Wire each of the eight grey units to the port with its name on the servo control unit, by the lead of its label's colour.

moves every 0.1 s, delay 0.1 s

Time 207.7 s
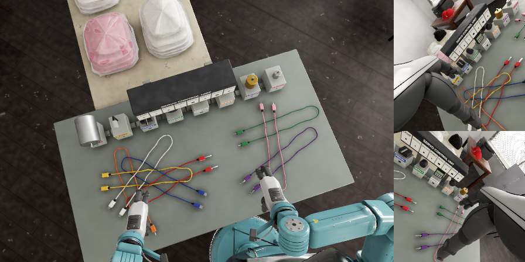C578 R550715249500600500491500600096t515488623i521606624m504606625e624679234 L461715231500600500509500400096t515512623i521394624m504394625e445715156

hold
R500498500 L500498499
R500493499e498500504 L500493499e500493499
R500486498e497498506 L500486498e500486497
R500480498501500500500e496493504 L500480498501500500500e501478495
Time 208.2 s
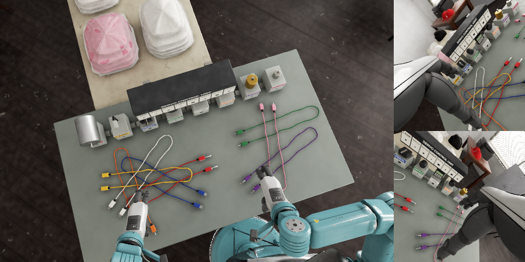C578 R550712249500600500491500600096t515488623i521606624m504606625e623678235 L461712230500600500509500400096t515512623i521394624m504394625e445712155

R500476498e496489501 L500476499e502472493
R500473499e496487499 L500473500e503468493
R500476500e497486499 L500476500e502471495
R500478500e498486498 L500478500e502473495
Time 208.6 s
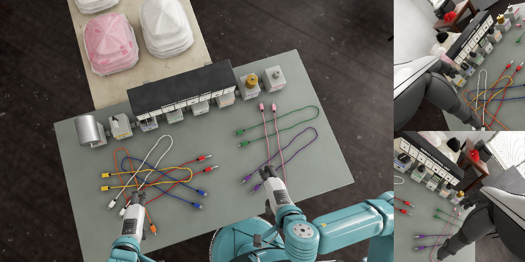C578 R550701248500600501491499600096t515488623i521606624m504606625e622673235 L461701230500600501509501400096t515512623i521394624m504394625e446699152

R500480500e499486498 L500480500e501475495
R500480500e499486498 L500480500e501475495
R500480500e499485498 L500479500e501475496
R500480501e498485498 L500479501e501474496
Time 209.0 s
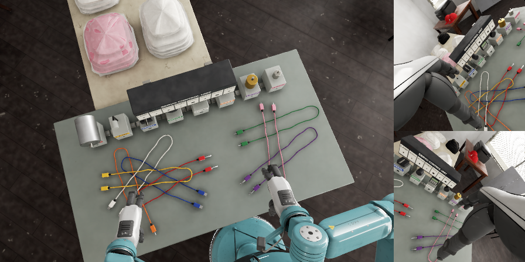C578 R550692248500600501491499600096t515488623i521606624m504606625e621666234 L461692230500600501509501400096t515512623i521394624m504394625e447688150

R500479501e498485498 L500479501e502473496
R500479501e498486498 L500479501e502474496
R500480501e498487498 L500480500e502475497
R500482501e498488499 L500482500e501478497
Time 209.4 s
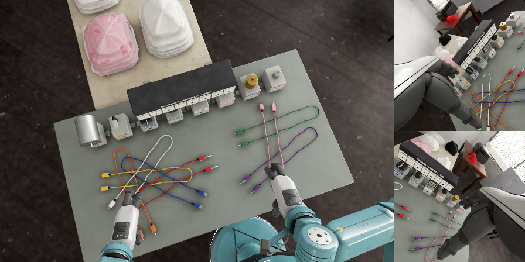C578 R550683249500600501491499600096t515488623i521606624m504606625e620660233 L461683230500600501509501400096t515512623i521394624m504394625e448677149

R500482500e498488500 L500482501500500500500e501478498
R500482500e497489500 L500482501e501477498
R500485501e497491501 L500484501e500479498
R499490502499500500500e496496503 L500490501e498485499
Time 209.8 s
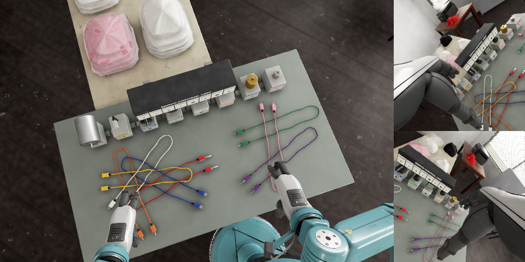C578 R550676249500600501491499600096t515488623i521606624m504606625e619656233 L461676230500600501509501400096t515512623i521394624m504394625e448667148

Re496502504 L500496502e499493501
R500500501 L500500501499500500500e500498502
hold
hold
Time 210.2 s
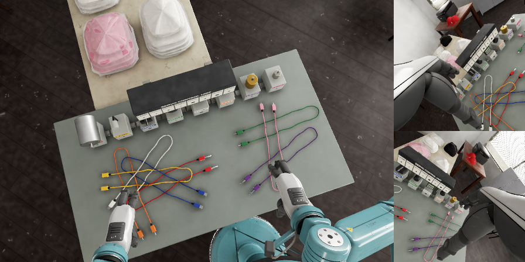C578 R550675250500600500491500600096t515488623i521606624m504606625e618657234 L461675231500600500509500400096t515512623i521394624m504394625e448666148

hold
hold
Ri499500500m500493500
Ri497500500m500467494 L500500501
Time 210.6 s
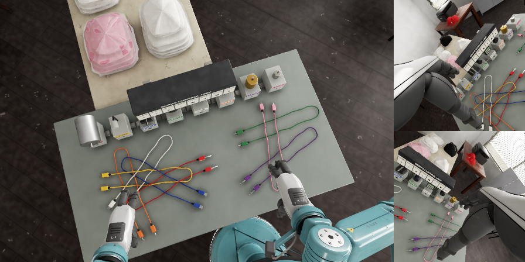C578 R550675249500600500491500600096t515488623i521606624m504605625e618656234 L461675231500600500509500400096t515512623i521394624m504394625e448666148

Ri495500500m501444473
Ri495500500m502447456
Rm502470459
Rm501490476
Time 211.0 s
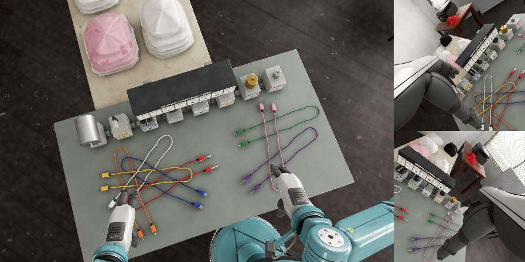C578 R550675249500600500491500600072t515488623i516605624m506545586e618656234 L461675231500600500509500400096t515512623i521394624m504394625e448665148

Rm500497491
Rm500499494
hold
B504503503
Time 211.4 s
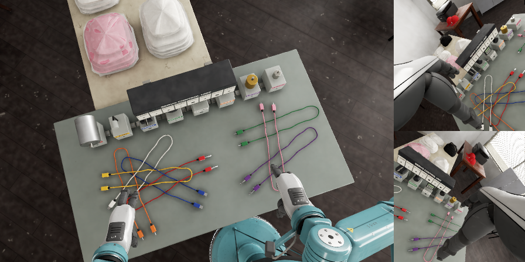C578 R550675249500600500491500600072t515488623i515605624m506543575e618656234 L461675231500600500509500400096t515512623i521394624m504394625e448665148

B514508511
B527516521
B537523529
B545528535
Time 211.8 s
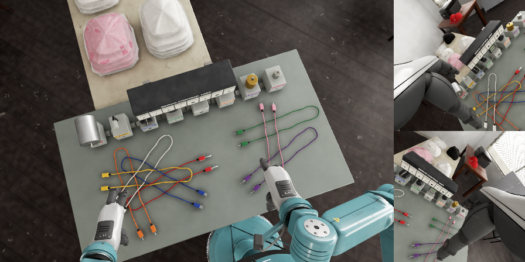C578 R537675257500600500486500599072t515488623i515605624m506543574e606656246 L450675234500600500515500401096t515512623i521394624m504394625e441666150

B549530539
B549530539
B546529537
B540525532
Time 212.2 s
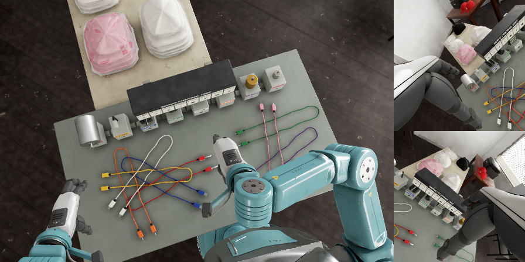C578 R509675272500600500474500597072t515488623i515605624m506543574e579656268 L425675238500600500526500404096t515512623i521394624m504394625e426666154

B532520526
B521513517
B509505507
hold
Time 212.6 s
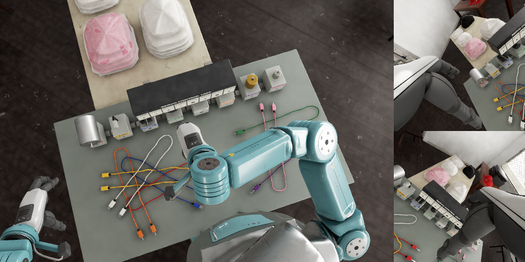C578 R494675278500600500469500595072t515488623i515605624m506543574e565656278 L412675239501600500532500405096t515512623i521394624m504394625e419665155

hold
hold
hold
hold
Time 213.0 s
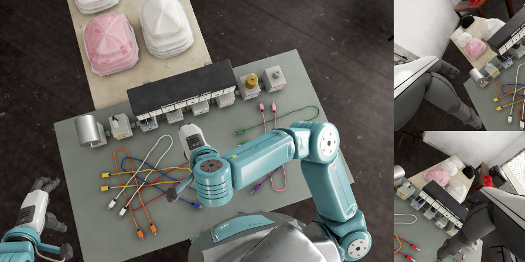C578 R495675277500600500469500595072t515488623i515605624m506543574e566656277 L413675239500600500532500405096t515512623i521394624m504394625e419665155

hold
hold
hold
hold
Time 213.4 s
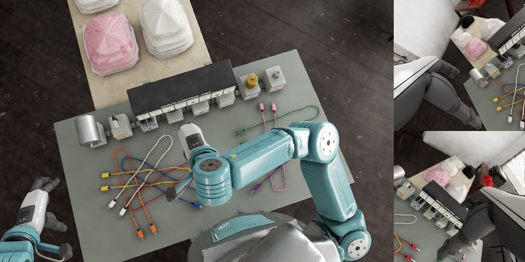C578 R495675277500600500469500595072t515488623i515605624m506543574e566656277 L413675239500600500532500405096t515512623i521394624m504394625e419665155

hold
hold
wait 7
R508510505500499499500t500505502i500489502e513499506
R517521511501497498500t500511502i500484502e526499512
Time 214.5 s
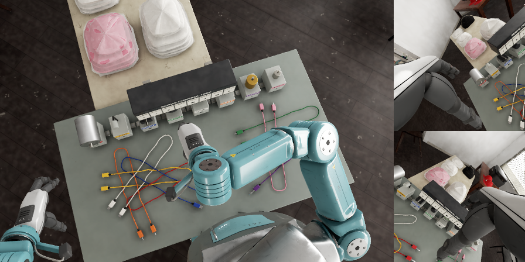C578 R496677278501600500468500595070t515488623i515603624m506543574e567656278 L413675238500600500532500405096t515512623i521394624m504394625e419665155

R527531517501496498500t500511501i500484501e540494513
R532538520501495497500t500512500i500489500e548492511
R535542522501494496500t500510500i500489500e548495509
R535543522501494495500t500511500i500488500e543507512
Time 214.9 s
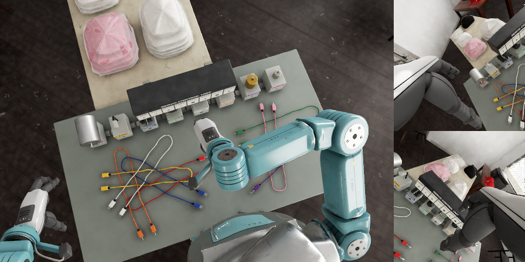C578 R509692286505600503461499592047t515503625i515585626m506543574e586654284 L413675239500600500532500405096t515512623i521394624m504394625e419666155

R535543522501493495500t500512500i500489500e538518514
R534544522502492494500t500510500i500488500e537524514
R535544522503490494500t500510500i500495500e535529512
R535543522504489493500t500509500i500494500e535531510
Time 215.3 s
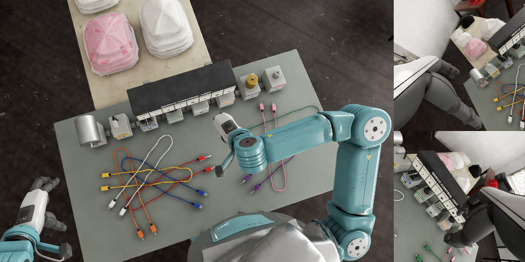C578 R524711296512599507450500587028t515515625i515572626m506543574e602664290 L413675239500600500532500405096t515512623i521394624m504394625e419666155

R535543522505489493500t500509500i500496500
R534543521505488493500t500504499i500492499
R534543521506487492500t502522494i503475492m500500498
R534543521507485492500t500503500i499500500m500501500
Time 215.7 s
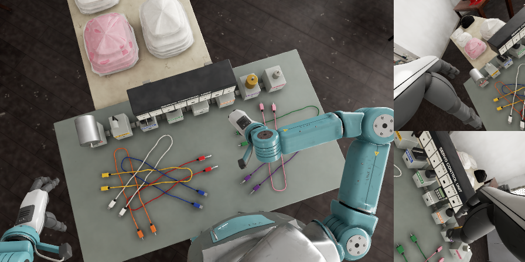C578 R539729306521596518435500576012t516525624i516562624m506543574e618676291 L413675239500600500532500405096t515512623i521394624m504394625e419665155

R535543521508484492500t501512498i501492498m500500499
R535544521508484492500t499493502i498513503m500500502e536523489
R535544520509483492500m500500501e534521486
R535544520511482492500i499509502e535522483
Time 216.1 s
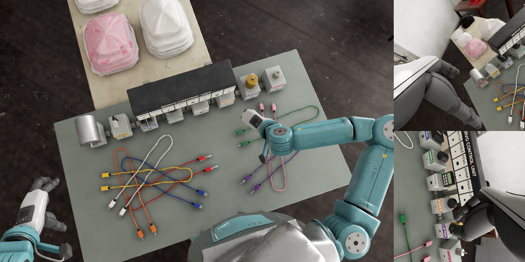C578 R554748315525590535419500558009t516529624i516564624m506543574e633687287 L413675239500600500532500405096t515512623i521394624m504394625e419666155

R536543520513480493500
R537544520514479494500
R537545521515478494500
R536544521516477495500
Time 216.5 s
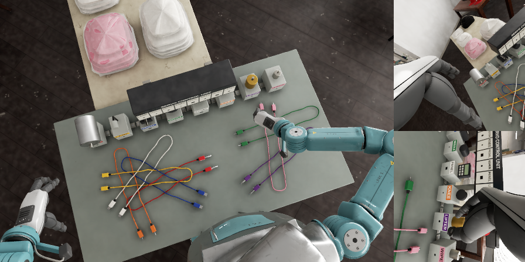C578 R569766325519578559405500531015t515526624i515568626m506544574e648697277 L413675239500600500532500405096t515512623i521394624m504394625e419666155

R532538517515479497500e519517479
R528532514513482498500
R523528512512484499500
R518525510509487499500
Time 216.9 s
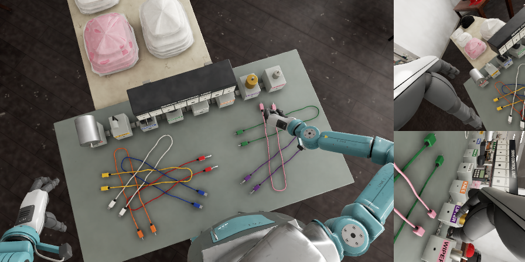C578 R581781333503564577400499504015t515526624i515568626m506544574e655705269 L413675239500600500532500405096t515512623i521394624m504394625e419665155

R512520507506491500500
R509517507505493500500
R508517505504495500500
R505517504503497500500
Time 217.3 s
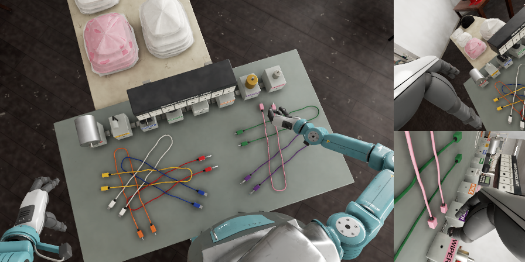C578 R586789336494558581400500493015t515526624i515568626m506544574e656714264 L413675239500600500532500405096t515512623i521394624m504394625e419665155

R502512502
R500506501
hold
hold
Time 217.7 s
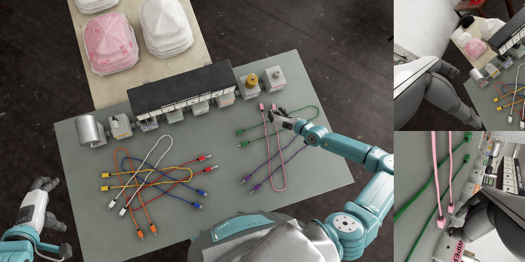C578 R586792337493557582400500492015t515526624i515568626m506544574e655718264 L413675239500600500532500405096t515512623i521394624m504394625e419665155

R500510503t500501501i500497500e494503506
R500520506t500502500i500497499e490509508
R499520506t500507499i500493498m500500498
R500514503t500504500i500496500m501500500
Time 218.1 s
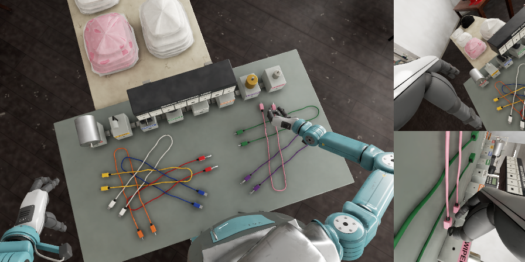C578 R586798338493557582400500491011t515528624i516564625m506544574e652721266 L413675239500600500532500405096t515512623i521394624m504394625e419666155

R501506502t500504500m500500501
Rt500502501i500499501m500500501
Rt500503500i500496500
Rt500504500i500495500
Rt500501500i500498500
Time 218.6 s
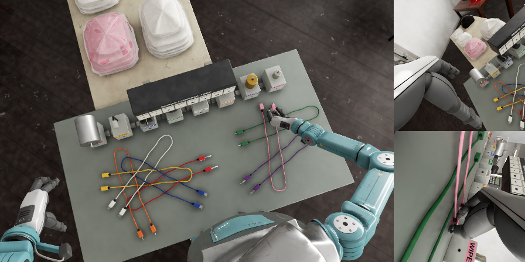C578 R586800339493557582400500492005t515532625i516561626m506544574e651721267 L413675239500600500532500405096t515512623i521394624m504394625e419665155

Rt500506498i501495498m500500499
Rt501512496i502490496m500500497
Rt501515495i502487495
Rm500500497
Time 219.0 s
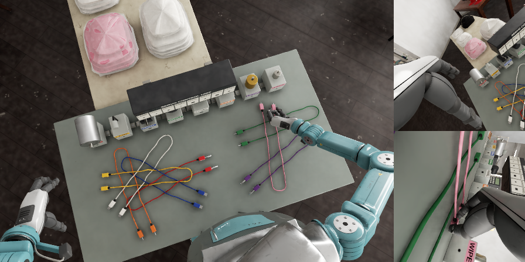C578 R586800339493557582400500492003t515534624i516560625m506544573e651721267 L413675239500600500532500405096t515512623i521394624m504394625e419665155

Ri502487496m500500497
Rm500500497
R500499500t502517494i503484494m500500497
R500492500t503526489i505475488m500500497
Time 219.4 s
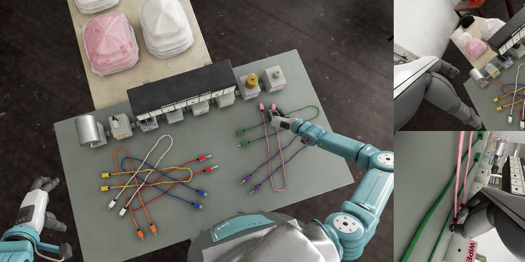C578 R586800339493557582400500492003t515534624i516560625m506544569e651721267 L413675239500600500532500405096t515512623i521394624m504394625e419665155

R501484500500499500500t503529487i505472486m500500497
R506476502500497500500t504529487m500500497
R512473506500494500500m500500497
R515484511500490500500i505472486m500500497
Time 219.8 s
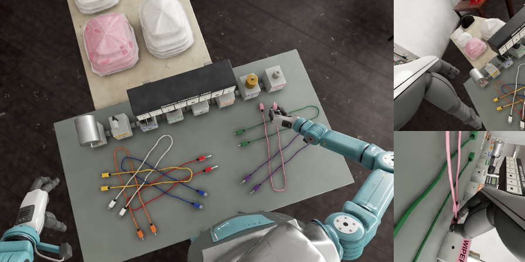C578 R588792339491557582401500489002t515535624i517559625m507544566e655714266 L413675239500600500532500405096t515512623i521394624m504394625e419665155

R516497514500486500500m500501498
R515503515500485500500
R508507517499490500500
R499509520499495500500
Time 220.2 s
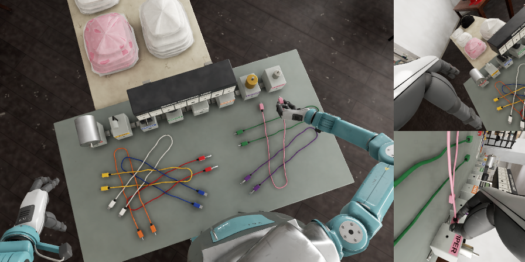C578 R593790345475557579405500470002t515535624i516559625m507545563e648708275 L413675239500600500532500405096t515512623i521394624m504394625e419665155

R494508518
R495506512
R498503506
hold
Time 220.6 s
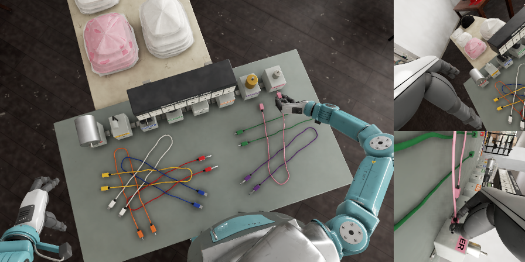C578 R592793352473557577405500467002t515535624i516559625m507545563e642711279 L413675239500600500532500405096t515512623i521394624m504394625e419665155

hold
hold
R500501503t504527488i505474487m500500499
R500501505500499500500t504526489i505475488
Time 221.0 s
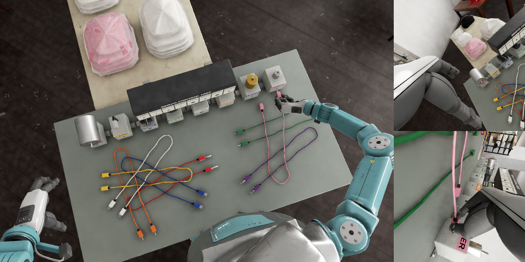C578 R591793352473557578405500468002t515535624i516559625m507545563e642711279 L413675239500600500532500405096t515512623i521394624m504394625e419665155

R500501506
R500500505t503525490i504476489
R499500503t503524490
R499500503i504477490
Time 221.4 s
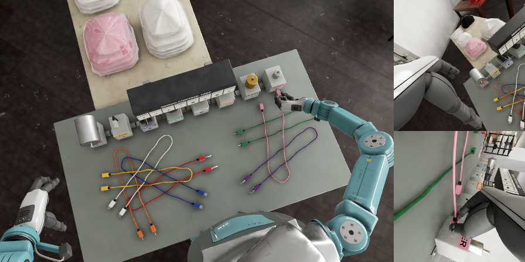C578 R591794354472557577406500467002t515535624i519559625m507545562e640712281 L413675239500600500532500405096t515512623i521394624m504394625e419665155

R500500502
Rt504523491
hold
hold
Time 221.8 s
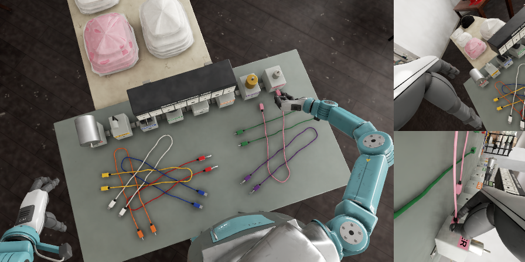C578 R591794354472557577406500467003t515535624i516559625m507545562e639712281 L413675239500600500532500405096t515512623i521394624m504394625e419665155

Rt504528488i505473487
R500500503t504529487i505472486
R500500505501500500500
R500499506501499500500i505472486
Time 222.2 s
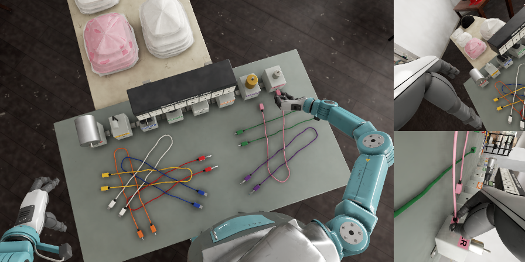C578 R591794355472557577406500466002t515535624i517559625m507545562e639713281 L413675238500600500532500405096t515512623i521394624m504394625e419665155

R499499508
R499498509
R499499508500500500500
hold
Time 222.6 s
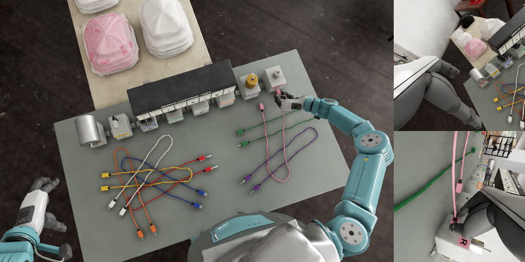C578 R591794356471557577406500465002t516535624i516559625m507545562e638713282 L413675238500600500532500405096t515512623i521394624m504394625e419665155

hold
R498498509t504530487i506471486
R498498511501500500500t504531486i506470485
R497497513
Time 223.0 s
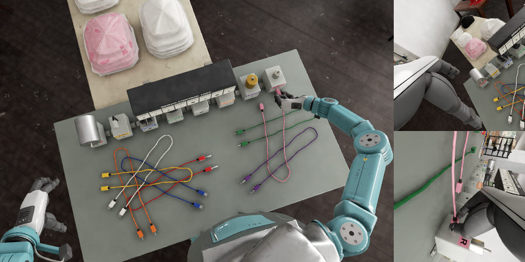C578 R591794356471558576407500464002t517535624i516559625m507545562e637713282 L413675238500600500532500405096t515512623i521394624m504394625e419665155

R497497514501500500500
hold
hold
hold
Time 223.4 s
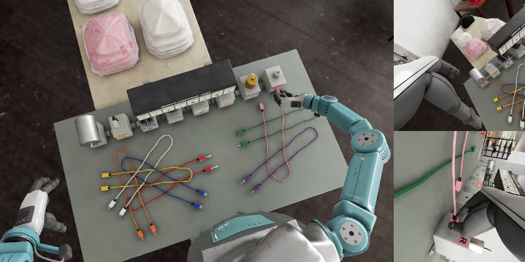C578 R590793357470558576407500463002t520535624i516559625m507545562e635713283 L413675238500600500532500405096t515512623i521394624m504394625e419665155

hold
R500500505t499524490i504476489
R500499500t499508497i501492497
R502490494t500499500i499500500
R505481485t500499500i499501500
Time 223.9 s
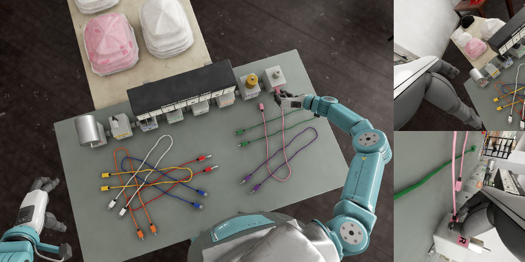C578 R591792357471557577407500464004t519534624i516560625m507545562e638711282 L413675239500600500532500405096t515512623i521394624m504394625e419666155

R510477470t500499500i500501500
R511480458t499496500i500504500m500500502
R497487459500502500500t498492500i500507500
R480494467499504500500t497493500i499506500m500500505
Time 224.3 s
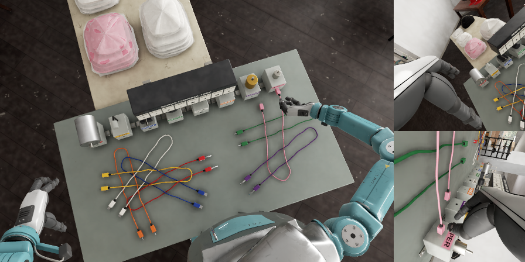C578 R593784342472557578406500466009t519531624i516564625m507545564e653703272 L414675238500600500532500405096t515512623i521394624m504394625e419665155

R472500480499506500500t497495500m500499508
R471504493500507500500m500498508
R472507499500507500500m500499504
R474507499500506500500m500499503
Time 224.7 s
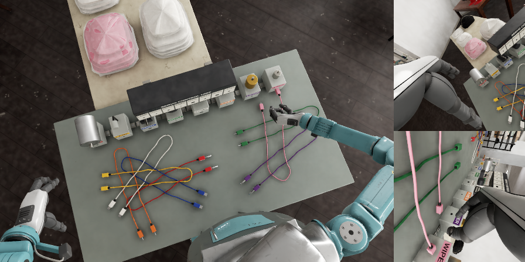C578 R582785337480557580403500475014t516526624i515568625m507543572e654709269 L413675239500600500532500405096t515512623i521394624m504394625e419665155

R481506499500504500500t499500500m500500502
R487505500500502501500
R488504501500502501500m499501502
R490505501500503500500
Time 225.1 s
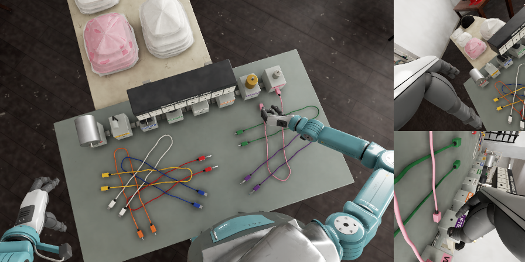C578 R575787337483558580402500480015t515526624i515568625m507543573e653720265 L413675239500600500532500405096t515512623i521394624m504394625e419665155

R492506500500503500500
R497506502501504500500
R498508503
R499511502
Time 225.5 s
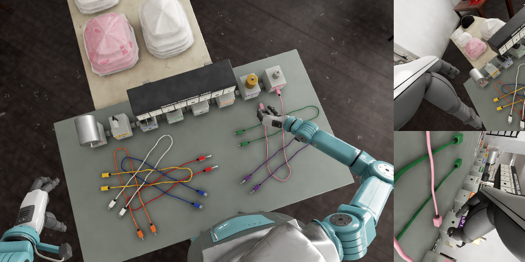C578 R573790337487558581401500484015t515526624i515568625m506543574e651732259 L413675239500600500532500405096t515512623i521394624m504394625e419665155

hold
hold
hold
R500511502500501500500t500503500i500496500
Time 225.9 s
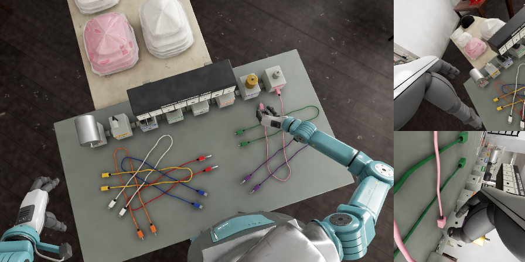C578 R573792337487557581401500484015t515526624i515568625m506543574e650732260 L413675239500600500532500405096t515512623i521394624m504394625e419665155

R499521505t500502500i500497500m500500499
R499520505t500507499i501493499m500500498
R500513504t500503500i500497500m501500500
R501507502i500496500m500500501
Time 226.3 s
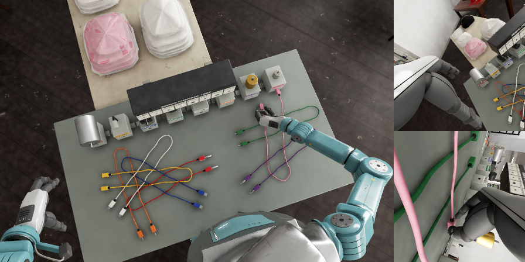C578 R572799339488557581401500485007t515531624i516562625m506543573e646732264 L413675239500600500532500405096t515512623i521394624m504394625e419665155

Rt500502501i500497501
Ri500496500
Rt500503500i501495500
Rt500502499i500497499
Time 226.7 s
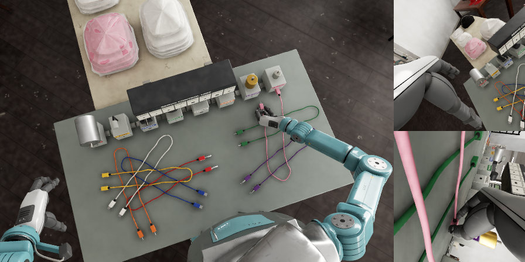C578 R572800339488557581401500485005t515531625i516560626m506543574e646732264 L413675239500600500532500405096t515512623i521394624m504394625e419665155

R500493497t501511497i502488496m500500498
R500484494t502522492i504478491m500500497
R495473490500499500500t503525490i505476489
R487465487500498500500t502522492i502479491m500500497
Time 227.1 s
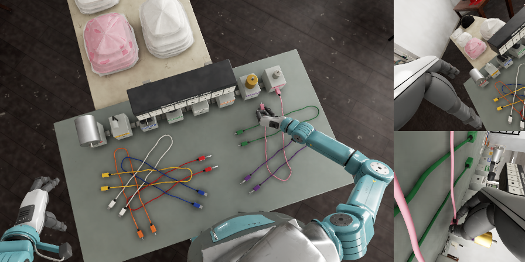C578 R572794337487558581401500484002t515533624i519558625m506544572e649735258 L413675239500600500532500405096t515512623i521394624m504394625e419665155

R474464485500496500500t503514495i500486494m500500497
R461466485500495500500t503513496i502488495m500500497
R453468485500494500500m500500497
R451470484500494500500i502487495m500500497e476516508
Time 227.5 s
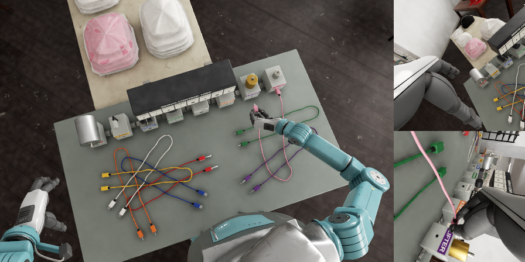C578 R557779330482558580403500478003t515533624i516558625m506544569e644742255 L413675239500600500532500405096t515512623i521394624m504394625e419665155

R451470484501495501500i502487496m500500497e473515511
R451469484501495501500m500500497e468515513
R451469484500496500500m500500497e463514514
R450469484500496500500t501513496e459512516
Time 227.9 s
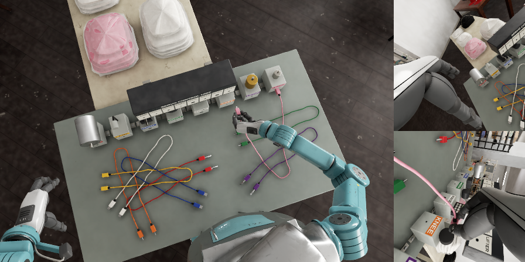C578 R536766323477557579404500471003t516533624i516559625m506544565e631749260 L413675239500600500532500405096t515512623i521394624m504394625e419665155

R450470485m500501498e456509517
R452472488500498500500
R458478498
R467486511
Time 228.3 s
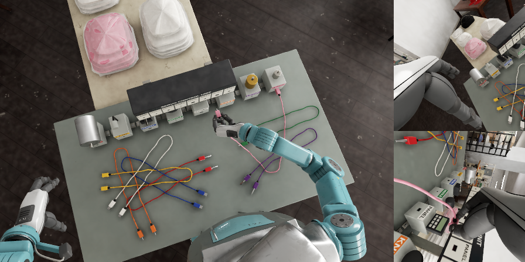C578 R516754318474557578405500468004t515533624i516559625m506545563e612751267 L413675239500600500532500405096t515512623i521394624m504394625e419665155

R479494518500499501500
R490499517
R497500511t502515495i503485494
R499500504500500500500t501513496i502487495
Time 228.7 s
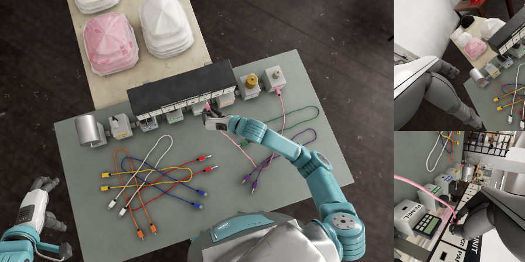C578 R510753325473557578405500467004t515533624i516558625m506545563e605749270 L413675239500600500532500405096t515512623i521394624m504394625e419665155

Rt502513496
hold
hold
R500500502
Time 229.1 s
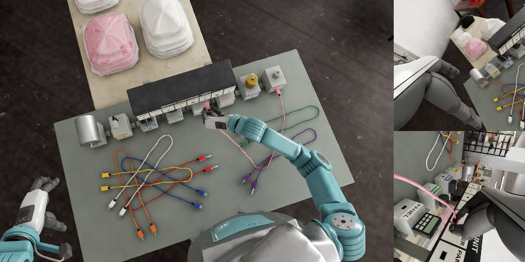C578 R510753325473557578405500468004t516533624i516558625m506545563e605749271 L413675239500600500532500405096t515512623i521394624m504394625e419665155

R500501504499500500500t501512496i502489496
R499501505
R499500505499500499500t501511497
R499500504
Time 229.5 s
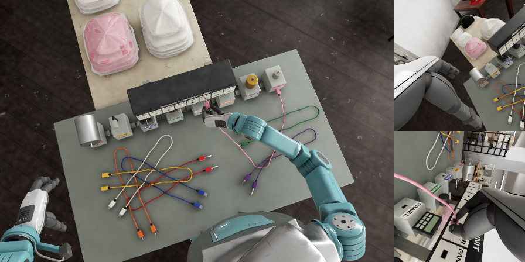C578 R509753327474558577405500468004t515533624i516559625m506545563e604748272 L413675239500600500532500405096t515512623i521394624m504394625e419665155

R499500503i501489496
R499500503
R500500503
R500500502
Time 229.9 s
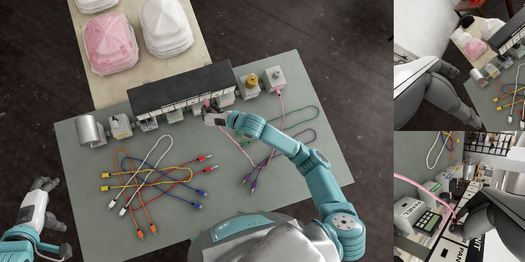C578 R509753328474559577405500467004t515532624i516558625m506545563e604748272 L413675239500600500532500405096t515512623i521394624m504394625e419665155

Ri502489496
Rt501515495i502487495
Rt502517494i503485494
Rt503522492i504480492
R500500502t503527489i505474488
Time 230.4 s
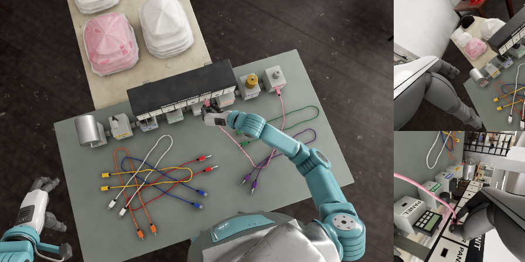C578 R509753328474559577405500468004t516533624i518558625m506545563e604748272 L413675239500600500532500405096t515512623i521394624m504394625e419665155

R499500502t503526489i503475488
R499501503t503521492i500479491m500500499
R499501506t504524490i503476489e502496504
R500500508t504527488i504474487
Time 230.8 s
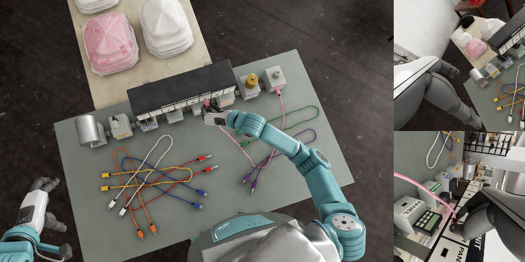C578 R509753329474559577405500467003t516534624i516558625m506545562e604747273 L413675238500600500532500405096t515512623i521394624m504394625e419665155

R501501508500499500500t504528487i506472486
R501501507t503528488
hold
hold
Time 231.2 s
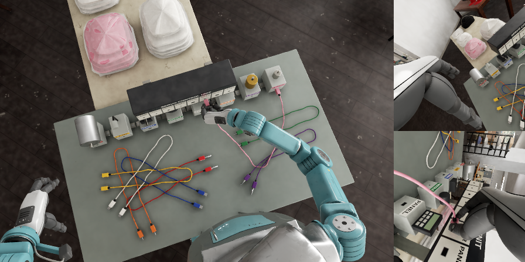C578 R509753329472559576406500466003t517534624i516558625m506545562e604746274 L413675238500600500532500405096t515512623i521394624m504394625e419665155

R500500509t503529487i506471485
R500500511501500500500
R500499512t502530486
R500501511
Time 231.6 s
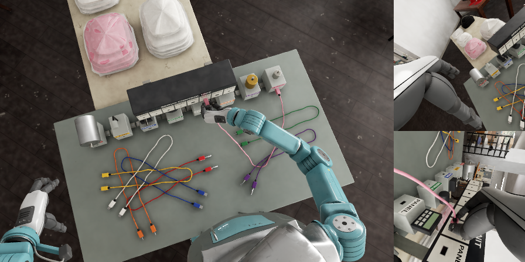C578 R508753330472559576406500465003t517534623i516558625m506545562e604745274 L413675238500600500532500405096t515512623i521394624m504394625e419665155

R501501510
hold
R501501510t502529487i506469484
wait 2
Li499500500m500507500
Li497500500m500533494
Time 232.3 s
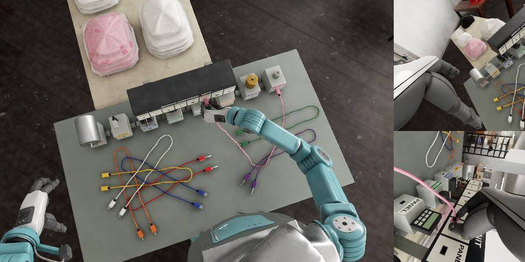C578 R508753330472559576406500465002t518534623i516558625m506545562e604745275 L413675238500600500532500405096t515512623i521394624m504395625e419665155

Li495500500m501556473
Li495500500m502552456
Lm503530459
Lm502510476
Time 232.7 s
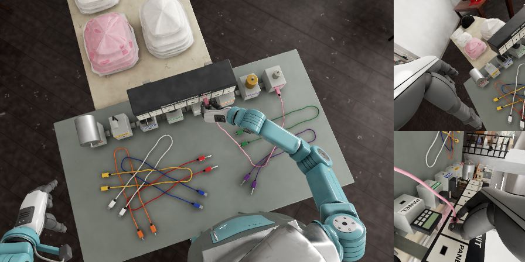C578 R508753330472559576406500465002t518534623i516558625m506545562e604745275 L413675238500600500532500405072t515512623i516395624m506454586e419665155

hold
Lm500501494
hold
hold
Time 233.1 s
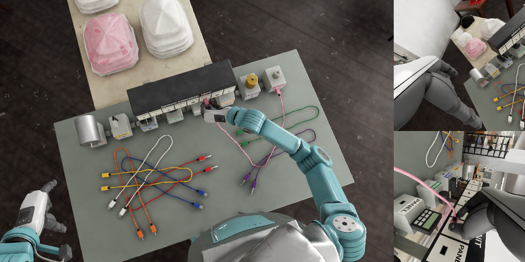C578 R508753330472559576406500465002t518534623i516558625m506545562e604745275 L413675238500600500532500405071t515512623i515395624m506457575e419665155

hold
hold
R501501509t501528487i505471485 L499503503i500502501
R501501505t500514495i502485494 L498514508t500494502i500511502
R501499500t500499500i500499500 L496527513499498501500t500489501i500517501
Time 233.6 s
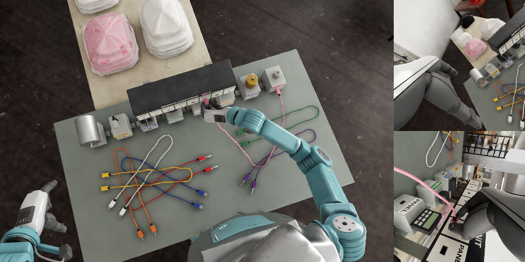C578 R508753330472559576406500465003t518534623i516559625m506545562e604746274 L413677239500600500532500405069t515512623i515397625m506457574e418667155

R502491494i500501500 L494541517499497502500t500489501i500514501
R505481485500500500500t500498500i500501500 L493550518499497503500t500488500i500510500
R511477469t500498500i500501500 L494555517499496503500t500490500i500511500
R517481457498500499500t499495500i499505500m500500502 L494557516499495504500t500488500i500511500e492526507
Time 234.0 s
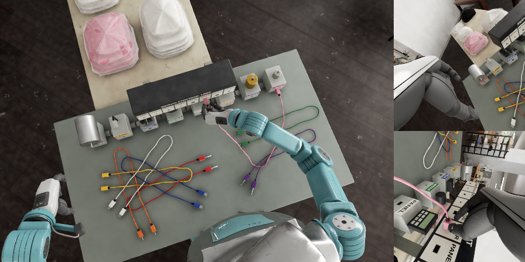C578 R511747324472558576406500466005t518532623i516560625m506545562e606746274 L410697246497600498537499407046t515497624i515415626m506457574e414678159

R528487460491502497500t498494501i499507500m500499507 L495558514499494504500t500488500i500511500
R539494469483503495500m500499505e524494501 L496559511499493505500t500489500i500512500
R548502484476505492500m500499508e527487505 L498560507498492506500t500490500i500507500
R553508498472506491500e528484506 L499560504497491506500t500491500i500506500
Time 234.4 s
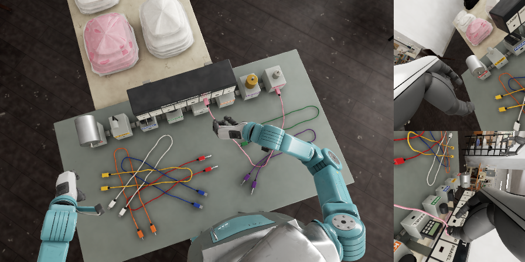C578 R527744310480575563405500470014t516527624i515567625m506544568e616744273 L408723251490599495546500411026t515484625i515429626m506457574e413683160

R555511504472506492500t499499500m500500505 L499560500496490507500t500490500i500503500
R555513505475506494500 L500561497495489509500t501489498i502516496m500500499
R556513505480507495500m500500502 L502560494493488511500t500499500i500502500m500500501
R556514505484507496500 L503559491491488513500t500497499i500503499m500500501
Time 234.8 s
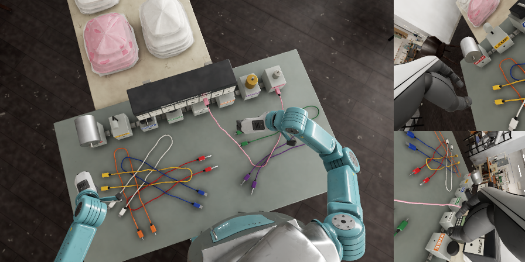C578 R550750311492594534402500479015t515526624i515568625m506543573e629739271 L408749250480597485559500420010t516473624i517439624m506457574e410698167

R556514504487507498500 L504559487488487515500t499501501i498493502m500500501
R556514504490507498500 L505558483485485517500
R556514504491506498500 L507557481482485518500
R555514504491506499500 L507554481481486517500i500499500
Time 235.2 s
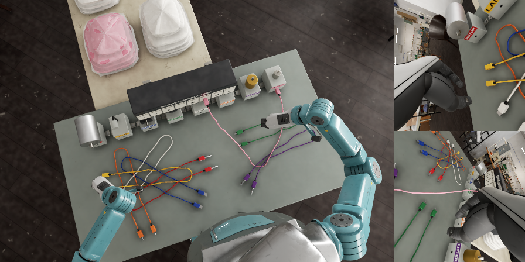C578 R574756313498598519401500488015t515526624i515568625m506543574e645735263 L410773242465585460575499434014t515474625i515433626m506457575e416725178

R555514504491507499500 L506547484484489514500
R554514504491507499500e520490481 L503539487488492510500e516524518
R549513503492506499500 L501528491493495505500e509512511
R543511503493505499500 L499518496497498502500
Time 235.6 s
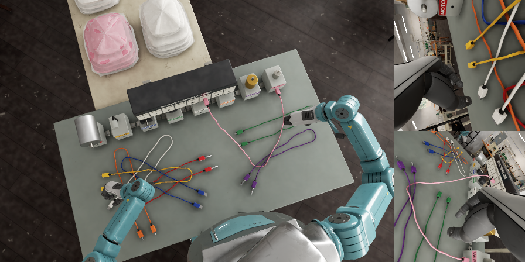C578 R597762314499600506400499498015t515526624i515568625m506543574e654731255 L411790236460570441583500444014t515474625i515433626m506457575e423737186

R534509502494504499500 L499510499
R524506502496503500500
R512503501
R504501500
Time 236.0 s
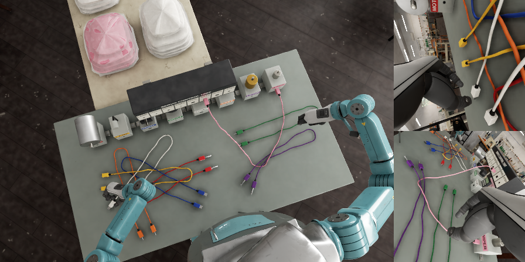C578 R608765315499600500400499502015t515526624i515568625m506543574e657729253 L411792236460569440583500444014t515474625i515433626m506457575e423738186

hold
hold
L499510497t500496500i500503500
L498520495500499500500t500495499i500504499m500500499
L498520495t500497500i500502500
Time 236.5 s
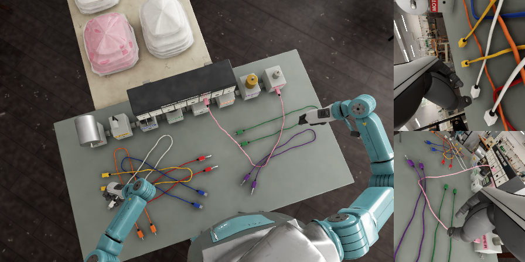C578 R608765315500600500400500502015t515526624i515568625m506543574e657728253 L411795235460569440583500444012t515473625i515434626m506457575e424739185

L498514497t500495500i500505500
L499507499
Lt500495500i500505500m500500501
Lt501495500i501506500
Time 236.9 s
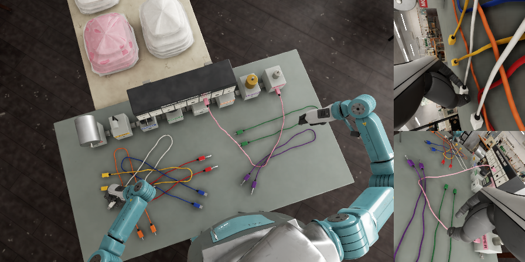C578 R608765315500600500400500502015t515526624i515568625m506543574e657728253 L410800234460569440583500445006t515468625i515437626m506457574e425740185

Lt501495500i501507500
L500500499t501495498i501507498
L501491499t502485495i503516494m500500497
L501482500500501500500t503475489i505526488
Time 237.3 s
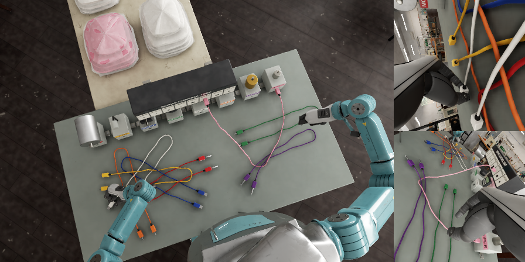C578 R608765315500600500400500502015t515526624i515568625m506543574e657728253 L410799234460569440583500445003t515466625i515440626m506457575e425740185

L504478503500503500500t502476490i504522490m500500497
L508480505500505500500t501484494i502514494m500500497
L510482507500506500500t501486495i502513495m500500497
L511482509500506500500m500500497e488481514
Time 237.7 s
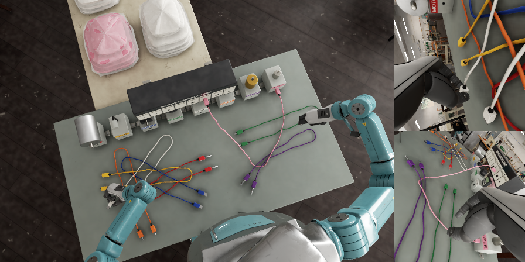C578 R608765315500600500400500502015t515526624i515568625m506543574e657728253 L412791235457570442580500440002t515465624i516440625m507456571e423737185

L516482511500508500500m500500497e481465527
L521481513500512500500t502485495i503516494m500500497e483461533
L525482515500515499500t502482494i503519493m500500497e490466532
L530480518499517499500t502481493m500500497e496470534
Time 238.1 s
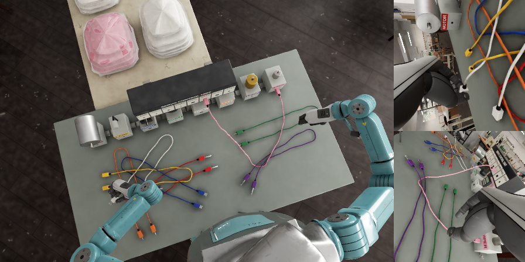C578 R608765315500600500400500502015t515526624i515568625m506543574e657728253 L419783241448570450570501429002t515465624i516440625m507456567e416723197

L537476523499521500500t502484495i503516494m500500497e501472538
L542474526500525500500t502487496i503514495e505477537
L545475528500527500500m500499498e508485532
L546477529500528500500i502514495e510491528
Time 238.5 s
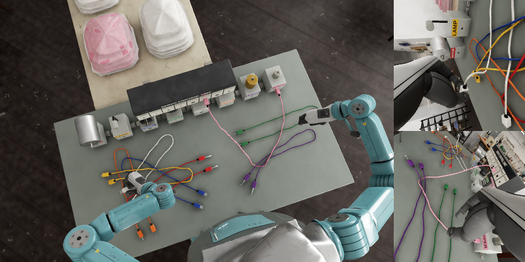C578 R608765315500600500400500502015t515526624i515568625m506543574e657728253 L435773252435569469543500410002t515465624i516440625m507456564e418713212

L546478529500528500500e511492526
L546481529500528499500e512491525
L547483530500529499500e512490523
L547485530500529500500t502483494i503517494e512489522
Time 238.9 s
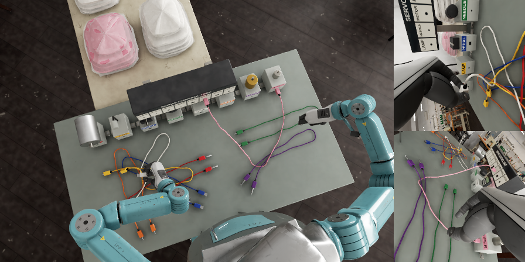C578 R608765315500600500400500502015t515526624i515568625m506543574e657728253 L454764266428570498502500400003t515465624i516440625m507455563e423710223

L546486530500529500500t502484494i503516494e512487520
L546489531500529500500t502483494i503517494e511487518
L546491531500530499500t502480493i502520492e509488514
L546493531500530499500t503478491i503523490e508488512
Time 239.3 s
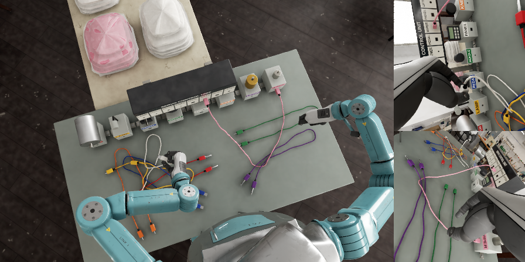C578 R608765315500600500400500502015t515526624i515568625m506543574e657728253 L474758280433569529460499408002t515465624i517440626m507455563e428704231

L546495531500530499500t503475490i504526489e508489511
L546498532500530499500t504472488i505528487e509490511
L545502532500531499500t505471487i506529486e511492511
L543509532500530499500e513496512
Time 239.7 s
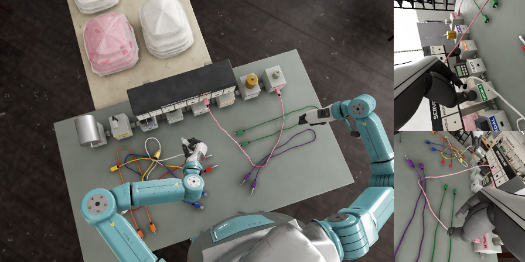C578 R608765315500600500400500502015t515526624i515568625m506543574e657728253 L495757295452569554425499434002t514465624i517441625m507455563e432700237

L539519532500527499500e516503513
L530532528500521499500e517514512
L516546521500513499500e514528506
L504555517500506499500e513538501
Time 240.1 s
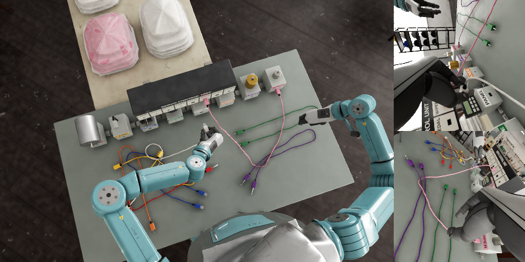C578 R608765315500600500400500502015t515526624i515568625m506543574e657728253 L511767308474569567406499465002t515465624i516441625m507455563e440705242

L497556516500502499500e513540497
L494550517e513535497
L491538521
L491525523
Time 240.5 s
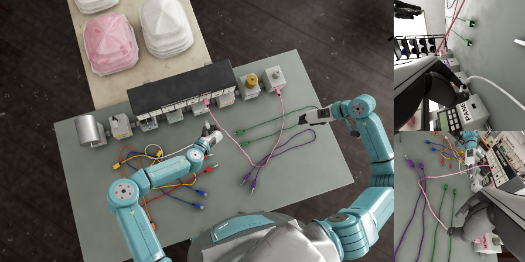C578 R608765315500600500400500502015t515526624i515568625m506543574e657729253 L510788316477569568405500468002t515465624i516441625m507455563e446719242

L493514519
L496507512
Lt504476490i504523490
Lt503484494i503516494m500499499
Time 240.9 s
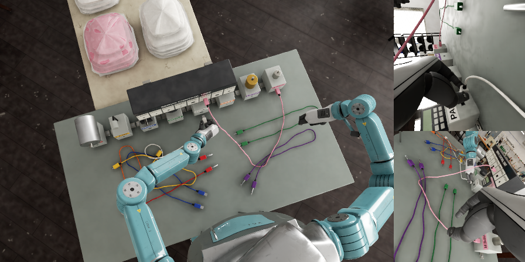C578 R608765315500600500400500502015t515526624i515568625m506543574e657728253 L507793323477569568405500468002t515465624i516441625m507455563e449721243

Lt503487495i501513495
L499500500t503487496
Lt504486496
hold
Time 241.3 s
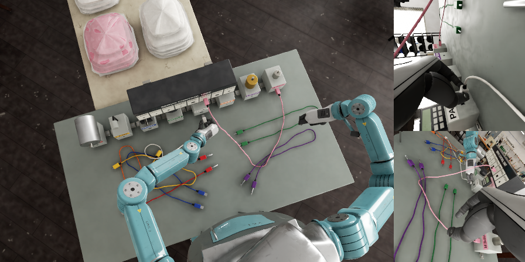C578 R608765315500600500400500502015t515526624i515568625m506543574e657728253 L507793323477569568405500468003t515466624i516440625m507454562e449721243

hold
L499500503
L498499505499501499500t501487496i502512496
L498499506
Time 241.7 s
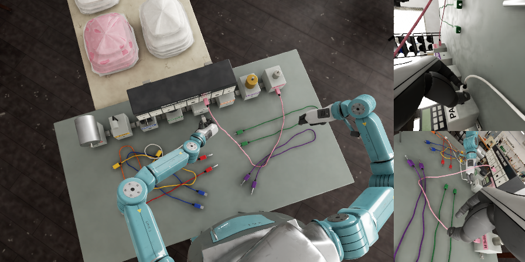C578 R608765315500600500400500502015t515526624i515568625m506543574e657728253 L507793323477570568405500468003t517466624i516440625m507454562e449721243

L498499506499501499500t501488496m500501501
L498500505i502511496
L498500504t501488496
L499500503499500500500
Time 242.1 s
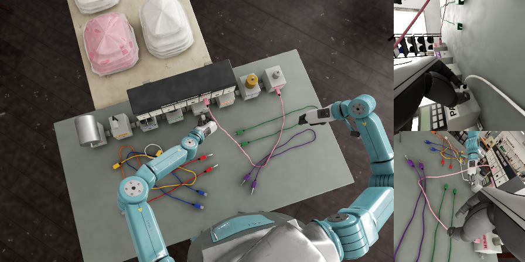C578 R608765315500600500400500502015t515526624i515568625m506543574e657728253 L506793326479571567405501469003t516466624i516440625m507455563e450720244

L499499502
hold
hold
hold
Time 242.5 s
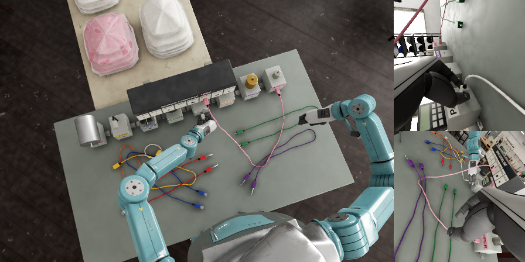C578 R608765315500600500400500502015t515526624i515568625m506543574e657728253 L506793326479571567405501469003t516465624i516440625m507455563e450719244

L499500501t501487496i502513496
L499500502i502514496
L498500504t501486495
L496500505t501483494i503517494
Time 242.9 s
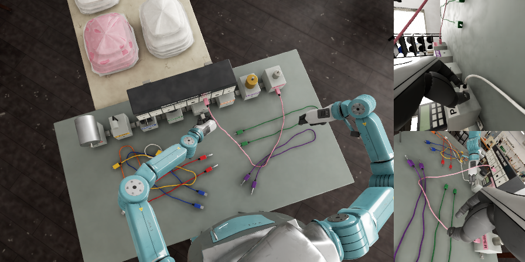C578 R608765315500600500400500502015t515526624i515568625m506543574e657728253 L505793327479571567405501469003t516465624i516440626m507455563e450719245

L494500507501501500500t501480493i503520492
L493500508t501478491i503523490
L492500509t502475489i504526488
L492499509t502472488i505528487
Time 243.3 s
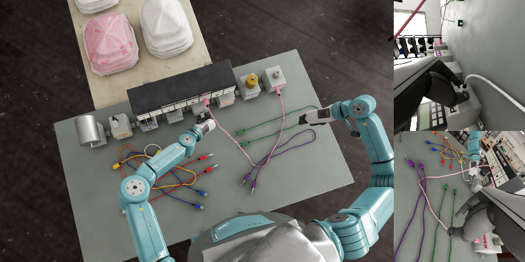C578 R608765314500600500400500502015t515526624i515568625m506543574e657728253 L505793328481571567404501471002t516464624i516440625m507455563e450719245

L492499508t502472487i506530486
hold
hold
L491500510500499501500t502471486i506531484
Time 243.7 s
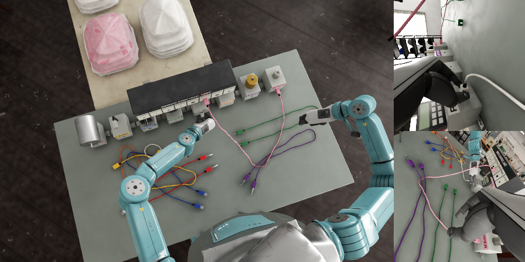C578 R608765314500600500400500502015t515526624i515568625m506543574e657728253 L505793328481571567404501471001t517464624i516440625m507455563e450719245

L489500513t502470486i506532484
L487499516501499501500
L485499516
L486499514
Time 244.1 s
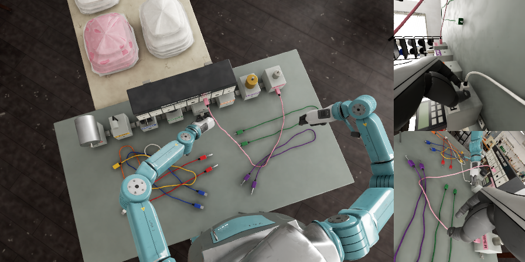C578 R608765314500600500400500502015t515526624i515568625m506543574e657728253 L504793330482572567404502473001t520463623i516439626m507455563e452718246

hold
L488500512
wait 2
Lt500469485i507535482
Lt500468483i507537480
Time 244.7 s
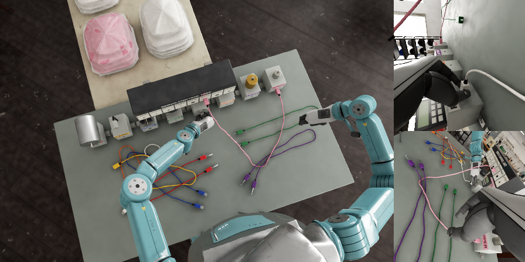C578 R608765314500600500400500502015t515526624i515568625m506543574e657728253 L504793330482572567404501473000t521462623i516439626m507455563e452717246

L487499513
L486499516t499468483
L485500517
L484500518
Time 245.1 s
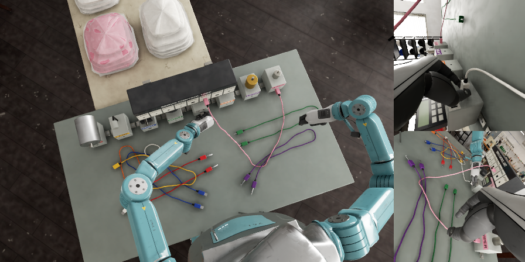C578 R608765314500600500400500502015t515526624i515568625m506543574e657728253 L503793331483572567404502474000t522461623i516438626m507455563e452717247

hold
L484500518502497502500
hold
hold
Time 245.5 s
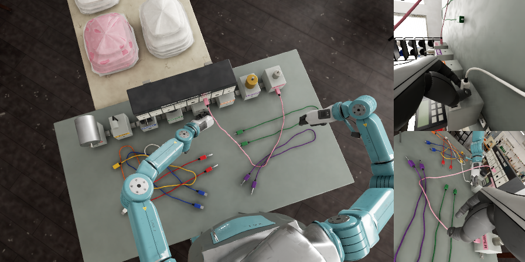C578 R608764314500600501400500502015t515526624i515568625m506543574e657728253 L503793331484573567403502475000t523462623i517439626m507455563e453717247

L492500509t498475489i504529487
L498500501t499491497i501511497
L499501500t500501500i500499500
L499501499t500501500
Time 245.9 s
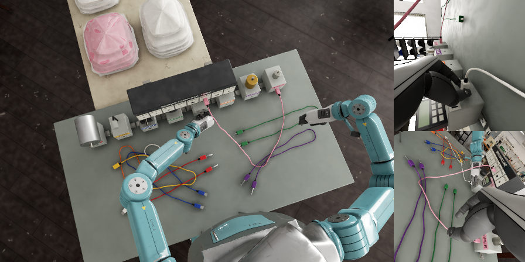C578 R608765315500600500400500502015t515526624i515568625m506543574e657728253 L504792331481572567404501473001t522462623i516438626m507455563e452717246

L501502493t500502500i500499500
L504503486t493501501i500505499m499501511
L506503482t494496499i500510497m499501509
L506503482t495493499i501512497m500500504
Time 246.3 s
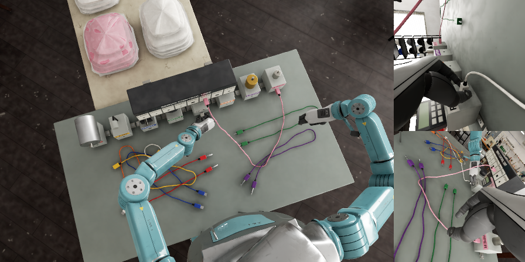C578 R608765315500600500400500502015t515526624i515568625m506543574e657728253 L504793327480571567404501471003t519465624i516436626m506457568e449719244

L504503489t500492497i501509497m500500497
Lm500500497
L500500501t499496499i500504499m500500497
L499499502t499496499m500500497
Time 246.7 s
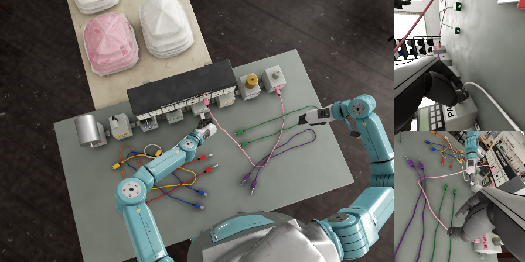C578 R608765315500600500400500502015t515526624i515568625m506543574e657728253 L506794323480571568404501471000t516461623i517443624m506456568e448721243

L496498505
L492497509t500495498i501505498m500500497
L489497513t500492498i501507498
L487497516t500491497i501509497m500499498
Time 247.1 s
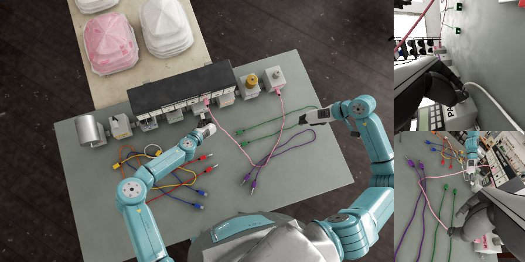C578 R608765314500600500400500502015t515526624i515568625m506543574e657728253 L506794324482572567404501473000t516461623i517444624m506456565e448719243

L486498517t500489496i501510496
L486498518t500488496i501512496m500499499
Lt500488495i502513495
Lt500487495i502515495
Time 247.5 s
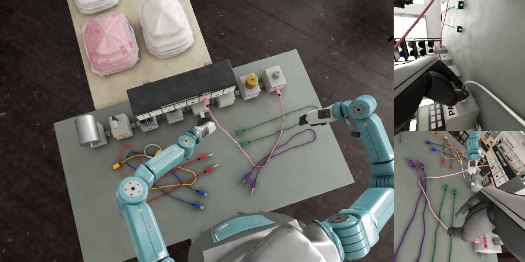C578 R608765314500600500400500502015t515526624i515568625m506543574e657728253 L505794325483572567403502474000t517459623i517443624m506455563e449719244

hold
hold
L490500509i501515494
L493501505t498495498i500509497m500501502
L496501501t497506500i499498499m500501507
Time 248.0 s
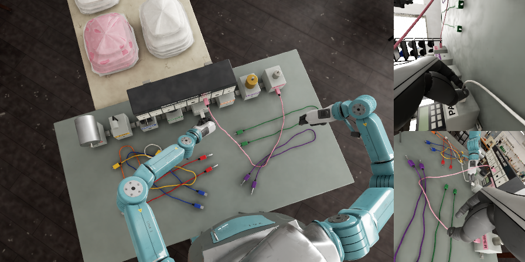C578 R608765314500600500400500502015t515526624i515568625m506543574e657728253 L505794325483572567404501473000t518459623i517443625m506455563e449719244

L499502498t497514502i498490501m500501506
L500502498t498516502i498490501m500500509
R500500500 L501499497i498491501
L503489491t500505500i500496500m500501504
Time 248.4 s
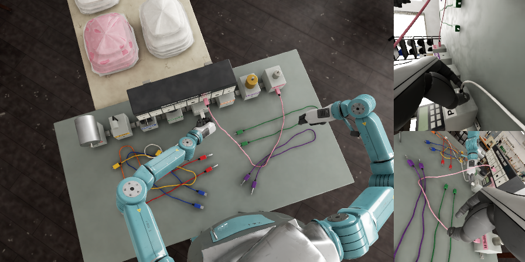C578 R608765315500600500400500502015t515526624i515568625m506543574e657728253 L505794324480571567404501472011t515472624i515434626m507456571e448720243

L506478484t500501500i500499500m500500502e487483499
L509472471i500501500e483479497
L512468462i500501500
L511459466
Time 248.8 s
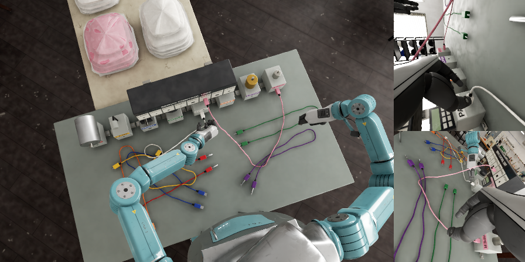C578 R608765315500600500400500502015t515526624i515568625m506543574e657728253 L508785315480571568404501472015t515474624i515431626m507457574e441713241

L506451474500499500500
L494454476500492500500
L482464472500483500500e484483490
L470484468500475500500e486500488
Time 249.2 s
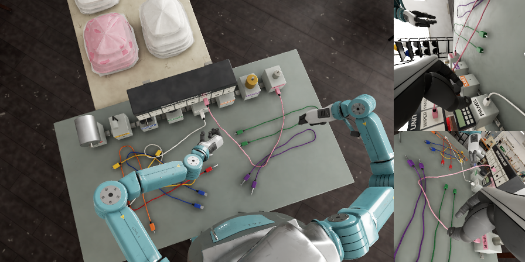C578 R608765315500600500400500502015t515526624i515568625m506543574e657728253 L508766303475571566407501464015t515474624i515432626m507456574e434702238

L462501466500470501500e489515487
L459512465500467501500e491525487
L458514465500467501500e496525488
L457514465500467501500e497524489
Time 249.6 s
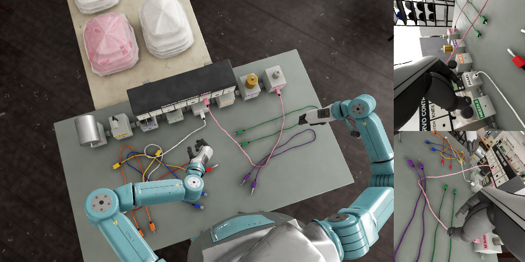C578 R608765315500600500400500502015t515526624i515568625m506543574e657728253 L492766287450571549431501428015t515474624i515432626m507456574e430710232

L457514466500467501500e498523488
L457515466500467501500e497523487
L457515466500467501500e497521485
L456516466500467501500e495519482
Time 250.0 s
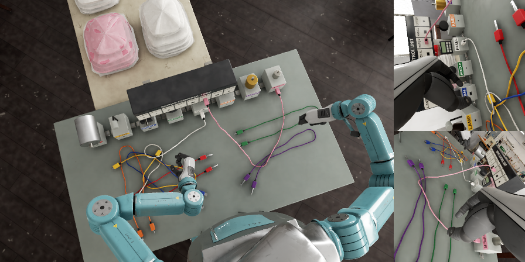C578 R608765315500600500400500502015t515526624i515568625m506543574e657729253 L473772271432571521471501404015t515474624i515432626m507456574e428719226

L458515468500468501500e495508488
L467512474499475501500e499481510
L475508481499481501500e503469521
L478506485500484501500e503474516
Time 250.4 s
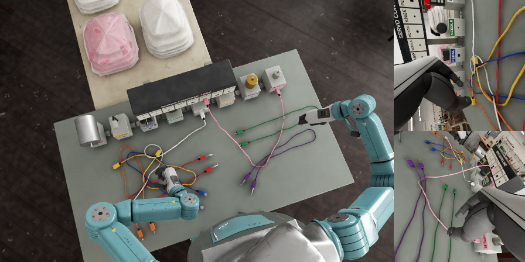C578 R608765315500600500400500502015t515526624i515568625m506543574e657728253 L458777257429570493511500401015t515474624i515432626m507456574e427714227

L479506486500485500500e500484507
L474508482500481500500e496490499
L464511474499474500500e489496487
L458513468499470501500e482501476
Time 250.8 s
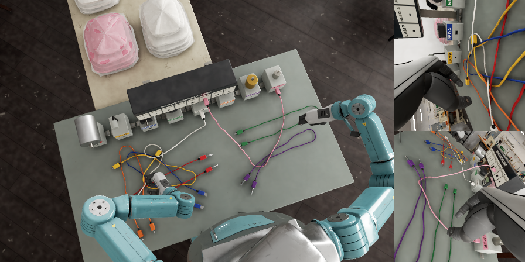C578 R608765315500600500400500502015t515526624i515568625m506543574e657728253 L447780249434570474537501407015t515474624i515432626m507456574e425710226

L456514466499469501500e480503470
L460514470500473500500e483502471
L468515476500478500500
L478516483500486500500
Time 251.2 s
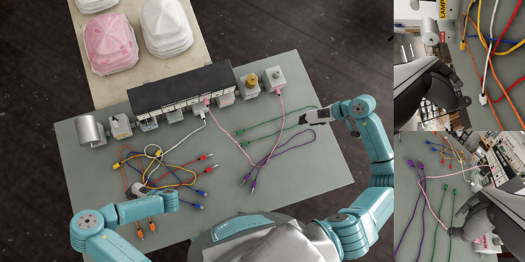C578 R608765315500600500400500502015t515526624i515568625m506543574e657729253 L430786234450570449572500430015t515474624i515432626m507456574e418711214

L489516491500494500500
L496511497500498500500
L499505500
hold
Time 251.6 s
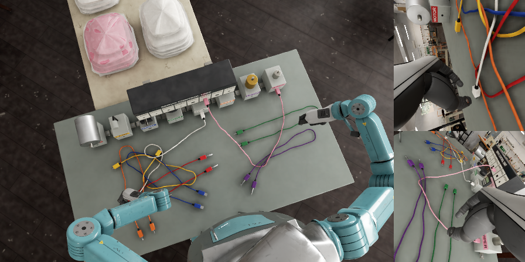C578 R608765315500600500400500502015t515526624i515568625m506543574e657728253 L426792230456570444578500438015t515474624i515432626m507456574e418713212

hold
hold
L500510498500501500500t500499500i500501500
L500520496500502500500t500495499i500505499m500500499
L499520496t500498500i500503500m499500500
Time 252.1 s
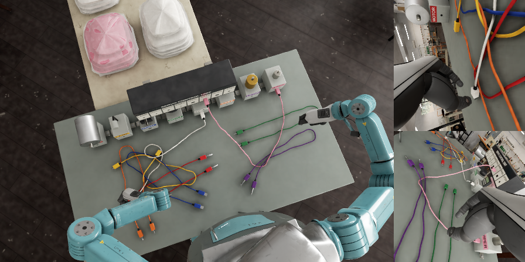C578 R608765315500600500400500502015t515526624i515568625m506543574e657728253 L426795230455570444578500437014t515474624i515432626m507456574e419715213

L499514498t500496500i500505500
L499507498500500500500t500497500i500504500
Lt500497500i500505500
L499501499t501496500i500505500
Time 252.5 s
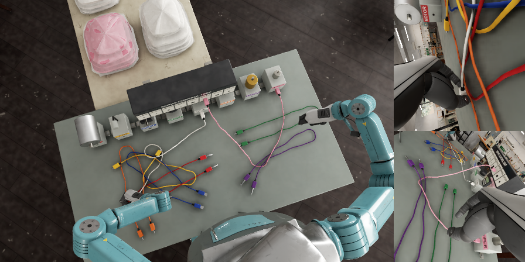C578 R608765315500600500400500502015t515526624i515568625m506543574e657728253 L426799229454569444577500436008t514470624i515438625m506457574e419717213

Li500505500
Lt502496500i501506500
Lt502497500i501504499
Lt502491498i502510497m501500498
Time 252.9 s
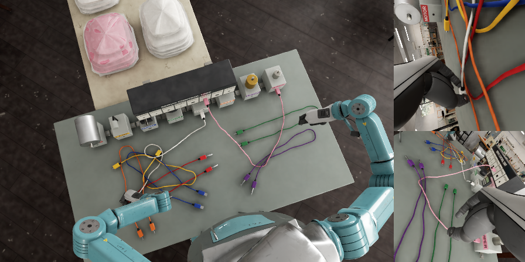C578 R608765315500600500400500502015t515526624i515568625m506543574e657728253 L426799229454570445577500436005t514469625i515441626m506456574e419717213

L500497500t503483495i503517494m501500497
L500488500t504475491i505525490e497491500
L500479500i504523490m500500497
L500475500t503483495i503516494m500500497
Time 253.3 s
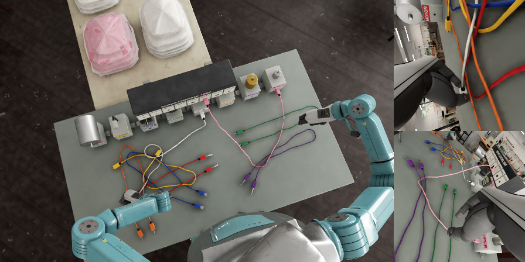C578 R608765315500600500400500502015t515526624i515568625m506543574e657728253 L426796229454570445577500436003t514468624i516443626m507456572e418714212

L500479500t502487497i502512496m500500497
L500489500m500500497
Lt502487496m500500497
Lm500500497
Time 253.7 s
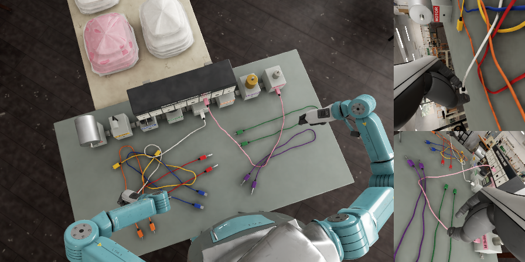C578 R608765315500600500400500502015t515526624i515568625m506543574e657728253 L426789229454570445577500436004t514468625i516442626m507456568e416711211

hold
L503498504501504499500m500500497
L511495513502511498500
L519491524504520496500
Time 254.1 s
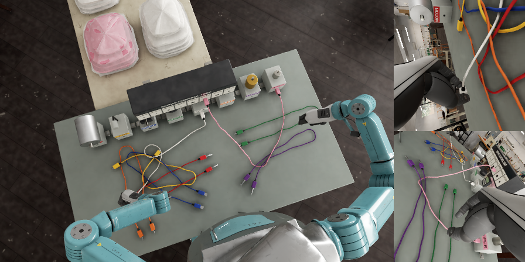C578 R608765315500600500400500502015t515526624i515568625m506543574e657728253 L427789230453571447574500433004t514468625i516442626m507456565e417711211

L526487533505528493500m500499498e501486509
L530485538505533491500e498484504
L533484540505535490500t502486496i502514495e495490493
L534484541503536490500t503483495i503516494e493495486
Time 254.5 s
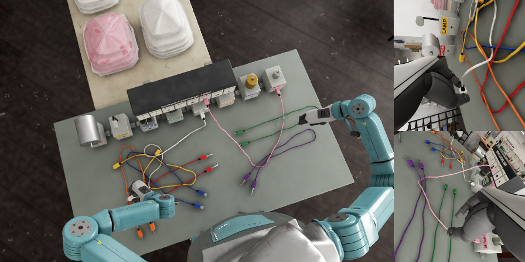C578 R608765315500600500400500502015t515526624i515568625m506543574e657728253 L437784246444579475540499409004t514468625i516442626m507455563e416706212

L535483541502536491500t503481493i504519492e493495486
L537483542501535492500t503478493i504521491
L538482542500535493500t503476491i503523489
L540481541500534494500t505475490i501525488
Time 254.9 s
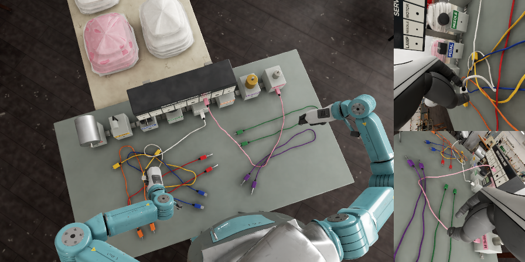C578 R608765315500600500400500502015t515526624i515568625m506543574e657729253 L453777265449586505489499401003t512467624i519443626m507455562e415702211

L542481539499532495500e506480517
L543481538499530496500t508475490e511478524
L544481536500529498500e515479527
L546481534501527500500e519481530
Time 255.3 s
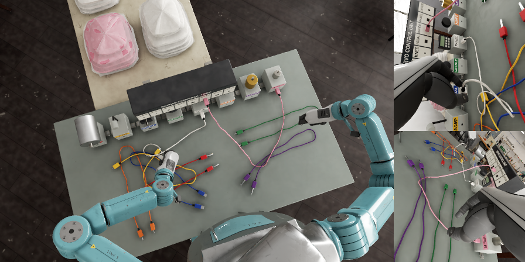C578 R608765315500600500400500502015t515526624i515568625m506543574e657728253 L471769282460588525446500416003t512467624i518443626m507455562e419693220

L547481532501525501500e523481532
L549481529502523502500e526480532
L550481527505521502500e530483531
L552481524507519503500
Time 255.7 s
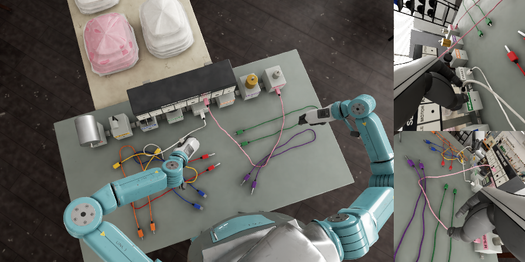C578 R608765315500600500400500502015t515526624i515568625m506543574e657728253 L492760296470587540419499441003t512467624i518443626m507455562e430685235

L554481520509516504500t509474490
L554482517511513505500
L553483517512510505500e539498525
L545487523512508504500
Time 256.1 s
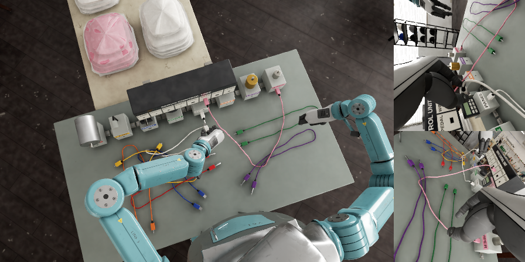C578 R608765315500600500400500502015t515526624i515568625m506543574e657728253 L515752306475578557408500460003t514467624i518443626m507455562e446683246

L528494533509506503500t507476491i503522490
L510503539506504502500i503523489
L496508539t506474490i504524489
L491509532
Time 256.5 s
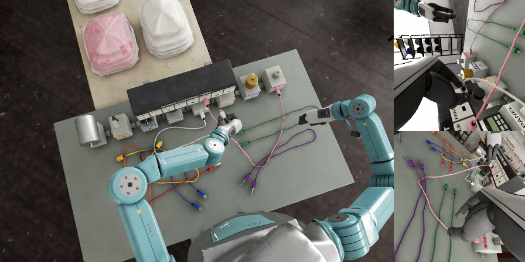C578 R608765315500600500400500502015t515526624i515568625m506543574e657728253 L525751321476570568405500468004t517468625i516443625m507455562e455685251

L492506523t503473490
L495503514t502476491i504521490
L497502506t501483495i502515495
Lt501487496i502511496
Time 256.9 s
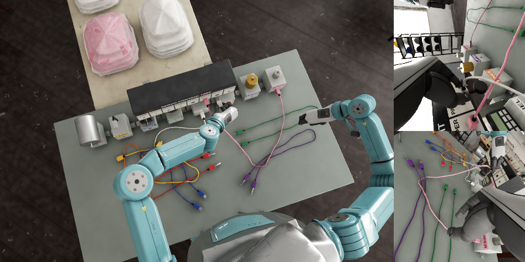C578 R608765315500600500400500502015t515526624i515568625m506543574e657728253 L522753330477569568405500468004t517468625i516443626m507455562e457687252

hold
hold
L500500501503502502500t501487496
L500501503505505505500
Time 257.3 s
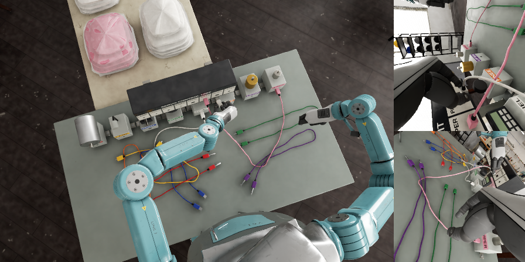C578 R608765315500600500400500502015t515526624i515568625m506543574e657728253 L522753330477569569405500468004t517468624i516442626m507455562e457687252

L500502503507506505500
L500501503507505505500
L499501503504503503500
L499500503
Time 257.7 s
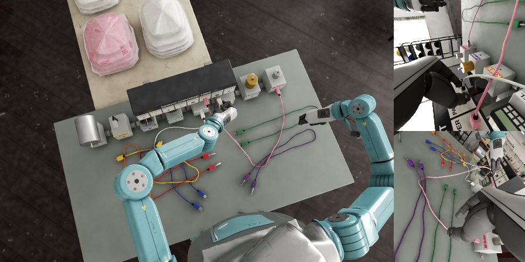C578 R608765315500600500400500502015t515526624i515568625m506543574e657728253 L521753331477561576403495475004t516468624i516442626m507455562e456689252

L499500503
L499500503t500488497i502513496
hold
hold
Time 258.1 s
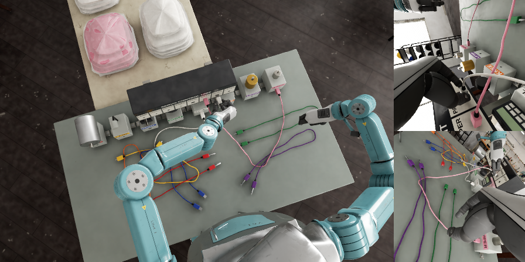C578 R608765315500600500400500502015t515526624i515568625m506543574e657728253 L521753332478561576403495475004t516468625i517442626m507455562e456689252

hold
Lt501485496i502514495
L499500502t501481494i502518493
L498499504t501478492i503521491
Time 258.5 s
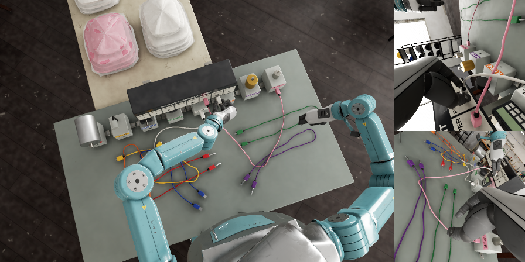C578 R608765315500600500400500502015t515526624i515568625m506543574e657728253 L521753332478561576403495475004t516468625i517443626m507455562e456689252

L497499506500501500500t502475491i504524489
L496499507t502472489i505526487
L495499508t502470487i506529485
L494499509t502468486i506530484
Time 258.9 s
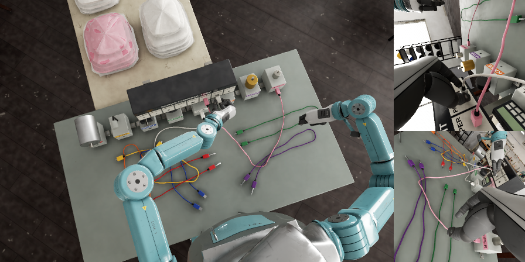C578 R608765314500600500400500502015t515526624i515568625m506543574e657728253 L521753333479561576403495477003t516468625i516443626m507455562e457689252

L493499509501500501500
L494499509
hold
hold
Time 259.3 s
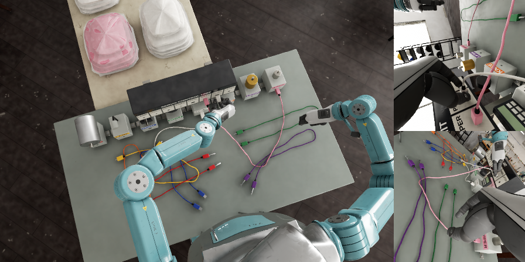C578 R608765314500600500400500502015t515526624i515568625m506543574e657728253 L520753334479561577403495478003t517467625i516443626m507455562e457688252

L493500510t501466484i507533481
L492501512t501463482i507536479
L491501514501500501500t503463481
L490500515
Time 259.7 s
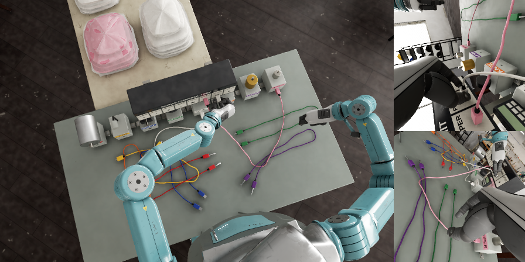C578 R608765314500600500400500502015t515526624i515568625m506543574e657728253 L520753335480561577403495478002t517467624i516443626m507455562e457689253

L490499514t503463481
L489500514
L490500514
hold
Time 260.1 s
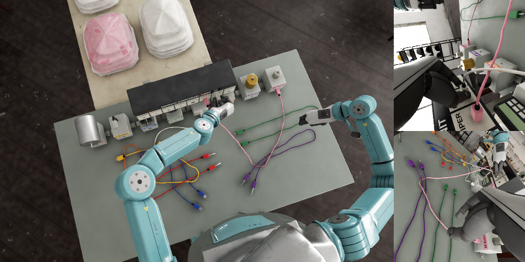C578 R608764314500600501400500502015t515526624i515568625m506543574e657728253 L519753336481561577402495479001t520464623i516441626m507455562e458688253

hold
hold
L495500506t499481493i503521491
L500498500t499500500i500501500
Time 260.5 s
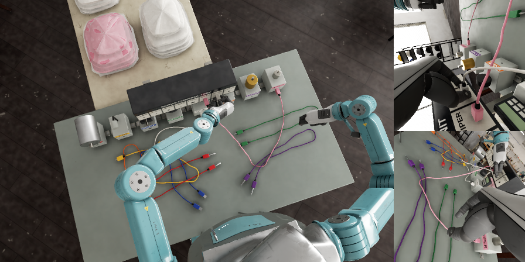C578 R608765314500600500400500502015t515526624i515568625m506543574e657728253 L519753336480561577402495479001t521464624i515441626m507455562e458688253

L503489492501499500500t500501500i501499500e497489498
L506479483t500502500i500499500
L511476465i500499499
L511481452500498500500t499505500i500494499m500500502
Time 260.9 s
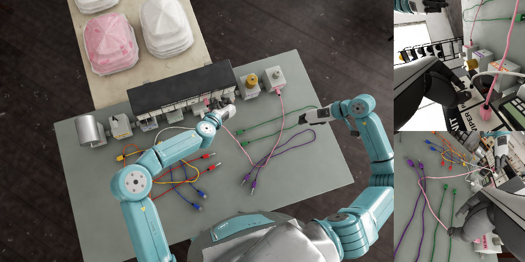C578 R608765315500600500400500502015t515526624i515568625m506543574e657728253 L522746328479560577403495478004t521466624i516440626m507455562e455682251

L496492452499491500500t497508500i500492499m500503504
L477503459499483499500t496507501m500500506e480503491
L461514470498478499500i499497500m500502508e479512491
L452521481498476499500t497502500m500500506e480517491
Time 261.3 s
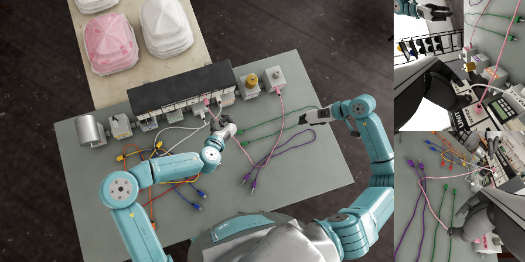C578 R608765315500600500400500502015t515526624i515568625m506543574e657729253 L514746310465561570409496458014t517474624i516432625m507456568e446683247

L448524486499475499500m500500502e482518491
L448524487499474499500m500500502e483518491
L448523488499474499500t499500500m499500502e485518491
L447523488499474498500e486517490
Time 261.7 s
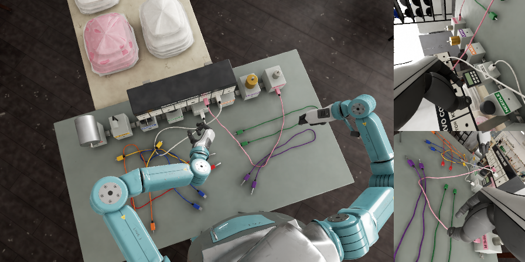C578 R608765315500600500400500502015t515526624i515568625m506543574e657728253 L491756304443564552431497428015t515474624i515432625m507457572e439691242

L447523488499474498500m500499502
L447523488499474499500
L447523488500475499500m500499501e486516487
L447523488500475499500e487514487
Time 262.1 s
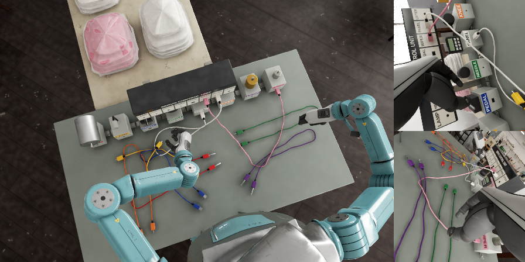C578 R608765315500600500400500502015t515526624i515568625m506543574e657728253 L467766297430566527462498407015t515474624i515432625m507457574e432698237

L446522489500475499500e489515487
L446523489500475498500e490515487
L446523489501475498500e490513487
L446522488501475499500e492512488
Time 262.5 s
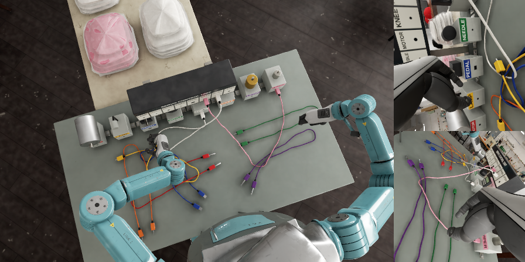C578 R608765315500600500400500502015t515526624i515568625m506543574e657728253 L444776291426568500498499400015t515474624i515432625m506456574e427704231

L446522488501475499500e493512489
L448522489501476499500e495512490
L456522491501480499500e498513493
L467521493501485499500e500512496
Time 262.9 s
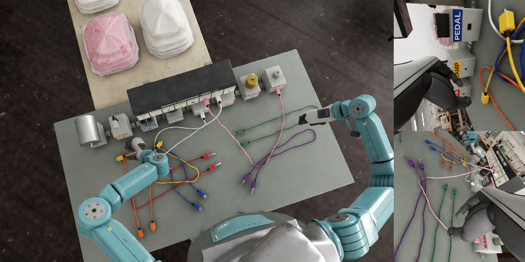C578 R608765315500600500400500502015t515526624i515568625m506543574e657728253 L423785285432569476533500405015t515474624i515432625m506456574e425709227

L481519495e502511499
L492515498500497500500
L498508500
hold
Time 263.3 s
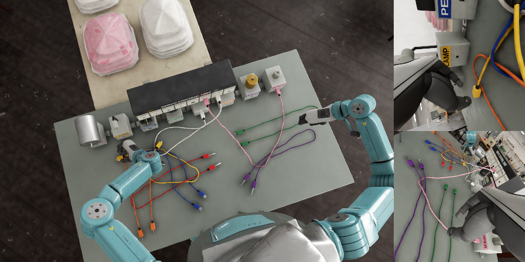C578 R608765315500600500400500502015t515526624i515568625m506543574e657728253 L417792283434569471540500408015t515474624i515432625m506456574e426713227

L501500500
hold
L500500500
hold
L499506500t500499500i500502500
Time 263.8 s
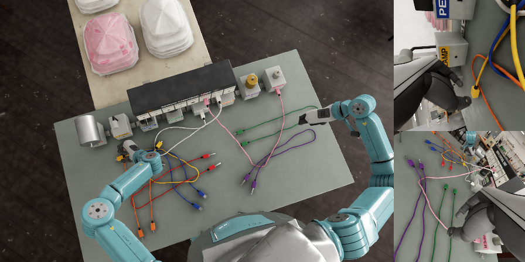C578 R608765315500600500400500502015t515526624i515568625m506543574e657728253 L418792283434569471540500408015t515474624i515432625m506456574e426713227

L498516499500501500500t500496499i500504499
L498520498t500499500i500502500
L497517498t500496500i500504500
L498510499
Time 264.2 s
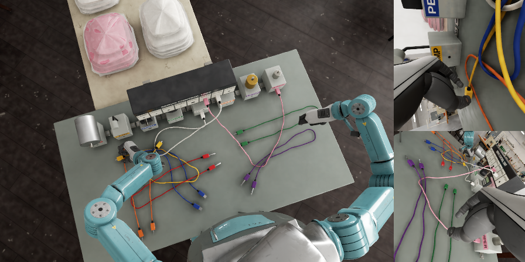C578 R608765315500600500400500502015t515526624i515568625m506543574e657728253 L417798283434569472539500408012t515472624i515434625m506456574e428717227

Li500504500
Lt501496500i501505500
Li501505500
Lt501496500i501506500
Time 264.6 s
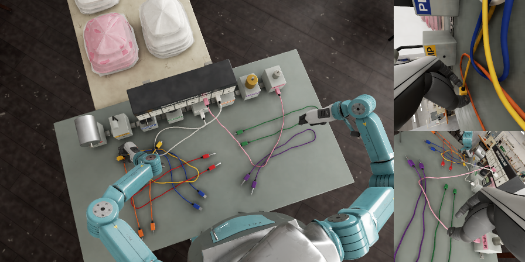C578 R608765315500600500400500502015t515526624i515568625m506543574e657728253 L416799283434569472539500408008t514470624i515438626m506456574e428717227

Lt501496500i501506500
Lt501496500i501507499
Lt501496499i501507498
Lt501489497i502513496m500500498
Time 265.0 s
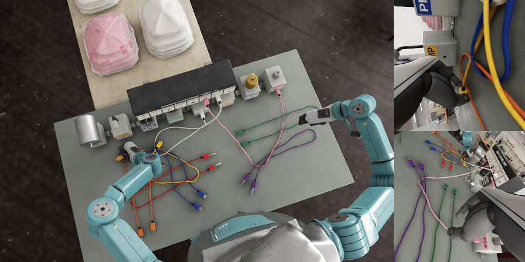C578 R608765315500600500400500502015t515526624i515568625m506543574e657728253 L416799283433569472539500408005t515468625i515440626m506456574e428717227

Lt502484495i503517494m500500497
Lt502484495i503517494m500500497
Li503517494m500500497
L500499499t502479493i504522491m500500497
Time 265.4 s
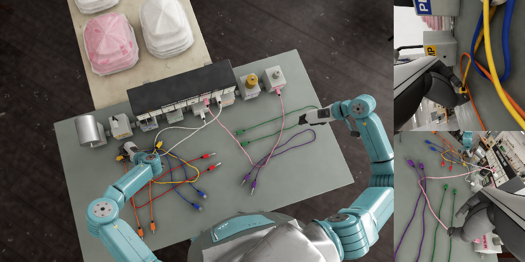C578 R608765315500600500400500502015t515526624i515568625m506543574e657728253 L416799283433569472539500408003t515467624i516442626m506456571e428717227

L500489499t504470488i506531485m500500497
L502476500500503500500t504470487m500500497
L506466501500511500500t503477492i504523490m500500497e484474490
L509466500500520500500t502485495i502516494m500500497
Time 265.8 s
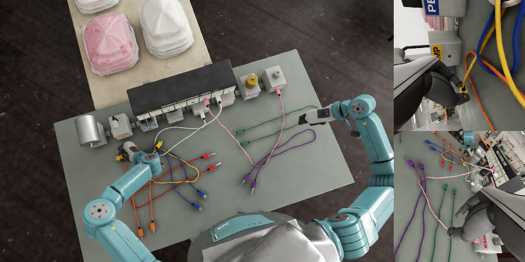C578 R608765315500600500400500502015t515526624i515568625m506543574e657728253 L417793283433569475535500406002t515467624i516443626m506456568e424711224

L509477499500528500500t502484495m500500497
L508491498500534500500t502481493i503519492m500500497e477489464
L507498498500537500500t502477492i504523490e479494460
L506501498500537499500t503475490i505526488m500499498e482498457
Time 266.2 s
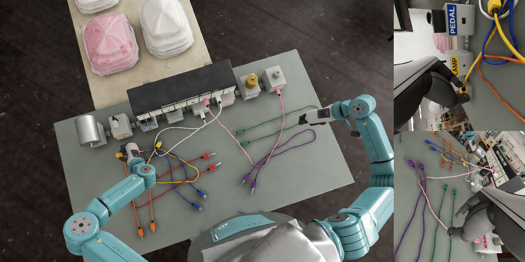C578 R608765315500600500400500502015t515526624i515568625m506543574e657728253 L421785284428569506493500400003t515467624i516442626m506456564e415705210

L505502499500537499500t504472488i506528486e485498457
L503504498500538500500t504469487i505531484e489497463
L502506498500538500500t505469486
L502507498500535500500
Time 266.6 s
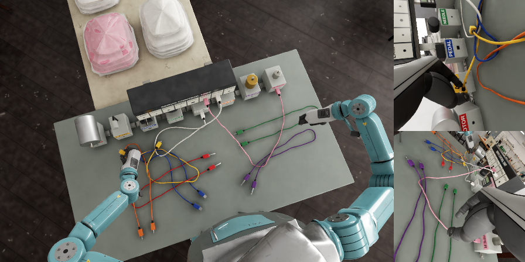C578 R608765315500600500400500502015t515526624i515568625m506543574e657728253 L423785285442569542441500419003t514467624i516443626m506455563e410704195

L500506498500526500500
L499505499500519500500
L500504501499515500500t504474489i505527487
L499504501499514500500t503481494i504520492m500500499
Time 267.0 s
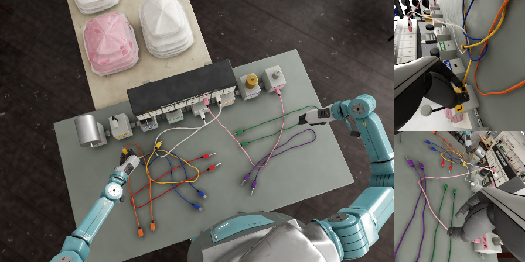C578 R608765315500600500400500502015t515526624i515568625m506543574e657728253 L424788285460569560416500445003t515466624i516442626m506455563e411710188

L498505505500514500500t502485496i502516494
L494510515500515500500t502485495i501517493
L493511524501513499500t503485495
L494510522501507499500t504484495i502516494
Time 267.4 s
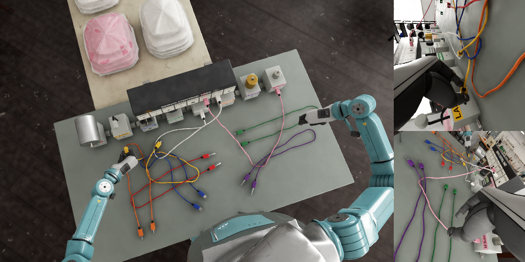C578 R608765315500600500400500502015t515526624i515568625m506543574e657728253 L423791290474570567407500464004t514468625i516442626m506455562e415722190

L496507515500502500500i502515494m500500501
L498502507
hold
L500500500
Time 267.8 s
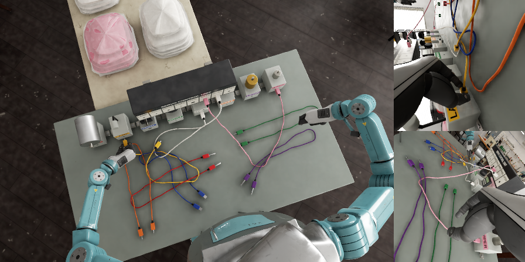C578 R608765315500600500400500502015t515526624i515568625m506543574e657728253 L422793295477570568405500468004t516468625i516443626m506455563e416724194

hold
L500500501501500500500t501484495i502514495
L500500502503500501500t501485495
L500501502504500501500
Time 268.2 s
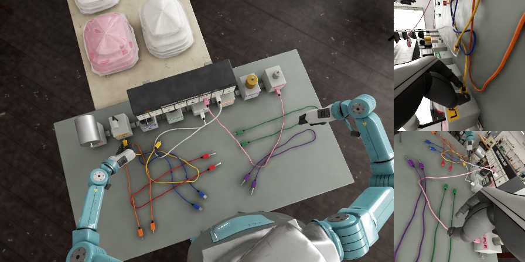C578 R608765315500600500400500502015t515526624i515568625m506543574e657728253 L421793295477569569405500468004t516468625i516442626m506455563e417725194

L500501502505501501500t501486496i502513496
L500501502504501502500
L499501503t501487496
L498500504
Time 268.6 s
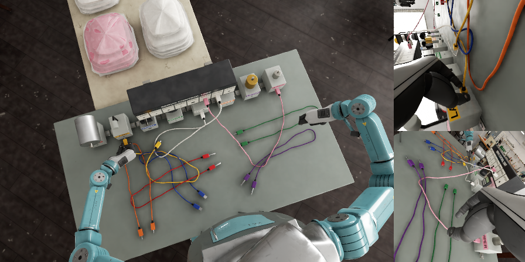C578 R608765315500600500400500502015t515526624i515568625m506543574e657728253 L421794296476564573405500469004t516467625i516442626m506455563e418728194

hold
L499500502
hold
Lt500487496i502515495
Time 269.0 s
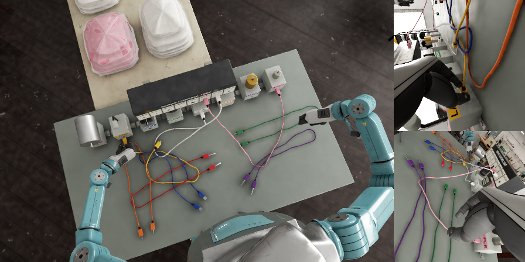C578 R608765315500600500400500502015t515526624i515568625m506543574e657728253 L421794297476564573405500469004t516467624i516442626m506455563e418728195

Lt500485495i503517493
Lt500482494i503520492
Lt501476491i505525489
L499500502t502471488i506529486
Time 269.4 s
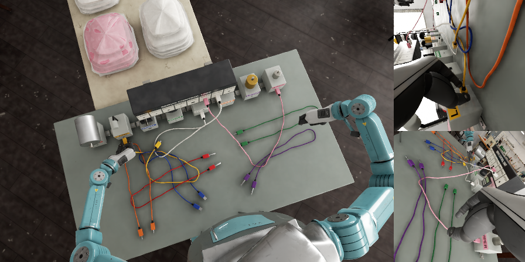C578 R608765315500600500400500502015t515526624i515568625m506543574e657728253 L421794297476564573405500469004t516467624i516442626m506455563e418728195

L498499502t502469486i506531484
L497499504
L496499506
L495499507501501500500t502470487
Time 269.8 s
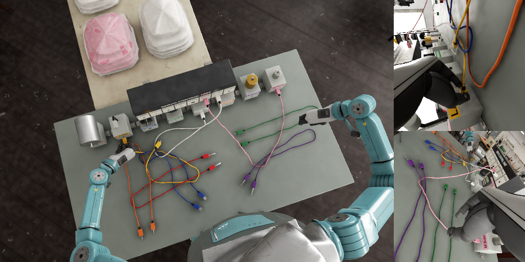C578 R608765315500600500400500502015t515526624i515568625m506543574e657728253 L421794298476564573405500469002t516466624i516442626m506455563e418728196

L495499506
L495498505
hold
hold
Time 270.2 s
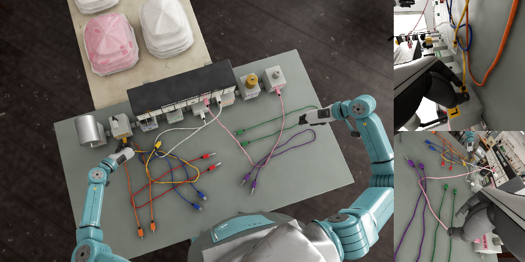C578 R608765314500600500400500502015t515526624i515568625m506543574e657728253 L420793298477564573404500470002t515466624i517442626m506455563e419728196

L496499505
hold
L496499506t503466483i506536479
L495499507t504464482i507538477
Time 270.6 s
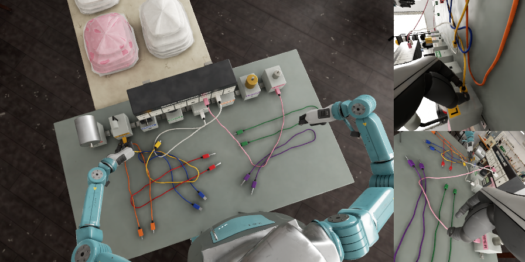C578 R608765314500600500400500502015t515526624i515568625m506543574e657728253 L420793298477564573404500470002t515466624i517442626m506455563e419728196

L494498509
L493498509500500500500
L493498509
hold
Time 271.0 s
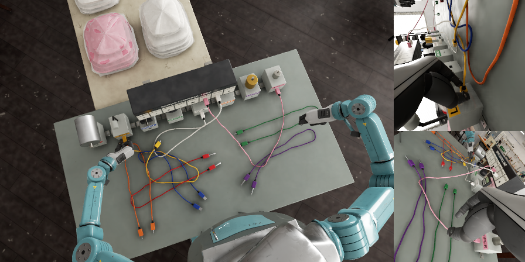C578 R608765314500600500400500502015t515526624i515568625m506543574e657728253 L420793300479565573404500471002t516466624i517442626m506455563e419729198

L493498508501499501500
hold
hold
L496499504t502475490i504527488
L500498499t501494498i501507498
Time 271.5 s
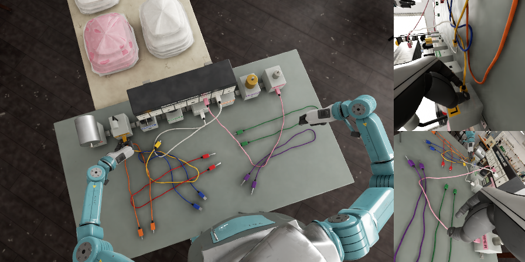C578 R608765314500600500400500502015t515526624i515568625m506543574e657728253 L420793300478565573404500472002t516466624i517442626m506455563e419728198

L502489493t500501500i500499500
L505479484t500501500i500499500
L511475467500501500500t500501500i500499500
L517479456499504500500t499504500i499495499m500500502
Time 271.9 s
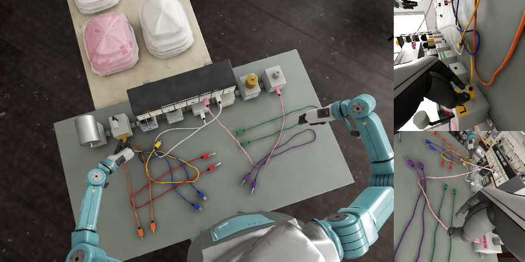C578 R608765315500600500400500502015t515526624i515568625m506543574e657728253 L422786293477564573404500471004t516467624i517440626m506455563e414722189

L522486465496515499500t499508500i499491499m500502504
L525493482493526498500m500501508
L526499500491533499500t499504500i499495500m500501504
L526503511490535500500i499499500m500500502
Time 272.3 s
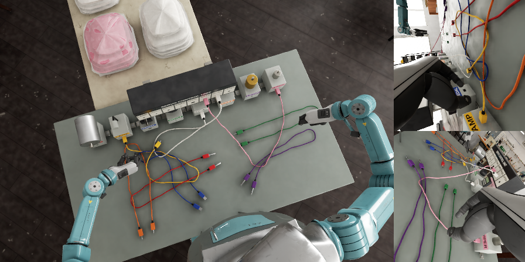C578 R608765315500600500400500502015t515526624i515568625m506543574e657728253 L433783283501570571400500502015t515474624i516432625m506456569e413718188

L529505518490535502500m500500502
L534507521491533503500m500499503
L534510520492527503500m500499503
L529513517494519503500m500500502
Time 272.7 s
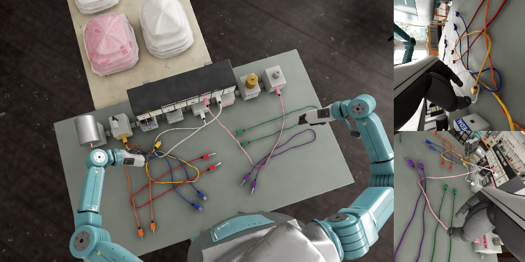C578 R608765315500600500400500502015t515526624i515568625m506543574e657728253 L448786291529579554412500548015t515474624i515432625m507456571e422723214

L518515511497510502500m500500502
L508514506499504501500
L502509502m500500502
hold
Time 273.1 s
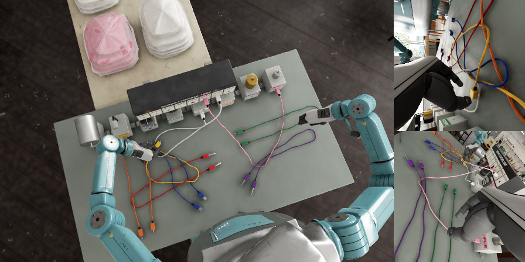C578 R608765315500600500400500502015t515526624i515568625m506543574e657728253 L453792294533581548417500556015t515474624i515432625m507456573e429725223

hold
hold
L502500502494499504500t500499500i500502500
L504502505488499508500t501496499i501505499m500500499
L505508506488499508500t500499500i500502500m499500500
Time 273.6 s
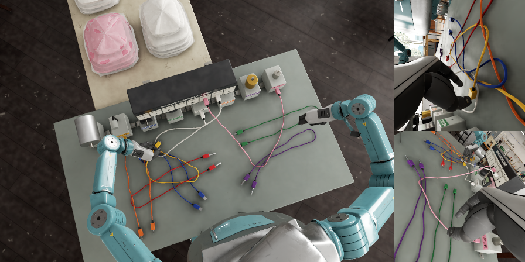C578 R608765315500600500400500502015t515526624i515568625m506543574e657728253 L453792294529585544417500555014t515474624i515433625m507456574e431724227

L504514504491499506500t500499500i500502500
L502516503t500496500i500505499m500500499
L501513502499500501500t500497501i500504500m500500501
L501508501i500504500
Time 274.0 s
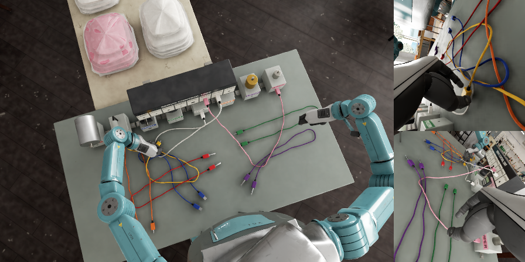C578 R608765315500600500400500502015t515526624i515568625m506543574e657728253 L454798295523591535416500554009t515471624i516437625m506456573e438725233

L501503500t500497501i500502501m500500501
L500501500t500496500i500504500
Lt500494500i501505500
Lt500497499i500503499
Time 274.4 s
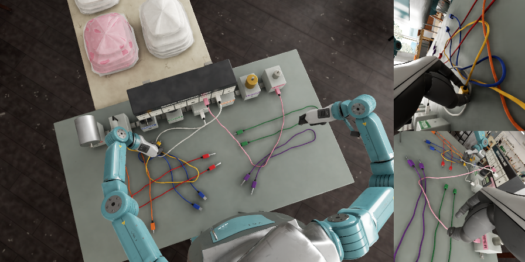C578 R608765315500600500400500502015t515526624i515568625m506543574e657728253 L454799296523591535416500554005t515468625i515440626m506456574e439726233

L501500500t501490497i501510497m500500498
L500491500t502479492i503520492m500500497
L500480499500499500500t503471488i505527488m500500497
L501466498499494501500t502479493i503520492m500500497
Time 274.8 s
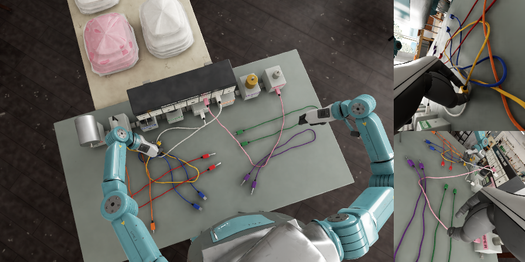C578 R608765315500600500400500502015t515526624i515568625m506543574e657728253 L454796296523591535416500554002t515466624i516441625m506456572e435724231

L502457496497487502500t502484495i503515495m500500497
L504450493495478502500m500500497
L506446490494470502500t502481494i503518493m500500497
L507445488500467500500t503478492i504522491m500500497
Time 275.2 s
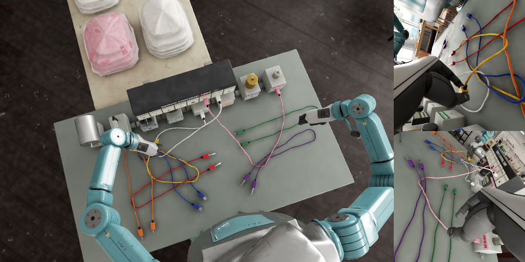C578 R608765315500600500400500502015t515526624i515568625m506543574e657728253 L455778293511593534405499532002t515466624i516441626m506456569e421714218

L507447487507467499500t503475490i504525489m500500497
L506452488513469499500t503473489i503528487m500500497
L505458493517472500500t506471488i498529485m500500497
L501472510515479500500t510470487i502531484m500500497
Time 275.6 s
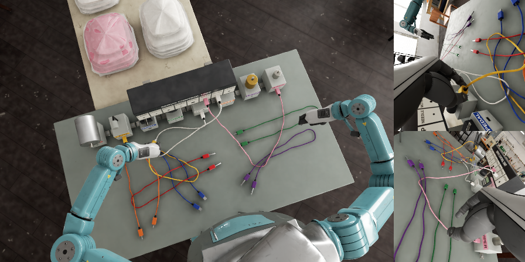C578 R608765315500600500400500502015t515526624i515568625m506543574e657728253 L456756289491588546401498485001t510464624i518442626m506456565e411704198

L495487528511487500500i504531484m500499498e501495506
L491500536505493500500t512469486
L490506534
L492507525
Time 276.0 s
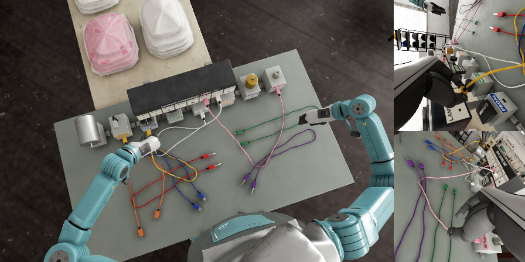C578 R608765315500600500400500502015t515526624i515568625m506543574e657728253 L453751301481581555405500467002t512465624i517442626m506455563e413704204

L495505516t508471488i504527487
L497502508t506474489i504525489m500500499
L499501503501500501500t503481493i502517493
Lt502484495i502514495
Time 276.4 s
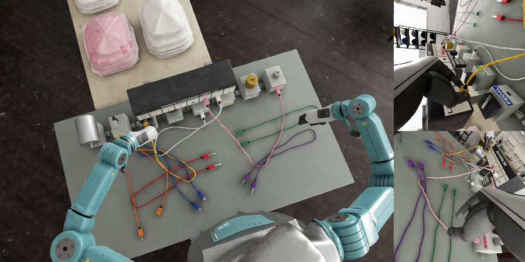C578 R608765315500600500400500502015t515526624i515568625m506543574e657728253 L451753307481581555405500467003t517466625i516442626m506455563e414705208

hold
Lt501485495
L499500501499502499500
L498500502498505499500t501486495i502514495
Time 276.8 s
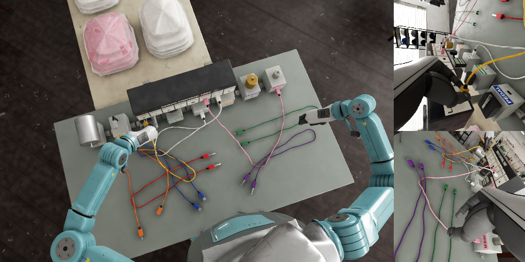C578 R608765315500600500400500502015t515526624i515568625m506543574e657728253 L451753307481581556405500468003t518466625i516441626m506455562e414705208

L498500503497507499500t500486496
L498499504497507499500i502513496
L498500504497505499500t500486496
L499500504
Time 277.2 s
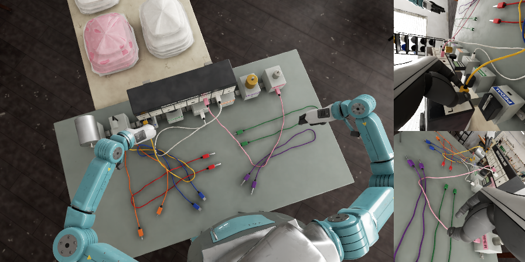C578 R608765315500600500400500502015t515526624i515568625m506543574e657728253 L450753308487583554403500477003t517466625i516441626m506455562e416706211

L498500503
L498500503
hold
Lt500487496i501514495m500500501
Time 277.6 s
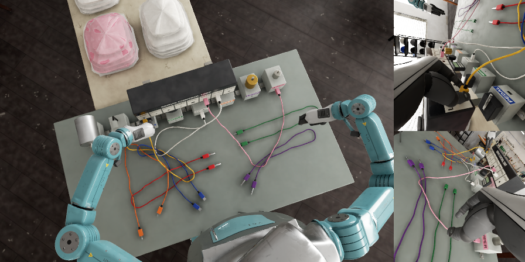C578 R608765315500600500400500502015t515526624i515568625m506543574e657728253 L450753309488584553402500478003t517466625i516440626m506455562e416706212

Lt500485495i502517494
Lt501482494i503519493
Lt501479492i504522491
Lt502472488i505529486
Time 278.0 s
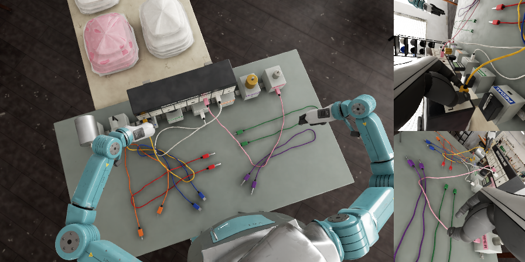C578 R608765315500600500400500502015t515526624i515568625m506543574e657728253 L450753309488584553402500478003t517466625i517441626m506455563e416706212

L499500502t502469486i505531484
L498500503
L497499504501501500500
L496499506
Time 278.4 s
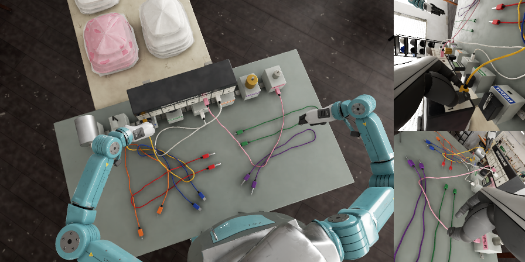C578 R608765315500600500400500502015t515526624i515568625m506543574e657728253 L450753310489584553402500478002t517465625i516441626m506455563e416706212

L495500507
L496500507
hold
hold
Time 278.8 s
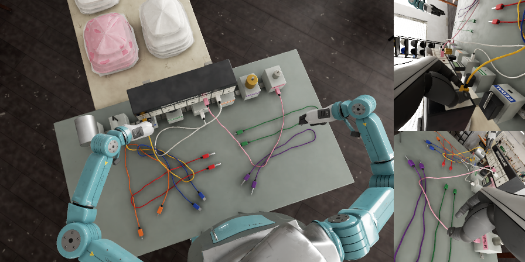C578 R608765314500600500400500502015t515526624i515568625m506543574e657728253 L449753310489584553402501479002t518465624i516441626m506455563e417707213

L495499507501500501500
L495498509t501465482i507536479
L494498511501500500500t501464482i507538478
L493498512501500500500
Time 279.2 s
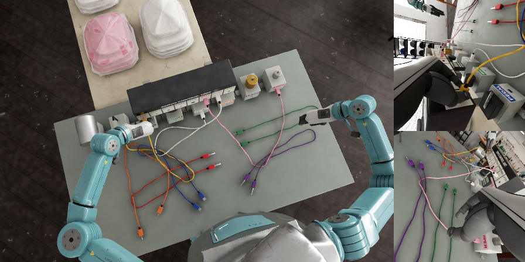C578 R608765314500600500400500502015t515526624i515568625m506543574e657728253 L449753311490584553402500480001t519464624i516441626m506455563e417707214

Lt501464481i507537479
hold
hold
hold
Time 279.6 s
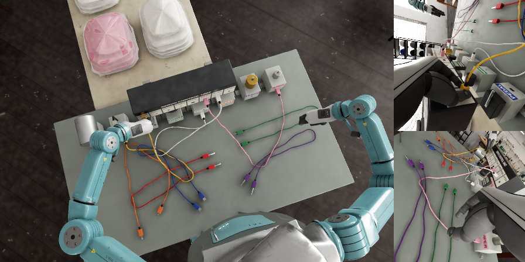C578 R608765314500600500400500502015t515526624i515568625m506543574e657728253 L449753312490584553402500481001t521463624i516440626m506455563e418707216

R492502499502492500500 L498500503t499481493i503521492
R484504496504483500500 L501498499t500501500i500501500
R476505493506475501500 L503489492t500501500i500499500
R472505491508470502500 L506479483t501501500i501499500
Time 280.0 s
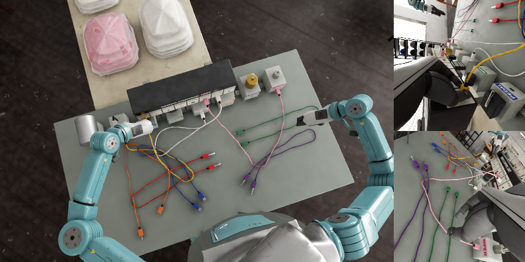C578 R604766313499600504401500486015t515526624i515568625m506543574e654730255 L449752312489584554402500481003t520465624i515439626m506455563e417706214

R470505489509467503500 L511476466t500501499i500499499
R469506489509466504500 L511481453499500500500t499504500i500496500m500500502
R469507490508466505500e478514515 L501490448494497498500t496508500i499493499m500499504
R470507491507466506500e477512516 L488498448489494497500i499494500m500500505
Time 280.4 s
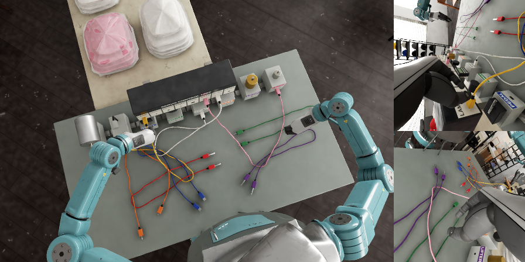C578 R591768309489598515419500441015t515526624i515568625m506543574e646735261 L453743296489584553402500480006t520468624i516437626m506455564e411701199

R470506492507466508500e481503517 L473508454485492496500t496505500m500503506
R471506492506466510500e485496517 L462515461484490496500m500502506
R472506492506468512500e486498515 L456519465487489496500t498501500
R474507492506469515500e486500513 L456520465491489497500m500499503
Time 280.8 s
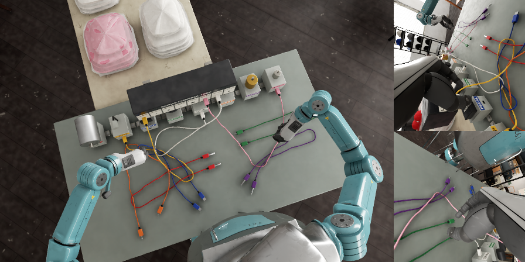C578 R577771305470594514458500409015t515526624i515568625m506543574e639735268 L441747277488593534406500467014t516473624i515432626m507457571e409698184

R476507493505471519500e486501511 L456520464496489499500m500500502
R477506494503472522500e485501510 L457519464500489500500m500500502
R478507495501474524500e483501511 L457519463504489502500
R479509497500475524500e480499514 L458520464506489504500
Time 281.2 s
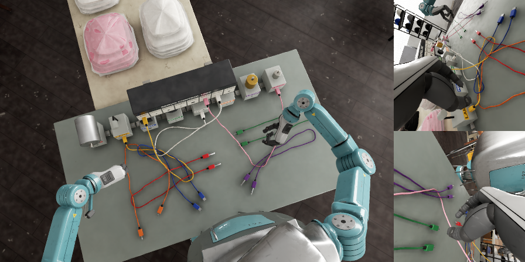C578 R566773302441581499500499400015t515526624i515568625m506543574e632736273 L422756261485595528412501452014t515474624i515432626m507457574e410695167

R480518499498478523500e473500516 L462518466508490506500
R482528502496481520500e465501517 L467516470509491507500
R488534503498488512500e468502513 L474513477508493506500
R494534503500496504500e476504506 L481509484506495505500
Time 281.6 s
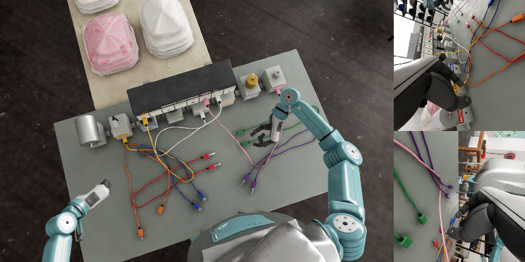C578 R557781300423558475531499405015t515526624i515568625m506543574e619736279 L406763247473589536420500440014t515474624i515432626m507457574e414691153

R498528502 L490504491
R499519501
R499510501 L499501500
hold
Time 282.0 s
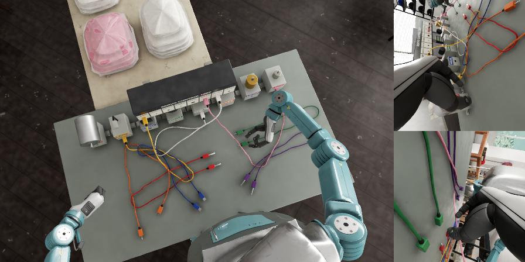C578 R556792301422557474532500405015t515526624i515568625m506543574e614738279 L402765244468587539422500437014t515474624i515432626m507457574e415690151

hold
hold
hold
L501500500
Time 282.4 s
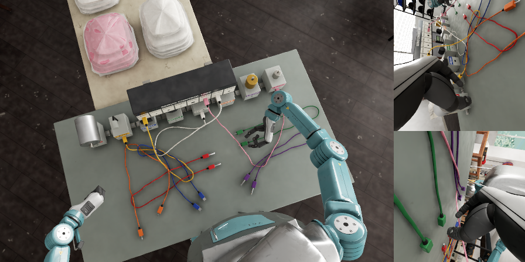C578 R556792301422557474532500405015t515526624i515568625m506543574e614737279 L402765244468587539422500437014t515474624i515432626m507457574e415690152

L502500501
hold
hold
hold
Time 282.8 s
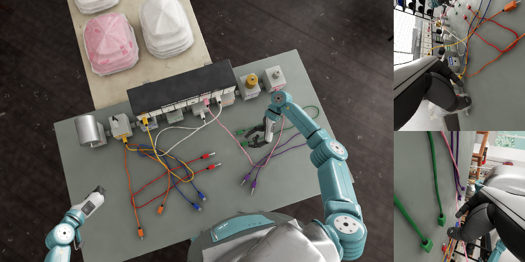C578 R556792301422557474532500405015t515526624i515568625m506543574e614737279 L403765244469587539422500437014t515474624i515432626m507457574e415690152

R498510499t500501500i500499500
R496520498t500505499i500495499
R495520498t500502500i500498500
R496514499t500504500i500495500
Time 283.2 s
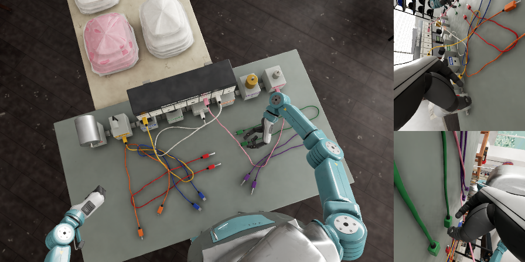C578 R554798300422557474532500405010t515529624i515565625m506543574e609739279 L403765244469587539422500437014t515474624i515432626m507457574e415690152

R498507499
Rt500504500i500495500
Ri500495500
Rt499503500i500495500
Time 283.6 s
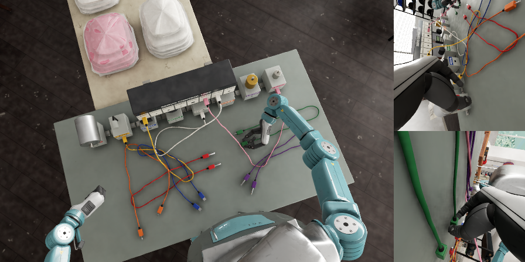C578 R554800300422557474532500405006t516532624i515561626m506543574e608739279 L403765244469587539422500437014t515474624i515432626m507457574e415690152

Rt499500500i500498500
Rt500508498i501492497m500500499
Rt502519493i503482492m500500497e501494505
Rt504529487i506473486e502489508
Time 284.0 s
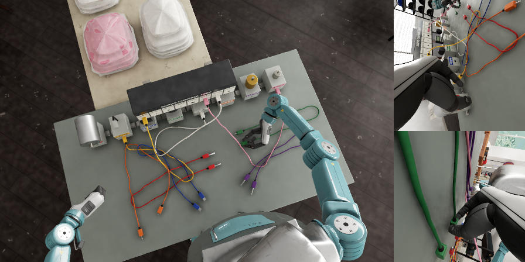C578 R554800300422557474532500405004t515532624i516558625m506543573e608738280 L403765244469587539422500437014t515474624i515432626m507457574e415690152

Rt504529487m500500497e503488509
R500500500t504529488i506473487m500500497e501490508
Rm500500497e500490507
Rm500500497e499489507
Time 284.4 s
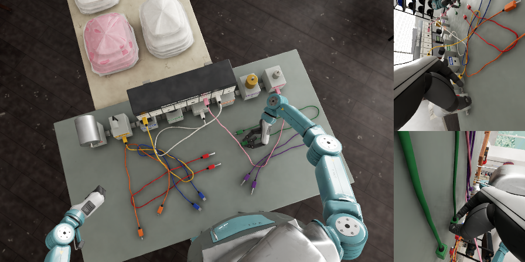C578 R554800300422557474532500405002t515534624i516558625m506544569e608734283 L403765244469587539422500437014t515474624i515432626m507457574e415690152

Rm500500497e498489508
Re498489508
Rm500500497e497489507
Re495490507
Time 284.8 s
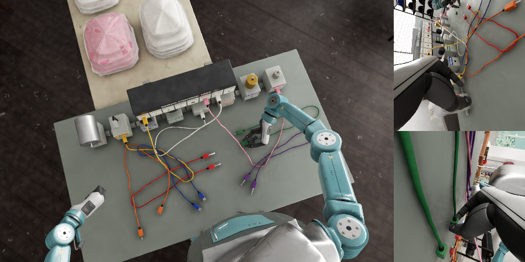C578 R554800300422557474532500405002t515534624i516558625m507544566e608729286 L403765244469587539422500437014t515474624i515432626m507457574e415690152

Rm500500497e494490506
Re494490506
Re493490506
R500498500m500501499e494489506
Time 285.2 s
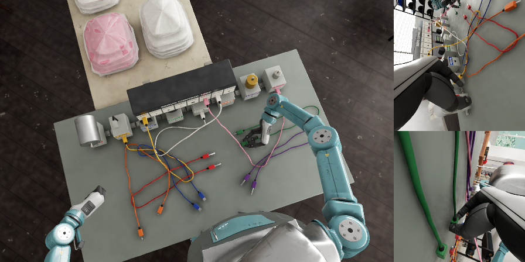C578 R554800300422557474532500405002t515534624i516558625m507544564e605724289 L403765244469587539422500437014t515474624i515432626m507457574e415690152

R500489500e504484507
R501477500
R501465498
R500456496
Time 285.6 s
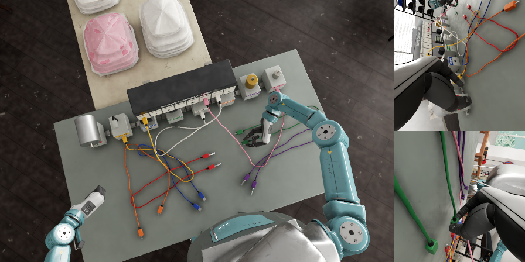C578 R554791300422558474532500405003t515534624i516558625m507545563e610715292 L403765245469587539422500437014t515474624i515432626m507457574e415690152

R493449495500501500500e529468501
R482448495500504500500e522471500
R467455497500507500500e507475502
R455464499499511501500e497481503
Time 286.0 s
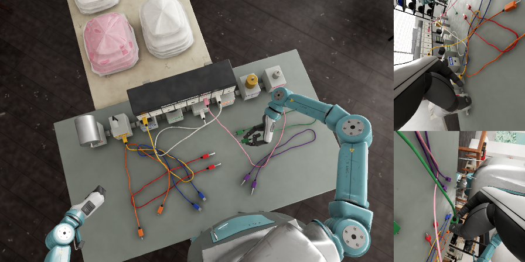C578 R546770298421558479526501403003t515534624i516558625m507545563e619702292 L403765244468587539422500437014t515474624i515432626m507457574e415690152

R448473500499517501500
R445479500500523500500
R443485499500529500500
R442489498500533501500
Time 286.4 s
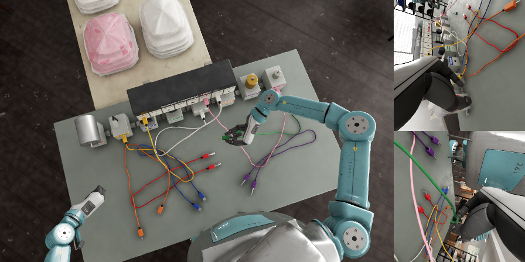C578 R523761299419558505494500400003t515534624i516558625m507545563e617697293 L403765244469587539422500437014t515474624i515432626m507457574e415690152

R445496498500535501500
R449501499500536500500
R453506499500537500500
R457510498500537501500
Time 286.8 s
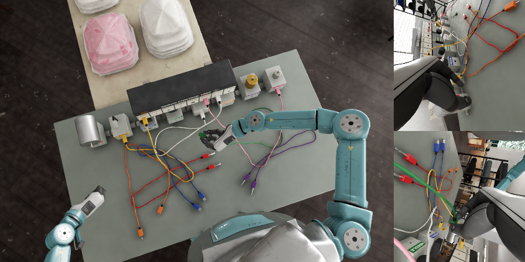C578 R501760300432558545445500416003t515534624i516558625m507545563e609696295 L403765244468587539422500437014t515474624i515432626m507457574e415690152

R460515498500537501500e457521502
R462521500501536500500e450532497
R465533502501533499500
R470543505501527499500
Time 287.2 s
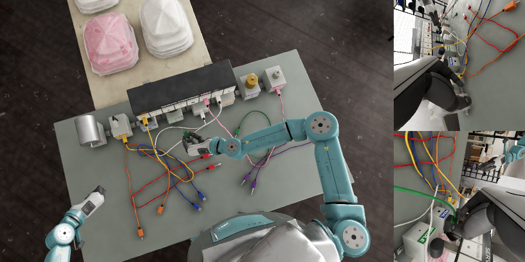C578 R486769301463558573411500454003t515534624i516558625m507545563e588708294 L403765244468587539422500437014t515474624i515432626m507457574e415690152

R481551509500516500500
R489551514
R493542521e488528485
R493531524501500500500t503529487i506471486e488517489
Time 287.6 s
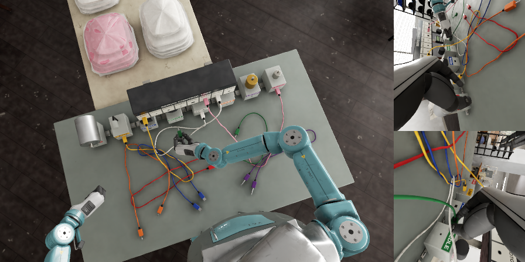C578 R480788307473558577405500468003t515534624i516558625m507545563e579724286 L403765244468587539422500437014t515474624i515432626m507457574e415690152

R493519521e490511492
R496510515
R498504508
hold
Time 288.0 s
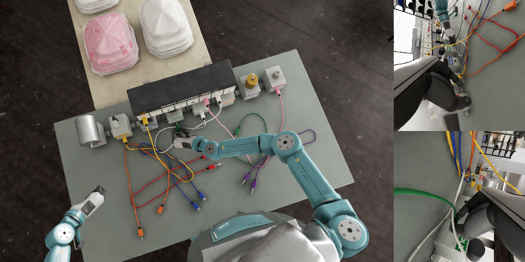C578 R478793313474557578405500468003t515534624i516558625m507545563e576727284 L403765244469587539422500437014t515474624i515432626m507457574e415690152

hold
hold
R500500501501501500500
R499501503502503501500t504528488i506472486
R499501504502502501500t503527489i505473487
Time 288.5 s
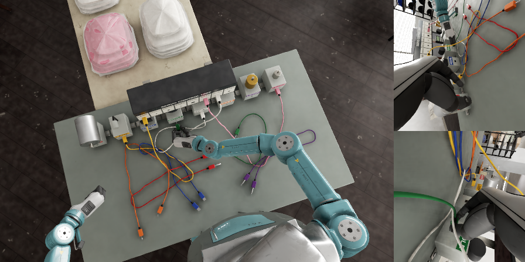C578 R478793314474556578405500469003t515534624i516558625m507545563e575728283 L403765244469587539422500437014t515474624i515432626m507457574e415690152

R499500504t503526490i505474488
hold
R499500503t503525490
Ri504475489
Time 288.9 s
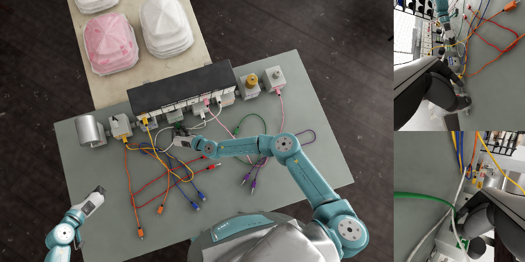C578 R478794315475555579405500470003t515534624i516558625m507545563e575729283 L403765244469587539422500437014t515474624i515432626m507457574e415690152

R500500501
hold
hold
hold
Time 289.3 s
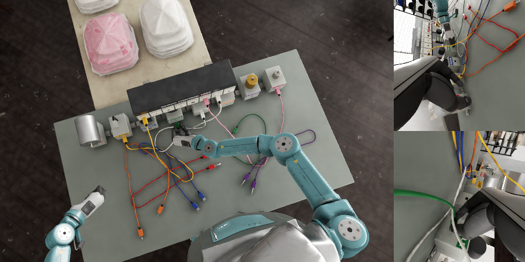C578 R478793316475555579405500470003t514534624i518558626m507545563e575729283 L403765244469587539422500437014t515474624i515432626m507457574e415690152

hold
hold
hold
R499499502t504529488i504471486
R499499504t504530487i504470485
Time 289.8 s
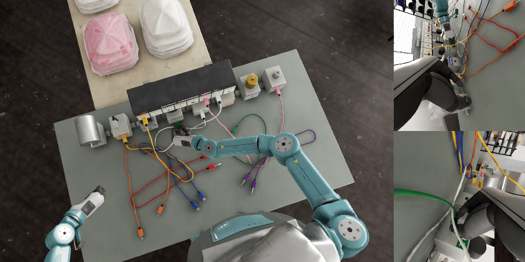C578 R478793316475555579405500470003t514534624i518558626m507545563e575729283 L403765244469587539422500437014t515474624i515432626m507457574e415690152

R500499506
R501499508
R501499510501500500500
R501500512
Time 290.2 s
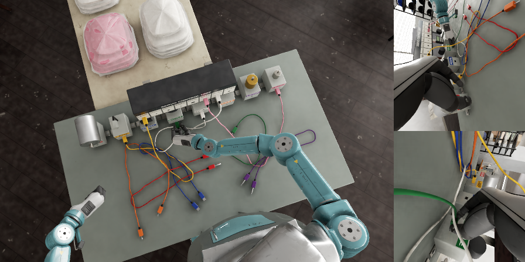C578 R477793317474555579405500469003t514534624i516558625m507545563e575728283 L403765244469587539422500437014t515474624i515432626m507457574e415690152

R501500511500500500500
R501499511
hold
hold
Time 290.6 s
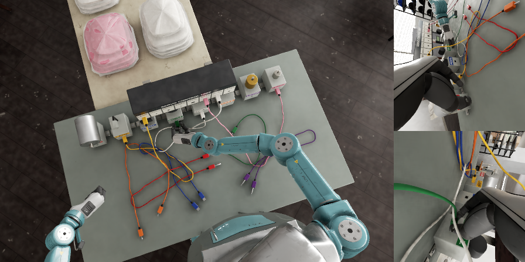C578 R477793317473556578405499468003t515534624i517558625m507545563e575728283 L403765244468587539422500437014t515474624i515432626m507457574e415690152

R501500512t505535483i507465481
R500501514502500500500t505536482i507464480
R500501516i507464479
R501500518t505537482
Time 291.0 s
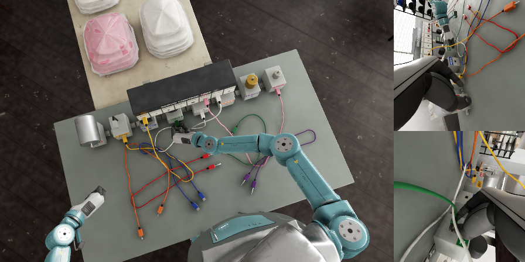C578 R477793319472556578406499467002t515534624i516558625m507545563e574729282 L403765244468587539422500437014t515474624i515432626m507457574e415690152

R502499517
R502499519
hold
hold
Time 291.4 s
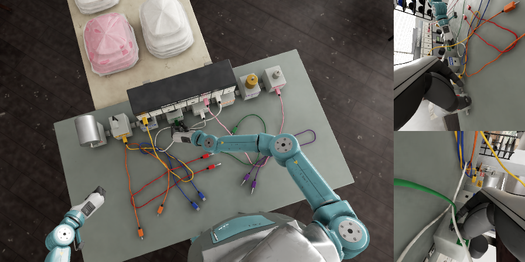C578 R476793319472556578406499466002t517535624i516558625m507545563e574729282 L403765244468587539422500437014t515474624i515432626m507457574e415690152

hold
R503500517
hold
Le500494501
Le499491504
Le499491504
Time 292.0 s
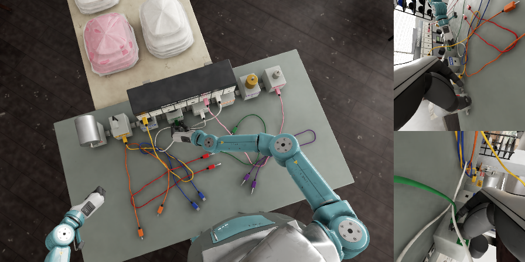C578 R476793319472556578406499466002t517535624i516558626m507545563e574728282 L403765244468587539422500437014t515474624i515432626m507457574e415688152

Le499492504
Le499491505
Le499492505
Le499491506
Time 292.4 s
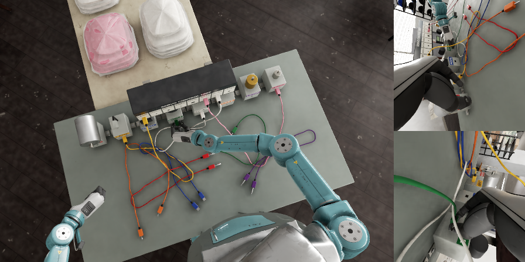C578 R476793319472556578406499466002t517535624i516558626m507545563e574729282 L403765244469587539422500437014t515474624i515432626m507457574e414685154

hold
R503500517 Le499492506
Le499489508
Le499490508
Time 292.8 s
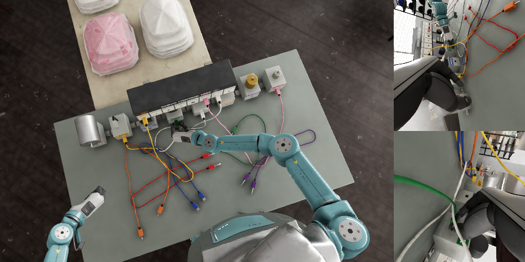C578 R476793319472556578406499466002t517535624i516558625m507545563e574729282 L403765244469587539422500437014t515474624i515432626m507457574e414681157

Le500491505
Le500490506
Le500490507
Le500490508
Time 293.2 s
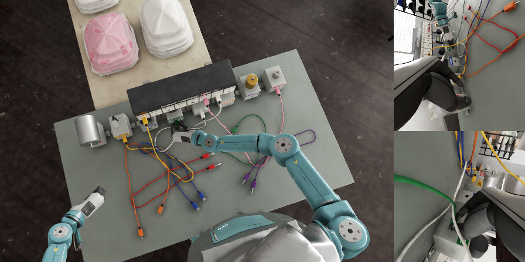C578 R476793319472556578406499466002t517535624i516558625m507545563e574729282 L403765244468587539422500437014t515474624i515432626m507457574e414677160

Le500491508
R502500512t502533484i506467482m500500501 L500502500500496500500
R501500504t501517493i503482492m500498503 L501505496501488500500
R501494495t499498500i500502499m500500506 L504508492501478501500
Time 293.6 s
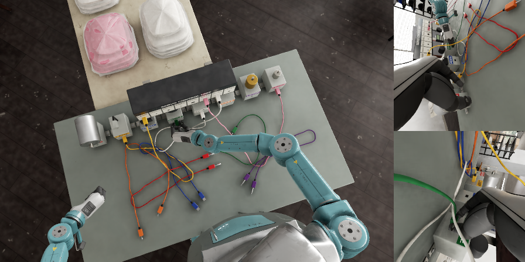C578 R477793319472555579406500467002t517535624i517559626m507544564e574729282 L403765243465586537427500431014t515474624i515432626m507457574e414675161

R503484488t499491501i499509500m500499507 L506511488501470501500
R508476474500500500500t498490501i498509500e512480514 L510512485501466501500
R514475459t498491500i498508500e516481514 L515513485501465502500
R515472456t499497500i499503500m499500502e515482512 L518513489500464502500
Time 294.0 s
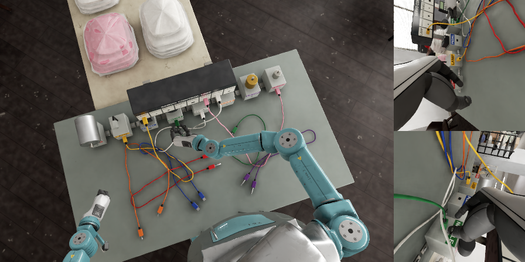C578 R480785309473555579405500468015t515526625i515568625m507543571e579722287 L406771237451585518467500406014t515474624i515432626m507457574e416681152

R513463462499500499500m499500502 L521513492500464502500
R517457474492502497500i500499500m500500502 L525513492500464502500
R526459485481504494500m500500502 L530512493500464503500
R538467494474506493500m500500502 L535513495499463503500
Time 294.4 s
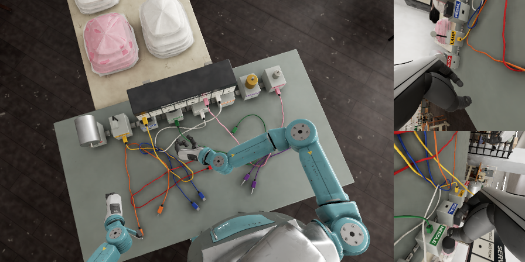C578 R489769297478566572405500470016t515525624i515569625m506543573e585709293 L417776233447584491519501402014t515474624i515432626m507457574e411697162

R548477500472508493500e541452510 L540513497498463502500
R544486502478507495500 L536510498498470502500
R528493501488504497500 L523506498498482502500
R515497500495502499500 L513504499499490501500
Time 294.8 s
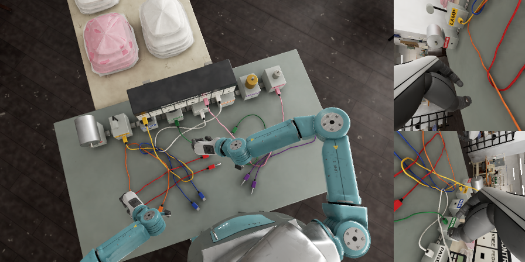C578 R506763296488585551402500478016t515525624i515568625m506543574e600695296 L432780231454583468557500418014t515474624i515432626m507457574e413719181

R510499501498501499500 L515506501499493499500e503505528
R510499502498501499500 L516506502499494498500e499487543
R511499503498501500500 L509501501500494501500e498473548
R511499502498501500500 L506500500499493501500e502475543
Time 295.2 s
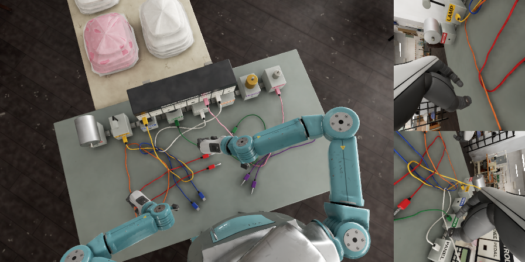C578 R510762297490587548402500480016t515525624i515568625m506543574e604693295 L437782231458583464564499423014t515474624i515432626m507457574e414716197

R511499501498501500500 L507501499499493501500e506481539
R511499501498501499500 L507502499499493501500e508486534
R511499501498501499500 L508502500499493501500e509491528
R511499501498501500500 L509502501499493500500e510495524
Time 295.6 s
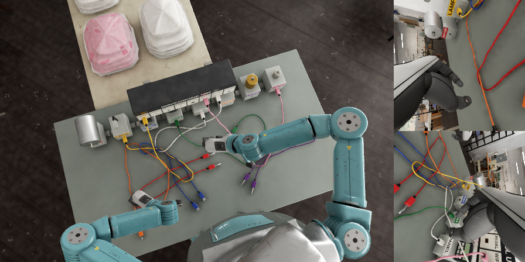C578 R515762297491588546402500481016t515525624i515568625m506543574e608692295 L440782231460582459572500430014t515474624i515432626m507457574e416710211

R523499503497502500500 L521504502499487500500e520498538
R543499506496504499500 L539508503499478501500e535503555
R557498509497505499500 L547511503499476501500e542508553
R560499509498505500500 L542514502499478501500e538509539
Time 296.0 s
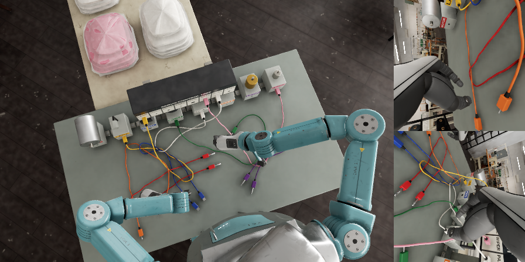C578 R531761300494590543401500486015t515525624i515568625m506543574e624689291 L455785232472581449587500451014t515474624i515432626m507457574e429711230

R559500508499504500500 L526515499499485500500e527505525
R558501509499504499500 L511515498500493500500e515503513
R558502510500504499500e551505462 L502511498
R558502510501504500500e551513455
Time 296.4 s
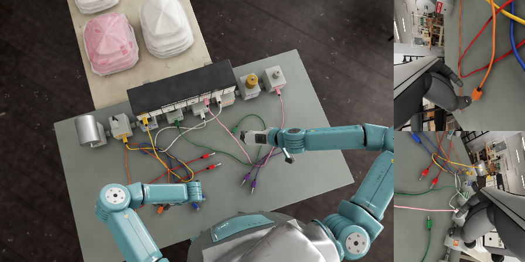C578 R556762304496591542400500492015t515525624i515568625m506543574e647689278 L462791231478581445593501464014t515474624i515432626m507457574e437713238

R559503510502504500500e545516451 L500501500500500499500
R559503511502503500500e538513450
R560504512503503499500
R559504512504503499500
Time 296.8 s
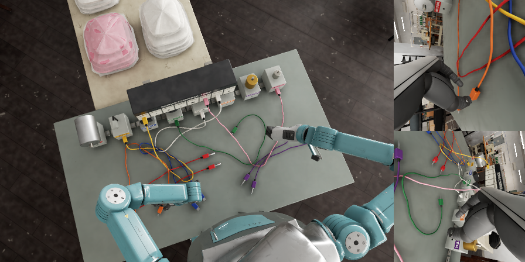C578 R582763309498589545400499497015t515525624i515568625m506543574e665695256 L462792232479581445593500464014t515474624i515432626m507457574e436713237

R555504511504503499500
R550504510503502499500
R541503508502502499500
R531502507502502500500
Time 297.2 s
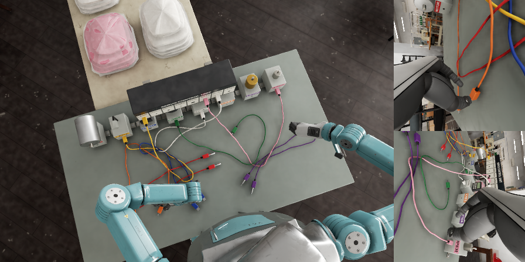C578 R603764313500587549400500501015t515525624i515568625m506543574e671697241 L462792232479581445593500464014t515474624i515432626m507457574e436713237

R518501504
R507501501
hold
R500500500
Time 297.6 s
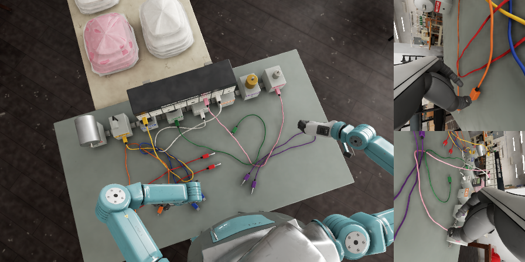C578 R608765314501587550400500502015t515525624i515568625m506543574e672698239 L462792232479581445593500464014t515474624i515432626m507457574e436713237

R500500500
hold
hold
L500500499
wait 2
L499502499i500502499
L498511497
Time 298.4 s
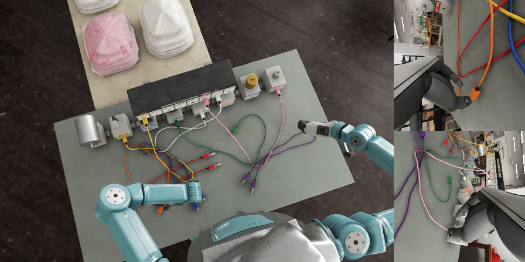C578 R608765314501587550400500502015t515525624i515568625m506543574e672698239 L462792231479581445593500464014t515474624i515432626m507457574e436713237

L498520495t500496500i501506499m500500499
L498520496t500499500i500501500m499500500
L499514497t500496500i500503500
L499507498500500500500t500496500i500503500m500500501
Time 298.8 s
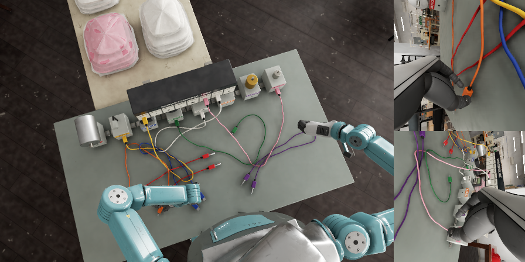C578 R608765314501587550400500502015t515525624i515568625m506543574e672698239 L461799230479581445593500464011t515472624i516436625m506457574e437718236

L500502499
Lt500496500
Lt500496500i500504500
Lt500496500
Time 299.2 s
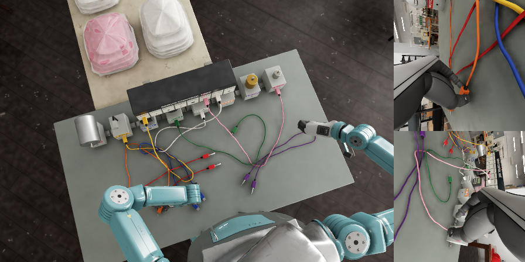C578 R608765314501587550400500502015t515525624i515568625m506543574e672698239 L461799229479581445593500464006t514468624i515437625m506457574e437718236

Lt501496500i501504500
Lt501500500i500502500
Lt501495498i501507498m500500499
Lt501490496i502512496m500500497
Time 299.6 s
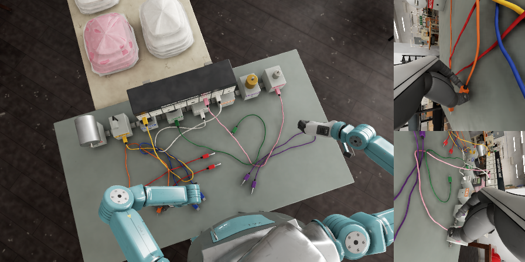C578 R608765314501587550400500502015t515525624i515568625m506543574e672698239 L461799230479581445593501464004t515466624i515438626m507457574e437718236

Lt502486496i503515495
Lm500500497
Lt501487496i502515495m500500497
L501494500t502480492i504522491m500500497
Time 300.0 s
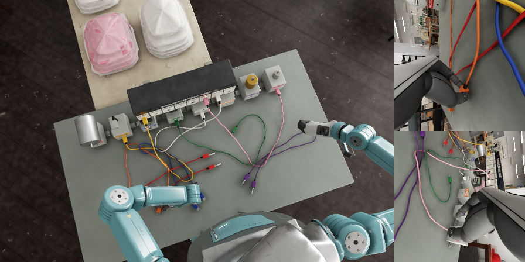C578 R608765314501587550400500502015t515525624i515568625m506543574e672698239 L461799229478581445593501464002t515464624i516439625m507457571e437718236

L501483501t502479491i504524490m500500497
L502471510500506500500t502482493i503520492m500500497
L504464521500513500500t502490497i499513496m500500497e505469514
L508463535500521500500t505493498i496511496m500500497e515457523
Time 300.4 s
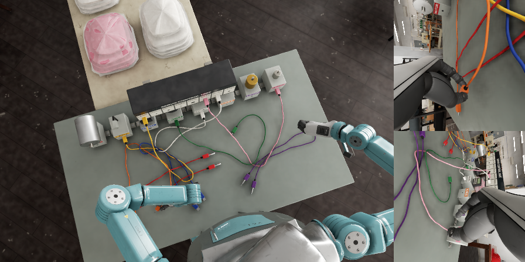C578 R608765314501587550400500502015t515525624i515568625m506543574e672698239 L461789234474581448590500456001t512464623i517439625m507457567e437710239

L510466545500528500500t505491498m500500497e520456523
L511469550499533500500i501511496e518460517
L512470551499535500500t502488496i501512496m500499498e513463510
L513473549500536500500t502484495i501514495e509465505
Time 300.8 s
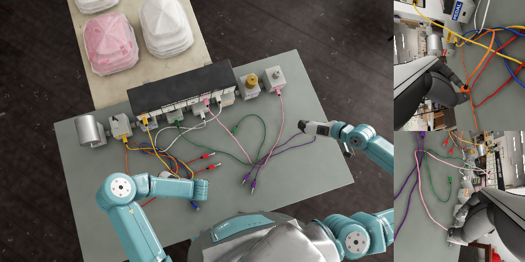C578 R608765314501587550400500502015t515525624i515568625m506543574e672698239 L465775255453581464561499421002t515466624i516440625m507456564e444693246

L515476545501537500500t502482493i502516494e503471500
L516480541500538500500t503480493i504519493m500499499
L517482538500538499500t503478491i504521491
L517484534500538499500t503477490i504523490e482489486
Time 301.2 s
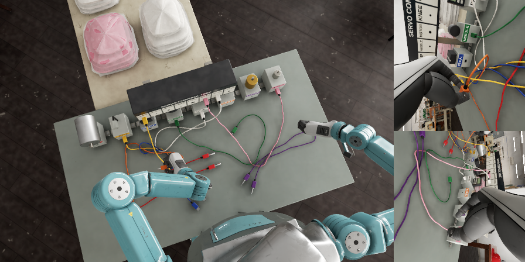C578 R608765314501587550400500502015t515525624i515568625m506543574e672698239 L471765274441581494510499400002t516465624i518440625m507455563e444681245

L517486531500537499500e470503480
L517486528501537499500t503477491e470504478
L518485526501538499500e473500477
L520483522500538500500e477492478
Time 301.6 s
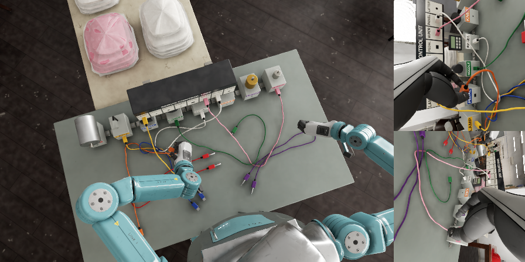C578 R608765314501587550400500502015t515525624i515568625m506543574e672698239 L479759288447581526456500410002t515464624i518440625m507455562e433681237

L520482518500537499500e485486481
L520482515500537499500e488480482
L520481513500537499500e496478487
L514488522500531499500e505480497
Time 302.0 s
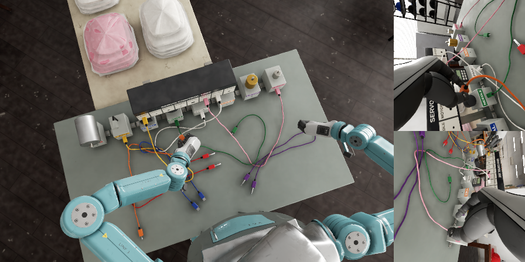C578 R608765314501587550400500502015t515525624i515568625m506543574e672698239 L488751296468581550415499447002t515464624i518440625m507455562e429673230

L505495535500523499500t505477491e515483508
L497503541499514499500
L492507539500506499500
L491507530
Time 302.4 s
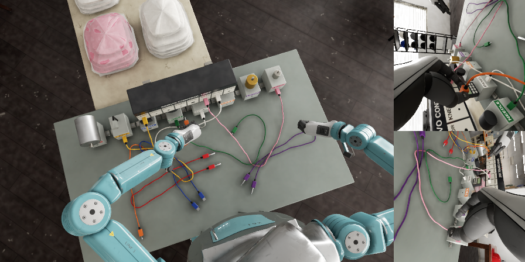C578 R608765314501587550400500502015t515525624i515568625m506543574e672698239 L488751312481581556405500468002t515464624i518440625m507455562e437668235

L493506520
L496503511t505482493i501519492
Lt505489497i499512496
Lt505490497i499511496
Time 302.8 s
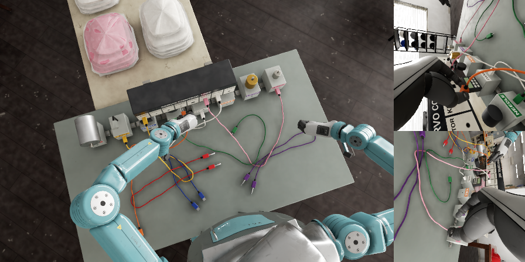C578 R608765314501587550400500502015t515525624i515568625m506543574e672698239 L486753318481581556405500468002t516465624i517440625m507455562e439669238

L500500500t503490497
Li501510497
Lt499489497
L500500500500502500500
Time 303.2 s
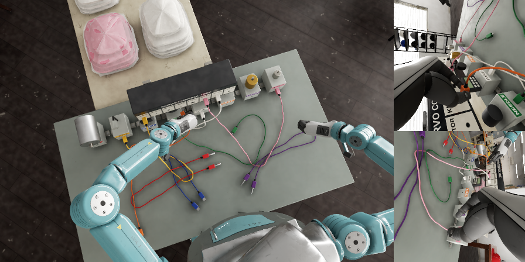C578 R608765314501587550400500502015t515525624i515568625m506543574e672698239 L486753318481581556405500467003t519466624i516440625m507455562e439669238

L499500501500505500500
L498499503501506500500
L499499503501506500500
L498500502500506501500
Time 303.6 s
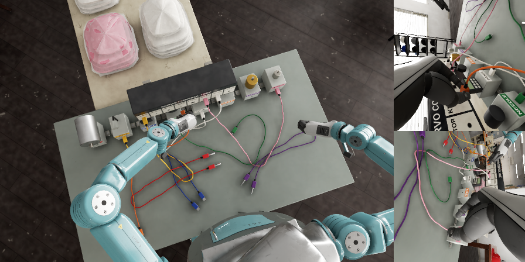C578 R608765314501587550400500502015t515525624i515568625m506543574e672698239 L486753319485580558403500475003t517465624i515439625m507455562e440669238

L499499502500506501500
L499499503501505500500
L498500503
L498500503
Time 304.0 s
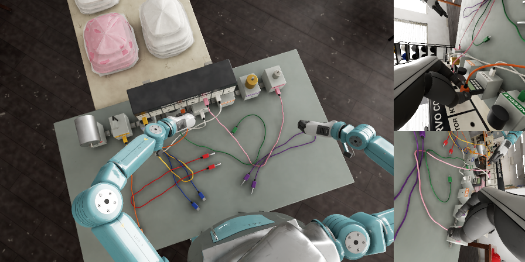C578 R608765314501587550400500502015t515525624i515568625m506543574e672698239 L485752320489580559402500482003t517465624i515439625m507455562e441669239

L499500503
L500500502t499490497
hold
hold
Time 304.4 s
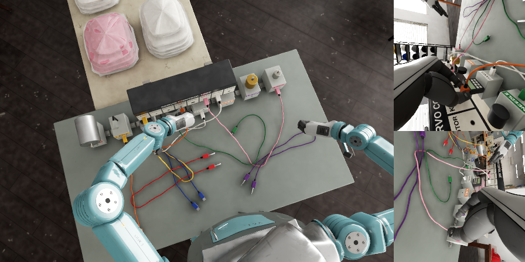C578 R608765314501587550400500502015t515525624i515568625m506543574e672698239 L485752320489580559402500482003t517465624i515439625m507455562e441669239

L499500502t498488496i502512496
Lt499484494i503516494
L498500504t499481492i503520492
L497500506t500478491i504522491
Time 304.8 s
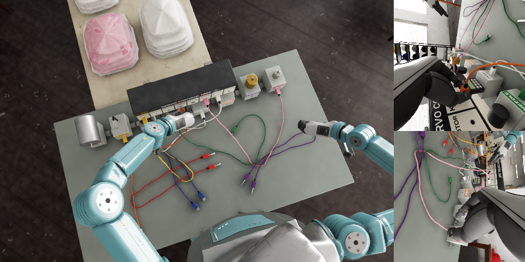C578 R608765314501587550400500502015t515525624i515568625m506543574e672698239 L485752321489580559402500482002t517465624i515440625m507455562e441669240

L496500507t500475490i505525489
L495500508500501500500t500473488i505528487
L495500509t500472487i506529486
L495500508i506529486
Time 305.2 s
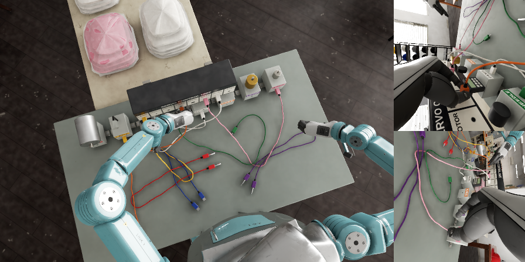C578 R608765314501587550400500502015t515525624i515568625m506543574e672698239 L484752322490580559401500483001t518464624i516440625m507455562e443669240

hold
L495500507
hold
Lt499473488
hold
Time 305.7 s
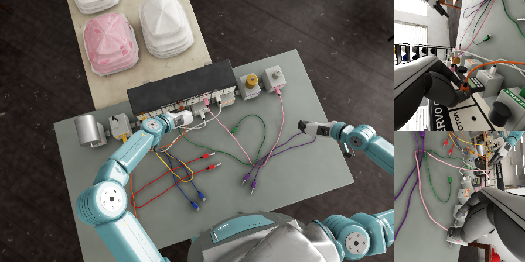C578 R608765314501587550400500502015t515525624i515568625m506543574e672698239 L484752322491581558401501484001t518463624i516439625m507455562e443669241

Lt499470486i507533483
L494501510t499468484i507535481
L493501512501500501500t499467483i507536480
L491501515t502466482i507535481
L490501516
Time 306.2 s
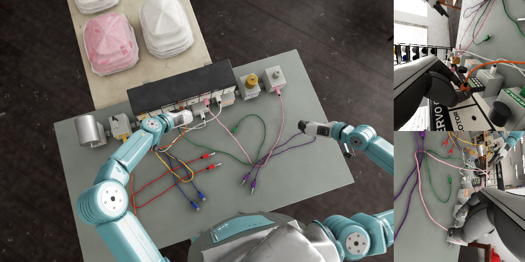C578 R608764314501587550400500502015t515525624i515568625m506543574e672698239 L484752323491581558401500485001t519463623i516439625m507455562e444669241

hold
L493502507
hold
hold
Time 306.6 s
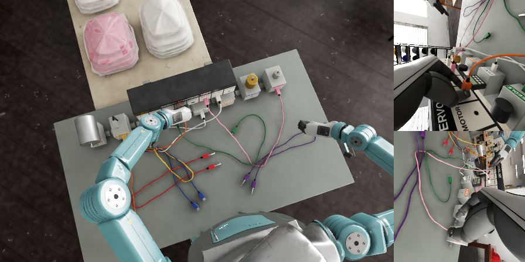C578 R608765314501587550400500502015t515525624i515568625m506543574e672698239 L483752325491580559401500485000t520462623i516439625m507455562e445669242

hold
L494503507
L494504508t501465480i508539477
L493504509t501464480
L492503511e499508503
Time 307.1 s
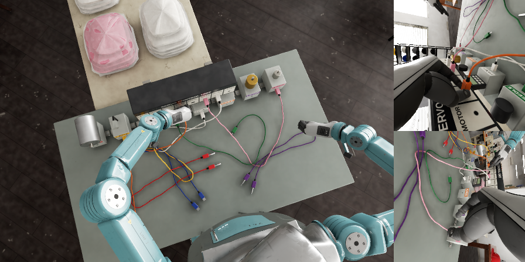C578 R608764314501587550400500502015t515525624i515568625m506543574e672698239 L483752325492580559401501485000t521462623i516439625m507455562e445670242

L491503513
L490503514
hold
hold
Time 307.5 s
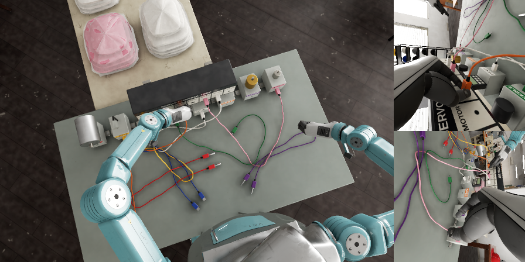C578 R608764314501587550400499502015t515525624i515568625m506543574e672698239 L483752326492581558401501486000t522462623i516439625m507455562e445671243

hold
L495502507t499480492i503522491
L500501501t499500500i500501500
L500500500t500501500i500499500
L501501499t500501500i500498500
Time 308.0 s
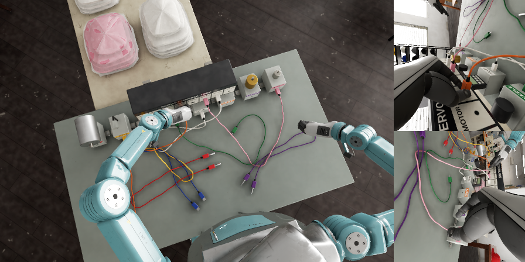C578 R608765314501587550400500502015t515525624i515568625m506543574e672698239 L483752326491580559401500484002t521464624i515438625m507455562e444670242

L503502493t500501500i500498500
L505504485t494500500i500503499m499502512
L506504481t495495499i501508498m499502510
L506504482t496493498i502510497m500500504
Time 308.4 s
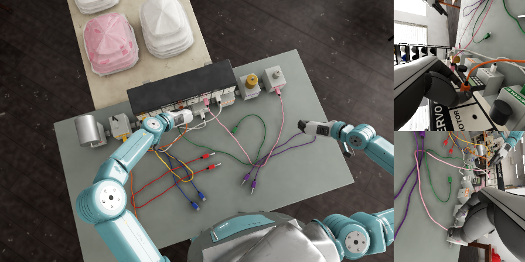C578 R608765315501587550400500502015t515525624i515568625m506543574e672698239 L484753322490580559401500484004t519466624i515437625m506457568e441670239

L504503489i501509498m500500497
Lm500500497
L500500501m500500497
L499500502m500500497
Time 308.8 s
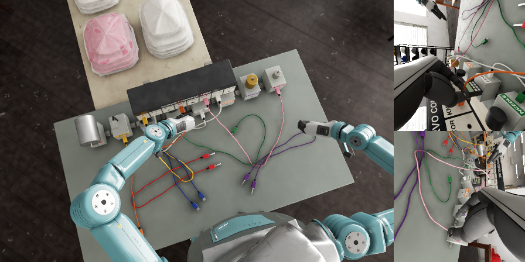C578 R608765314501587550400500502015t515525624i515568625m506543574e672698239 L486754318490580559401500484000t516461623i516444624m506457568e439670238

L496498505t500496499
L494497509m500500497
L493497512t499495499i501505498
L492498512t498493498i501508497m500499498
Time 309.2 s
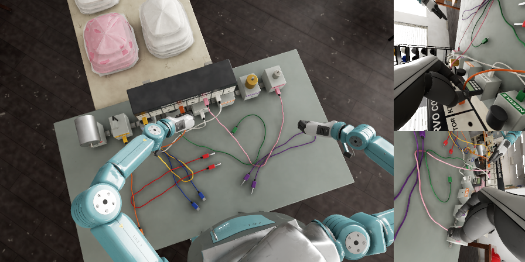C578 R608765314501587550400500502015t515525624i515568625m506543574e672698239 L485753319491580559401500484000t519460623i516442624m506456565e441669239

L492498512t498492497i502510496
L492498511t497491497i502512496m500499499
Lt497490496i502514495
L493499511t497489496i502515495
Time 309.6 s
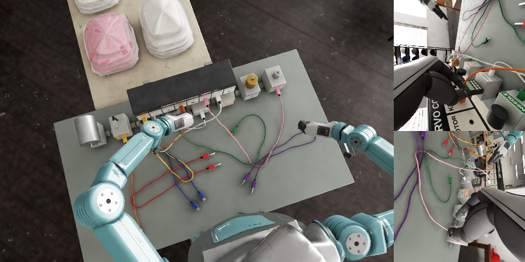C578 R608765314501587550400500502015t515525624i515568625m506543574e672698239 L485753320492581558401500485000t521458622i517441624m506455563e441669240

hold
hold
hold
Le497504499
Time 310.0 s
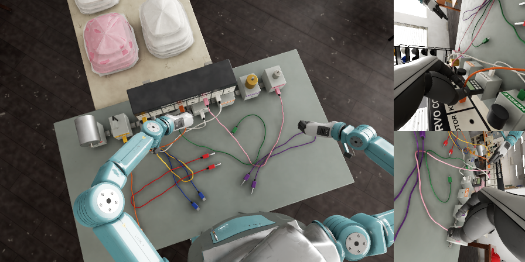C578 R608764314501587550400500502015t515525624i515568625m506543574e672698239 L485753320491581558401500485000t521457622i518441625m506455563e441669240

Le494507498
Le493510499
hold
Le493508497
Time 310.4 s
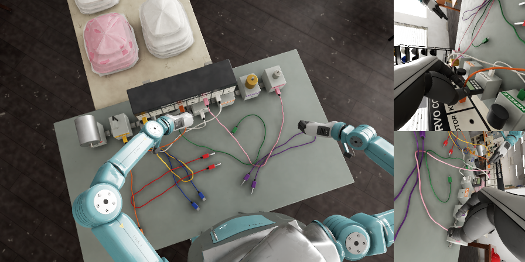C578 R608764314501587550400499502015t515525624i515568625m506543574e672697239 L485753320491581558401500485000t522457622i518441625m506455563e439672239

Li501516494
Le492511498
hold
Re500500499 Le492512497
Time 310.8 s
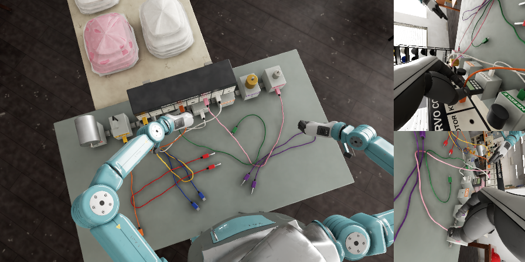C578 R608764314501587550400500502015t515525624i515568625m506543574e672698239 L485753320491581558401500485000t521457622i518441625m506455563e436675238

Le492513496
Le492515497
L493499510502499500500e492514496
Le492518497
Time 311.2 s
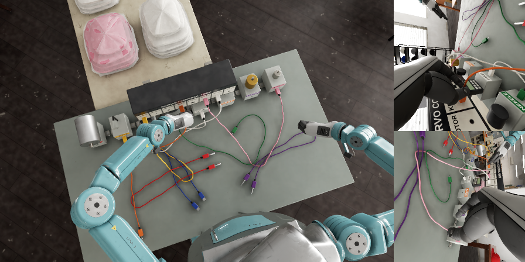C578 R608765314501587550400500502015t515525624i515568625m506543574e672698239 L485753320491581558401500485000t521457622i518441625m506455563e433680236

Le492521497
Le492522496
Le492524495
Le493528495
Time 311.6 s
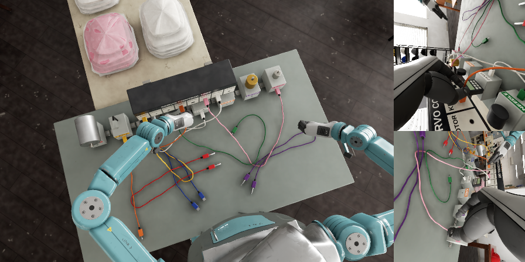C578 R608765314501587550400500502015t515525624i515568625m506543574e672698239 L485753320491581558401500485000t522457622i518441625m506455563e430688234

Le495529496
L495500507t495496498i500510496m500500502e497520497
L498501503t494508501i499499499m500501507e498510498
L500503500t494516502i498492500m500501507e497504496
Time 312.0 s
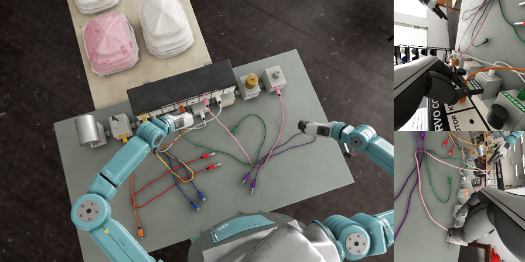C578 R608765314501587550400500502015t515525624i515568625m506543574e672698239 L485753320491581558401500485000t521458622i517442625m506455564e428696232

L501503498t494517502i498490501
L502502497t495516502i498490501m500500502
L502499496t498506501i499496501m500500502
L503489491t500501500m500500502
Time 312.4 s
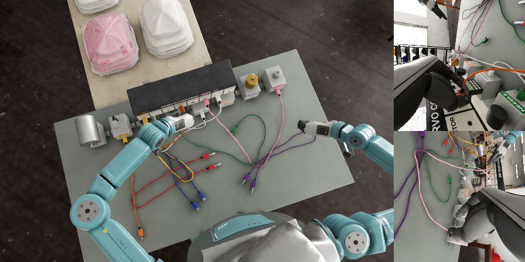C578 R608765314501587550400500502015t515525624i515568625m506543574e672698239 L485754319491580559401500484016t515475624i515431625m506456570e427696232

L506480483i500501500m500500502
L510477467498499500500m500500502
L512481454495498499500m500500502
L509497450486494497500m500500502
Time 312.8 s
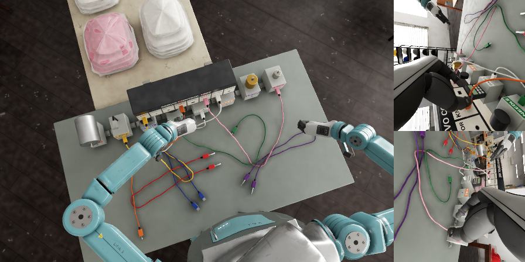C578 R608765314501587550400500502015t515525624i515568625m506543574e672698239 L488746309490581558401500483015t515475624i515432625m507457572e422689225

L503514452476490495500e494496491
L498526457469488493500e497500495
L496532461467487491500
L495533462468487489500
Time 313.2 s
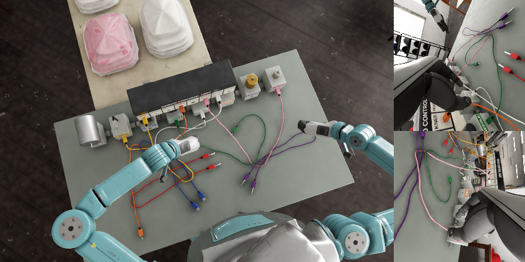C578 R608765315501587550400500502015t515525624i515568625m506543574e672697239 L490753288492597525405500469015t515475624i515432625m507457574e420689222

L494535462469487487500
L493535463470487485500
L492536462470487484500
L492536461471487483500
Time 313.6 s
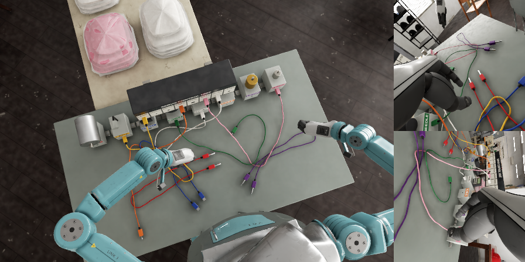C578 R608765314501587550400500502015t515525624i515568625m506543574e672697239 L488768270512597480413501451015t515475624i515432625m507457574e417700216

L492536461472487482500
L492536461473487481500
L493536462475487481500
L496533467481489483500
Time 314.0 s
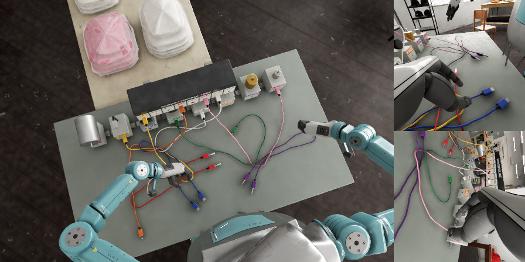C578 R608765314501587550400500502015t515525624i515568625m506543574e672697239 L486782252544575450424500435015t515475624i515432625m507457574e416715206

L501529473487492487500
L504522482493496493500
L506515490
L504507496
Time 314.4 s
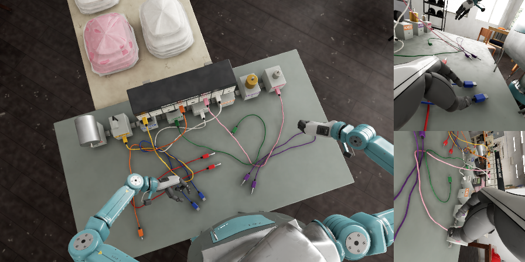C578 R608765314501587550400500502015t515525624i515568625m506543574e672697239 L487793242560557444431500427015t515475624i515432625m507457574e418723202

hold
hold
hold
L508503492t500498500i500503500
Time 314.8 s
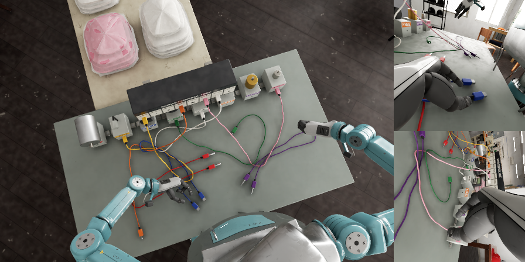C578 R608765314501587550400500502015t515525624i515568625m506543574e672697239 L488794241559557444431500427015t515475624i515432625m507457574e418723202

L515506485t500499500i500502500
L517509483t501494499i501506499m500500499
L514510485t500497500i500504500m500500501
L509511490t500497500i500504500
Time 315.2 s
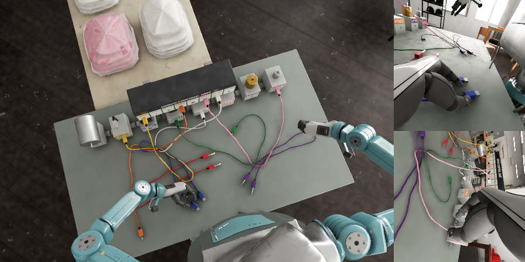C578 R608765314501587550400500502015t515525624i515568625m506543574e672697239 L495797235559558444431500427009t516471624i516436625m507457574e419726201

L504509496t500498501i500503501m500500501
L502506499t500497500i500504500
Lt499496500i500505500
L500501500t499495500i500506500
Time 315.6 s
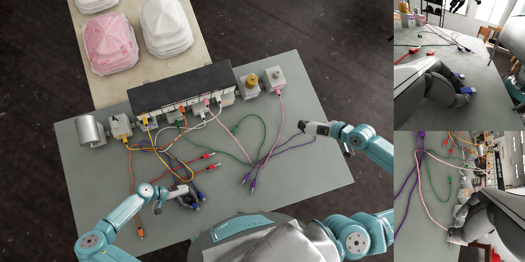C578 R608765314501587550400500502015t515525624i515568625m506543574e672697239 L496800234560557444431500427006t516469624i516439626m507457575e420727201

Lt499499499i500502499
L499499500t500493498i501508497m500500498
L499490500t501482493i503518492m500500497
L498479503500498500500t502474490i505525489
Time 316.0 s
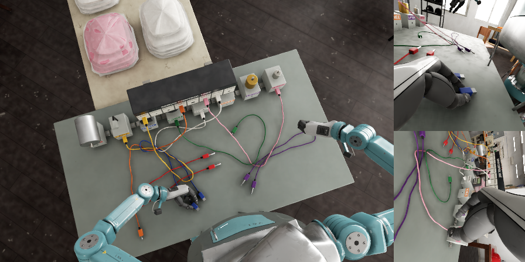C578 R608765314501587550400500502015t515525624i515568625m506543574e672697239 L496798234559558444431500427003t516468624i516442625m507457573e419726200

L492469511500491500500t501482494i503517493m500500497
L485463520500483500500t501488496i502512495m500500497
L476464531500475500500i502512496m500500497
L471468538499468499500m500500497
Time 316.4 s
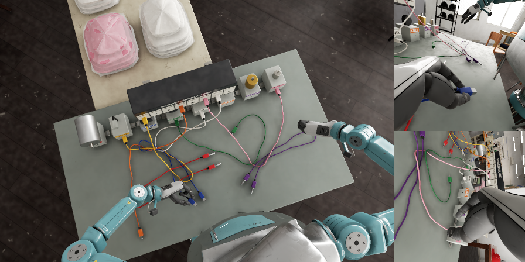C578 R608765314501587550400500502015t515525624i515568625m506543574e672697239 L490784242570558459450500414003t515467624i516442625m507456570e413717192

L469471541500464499500m500500497
L470473539500463500500t502484495i503516494m500500497
L471475536500463500500t502481493i503519492m500500497
L473476533500463500500t503478492i504522490m500500497
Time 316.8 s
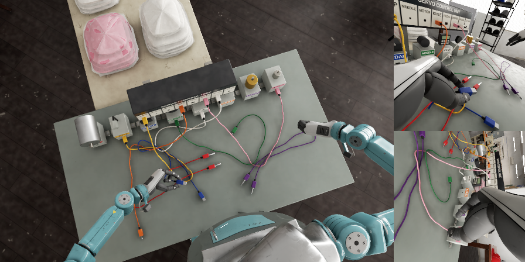C578 R608765314501587550400500502015t515525624i515568625m506543574e672697239 L477772261582557501501500400003t516467624i516442625m507456566e410709181

L475479529500463500500t503476491i505524489m500500497
L476480527500462500500t503473489i505526487m500499498
L477482524500462500500t503471487i505527486m500499498
L479483522501463500500
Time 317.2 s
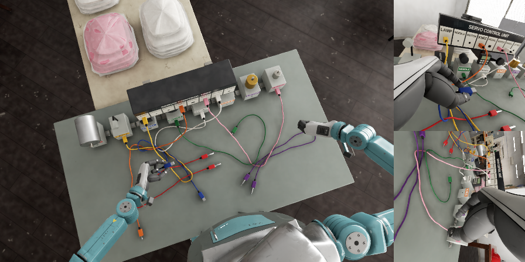C578 R608765314501587550400500502015t515525624i515568625m506543574e672697239 L466763273569558543553499415003t516467624i516442625m507455563e411709175

L481486521501463500500t503472488
L482489519500462501500e505523528
L483492515500462501500e509528537
L485494513500462501500e514532542
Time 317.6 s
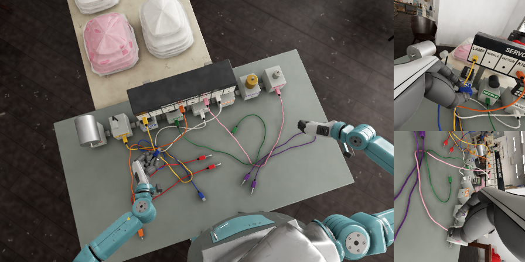C578 R608765314501587550400500502015t515525624i515568625m506543574e672698239 L456758282536557573590500456003t516466624i516442625m507455563e412717185

L487498510500462500500e523540543
L488503508500462500500e533550539
L488514507500463501500e544556532
L489527508500465501500e551556524
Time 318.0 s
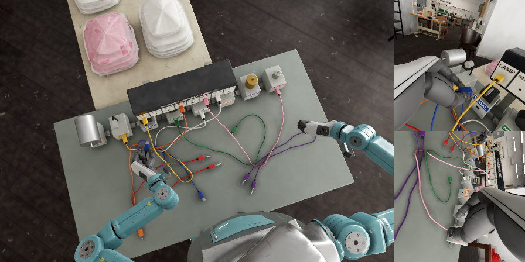C578 R608765314501587550400500502015t515525624i515568625m506543574e672698239 L449760286493558581600500509003t516466624i516442625m507455562e425736201

L492543509500475501500e550550507
L496555511500487500500e546543493
L499557515e543535490
L503552521e542529496
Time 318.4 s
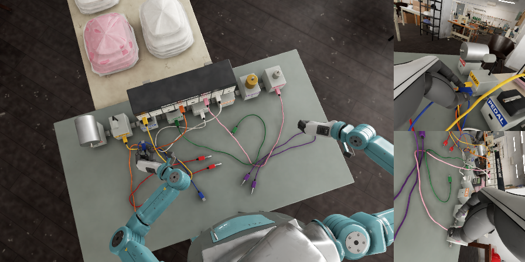C578 R608765314501587550400500502015t515525624i515568625m506543574e672698239 L445780290474558577594499533003t516466624i516442625m507455562e444754201

L509539528e542521508
L512526530500501501500t503471487i505529485e536511518
L511515526
L508509519
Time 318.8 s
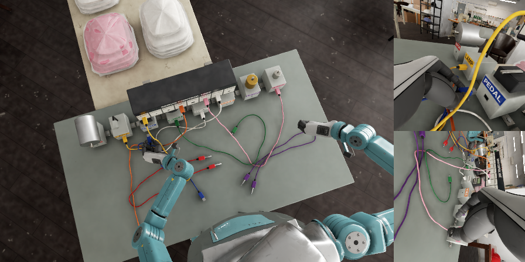C578 R608765314501587550400500502015t515525624i515568625m506543574e672698239 L448792301473558577594500533002t516466624i516442625m507455562e458760207

L505504510t502474489i504527487
Lt501481493i503520492
L501500500t501487496i502514495
hold
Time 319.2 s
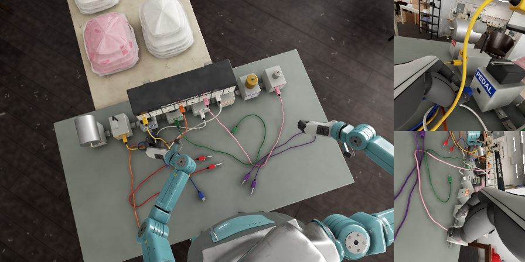C578 R608765314501587550400500502015t515525624i515568625m506543574e672698239 L450793304474558577595500532003t515466624i516441625m507455562e460760209

hold
L500501503503496499500
L500501506504493498500
L500500506503495499500t501487496i501513495
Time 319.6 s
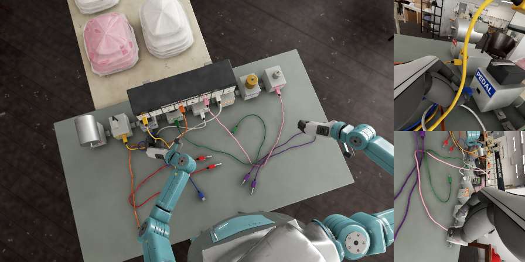C578 R608765314501587550400500502015t515525624i515568625m506543574e672698239 L449794305471555578593497537003t515467624i517442625m507455562e462760211

L499500504501498500500t501488497i501513496
L499500503
L499500503
hold
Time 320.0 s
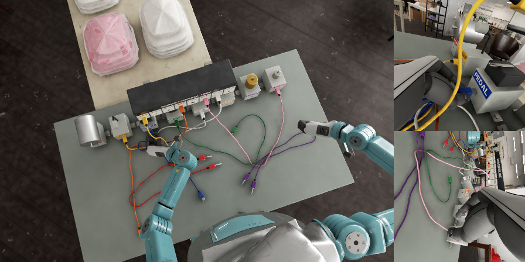C578 R608765314501587550400500502015t515525624i515568625m506543574e672698239 L449794306469555578592497539004t515467624i516442626m507455562e463759212

hold
Lt502485496i503515495
Lt502482494i503518493
Lt503476491i504524489
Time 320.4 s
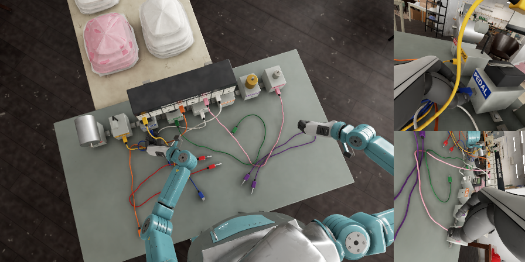C578 R608765314501587550400500502015t515525624i515568625m506543574e672698239 L449794306469555578592497538003t515467624i517442626m507455562e463759212

L499500502t503473489i504527487
L499500504500499500500t502479492i503521491
L499500506
L499500508t503476491i504524489
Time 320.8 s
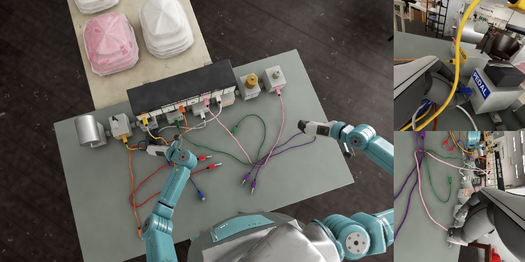C578 R608765314501587550400500502015t515525624i515568625m506543574e672698239 L449793307469555577592497539003t514466624i516442626m507455562e464759213

L499500508500499500500t504474489i505527487
L499500506t505471488i506530486
Lt505470487i505531484
hold
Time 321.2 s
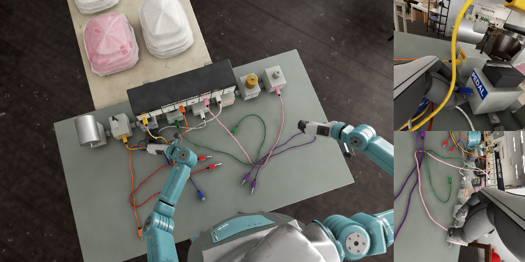C578 R608765314501587550400500502015t515525624i515568625m506543574e672698239 L449793308468555577591497540002t513466624i516442626m507455562e465759215

L499500505
Lt506467484i507535481
L499500507t507461480i509540476
L499500510t507460479i509541475
L499499511501500500500i509541474
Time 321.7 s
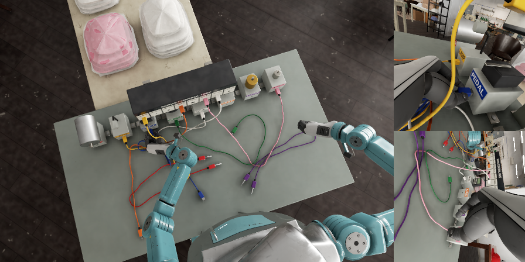C578 R608765314501587550400500502015t515525624i515568625m506543574e672698239 L449793308467555577591497541001t512465623i516441626m507455562e465758215

L499499512t508461479i509542474
L499500512501500500500
hold
hold
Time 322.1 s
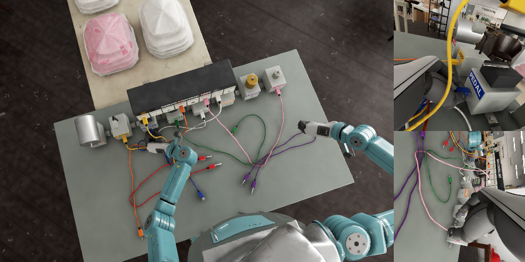C578 R608764314501587550400500502015t515525624i515568625m506543574e672698239 L449793309467555577591497542000t510462622i515440626m507455562e466758216

hold
hold
L499501510
hold
L499500511
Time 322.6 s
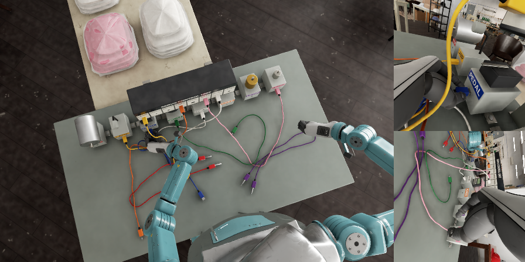C578 R608764314501587550400500502015t515525624i515568625m506543574e672698239 L449793310466555577591497542000t509462622i515439626m507455562e466758217

hold
L498501511
L498501511
hold
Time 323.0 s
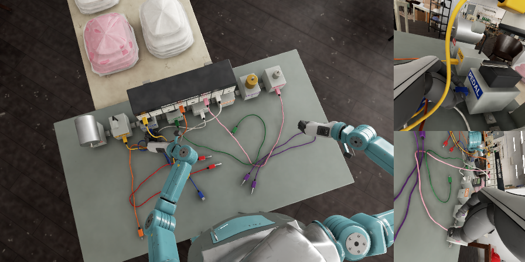C578 R608764314501587550400500502015t515525624i515568625m506543574e672698239 L449793310466555577591497542000t509461622i515439626m507455562e466758217

hold
L500500505t511468484i509541477m500500501
L501500501t508483494i504525489m499500504
L501501500t507503501i501504498m499501509
L501500500t505510502i498495499m500501506
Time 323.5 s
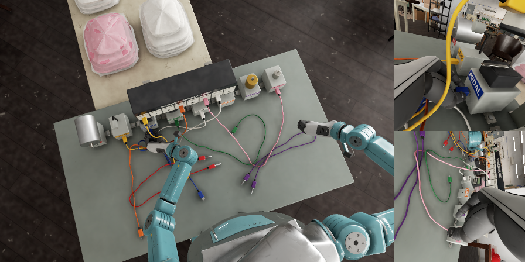C578 R608765314501587550400500502015t515525624i515568625m506543574e672698239 L449793309467555577591497542001t512463623i521439627m506456566e466758216

L503500497t504511502i496495499m500500506
L504503490t502500501i498504499m500500505
L505505485t501490499i500511498m500500502e496504490
L504505486t501483496i502517496m500500498
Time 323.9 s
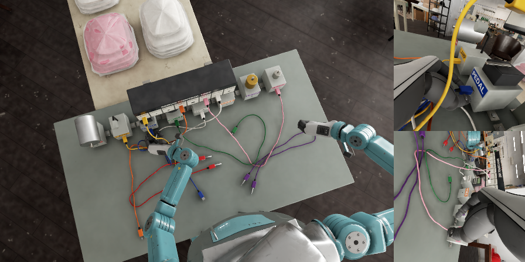C578 R608765314501587550400500502015t515525624i515568625m506543574e672698239 L450794306467554577591497541005t516467624i516439625m506456573e465760213

L503503493t501481494i503518494m500500497
L501501498t501489497i502510497m500500497
L500499501t500496499i500503499m500500497
L499499502m500500497
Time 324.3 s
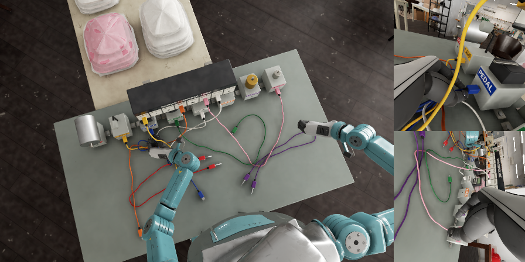C578 R608765314501587550400500502015t515525624i515568625m506543574e672698239 L451795304467554577591497541000t515461623i517445624m506456569e465760211

L499498505i500504499m500500497
L499497508t501494498i501506498m500500497
L498496511t501493498i501507498m500500497
L497495513t502491497i502509497m500500497
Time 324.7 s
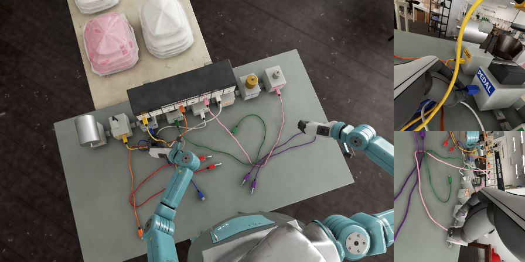C578 R608765314501587550400500502015t515525624i515568625m506543574e672698239 L451794305467555577591497542000t514461623i516444624m506456566e465760213

L497495515t502489496i502511496m500500497
L497496516t503488496i503513495m500499498
L497496516t503487495i503515494
hold
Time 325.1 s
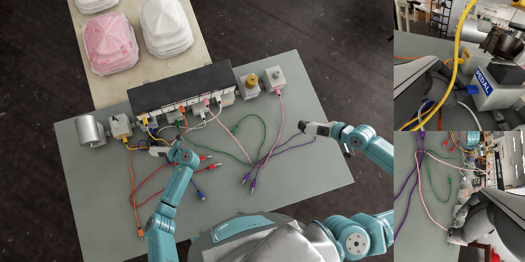C578 R608764314501587550400500502015t515525624i515568625m506543574e672698239 L450794306466556576591497542000t514459622i516443625m507455563e466759214

hold
hold
L499497509t503491497i502514495m500500501
L500498504t503501500i501504498m500499503
L501500501t502512502i499493501m500503507
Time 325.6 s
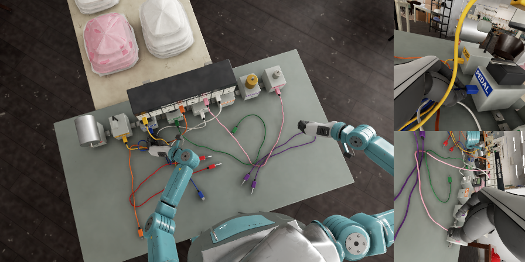C578 R608764314501587550400500502015t515525624i515568625m506543574e672698239 L450794306466555576591497542000t513458622i516443625m507455563e466759213

L501501498t502516502i499489501m500503508
L501501497t501517502i499488501m500501508
L501499496t500509501
L502490491t500503500i500498500m500500502
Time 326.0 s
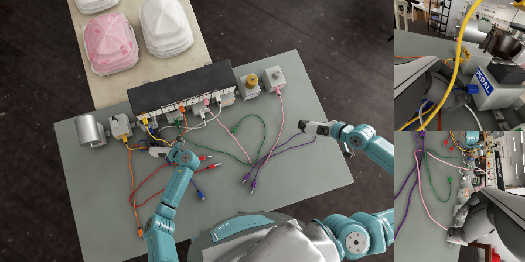C578 R608765314501587550400500502015t515525624i515568625m506543574e672698239 L451795305467554577591497541014t515474624i515432625m507457572e465760212

L505481482m500500501
L508479467t500499500e502512468
L509480455e512518453
L509476450e514516450
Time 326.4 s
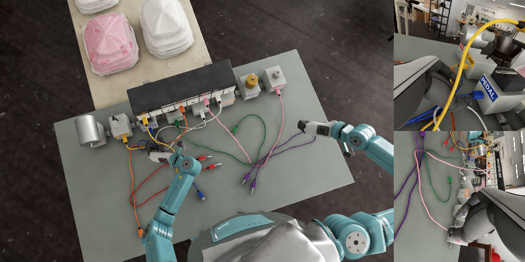C578 R608765314501587550400500502015t515525624i515568625m506543574e672698239 L453787294468555577591497541015t515475624i515432626m507457574e466765199

L509470452500500500500e514510455
L509461464499504500500e509505467
L509455477499509501500e507503477
L510466488498519501500e492499477
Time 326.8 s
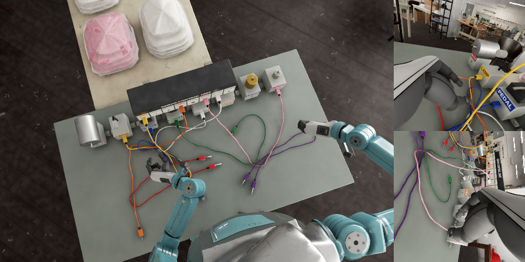C578 R608765314501587550400500502015t515525624i515568625m506543574e672698239 L458773277472556578593496536015t515474625i515432626m507457574e470768184

L513483494497528500500e472492473
L514494496497533500500e458486472
L515498497497534501500e453481474
L517501497496534501500e451476479
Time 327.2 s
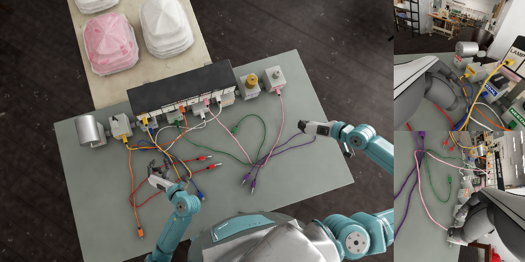C578 R608765314501587550400500502015t515525624i515568625m506543574e672698239 L465766274504559581600498496015t515474625i515432626m507457574e455762172

L519502498496534501500e451470485
L521504498497535502500e453467491
L523505498497535502500e456466498
L526507498497534502500e462469506
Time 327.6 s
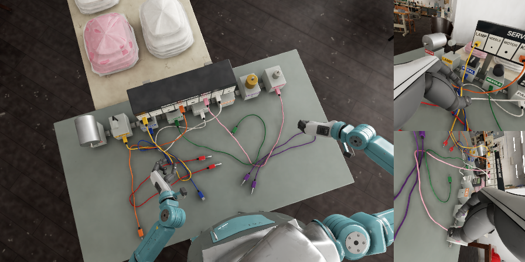C578 R608765314501587550400500502015t515525624i515568625m506543574e672698239 L475768273540564566586499448015t515474625i515432626m507457574e436750168

L530509498498534503500e469472513
L536512497498533503500
L540516497498531503500
L539525497499524502500
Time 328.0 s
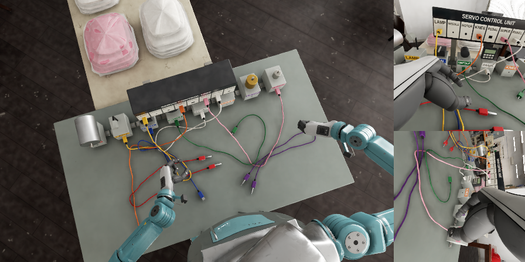C578 R608765314501587550400500502015t515525624i515568625m506543574e672698239 L490772270563568538552500414015t515474625i515432626m507457574e427742175

L533535497500516501500
L523538499500508501500
L513535502
L508526503
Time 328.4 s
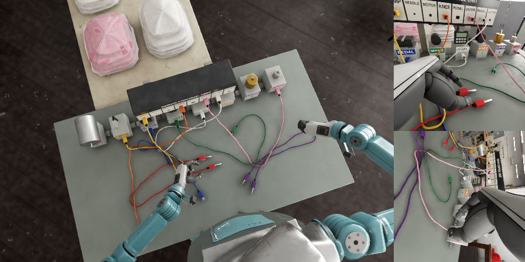C578 R608765314501587550400500502015t515525624i515568625m506543574e672698239 L502786269568569524533500406015t515474625i515432626m507457574e432748178

L507517502
L504508501500500500500
L502502501
hold
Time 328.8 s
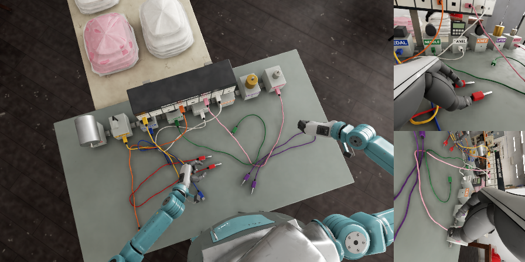C578 R608765314501587550400500502015t515525624i515568625m506543574e672698239 L504792270568570524533500406015t515474625i515432626m507457574e435751178

hold
L509505503t500497500i500503500
L518510505t500497499i500503499
L521513506t501492498i501508498m500500498
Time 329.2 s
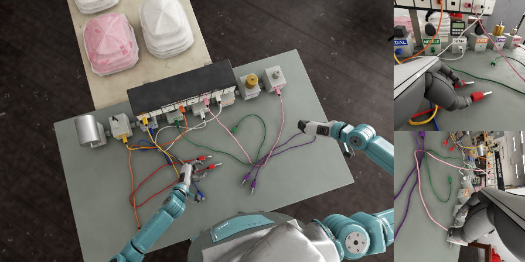C578 R608765314501587550400500502015t515525624i515568625m506543574e672698239 L507794271568569524533500406013t515473625i515433626m507457574e439754180

L517514505t500496500i500504500m500500501e515510507
L510513503
L505510501t499499501i499501501
L502505500t499497500i500504500
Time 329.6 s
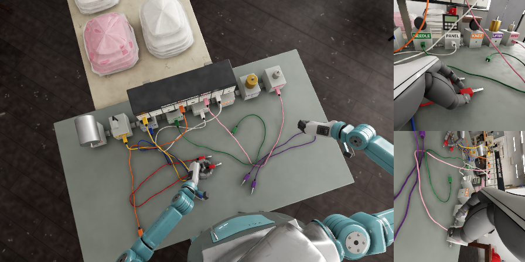C578 R608765314501587550400500502015t515525624i515568625m506543574e672698239 L513799273568569524533500406006t516469624i516437625m507457574e444757181

L500502500t499496500i500505500
Lt499495500
Lt500496499i501504499m499500499
L500501500t500489496i502510496m500500497
L500492500t501480492i503519492
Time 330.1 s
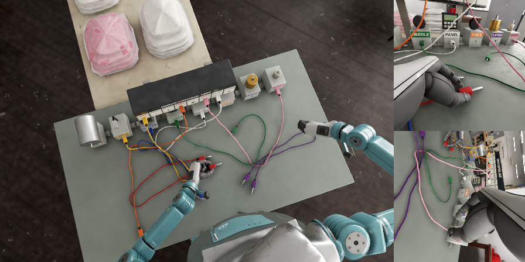C578 R608765314501587550400500502015t515525624i515568625m506543574e672698239 L513799273568569524533500406004t516467625i516440626m506457574e444757182

L500480500t502470486i505528486m500500497
L499465500t502478491i504521491m500500497
L497455500t501486495i502514495m500500497
L485452500500499500500t501489496i502513495m500500497
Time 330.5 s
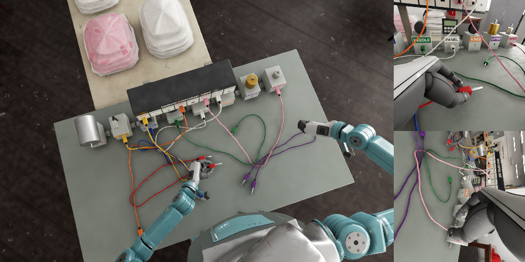C578 R608765314501587550400500502015t515525624i515568625m506543574e672698239 L513789273568570524533500406001t516465624i517441625m506457570e440755183

L471455500500497500500t501485495i502516494m500500497e471477502
L458462499500495500500t502481494i503518493m500500497e466470495
L451469499500493500500t501487496i502512496m500500497e466465488
L447475499500491500500t502484495i503515495m500500497
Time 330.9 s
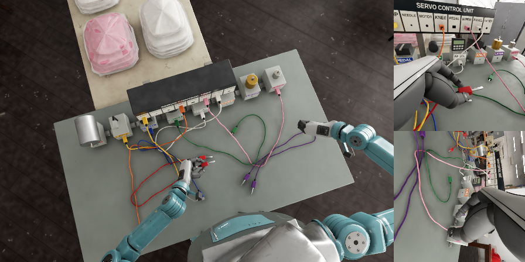C578 R608765314501587550400500502015t515525624i515568625m506543574e672698239 L499771273566570528539500408002t516466624i516441625m507456567e427743181

L444480499500489500500t501487496i502512496m500500497
L443486498500487499500
L442491498500484500500t501488496i501513495m500499498
L442496498500481500500
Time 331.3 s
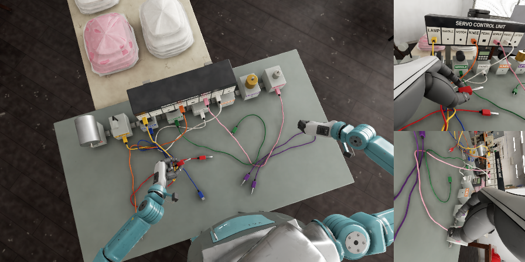C578 R608765314501587550400500502015t515525624i515568625m506543574e672698239 L475763272561569539554500416002t516466624i516440625m507456564e418727171

L442500499500479500500t501486495i502514495e492475482
L442504499500477500500t502483494i503517494
L442508498500476501500t501486495i502514495
L444513498500474501500t502483494i503517494
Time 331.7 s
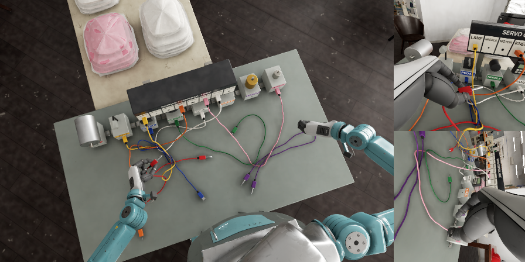C578 R608765314501587550400500502015t515525624i515568625m506543574e672698239 L450764272546569556578499437003t516466624i516441625m507455563e416719164

L445516498500473501500t502480493i503520492e506512495
L447521498500471500500t502477491i504522490e511524499
L448525499500470500500t503474489i505525488e516534503
L451529499500468500500t503472487i505528486e522542509
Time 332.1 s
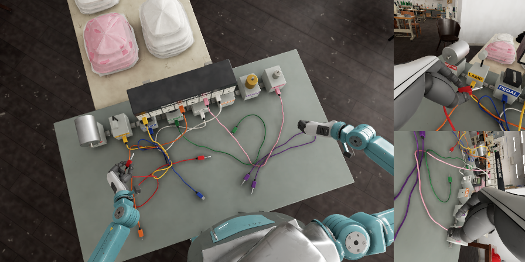C578 R608765314501587550400500502015t515525624i515568625m506543574e672698239 L425771271520569569596500473002t516466624i517441625m507455563e420728163

L453532500500468501500e525545516
L456534503500469501500e526543524
L460533508499472500500
L470528517499480500500
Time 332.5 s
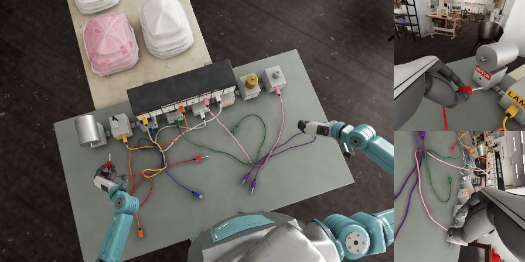C578 R608765314501587550400500502015t515525624i515568625m506543574e672698239 L404784271487569571598500518002t516465624i517441625m507455563e430745172

L480522523500489500500
L488515522500495501500
L494509516
L499503509500500500500t504475489i503525488
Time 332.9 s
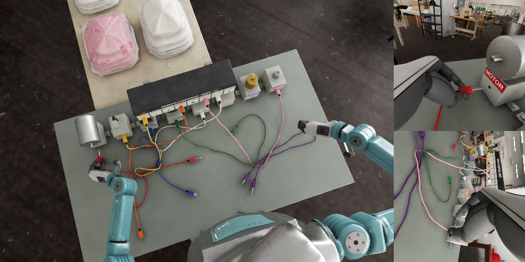C578 R608765314501587550400500502015t515525624i515568625m506543574e672698239 L395793279476569568595500533002t516465624i517441625m507455563e435751184

L500500503t503482494i502518493m500499499
Lt502488497i500512496
Lt502488496
hold
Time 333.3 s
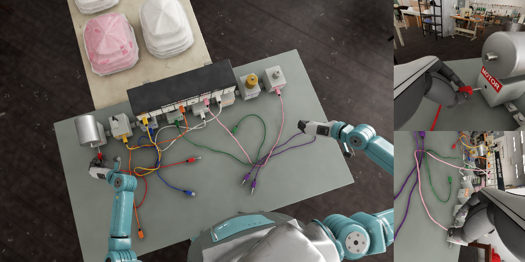C578 R608765314501587550400500502015t515525624i515568625m506543574e672698239 L394793281477569568595500533003t517466624i516441625m507455562e435751184

Lm500500501
L500500500500501500500
L499500503499502500500t500489497i502511496
L498500506499504500500
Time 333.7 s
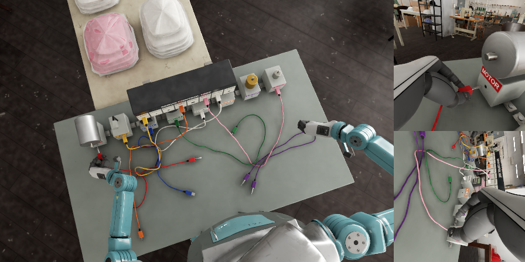C578 R608765314501587550400500502015t515525624i515568625m506543574e672698239 L394793281477570568595500532003t518466624i516440625m507455562e435751184

L498500506t500490497
L498500505i502510497
L499500505t499489497
L499500504
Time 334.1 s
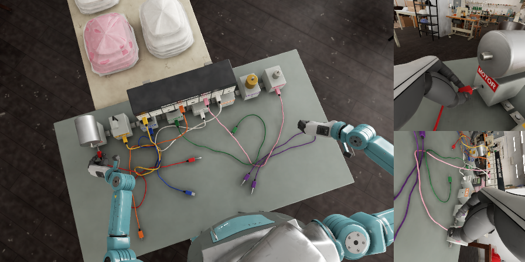C578 R608765314501587550400500502015t515525624i515568625m506543574e672698239 L394793283479570568596500529004t518467624i516441625m507455563e435750186

hold
hold
hold
Lt500489496i501511496
L499501501t500488496i501512496
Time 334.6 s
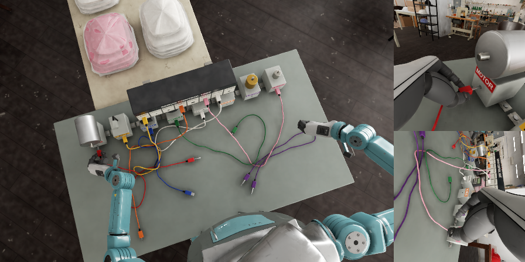C578 R608765314501587550400500502015t515525624i515568625m506543574e672698239 L394793284479570568596500529004t517466624i516440625m507455563e435750187

L499500505t500487496
L498499509500499500500
L498498512
L499498512500499500500t501486495i502514495e500498513
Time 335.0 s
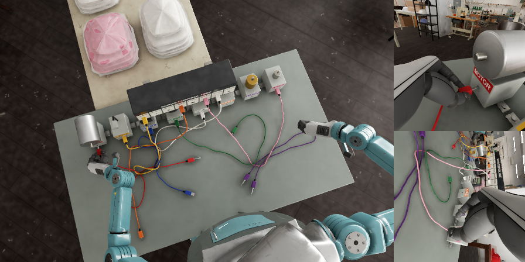C578 R608765314501587550400500502015t515525624i515568625m506543574e672698239 L393793286479570568595500530003t516466624i516440625m507455563e436751190

L499498510t503483494i503517493
Lt504480493i504520492
Lt504478491i504523490
Lt504475489i505526488
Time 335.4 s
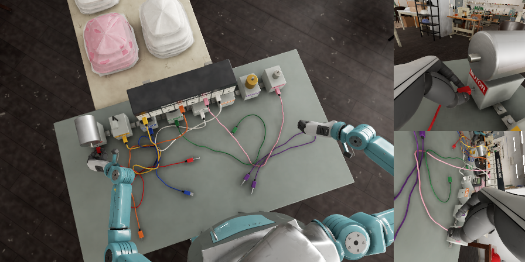C578 R608765314501587550400500502015t515525624i515568625m506543574e672698239 L392793288478571567595500531003t516465624i517440625m507454563e435750192

Lt504472488i503529486
hold
Lt506473488i504528486
hold
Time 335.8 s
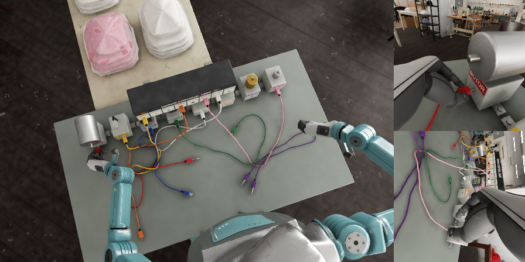C578 R608765314501587550400500502015t515525624i515568625m506543574e672698239 L392793288478570568595500531002t514465624i516441625m507454563e435750192

L500500505t508464481i507535480
L500500509t509463479i508537478
L499499512501500500500t509462479
L498499514
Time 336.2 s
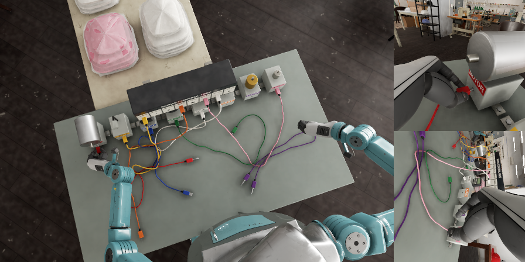C578 R608765314501587550400500502015t515525624i515568625m506543574e672698239 L392793289477571567595500531002t514464623i516440625m507454563e436750193

L498499514501500500500t507463480
hold
hold
hold
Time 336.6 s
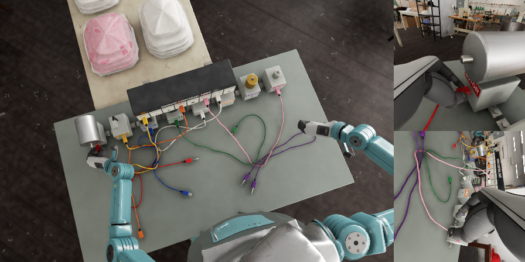C578 R608765314501587550400500502015t515525624i515568625m506543574e672698239 L391793291477570567595501532001t513464623i516440625m507454563e436750195

hold
L501499508t507466482i507535480
L501498509t507468484i507533482
L501498509t507469485i506532483
Lt507470486i506531484
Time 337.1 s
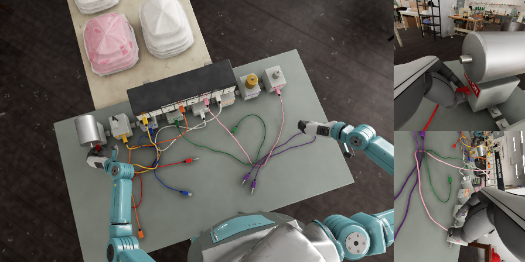C578 R608765314501587550400500502015t515525624i515568625m506543574e672698239 L391793291477571567595501532002t512464623i516440625m507454563e437750196

Lt507471487i506530485
Lt507472487
R498499502499500500500 Lt505478491i504523490
R489493504492503500500 L500500504t502492498i502508498
R478485508483506501500 L500499499t500501500i499500500
R465478512475509502500 L502489492t500502500i498499500
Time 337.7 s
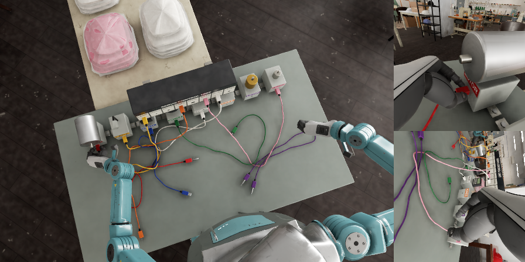C578 R605763315502590543400500505015t515525624i515568625m506543574e670696245 L392793291477570567595500532003t512464623i518439626m507454563e436750195

R454475514470512504500 L505480483t500502500i499499500
R446478513472515505500 L510477468t500502500i499499500
R442486513476516506500e464484552 L514480457500503500500t501508501i499494500m500502503e483487453
R442498514477516507500 L514483454500512500500t502508501i499495500m500501504e475473442
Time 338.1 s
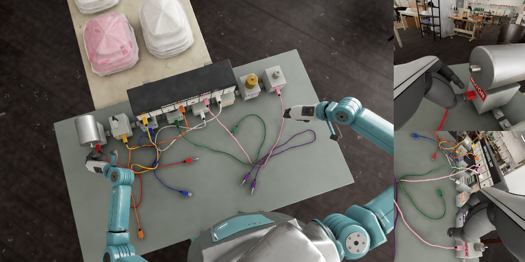C578 R585754319501600504403500523015t515525624i515568625m506543574e656690268 L395785282478570568595500531006t512467623i516437626m507455563e432747181

R444507514476516509500 L513484457500521500500t503506501m500501507e470456439
R451516513473514512500 L512488469499529499500m500500504
R460523512471512515500 L510491480499534499500m500502505
R468531512471510516500 L508492485500534500500m500501504
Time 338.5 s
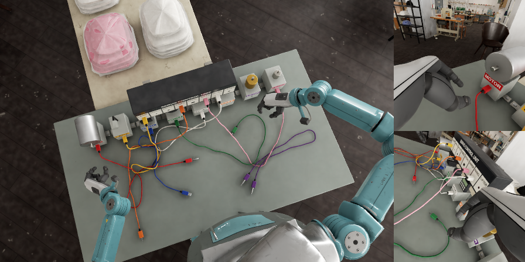C578 R561757322485593467410501544015t515525624i515568625m506543574e639694284 L401779266501570571600500498014t515474624i515433626m507456569e420726159

R473536511474508516500e464554514 L507493487500533500500
R481540510482506513500e467556506 L508494487499531499500
R490544509490504507500e470550500 L509494488499528499500m499499502
R495544508495502503500e469542497 L510494487500527499500
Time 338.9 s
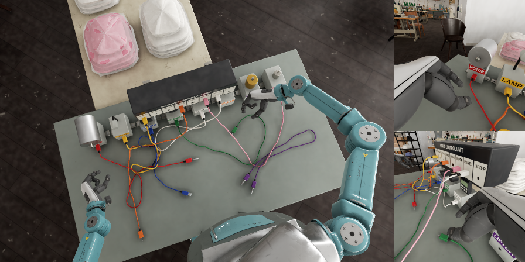C578 R550772326464572441415500552015t515525624i515568625m506543574e624716288 L405776260533571563589500453014t515474624i515432626m507457573e414705156

R496540503498501501500e472533496 L509493485500527500500
R496535500e476524495 L510492485500528500500
R496527498 L513490482500530500500
R496520496 L516488477500532500500e504505492
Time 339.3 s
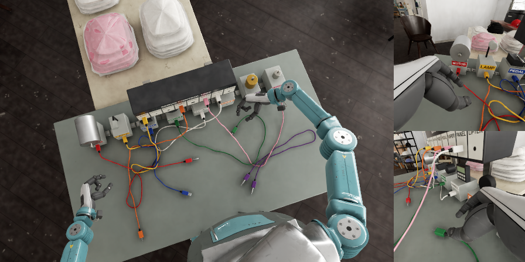C578 R548788326462569439415500553015t515525624i515568625m506543574e613728286 L411773253555571545563501422014t515474624i515432626m506457574e414700155

R497511496 L519487472500531499500e506510488
R499505498 L521486470500528499500e507512487
L519487473499521500500e508512486
L516489479499514500500e509511485
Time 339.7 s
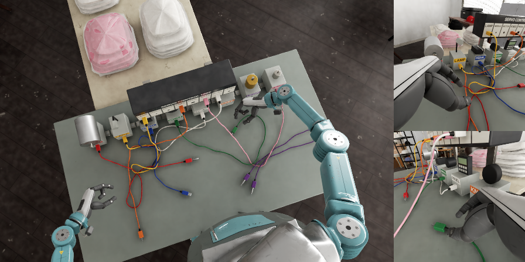C578 R547792325462570439415500553015t515525624i515568625m506543574e612729285 L419767241568571518525500403014t515474624i515432626m506457574e417704149

L511493487500508499500
L505497495
L501499499
hold
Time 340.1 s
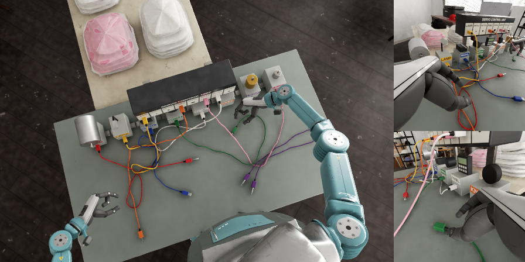C578 R547792325462570439415500553015t515525624i515568625m506543574e612729285 L423765236570571511515500401014t515474624i515432626m506457574e419706146

Rt500501500
R497503494
R492507486t501505499i501495499m500501500
R490512481t500503500i500497500
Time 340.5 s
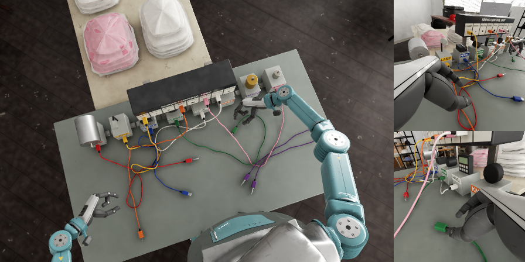C578 R546794323462570439415500553014t515527624i515568625m506543574e614730284 L423765236570571511515500401014t515474624i515432626m506457574e419706146

R491514481
R494514487t500506499i500495499m500500498
R496511493t500504500i500496500m500500501
R498507497i500496500m500500501
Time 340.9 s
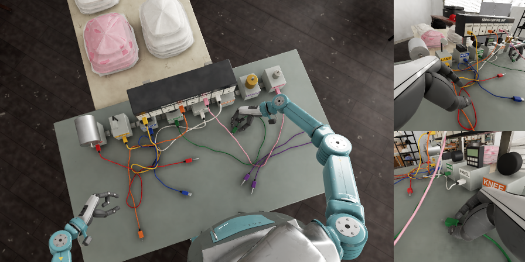C578 R543799317462570439415500553006t515532624i516563625m506544573e615733282 L423765236570571511516500401014t515474624i515432626m506457574e419706146

Rt500502501i500498501
Rt499498500i500496500
Rt499502499i500496499
Rt500508497i501491497m500500497
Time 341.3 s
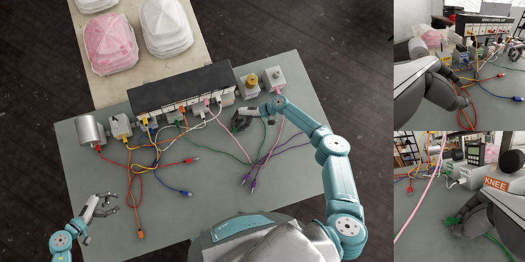C578 R543799317462570439415500553005t516532624i515561626m506544574e615733282 L423765236570571511516500401014t515474624i515432626m506457574e419706146

R500495499t501518494i503484494
R500485499t503527489i505476489m500500497
R500471500t502525490i504478490m500500497
R501460498t502516495i503485494m500500497e525477504
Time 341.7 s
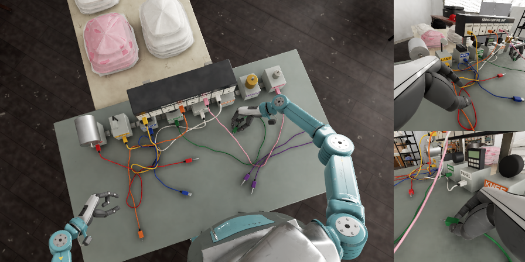C578 R543793316462570439415500553002t516535623i516559625m506544571e620730283 L423765236570571511515500401014t515474624i515432626m506457574e419706146

R502451495t501512496i502488495m500500497e529471503
R503445493499501501500t503515495i500485494m500500497e530469501
R501442495499506501500t503519493i502482492m500500497e530468498
R499443500500513500500t503521492i503479491m500500497e530467496
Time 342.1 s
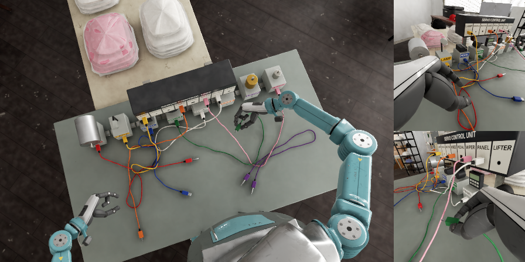C578 R543771314459570441418500557003t515535624i517560625m506544567e632717283 L423765236570571511516500401014t515474624i515432626m506457574e419706146

R498457500500519500500t502514495i501486495m500500497e529470492
R500480495499523500500t502512496i501488496m500500497
R501495490499525500500t502513496
R501501488500519501500m500501498
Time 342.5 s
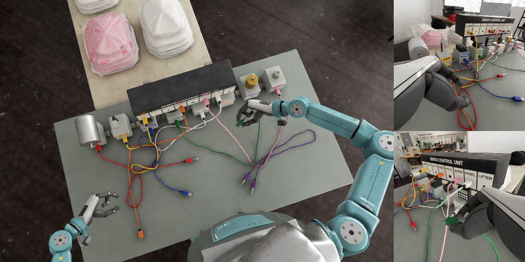C578 R543760313444570457440501580003t516534624i516560625m507544564e644705279 L423765236570571511516500401014t515474624i515432626m506457574e419706146

R501502488500511501500t503516494i503484494
R503506489499507500500t502511496i502489496e503489499
R503506488499506500500e505493497
R501506485499505501500e507506493
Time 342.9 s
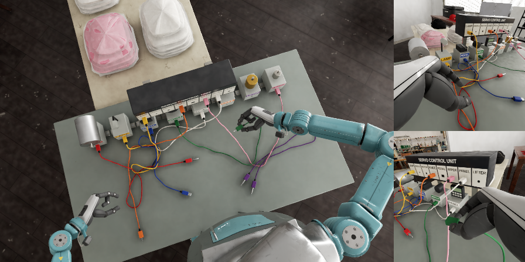C578 R544762309438570465451500587003t516534623i516560625m507545563e646700278 L423765236570571511516500401014t515474624i515432626m506457574e419706146

R501505487500505501500
R503506489500506500500
R504506490500506499500
R505508485500507500500
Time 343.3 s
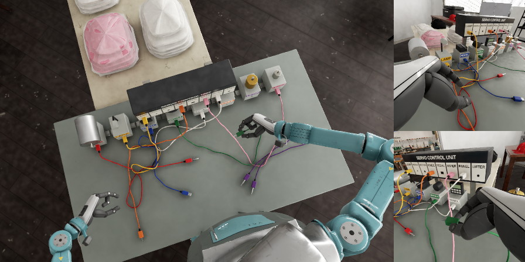C578 R544764303435569470458500591004t516534623i516560625m507545563e651708273 L423765236570571511516500401014t515474624i515432626m506457574e419706146

R506512479500510500500
R505509483500508500500
R502503493
R500501499500501500500
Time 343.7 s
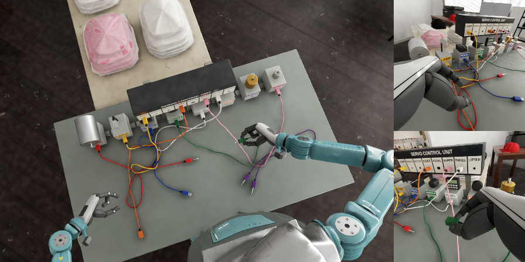C578 R546767298432569476467500595003t516534623i516560625m507545563e654714266 L423765236570571511516500401014t515474624i515432626m506457574e419706146

hold
hold
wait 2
B500501500
B498508500
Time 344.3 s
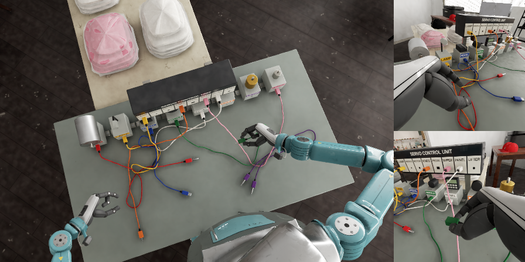C578 R546767298432569477468500595003t516534623i516560625m507545563e654715266 L423765236570571511516500401014t515474624i515432626m506457574e419706146

B496519500
B494532500
B492542500
B490551500
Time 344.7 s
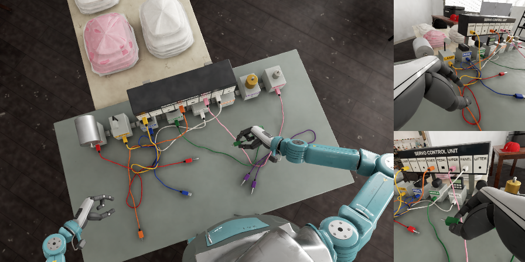C578 R537767293432569476468500595003t516534623i516560625m507545563e643715260 L414765231570571511516500401014t515474624i515432626m506457574e407706140

B489557500
B489560500
B489561500
B489559500
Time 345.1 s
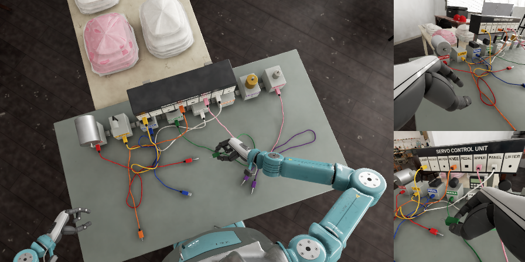C578 R514767280432569477468500595003t516534623i516560625m507545563e619715247 L391765218570571511516500401014t515474624i515432626m506457574e384706127

B489555501
B490549501
B492542500
B494532500
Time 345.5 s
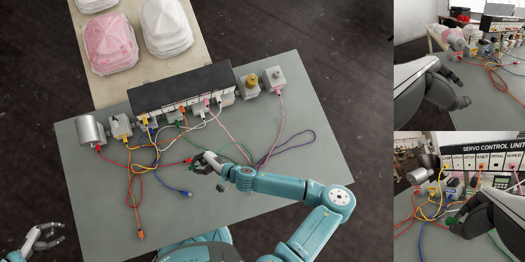C578 R493767268432570477468500595003t516534623i516560625m507545563e599715236 L370765206570570511516500401014t515474624i515432626m506457574e364706115

B496520500
B499508500
hold
hold
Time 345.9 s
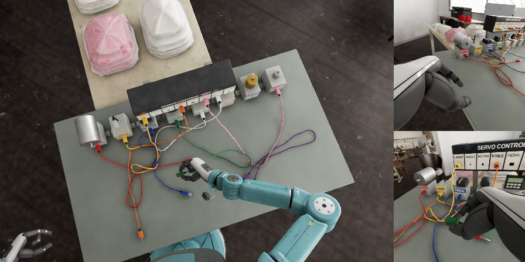C578 R486767264432570477468500595003t516534623i516560625m507545563e594715233 L363765202570570511516500401014t515474624i515432626m506457574e359706113

hold
hold
R500500500
hold
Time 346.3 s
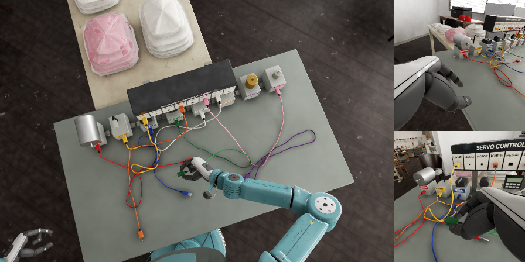C578 R486767264432569476468500595003t516534623i516560625m507545563e594715233 L363765202570571511516500401014t515474624i515432626m506457574e359706113

hold
hold
R495497511500508500500
R489493524500517500500
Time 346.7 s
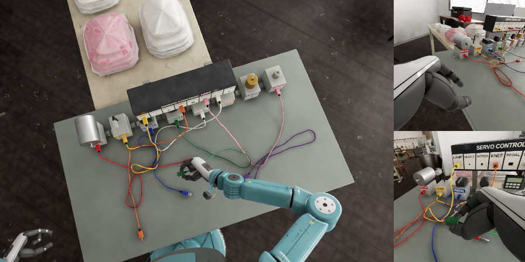C578 R486767266431569479472500596004t516534623i516560625m507545563e594716233 L363765202570571511516500401014t515474624i515432626m506457574e359706113

R484489534500525500500t502513496i502487496
R481486540500531500500
R481485539500535500500t502516495i502484494e456529521
R482484534501536499500t503518493i503481492e448527523
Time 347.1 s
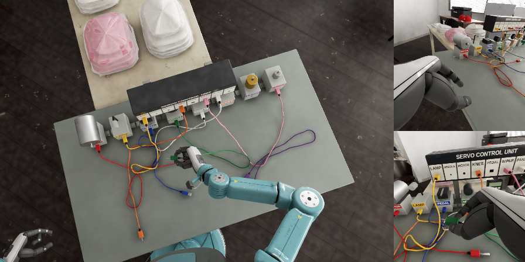C578 R478762283428569509513501599003t516535623i516560625m507545563e581727240 L363765202570571511516500401014t515474624i515432626m506457574e359706113

R483483527501537499500t503521492i504479491e441525521
R485484519500537500500t503524490i505476489e435522518
R487484510501537500500t503527488i505474487e432517514
R489485503501535499500
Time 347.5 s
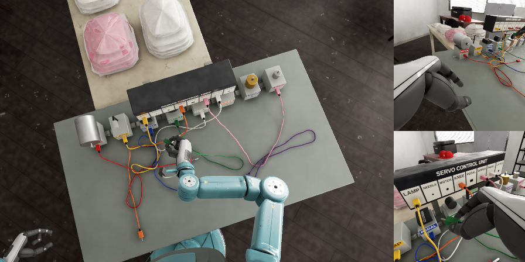C578 R472755293443569544562501578002t517535623i516560625m507545562e555736247 L363765202570571511516500401014t515474624i515432626m506457574e359706113

R490485497501529499500e439515498
R491487494501523500500i505474488e437541467
R496491493500521500500e432552443
R499499502499521499500e440530454
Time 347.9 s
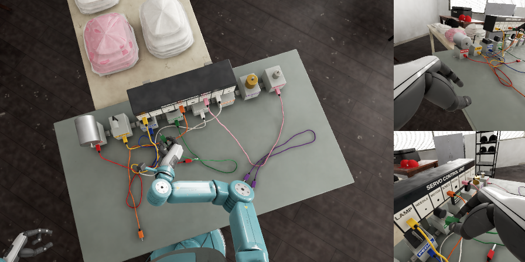C578 R470749291463569562586501551002t517535623i516560625m507545562e528750235 L363765202570571511516500401014t515474624i515432626m506457574e359706113

R492503518500519498500
R487506531501513499500e472481511
R487507534501506500500e488476522
R490507529e495480519
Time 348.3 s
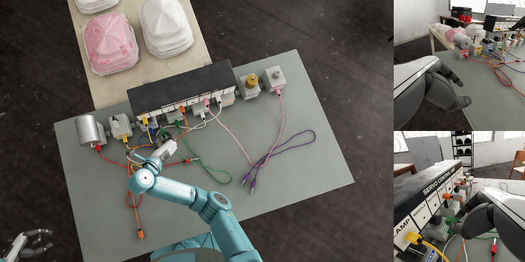C578 R466751302477569568595500532002t517535623i516560625m507545562e515746235 L363765203570571511516500401014t515474624i515432626m506457574e359706113

R494505521500500500500e497486513
R496503512e499492508
R498501506t502523490i505476489e501496504
Rt501516494i503483493
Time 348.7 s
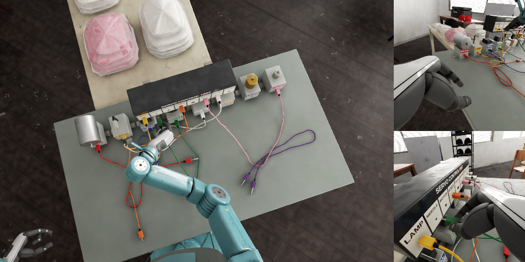C578 R464753308477570568595500532002t517535623i516560625m507545562e514742239 L363765202570571511516500401014t515474624i515432626m506457574e359706113

Rt500510497i502489496m500500499
hold
hold
Rm500500501
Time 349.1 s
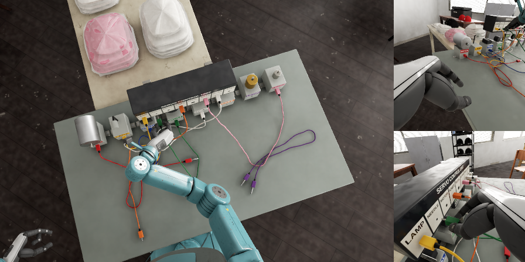C578 R464753308477569568595500532004t516534624i516560625m507545562e514742239 L363765202570571511516500401014t515474624i515432626m506457574e359706113

R500500501
R498500502499500500500t500510497i501490497
R497500503498499500500i501491497
R497500504t500509497e498494505
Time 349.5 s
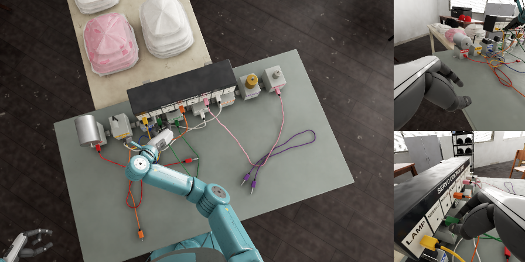C578 R463753309477570567594500533004t516534624i516560625m507545563e513741239 L363765202570571511516500401014t515474624i515432626m506457574e359706113

R498500504499500499500t501509497e499493506
R498500504e500493506
R498500503e500495504
R499500503
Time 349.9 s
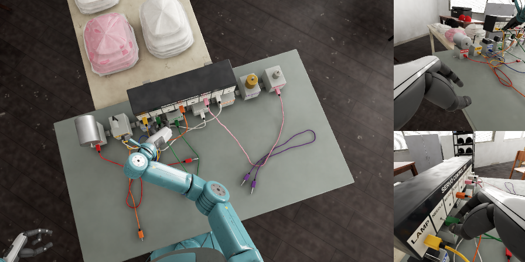C578 R462753311477571566594500533004t516534624i516560625m507545563e513738242 L363765202570571511516500401014t515474624i515432626m506457574e359706113

R500499503
hold
R500500500
hold
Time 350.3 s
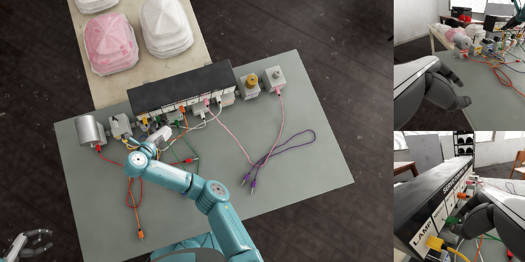C578 R462753311477571566594500533004t516534624i516560625m507545563e512738242 L363765202570571511516500401014t515474624i515432626m506457574e359706113

Rt501508498
Ri501491497
Rt501510497i502489497
R499500501t501511496i502489496
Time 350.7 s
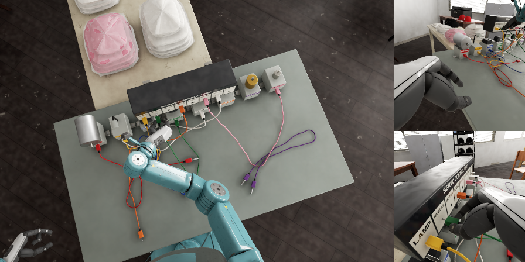C578 R462753311477571566594500533004t516534624i516560625m507545563e513738242 L363765202570571511516500401014t515474624i515432626m506457574e359706113

R499501502t501512496i502488496
R498500504
R497500505500501500500t501513496i502486495e498493505
R496501506t502516495i503483494e498491506
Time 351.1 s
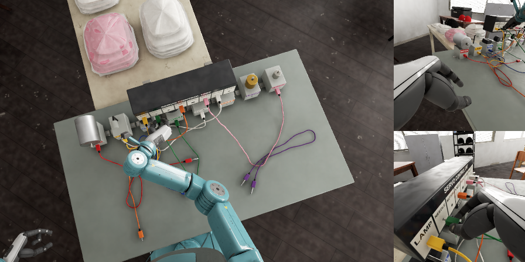C578 R462753312478571567595500532003t516534623i516560625m507545563e512737242 L363765202570571511516500401014t515474624i515432626m506457574e359706113

R497501506t502519493i503481492e498493505
R498500504500500501500t503522492i504478491e499496502
Rt504524490i505475489
Rt504527488i505472487
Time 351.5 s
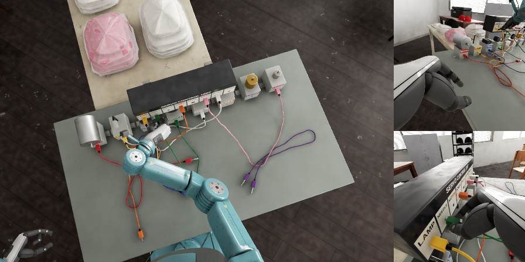C578 R462753313478571567595500531003t515535623i516560625m507545563e511735244 L363765202570571511516500401014t515474624i515432626m506457574e359706113

hold
R498500504t505535482i507465480
R498500506500500500500t506536481i508463478
R497500507i507462478e498492505
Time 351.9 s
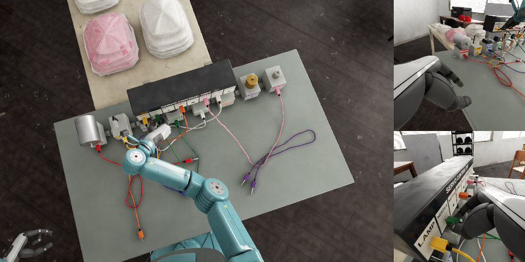C578 R462753313479571567595500531002t514536623i516560625m507545563e511735244 L363765202570571511516500401014t515474624i515432626m506457574e359706113

R496500508e498490506
R496500509e497492504
R497501506500500500500e497496502
hold
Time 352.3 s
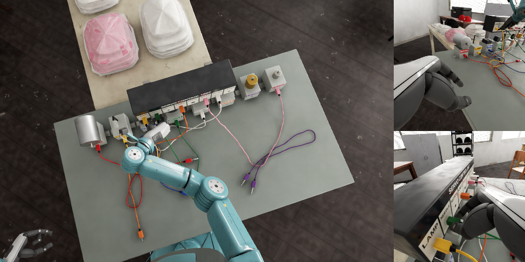C578 R461753314479571567595500530002t514536623i516560625m507545563e511732245 L363765202570571511516500401014t515474624i515432626m506457574e359706113

hold
hold
R499501503t505527488i505472487
R500499499t501508497i501491497
R503490492t500499500i500501500
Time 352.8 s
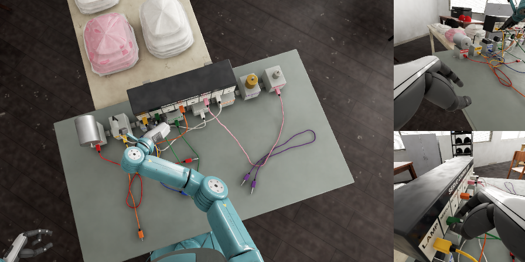C578 R461753314479571567595500530002t515536623i516560625m507545563e511732245 L363765202570571511516500401014t515474624i515432626m506457574e359706113

R505480484t499499500
R506478476501499500500t499499500i500502500e506510495
R507486474t500493500i500506500m500499503e496528476
R509492475t500492501m500498504e488536464
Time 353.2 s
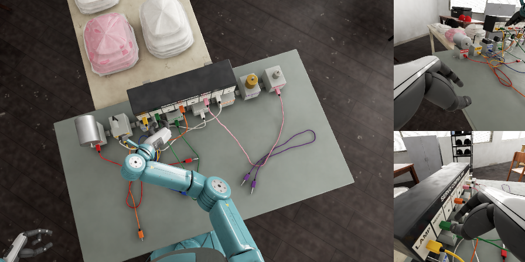C578 R463745306478571567595500532006t514533623i516563625m507545563e513738242 L363765202570571511516500401014t515474624i515432626m506457574e359706113

R512494475500499500500t501493501i500504500m500499508e490532464
R525498473500492500500i499502501e518533472
R539505471500482500500m500500503e550535479
R550515476500474500500t500499500m500500502e578534479
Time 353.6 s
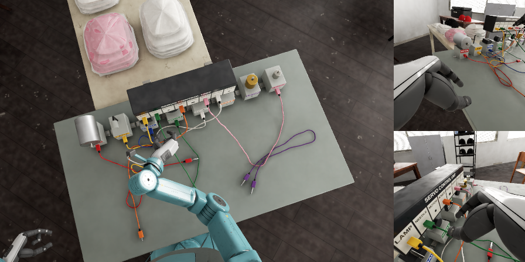C578 R474745294469571563590501544014t515527624i515568626m507544570e520753229 L363765202570570511516500401014t515474624i515432626m506457574e359706113

R555523484500467500500m500500502e598525474
R556525489501464500500e611510467
R556525490501464500500m500500502e617488463
R555524490500465500500m499500502e615463462
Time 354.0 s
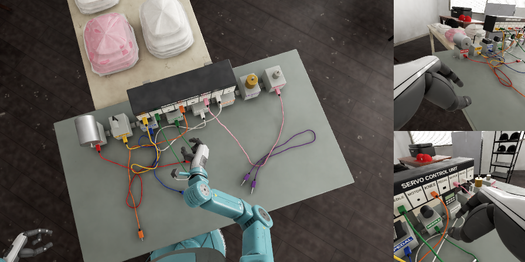C578 R496755288442571541558500582014t515526624i515568626m507543572e566757217 L363765202570570511516500401014t515474624i515432626m506457574e359706113

R553523491500465500500e603442464
R547520492500467501500e578438470
R542518493500471501500e556436483
R538516494500474502500e541431499
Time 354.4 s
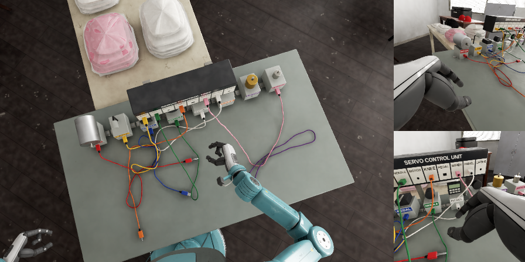C578 R516764283430571509513500599014t515526624i515568626m506543574e601732205 L363765202570570511516500401014t515474624i515432626m506457574e359706113

R530512497500480502500e527435512
R519508498500485501500e513443523
R514506498500490500500e505451524
R513504501500495500500e500467516
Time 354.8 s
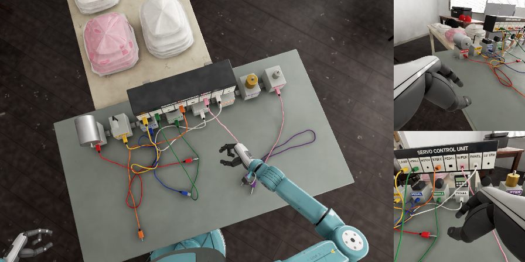C578 R526768281429570492488500599014t515526624i515568626m506543574e608707213 L363765202570571511516500401014t515474624i515432626m506457574e359706113

R508502501500498500500e500487506
Re500498501
hold
hold
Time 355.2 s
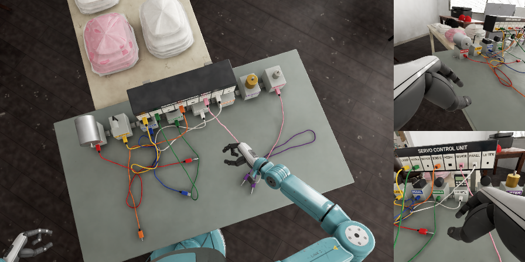C578 R528769281429570491487500599014t515526624i515568626m506543574e608704214 L363765202570571511516500401014t515474624i515432626m506457574e359706113

R504504499499497499500e500502499
R508505499500494500500e500506497
R510504499500492501500
R510504498500492501500
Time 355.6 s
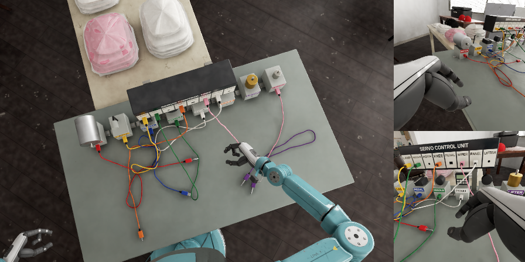C578 R531770281430570485479500598014t515526624i515568626m506543574e608706213 L363765202570571511516500401014t515474624i515432626m506457574e359706113

R511505498500493500500
R517509497500489500500
R530515496500479500500
R540521494500472500500
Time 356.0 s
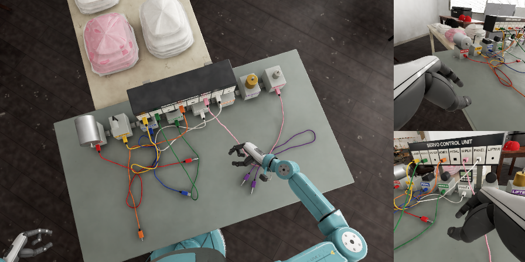C578 R539775279434570472461500592014t515526624i515568626m506543574e607718209 L363765202570571511516500401014t515474624i515432626m506457574e359706113

R544525493500468500500
R543527492500468500500
R534527490499473500500
R523526489499479500500
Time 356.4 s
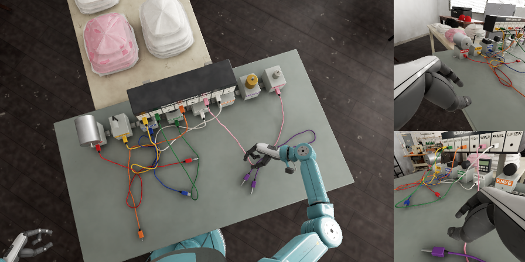C578 R557785275450569447426499568014t515526624i515568626m506543574e595731220 L363765203570571511516500401014t515474624i515432626m506457574e359706113

R511522490499487499500
R502516492
R499508495
hold
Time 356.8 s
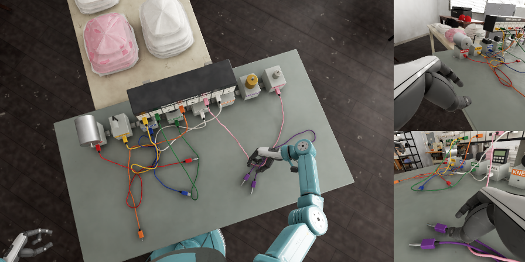C578 R559792272457569442419500559014t515526624i515568626m506543574e590734224 L363765202570571511516500401014t515474624i515432626m506457574e359706113

hold
hold
hold
R495506492i500497499
R489511485t501504499i501493498
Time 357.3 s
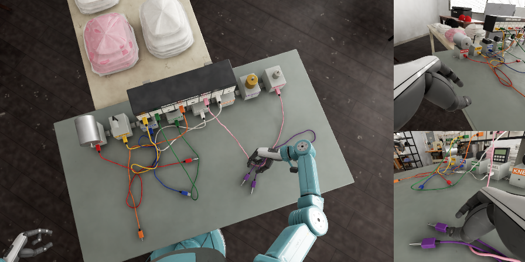C578 R559793270458569441419500559014t515526624i515567626m506543574e591734222 L363765202570571511516500401014t515474624i515432626m506457574e359706113

R488513483t500501500i500497499
R491514486t500501500i500498500
R494513492t500504499i500496499m500500499
R497510497t500503501i500498501m500500501
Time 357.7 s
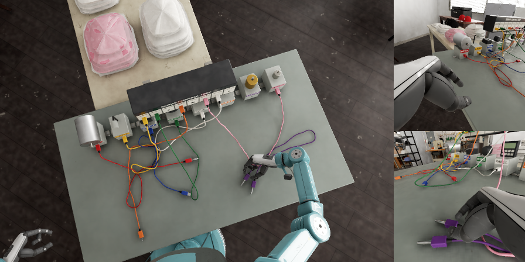C578 R555799265457569442419500559010t515528624i515563625m506543574e592737218 L363765202570571511516500401014t515474624i515432626m506457574e359706113

R499505499i500497501
R500502499t499502501
Rt499504500i501496500
Rt499501500i500498500
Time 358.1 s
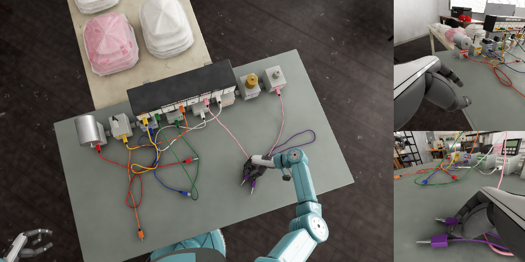C578 R555800265457569442419500559005t517531625i516560626m506543575e592737218 L363765202570571511516500401014t515474624i515432626m506457574e359706113

Rt499508497i501492497m500500499
Rt500518494i503482493m500500497
Rt502528488i505473487e495509496
Rt502530487i505472486m500500497e491514494
Rm500500497e490515495
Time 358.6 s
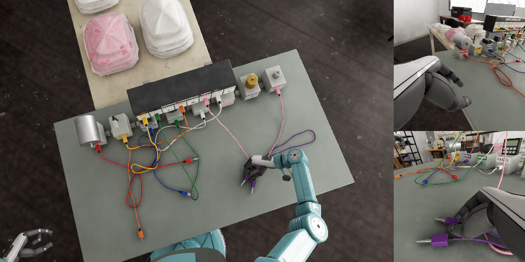C578 R555800264457569442419500559003t517533624i516558625m506543572e590740216 L363765202570571511516500401014t515474624i515432626m506457574e359706113

Rm500500497e489513496
R500498500i505472486m500500497e491511496
R500489500m500500497e499504494
R501477503500503500500t501524490i504476489m500500497
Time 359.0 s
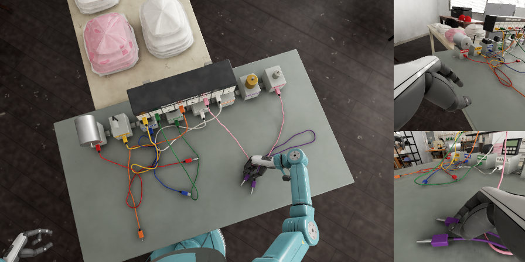C578 R555799264457569442419500559002t517534624i516558625m506544569e587744214 L363765202570571511516500401014t515474624i515432626m506457574e359706113

R504465510500510500500t501517494i503483493m500500497
R507460517500519500500t500512496i502487495m500500497
R509462525500528500500m500500497
R510467530500534500500t501515495i501484494
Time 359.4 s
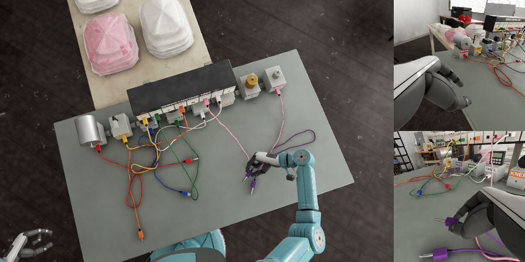C578 R556785270447570451433500574003t516533624i517558625m506544565e594740207 L363765202570571511516500401014t515474624i515432626m506457574e359706113

R511473532500536501500t502519494i503482493m500501498
R511478532500537501500t502522492i503479491
R510484532500537500500t502525490i504476489
R510488532500537500500t503527489i504473487
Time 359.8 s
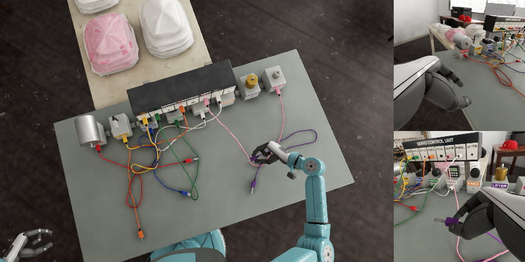C578 R560774285430569485479500598003t516533624i516558625m506545563e598739197 L363765202570571511516500401014t515474624i515432626m506457574e359706113

R509493532500537500500t504529488i506472486
R508497531500536500500
R506500531500535500500e488515501
R506503531500535500500e470533508
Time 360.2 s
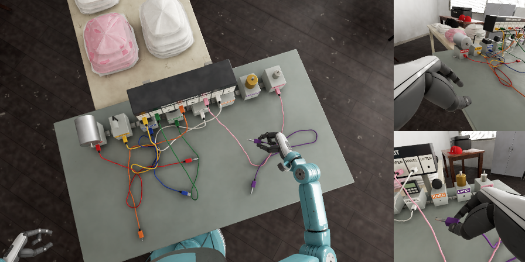C578 R564771300432570522532501595003t516534624i516558625m506545563e597741194 L363765202570571511516500401014t515474624i515432626m506457574e359706113

R506507532500537500500
R506511534500538499500
R506516535500538499500
R504522534499536500500
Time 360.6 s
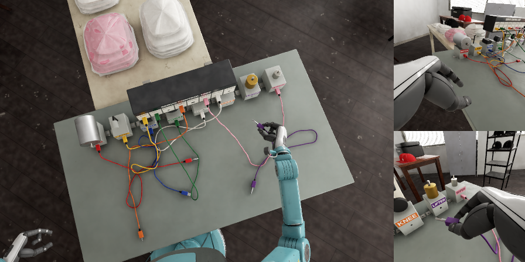C578 R567773315452569555576500565003t517534624i516558625m506545563e573758203 L363765202570571511516500401014t515474624i515432626m506457574e359706113

R500534531499529500500
R496542530499520499500
R491538530499510499500
R489527528e482490529
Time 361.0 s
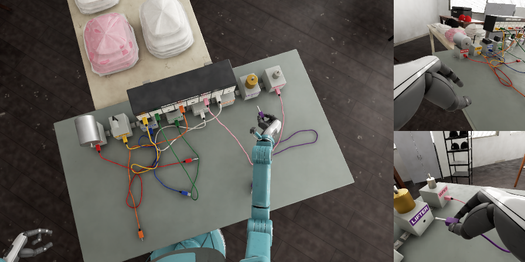C578 R569787329475569568594501534003t517534624i516558625m506545563e552761216 L363765202570571511516500401014t515474624i515432626m506457574e359706113

R490517523499501499500e491490523
R494509516e494492517
R497504508
R499501502t502521492i504478491
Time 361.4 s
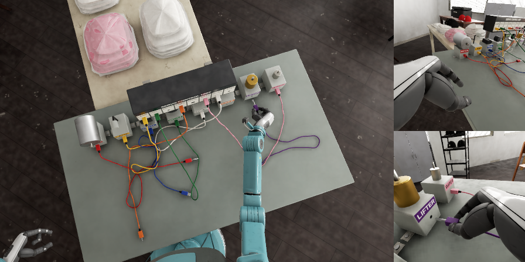C578 R565793337477570568595501532003t517534624i516558625m506545563e549758224 L363765202570571511516500401014t515474624i515432626m506457574e359706113

Rt501514495i503485494m500501499
Rt500512496i502487495
hold
R500501502501501500500i502488496
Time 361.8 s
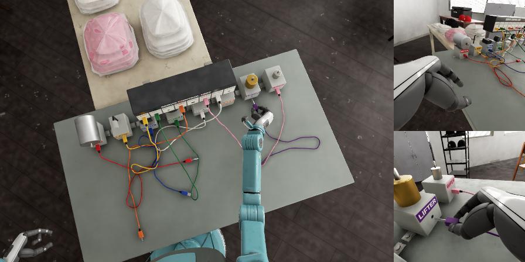C578 R565794337477570568595500532004t516533624i516558625m506546562e549758224 L363765202570571511516500401014t515474624i515432626m506457574e359706113

R499501505503501501500t501512496i502488496m500500501
R499500506i502489496
R499500505t501511497
R499500504
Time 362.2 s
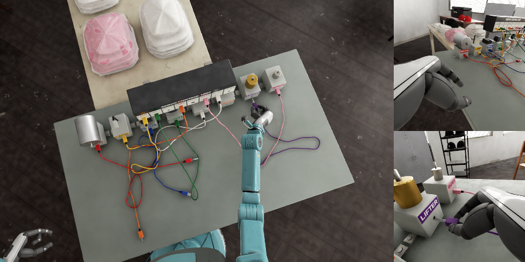C578 R565794339477568570595500531004t516533624i516559625m506546562e548757225 L363765202570571511516500401014t515474624i515432626m506457574e359706113

R498499504
hold
hold
hold
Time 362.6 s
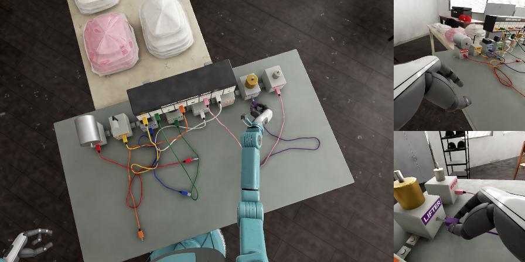C578 R564793341477568570595501531004t516533624i516559625m506546563e548757227 L363765202570571511516500401014t515474624i515432626m506457574e359706113

R500501501
Rt502513496i502487496
R499500504
R498499506500501500500
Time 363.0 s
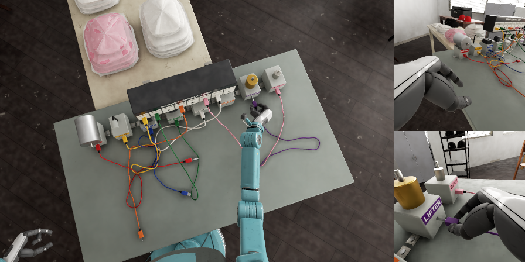C578 R564794341477568570595501531004t517533624i516559625m506546563e547756227 L363765202570571511516500401014t515474624i515432626m506457574e359706113

R497498507t501513496i502487495
R496498507
R496498509500501500500t502516494i503484493
R496499509t502520493i503481492
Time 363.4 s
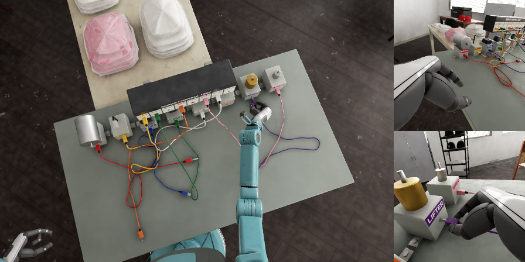C578 R564793344478568570595501530004t516533624i516558625m506546563e546754231 L363765202570571511516500401014t515474624i515432626m506457574e359706113

R496499506t503522492i503478491
Rt504525490i504475489
Rt505527489i503472487
Rt506528488i501471485
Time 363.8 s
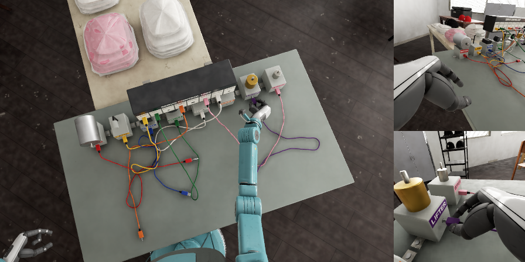C578 R563793345478568570596501529003t514534624i519558625m506546563e545754232 L363765202570571511516500401014t515474624i515432626m506457574e359706113

Rt508530487
R496499504t509538480i507463478
R495499508501500500500t510539479i509463477
R494499511
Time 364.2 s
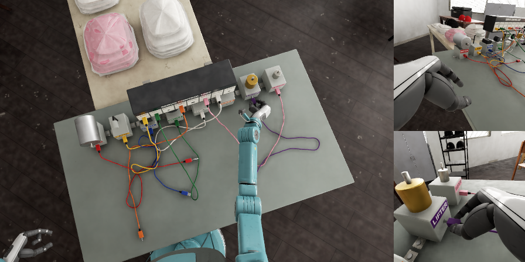C578 R563793345479568570596500529003t513534624i516558625m506546563e545753233 L363765202570571511516500401014t515474624i515432626m506457574e359706113

R493499513501500500500i509462477
R494499510
hold
R496498505
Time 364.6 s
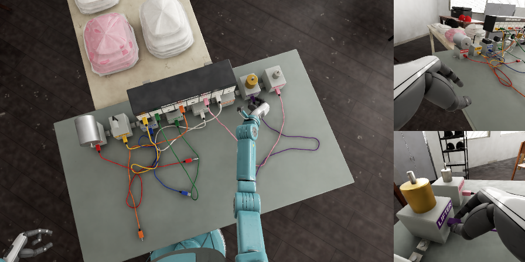C578 R562793348479568570596500528002t513535623i516558625m506546563e544751235 L363765202570571511516500401014t515474624i515432626m506457574e359706113

hold
Rt511535482i508465480
R497499503t505517494i503483493
R499500501t500499500i500501500
R502493495500500501500t500499500
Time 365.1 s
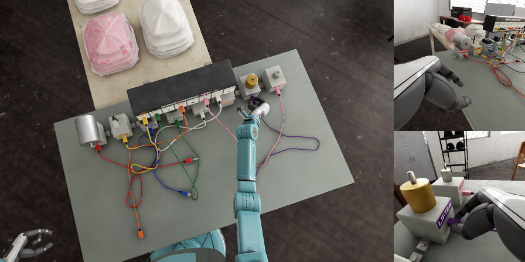C578 R562793348479568570596500529004t513534624i516560625m506546563e544751235 L363765202570571511516500401014t515474624i515432626m506457574e359706113

R504483487t500498500i500501500
R509478473500500500500t500498500i500501500
R514479458t501495500i500505500m500500502
R516482452t501493501i499507500m500498506e518522454
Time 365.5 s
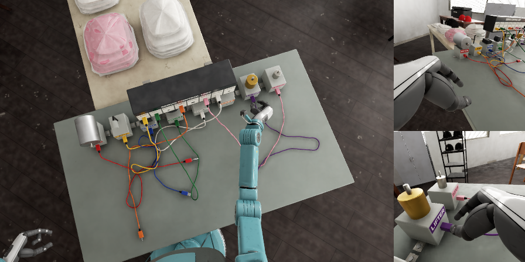C578 R566785337479568570596500528007t513531624i516562625m506546563e547759223 L363765202570571511516500401014t515474624i515432626m506457574e359706113

R515483453t502494501m500499504e518516457
R513486460m500499507e515511464
R510489468m500501504
R506493481
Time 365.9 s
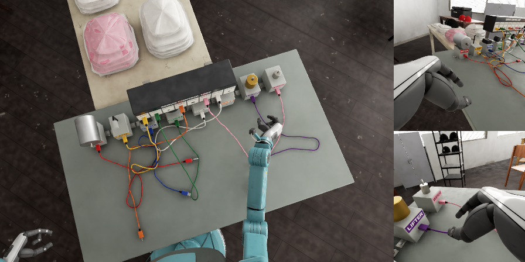C578 R571779320479568570596500528015t515526625i515568625m506544570e554764207 L363765202570571511516500401014t515474624i515432626m506457574e359706113

Rm500500502
R501500499m500500502
hold
Rm500500502
hold
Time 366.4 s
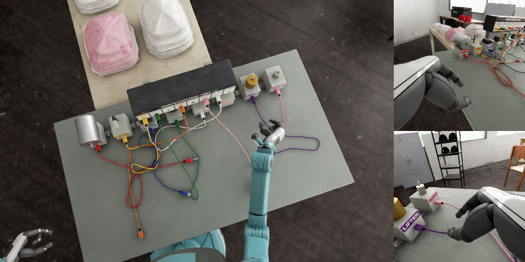C578 R572778318479568570596500528016t515525625i515568625m506544573e554765206 L363765202570571511516500401014t515474624i515432626m506457574e359706113

B500499500
Rm500499501 B501493500
B501484500
B502474501
B502464501
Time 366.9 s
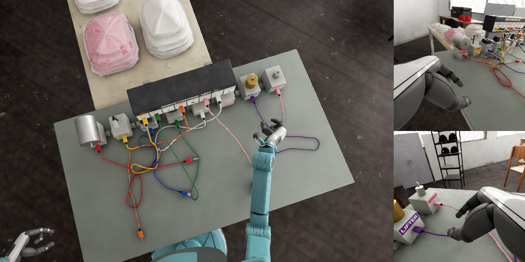C578 R576778320479568570596500528015t515525625i515568625m506543574e560765208 L367765204570570511516500401014t515474624i515432626m506457574e365706115

B503456501
B503449501
B504444501
B504439501
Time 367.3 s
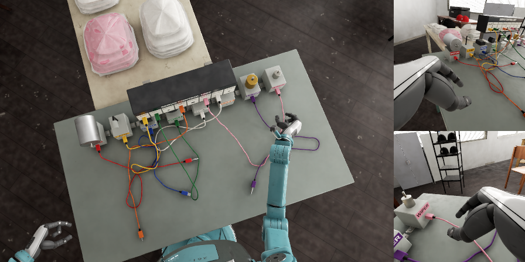C578 R595778328479568570596500529015t515525625i515568625m506543574e580765217 L386765212570570511516500401014t515474624i515432626m506457574e386706123

B504436501
B505434502
B505434502
B504436501
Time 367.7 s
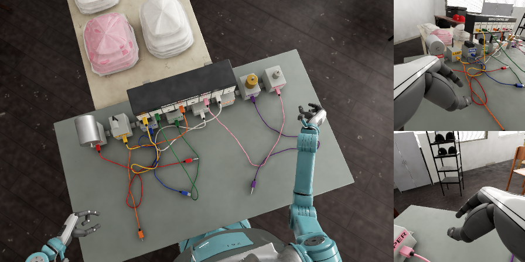C578 R621778339478568570596500529015t515525625i515568625m506543574e607765229 L413765222570571512517500401014t515474624i515432626m506457574e413706134

B504439501
B504444501
B504450501
B503456501
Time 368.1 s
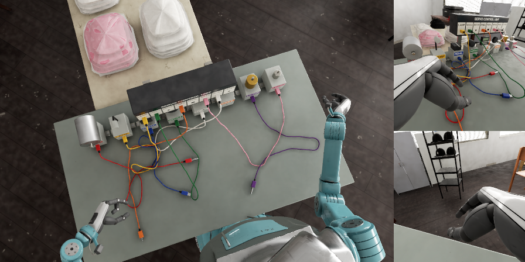C578 R645778350478568570596501530015t515525625i515568625m506543574e631765239 L438765232570571512517500401014t515474624i515432626m506457574e437706144

B502464501
B502473501
B501483501
B500492500
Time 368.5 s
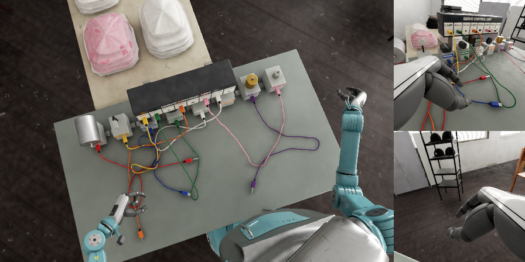C578 R658778356478568570595501530015t515525625i515568625m506543574e642765244 L451765238570571512517500401014t515474624i515432626m506457574e449706148

hold
hold
hold
hold
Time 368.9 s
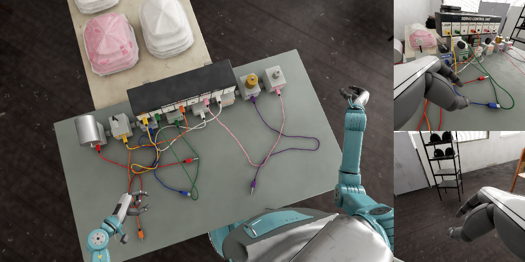C578 R659778356478568570595500530015t515525625i515568625m506543574e643765244 L452765238570571512517500401014t515474624i515432626m506457574e449706148

hold
hold
R497498494500492500500 L508508505500504498500e496504509
R495496489500484500500 L517516510500507497500e491505520
R495496489500484500500 L518516511501508497500e489498523
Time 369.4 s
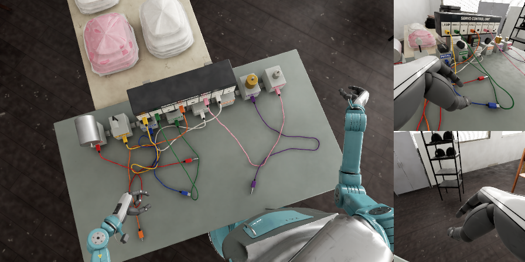C578 R658778354473568568593500537015t515525625i515568625m506543574e648764241 L455767239572569509513500401014t515474624i515432626m506457574e447707152

R496496492500487500500 L514513509501507497500e489494524
R496497493499489500500 L511512507500507497500e491497523
R497497493500489500500 L508511506500506498500e495505517
R497497493500489500500 L509511506500507498500e500517512
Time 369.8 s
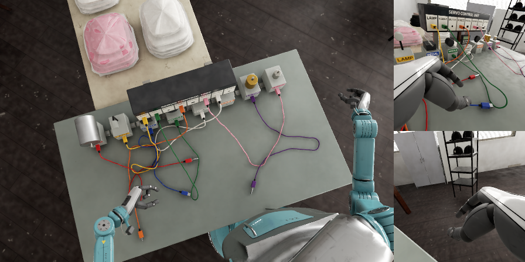C578 R656776351461568561584500554015t515525625i515568625m506543574e657762236 L460773243575566502502500400014t515474624i515432626m506457574e443707161

R497497493500489500500 L511511506500507497500
R495496489500484500500 L514517509500511495500
R491494483499475500500 L520529513499517493500
R489491480499468499500 L522534515498518493500
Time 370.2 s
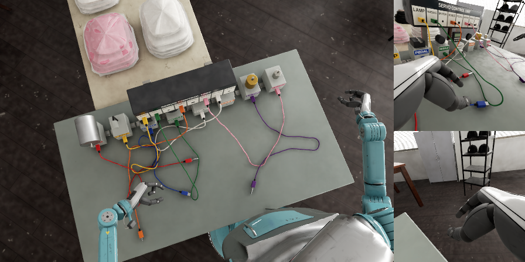C578 R653775346448569551571500571015t515525625i515568625m506543574e671755232 L466779246579561491488501401014t515474624i515432626m506457574e447724169

R488491479500466499500 L517533509499510497500
R488491479500466500500e545451502 L511528501500503500500
R487490478499465500500e526468508 L509519497
R486490479499464500500e511483513 L507511498
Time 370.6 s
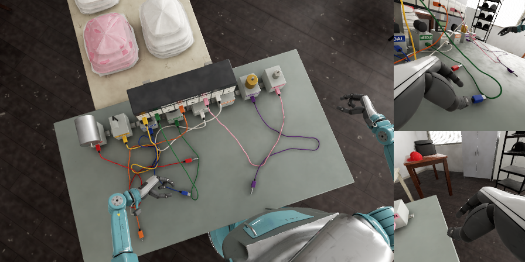C578 R648771336432570520529500596015t515525625i515568625m506543574e689737232 L473792248579557479475500403014t515474624i515432626m506457574e452735177

R485490479500463500500 L504505499
R485490479501464500500
R485491480501468500500
R487492483500473500500
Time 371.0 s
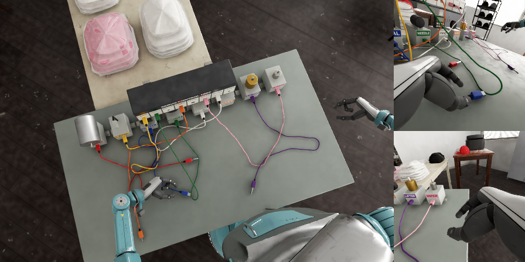C578 R641767325431570484477500597015t515525625i515568625m506543574e690734239 L474794247579557480475500403014t515474624i515432626m506457574e452735177

R491494488500479500500
R494496492500486500500
R497498496
R499499498500498500500
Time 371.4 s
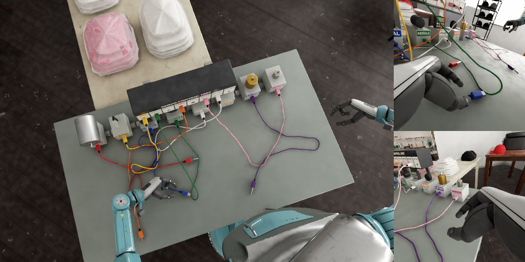C578 R638765320438571466452500588015t515525625i515568625m506543574e689732245 L474794248579557480475500403014t515474624i515432626m506457574e452735177

R500500500
hold
hold
hold
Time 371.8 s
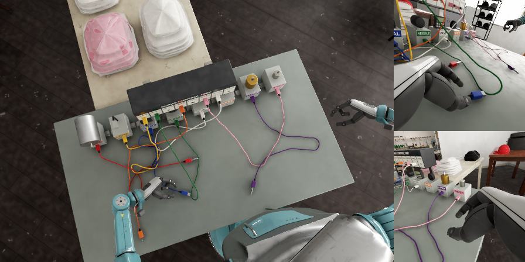C578 R638765320438571466452500588015t515525625i515568625m506543574e689733245 L474794248579557480475500403014t515474624i515432626m506457574e452735177

L510503497t500498500i500503500
L520506495t500497499i500504499
L523509494t501492498i501508498m500500499
L519511495t500496500i500504500m500500501
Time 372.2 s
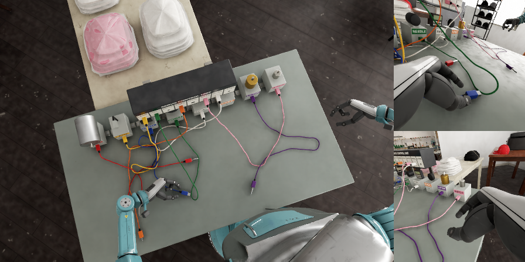C578 R638765320438571466452500588015t515525625i515568625m506543574e689733245 L481796246579558480475500403009t515471624i516436625m506457574e453736174

L512511497i500503501
L505509499t500499501i500502501m500500501
L502506499t500497501i500498500
Lt500496500
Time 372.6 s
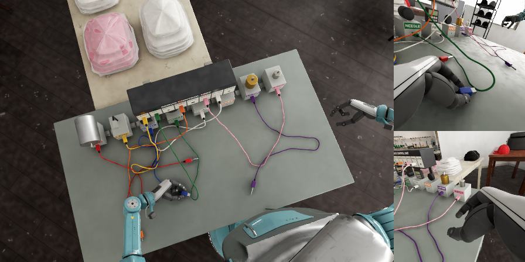C578 R638765320438571466452500588015t515525625i515568625m506543574e689733245 L484800245579557480475500403005t516468625i516439626m506457575e454738174

Lt499497499i500505499
Lt499493497i501512497m500500497
R500500500 L500499500t500487495i502518495
L500490500t501477491i504524490m500500497
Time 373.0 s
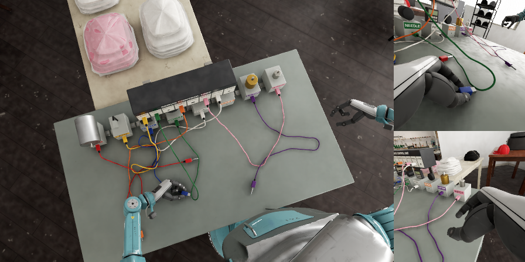C578 R638765320438571466452500588015t515525625i515568625m506543574e689733245 L484800245579558480475500403003t516467624i516441625m506456572e454738173

L501479502500498500500t503474489i505525489m500500497
L503468508500490500500t502482493i503517493m500500497
L506462514500481500500t501487496i501512496m500500497
L509463521500473500500t501486496i502514495m500500497
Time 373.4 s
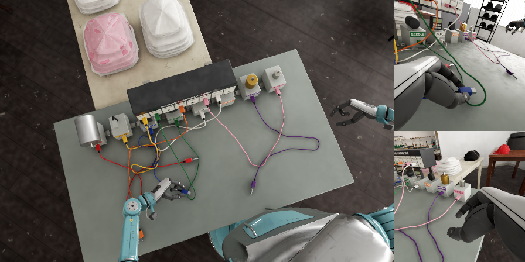C578 R638765320438571466452500588015t515525625i515568625m506543574e689733245 L485788249581558491489500401003t516467624i516441625m506456569e450728167

L512467526500467499500t502483494i503517493m500500497
L513472527501465499500t503480492i504520491m500500497
L513475527501466499500t503476490i505524489m500500497
L513476528501466499500t503473489i505526488m500500497e489482515
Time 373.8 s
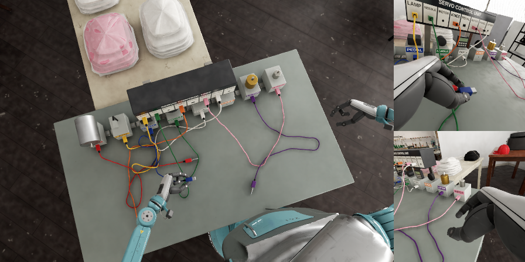C578 R638765319438571466452500588015t515525625i515568625m506543574e689733245 L490775261577557530536500407002t516466624i517442625m506456566e445715163

L512476529501464500500t503472488i504527487
L514481528499463501500t503473489i505526488m500499498
L516480529500463501500t504472487i506528486
L516480530500462501500
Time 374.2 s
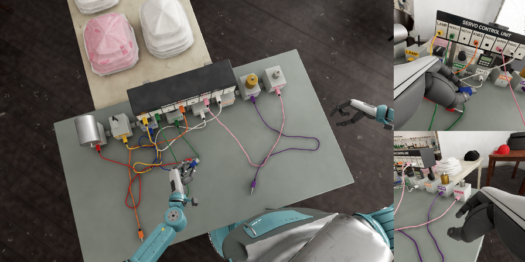C578 R638765319438571466452500588015t515525625i515568625m506543574e689733245 L495766275551557565578500438002t516466624i516442625m506455563e448727172

L515479531500462500500e554580553
L516477532500462500500t504473488e568570568
L516476533500462500500e577552578
L516476536500462500500e582532579
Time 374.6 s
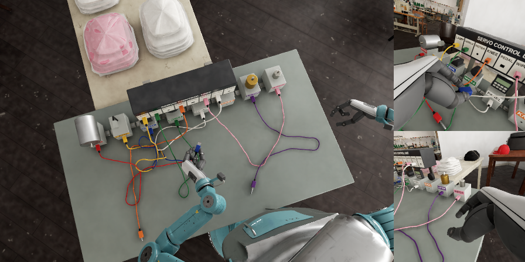C578 R638765319438571466452500588015t515525625i515568625m506543574e689733245 L500756289510557581599500487002t516466623i516441625m506455563e473755198

L515478539500463500500e585513574
L509485542500470500500
L501495545500480500500
L493502544501490500500
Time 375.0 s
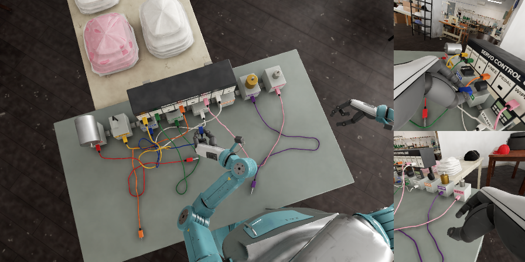C578 R638765320438571466452500588015t515525625i515568625m506543574e689733245 L503750306477558578596500529002t516466623i516441625m506455563e500756225

L489507539501496500500
L490508530
L492506521
L495504512
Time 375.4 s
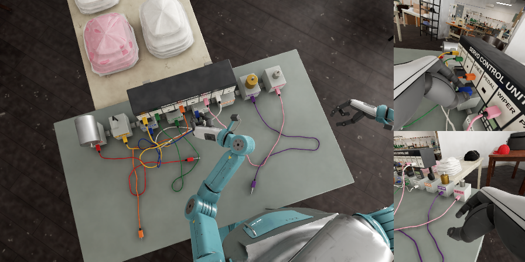C578 R638765320438571466452500588015t515525625i515568625m506543574e689733245 L499753319474557578595500532002t516466623i516441625m506455563e503752231

Lt503477491i505524489e497497503
Lt502484495i503517493m500500499
Lt502489497i502513496
hold
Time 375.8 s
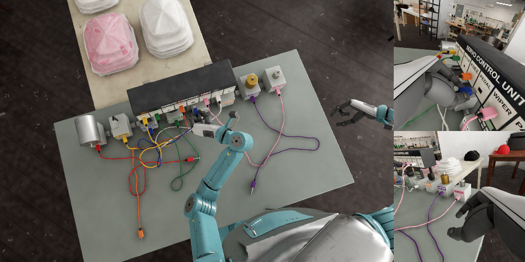C578 R638765319438571466452500588015t515525625i515568625m506543574e689733245 L498753320474557578595499532003t516467624i516441625m506455562e502751232

hold
L500500503498498501500i502513495
L500500506496497502500
L500500507495496502500
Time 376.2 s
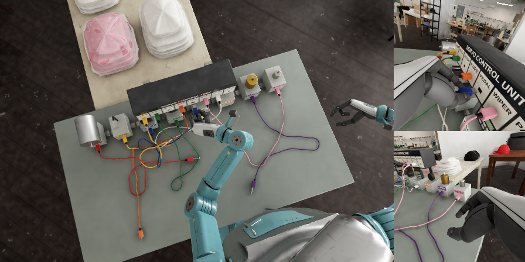C578 R638765319438571466452500588015t515525625i515568625m506543574e689733245 L498753321471559575594502534003t516467624i516441625m506455562e504750234

L499499506496496501500t502489497i502511496e503489512
L500499505e498491510
L499500504499499500500t502490497e495493507
L499500503e495495505
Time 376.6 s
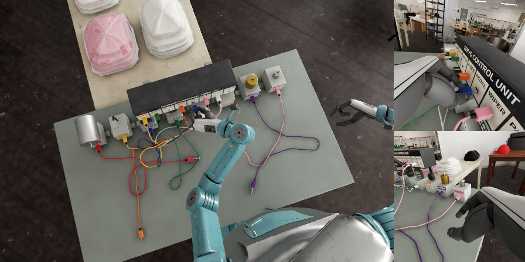C578 R638765320438571466452500588015t515525625i515568625m506543574e689733245 L497753324468562572593504538004t516467624i516441625m506455562e504746238

L499500503e496495503
hold
hold
Lt503488496i502513495
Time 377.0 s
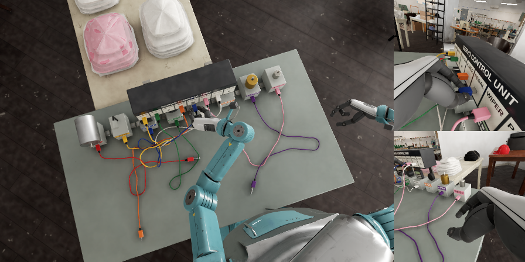C578 R638765319438571466452500588015t515525625i515568625m506543574e689733245 L497753324468562572593504538003t516467624i516441625m506455562e503745239

Lt503491497i502511496
Lt503487496i502515495m500500501
L500500501t503488496i502513495
L500500502t503485495i503516494
L500500504t502488496i502513495
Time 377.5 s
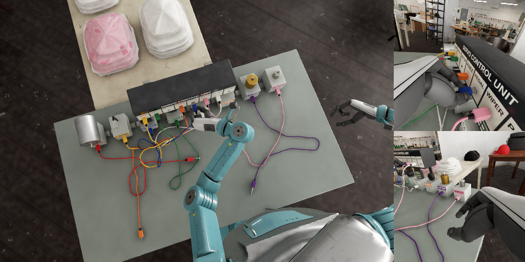C578 R638765319438571466452500588015t515525625i515568625m506543574e689733245 L497753324468562572593504538003t516467624i516441625m506455563e503745239

L499500506t503485496i503517494e498494506
L499501507500499500500t504483494i503520492e497492507
L499501507t504480492i504523490e498492507
L499500506t505478491i504526488
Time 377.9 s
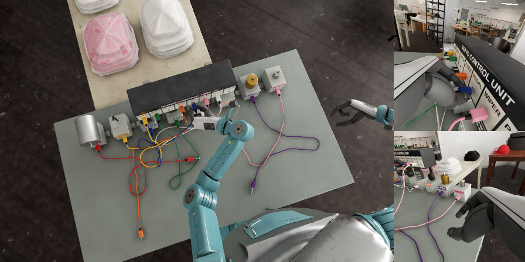C578 R638765319438571466452500588015t515525625i515568625m506543574e689733245 L497753325467562571592504539002t516465623i518440626m506455563e502743241

Lt505476490i504529486
Lt506474489i506530485
hold
Lt506470486i507534482
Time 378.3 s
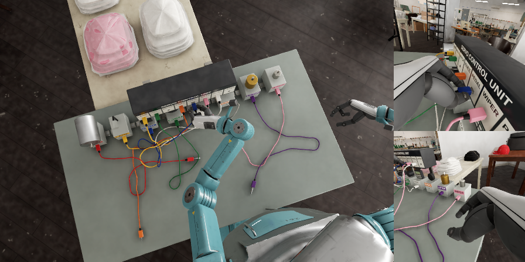C578 R638765319438571466452500588015t515525625i515568625m506543574e689733245 L497753326467562571592504539002t515465623i516441625m506455563e502742241

L499501506t507465482i509538477
L499501508500499500500t507464481i509539476
L499500510
L499501511e500492507
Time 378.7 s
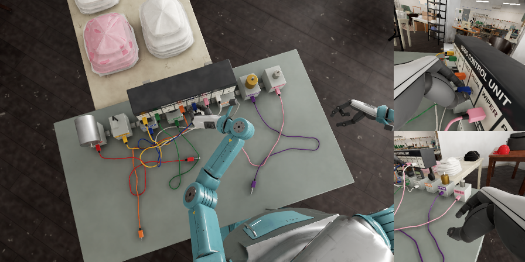C578 R638765319438571466452499588015t515525625i515568625m506543574e689733245 L497753327466562571591504540001t515464623i516440625m506455563e503742242

Lt506465480
L499501506
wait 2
L500501503t503481493i504522491
L501499499t500500501i500501500
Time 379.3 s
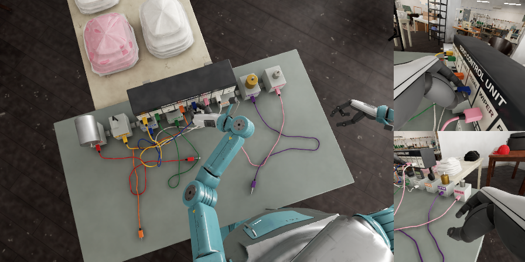C578 R638765319438571466452500588015t515525625i515568625m506543574e689733245 L497753327466562571591504540001t515464622i516440625m506455563e502740243

L503490492t500501500i500499500
L507479482t500501500i500499500e497506495
L513476464500501500500t500501499i500499499e515525480
L513482451500504500500t500507501i500494500m500500502e529540463
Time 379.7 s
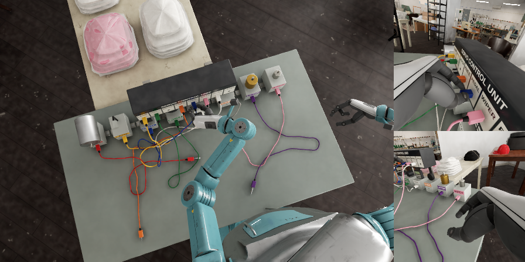C578 R638765320438571466452500588015t515525625i515568625m506543574e689733245 L499747322467562571592504539003t515465623i516439626m506455563e503745239

L504493449499514500500t500508501m500500504e507541451
L494504454499525500500i500495500m500501505e473534444
L486514464498533500500m500501508e450524439
L483518474498537500500t501502501e440512435
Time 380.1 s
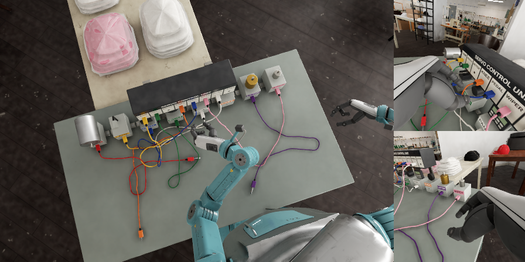C578 R638765319438570466452500588015t515525625i515568625m506543574e689733245 L501746302488563577599503513013t515472624i516433625m506456567e496760216

L484519480498539500500m500500505e435498434
L484520481498539500500e432482434
L484520481497539500500m500500502e431465437
L484520482497539500500e433449445
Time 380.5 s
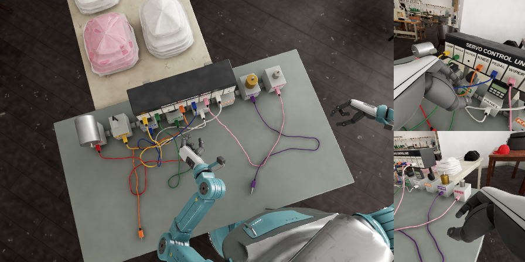C578 R638765320438570466452500588015t515525625i515568625m506543574e689733245 L496755293530566569591503458015t515474625i516432625m506456573e468753188

L484520483497539500500e439437459
L484519484498537500500e449432476
L485515488499529499500
L487511492499521499500
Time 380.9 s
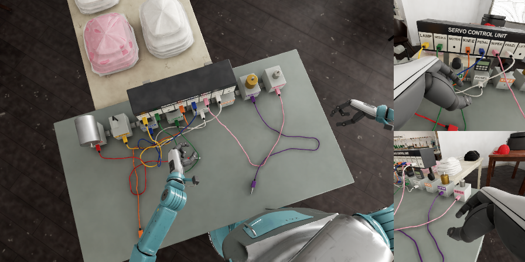C578 R638765320438571466452500588015t515525625i515568625m506543574e689733245 L491763284561568541555502416015t515474625i516432625m506456574e447728176

L490510493499518500500
L491510494499516501500
L491517495499516501500e498497507
L492528497499516501500e508521508
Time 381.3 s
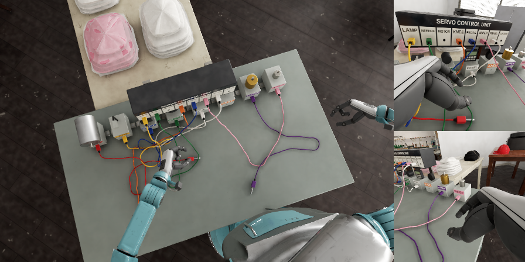C578 R638765320438571466452500588015t515525625i515568625m506543574e689733245 L487767281568569523532501405015t515474625i516432625m506456574e443719179

L494537499499516500500e515534509
L497540501500511500500
L500540503501505500500
L503532502
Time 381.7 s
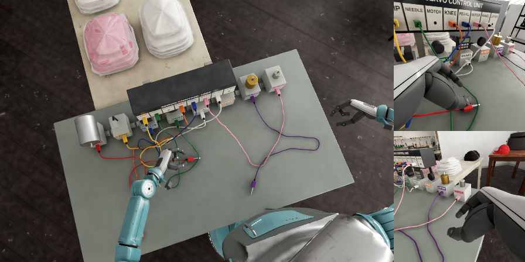C578 R638765320438571466452500588015t515525625i515568625m506543574e689732245 L485783280572569510514500401015t515474625i516432625m506456574e450733183

L504522501
L502512501
hold
L500500500
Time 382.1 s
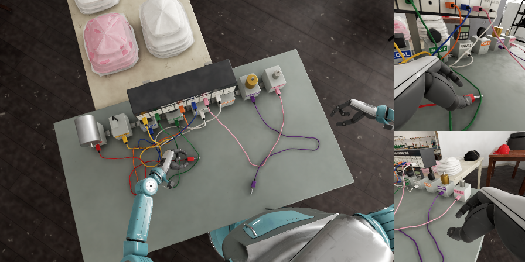C578 R638765320438571466452500588015t515525625i515568625m506543574e689733245 L486791281572569510513500401015t515474625i516432625m506456574e452736184

hold
hold
L504506501499500506500t500497500i500504500
L508512501498501511500t500494499
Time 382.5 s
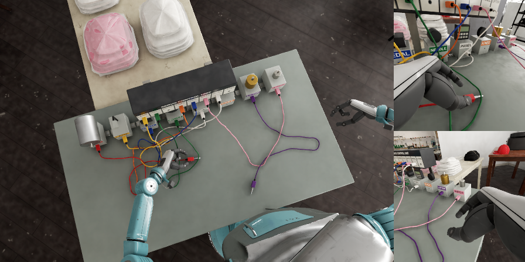C578 R638765320438571466452500588015t515525625i515568625m506543574e689733245 L486791281571570510513500401015t515474625i516432625m506456574e452736184

L509514501499501511500t500497500i500501500
L507515501500500508500t500497499i500501499
L505513501500500504500t500494499i500506499m500500499
L503509500t500496500i500504500m499500500
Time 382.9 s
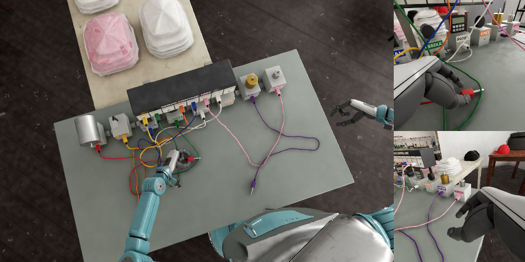C578 R638765320438571466452500588015t515525625i515568625m506543574e689733245 L489798281560579508513500401009t516469624i516435625m506456574e452736187

L502505500i500502501
Lt499500500m500500501
Lt500494498i501507498m500500499
Lt500488496i501513496m501500497
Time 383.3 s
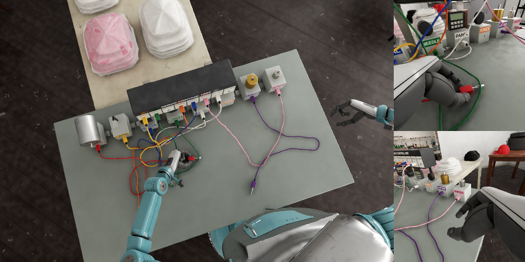C578 R638765319438571466452500588015t515525625i515568625m506543574e689732245 L490799281560579508512500401004t516467624i516437626m506457574e453737187

L499501499t501483494i503518493
L491499499t502474489i504525489m500500497
L483494498t502475490m500500497
L484481499t501483494i502517494m500500497
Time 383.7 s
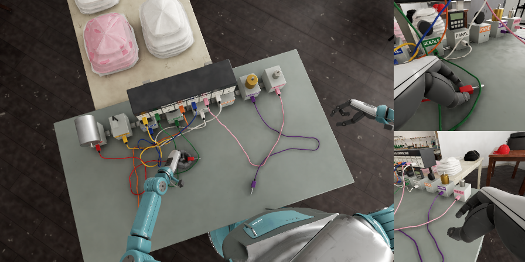C578 R638765320438571466452500588015t515525625i515568625m506543574e689733245 L488799281560580508512500401001t516464623i518440625m506456571e452736186

L489467499t501489497i498512496m500500497
L494456498m500500497
L498450495500498500500t503488496i500513495m500500497e483469491
L501448495500492499500t503485495i502515495m500500497
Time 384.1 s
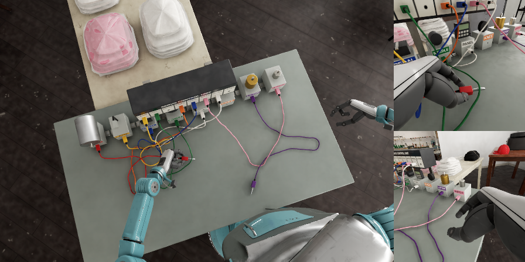C578 R638765320438571466452500588015t515525625i515568625m506543574e689733245 L483784280560580508513500401002t514465624i516439625m506456567e446726183

L502451495500484498500t503487496i502513496m500500497
L503464498500478498500t502485495i502514495e497488483
L503478501500474497500t503482494i503518493m500499498e506511485
L501486504501471497500t503479492i503521491e513528489
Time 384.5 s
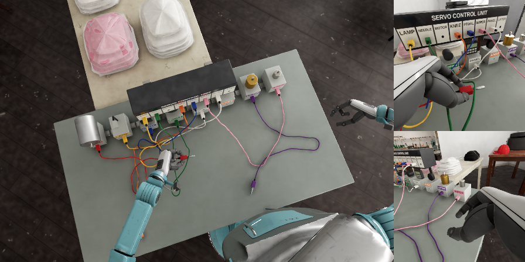C578 R638765319438571466452500588015t515525625i515568625m506543574e689733245 L484766279557579523537500407002t514465624i516439625m507456564e444720176

L500486506502467497500t503477491i503523490
L500485506503465498500t504474489i504526488
L500485506503464498500t505471487i504528486
L500486507502464498500t506472487
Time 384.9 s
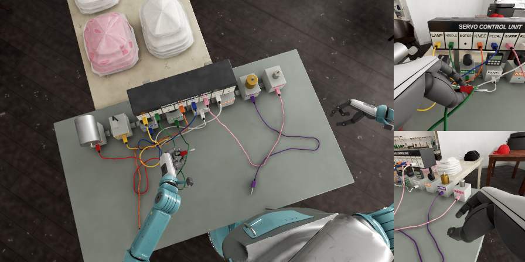C578 R638765319438571466452500588015t515525625i515568625m506543574e689733245 L484760282543576550575500434000t511463623i521441625m507455563e454738177

L501485507503464499500i502528486
L503486507503465499500t508471487e542538547
L504486508503465499500e543528553
L504487511502465500500
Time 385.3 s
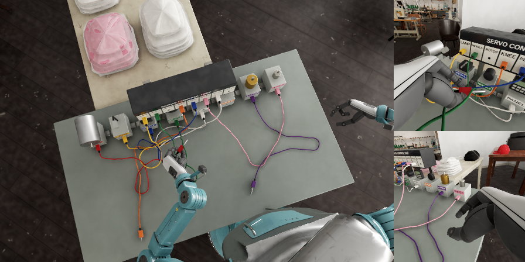C578 R638765319438571466452500588015t515525625i515568625m506543574e689733245 L483754285513572568598500481001t510464623i517441625m507455563e470754195

L503487514502466501500e555516556
L501492522502471501500e556511548
L496500534501481501500e540501540
L491506539500490501500e519493532
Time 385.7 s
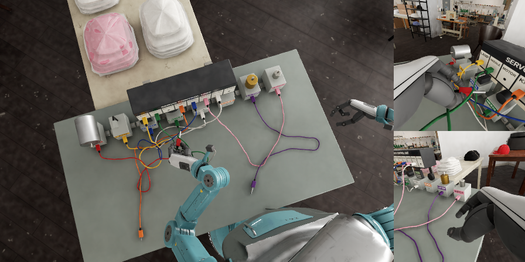C578 R638765320438571466452500588015t515525625i515568625m506543574e689733245 L481749293481570569596499526001t510464623i518441625m507455563e490758215

L489508537e507490523
L492507530e503491516
L495505522e501494511
L497504513
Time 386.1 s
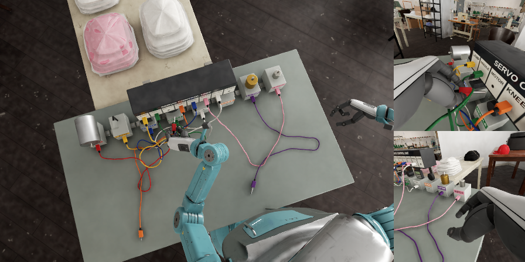C578 R638765319438571466452500588015t515525625i515568625m506543574e689733245 L477752307477570568595500532001t510464623i518441625m507455563e492755223

Lt507477491i502522490
L500500501t507485495i501515494m500499499
Lt506487496i499513495
hold
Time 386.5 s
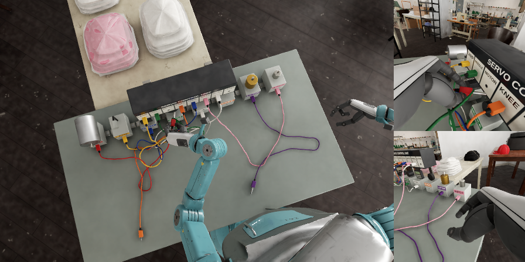C578 R638765319438571466452500588015t515525625i515568625m506543574e689733245 L476753309477569568595500532001t510464623i520441625m507455562e492755223

hold
hold
hold
hold
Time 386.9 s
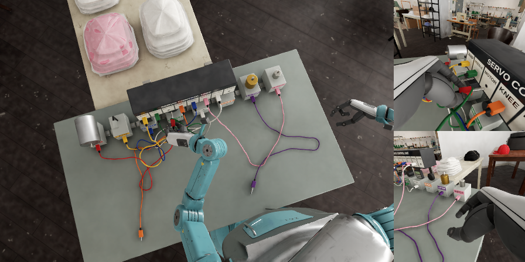C578 R638765320438571466452500588015t515525625i515568625m506543574e689733245 L476753309477569568595500532003t512465624i516440625m507454562e492755223

L500500502498496499500
L500499503495492499500t504487496i502513496m500500501
L501498504494490498500i502512496
L501498504495490498500
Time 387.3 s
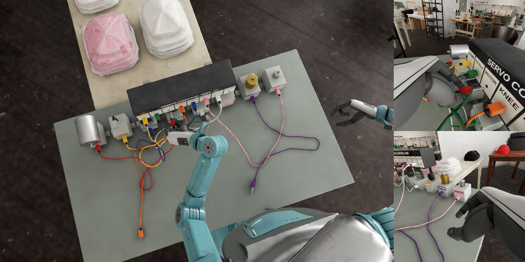C578 R638765320438571466452500588015t515525625i515568625m506543574e689733245 L476753310473573563592501538003t512465624i516440625m507454562e495752228

L500499503496492498500t504488496i502512496
L500499502496495499500
L500500501498497500500
hold
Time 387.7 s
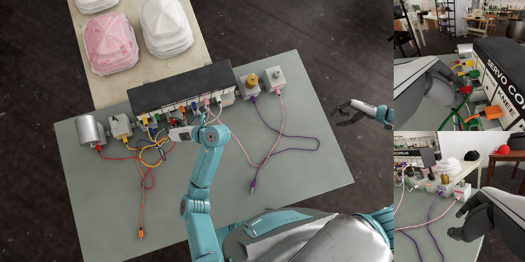C578 R638765320438571466452500588015t515525625i515568625m506543574e689733245 L476753310469577556588501548003t514465624i516440625m507454563e498749233

L500500500500500500500
hold
hold
L499500501499503499500
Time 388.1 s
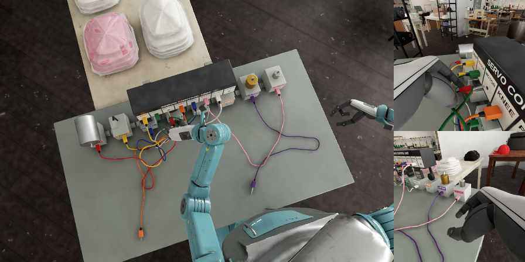C578 R638765320438571466452500588015t515525625i515568625m506543574e689733245 L476753310468577555588501548003t514465624i516440625m507454563e498749233

L499500501498505499500t502488497i501511497
L498500501498506499500
L498500502498506500500
L499500503499504500500i502512496
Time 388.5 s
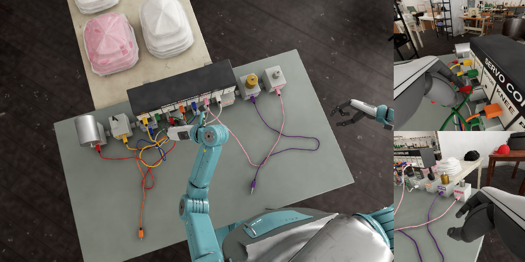C578 R638765320438571466452500588015t515525625i515568625m506543574e689733245 L476753311474579555591501541003t514465624i515439626m507454563e496750232

L499500504
L499500504
L499500503
L499500502
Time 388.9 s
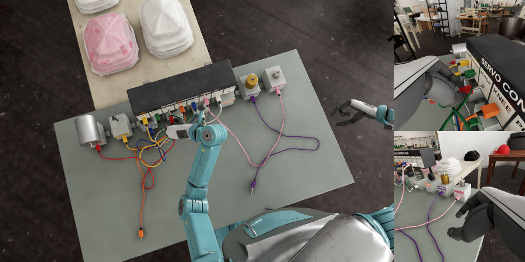C578 R638765320438571466452500588015t515525625i515568625m506543574e689733245 L475753312475579556592501540003t514465624i516439625m507454563e496749233

hold
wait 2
L500500501t502486495i502514495
L500499502t503485495
L499499505i503515495
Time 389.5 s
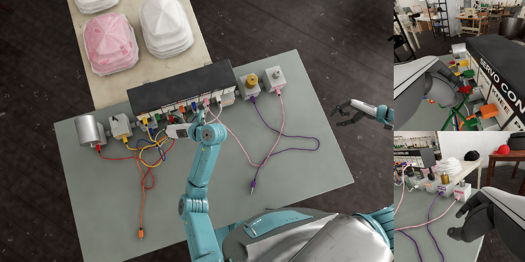C578 R638765320438571466452500588015t515525625i515568625m506543574e689733245 L475753313475579556592501540003t514465624i515439625m507454563e496749233

L498500508500499500500
L497500510
L497499511500499500500t503484494i502516494
Lt504481493i502519493
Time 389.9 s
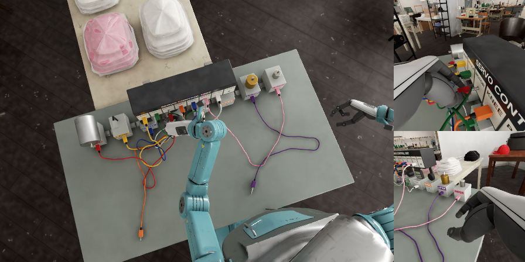C578 R638765319438571466452500588015t515525625i515568625m506543574e689733245 L474753316474579555591501541002t512464624i517439625m507454563e497747236

Lt505478492i503522491
Lt506476490i504525489
Lt506473488i505528487
Lt507470486i505530485
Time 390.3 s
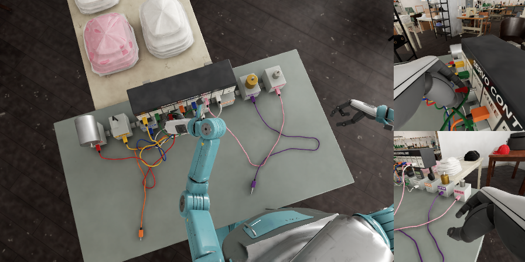C578 R638765319438571466452500588015t515525625i515568625m506543574e689733245 L474753316474580555591501542001t512463624i518439626m507454563e497746236

hold
L500500504t508464482i506536480
L499500507500500500500t509461478i508539477
L499500510
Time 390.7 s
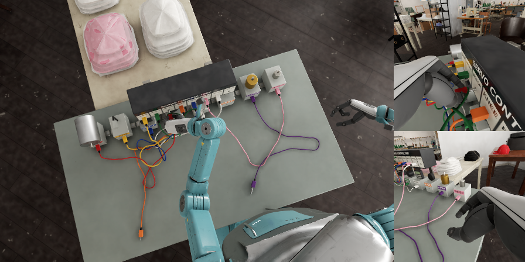C578 R638765319438571466452500588015t515525625i515568625m506543574e689733245 L474752317474580554591502542001t510463623i516440625m507454563e497746237

L498501513501500500500t510461478i508540477
L497502513i508540476
L498501508500500500500
L499502506
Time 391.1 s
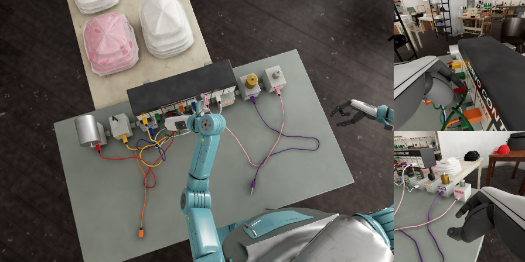C578 R638765319438571466452499588015t515525625i515568625m506543574e689733245 L474752319473579554590502543000t508462623i516439625m507454563e498744239

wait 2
L499503506t512464481i508539478
L499504506t512468484i507535482
L499504507t511470486i506533484
L499504509t511472488i506531486
L498504510t511474489i506530487
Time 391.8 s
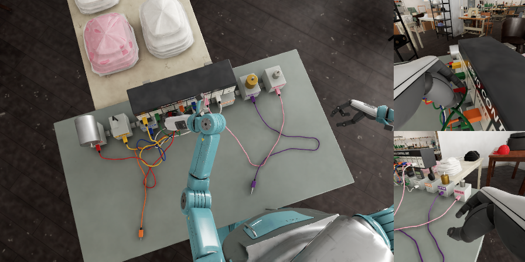C578 R638765319438571466452499588015t515525625i515568625m506543574e689733245 L474752319472579554590502543000t507462623i515439625m507454563e499744239

L498504510t511475490i506529487e497496502
Lt511476490
L498504509t511476491i505528488
Lt511477491
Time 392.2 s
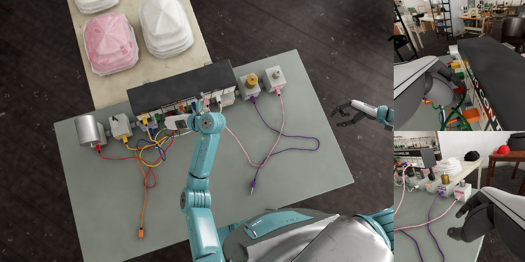C578 R638765319438571466452499588015t515525625i515568625m506543574e689733245 L473752320473580554590502543000t506461622i515438626m507454563e498743240

hold
hold
L498503507
L499501504t510481493i503524490m500501501
L500500500t509494498i501512495m500502504
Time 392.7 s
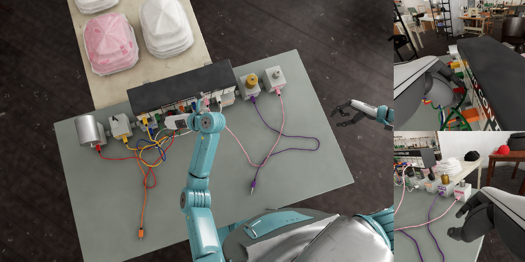C578 R638765319438571466452499588015t515525625i515568625m506543574e689733245 L473752320473580554590502543000t507461622i517438626m507454563e498743239

L500500500t508507501i499500499m500501506
L501500499t508510502i499496500m500501509
L503501492t507509501i499495500
L505503485t503500501i500501500m499500506
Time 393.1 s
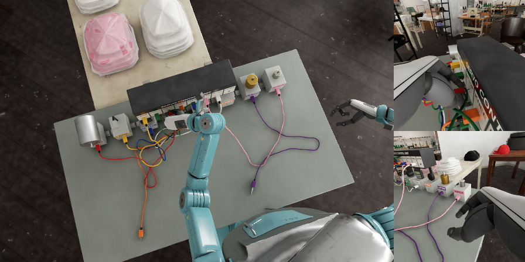C578 R638765320438571466452500588015t515525625i515568625m506543574e689733245 L474752320473579555591501542007t514468624i515436625m507456570e497745238

L506504481t501489498i501510498m500500501
L506504482t501481495i503517495m500500497
L504503490t499497500i500499500m500500501
Lt499498500i500502500m500500501
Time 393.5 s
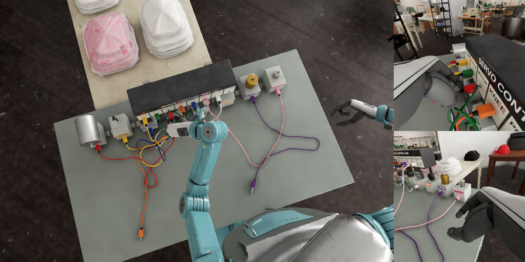C578 R638765319438571466452500588015t515525625i515568625m506543574e689733245 L476754312473579555591501542000t516461623i516443624m507457571e497749233

L500501501t500499500i500503500m499500500
L499500502t501496498i501507498m500500497
L499498504t501494498i501508498
L499498507m500500497
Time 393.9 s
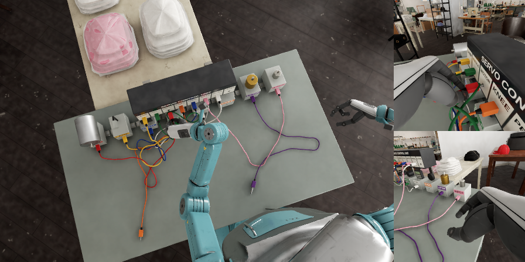C578 R638765319438571466452500588015t515525625i515568625m506543574e689733245 L476754313473579555591501542000t515461623i516443624m506456571e497748234

L499498509t501493498i501508497m500500497
L498498510t502492498i501510497m500500497
L497498512t503491497i502511496m500500497
L497499514t503490497i502512496m500500497
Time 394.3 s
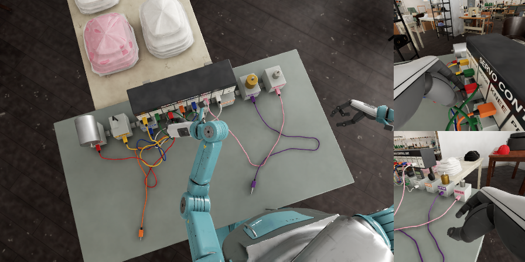C578 R638765319438571466452499588015t515525625i515568625m506543574e689733245 L476753314473580554590502543000t513460622i516442625m506456568e498747235

L497500515t504490497i503514495m500500497
L496500515t504489496i503515494
L498499511t504488496i503517494m500499498
Lm500499498
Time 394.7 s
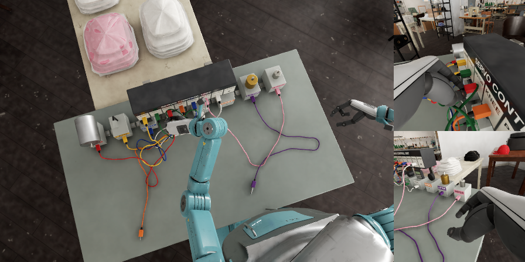C578 R638765319438571466452499588015t515525625i515568625m506543574e689733245 L475753316473580553590502544000t512458622i516441625m506456565e498746237

hold
hold
hold
L497500511
hold
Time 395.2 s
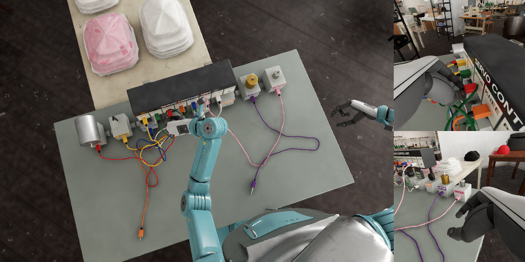C578 R638764319438571466452499588015t515525625i515568625m506543574e689733245 L475753316473580553590502544000t512458622i516441625m506455563e498746237

L497500512
hold
hold
L497500513
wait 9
L498501513
hold
hold
hold
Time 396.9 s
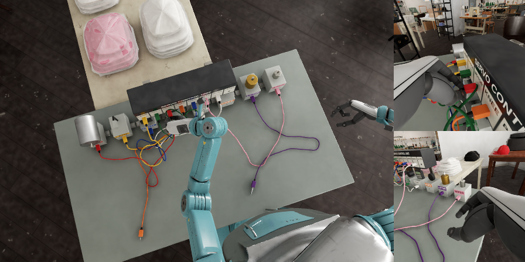C578 R638764319438571466452499588015t515525625i515568625m506543574e689733245 L475753316472580553590502544000t512457622i516440625m506455563e498746237

hold
hold
hold
hold
L498501513
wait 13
L497501513
hold
hold
hold
hold
hold
L498501509t505491496i503516494
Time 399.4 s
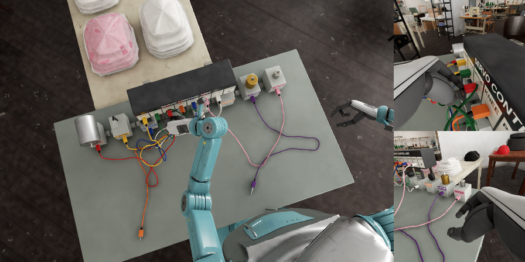C578 R638764319438571466452499588015t515525625i515568625m506543574e689733245 L475753316472580553590502544000t512457622i516440625m506455563e499746237

L499501505t504501500i501507498m500501504
L500501501t503513502i500496500m500501509
L500501498502502501500t502516502i499491500m500501507e494504494
L500502497506503502500t502517502i499490500
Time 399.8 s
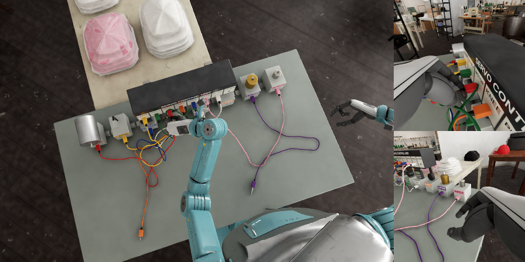C578 R638765320438571466452500588015t515525625i515568625m506543574e689733245 L475753315473579555590502543004t515466624i515438625m507457570e497747235

L499502495510505503500t501510501i500492500m500500502
L499501495513505504500t500503500i500497500m500500502
L499500496513505505500i500501500
L499501497513505505500m500500502
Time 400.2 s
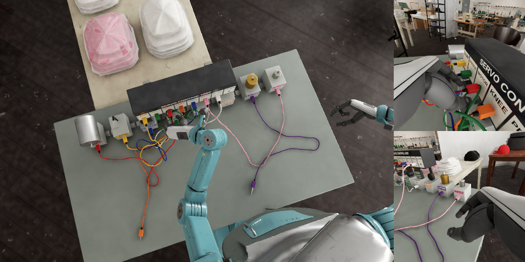C578 R638765319438571466452500588015t515525625i515568625m506543574e689733245 L475754314473567569593500536016t515475624i515431625m507457572e494753227

L499501497512505504500t500499500m500500502
L498501503508503502500
L496500509t500498500i500501500
L496500512t500495500i500504500
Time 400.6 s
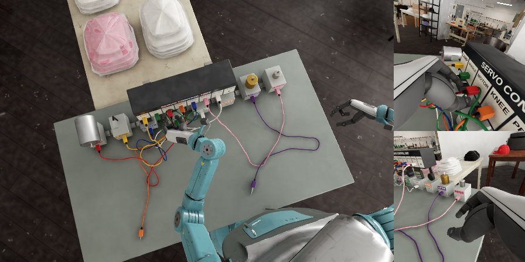C578 R638765319438571466452500588015t515525625i515568625m506543574e689733245 L474754315474557578595500532014t515474624i515432625m507457574e493755222

L497500511
Lt500496500i500504500
Lt500496500i500504500
L500500500t500496500i500504500
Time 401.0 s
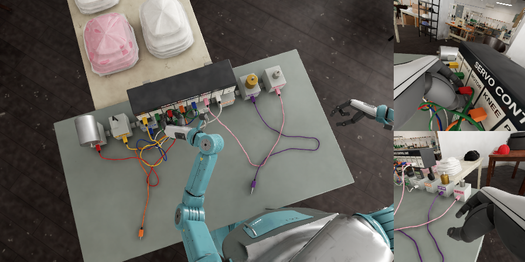C578 R638765320438571466452500588015t515525625i515568625m506543574e689733245 L473754318474557578595500532007t515469624i515437625m507457574e493754224

Lt500496500i501504500
Lt500501500i501504500
Lt500497499i500502499
L499500500t501491498i501508498m500500498
Lt501485496i502513496m500500497
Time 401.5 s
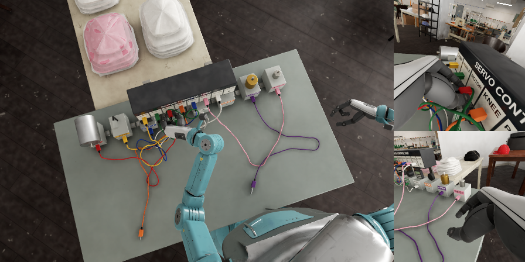C578 R638765320438571466452500588015t515525625i515568625m506543574e689733245 L473754318474557578595500532004t515468624i516440625m507457574e493754224

L499500500t501484495i502514495
Lm500500497
Lm500500497
Lm500500497
L500500499t503476491i504522491m500500497
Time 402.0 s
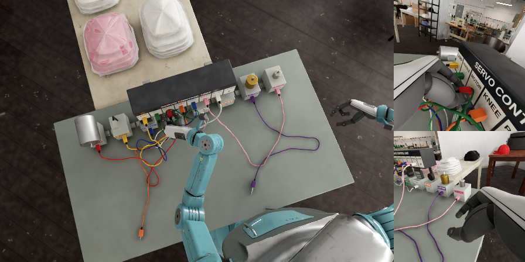C578 R638765320438571466452500588015t515525625i515568625m506543574e689733245 L473754318474557578595500532003t515466624i516441625m507456570e493754224

L500500498t505464483i507533483m500500497
L501500495t505463481i507534481m500500497e496501497
L502500493m500500497
L503500491t504463481i507534481m500500497
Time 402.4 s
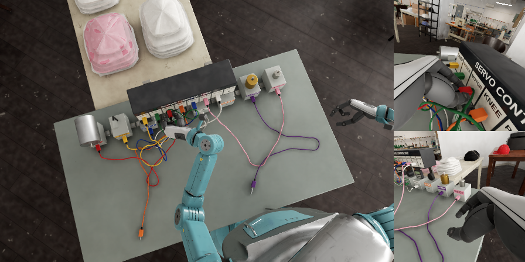C578 R638765320438571466452500588015t515525625i515568625m506543574e689733245 L473754318474557578595500532002t516466624i516442625m507456566e492755223

L504500488t504463481m500499498
L504499486
L504499485
L504500486
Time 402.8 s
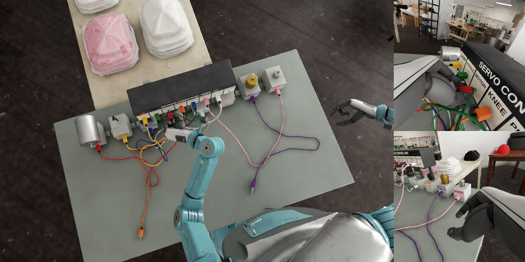C578 R638765320438571466452500588015t515525625i515568625m506543574e689733245 L474753314474557578595500532002t516465624i516441625m507455564e492756221

L504500489
L504500490
L504500489
L503500489
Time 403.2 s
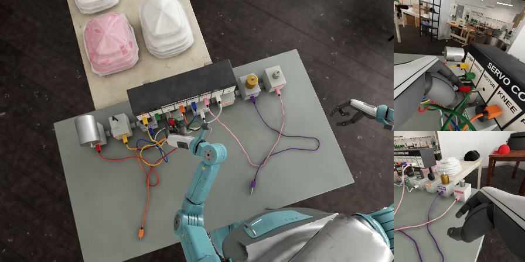C578 R638765320438571466452500588015t515525625i515568625m506543574e689733245 L476754309474557578595500532002t516465624i516441625m507455564e492758217

L503500491
L502501494
hold
hold
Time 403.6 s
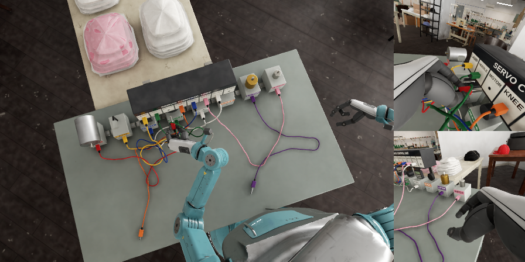C578 R638765320438571466452500588015t515525625i515568625m506543574e689733245 L477754305474557578595500532002t516465624i516441625m507455564e492759215

hold
L500500503
L499499506t504466484i507533483m500500499e498496506
L498499507500499500500t503468486i506530485
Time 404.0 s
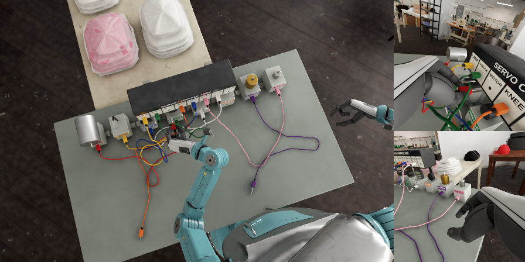C578 R638765319438571466452500588015t515525625i515568625m506543574e689733245 L477754306474557577595500532002t516465624i516441625m507455564e492758216

L498500507t503470487i506529486
L499501506t503471488i506528487
L499500506499499500500t503472488
L498500507i505527488
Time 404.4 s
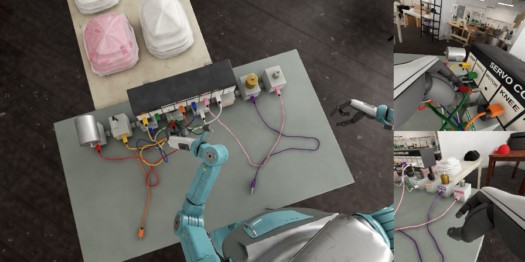C578 R638765320438571466452500588015t515525625i515568625m506543574e689733245 L476754309473558577594500533002t516465624i516441625m507455563e493757219

L498499507t503473489
L499500506i505526488
L499500505t503474489
L499500504
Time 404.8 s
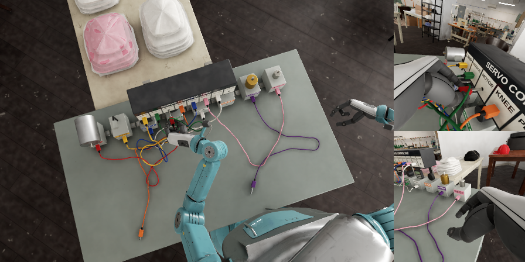C578 R638765320438571466452500588015t515525625i515568625m506543574e689733245 L476754312472558576594500534002t516465624i516440626m507455563e493756221

L499500503
hold
L500500501
hold
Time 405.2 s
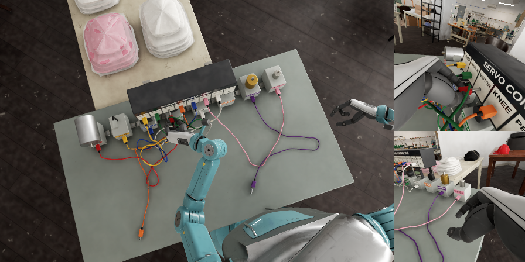C578 R638765319438571466452500588015t515525625i515568625m506543574e689733245 L475754313472558576594500534002t516465624i516440626m507455563e493756221

hold
Lt503472488i505528487
L500500502t503470486i506530485
L499500505t503469486i506531485
L498499508500499499500
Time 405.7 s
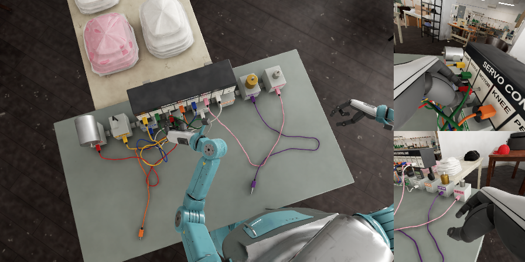C578 R638765319438571466452500588015t515525625i515568625m506543574e689733245 L475754314472558576594500534002t516465624i516440626m507455563e493756222

L497499510
L497499511500499500500
L498500510
hold
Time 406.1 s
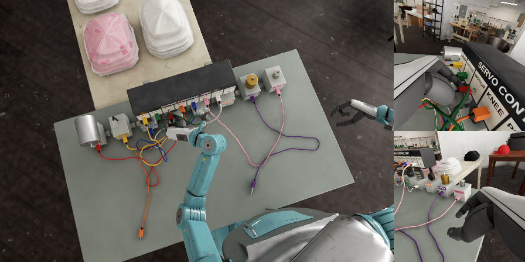C578 R638765319438571466452500588015t515525625i515568625m506543574e689733245 L474754316471559575593500536001t514464624i516440626m507455563e494754225

hold
hold
L499500508t506461480i508538478
L498499511501500500500t507460478i509540476
L497499514t507459477
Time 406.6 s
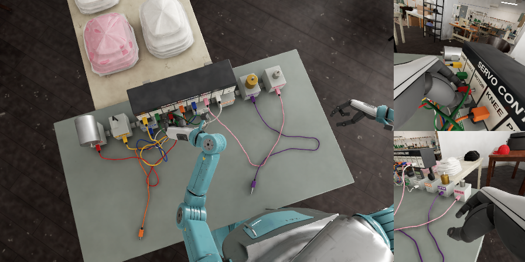C578 R638765319438571466452499588015t515525625i515568625m506543574e689733245 L474753317471559575593500536001t513464624i516440626m507455563e495754226

L496500515500500500500i509541475
L497501513
hold
L498502510
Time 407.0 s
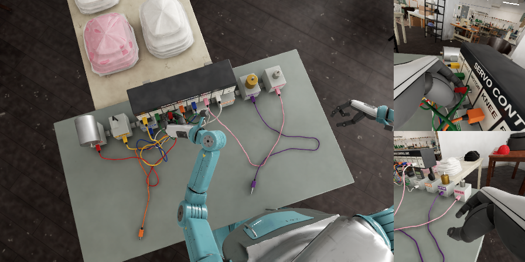C578 R638765319438571466452499588015t515525625i515568625m506543574e689733245 L474753318470559575593500538000t507462623i516440626m507455563e495753228

hold
hold
L499501506t512467483i507536480m500500501
L500500502t510485495i503518493m499501505e495500498
L501500500t509505501i500499499m499501510
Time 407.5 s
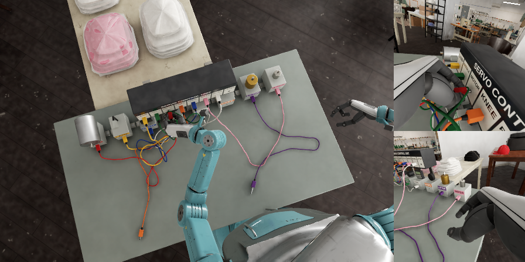C578 R638765319438571466452500588015t515525625i515568625m506543574e689733245 L473753318470559575593500538000t507463623i516440626m507455563e495753227

Lt508509502i499494500m500501506
L502501496t508510501i499494500m500500503
L504502490t504502501i500499500m500500504
L505503485t501490498i501509498m500500503
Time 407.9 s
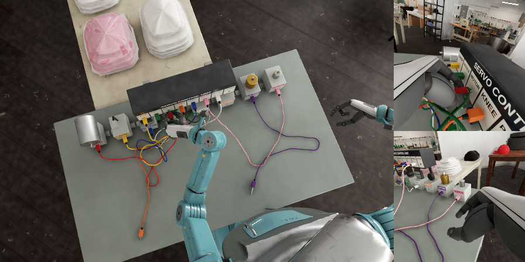C578 R638765320438571466452500588015t515525625i515568625m506543574e689733245 L474753317471559575593500536010t516471624i515435626m506457570e494754225

L505503485t499498500i500501500
L503503490t499495500i500502500m500500501
Lt499497499i500503499
Lt500493498i501507498m500500498
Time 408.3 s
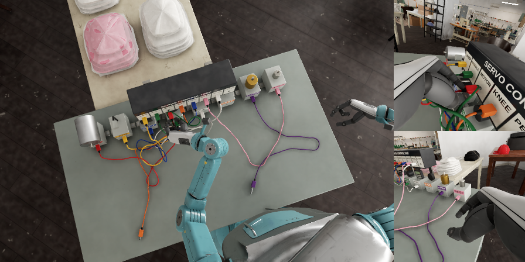C578 R638765319438571466452500588015t515525625i515568625m506543574e689733245 L476754312471559576593500536004t516466624i516438625m506457574e494756222

L499500502t500501500i500499500m500500499
L499499502t500499501i500501501m500500501
L500499501t500502501i500498501
Lt500496499i500505499m500500499
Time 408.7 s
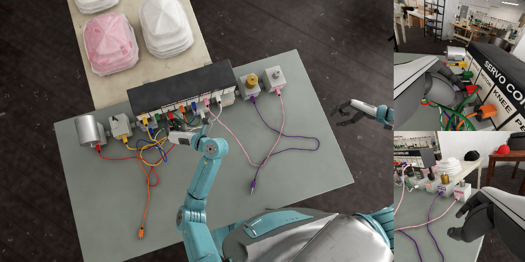C578 R638765319438571466452500588015t515525625i515568625m506543574e689733245 L476754313471559575593500536001t515464624i516440625m507457573e494756222

Lt501494498i501506498m500500497
Lm500500498
Lt501497499i501503499m500500499
Lt500502500i500499500m500500501
L500493500499500500500t500505501i499497501m500500502
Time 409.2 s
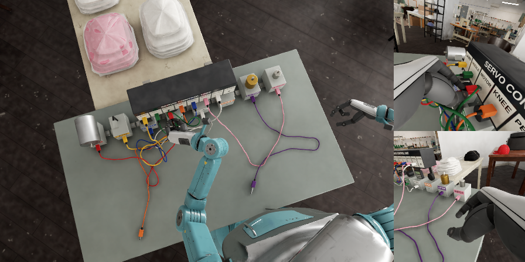C578 R638765319438571466452500588015t515525625i515568625m506543574e689733245 L476754313471559575593500537000t515462623i516442624m507457572e494756222

L499483500497500499500t500506501i499497501
L500477504494500498500t500506501i499496501m500500502
L501478510492500497500t500503500i500498500e500483525
L502487514493500497500t500502500i500498500
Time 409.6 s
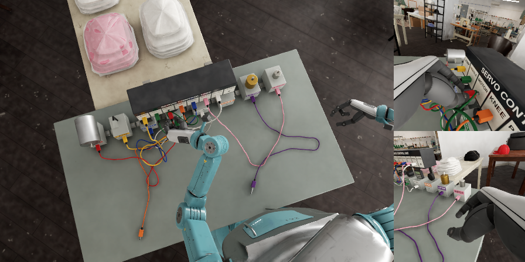C578 R638765319438571466452500588015t515525625i515568625m506543574e689733245 L476747313472564572593500536005t515468624i515439626m507457574e494751229

L502500516494500498500
L502508511t501502500
L501510505
L500508501
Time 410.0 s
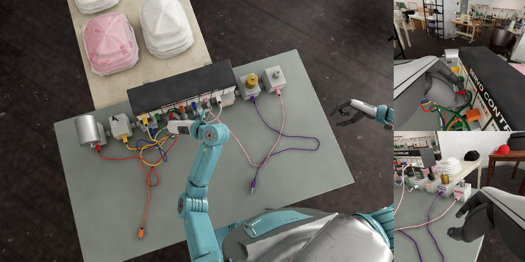C578 R638765320438571466452500588015t515525625i515568625m506543574e689733245 L476747319473569567593500537007t515469624i516438625m507457574e496749233

L500504500
hold
Li500501500
Lt500496500i501505500
hold
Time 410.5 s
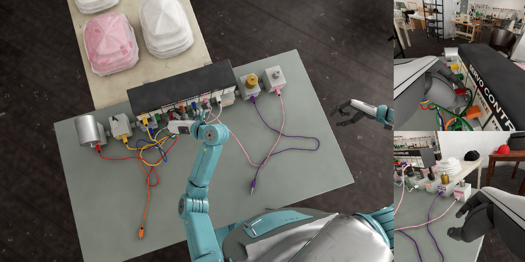C578 R638765320438571466452500588015t515525625i515568625m506543574e689733245 L476749319473569567593500537007t515470624i516438625m507457574e496749233

Li500505500
Lt500497500i500505500
Lt500497500i500505500
Lt500497500i501505500
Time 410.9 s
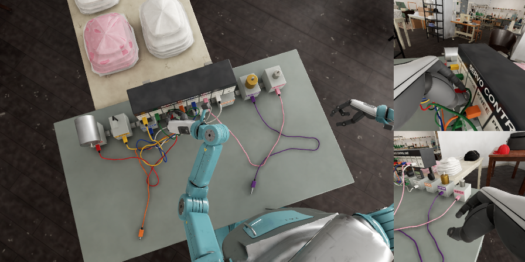C578 R638765320438571466452500588015t515525625i515568625m506543574e689733245 L476749319473569567593500536000t515465624i516444626m507457574e496749233

Lt500497500i501506499
Lt500497500i501505499
L498496499t500497501i501505499
L495491497t500496500
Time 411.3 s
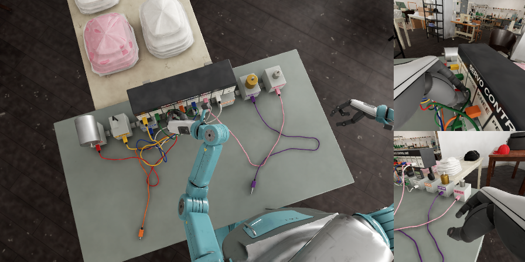C578 R638765320438571466452500588015t515525625i515568625m506543574e689733245 L476749319473569567593500536000t515462624i517449625m507457574e496749233

L496492494t500495500
L501498491t500493499i500503499
L504504493t500493499
L505507498t500492499
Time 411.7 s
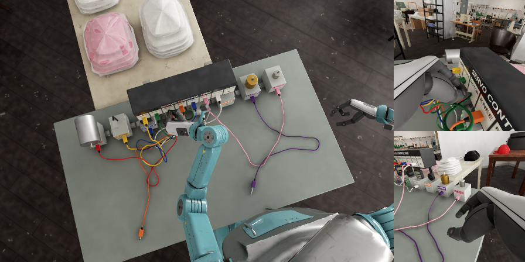C578 R638765320438571466452500588015t515525625i515568625m506543574e689733245 L476747316474569567593500536000t515461625i517450625m507457574e495750232

L504506501
Lt501494498i501505499m500500499
Lt501490496i501509497m500500497
Lt502486495i503514495
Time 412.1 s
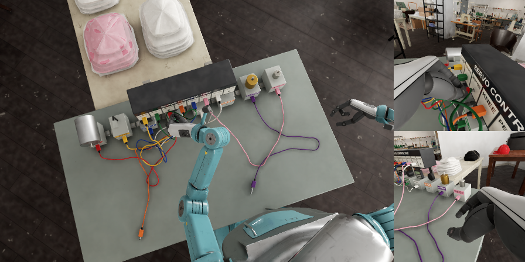C578 R638765320438571466452500588015t515525625i515568625m506543574e689733245 L477748316473569567593500537000t515459625i517448626m507457574e496750231

Lt502486495m500500497
Li502514495m500500497
Lm500500497
Li500513495m500500497
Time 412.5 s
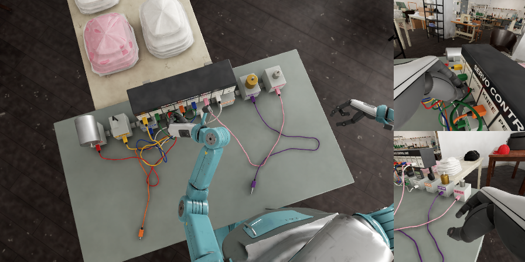C578 R638765320438571466452500588015t515525625i515568625m506543574e689733245 L477748316473569567593500537000t515459625i518450625m507457570e496750231

Lt502485495m500500497
Lm500500497
Lm500500497
Li500513494m500500497
Li499513494
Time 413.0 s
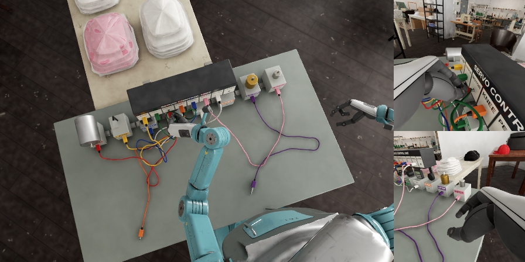C578 R638765320438571466452500588015t515525625i515568625m506543574e689733245 L477748316473569567593500536000t515458625i520450625m507457566e496750231

Lm500499498
Li497512495
Lm500499499
Lm500499499
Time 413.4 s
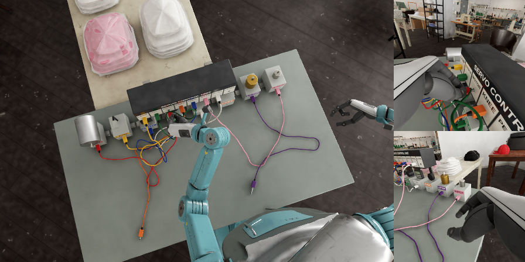C578 R638765320438571466452500588015t515525625i515568625m506543574e689733245 L477748316473569567593500536000t512457625i517449625m507456563e496750231

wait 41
Lt504487496i502512495m500500501
Lt504496498i501503498m500501504
Lt504507499i499491500m500500507
Lt503513500i498486500m500501509
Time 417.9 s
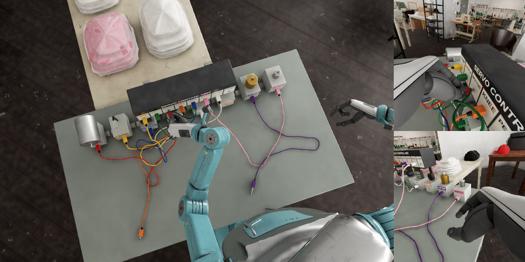C578 R638765320438571466452500588015t515525625i515568625m506543574e689733245 L477748316473569567593500536000t512458625i517449625m507455565e496750231

hold
Lm500500503
Lm499500502
hold
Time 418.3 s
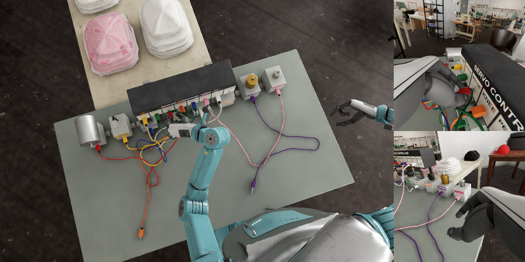C578 R638765320438571466452500588015t515525625i515568625m506543574e689733245 L477748316473569567593500537009t514470625i515436625m506456573e496750231

Lt501501500
Lm500501501
L498500499501501500500
L494500498504502501500
L491503498508503503500
L493509499510503503500
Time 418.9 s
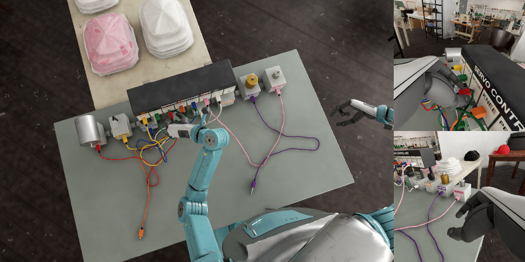C578 R638765320438571466452500588015t515525625i515568625m506543574e689733245 L476748316474566570594500535009t515471625i515436625m506457574e494752228

L496513500509502503500e492508483
L498512501505501502500
L499509501
L500505501
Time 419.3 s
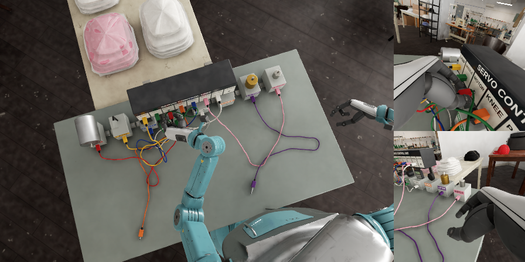C578 R638765319438571466452500588015t515525625i515568625m506543574e689733245 L474753316474557577595500532009t515471625i515436625m506457574e492755223

hold
hold
Lt500495500i501504500
Lt500494500
Li501505500
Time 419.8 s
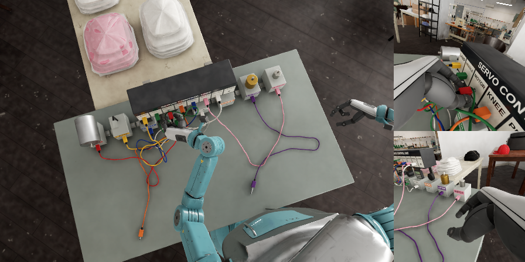C578 R638765320438571466452500588015t515525625i515568625m506543574e689733245 L474753316474558577595500532007t515469625i516437625m506457574e492755223

Lt500500499i500505500
Lt501490497i501508497m500500499
Lt502479493i503519493m500500497
Lt503469488i505527487
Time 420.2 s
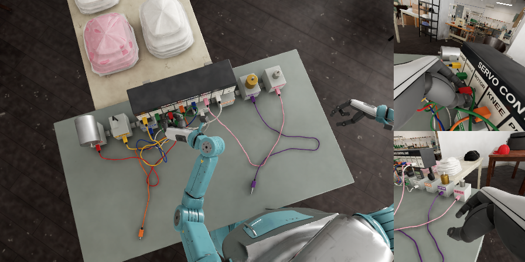C578 R638765320438571466452500588015t515525625i515568625m506543574e689733245 L474753316474558577595500532004t515468624i516441625m506457574e492755223

Lm500500497
L500500499m500500497
L501500498m500500497
L501500495m500500497
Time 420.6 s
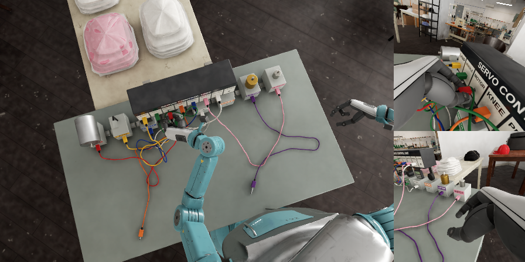C578 R638765320438571466452500588015t515525625i515568625m506543574e689733245 L474753316474558577595500532002t515465624i516441625m506457570e492755223

L502500492
L503500489t503471487m500500497
L504500488
L504500488
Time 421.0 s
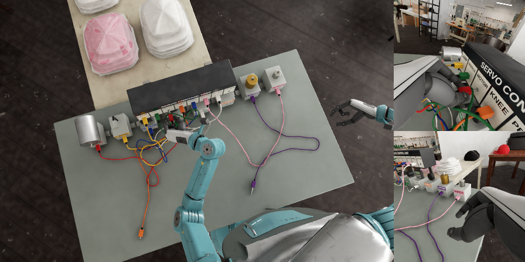C578 R638765320438571466452500588015t515525625i515568625m506543574e689733245 L475753313474558577595500532001t515465624i516441625m506456567e492757220

L504500489m500500497
L504500488
L503500489
L503500491m500499499
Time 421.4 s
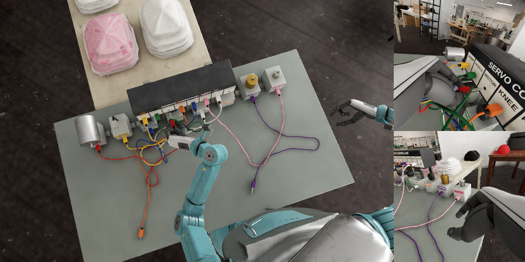C578 R638765320438571466452500588015t515525625i515568625m506543574e689733245 L477753308474558577595500532001t515465624i516440625m506456564e492758217

L502500493
L502500495
L501500497
hold
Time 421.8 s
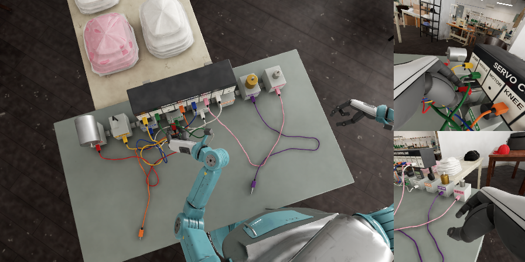C578 R638765320438571466452500588015t515525625i515568625m506543574e689733245 L478753305474558577595500532002t515465624i516440625m506455563e493759215

hold
L499500503
L498500507t504472488
L498500508500499500500t504473489i505526489
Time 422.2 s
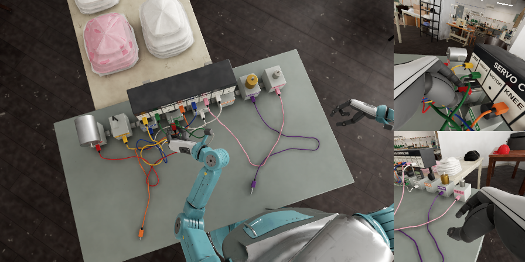C578 R638765319438571466452500588015t515525625i515568625m506543574e689733245 L477754306474558577595500532002t515465624i516440625m506455563e493759216

L498500508e499496508
L498500507499499499500
L497500507i505526489
L498500508499499500500t503474490
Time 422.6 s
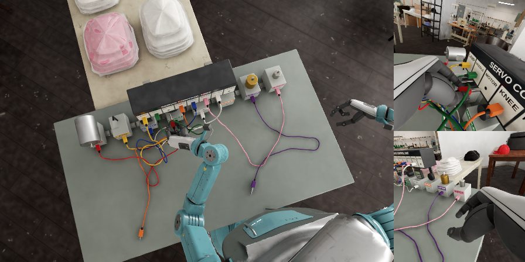C578 R638765320438571466452500588015t515525625i515568625m506543574e689733245 L476754309473559576594500534002t515464624i515440626m506455563e493757219

L498500508499499500500
L498500506
L498499505
L499499504
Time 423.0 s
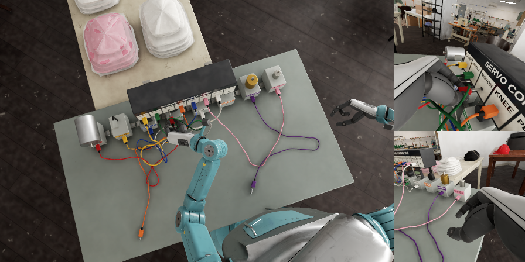C578 R638765320438571466452500588015t515525625i515568625m506543574e689733245 L475754312472559576594500534002t515464625i515440626m506455563e493756222

L499500503
L499501502
hold
hold
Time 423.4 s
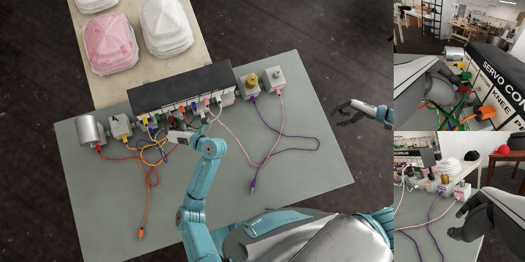C578 R638765320438571466452500588015t515525625i515568625m506543574e689733245 L475754313472559576594500534002t515464625i515440626m506455563e494756222

L500500500
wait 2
L500499501t504471487i506529486
L500499502t504469486i506531485
L499500505
L498500508500499500500i506532485
L497499510t504469485
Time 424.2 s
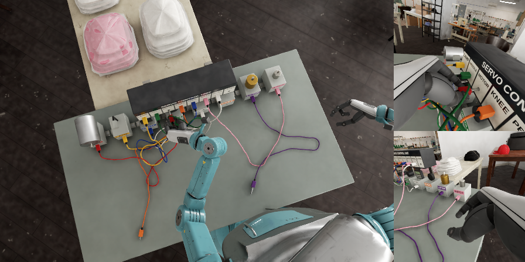C578 R638765319438571466452500588015t515525625i515568625m506543574e689733245 L475754314472559575594500535001t515464624i516440626m506455563e494755224

L497499511500499500500
hold
L499501505
hold
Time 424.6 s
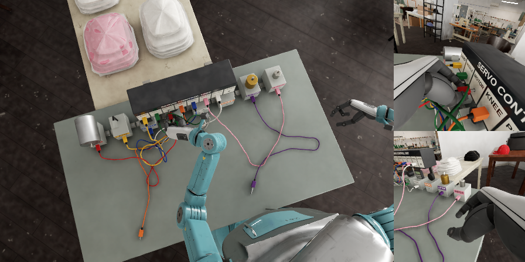C578 R638765319438571466452500588015t515525625i515568625m506543574e689733245 L474753316471560575593500536001t513463624i516439626m506455563e495754226

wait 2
L500500502t505472488i506530486
L500500501t503484494i503519492m500501503
L500500500t502500499i501504498m500501507
L501500499t502507500i500497499m500502508
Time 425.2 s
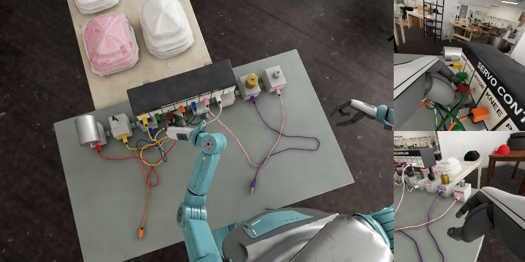C578 R638765319438571466452500588015t515525625i515568625m506543574e689733245 L474753316471559575593500536001t514464624i515439626m506456564e495754225

L502501496t502507500m500500508
L503502491t501497500i500502500
L504503488t501488498i501511498m500499501e496504491
L504503489t501481495i502517495m500500497
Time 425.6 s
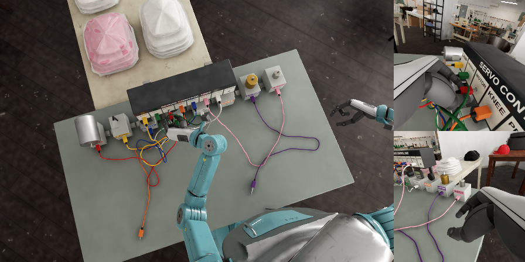C578 R638765320438571466452500588015t515525625i515568625m506543574e689733245 L475754314471559575593500536005t516468624i516438625m507457573e494756223

Lt501481493i503518493
Lt501489496i502511496m500500497
L500499501t501488496i502511496m500500497
Lt500492497i501508497m500500497
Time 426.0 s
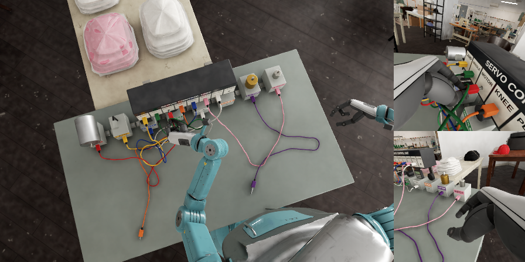C578 R638765320438571466452500588015t515525625i515568625m506543574e689733245 L476754312471559575593500536000t516461623i516444624m507457570e494756222

Lt500496499i500504499m500500497
L499500501i501504499m500500497
Lm500500497
Lt501494498i501506498m500500497
L500500502t501491497i501509497m500499498
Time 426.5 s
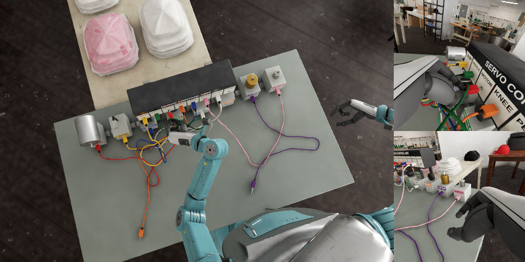C578 R638765319438571466452500588015t515525625i515568625m506543574e689733245 L476754312471559575593500536000t515461623i516443625m507456565e494756222

L499500504t501489496i501511496m500499498
L499499506t501488496i502512496
L499498509t502486495i502514495
L499498511t503486495i503515494
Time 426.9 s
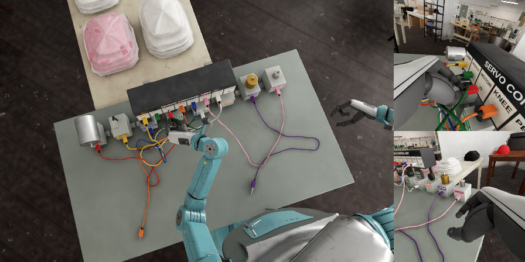C578 R638765319438571466452500588015t515525625i515568625m506543574e689733245 L476754313471560575593500536000t514460623i516443625m507455563e494755223

L498499512t503486495
L498500513
L497500514
L497500515
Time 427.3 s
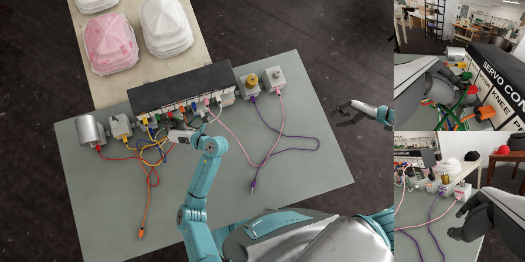C578 R638765319438571466452499588015t515525625i515568625m506543574e689733245 L475753314470560574593500537000t514459623i516443625m507455563e495755224

L498500512
L498499511
hold
hold
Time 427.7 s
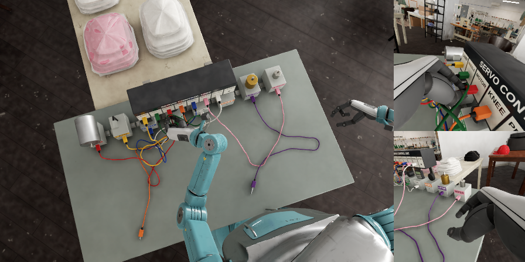C578 R638765319438571466452499588015t515525625i515568625m506543574e689733245 L475754315470560574593500537000t514459623i516443625m507455563e495754225

L499500507
L500501503t503493497i502510496m500500502
L500501500t502505500i500498499m500500504
L501502498t501514502i499490501m499501510
L501502498t500515501i498489501
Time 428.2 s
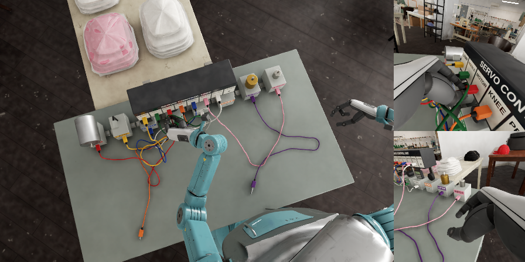C578 R638765320438571466452500588015t515525625i515568625m506543574e689733245 L475754315471560575593500536000t515462623i516442624m507456566e495755224

L501499496t500514501i498489501
L502490490t500510501i499492501
L504482480t500507500m500500502e494502493
L506484464499501500500e491507482
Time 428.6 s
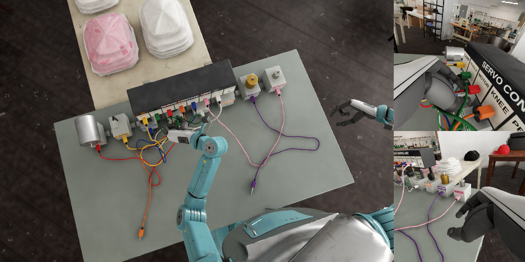C578 R638765320438571466452500588015t515525625i515568625m506543574e689733245 L476751312471559575593500536018t515477624i515430625m506456573e494756222

L505492450497502499500t500502500
L496499445493505498500t501493500i501505499e496517461
L482504448489508497500t501485498i501512497m500500497e502517457
L465512461483512496500t501479496i502519495e499511464
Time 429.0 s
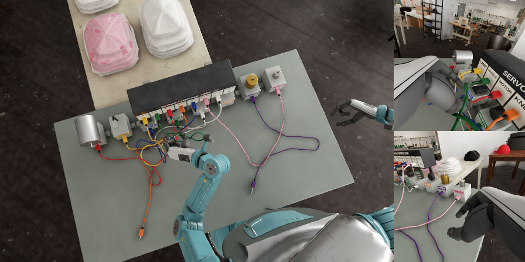C578 R638765319438570466452500588015t515525625i515568625m506543574e689733245 L476749291477565572595500530018t515477624i515431625m506457574e492762207

L452517475478514496500t501482495i502516495m500500497e482500476
L446520482475515497500t499507501i499493502m500500502e466490485
L447521482472515497500t499513503e459485489
L451521477470514498500
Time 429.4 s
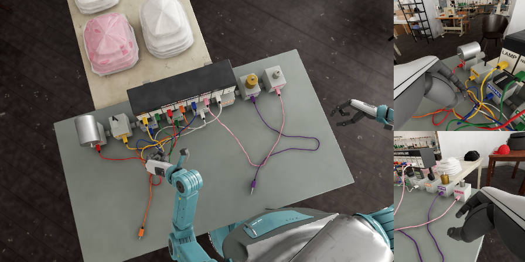C578 R638765320438571466452500588015t515525625i515568625m506543574e689733245 L457757279495586550600501510000t516464622i516441623m506457573e480759198

L456520472468513500500
L463520468466511502500e466478492
L470519466466509503500i500499500e464474490
L479516468470507504500e455461485
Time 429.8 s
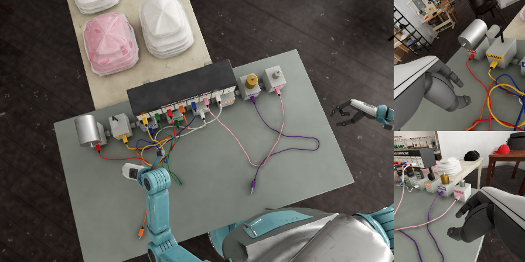C578 R638765319438571466452500588015t515525625i515568625m506543574e689733245 L439766265500600505600500491014t515474624i515433625m506457574e465750194

L485515470474505504500e450448484
L488515468476504503500e458447489
L492516466477503503500e469452495
L497516465478502504500e477457502
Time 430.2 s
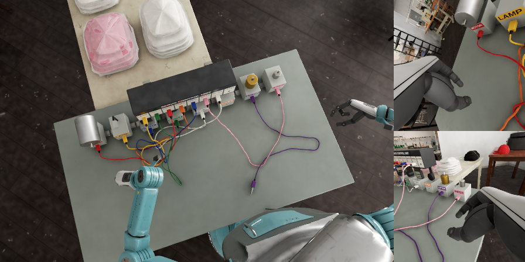C578 R638765319438571466452500588015t515525625i515568625m506543574e689733245 L433773250494594467599500483014t515474624i515433625m506457574e448729189

L500516464478501504500e483463507
L504515465480501503500e489469510
L507514466482500502500e493474513
L510514466483500502500e496479517
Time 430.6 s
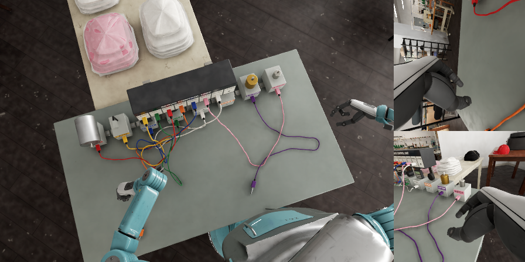C578 R638765320438571466452500588015t515525625i515568625m506543574e689732245 L434779234489579440598500482014t515474624i515433625m506457574e442715193

L513516463482499503500e498484520
L515517459481499503500e501489523
L514517460482499503500e504498520
L512519465485499503500e506507516
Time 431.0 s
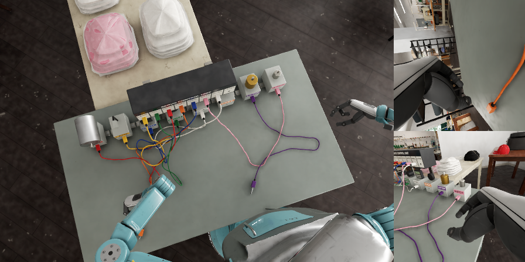C578 R638765320438571466452500588015t515525625i515568625m506543574e689733245 L439785217487561422599500483014t515474624i515433625m506457574e442711201

L509520476490500502500e506512511
L504518488495500500500
L501512496
hold
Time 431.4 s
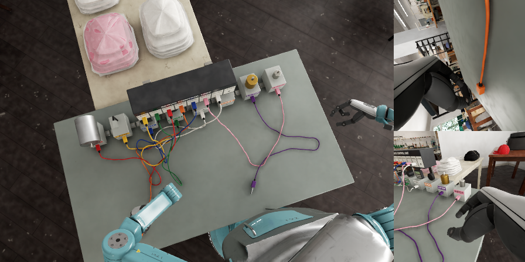C578 R638765320438571466452500588015t515525625i515568625m506543574e689733245 L442792208486550415599500484014t515474624i515433625m506457574e444715204

hold
L500502499
L501511498500503500500t500499500i500501500
L501519496500505500500t500495499i500504499m500500499
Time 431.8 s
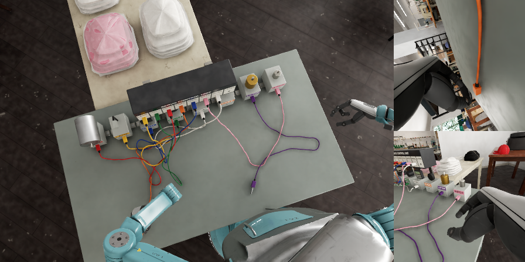C578 R638765320438571466452500588015t515525625i515568625m506543574e689733245 L442793208486550415599500483014t515474624i515433625m506457574e445716205

L501518496t500498500i500502500m500500501
L500513497t500496500i500504500m500500501
L499507499m500500501
L500503500t500497500i500504500
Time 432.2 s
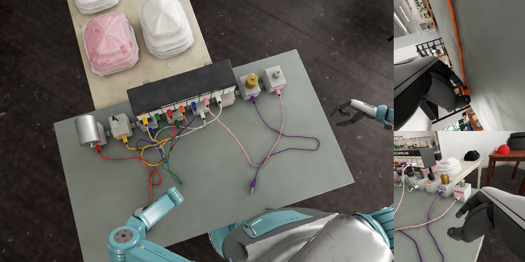C578 R638765320438571466452500588015t515525625i515568625m506543574e689733245 L442800206482550415598500480009t515471624i516436625m506457575e446719206

Lt500496500i500504500
Li500504500
Lt500496500i500505500
Lt500499499i500503499
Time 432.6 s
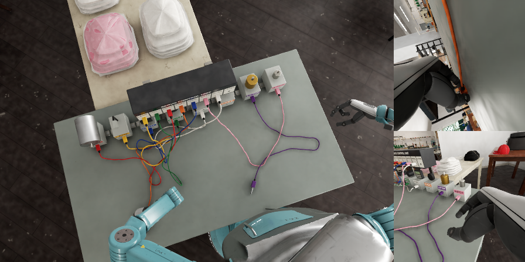C578 R638765320438571466452500588015t515525625i515568625m506543574e689733245 L442800206482550415598500480005t515468624i515438626m506457575e446719206

Lt501494498i501508497m500500498
Lt501489496i502512495m500500497
Lt501493498i501507498
Lt501495499i501504499m500500497
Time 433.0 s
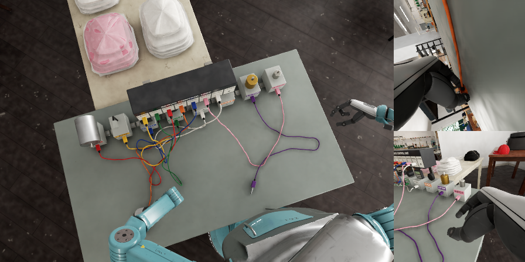C578 R638765320438571466452500588015t515525625i515568625m506543574e689733245 L442800206482550415598500480003t515467624i516441625m506456573e446719206

Lm500500497
L500498500t501493498i501506498m500500497
L500490500t501488496i502511496m500500497
L502480502501501500500t501487496i502512496m500500497
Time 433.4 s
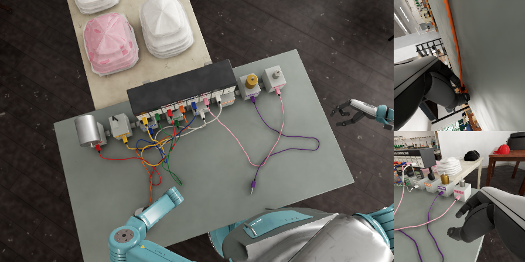C578 R638765320438571466452500588015t515525625i515568625m506543574e689733245 L442798206482550415598500479003t515467624i516440625m506456569e446718205

L512473509503505500500i502512496m500500497e495484501
L524470517505510499500m500500497e499479516
L537475526507515497500t502486495i502514495m500500497e506480532
L545482532508518496500t502483494i502517494m500500497e514484544
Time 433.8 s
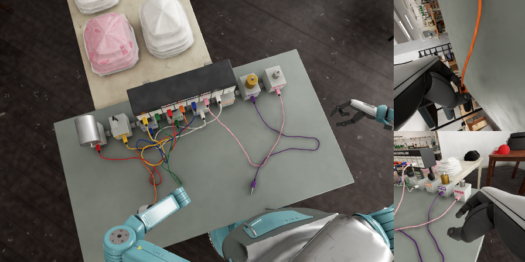C578 R638765319438571466452500588015t515525625i515568625m506543574e689733245 L451787214472557423594500466003t515466624i516441625m506456566e445711211

L548486534509520496500t502480493i503519492m500499498e521489548
L547487534509520495500t503478491i504522490m500499498e524489545
L547487533508520494500t503479492i504521491e527490542
L547487534507521493500t502482493i503518493e529490539
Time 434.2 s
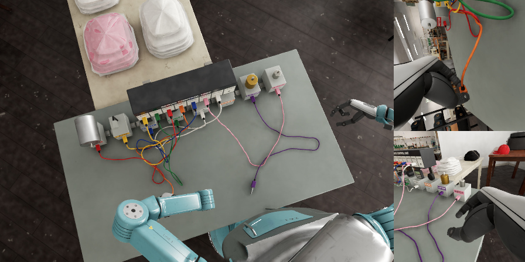C578 R638765319438571466452500588015t515525625i515568625m506543574e689732245 L471782229456569442580500439003t515466624i516441625m506455563e455706230

L547487535506521493500t501488496i502511496e530490535
L546487536505522494500e535483536
L544488536504523494500e536480532
L543488537503524495500i502512496e532482525
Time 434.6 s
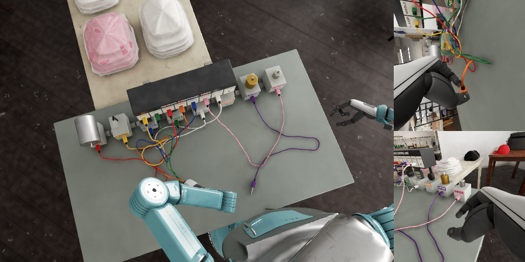C578 R638765320438571466452500588015t515525625i515568625m506543574e689733245 L490777246447577464555500417003t515466623i516440625m506455563e469699246

L543488538503525495500e529483519
L543489539502527496500e525484515
L541489540501528497500t502487496i502514495e521485511
L540489540500528498500t502484495i502517494
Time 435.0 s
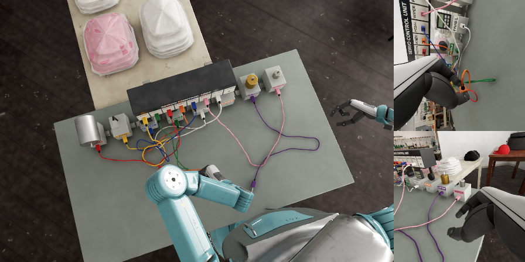C578 R638765319438571466452500588015t515525625i515568625m506543574e689733245 L508772264442580489519500402003t515466623i516440625m506455563e480693253

L539489541500529499500t503481493i503520492e510491504
L539488542501531501500t503478491i504523490e499503500
L537490542501532502500t503475490i504525489e491516496
L534491542502533504500t503472488i505528487e489516495
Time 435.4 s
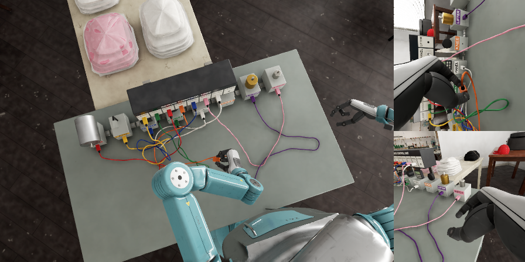C578 R638765319438571466452500588015t515525625i515568625m506543574e689733245 L524767283441579515475500403002t516465623i516441625m507455563e482693254

L529491542504534506500e491510495
L526493541506535508500e494503497
L520495539508534510500t505473488
L514497537511533510500
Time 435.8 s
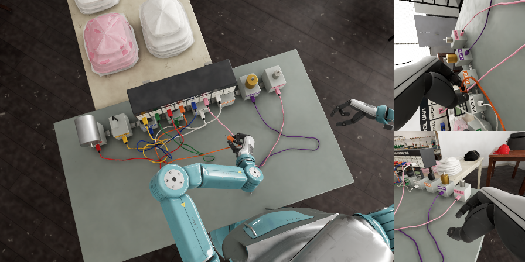C578 R638765320438571466452500588015t515525625i515568625m506543574e689733245 L536763302448570549431500427002t514465624i517441625m507455563e480694253

L510502535513532509500
L507510534514530507500
L504529529511523505500e495525496
L500548523507515503500
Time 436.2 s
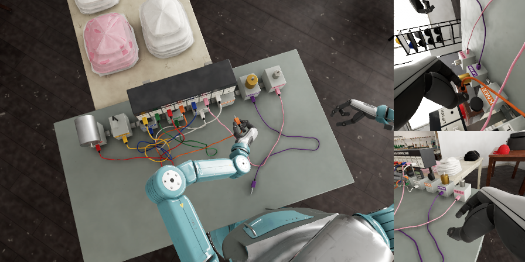C578 R638765319438571466452500588015t515525625i515568625m506543574e689733245 L540767317467552579408500461002t514465623i517441625m507455563e478698251

L497556519503508501500e503554492
L493555517
L490544519
L491531523e510533492
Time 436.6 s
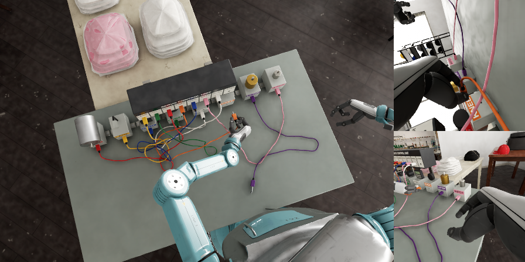C578 R638765320438571466452500588015t515525625i515568625m506543574e689733245 L538788326472550582405500468002t514465623i517441625m507455563e481717249

L492519520t506473488e507524493
L493512514
L496505508t506475489i503525488
Lt506482494i502518493
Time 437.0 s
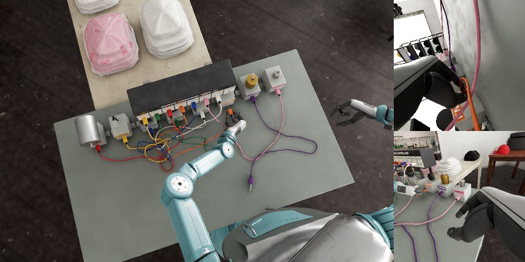C578 R638765320438571466452500588015t515525625i515568625m506543574e689733245 L536794333472550582405500468002t515465623i517441625m507455563e484724247

Lt505489497i500512496m500499499
hold
Lt503488496
Lt501487496i502511496m500500501
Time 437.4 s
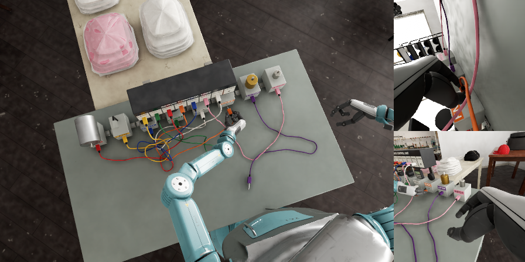C578 R638765320438571466452500588015t515525625i515568625m506543574e689733245 L536794333472550582405500468004t518466624i516441625m507454562e484724247

hold
hold
hold
hold
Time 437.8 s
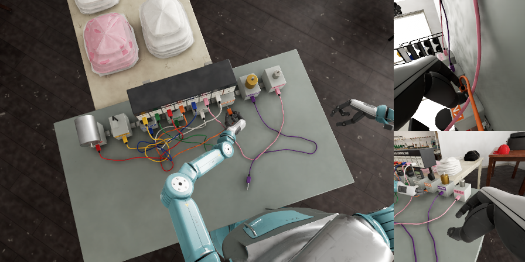C578 R638765320438571466452500588015t515525625i515568625m506543574e689733245 L536794333472550582405500468003t518466624i516440625m507454563e484724247

hold
hold
hold
Lt500488496i502512496
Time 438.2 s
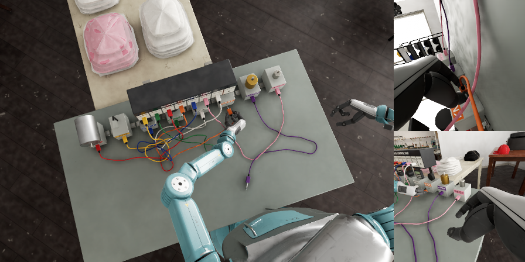C578 R638765320438571466452500588015t515525625i515568625m506543574e689733245 L536794333472550582405500468003t518466624i516440625m507454563e484724247

L500500501501501500500
L499500502502502501500t499489496i501511496
L498500503503503501500t500490497
L497499503503503501500
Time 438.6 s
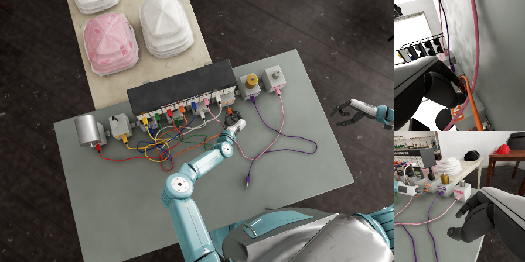C578 R638765320438571466452500588015t515525625i515568625m506543574e689733245 L535793333474548584404500471004t516466624i516441625m507454563e483726246

L497500503502502501500i502510497
L498500503
L499500503501501500500
L499500503
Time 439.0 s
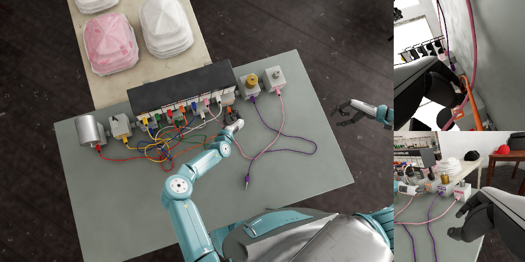C578 R638765320438571466452500588015t515525625i515568625m506543574e689733245 L535793335476546586404500473004t516466624i516440625m507454563e483727245

L498500503
hold
hold
Li501511496
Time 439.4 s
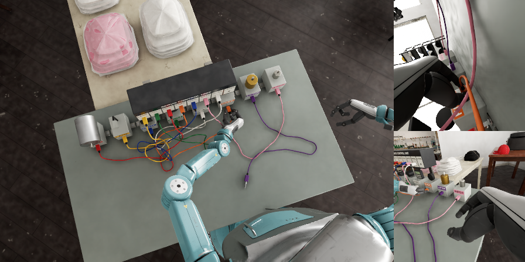C578 R638765319438571466452500588015t515525625i515568625m506543574e689733245 L534793335476546586404500473004t516466624i516440625m507454563e483727245

Lt500490497i501510497
Lt501487495i502513495
Lt501487496i502512496
L499500502
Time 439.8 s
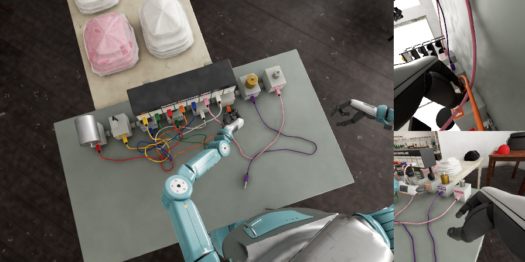C578 R638765319438571466452500588015t515525625i515568625m506543574e689733245 L534793335476546586404500473003t516466624i516441625m507454563e483727245

L497500504
L496500506t501485495i502515494
L495500507t501482494i503518493
L494499508500500500500t501479492i503521491
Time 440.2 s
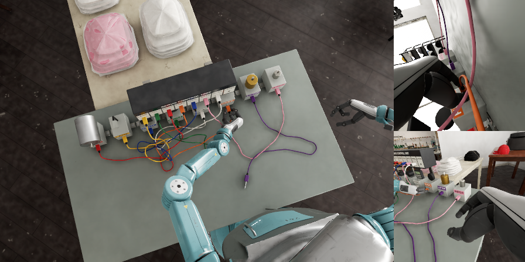C578 R638765319438571466452500588015t515525625i515568625m506543574e689733245 L533793336476546586404500473003t517466624i516441625m507454563e483728245

L493499508500501500500t501476490i504523490
L493499508t502473488i505526488
Lt502472488i506527487
hold
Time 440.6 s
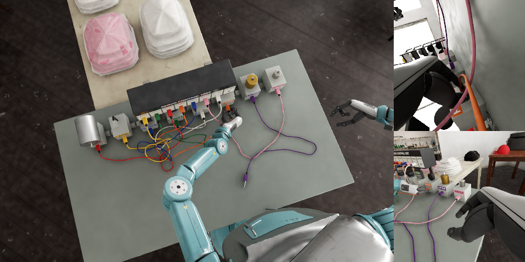C578 R638765319438571466452500588015t515525625i515568625m506543574e689733245 L533793337478546586403500475002t517465623i516441625m507454563e483728245

hold
hold
L493498510t502468484i506531483
L492497513t503464481i508536479
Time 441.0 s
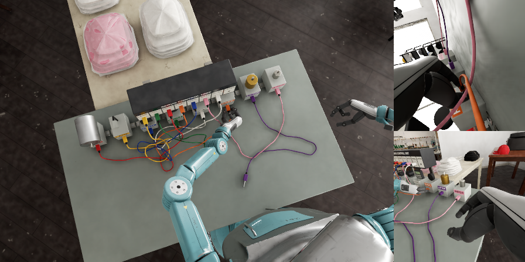C578 R638765319438571466452500588015t515525625i515568625m506543574e689733245 L533794337478547586403500475002t517465623i516441625m507454563e483728245

L490497516501499500500t503463480i508537478
L489497517t504463480
L489497513501499501500
hold
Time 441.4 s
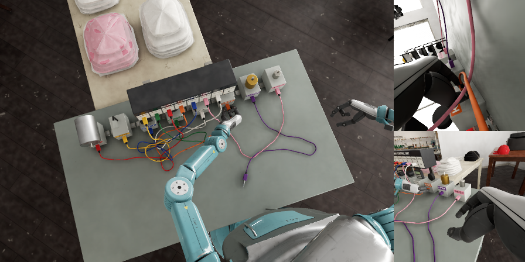C578 R638765319438571466452499588015t515525625i515568625m506543574e689733245 L533793339479547586403500477001t519464623i516440625m507454563e484729244

hold
hold
L495499506t501472487i506530485
L500498500t500490497i502511497
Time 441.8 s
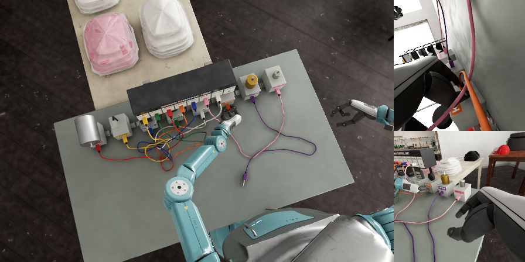C578 R638765319438571466452499588015t515525625i515568625m506543574e689733245 L533793339479547586403500476001t519463623i516440625m507454563e484729245

L503490494502499500500t500501500i500499500
L505481487t500501500e487478505
L510477472t500501499i500499499e482472504
L513481458t499505500i500496500m500500502e481475501
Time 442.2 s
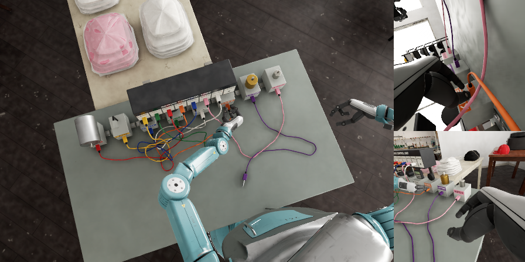C578 R638765320438571466452500588015t515525625i515568625m506543574e689732245 L535787333478545587403500476003t519465623i516439625m507454563e479721246

L514484452t498508501i500494500m500502506
L515485451t497507501i499495500m500501504
L516484451t497505501i499496500m500501507e489490497
L516482453m500499504e493491499
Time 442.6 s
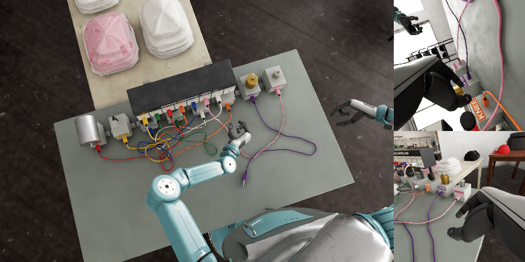C578 R638765319438570466452500588015t515525625i515568625m506543574e689733245 L542780312478545586403500476013t517472624i516433625m507456568e473715245

L512477460e494489499
L509472470m500500502
L506471483t499501500
L503475494m500500502
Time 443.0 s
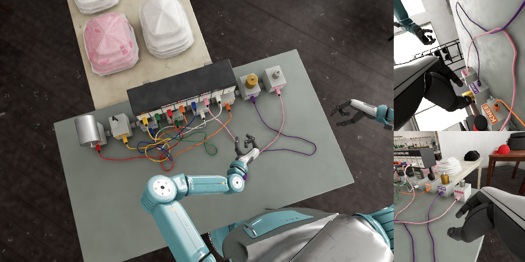C578 R638765319438571466452500588015t515525625i515568625m506543574e689732245 L546769299478545586403500476015t516474624i515432625m507456572e470710244

L501485500m500500502
L500494501
hold
hold
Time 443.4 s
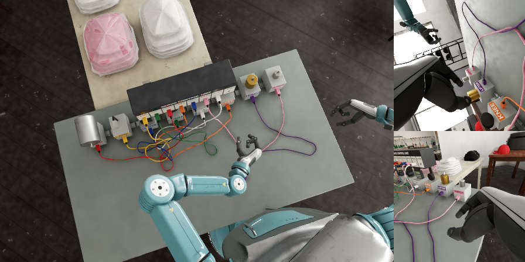C578 R638765320438571466452500588015t515525625i515568625m506543574e689732245 L546765299478545586403500475015t515474624i515432625m507456574e469707245

B500501500
B501507500
B502519499
B503532499
B504544499
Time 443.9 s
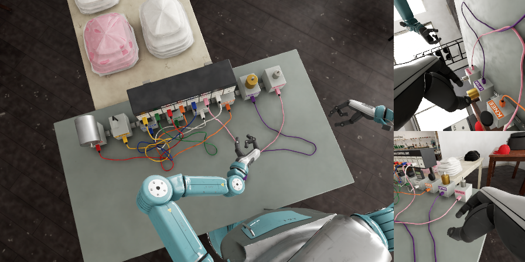C578 R633765318438570466452500588015t515525625i515568625m506543574e681732243 L542765298478545586403500476015t515474624i515432625m507456574e462707243

B506553499
B507558498
B507560498
B506559498
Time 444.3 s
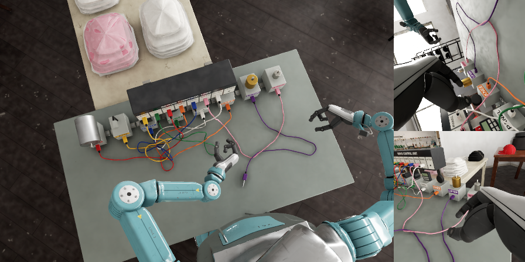C578 R610765313438571466452500588015t515525625i515568625m506543574e657732237 L518765293479545587403500476015t515474624i515432625m507456574e438707238

B505555499
B505548499
B504539499
B503527499
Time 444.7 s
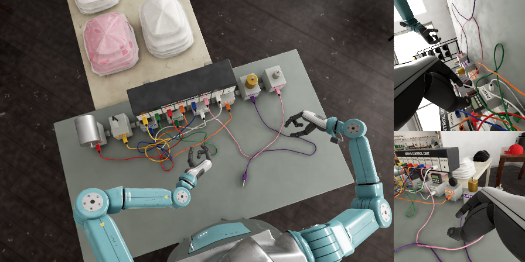C578 R587765307438571467453500588015t515525625i515568625m506543574e636732231 L495765287479545587403500477015t515474624i515432625m507456574e416707233

B502514499
hold
hold
hold
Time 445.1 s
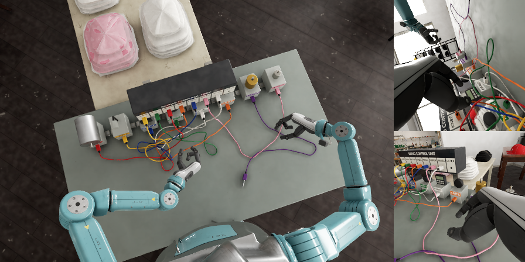C578 R582765306437571467453500588015t515525625i515568625m506543574e632732230 L490765286479545587403500477015t515474624i515432625m507456574e413707233

hold
hold
hold
hold
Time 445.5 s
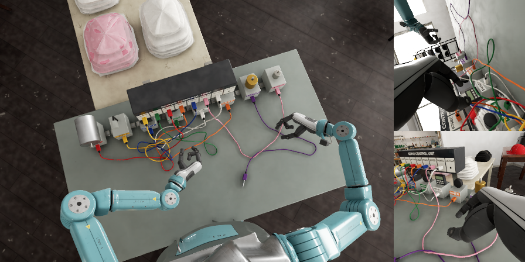C578 R582765306437571467453500588015t515525625i515568625m506543574e632732230 L490765286479545587403500477015t515474624i515432625m507456574e413707233

R491505492503493496500 L488499495493498498500
R480511484506485491500 L474498490486497497500
R469517475507476489500 L460497485480495495500e468468478
R463521468506470492500 L452498481476494494500e465461471
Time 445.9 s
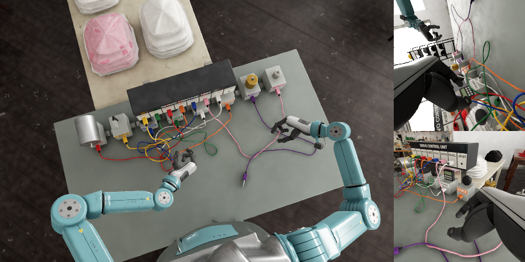C578 R575769299452579461436500577015t515525625i515568625m506543574e632732232 L481765282478561576404500473015t515474624i515432625m507456574e405700227

R462525466500468499500 L448497479476493493500e465460464
R463526467491469506500 L446498479478493493500e466466457
R466526472483472510500 L445498479481493493500e469478451
R471527477479476510500 L446498478484493494500e473484449
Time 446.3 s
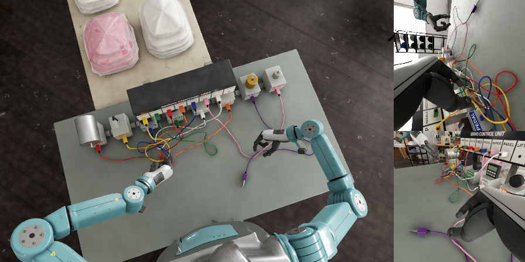C578 R561780284471571436409500541015t515525625i515568625m506543574e621740241 L458765272480583551407500463015t515474624i515432625m507456574e391687209

R480530482483484507500 L446499477488493495500e478489448
R488532486491492503500 L446500478491493496500e482494448
R494527488497497501500 L446500477494493498500e484501445
R497518491 L446500477497493499500e488508442
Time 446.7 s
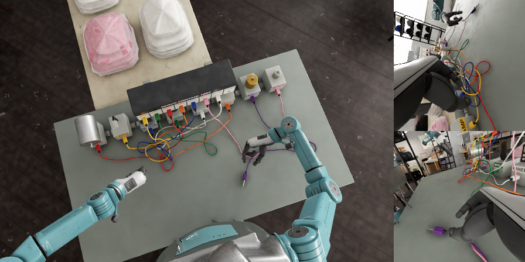C578 R555792277478557421403499526015t515525625i515568625m506543574e610747246 L435765261481591538411501454015t515474624i515432625m507456574e383684186

R499508495 L446500476499493500500e493519437
R500502498500500499500 L447501476500493501500e499527435
R500500500 L448502475501493502500e505530438
L448501476502494503500e509523446
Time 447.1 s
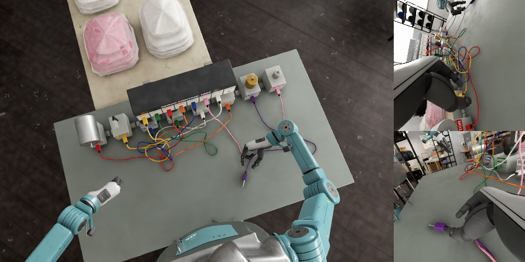C578 R555794276479557421403500526015t515525625i515568625m506543574e609748246 L413765250477590536417501445015t515474624i515432625m507456574e382694159

Re500498500 L452500478504494503500e511512457
L458501480504495504500
L467501484503496504500
L476500490502497503500
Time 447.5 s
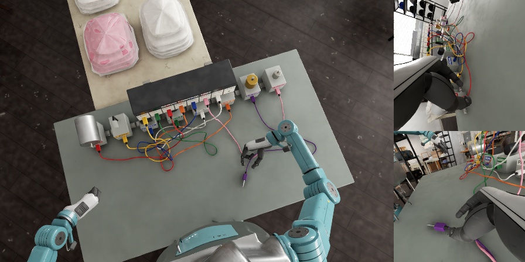C578 R555794276479557421403500526015t515525625i515568625m506543574e609748246 L395765242470587539421500439015t515474624i515432625m507456574e387698143

L487500495501498501500
hold
hold
hold
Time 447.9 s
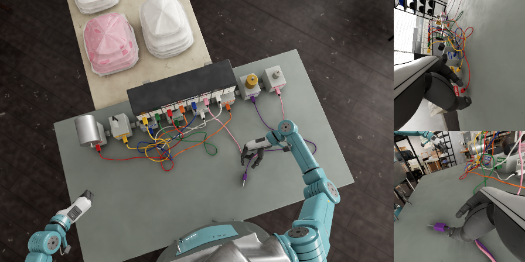C578 R555794276479557421403500526015t515525625i515568625m506543574e609748246 L392765240469587539422500437015t515474624i515432625m507456574e388698141

hold
hold
L502500501
hold
hold
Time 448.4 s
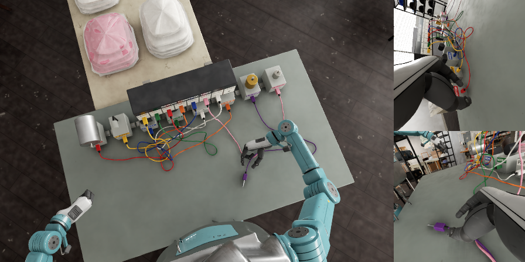C578 R555794276479557421403500526015t515525625i515568625m506543574e609748246 L392765241469587539422500437015t515474624i515432625m507456574e388698142

hold
R497503489t500502500i500498500
R494506479t501506499i501494499m500500499
R494509477t500503500i500497500m500501500
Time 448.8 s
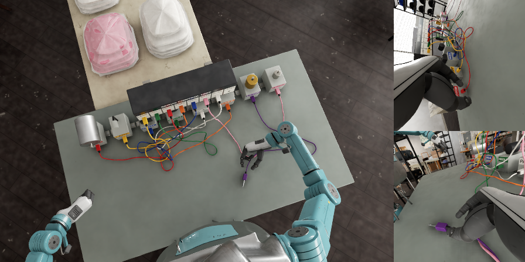C578 R553795271479557421403500526013t515527624i515566625m506543574e611748242 L392765241469587539422500437015t515474624i515432625m507456574e388698142

R495511481t500503499i500497499
R497511488t501506499i501494499m500500498
R498509494t500504500i500496500m500500501
R499506498i500498501m500500501
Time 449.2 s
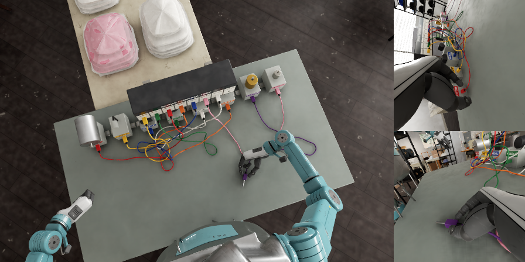C578 R552800266479557421403500526005t516532624i516561625m507544573e612750238 L392765241469587539422500437015t515474624i515432625m507456574e388698142

Rt500499500i500501500
Rt500505498i501495498m500500498
Rt500510496i502490496m500500497
R500499500t500515495i502486495
R500490501t500516494i502484494m500500497
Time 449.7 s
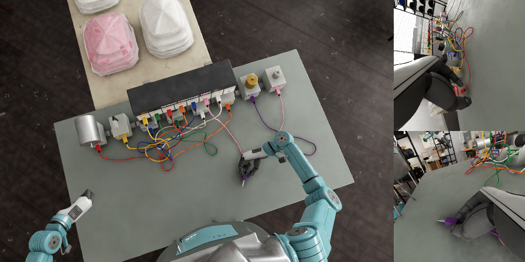C578 R552800265479557421403500526003t516534623i516560624m507544572e611750238 L392765241469587539422500437015t515474624i515432625m507456574e388698142

R500479502500502500500t500512496i502488495m500500497
R499469508500507500500t501514496i503486495m500500497
R498463517500514500500m500500497
R495461528500523501500t501515495i502485495m500500497
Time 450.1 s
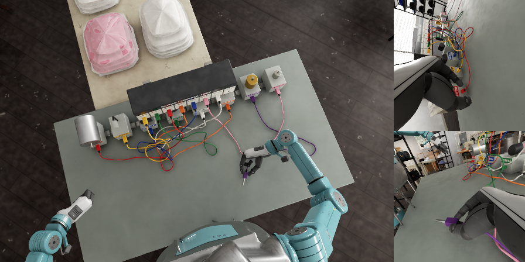C578 R551788269471558424407500536003t516534623i517560624m507544569e617747237 L392765241469587539422500437015t515474624i515432625m507456574e388698142

R493462536500531501500t502517494i502483494m500500497
R493465539500534500500t502520493i503480492m500500497
R493469537499535500500t503523491i504477490m500500497
R494473533500536500500t503526489i503475488
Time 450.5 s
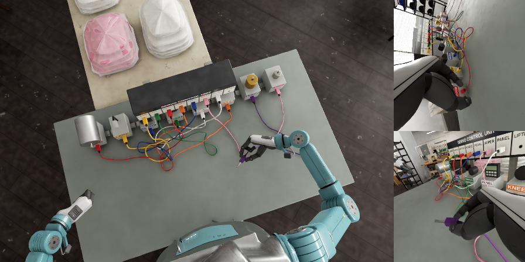C578 R546773286439558445433501575002t515535623i519559625m507544565e624743231 L392765241469587539422500437015t515474624i515432625m507456574e388698142

R495477529500536500500i503474487m500501498
R495481525500535500500i505474488e510495482
R495485521500534501500e504501483
R494487517501532501500e488518479
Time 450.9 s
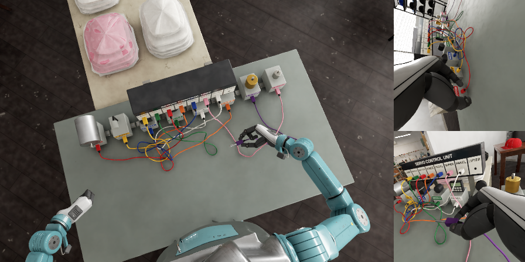C578 R544765298421558482479501598003t515535623i516559624m507545563e628741223 L392765241469587539422500437015t515474624i515432625m507456574e388699142

R495488515501531501500e467537475
R496489515500532500500e448548474
R496490514500535500500e433549478
R496489512500536500500e423543482
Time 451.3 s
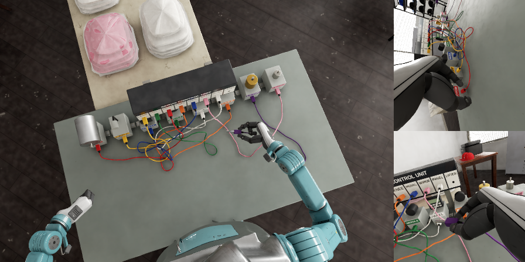C578 R541760306421557521525500597003t515535623i516559625m507545563e609758213 L392765241469587539422500437015t515474624i515432625m507456574e388698142

R497488509499536500500e420533488
R497487505499536499500e431520497
R497487502499536499500e447511507
R497486501499535500500e457506518
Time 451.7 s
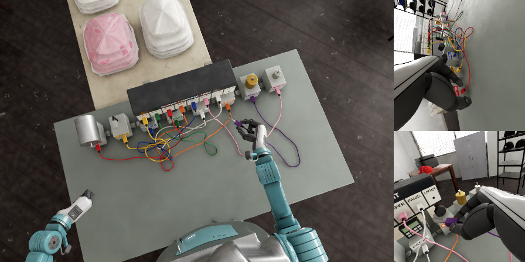C578 R542754310442557558571500571003t515535623i516559625m507545563e581768211 L392765241469587539422500437015t515474624i515432625m507456574e388698142

R496486502500535500500e463502529
R492491512500529499500e472497541
R488499528499520499500e482493549
R487506536499511499500e493490548
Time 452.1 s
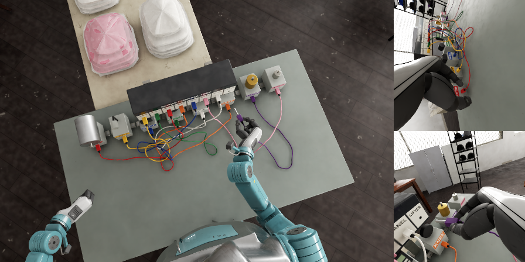C578 R540750316470557577593500536003t515535623i516559625m507545563e568767226 L392765241469587539422500437015t515474624i515432625m507456574e388698142

R488509536t505526489e505488542
R491508528e510489533
R494505519e510490525
R497503511e508494515
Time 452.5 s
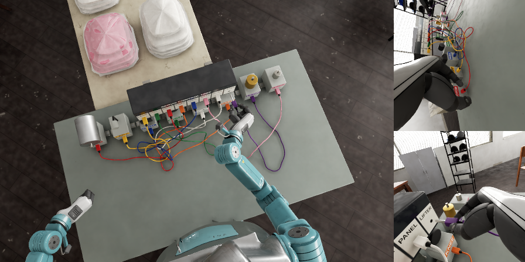C578 R536753328474557578595500532003t516535623i516559625m507545563e571762241 L392765241469587539422500437015t515474624i515432625m507456574e388698142

Re504497507
R499501500
hold
hold
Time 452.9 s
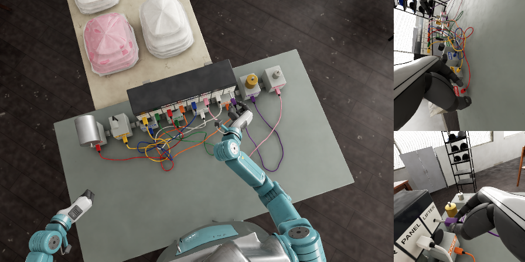C578 R535753329474557577595500532003t516535623i516559625m507545563e572762242 L392765241469587539422500437015t515474624i515432625m507456574e388698142

R499500500500502500500t504525490i504476489
R498500501499505500500t504523490i504477489
R497500502i504478490
R498500503499502500500t503522491
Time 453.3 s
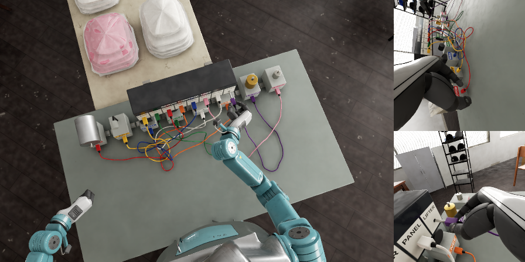C578 R535753330477558578596500528003t516535623i516559624m507545563e569761243 L392765241469587539422500437015t515474624i515432625m507456574e388698142

R498500503
R499500503t502521492i504479491
R499500503
hold
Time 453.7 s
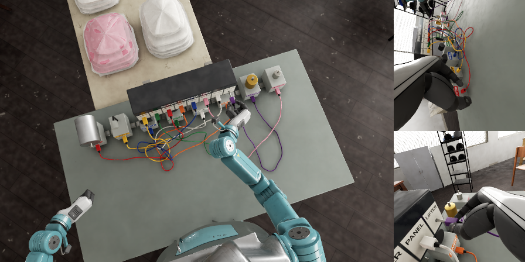C578 R534753331477559578596500528003t516534623i516559625m507545563e568761244 L392765241469587539422500437015t515474624i515432625m507456574e388698142

hold
hold
hold
Rt502523490i504477489
R500500502t503526489i505475488
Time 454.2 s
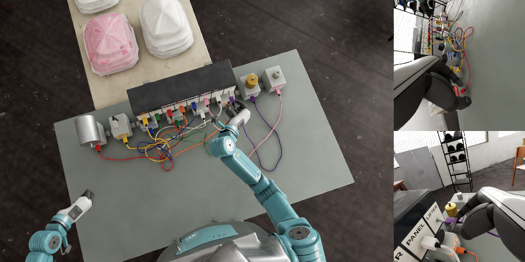C578 R534753331477559578596500528003t516534624i516559625m507545563e568761244 L392765241469587539422500437015t515474624i515432625m507456574e388698142

R499501505
R497500508500501500500i504474487
R496500509
R495500510500501500500
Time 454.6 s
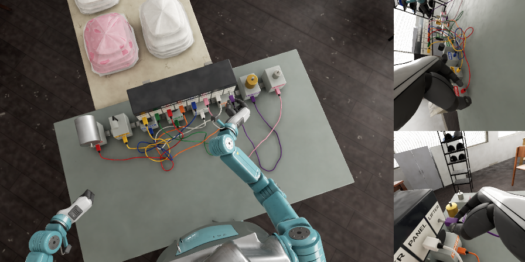C578 R533753333478559578596500527003t515535623i516559624m507545563e566760246 L392765240469587539422500437015t515474624i515432625m507456574e388698142

R496501509
hold
hold
R497501507501500500500t506534482i507467481
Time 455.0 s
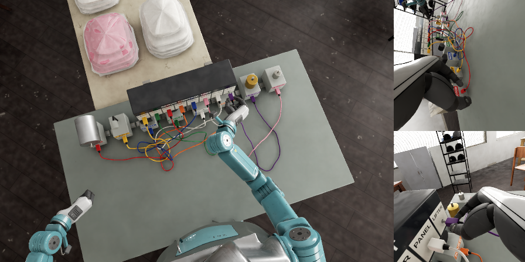C578 R533753335479559578597500526003t514535623i516559624m507545563e565759247 L392765240469587539422500437015t515474624i515432625m507456574e388698142

R496500510t507536481i508465480
R495500512500500500500i508465479
R494501514500500500500t507536481
R494501513
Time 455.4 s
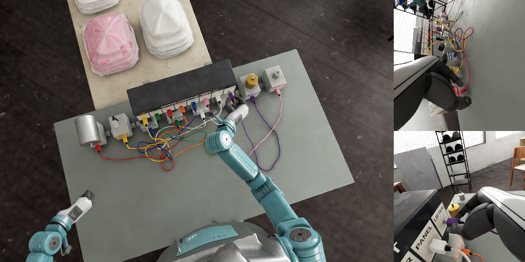C578 R532753337480558579597500525002t512536623i516559624m507545563e563758248 L392765240469587539422500437015t515474624i515432625m507456574e388698142

hold
hold
hold
hold
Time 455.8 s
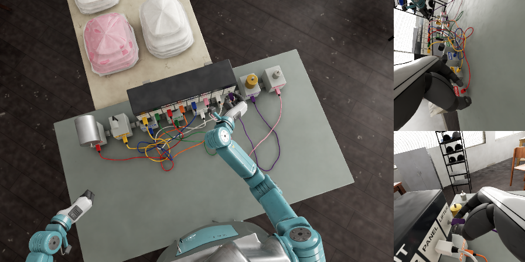C578 R532753338480558579597500525001t509536623i516559624m507545563e563758249 L392765240469587539422500437015t515474624i515432625m507456574e388698142

hold
Rt511532484i506469483
R497501504t511529487i506472486
R496501506t510526488i505475488
R496501508t510525490i504476489
R495501510t510523490i504477490
R494501511t508522491i504478490
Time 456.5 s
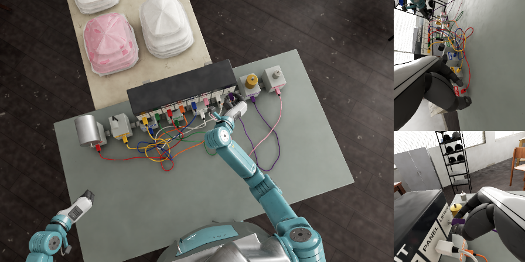C578 R532753339480559579597500524002t509536623i516559624m507545563e562758249 L392765240469587539422500437015t515474624i515432625m507456574e388698142

R495501511t508521492
Rt507520492i501479490
hold
Ri501479491
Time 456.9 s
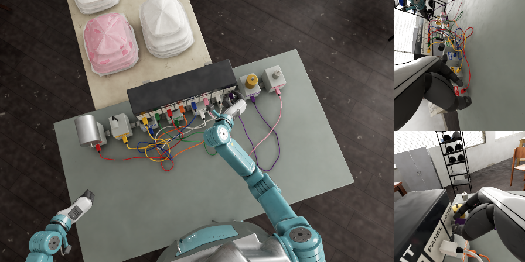C578 R531753340480559579597500524001t509536622i519559624m507545563e562757250 L392765240469587539422500437015t515474624i515432625m507456574e388698142

Rt506515495i501484494
R498501502t502505499i499495499
R499499501t499500500i499501500e504499501
R499500500t500499500i500501500
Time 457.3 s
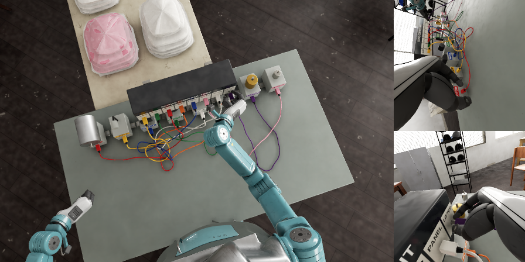C578 R531753340480558579597500525002t509535622i518560625m507545563e562757250 L392765240469587539422500437015t515474624i515432625m507456574e388698142

R500501498t501498500i501501500
R502502491t501498500i501501500
R505503483t506500501i496501500m499499511
R507503479t506506499i497495498m500499509
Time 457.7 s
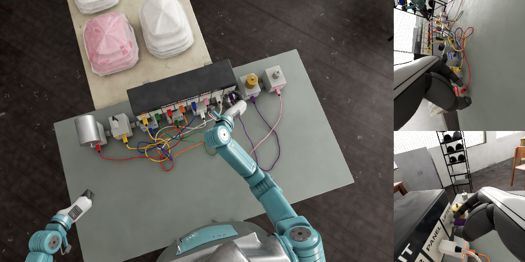C578 R531753338479558579597500525006t509533623i519563625m507545563e564759248 L392765241469587539422500437015t515474624i515432625m507456574e388698142

R506503480t506512498i499489497m500499504
R503502488m500500497
Rt502505499i501495499m500500497
R500500501t501505499i500495499m500500497
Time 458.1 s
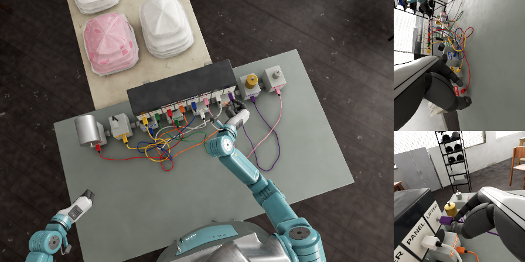C578 R534754331479558579597500525000t515540622i517557624m506544568e566761244 L392765241469587539422500437015t515474624i515432625m507456574e388698142

R499499502i500494498m500500497
R498499504t501506498
R497499507t501508497i501492497m500500497
R496499508t502510497i502490497
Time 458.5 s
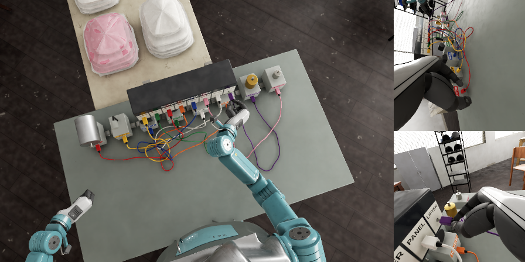C578 R533754332480558579597500525000t514540622i516557624m507544565e565760245 L392765240469587539422500437015t515474624i515432625m507456574e388698142

R496499509t503511497i502489496m500501498
R495499511t503511496i502488495
R494500513t504512496i503486495e498496509
R494500514
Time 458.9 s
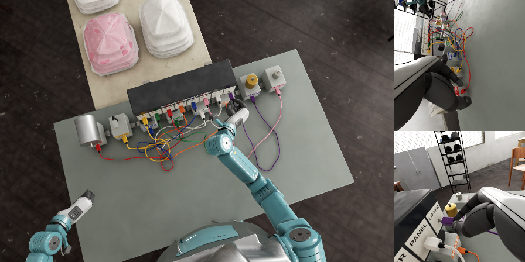C578 R533753333480559578597500524000t513542622i516559624m507545563e564759246 L392765240469587539422500437015t515474624i515432625m507456574e388698142

R496501512
R497500508
hold
hold
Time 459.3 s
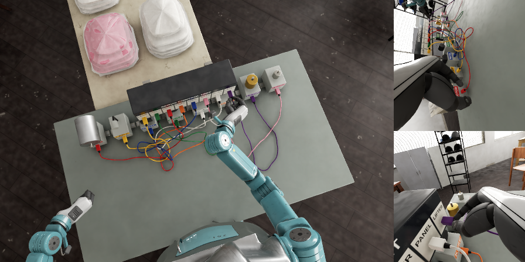C578 R532753335480559578597500524000t514542622i517559625m507545563e564759247 L392765240469587539422500437015t515474624i515432625m507456574e388699142

R498501505t503511496
R499502503t503505498i501490497m500500502
R501503500t501493501i499501499m500498504
R502503498t501485502i498508501m500499509
R501503498t501484502i499510501m500499508
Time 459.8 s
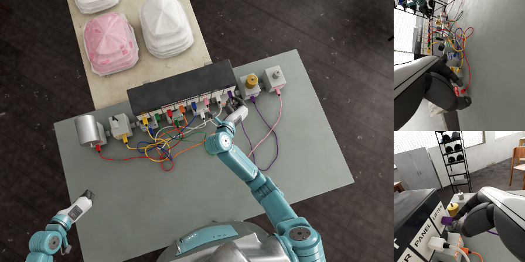C578 R533754334480558579597500525000t515539623i516559624m507544566e565760246 L392765241469587539422500437015t515474624i515432625m507456574e388699142

R501499497i499509501
R503489492i500504500
R505481485t500499500m500500502
R509477473e506502495
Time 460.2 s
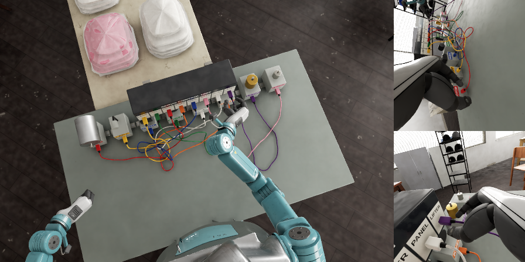C578 R533751332479558579597500525015t515525624i515568625m507543573e566760245 L392765241469587539422500437015t515474624i515432625m507456574e388699142

R512477462e510505490
R514479456i500499500e511506487
R515481455e510506487
R513483459e506505488
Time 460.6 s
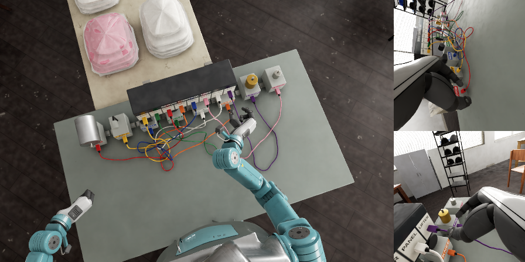C578 R539742315479558579597500526015t515526624i516568625m507543574e570763240 L392765241469587539422500437015t515474624i515432625m507456574e388698142

R511487465e498506484
R509490474e492506482
R506494482e491505485
R503497490e495503492
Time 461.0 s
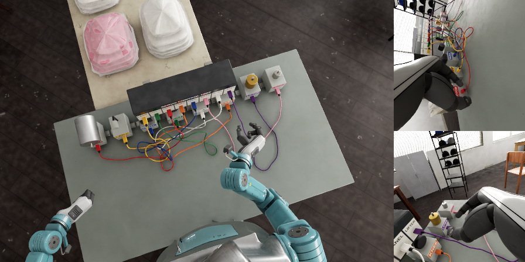C578 R544736302479558578597500526015t515526624i516568625m507543574e569765234 L392765241469587539422500437015t515474624i515432625m507456574e388698142

hold
hold
hold
hold
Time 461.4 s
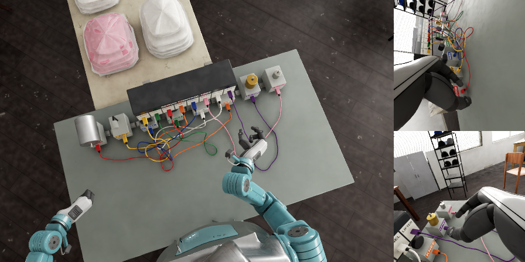C578 R544736300479558579597500525015t515526624i516568625m507543574e568765233 L392765241469587539422500437015t515474624i515432625m507456574e388698142

hold
hold
hold
hold
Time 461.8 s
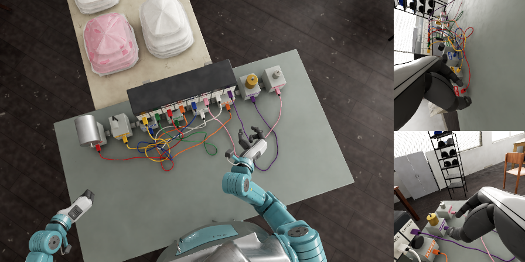C578 R544736300479558579597500525015t515526624i516568625m507543574e568765233 L392765241469587539422500437015t515474624i515432625m507456574e388698142

hold
hold
hold
hold
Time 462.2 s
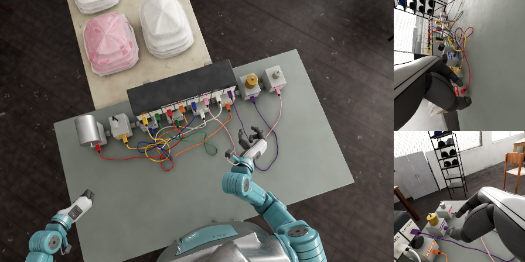C578 R544736300479558579597500525015t515526624i516568625m507543574e568765233 L392765241469587539422500437015t515474624i515432625m507456574e388698142

done
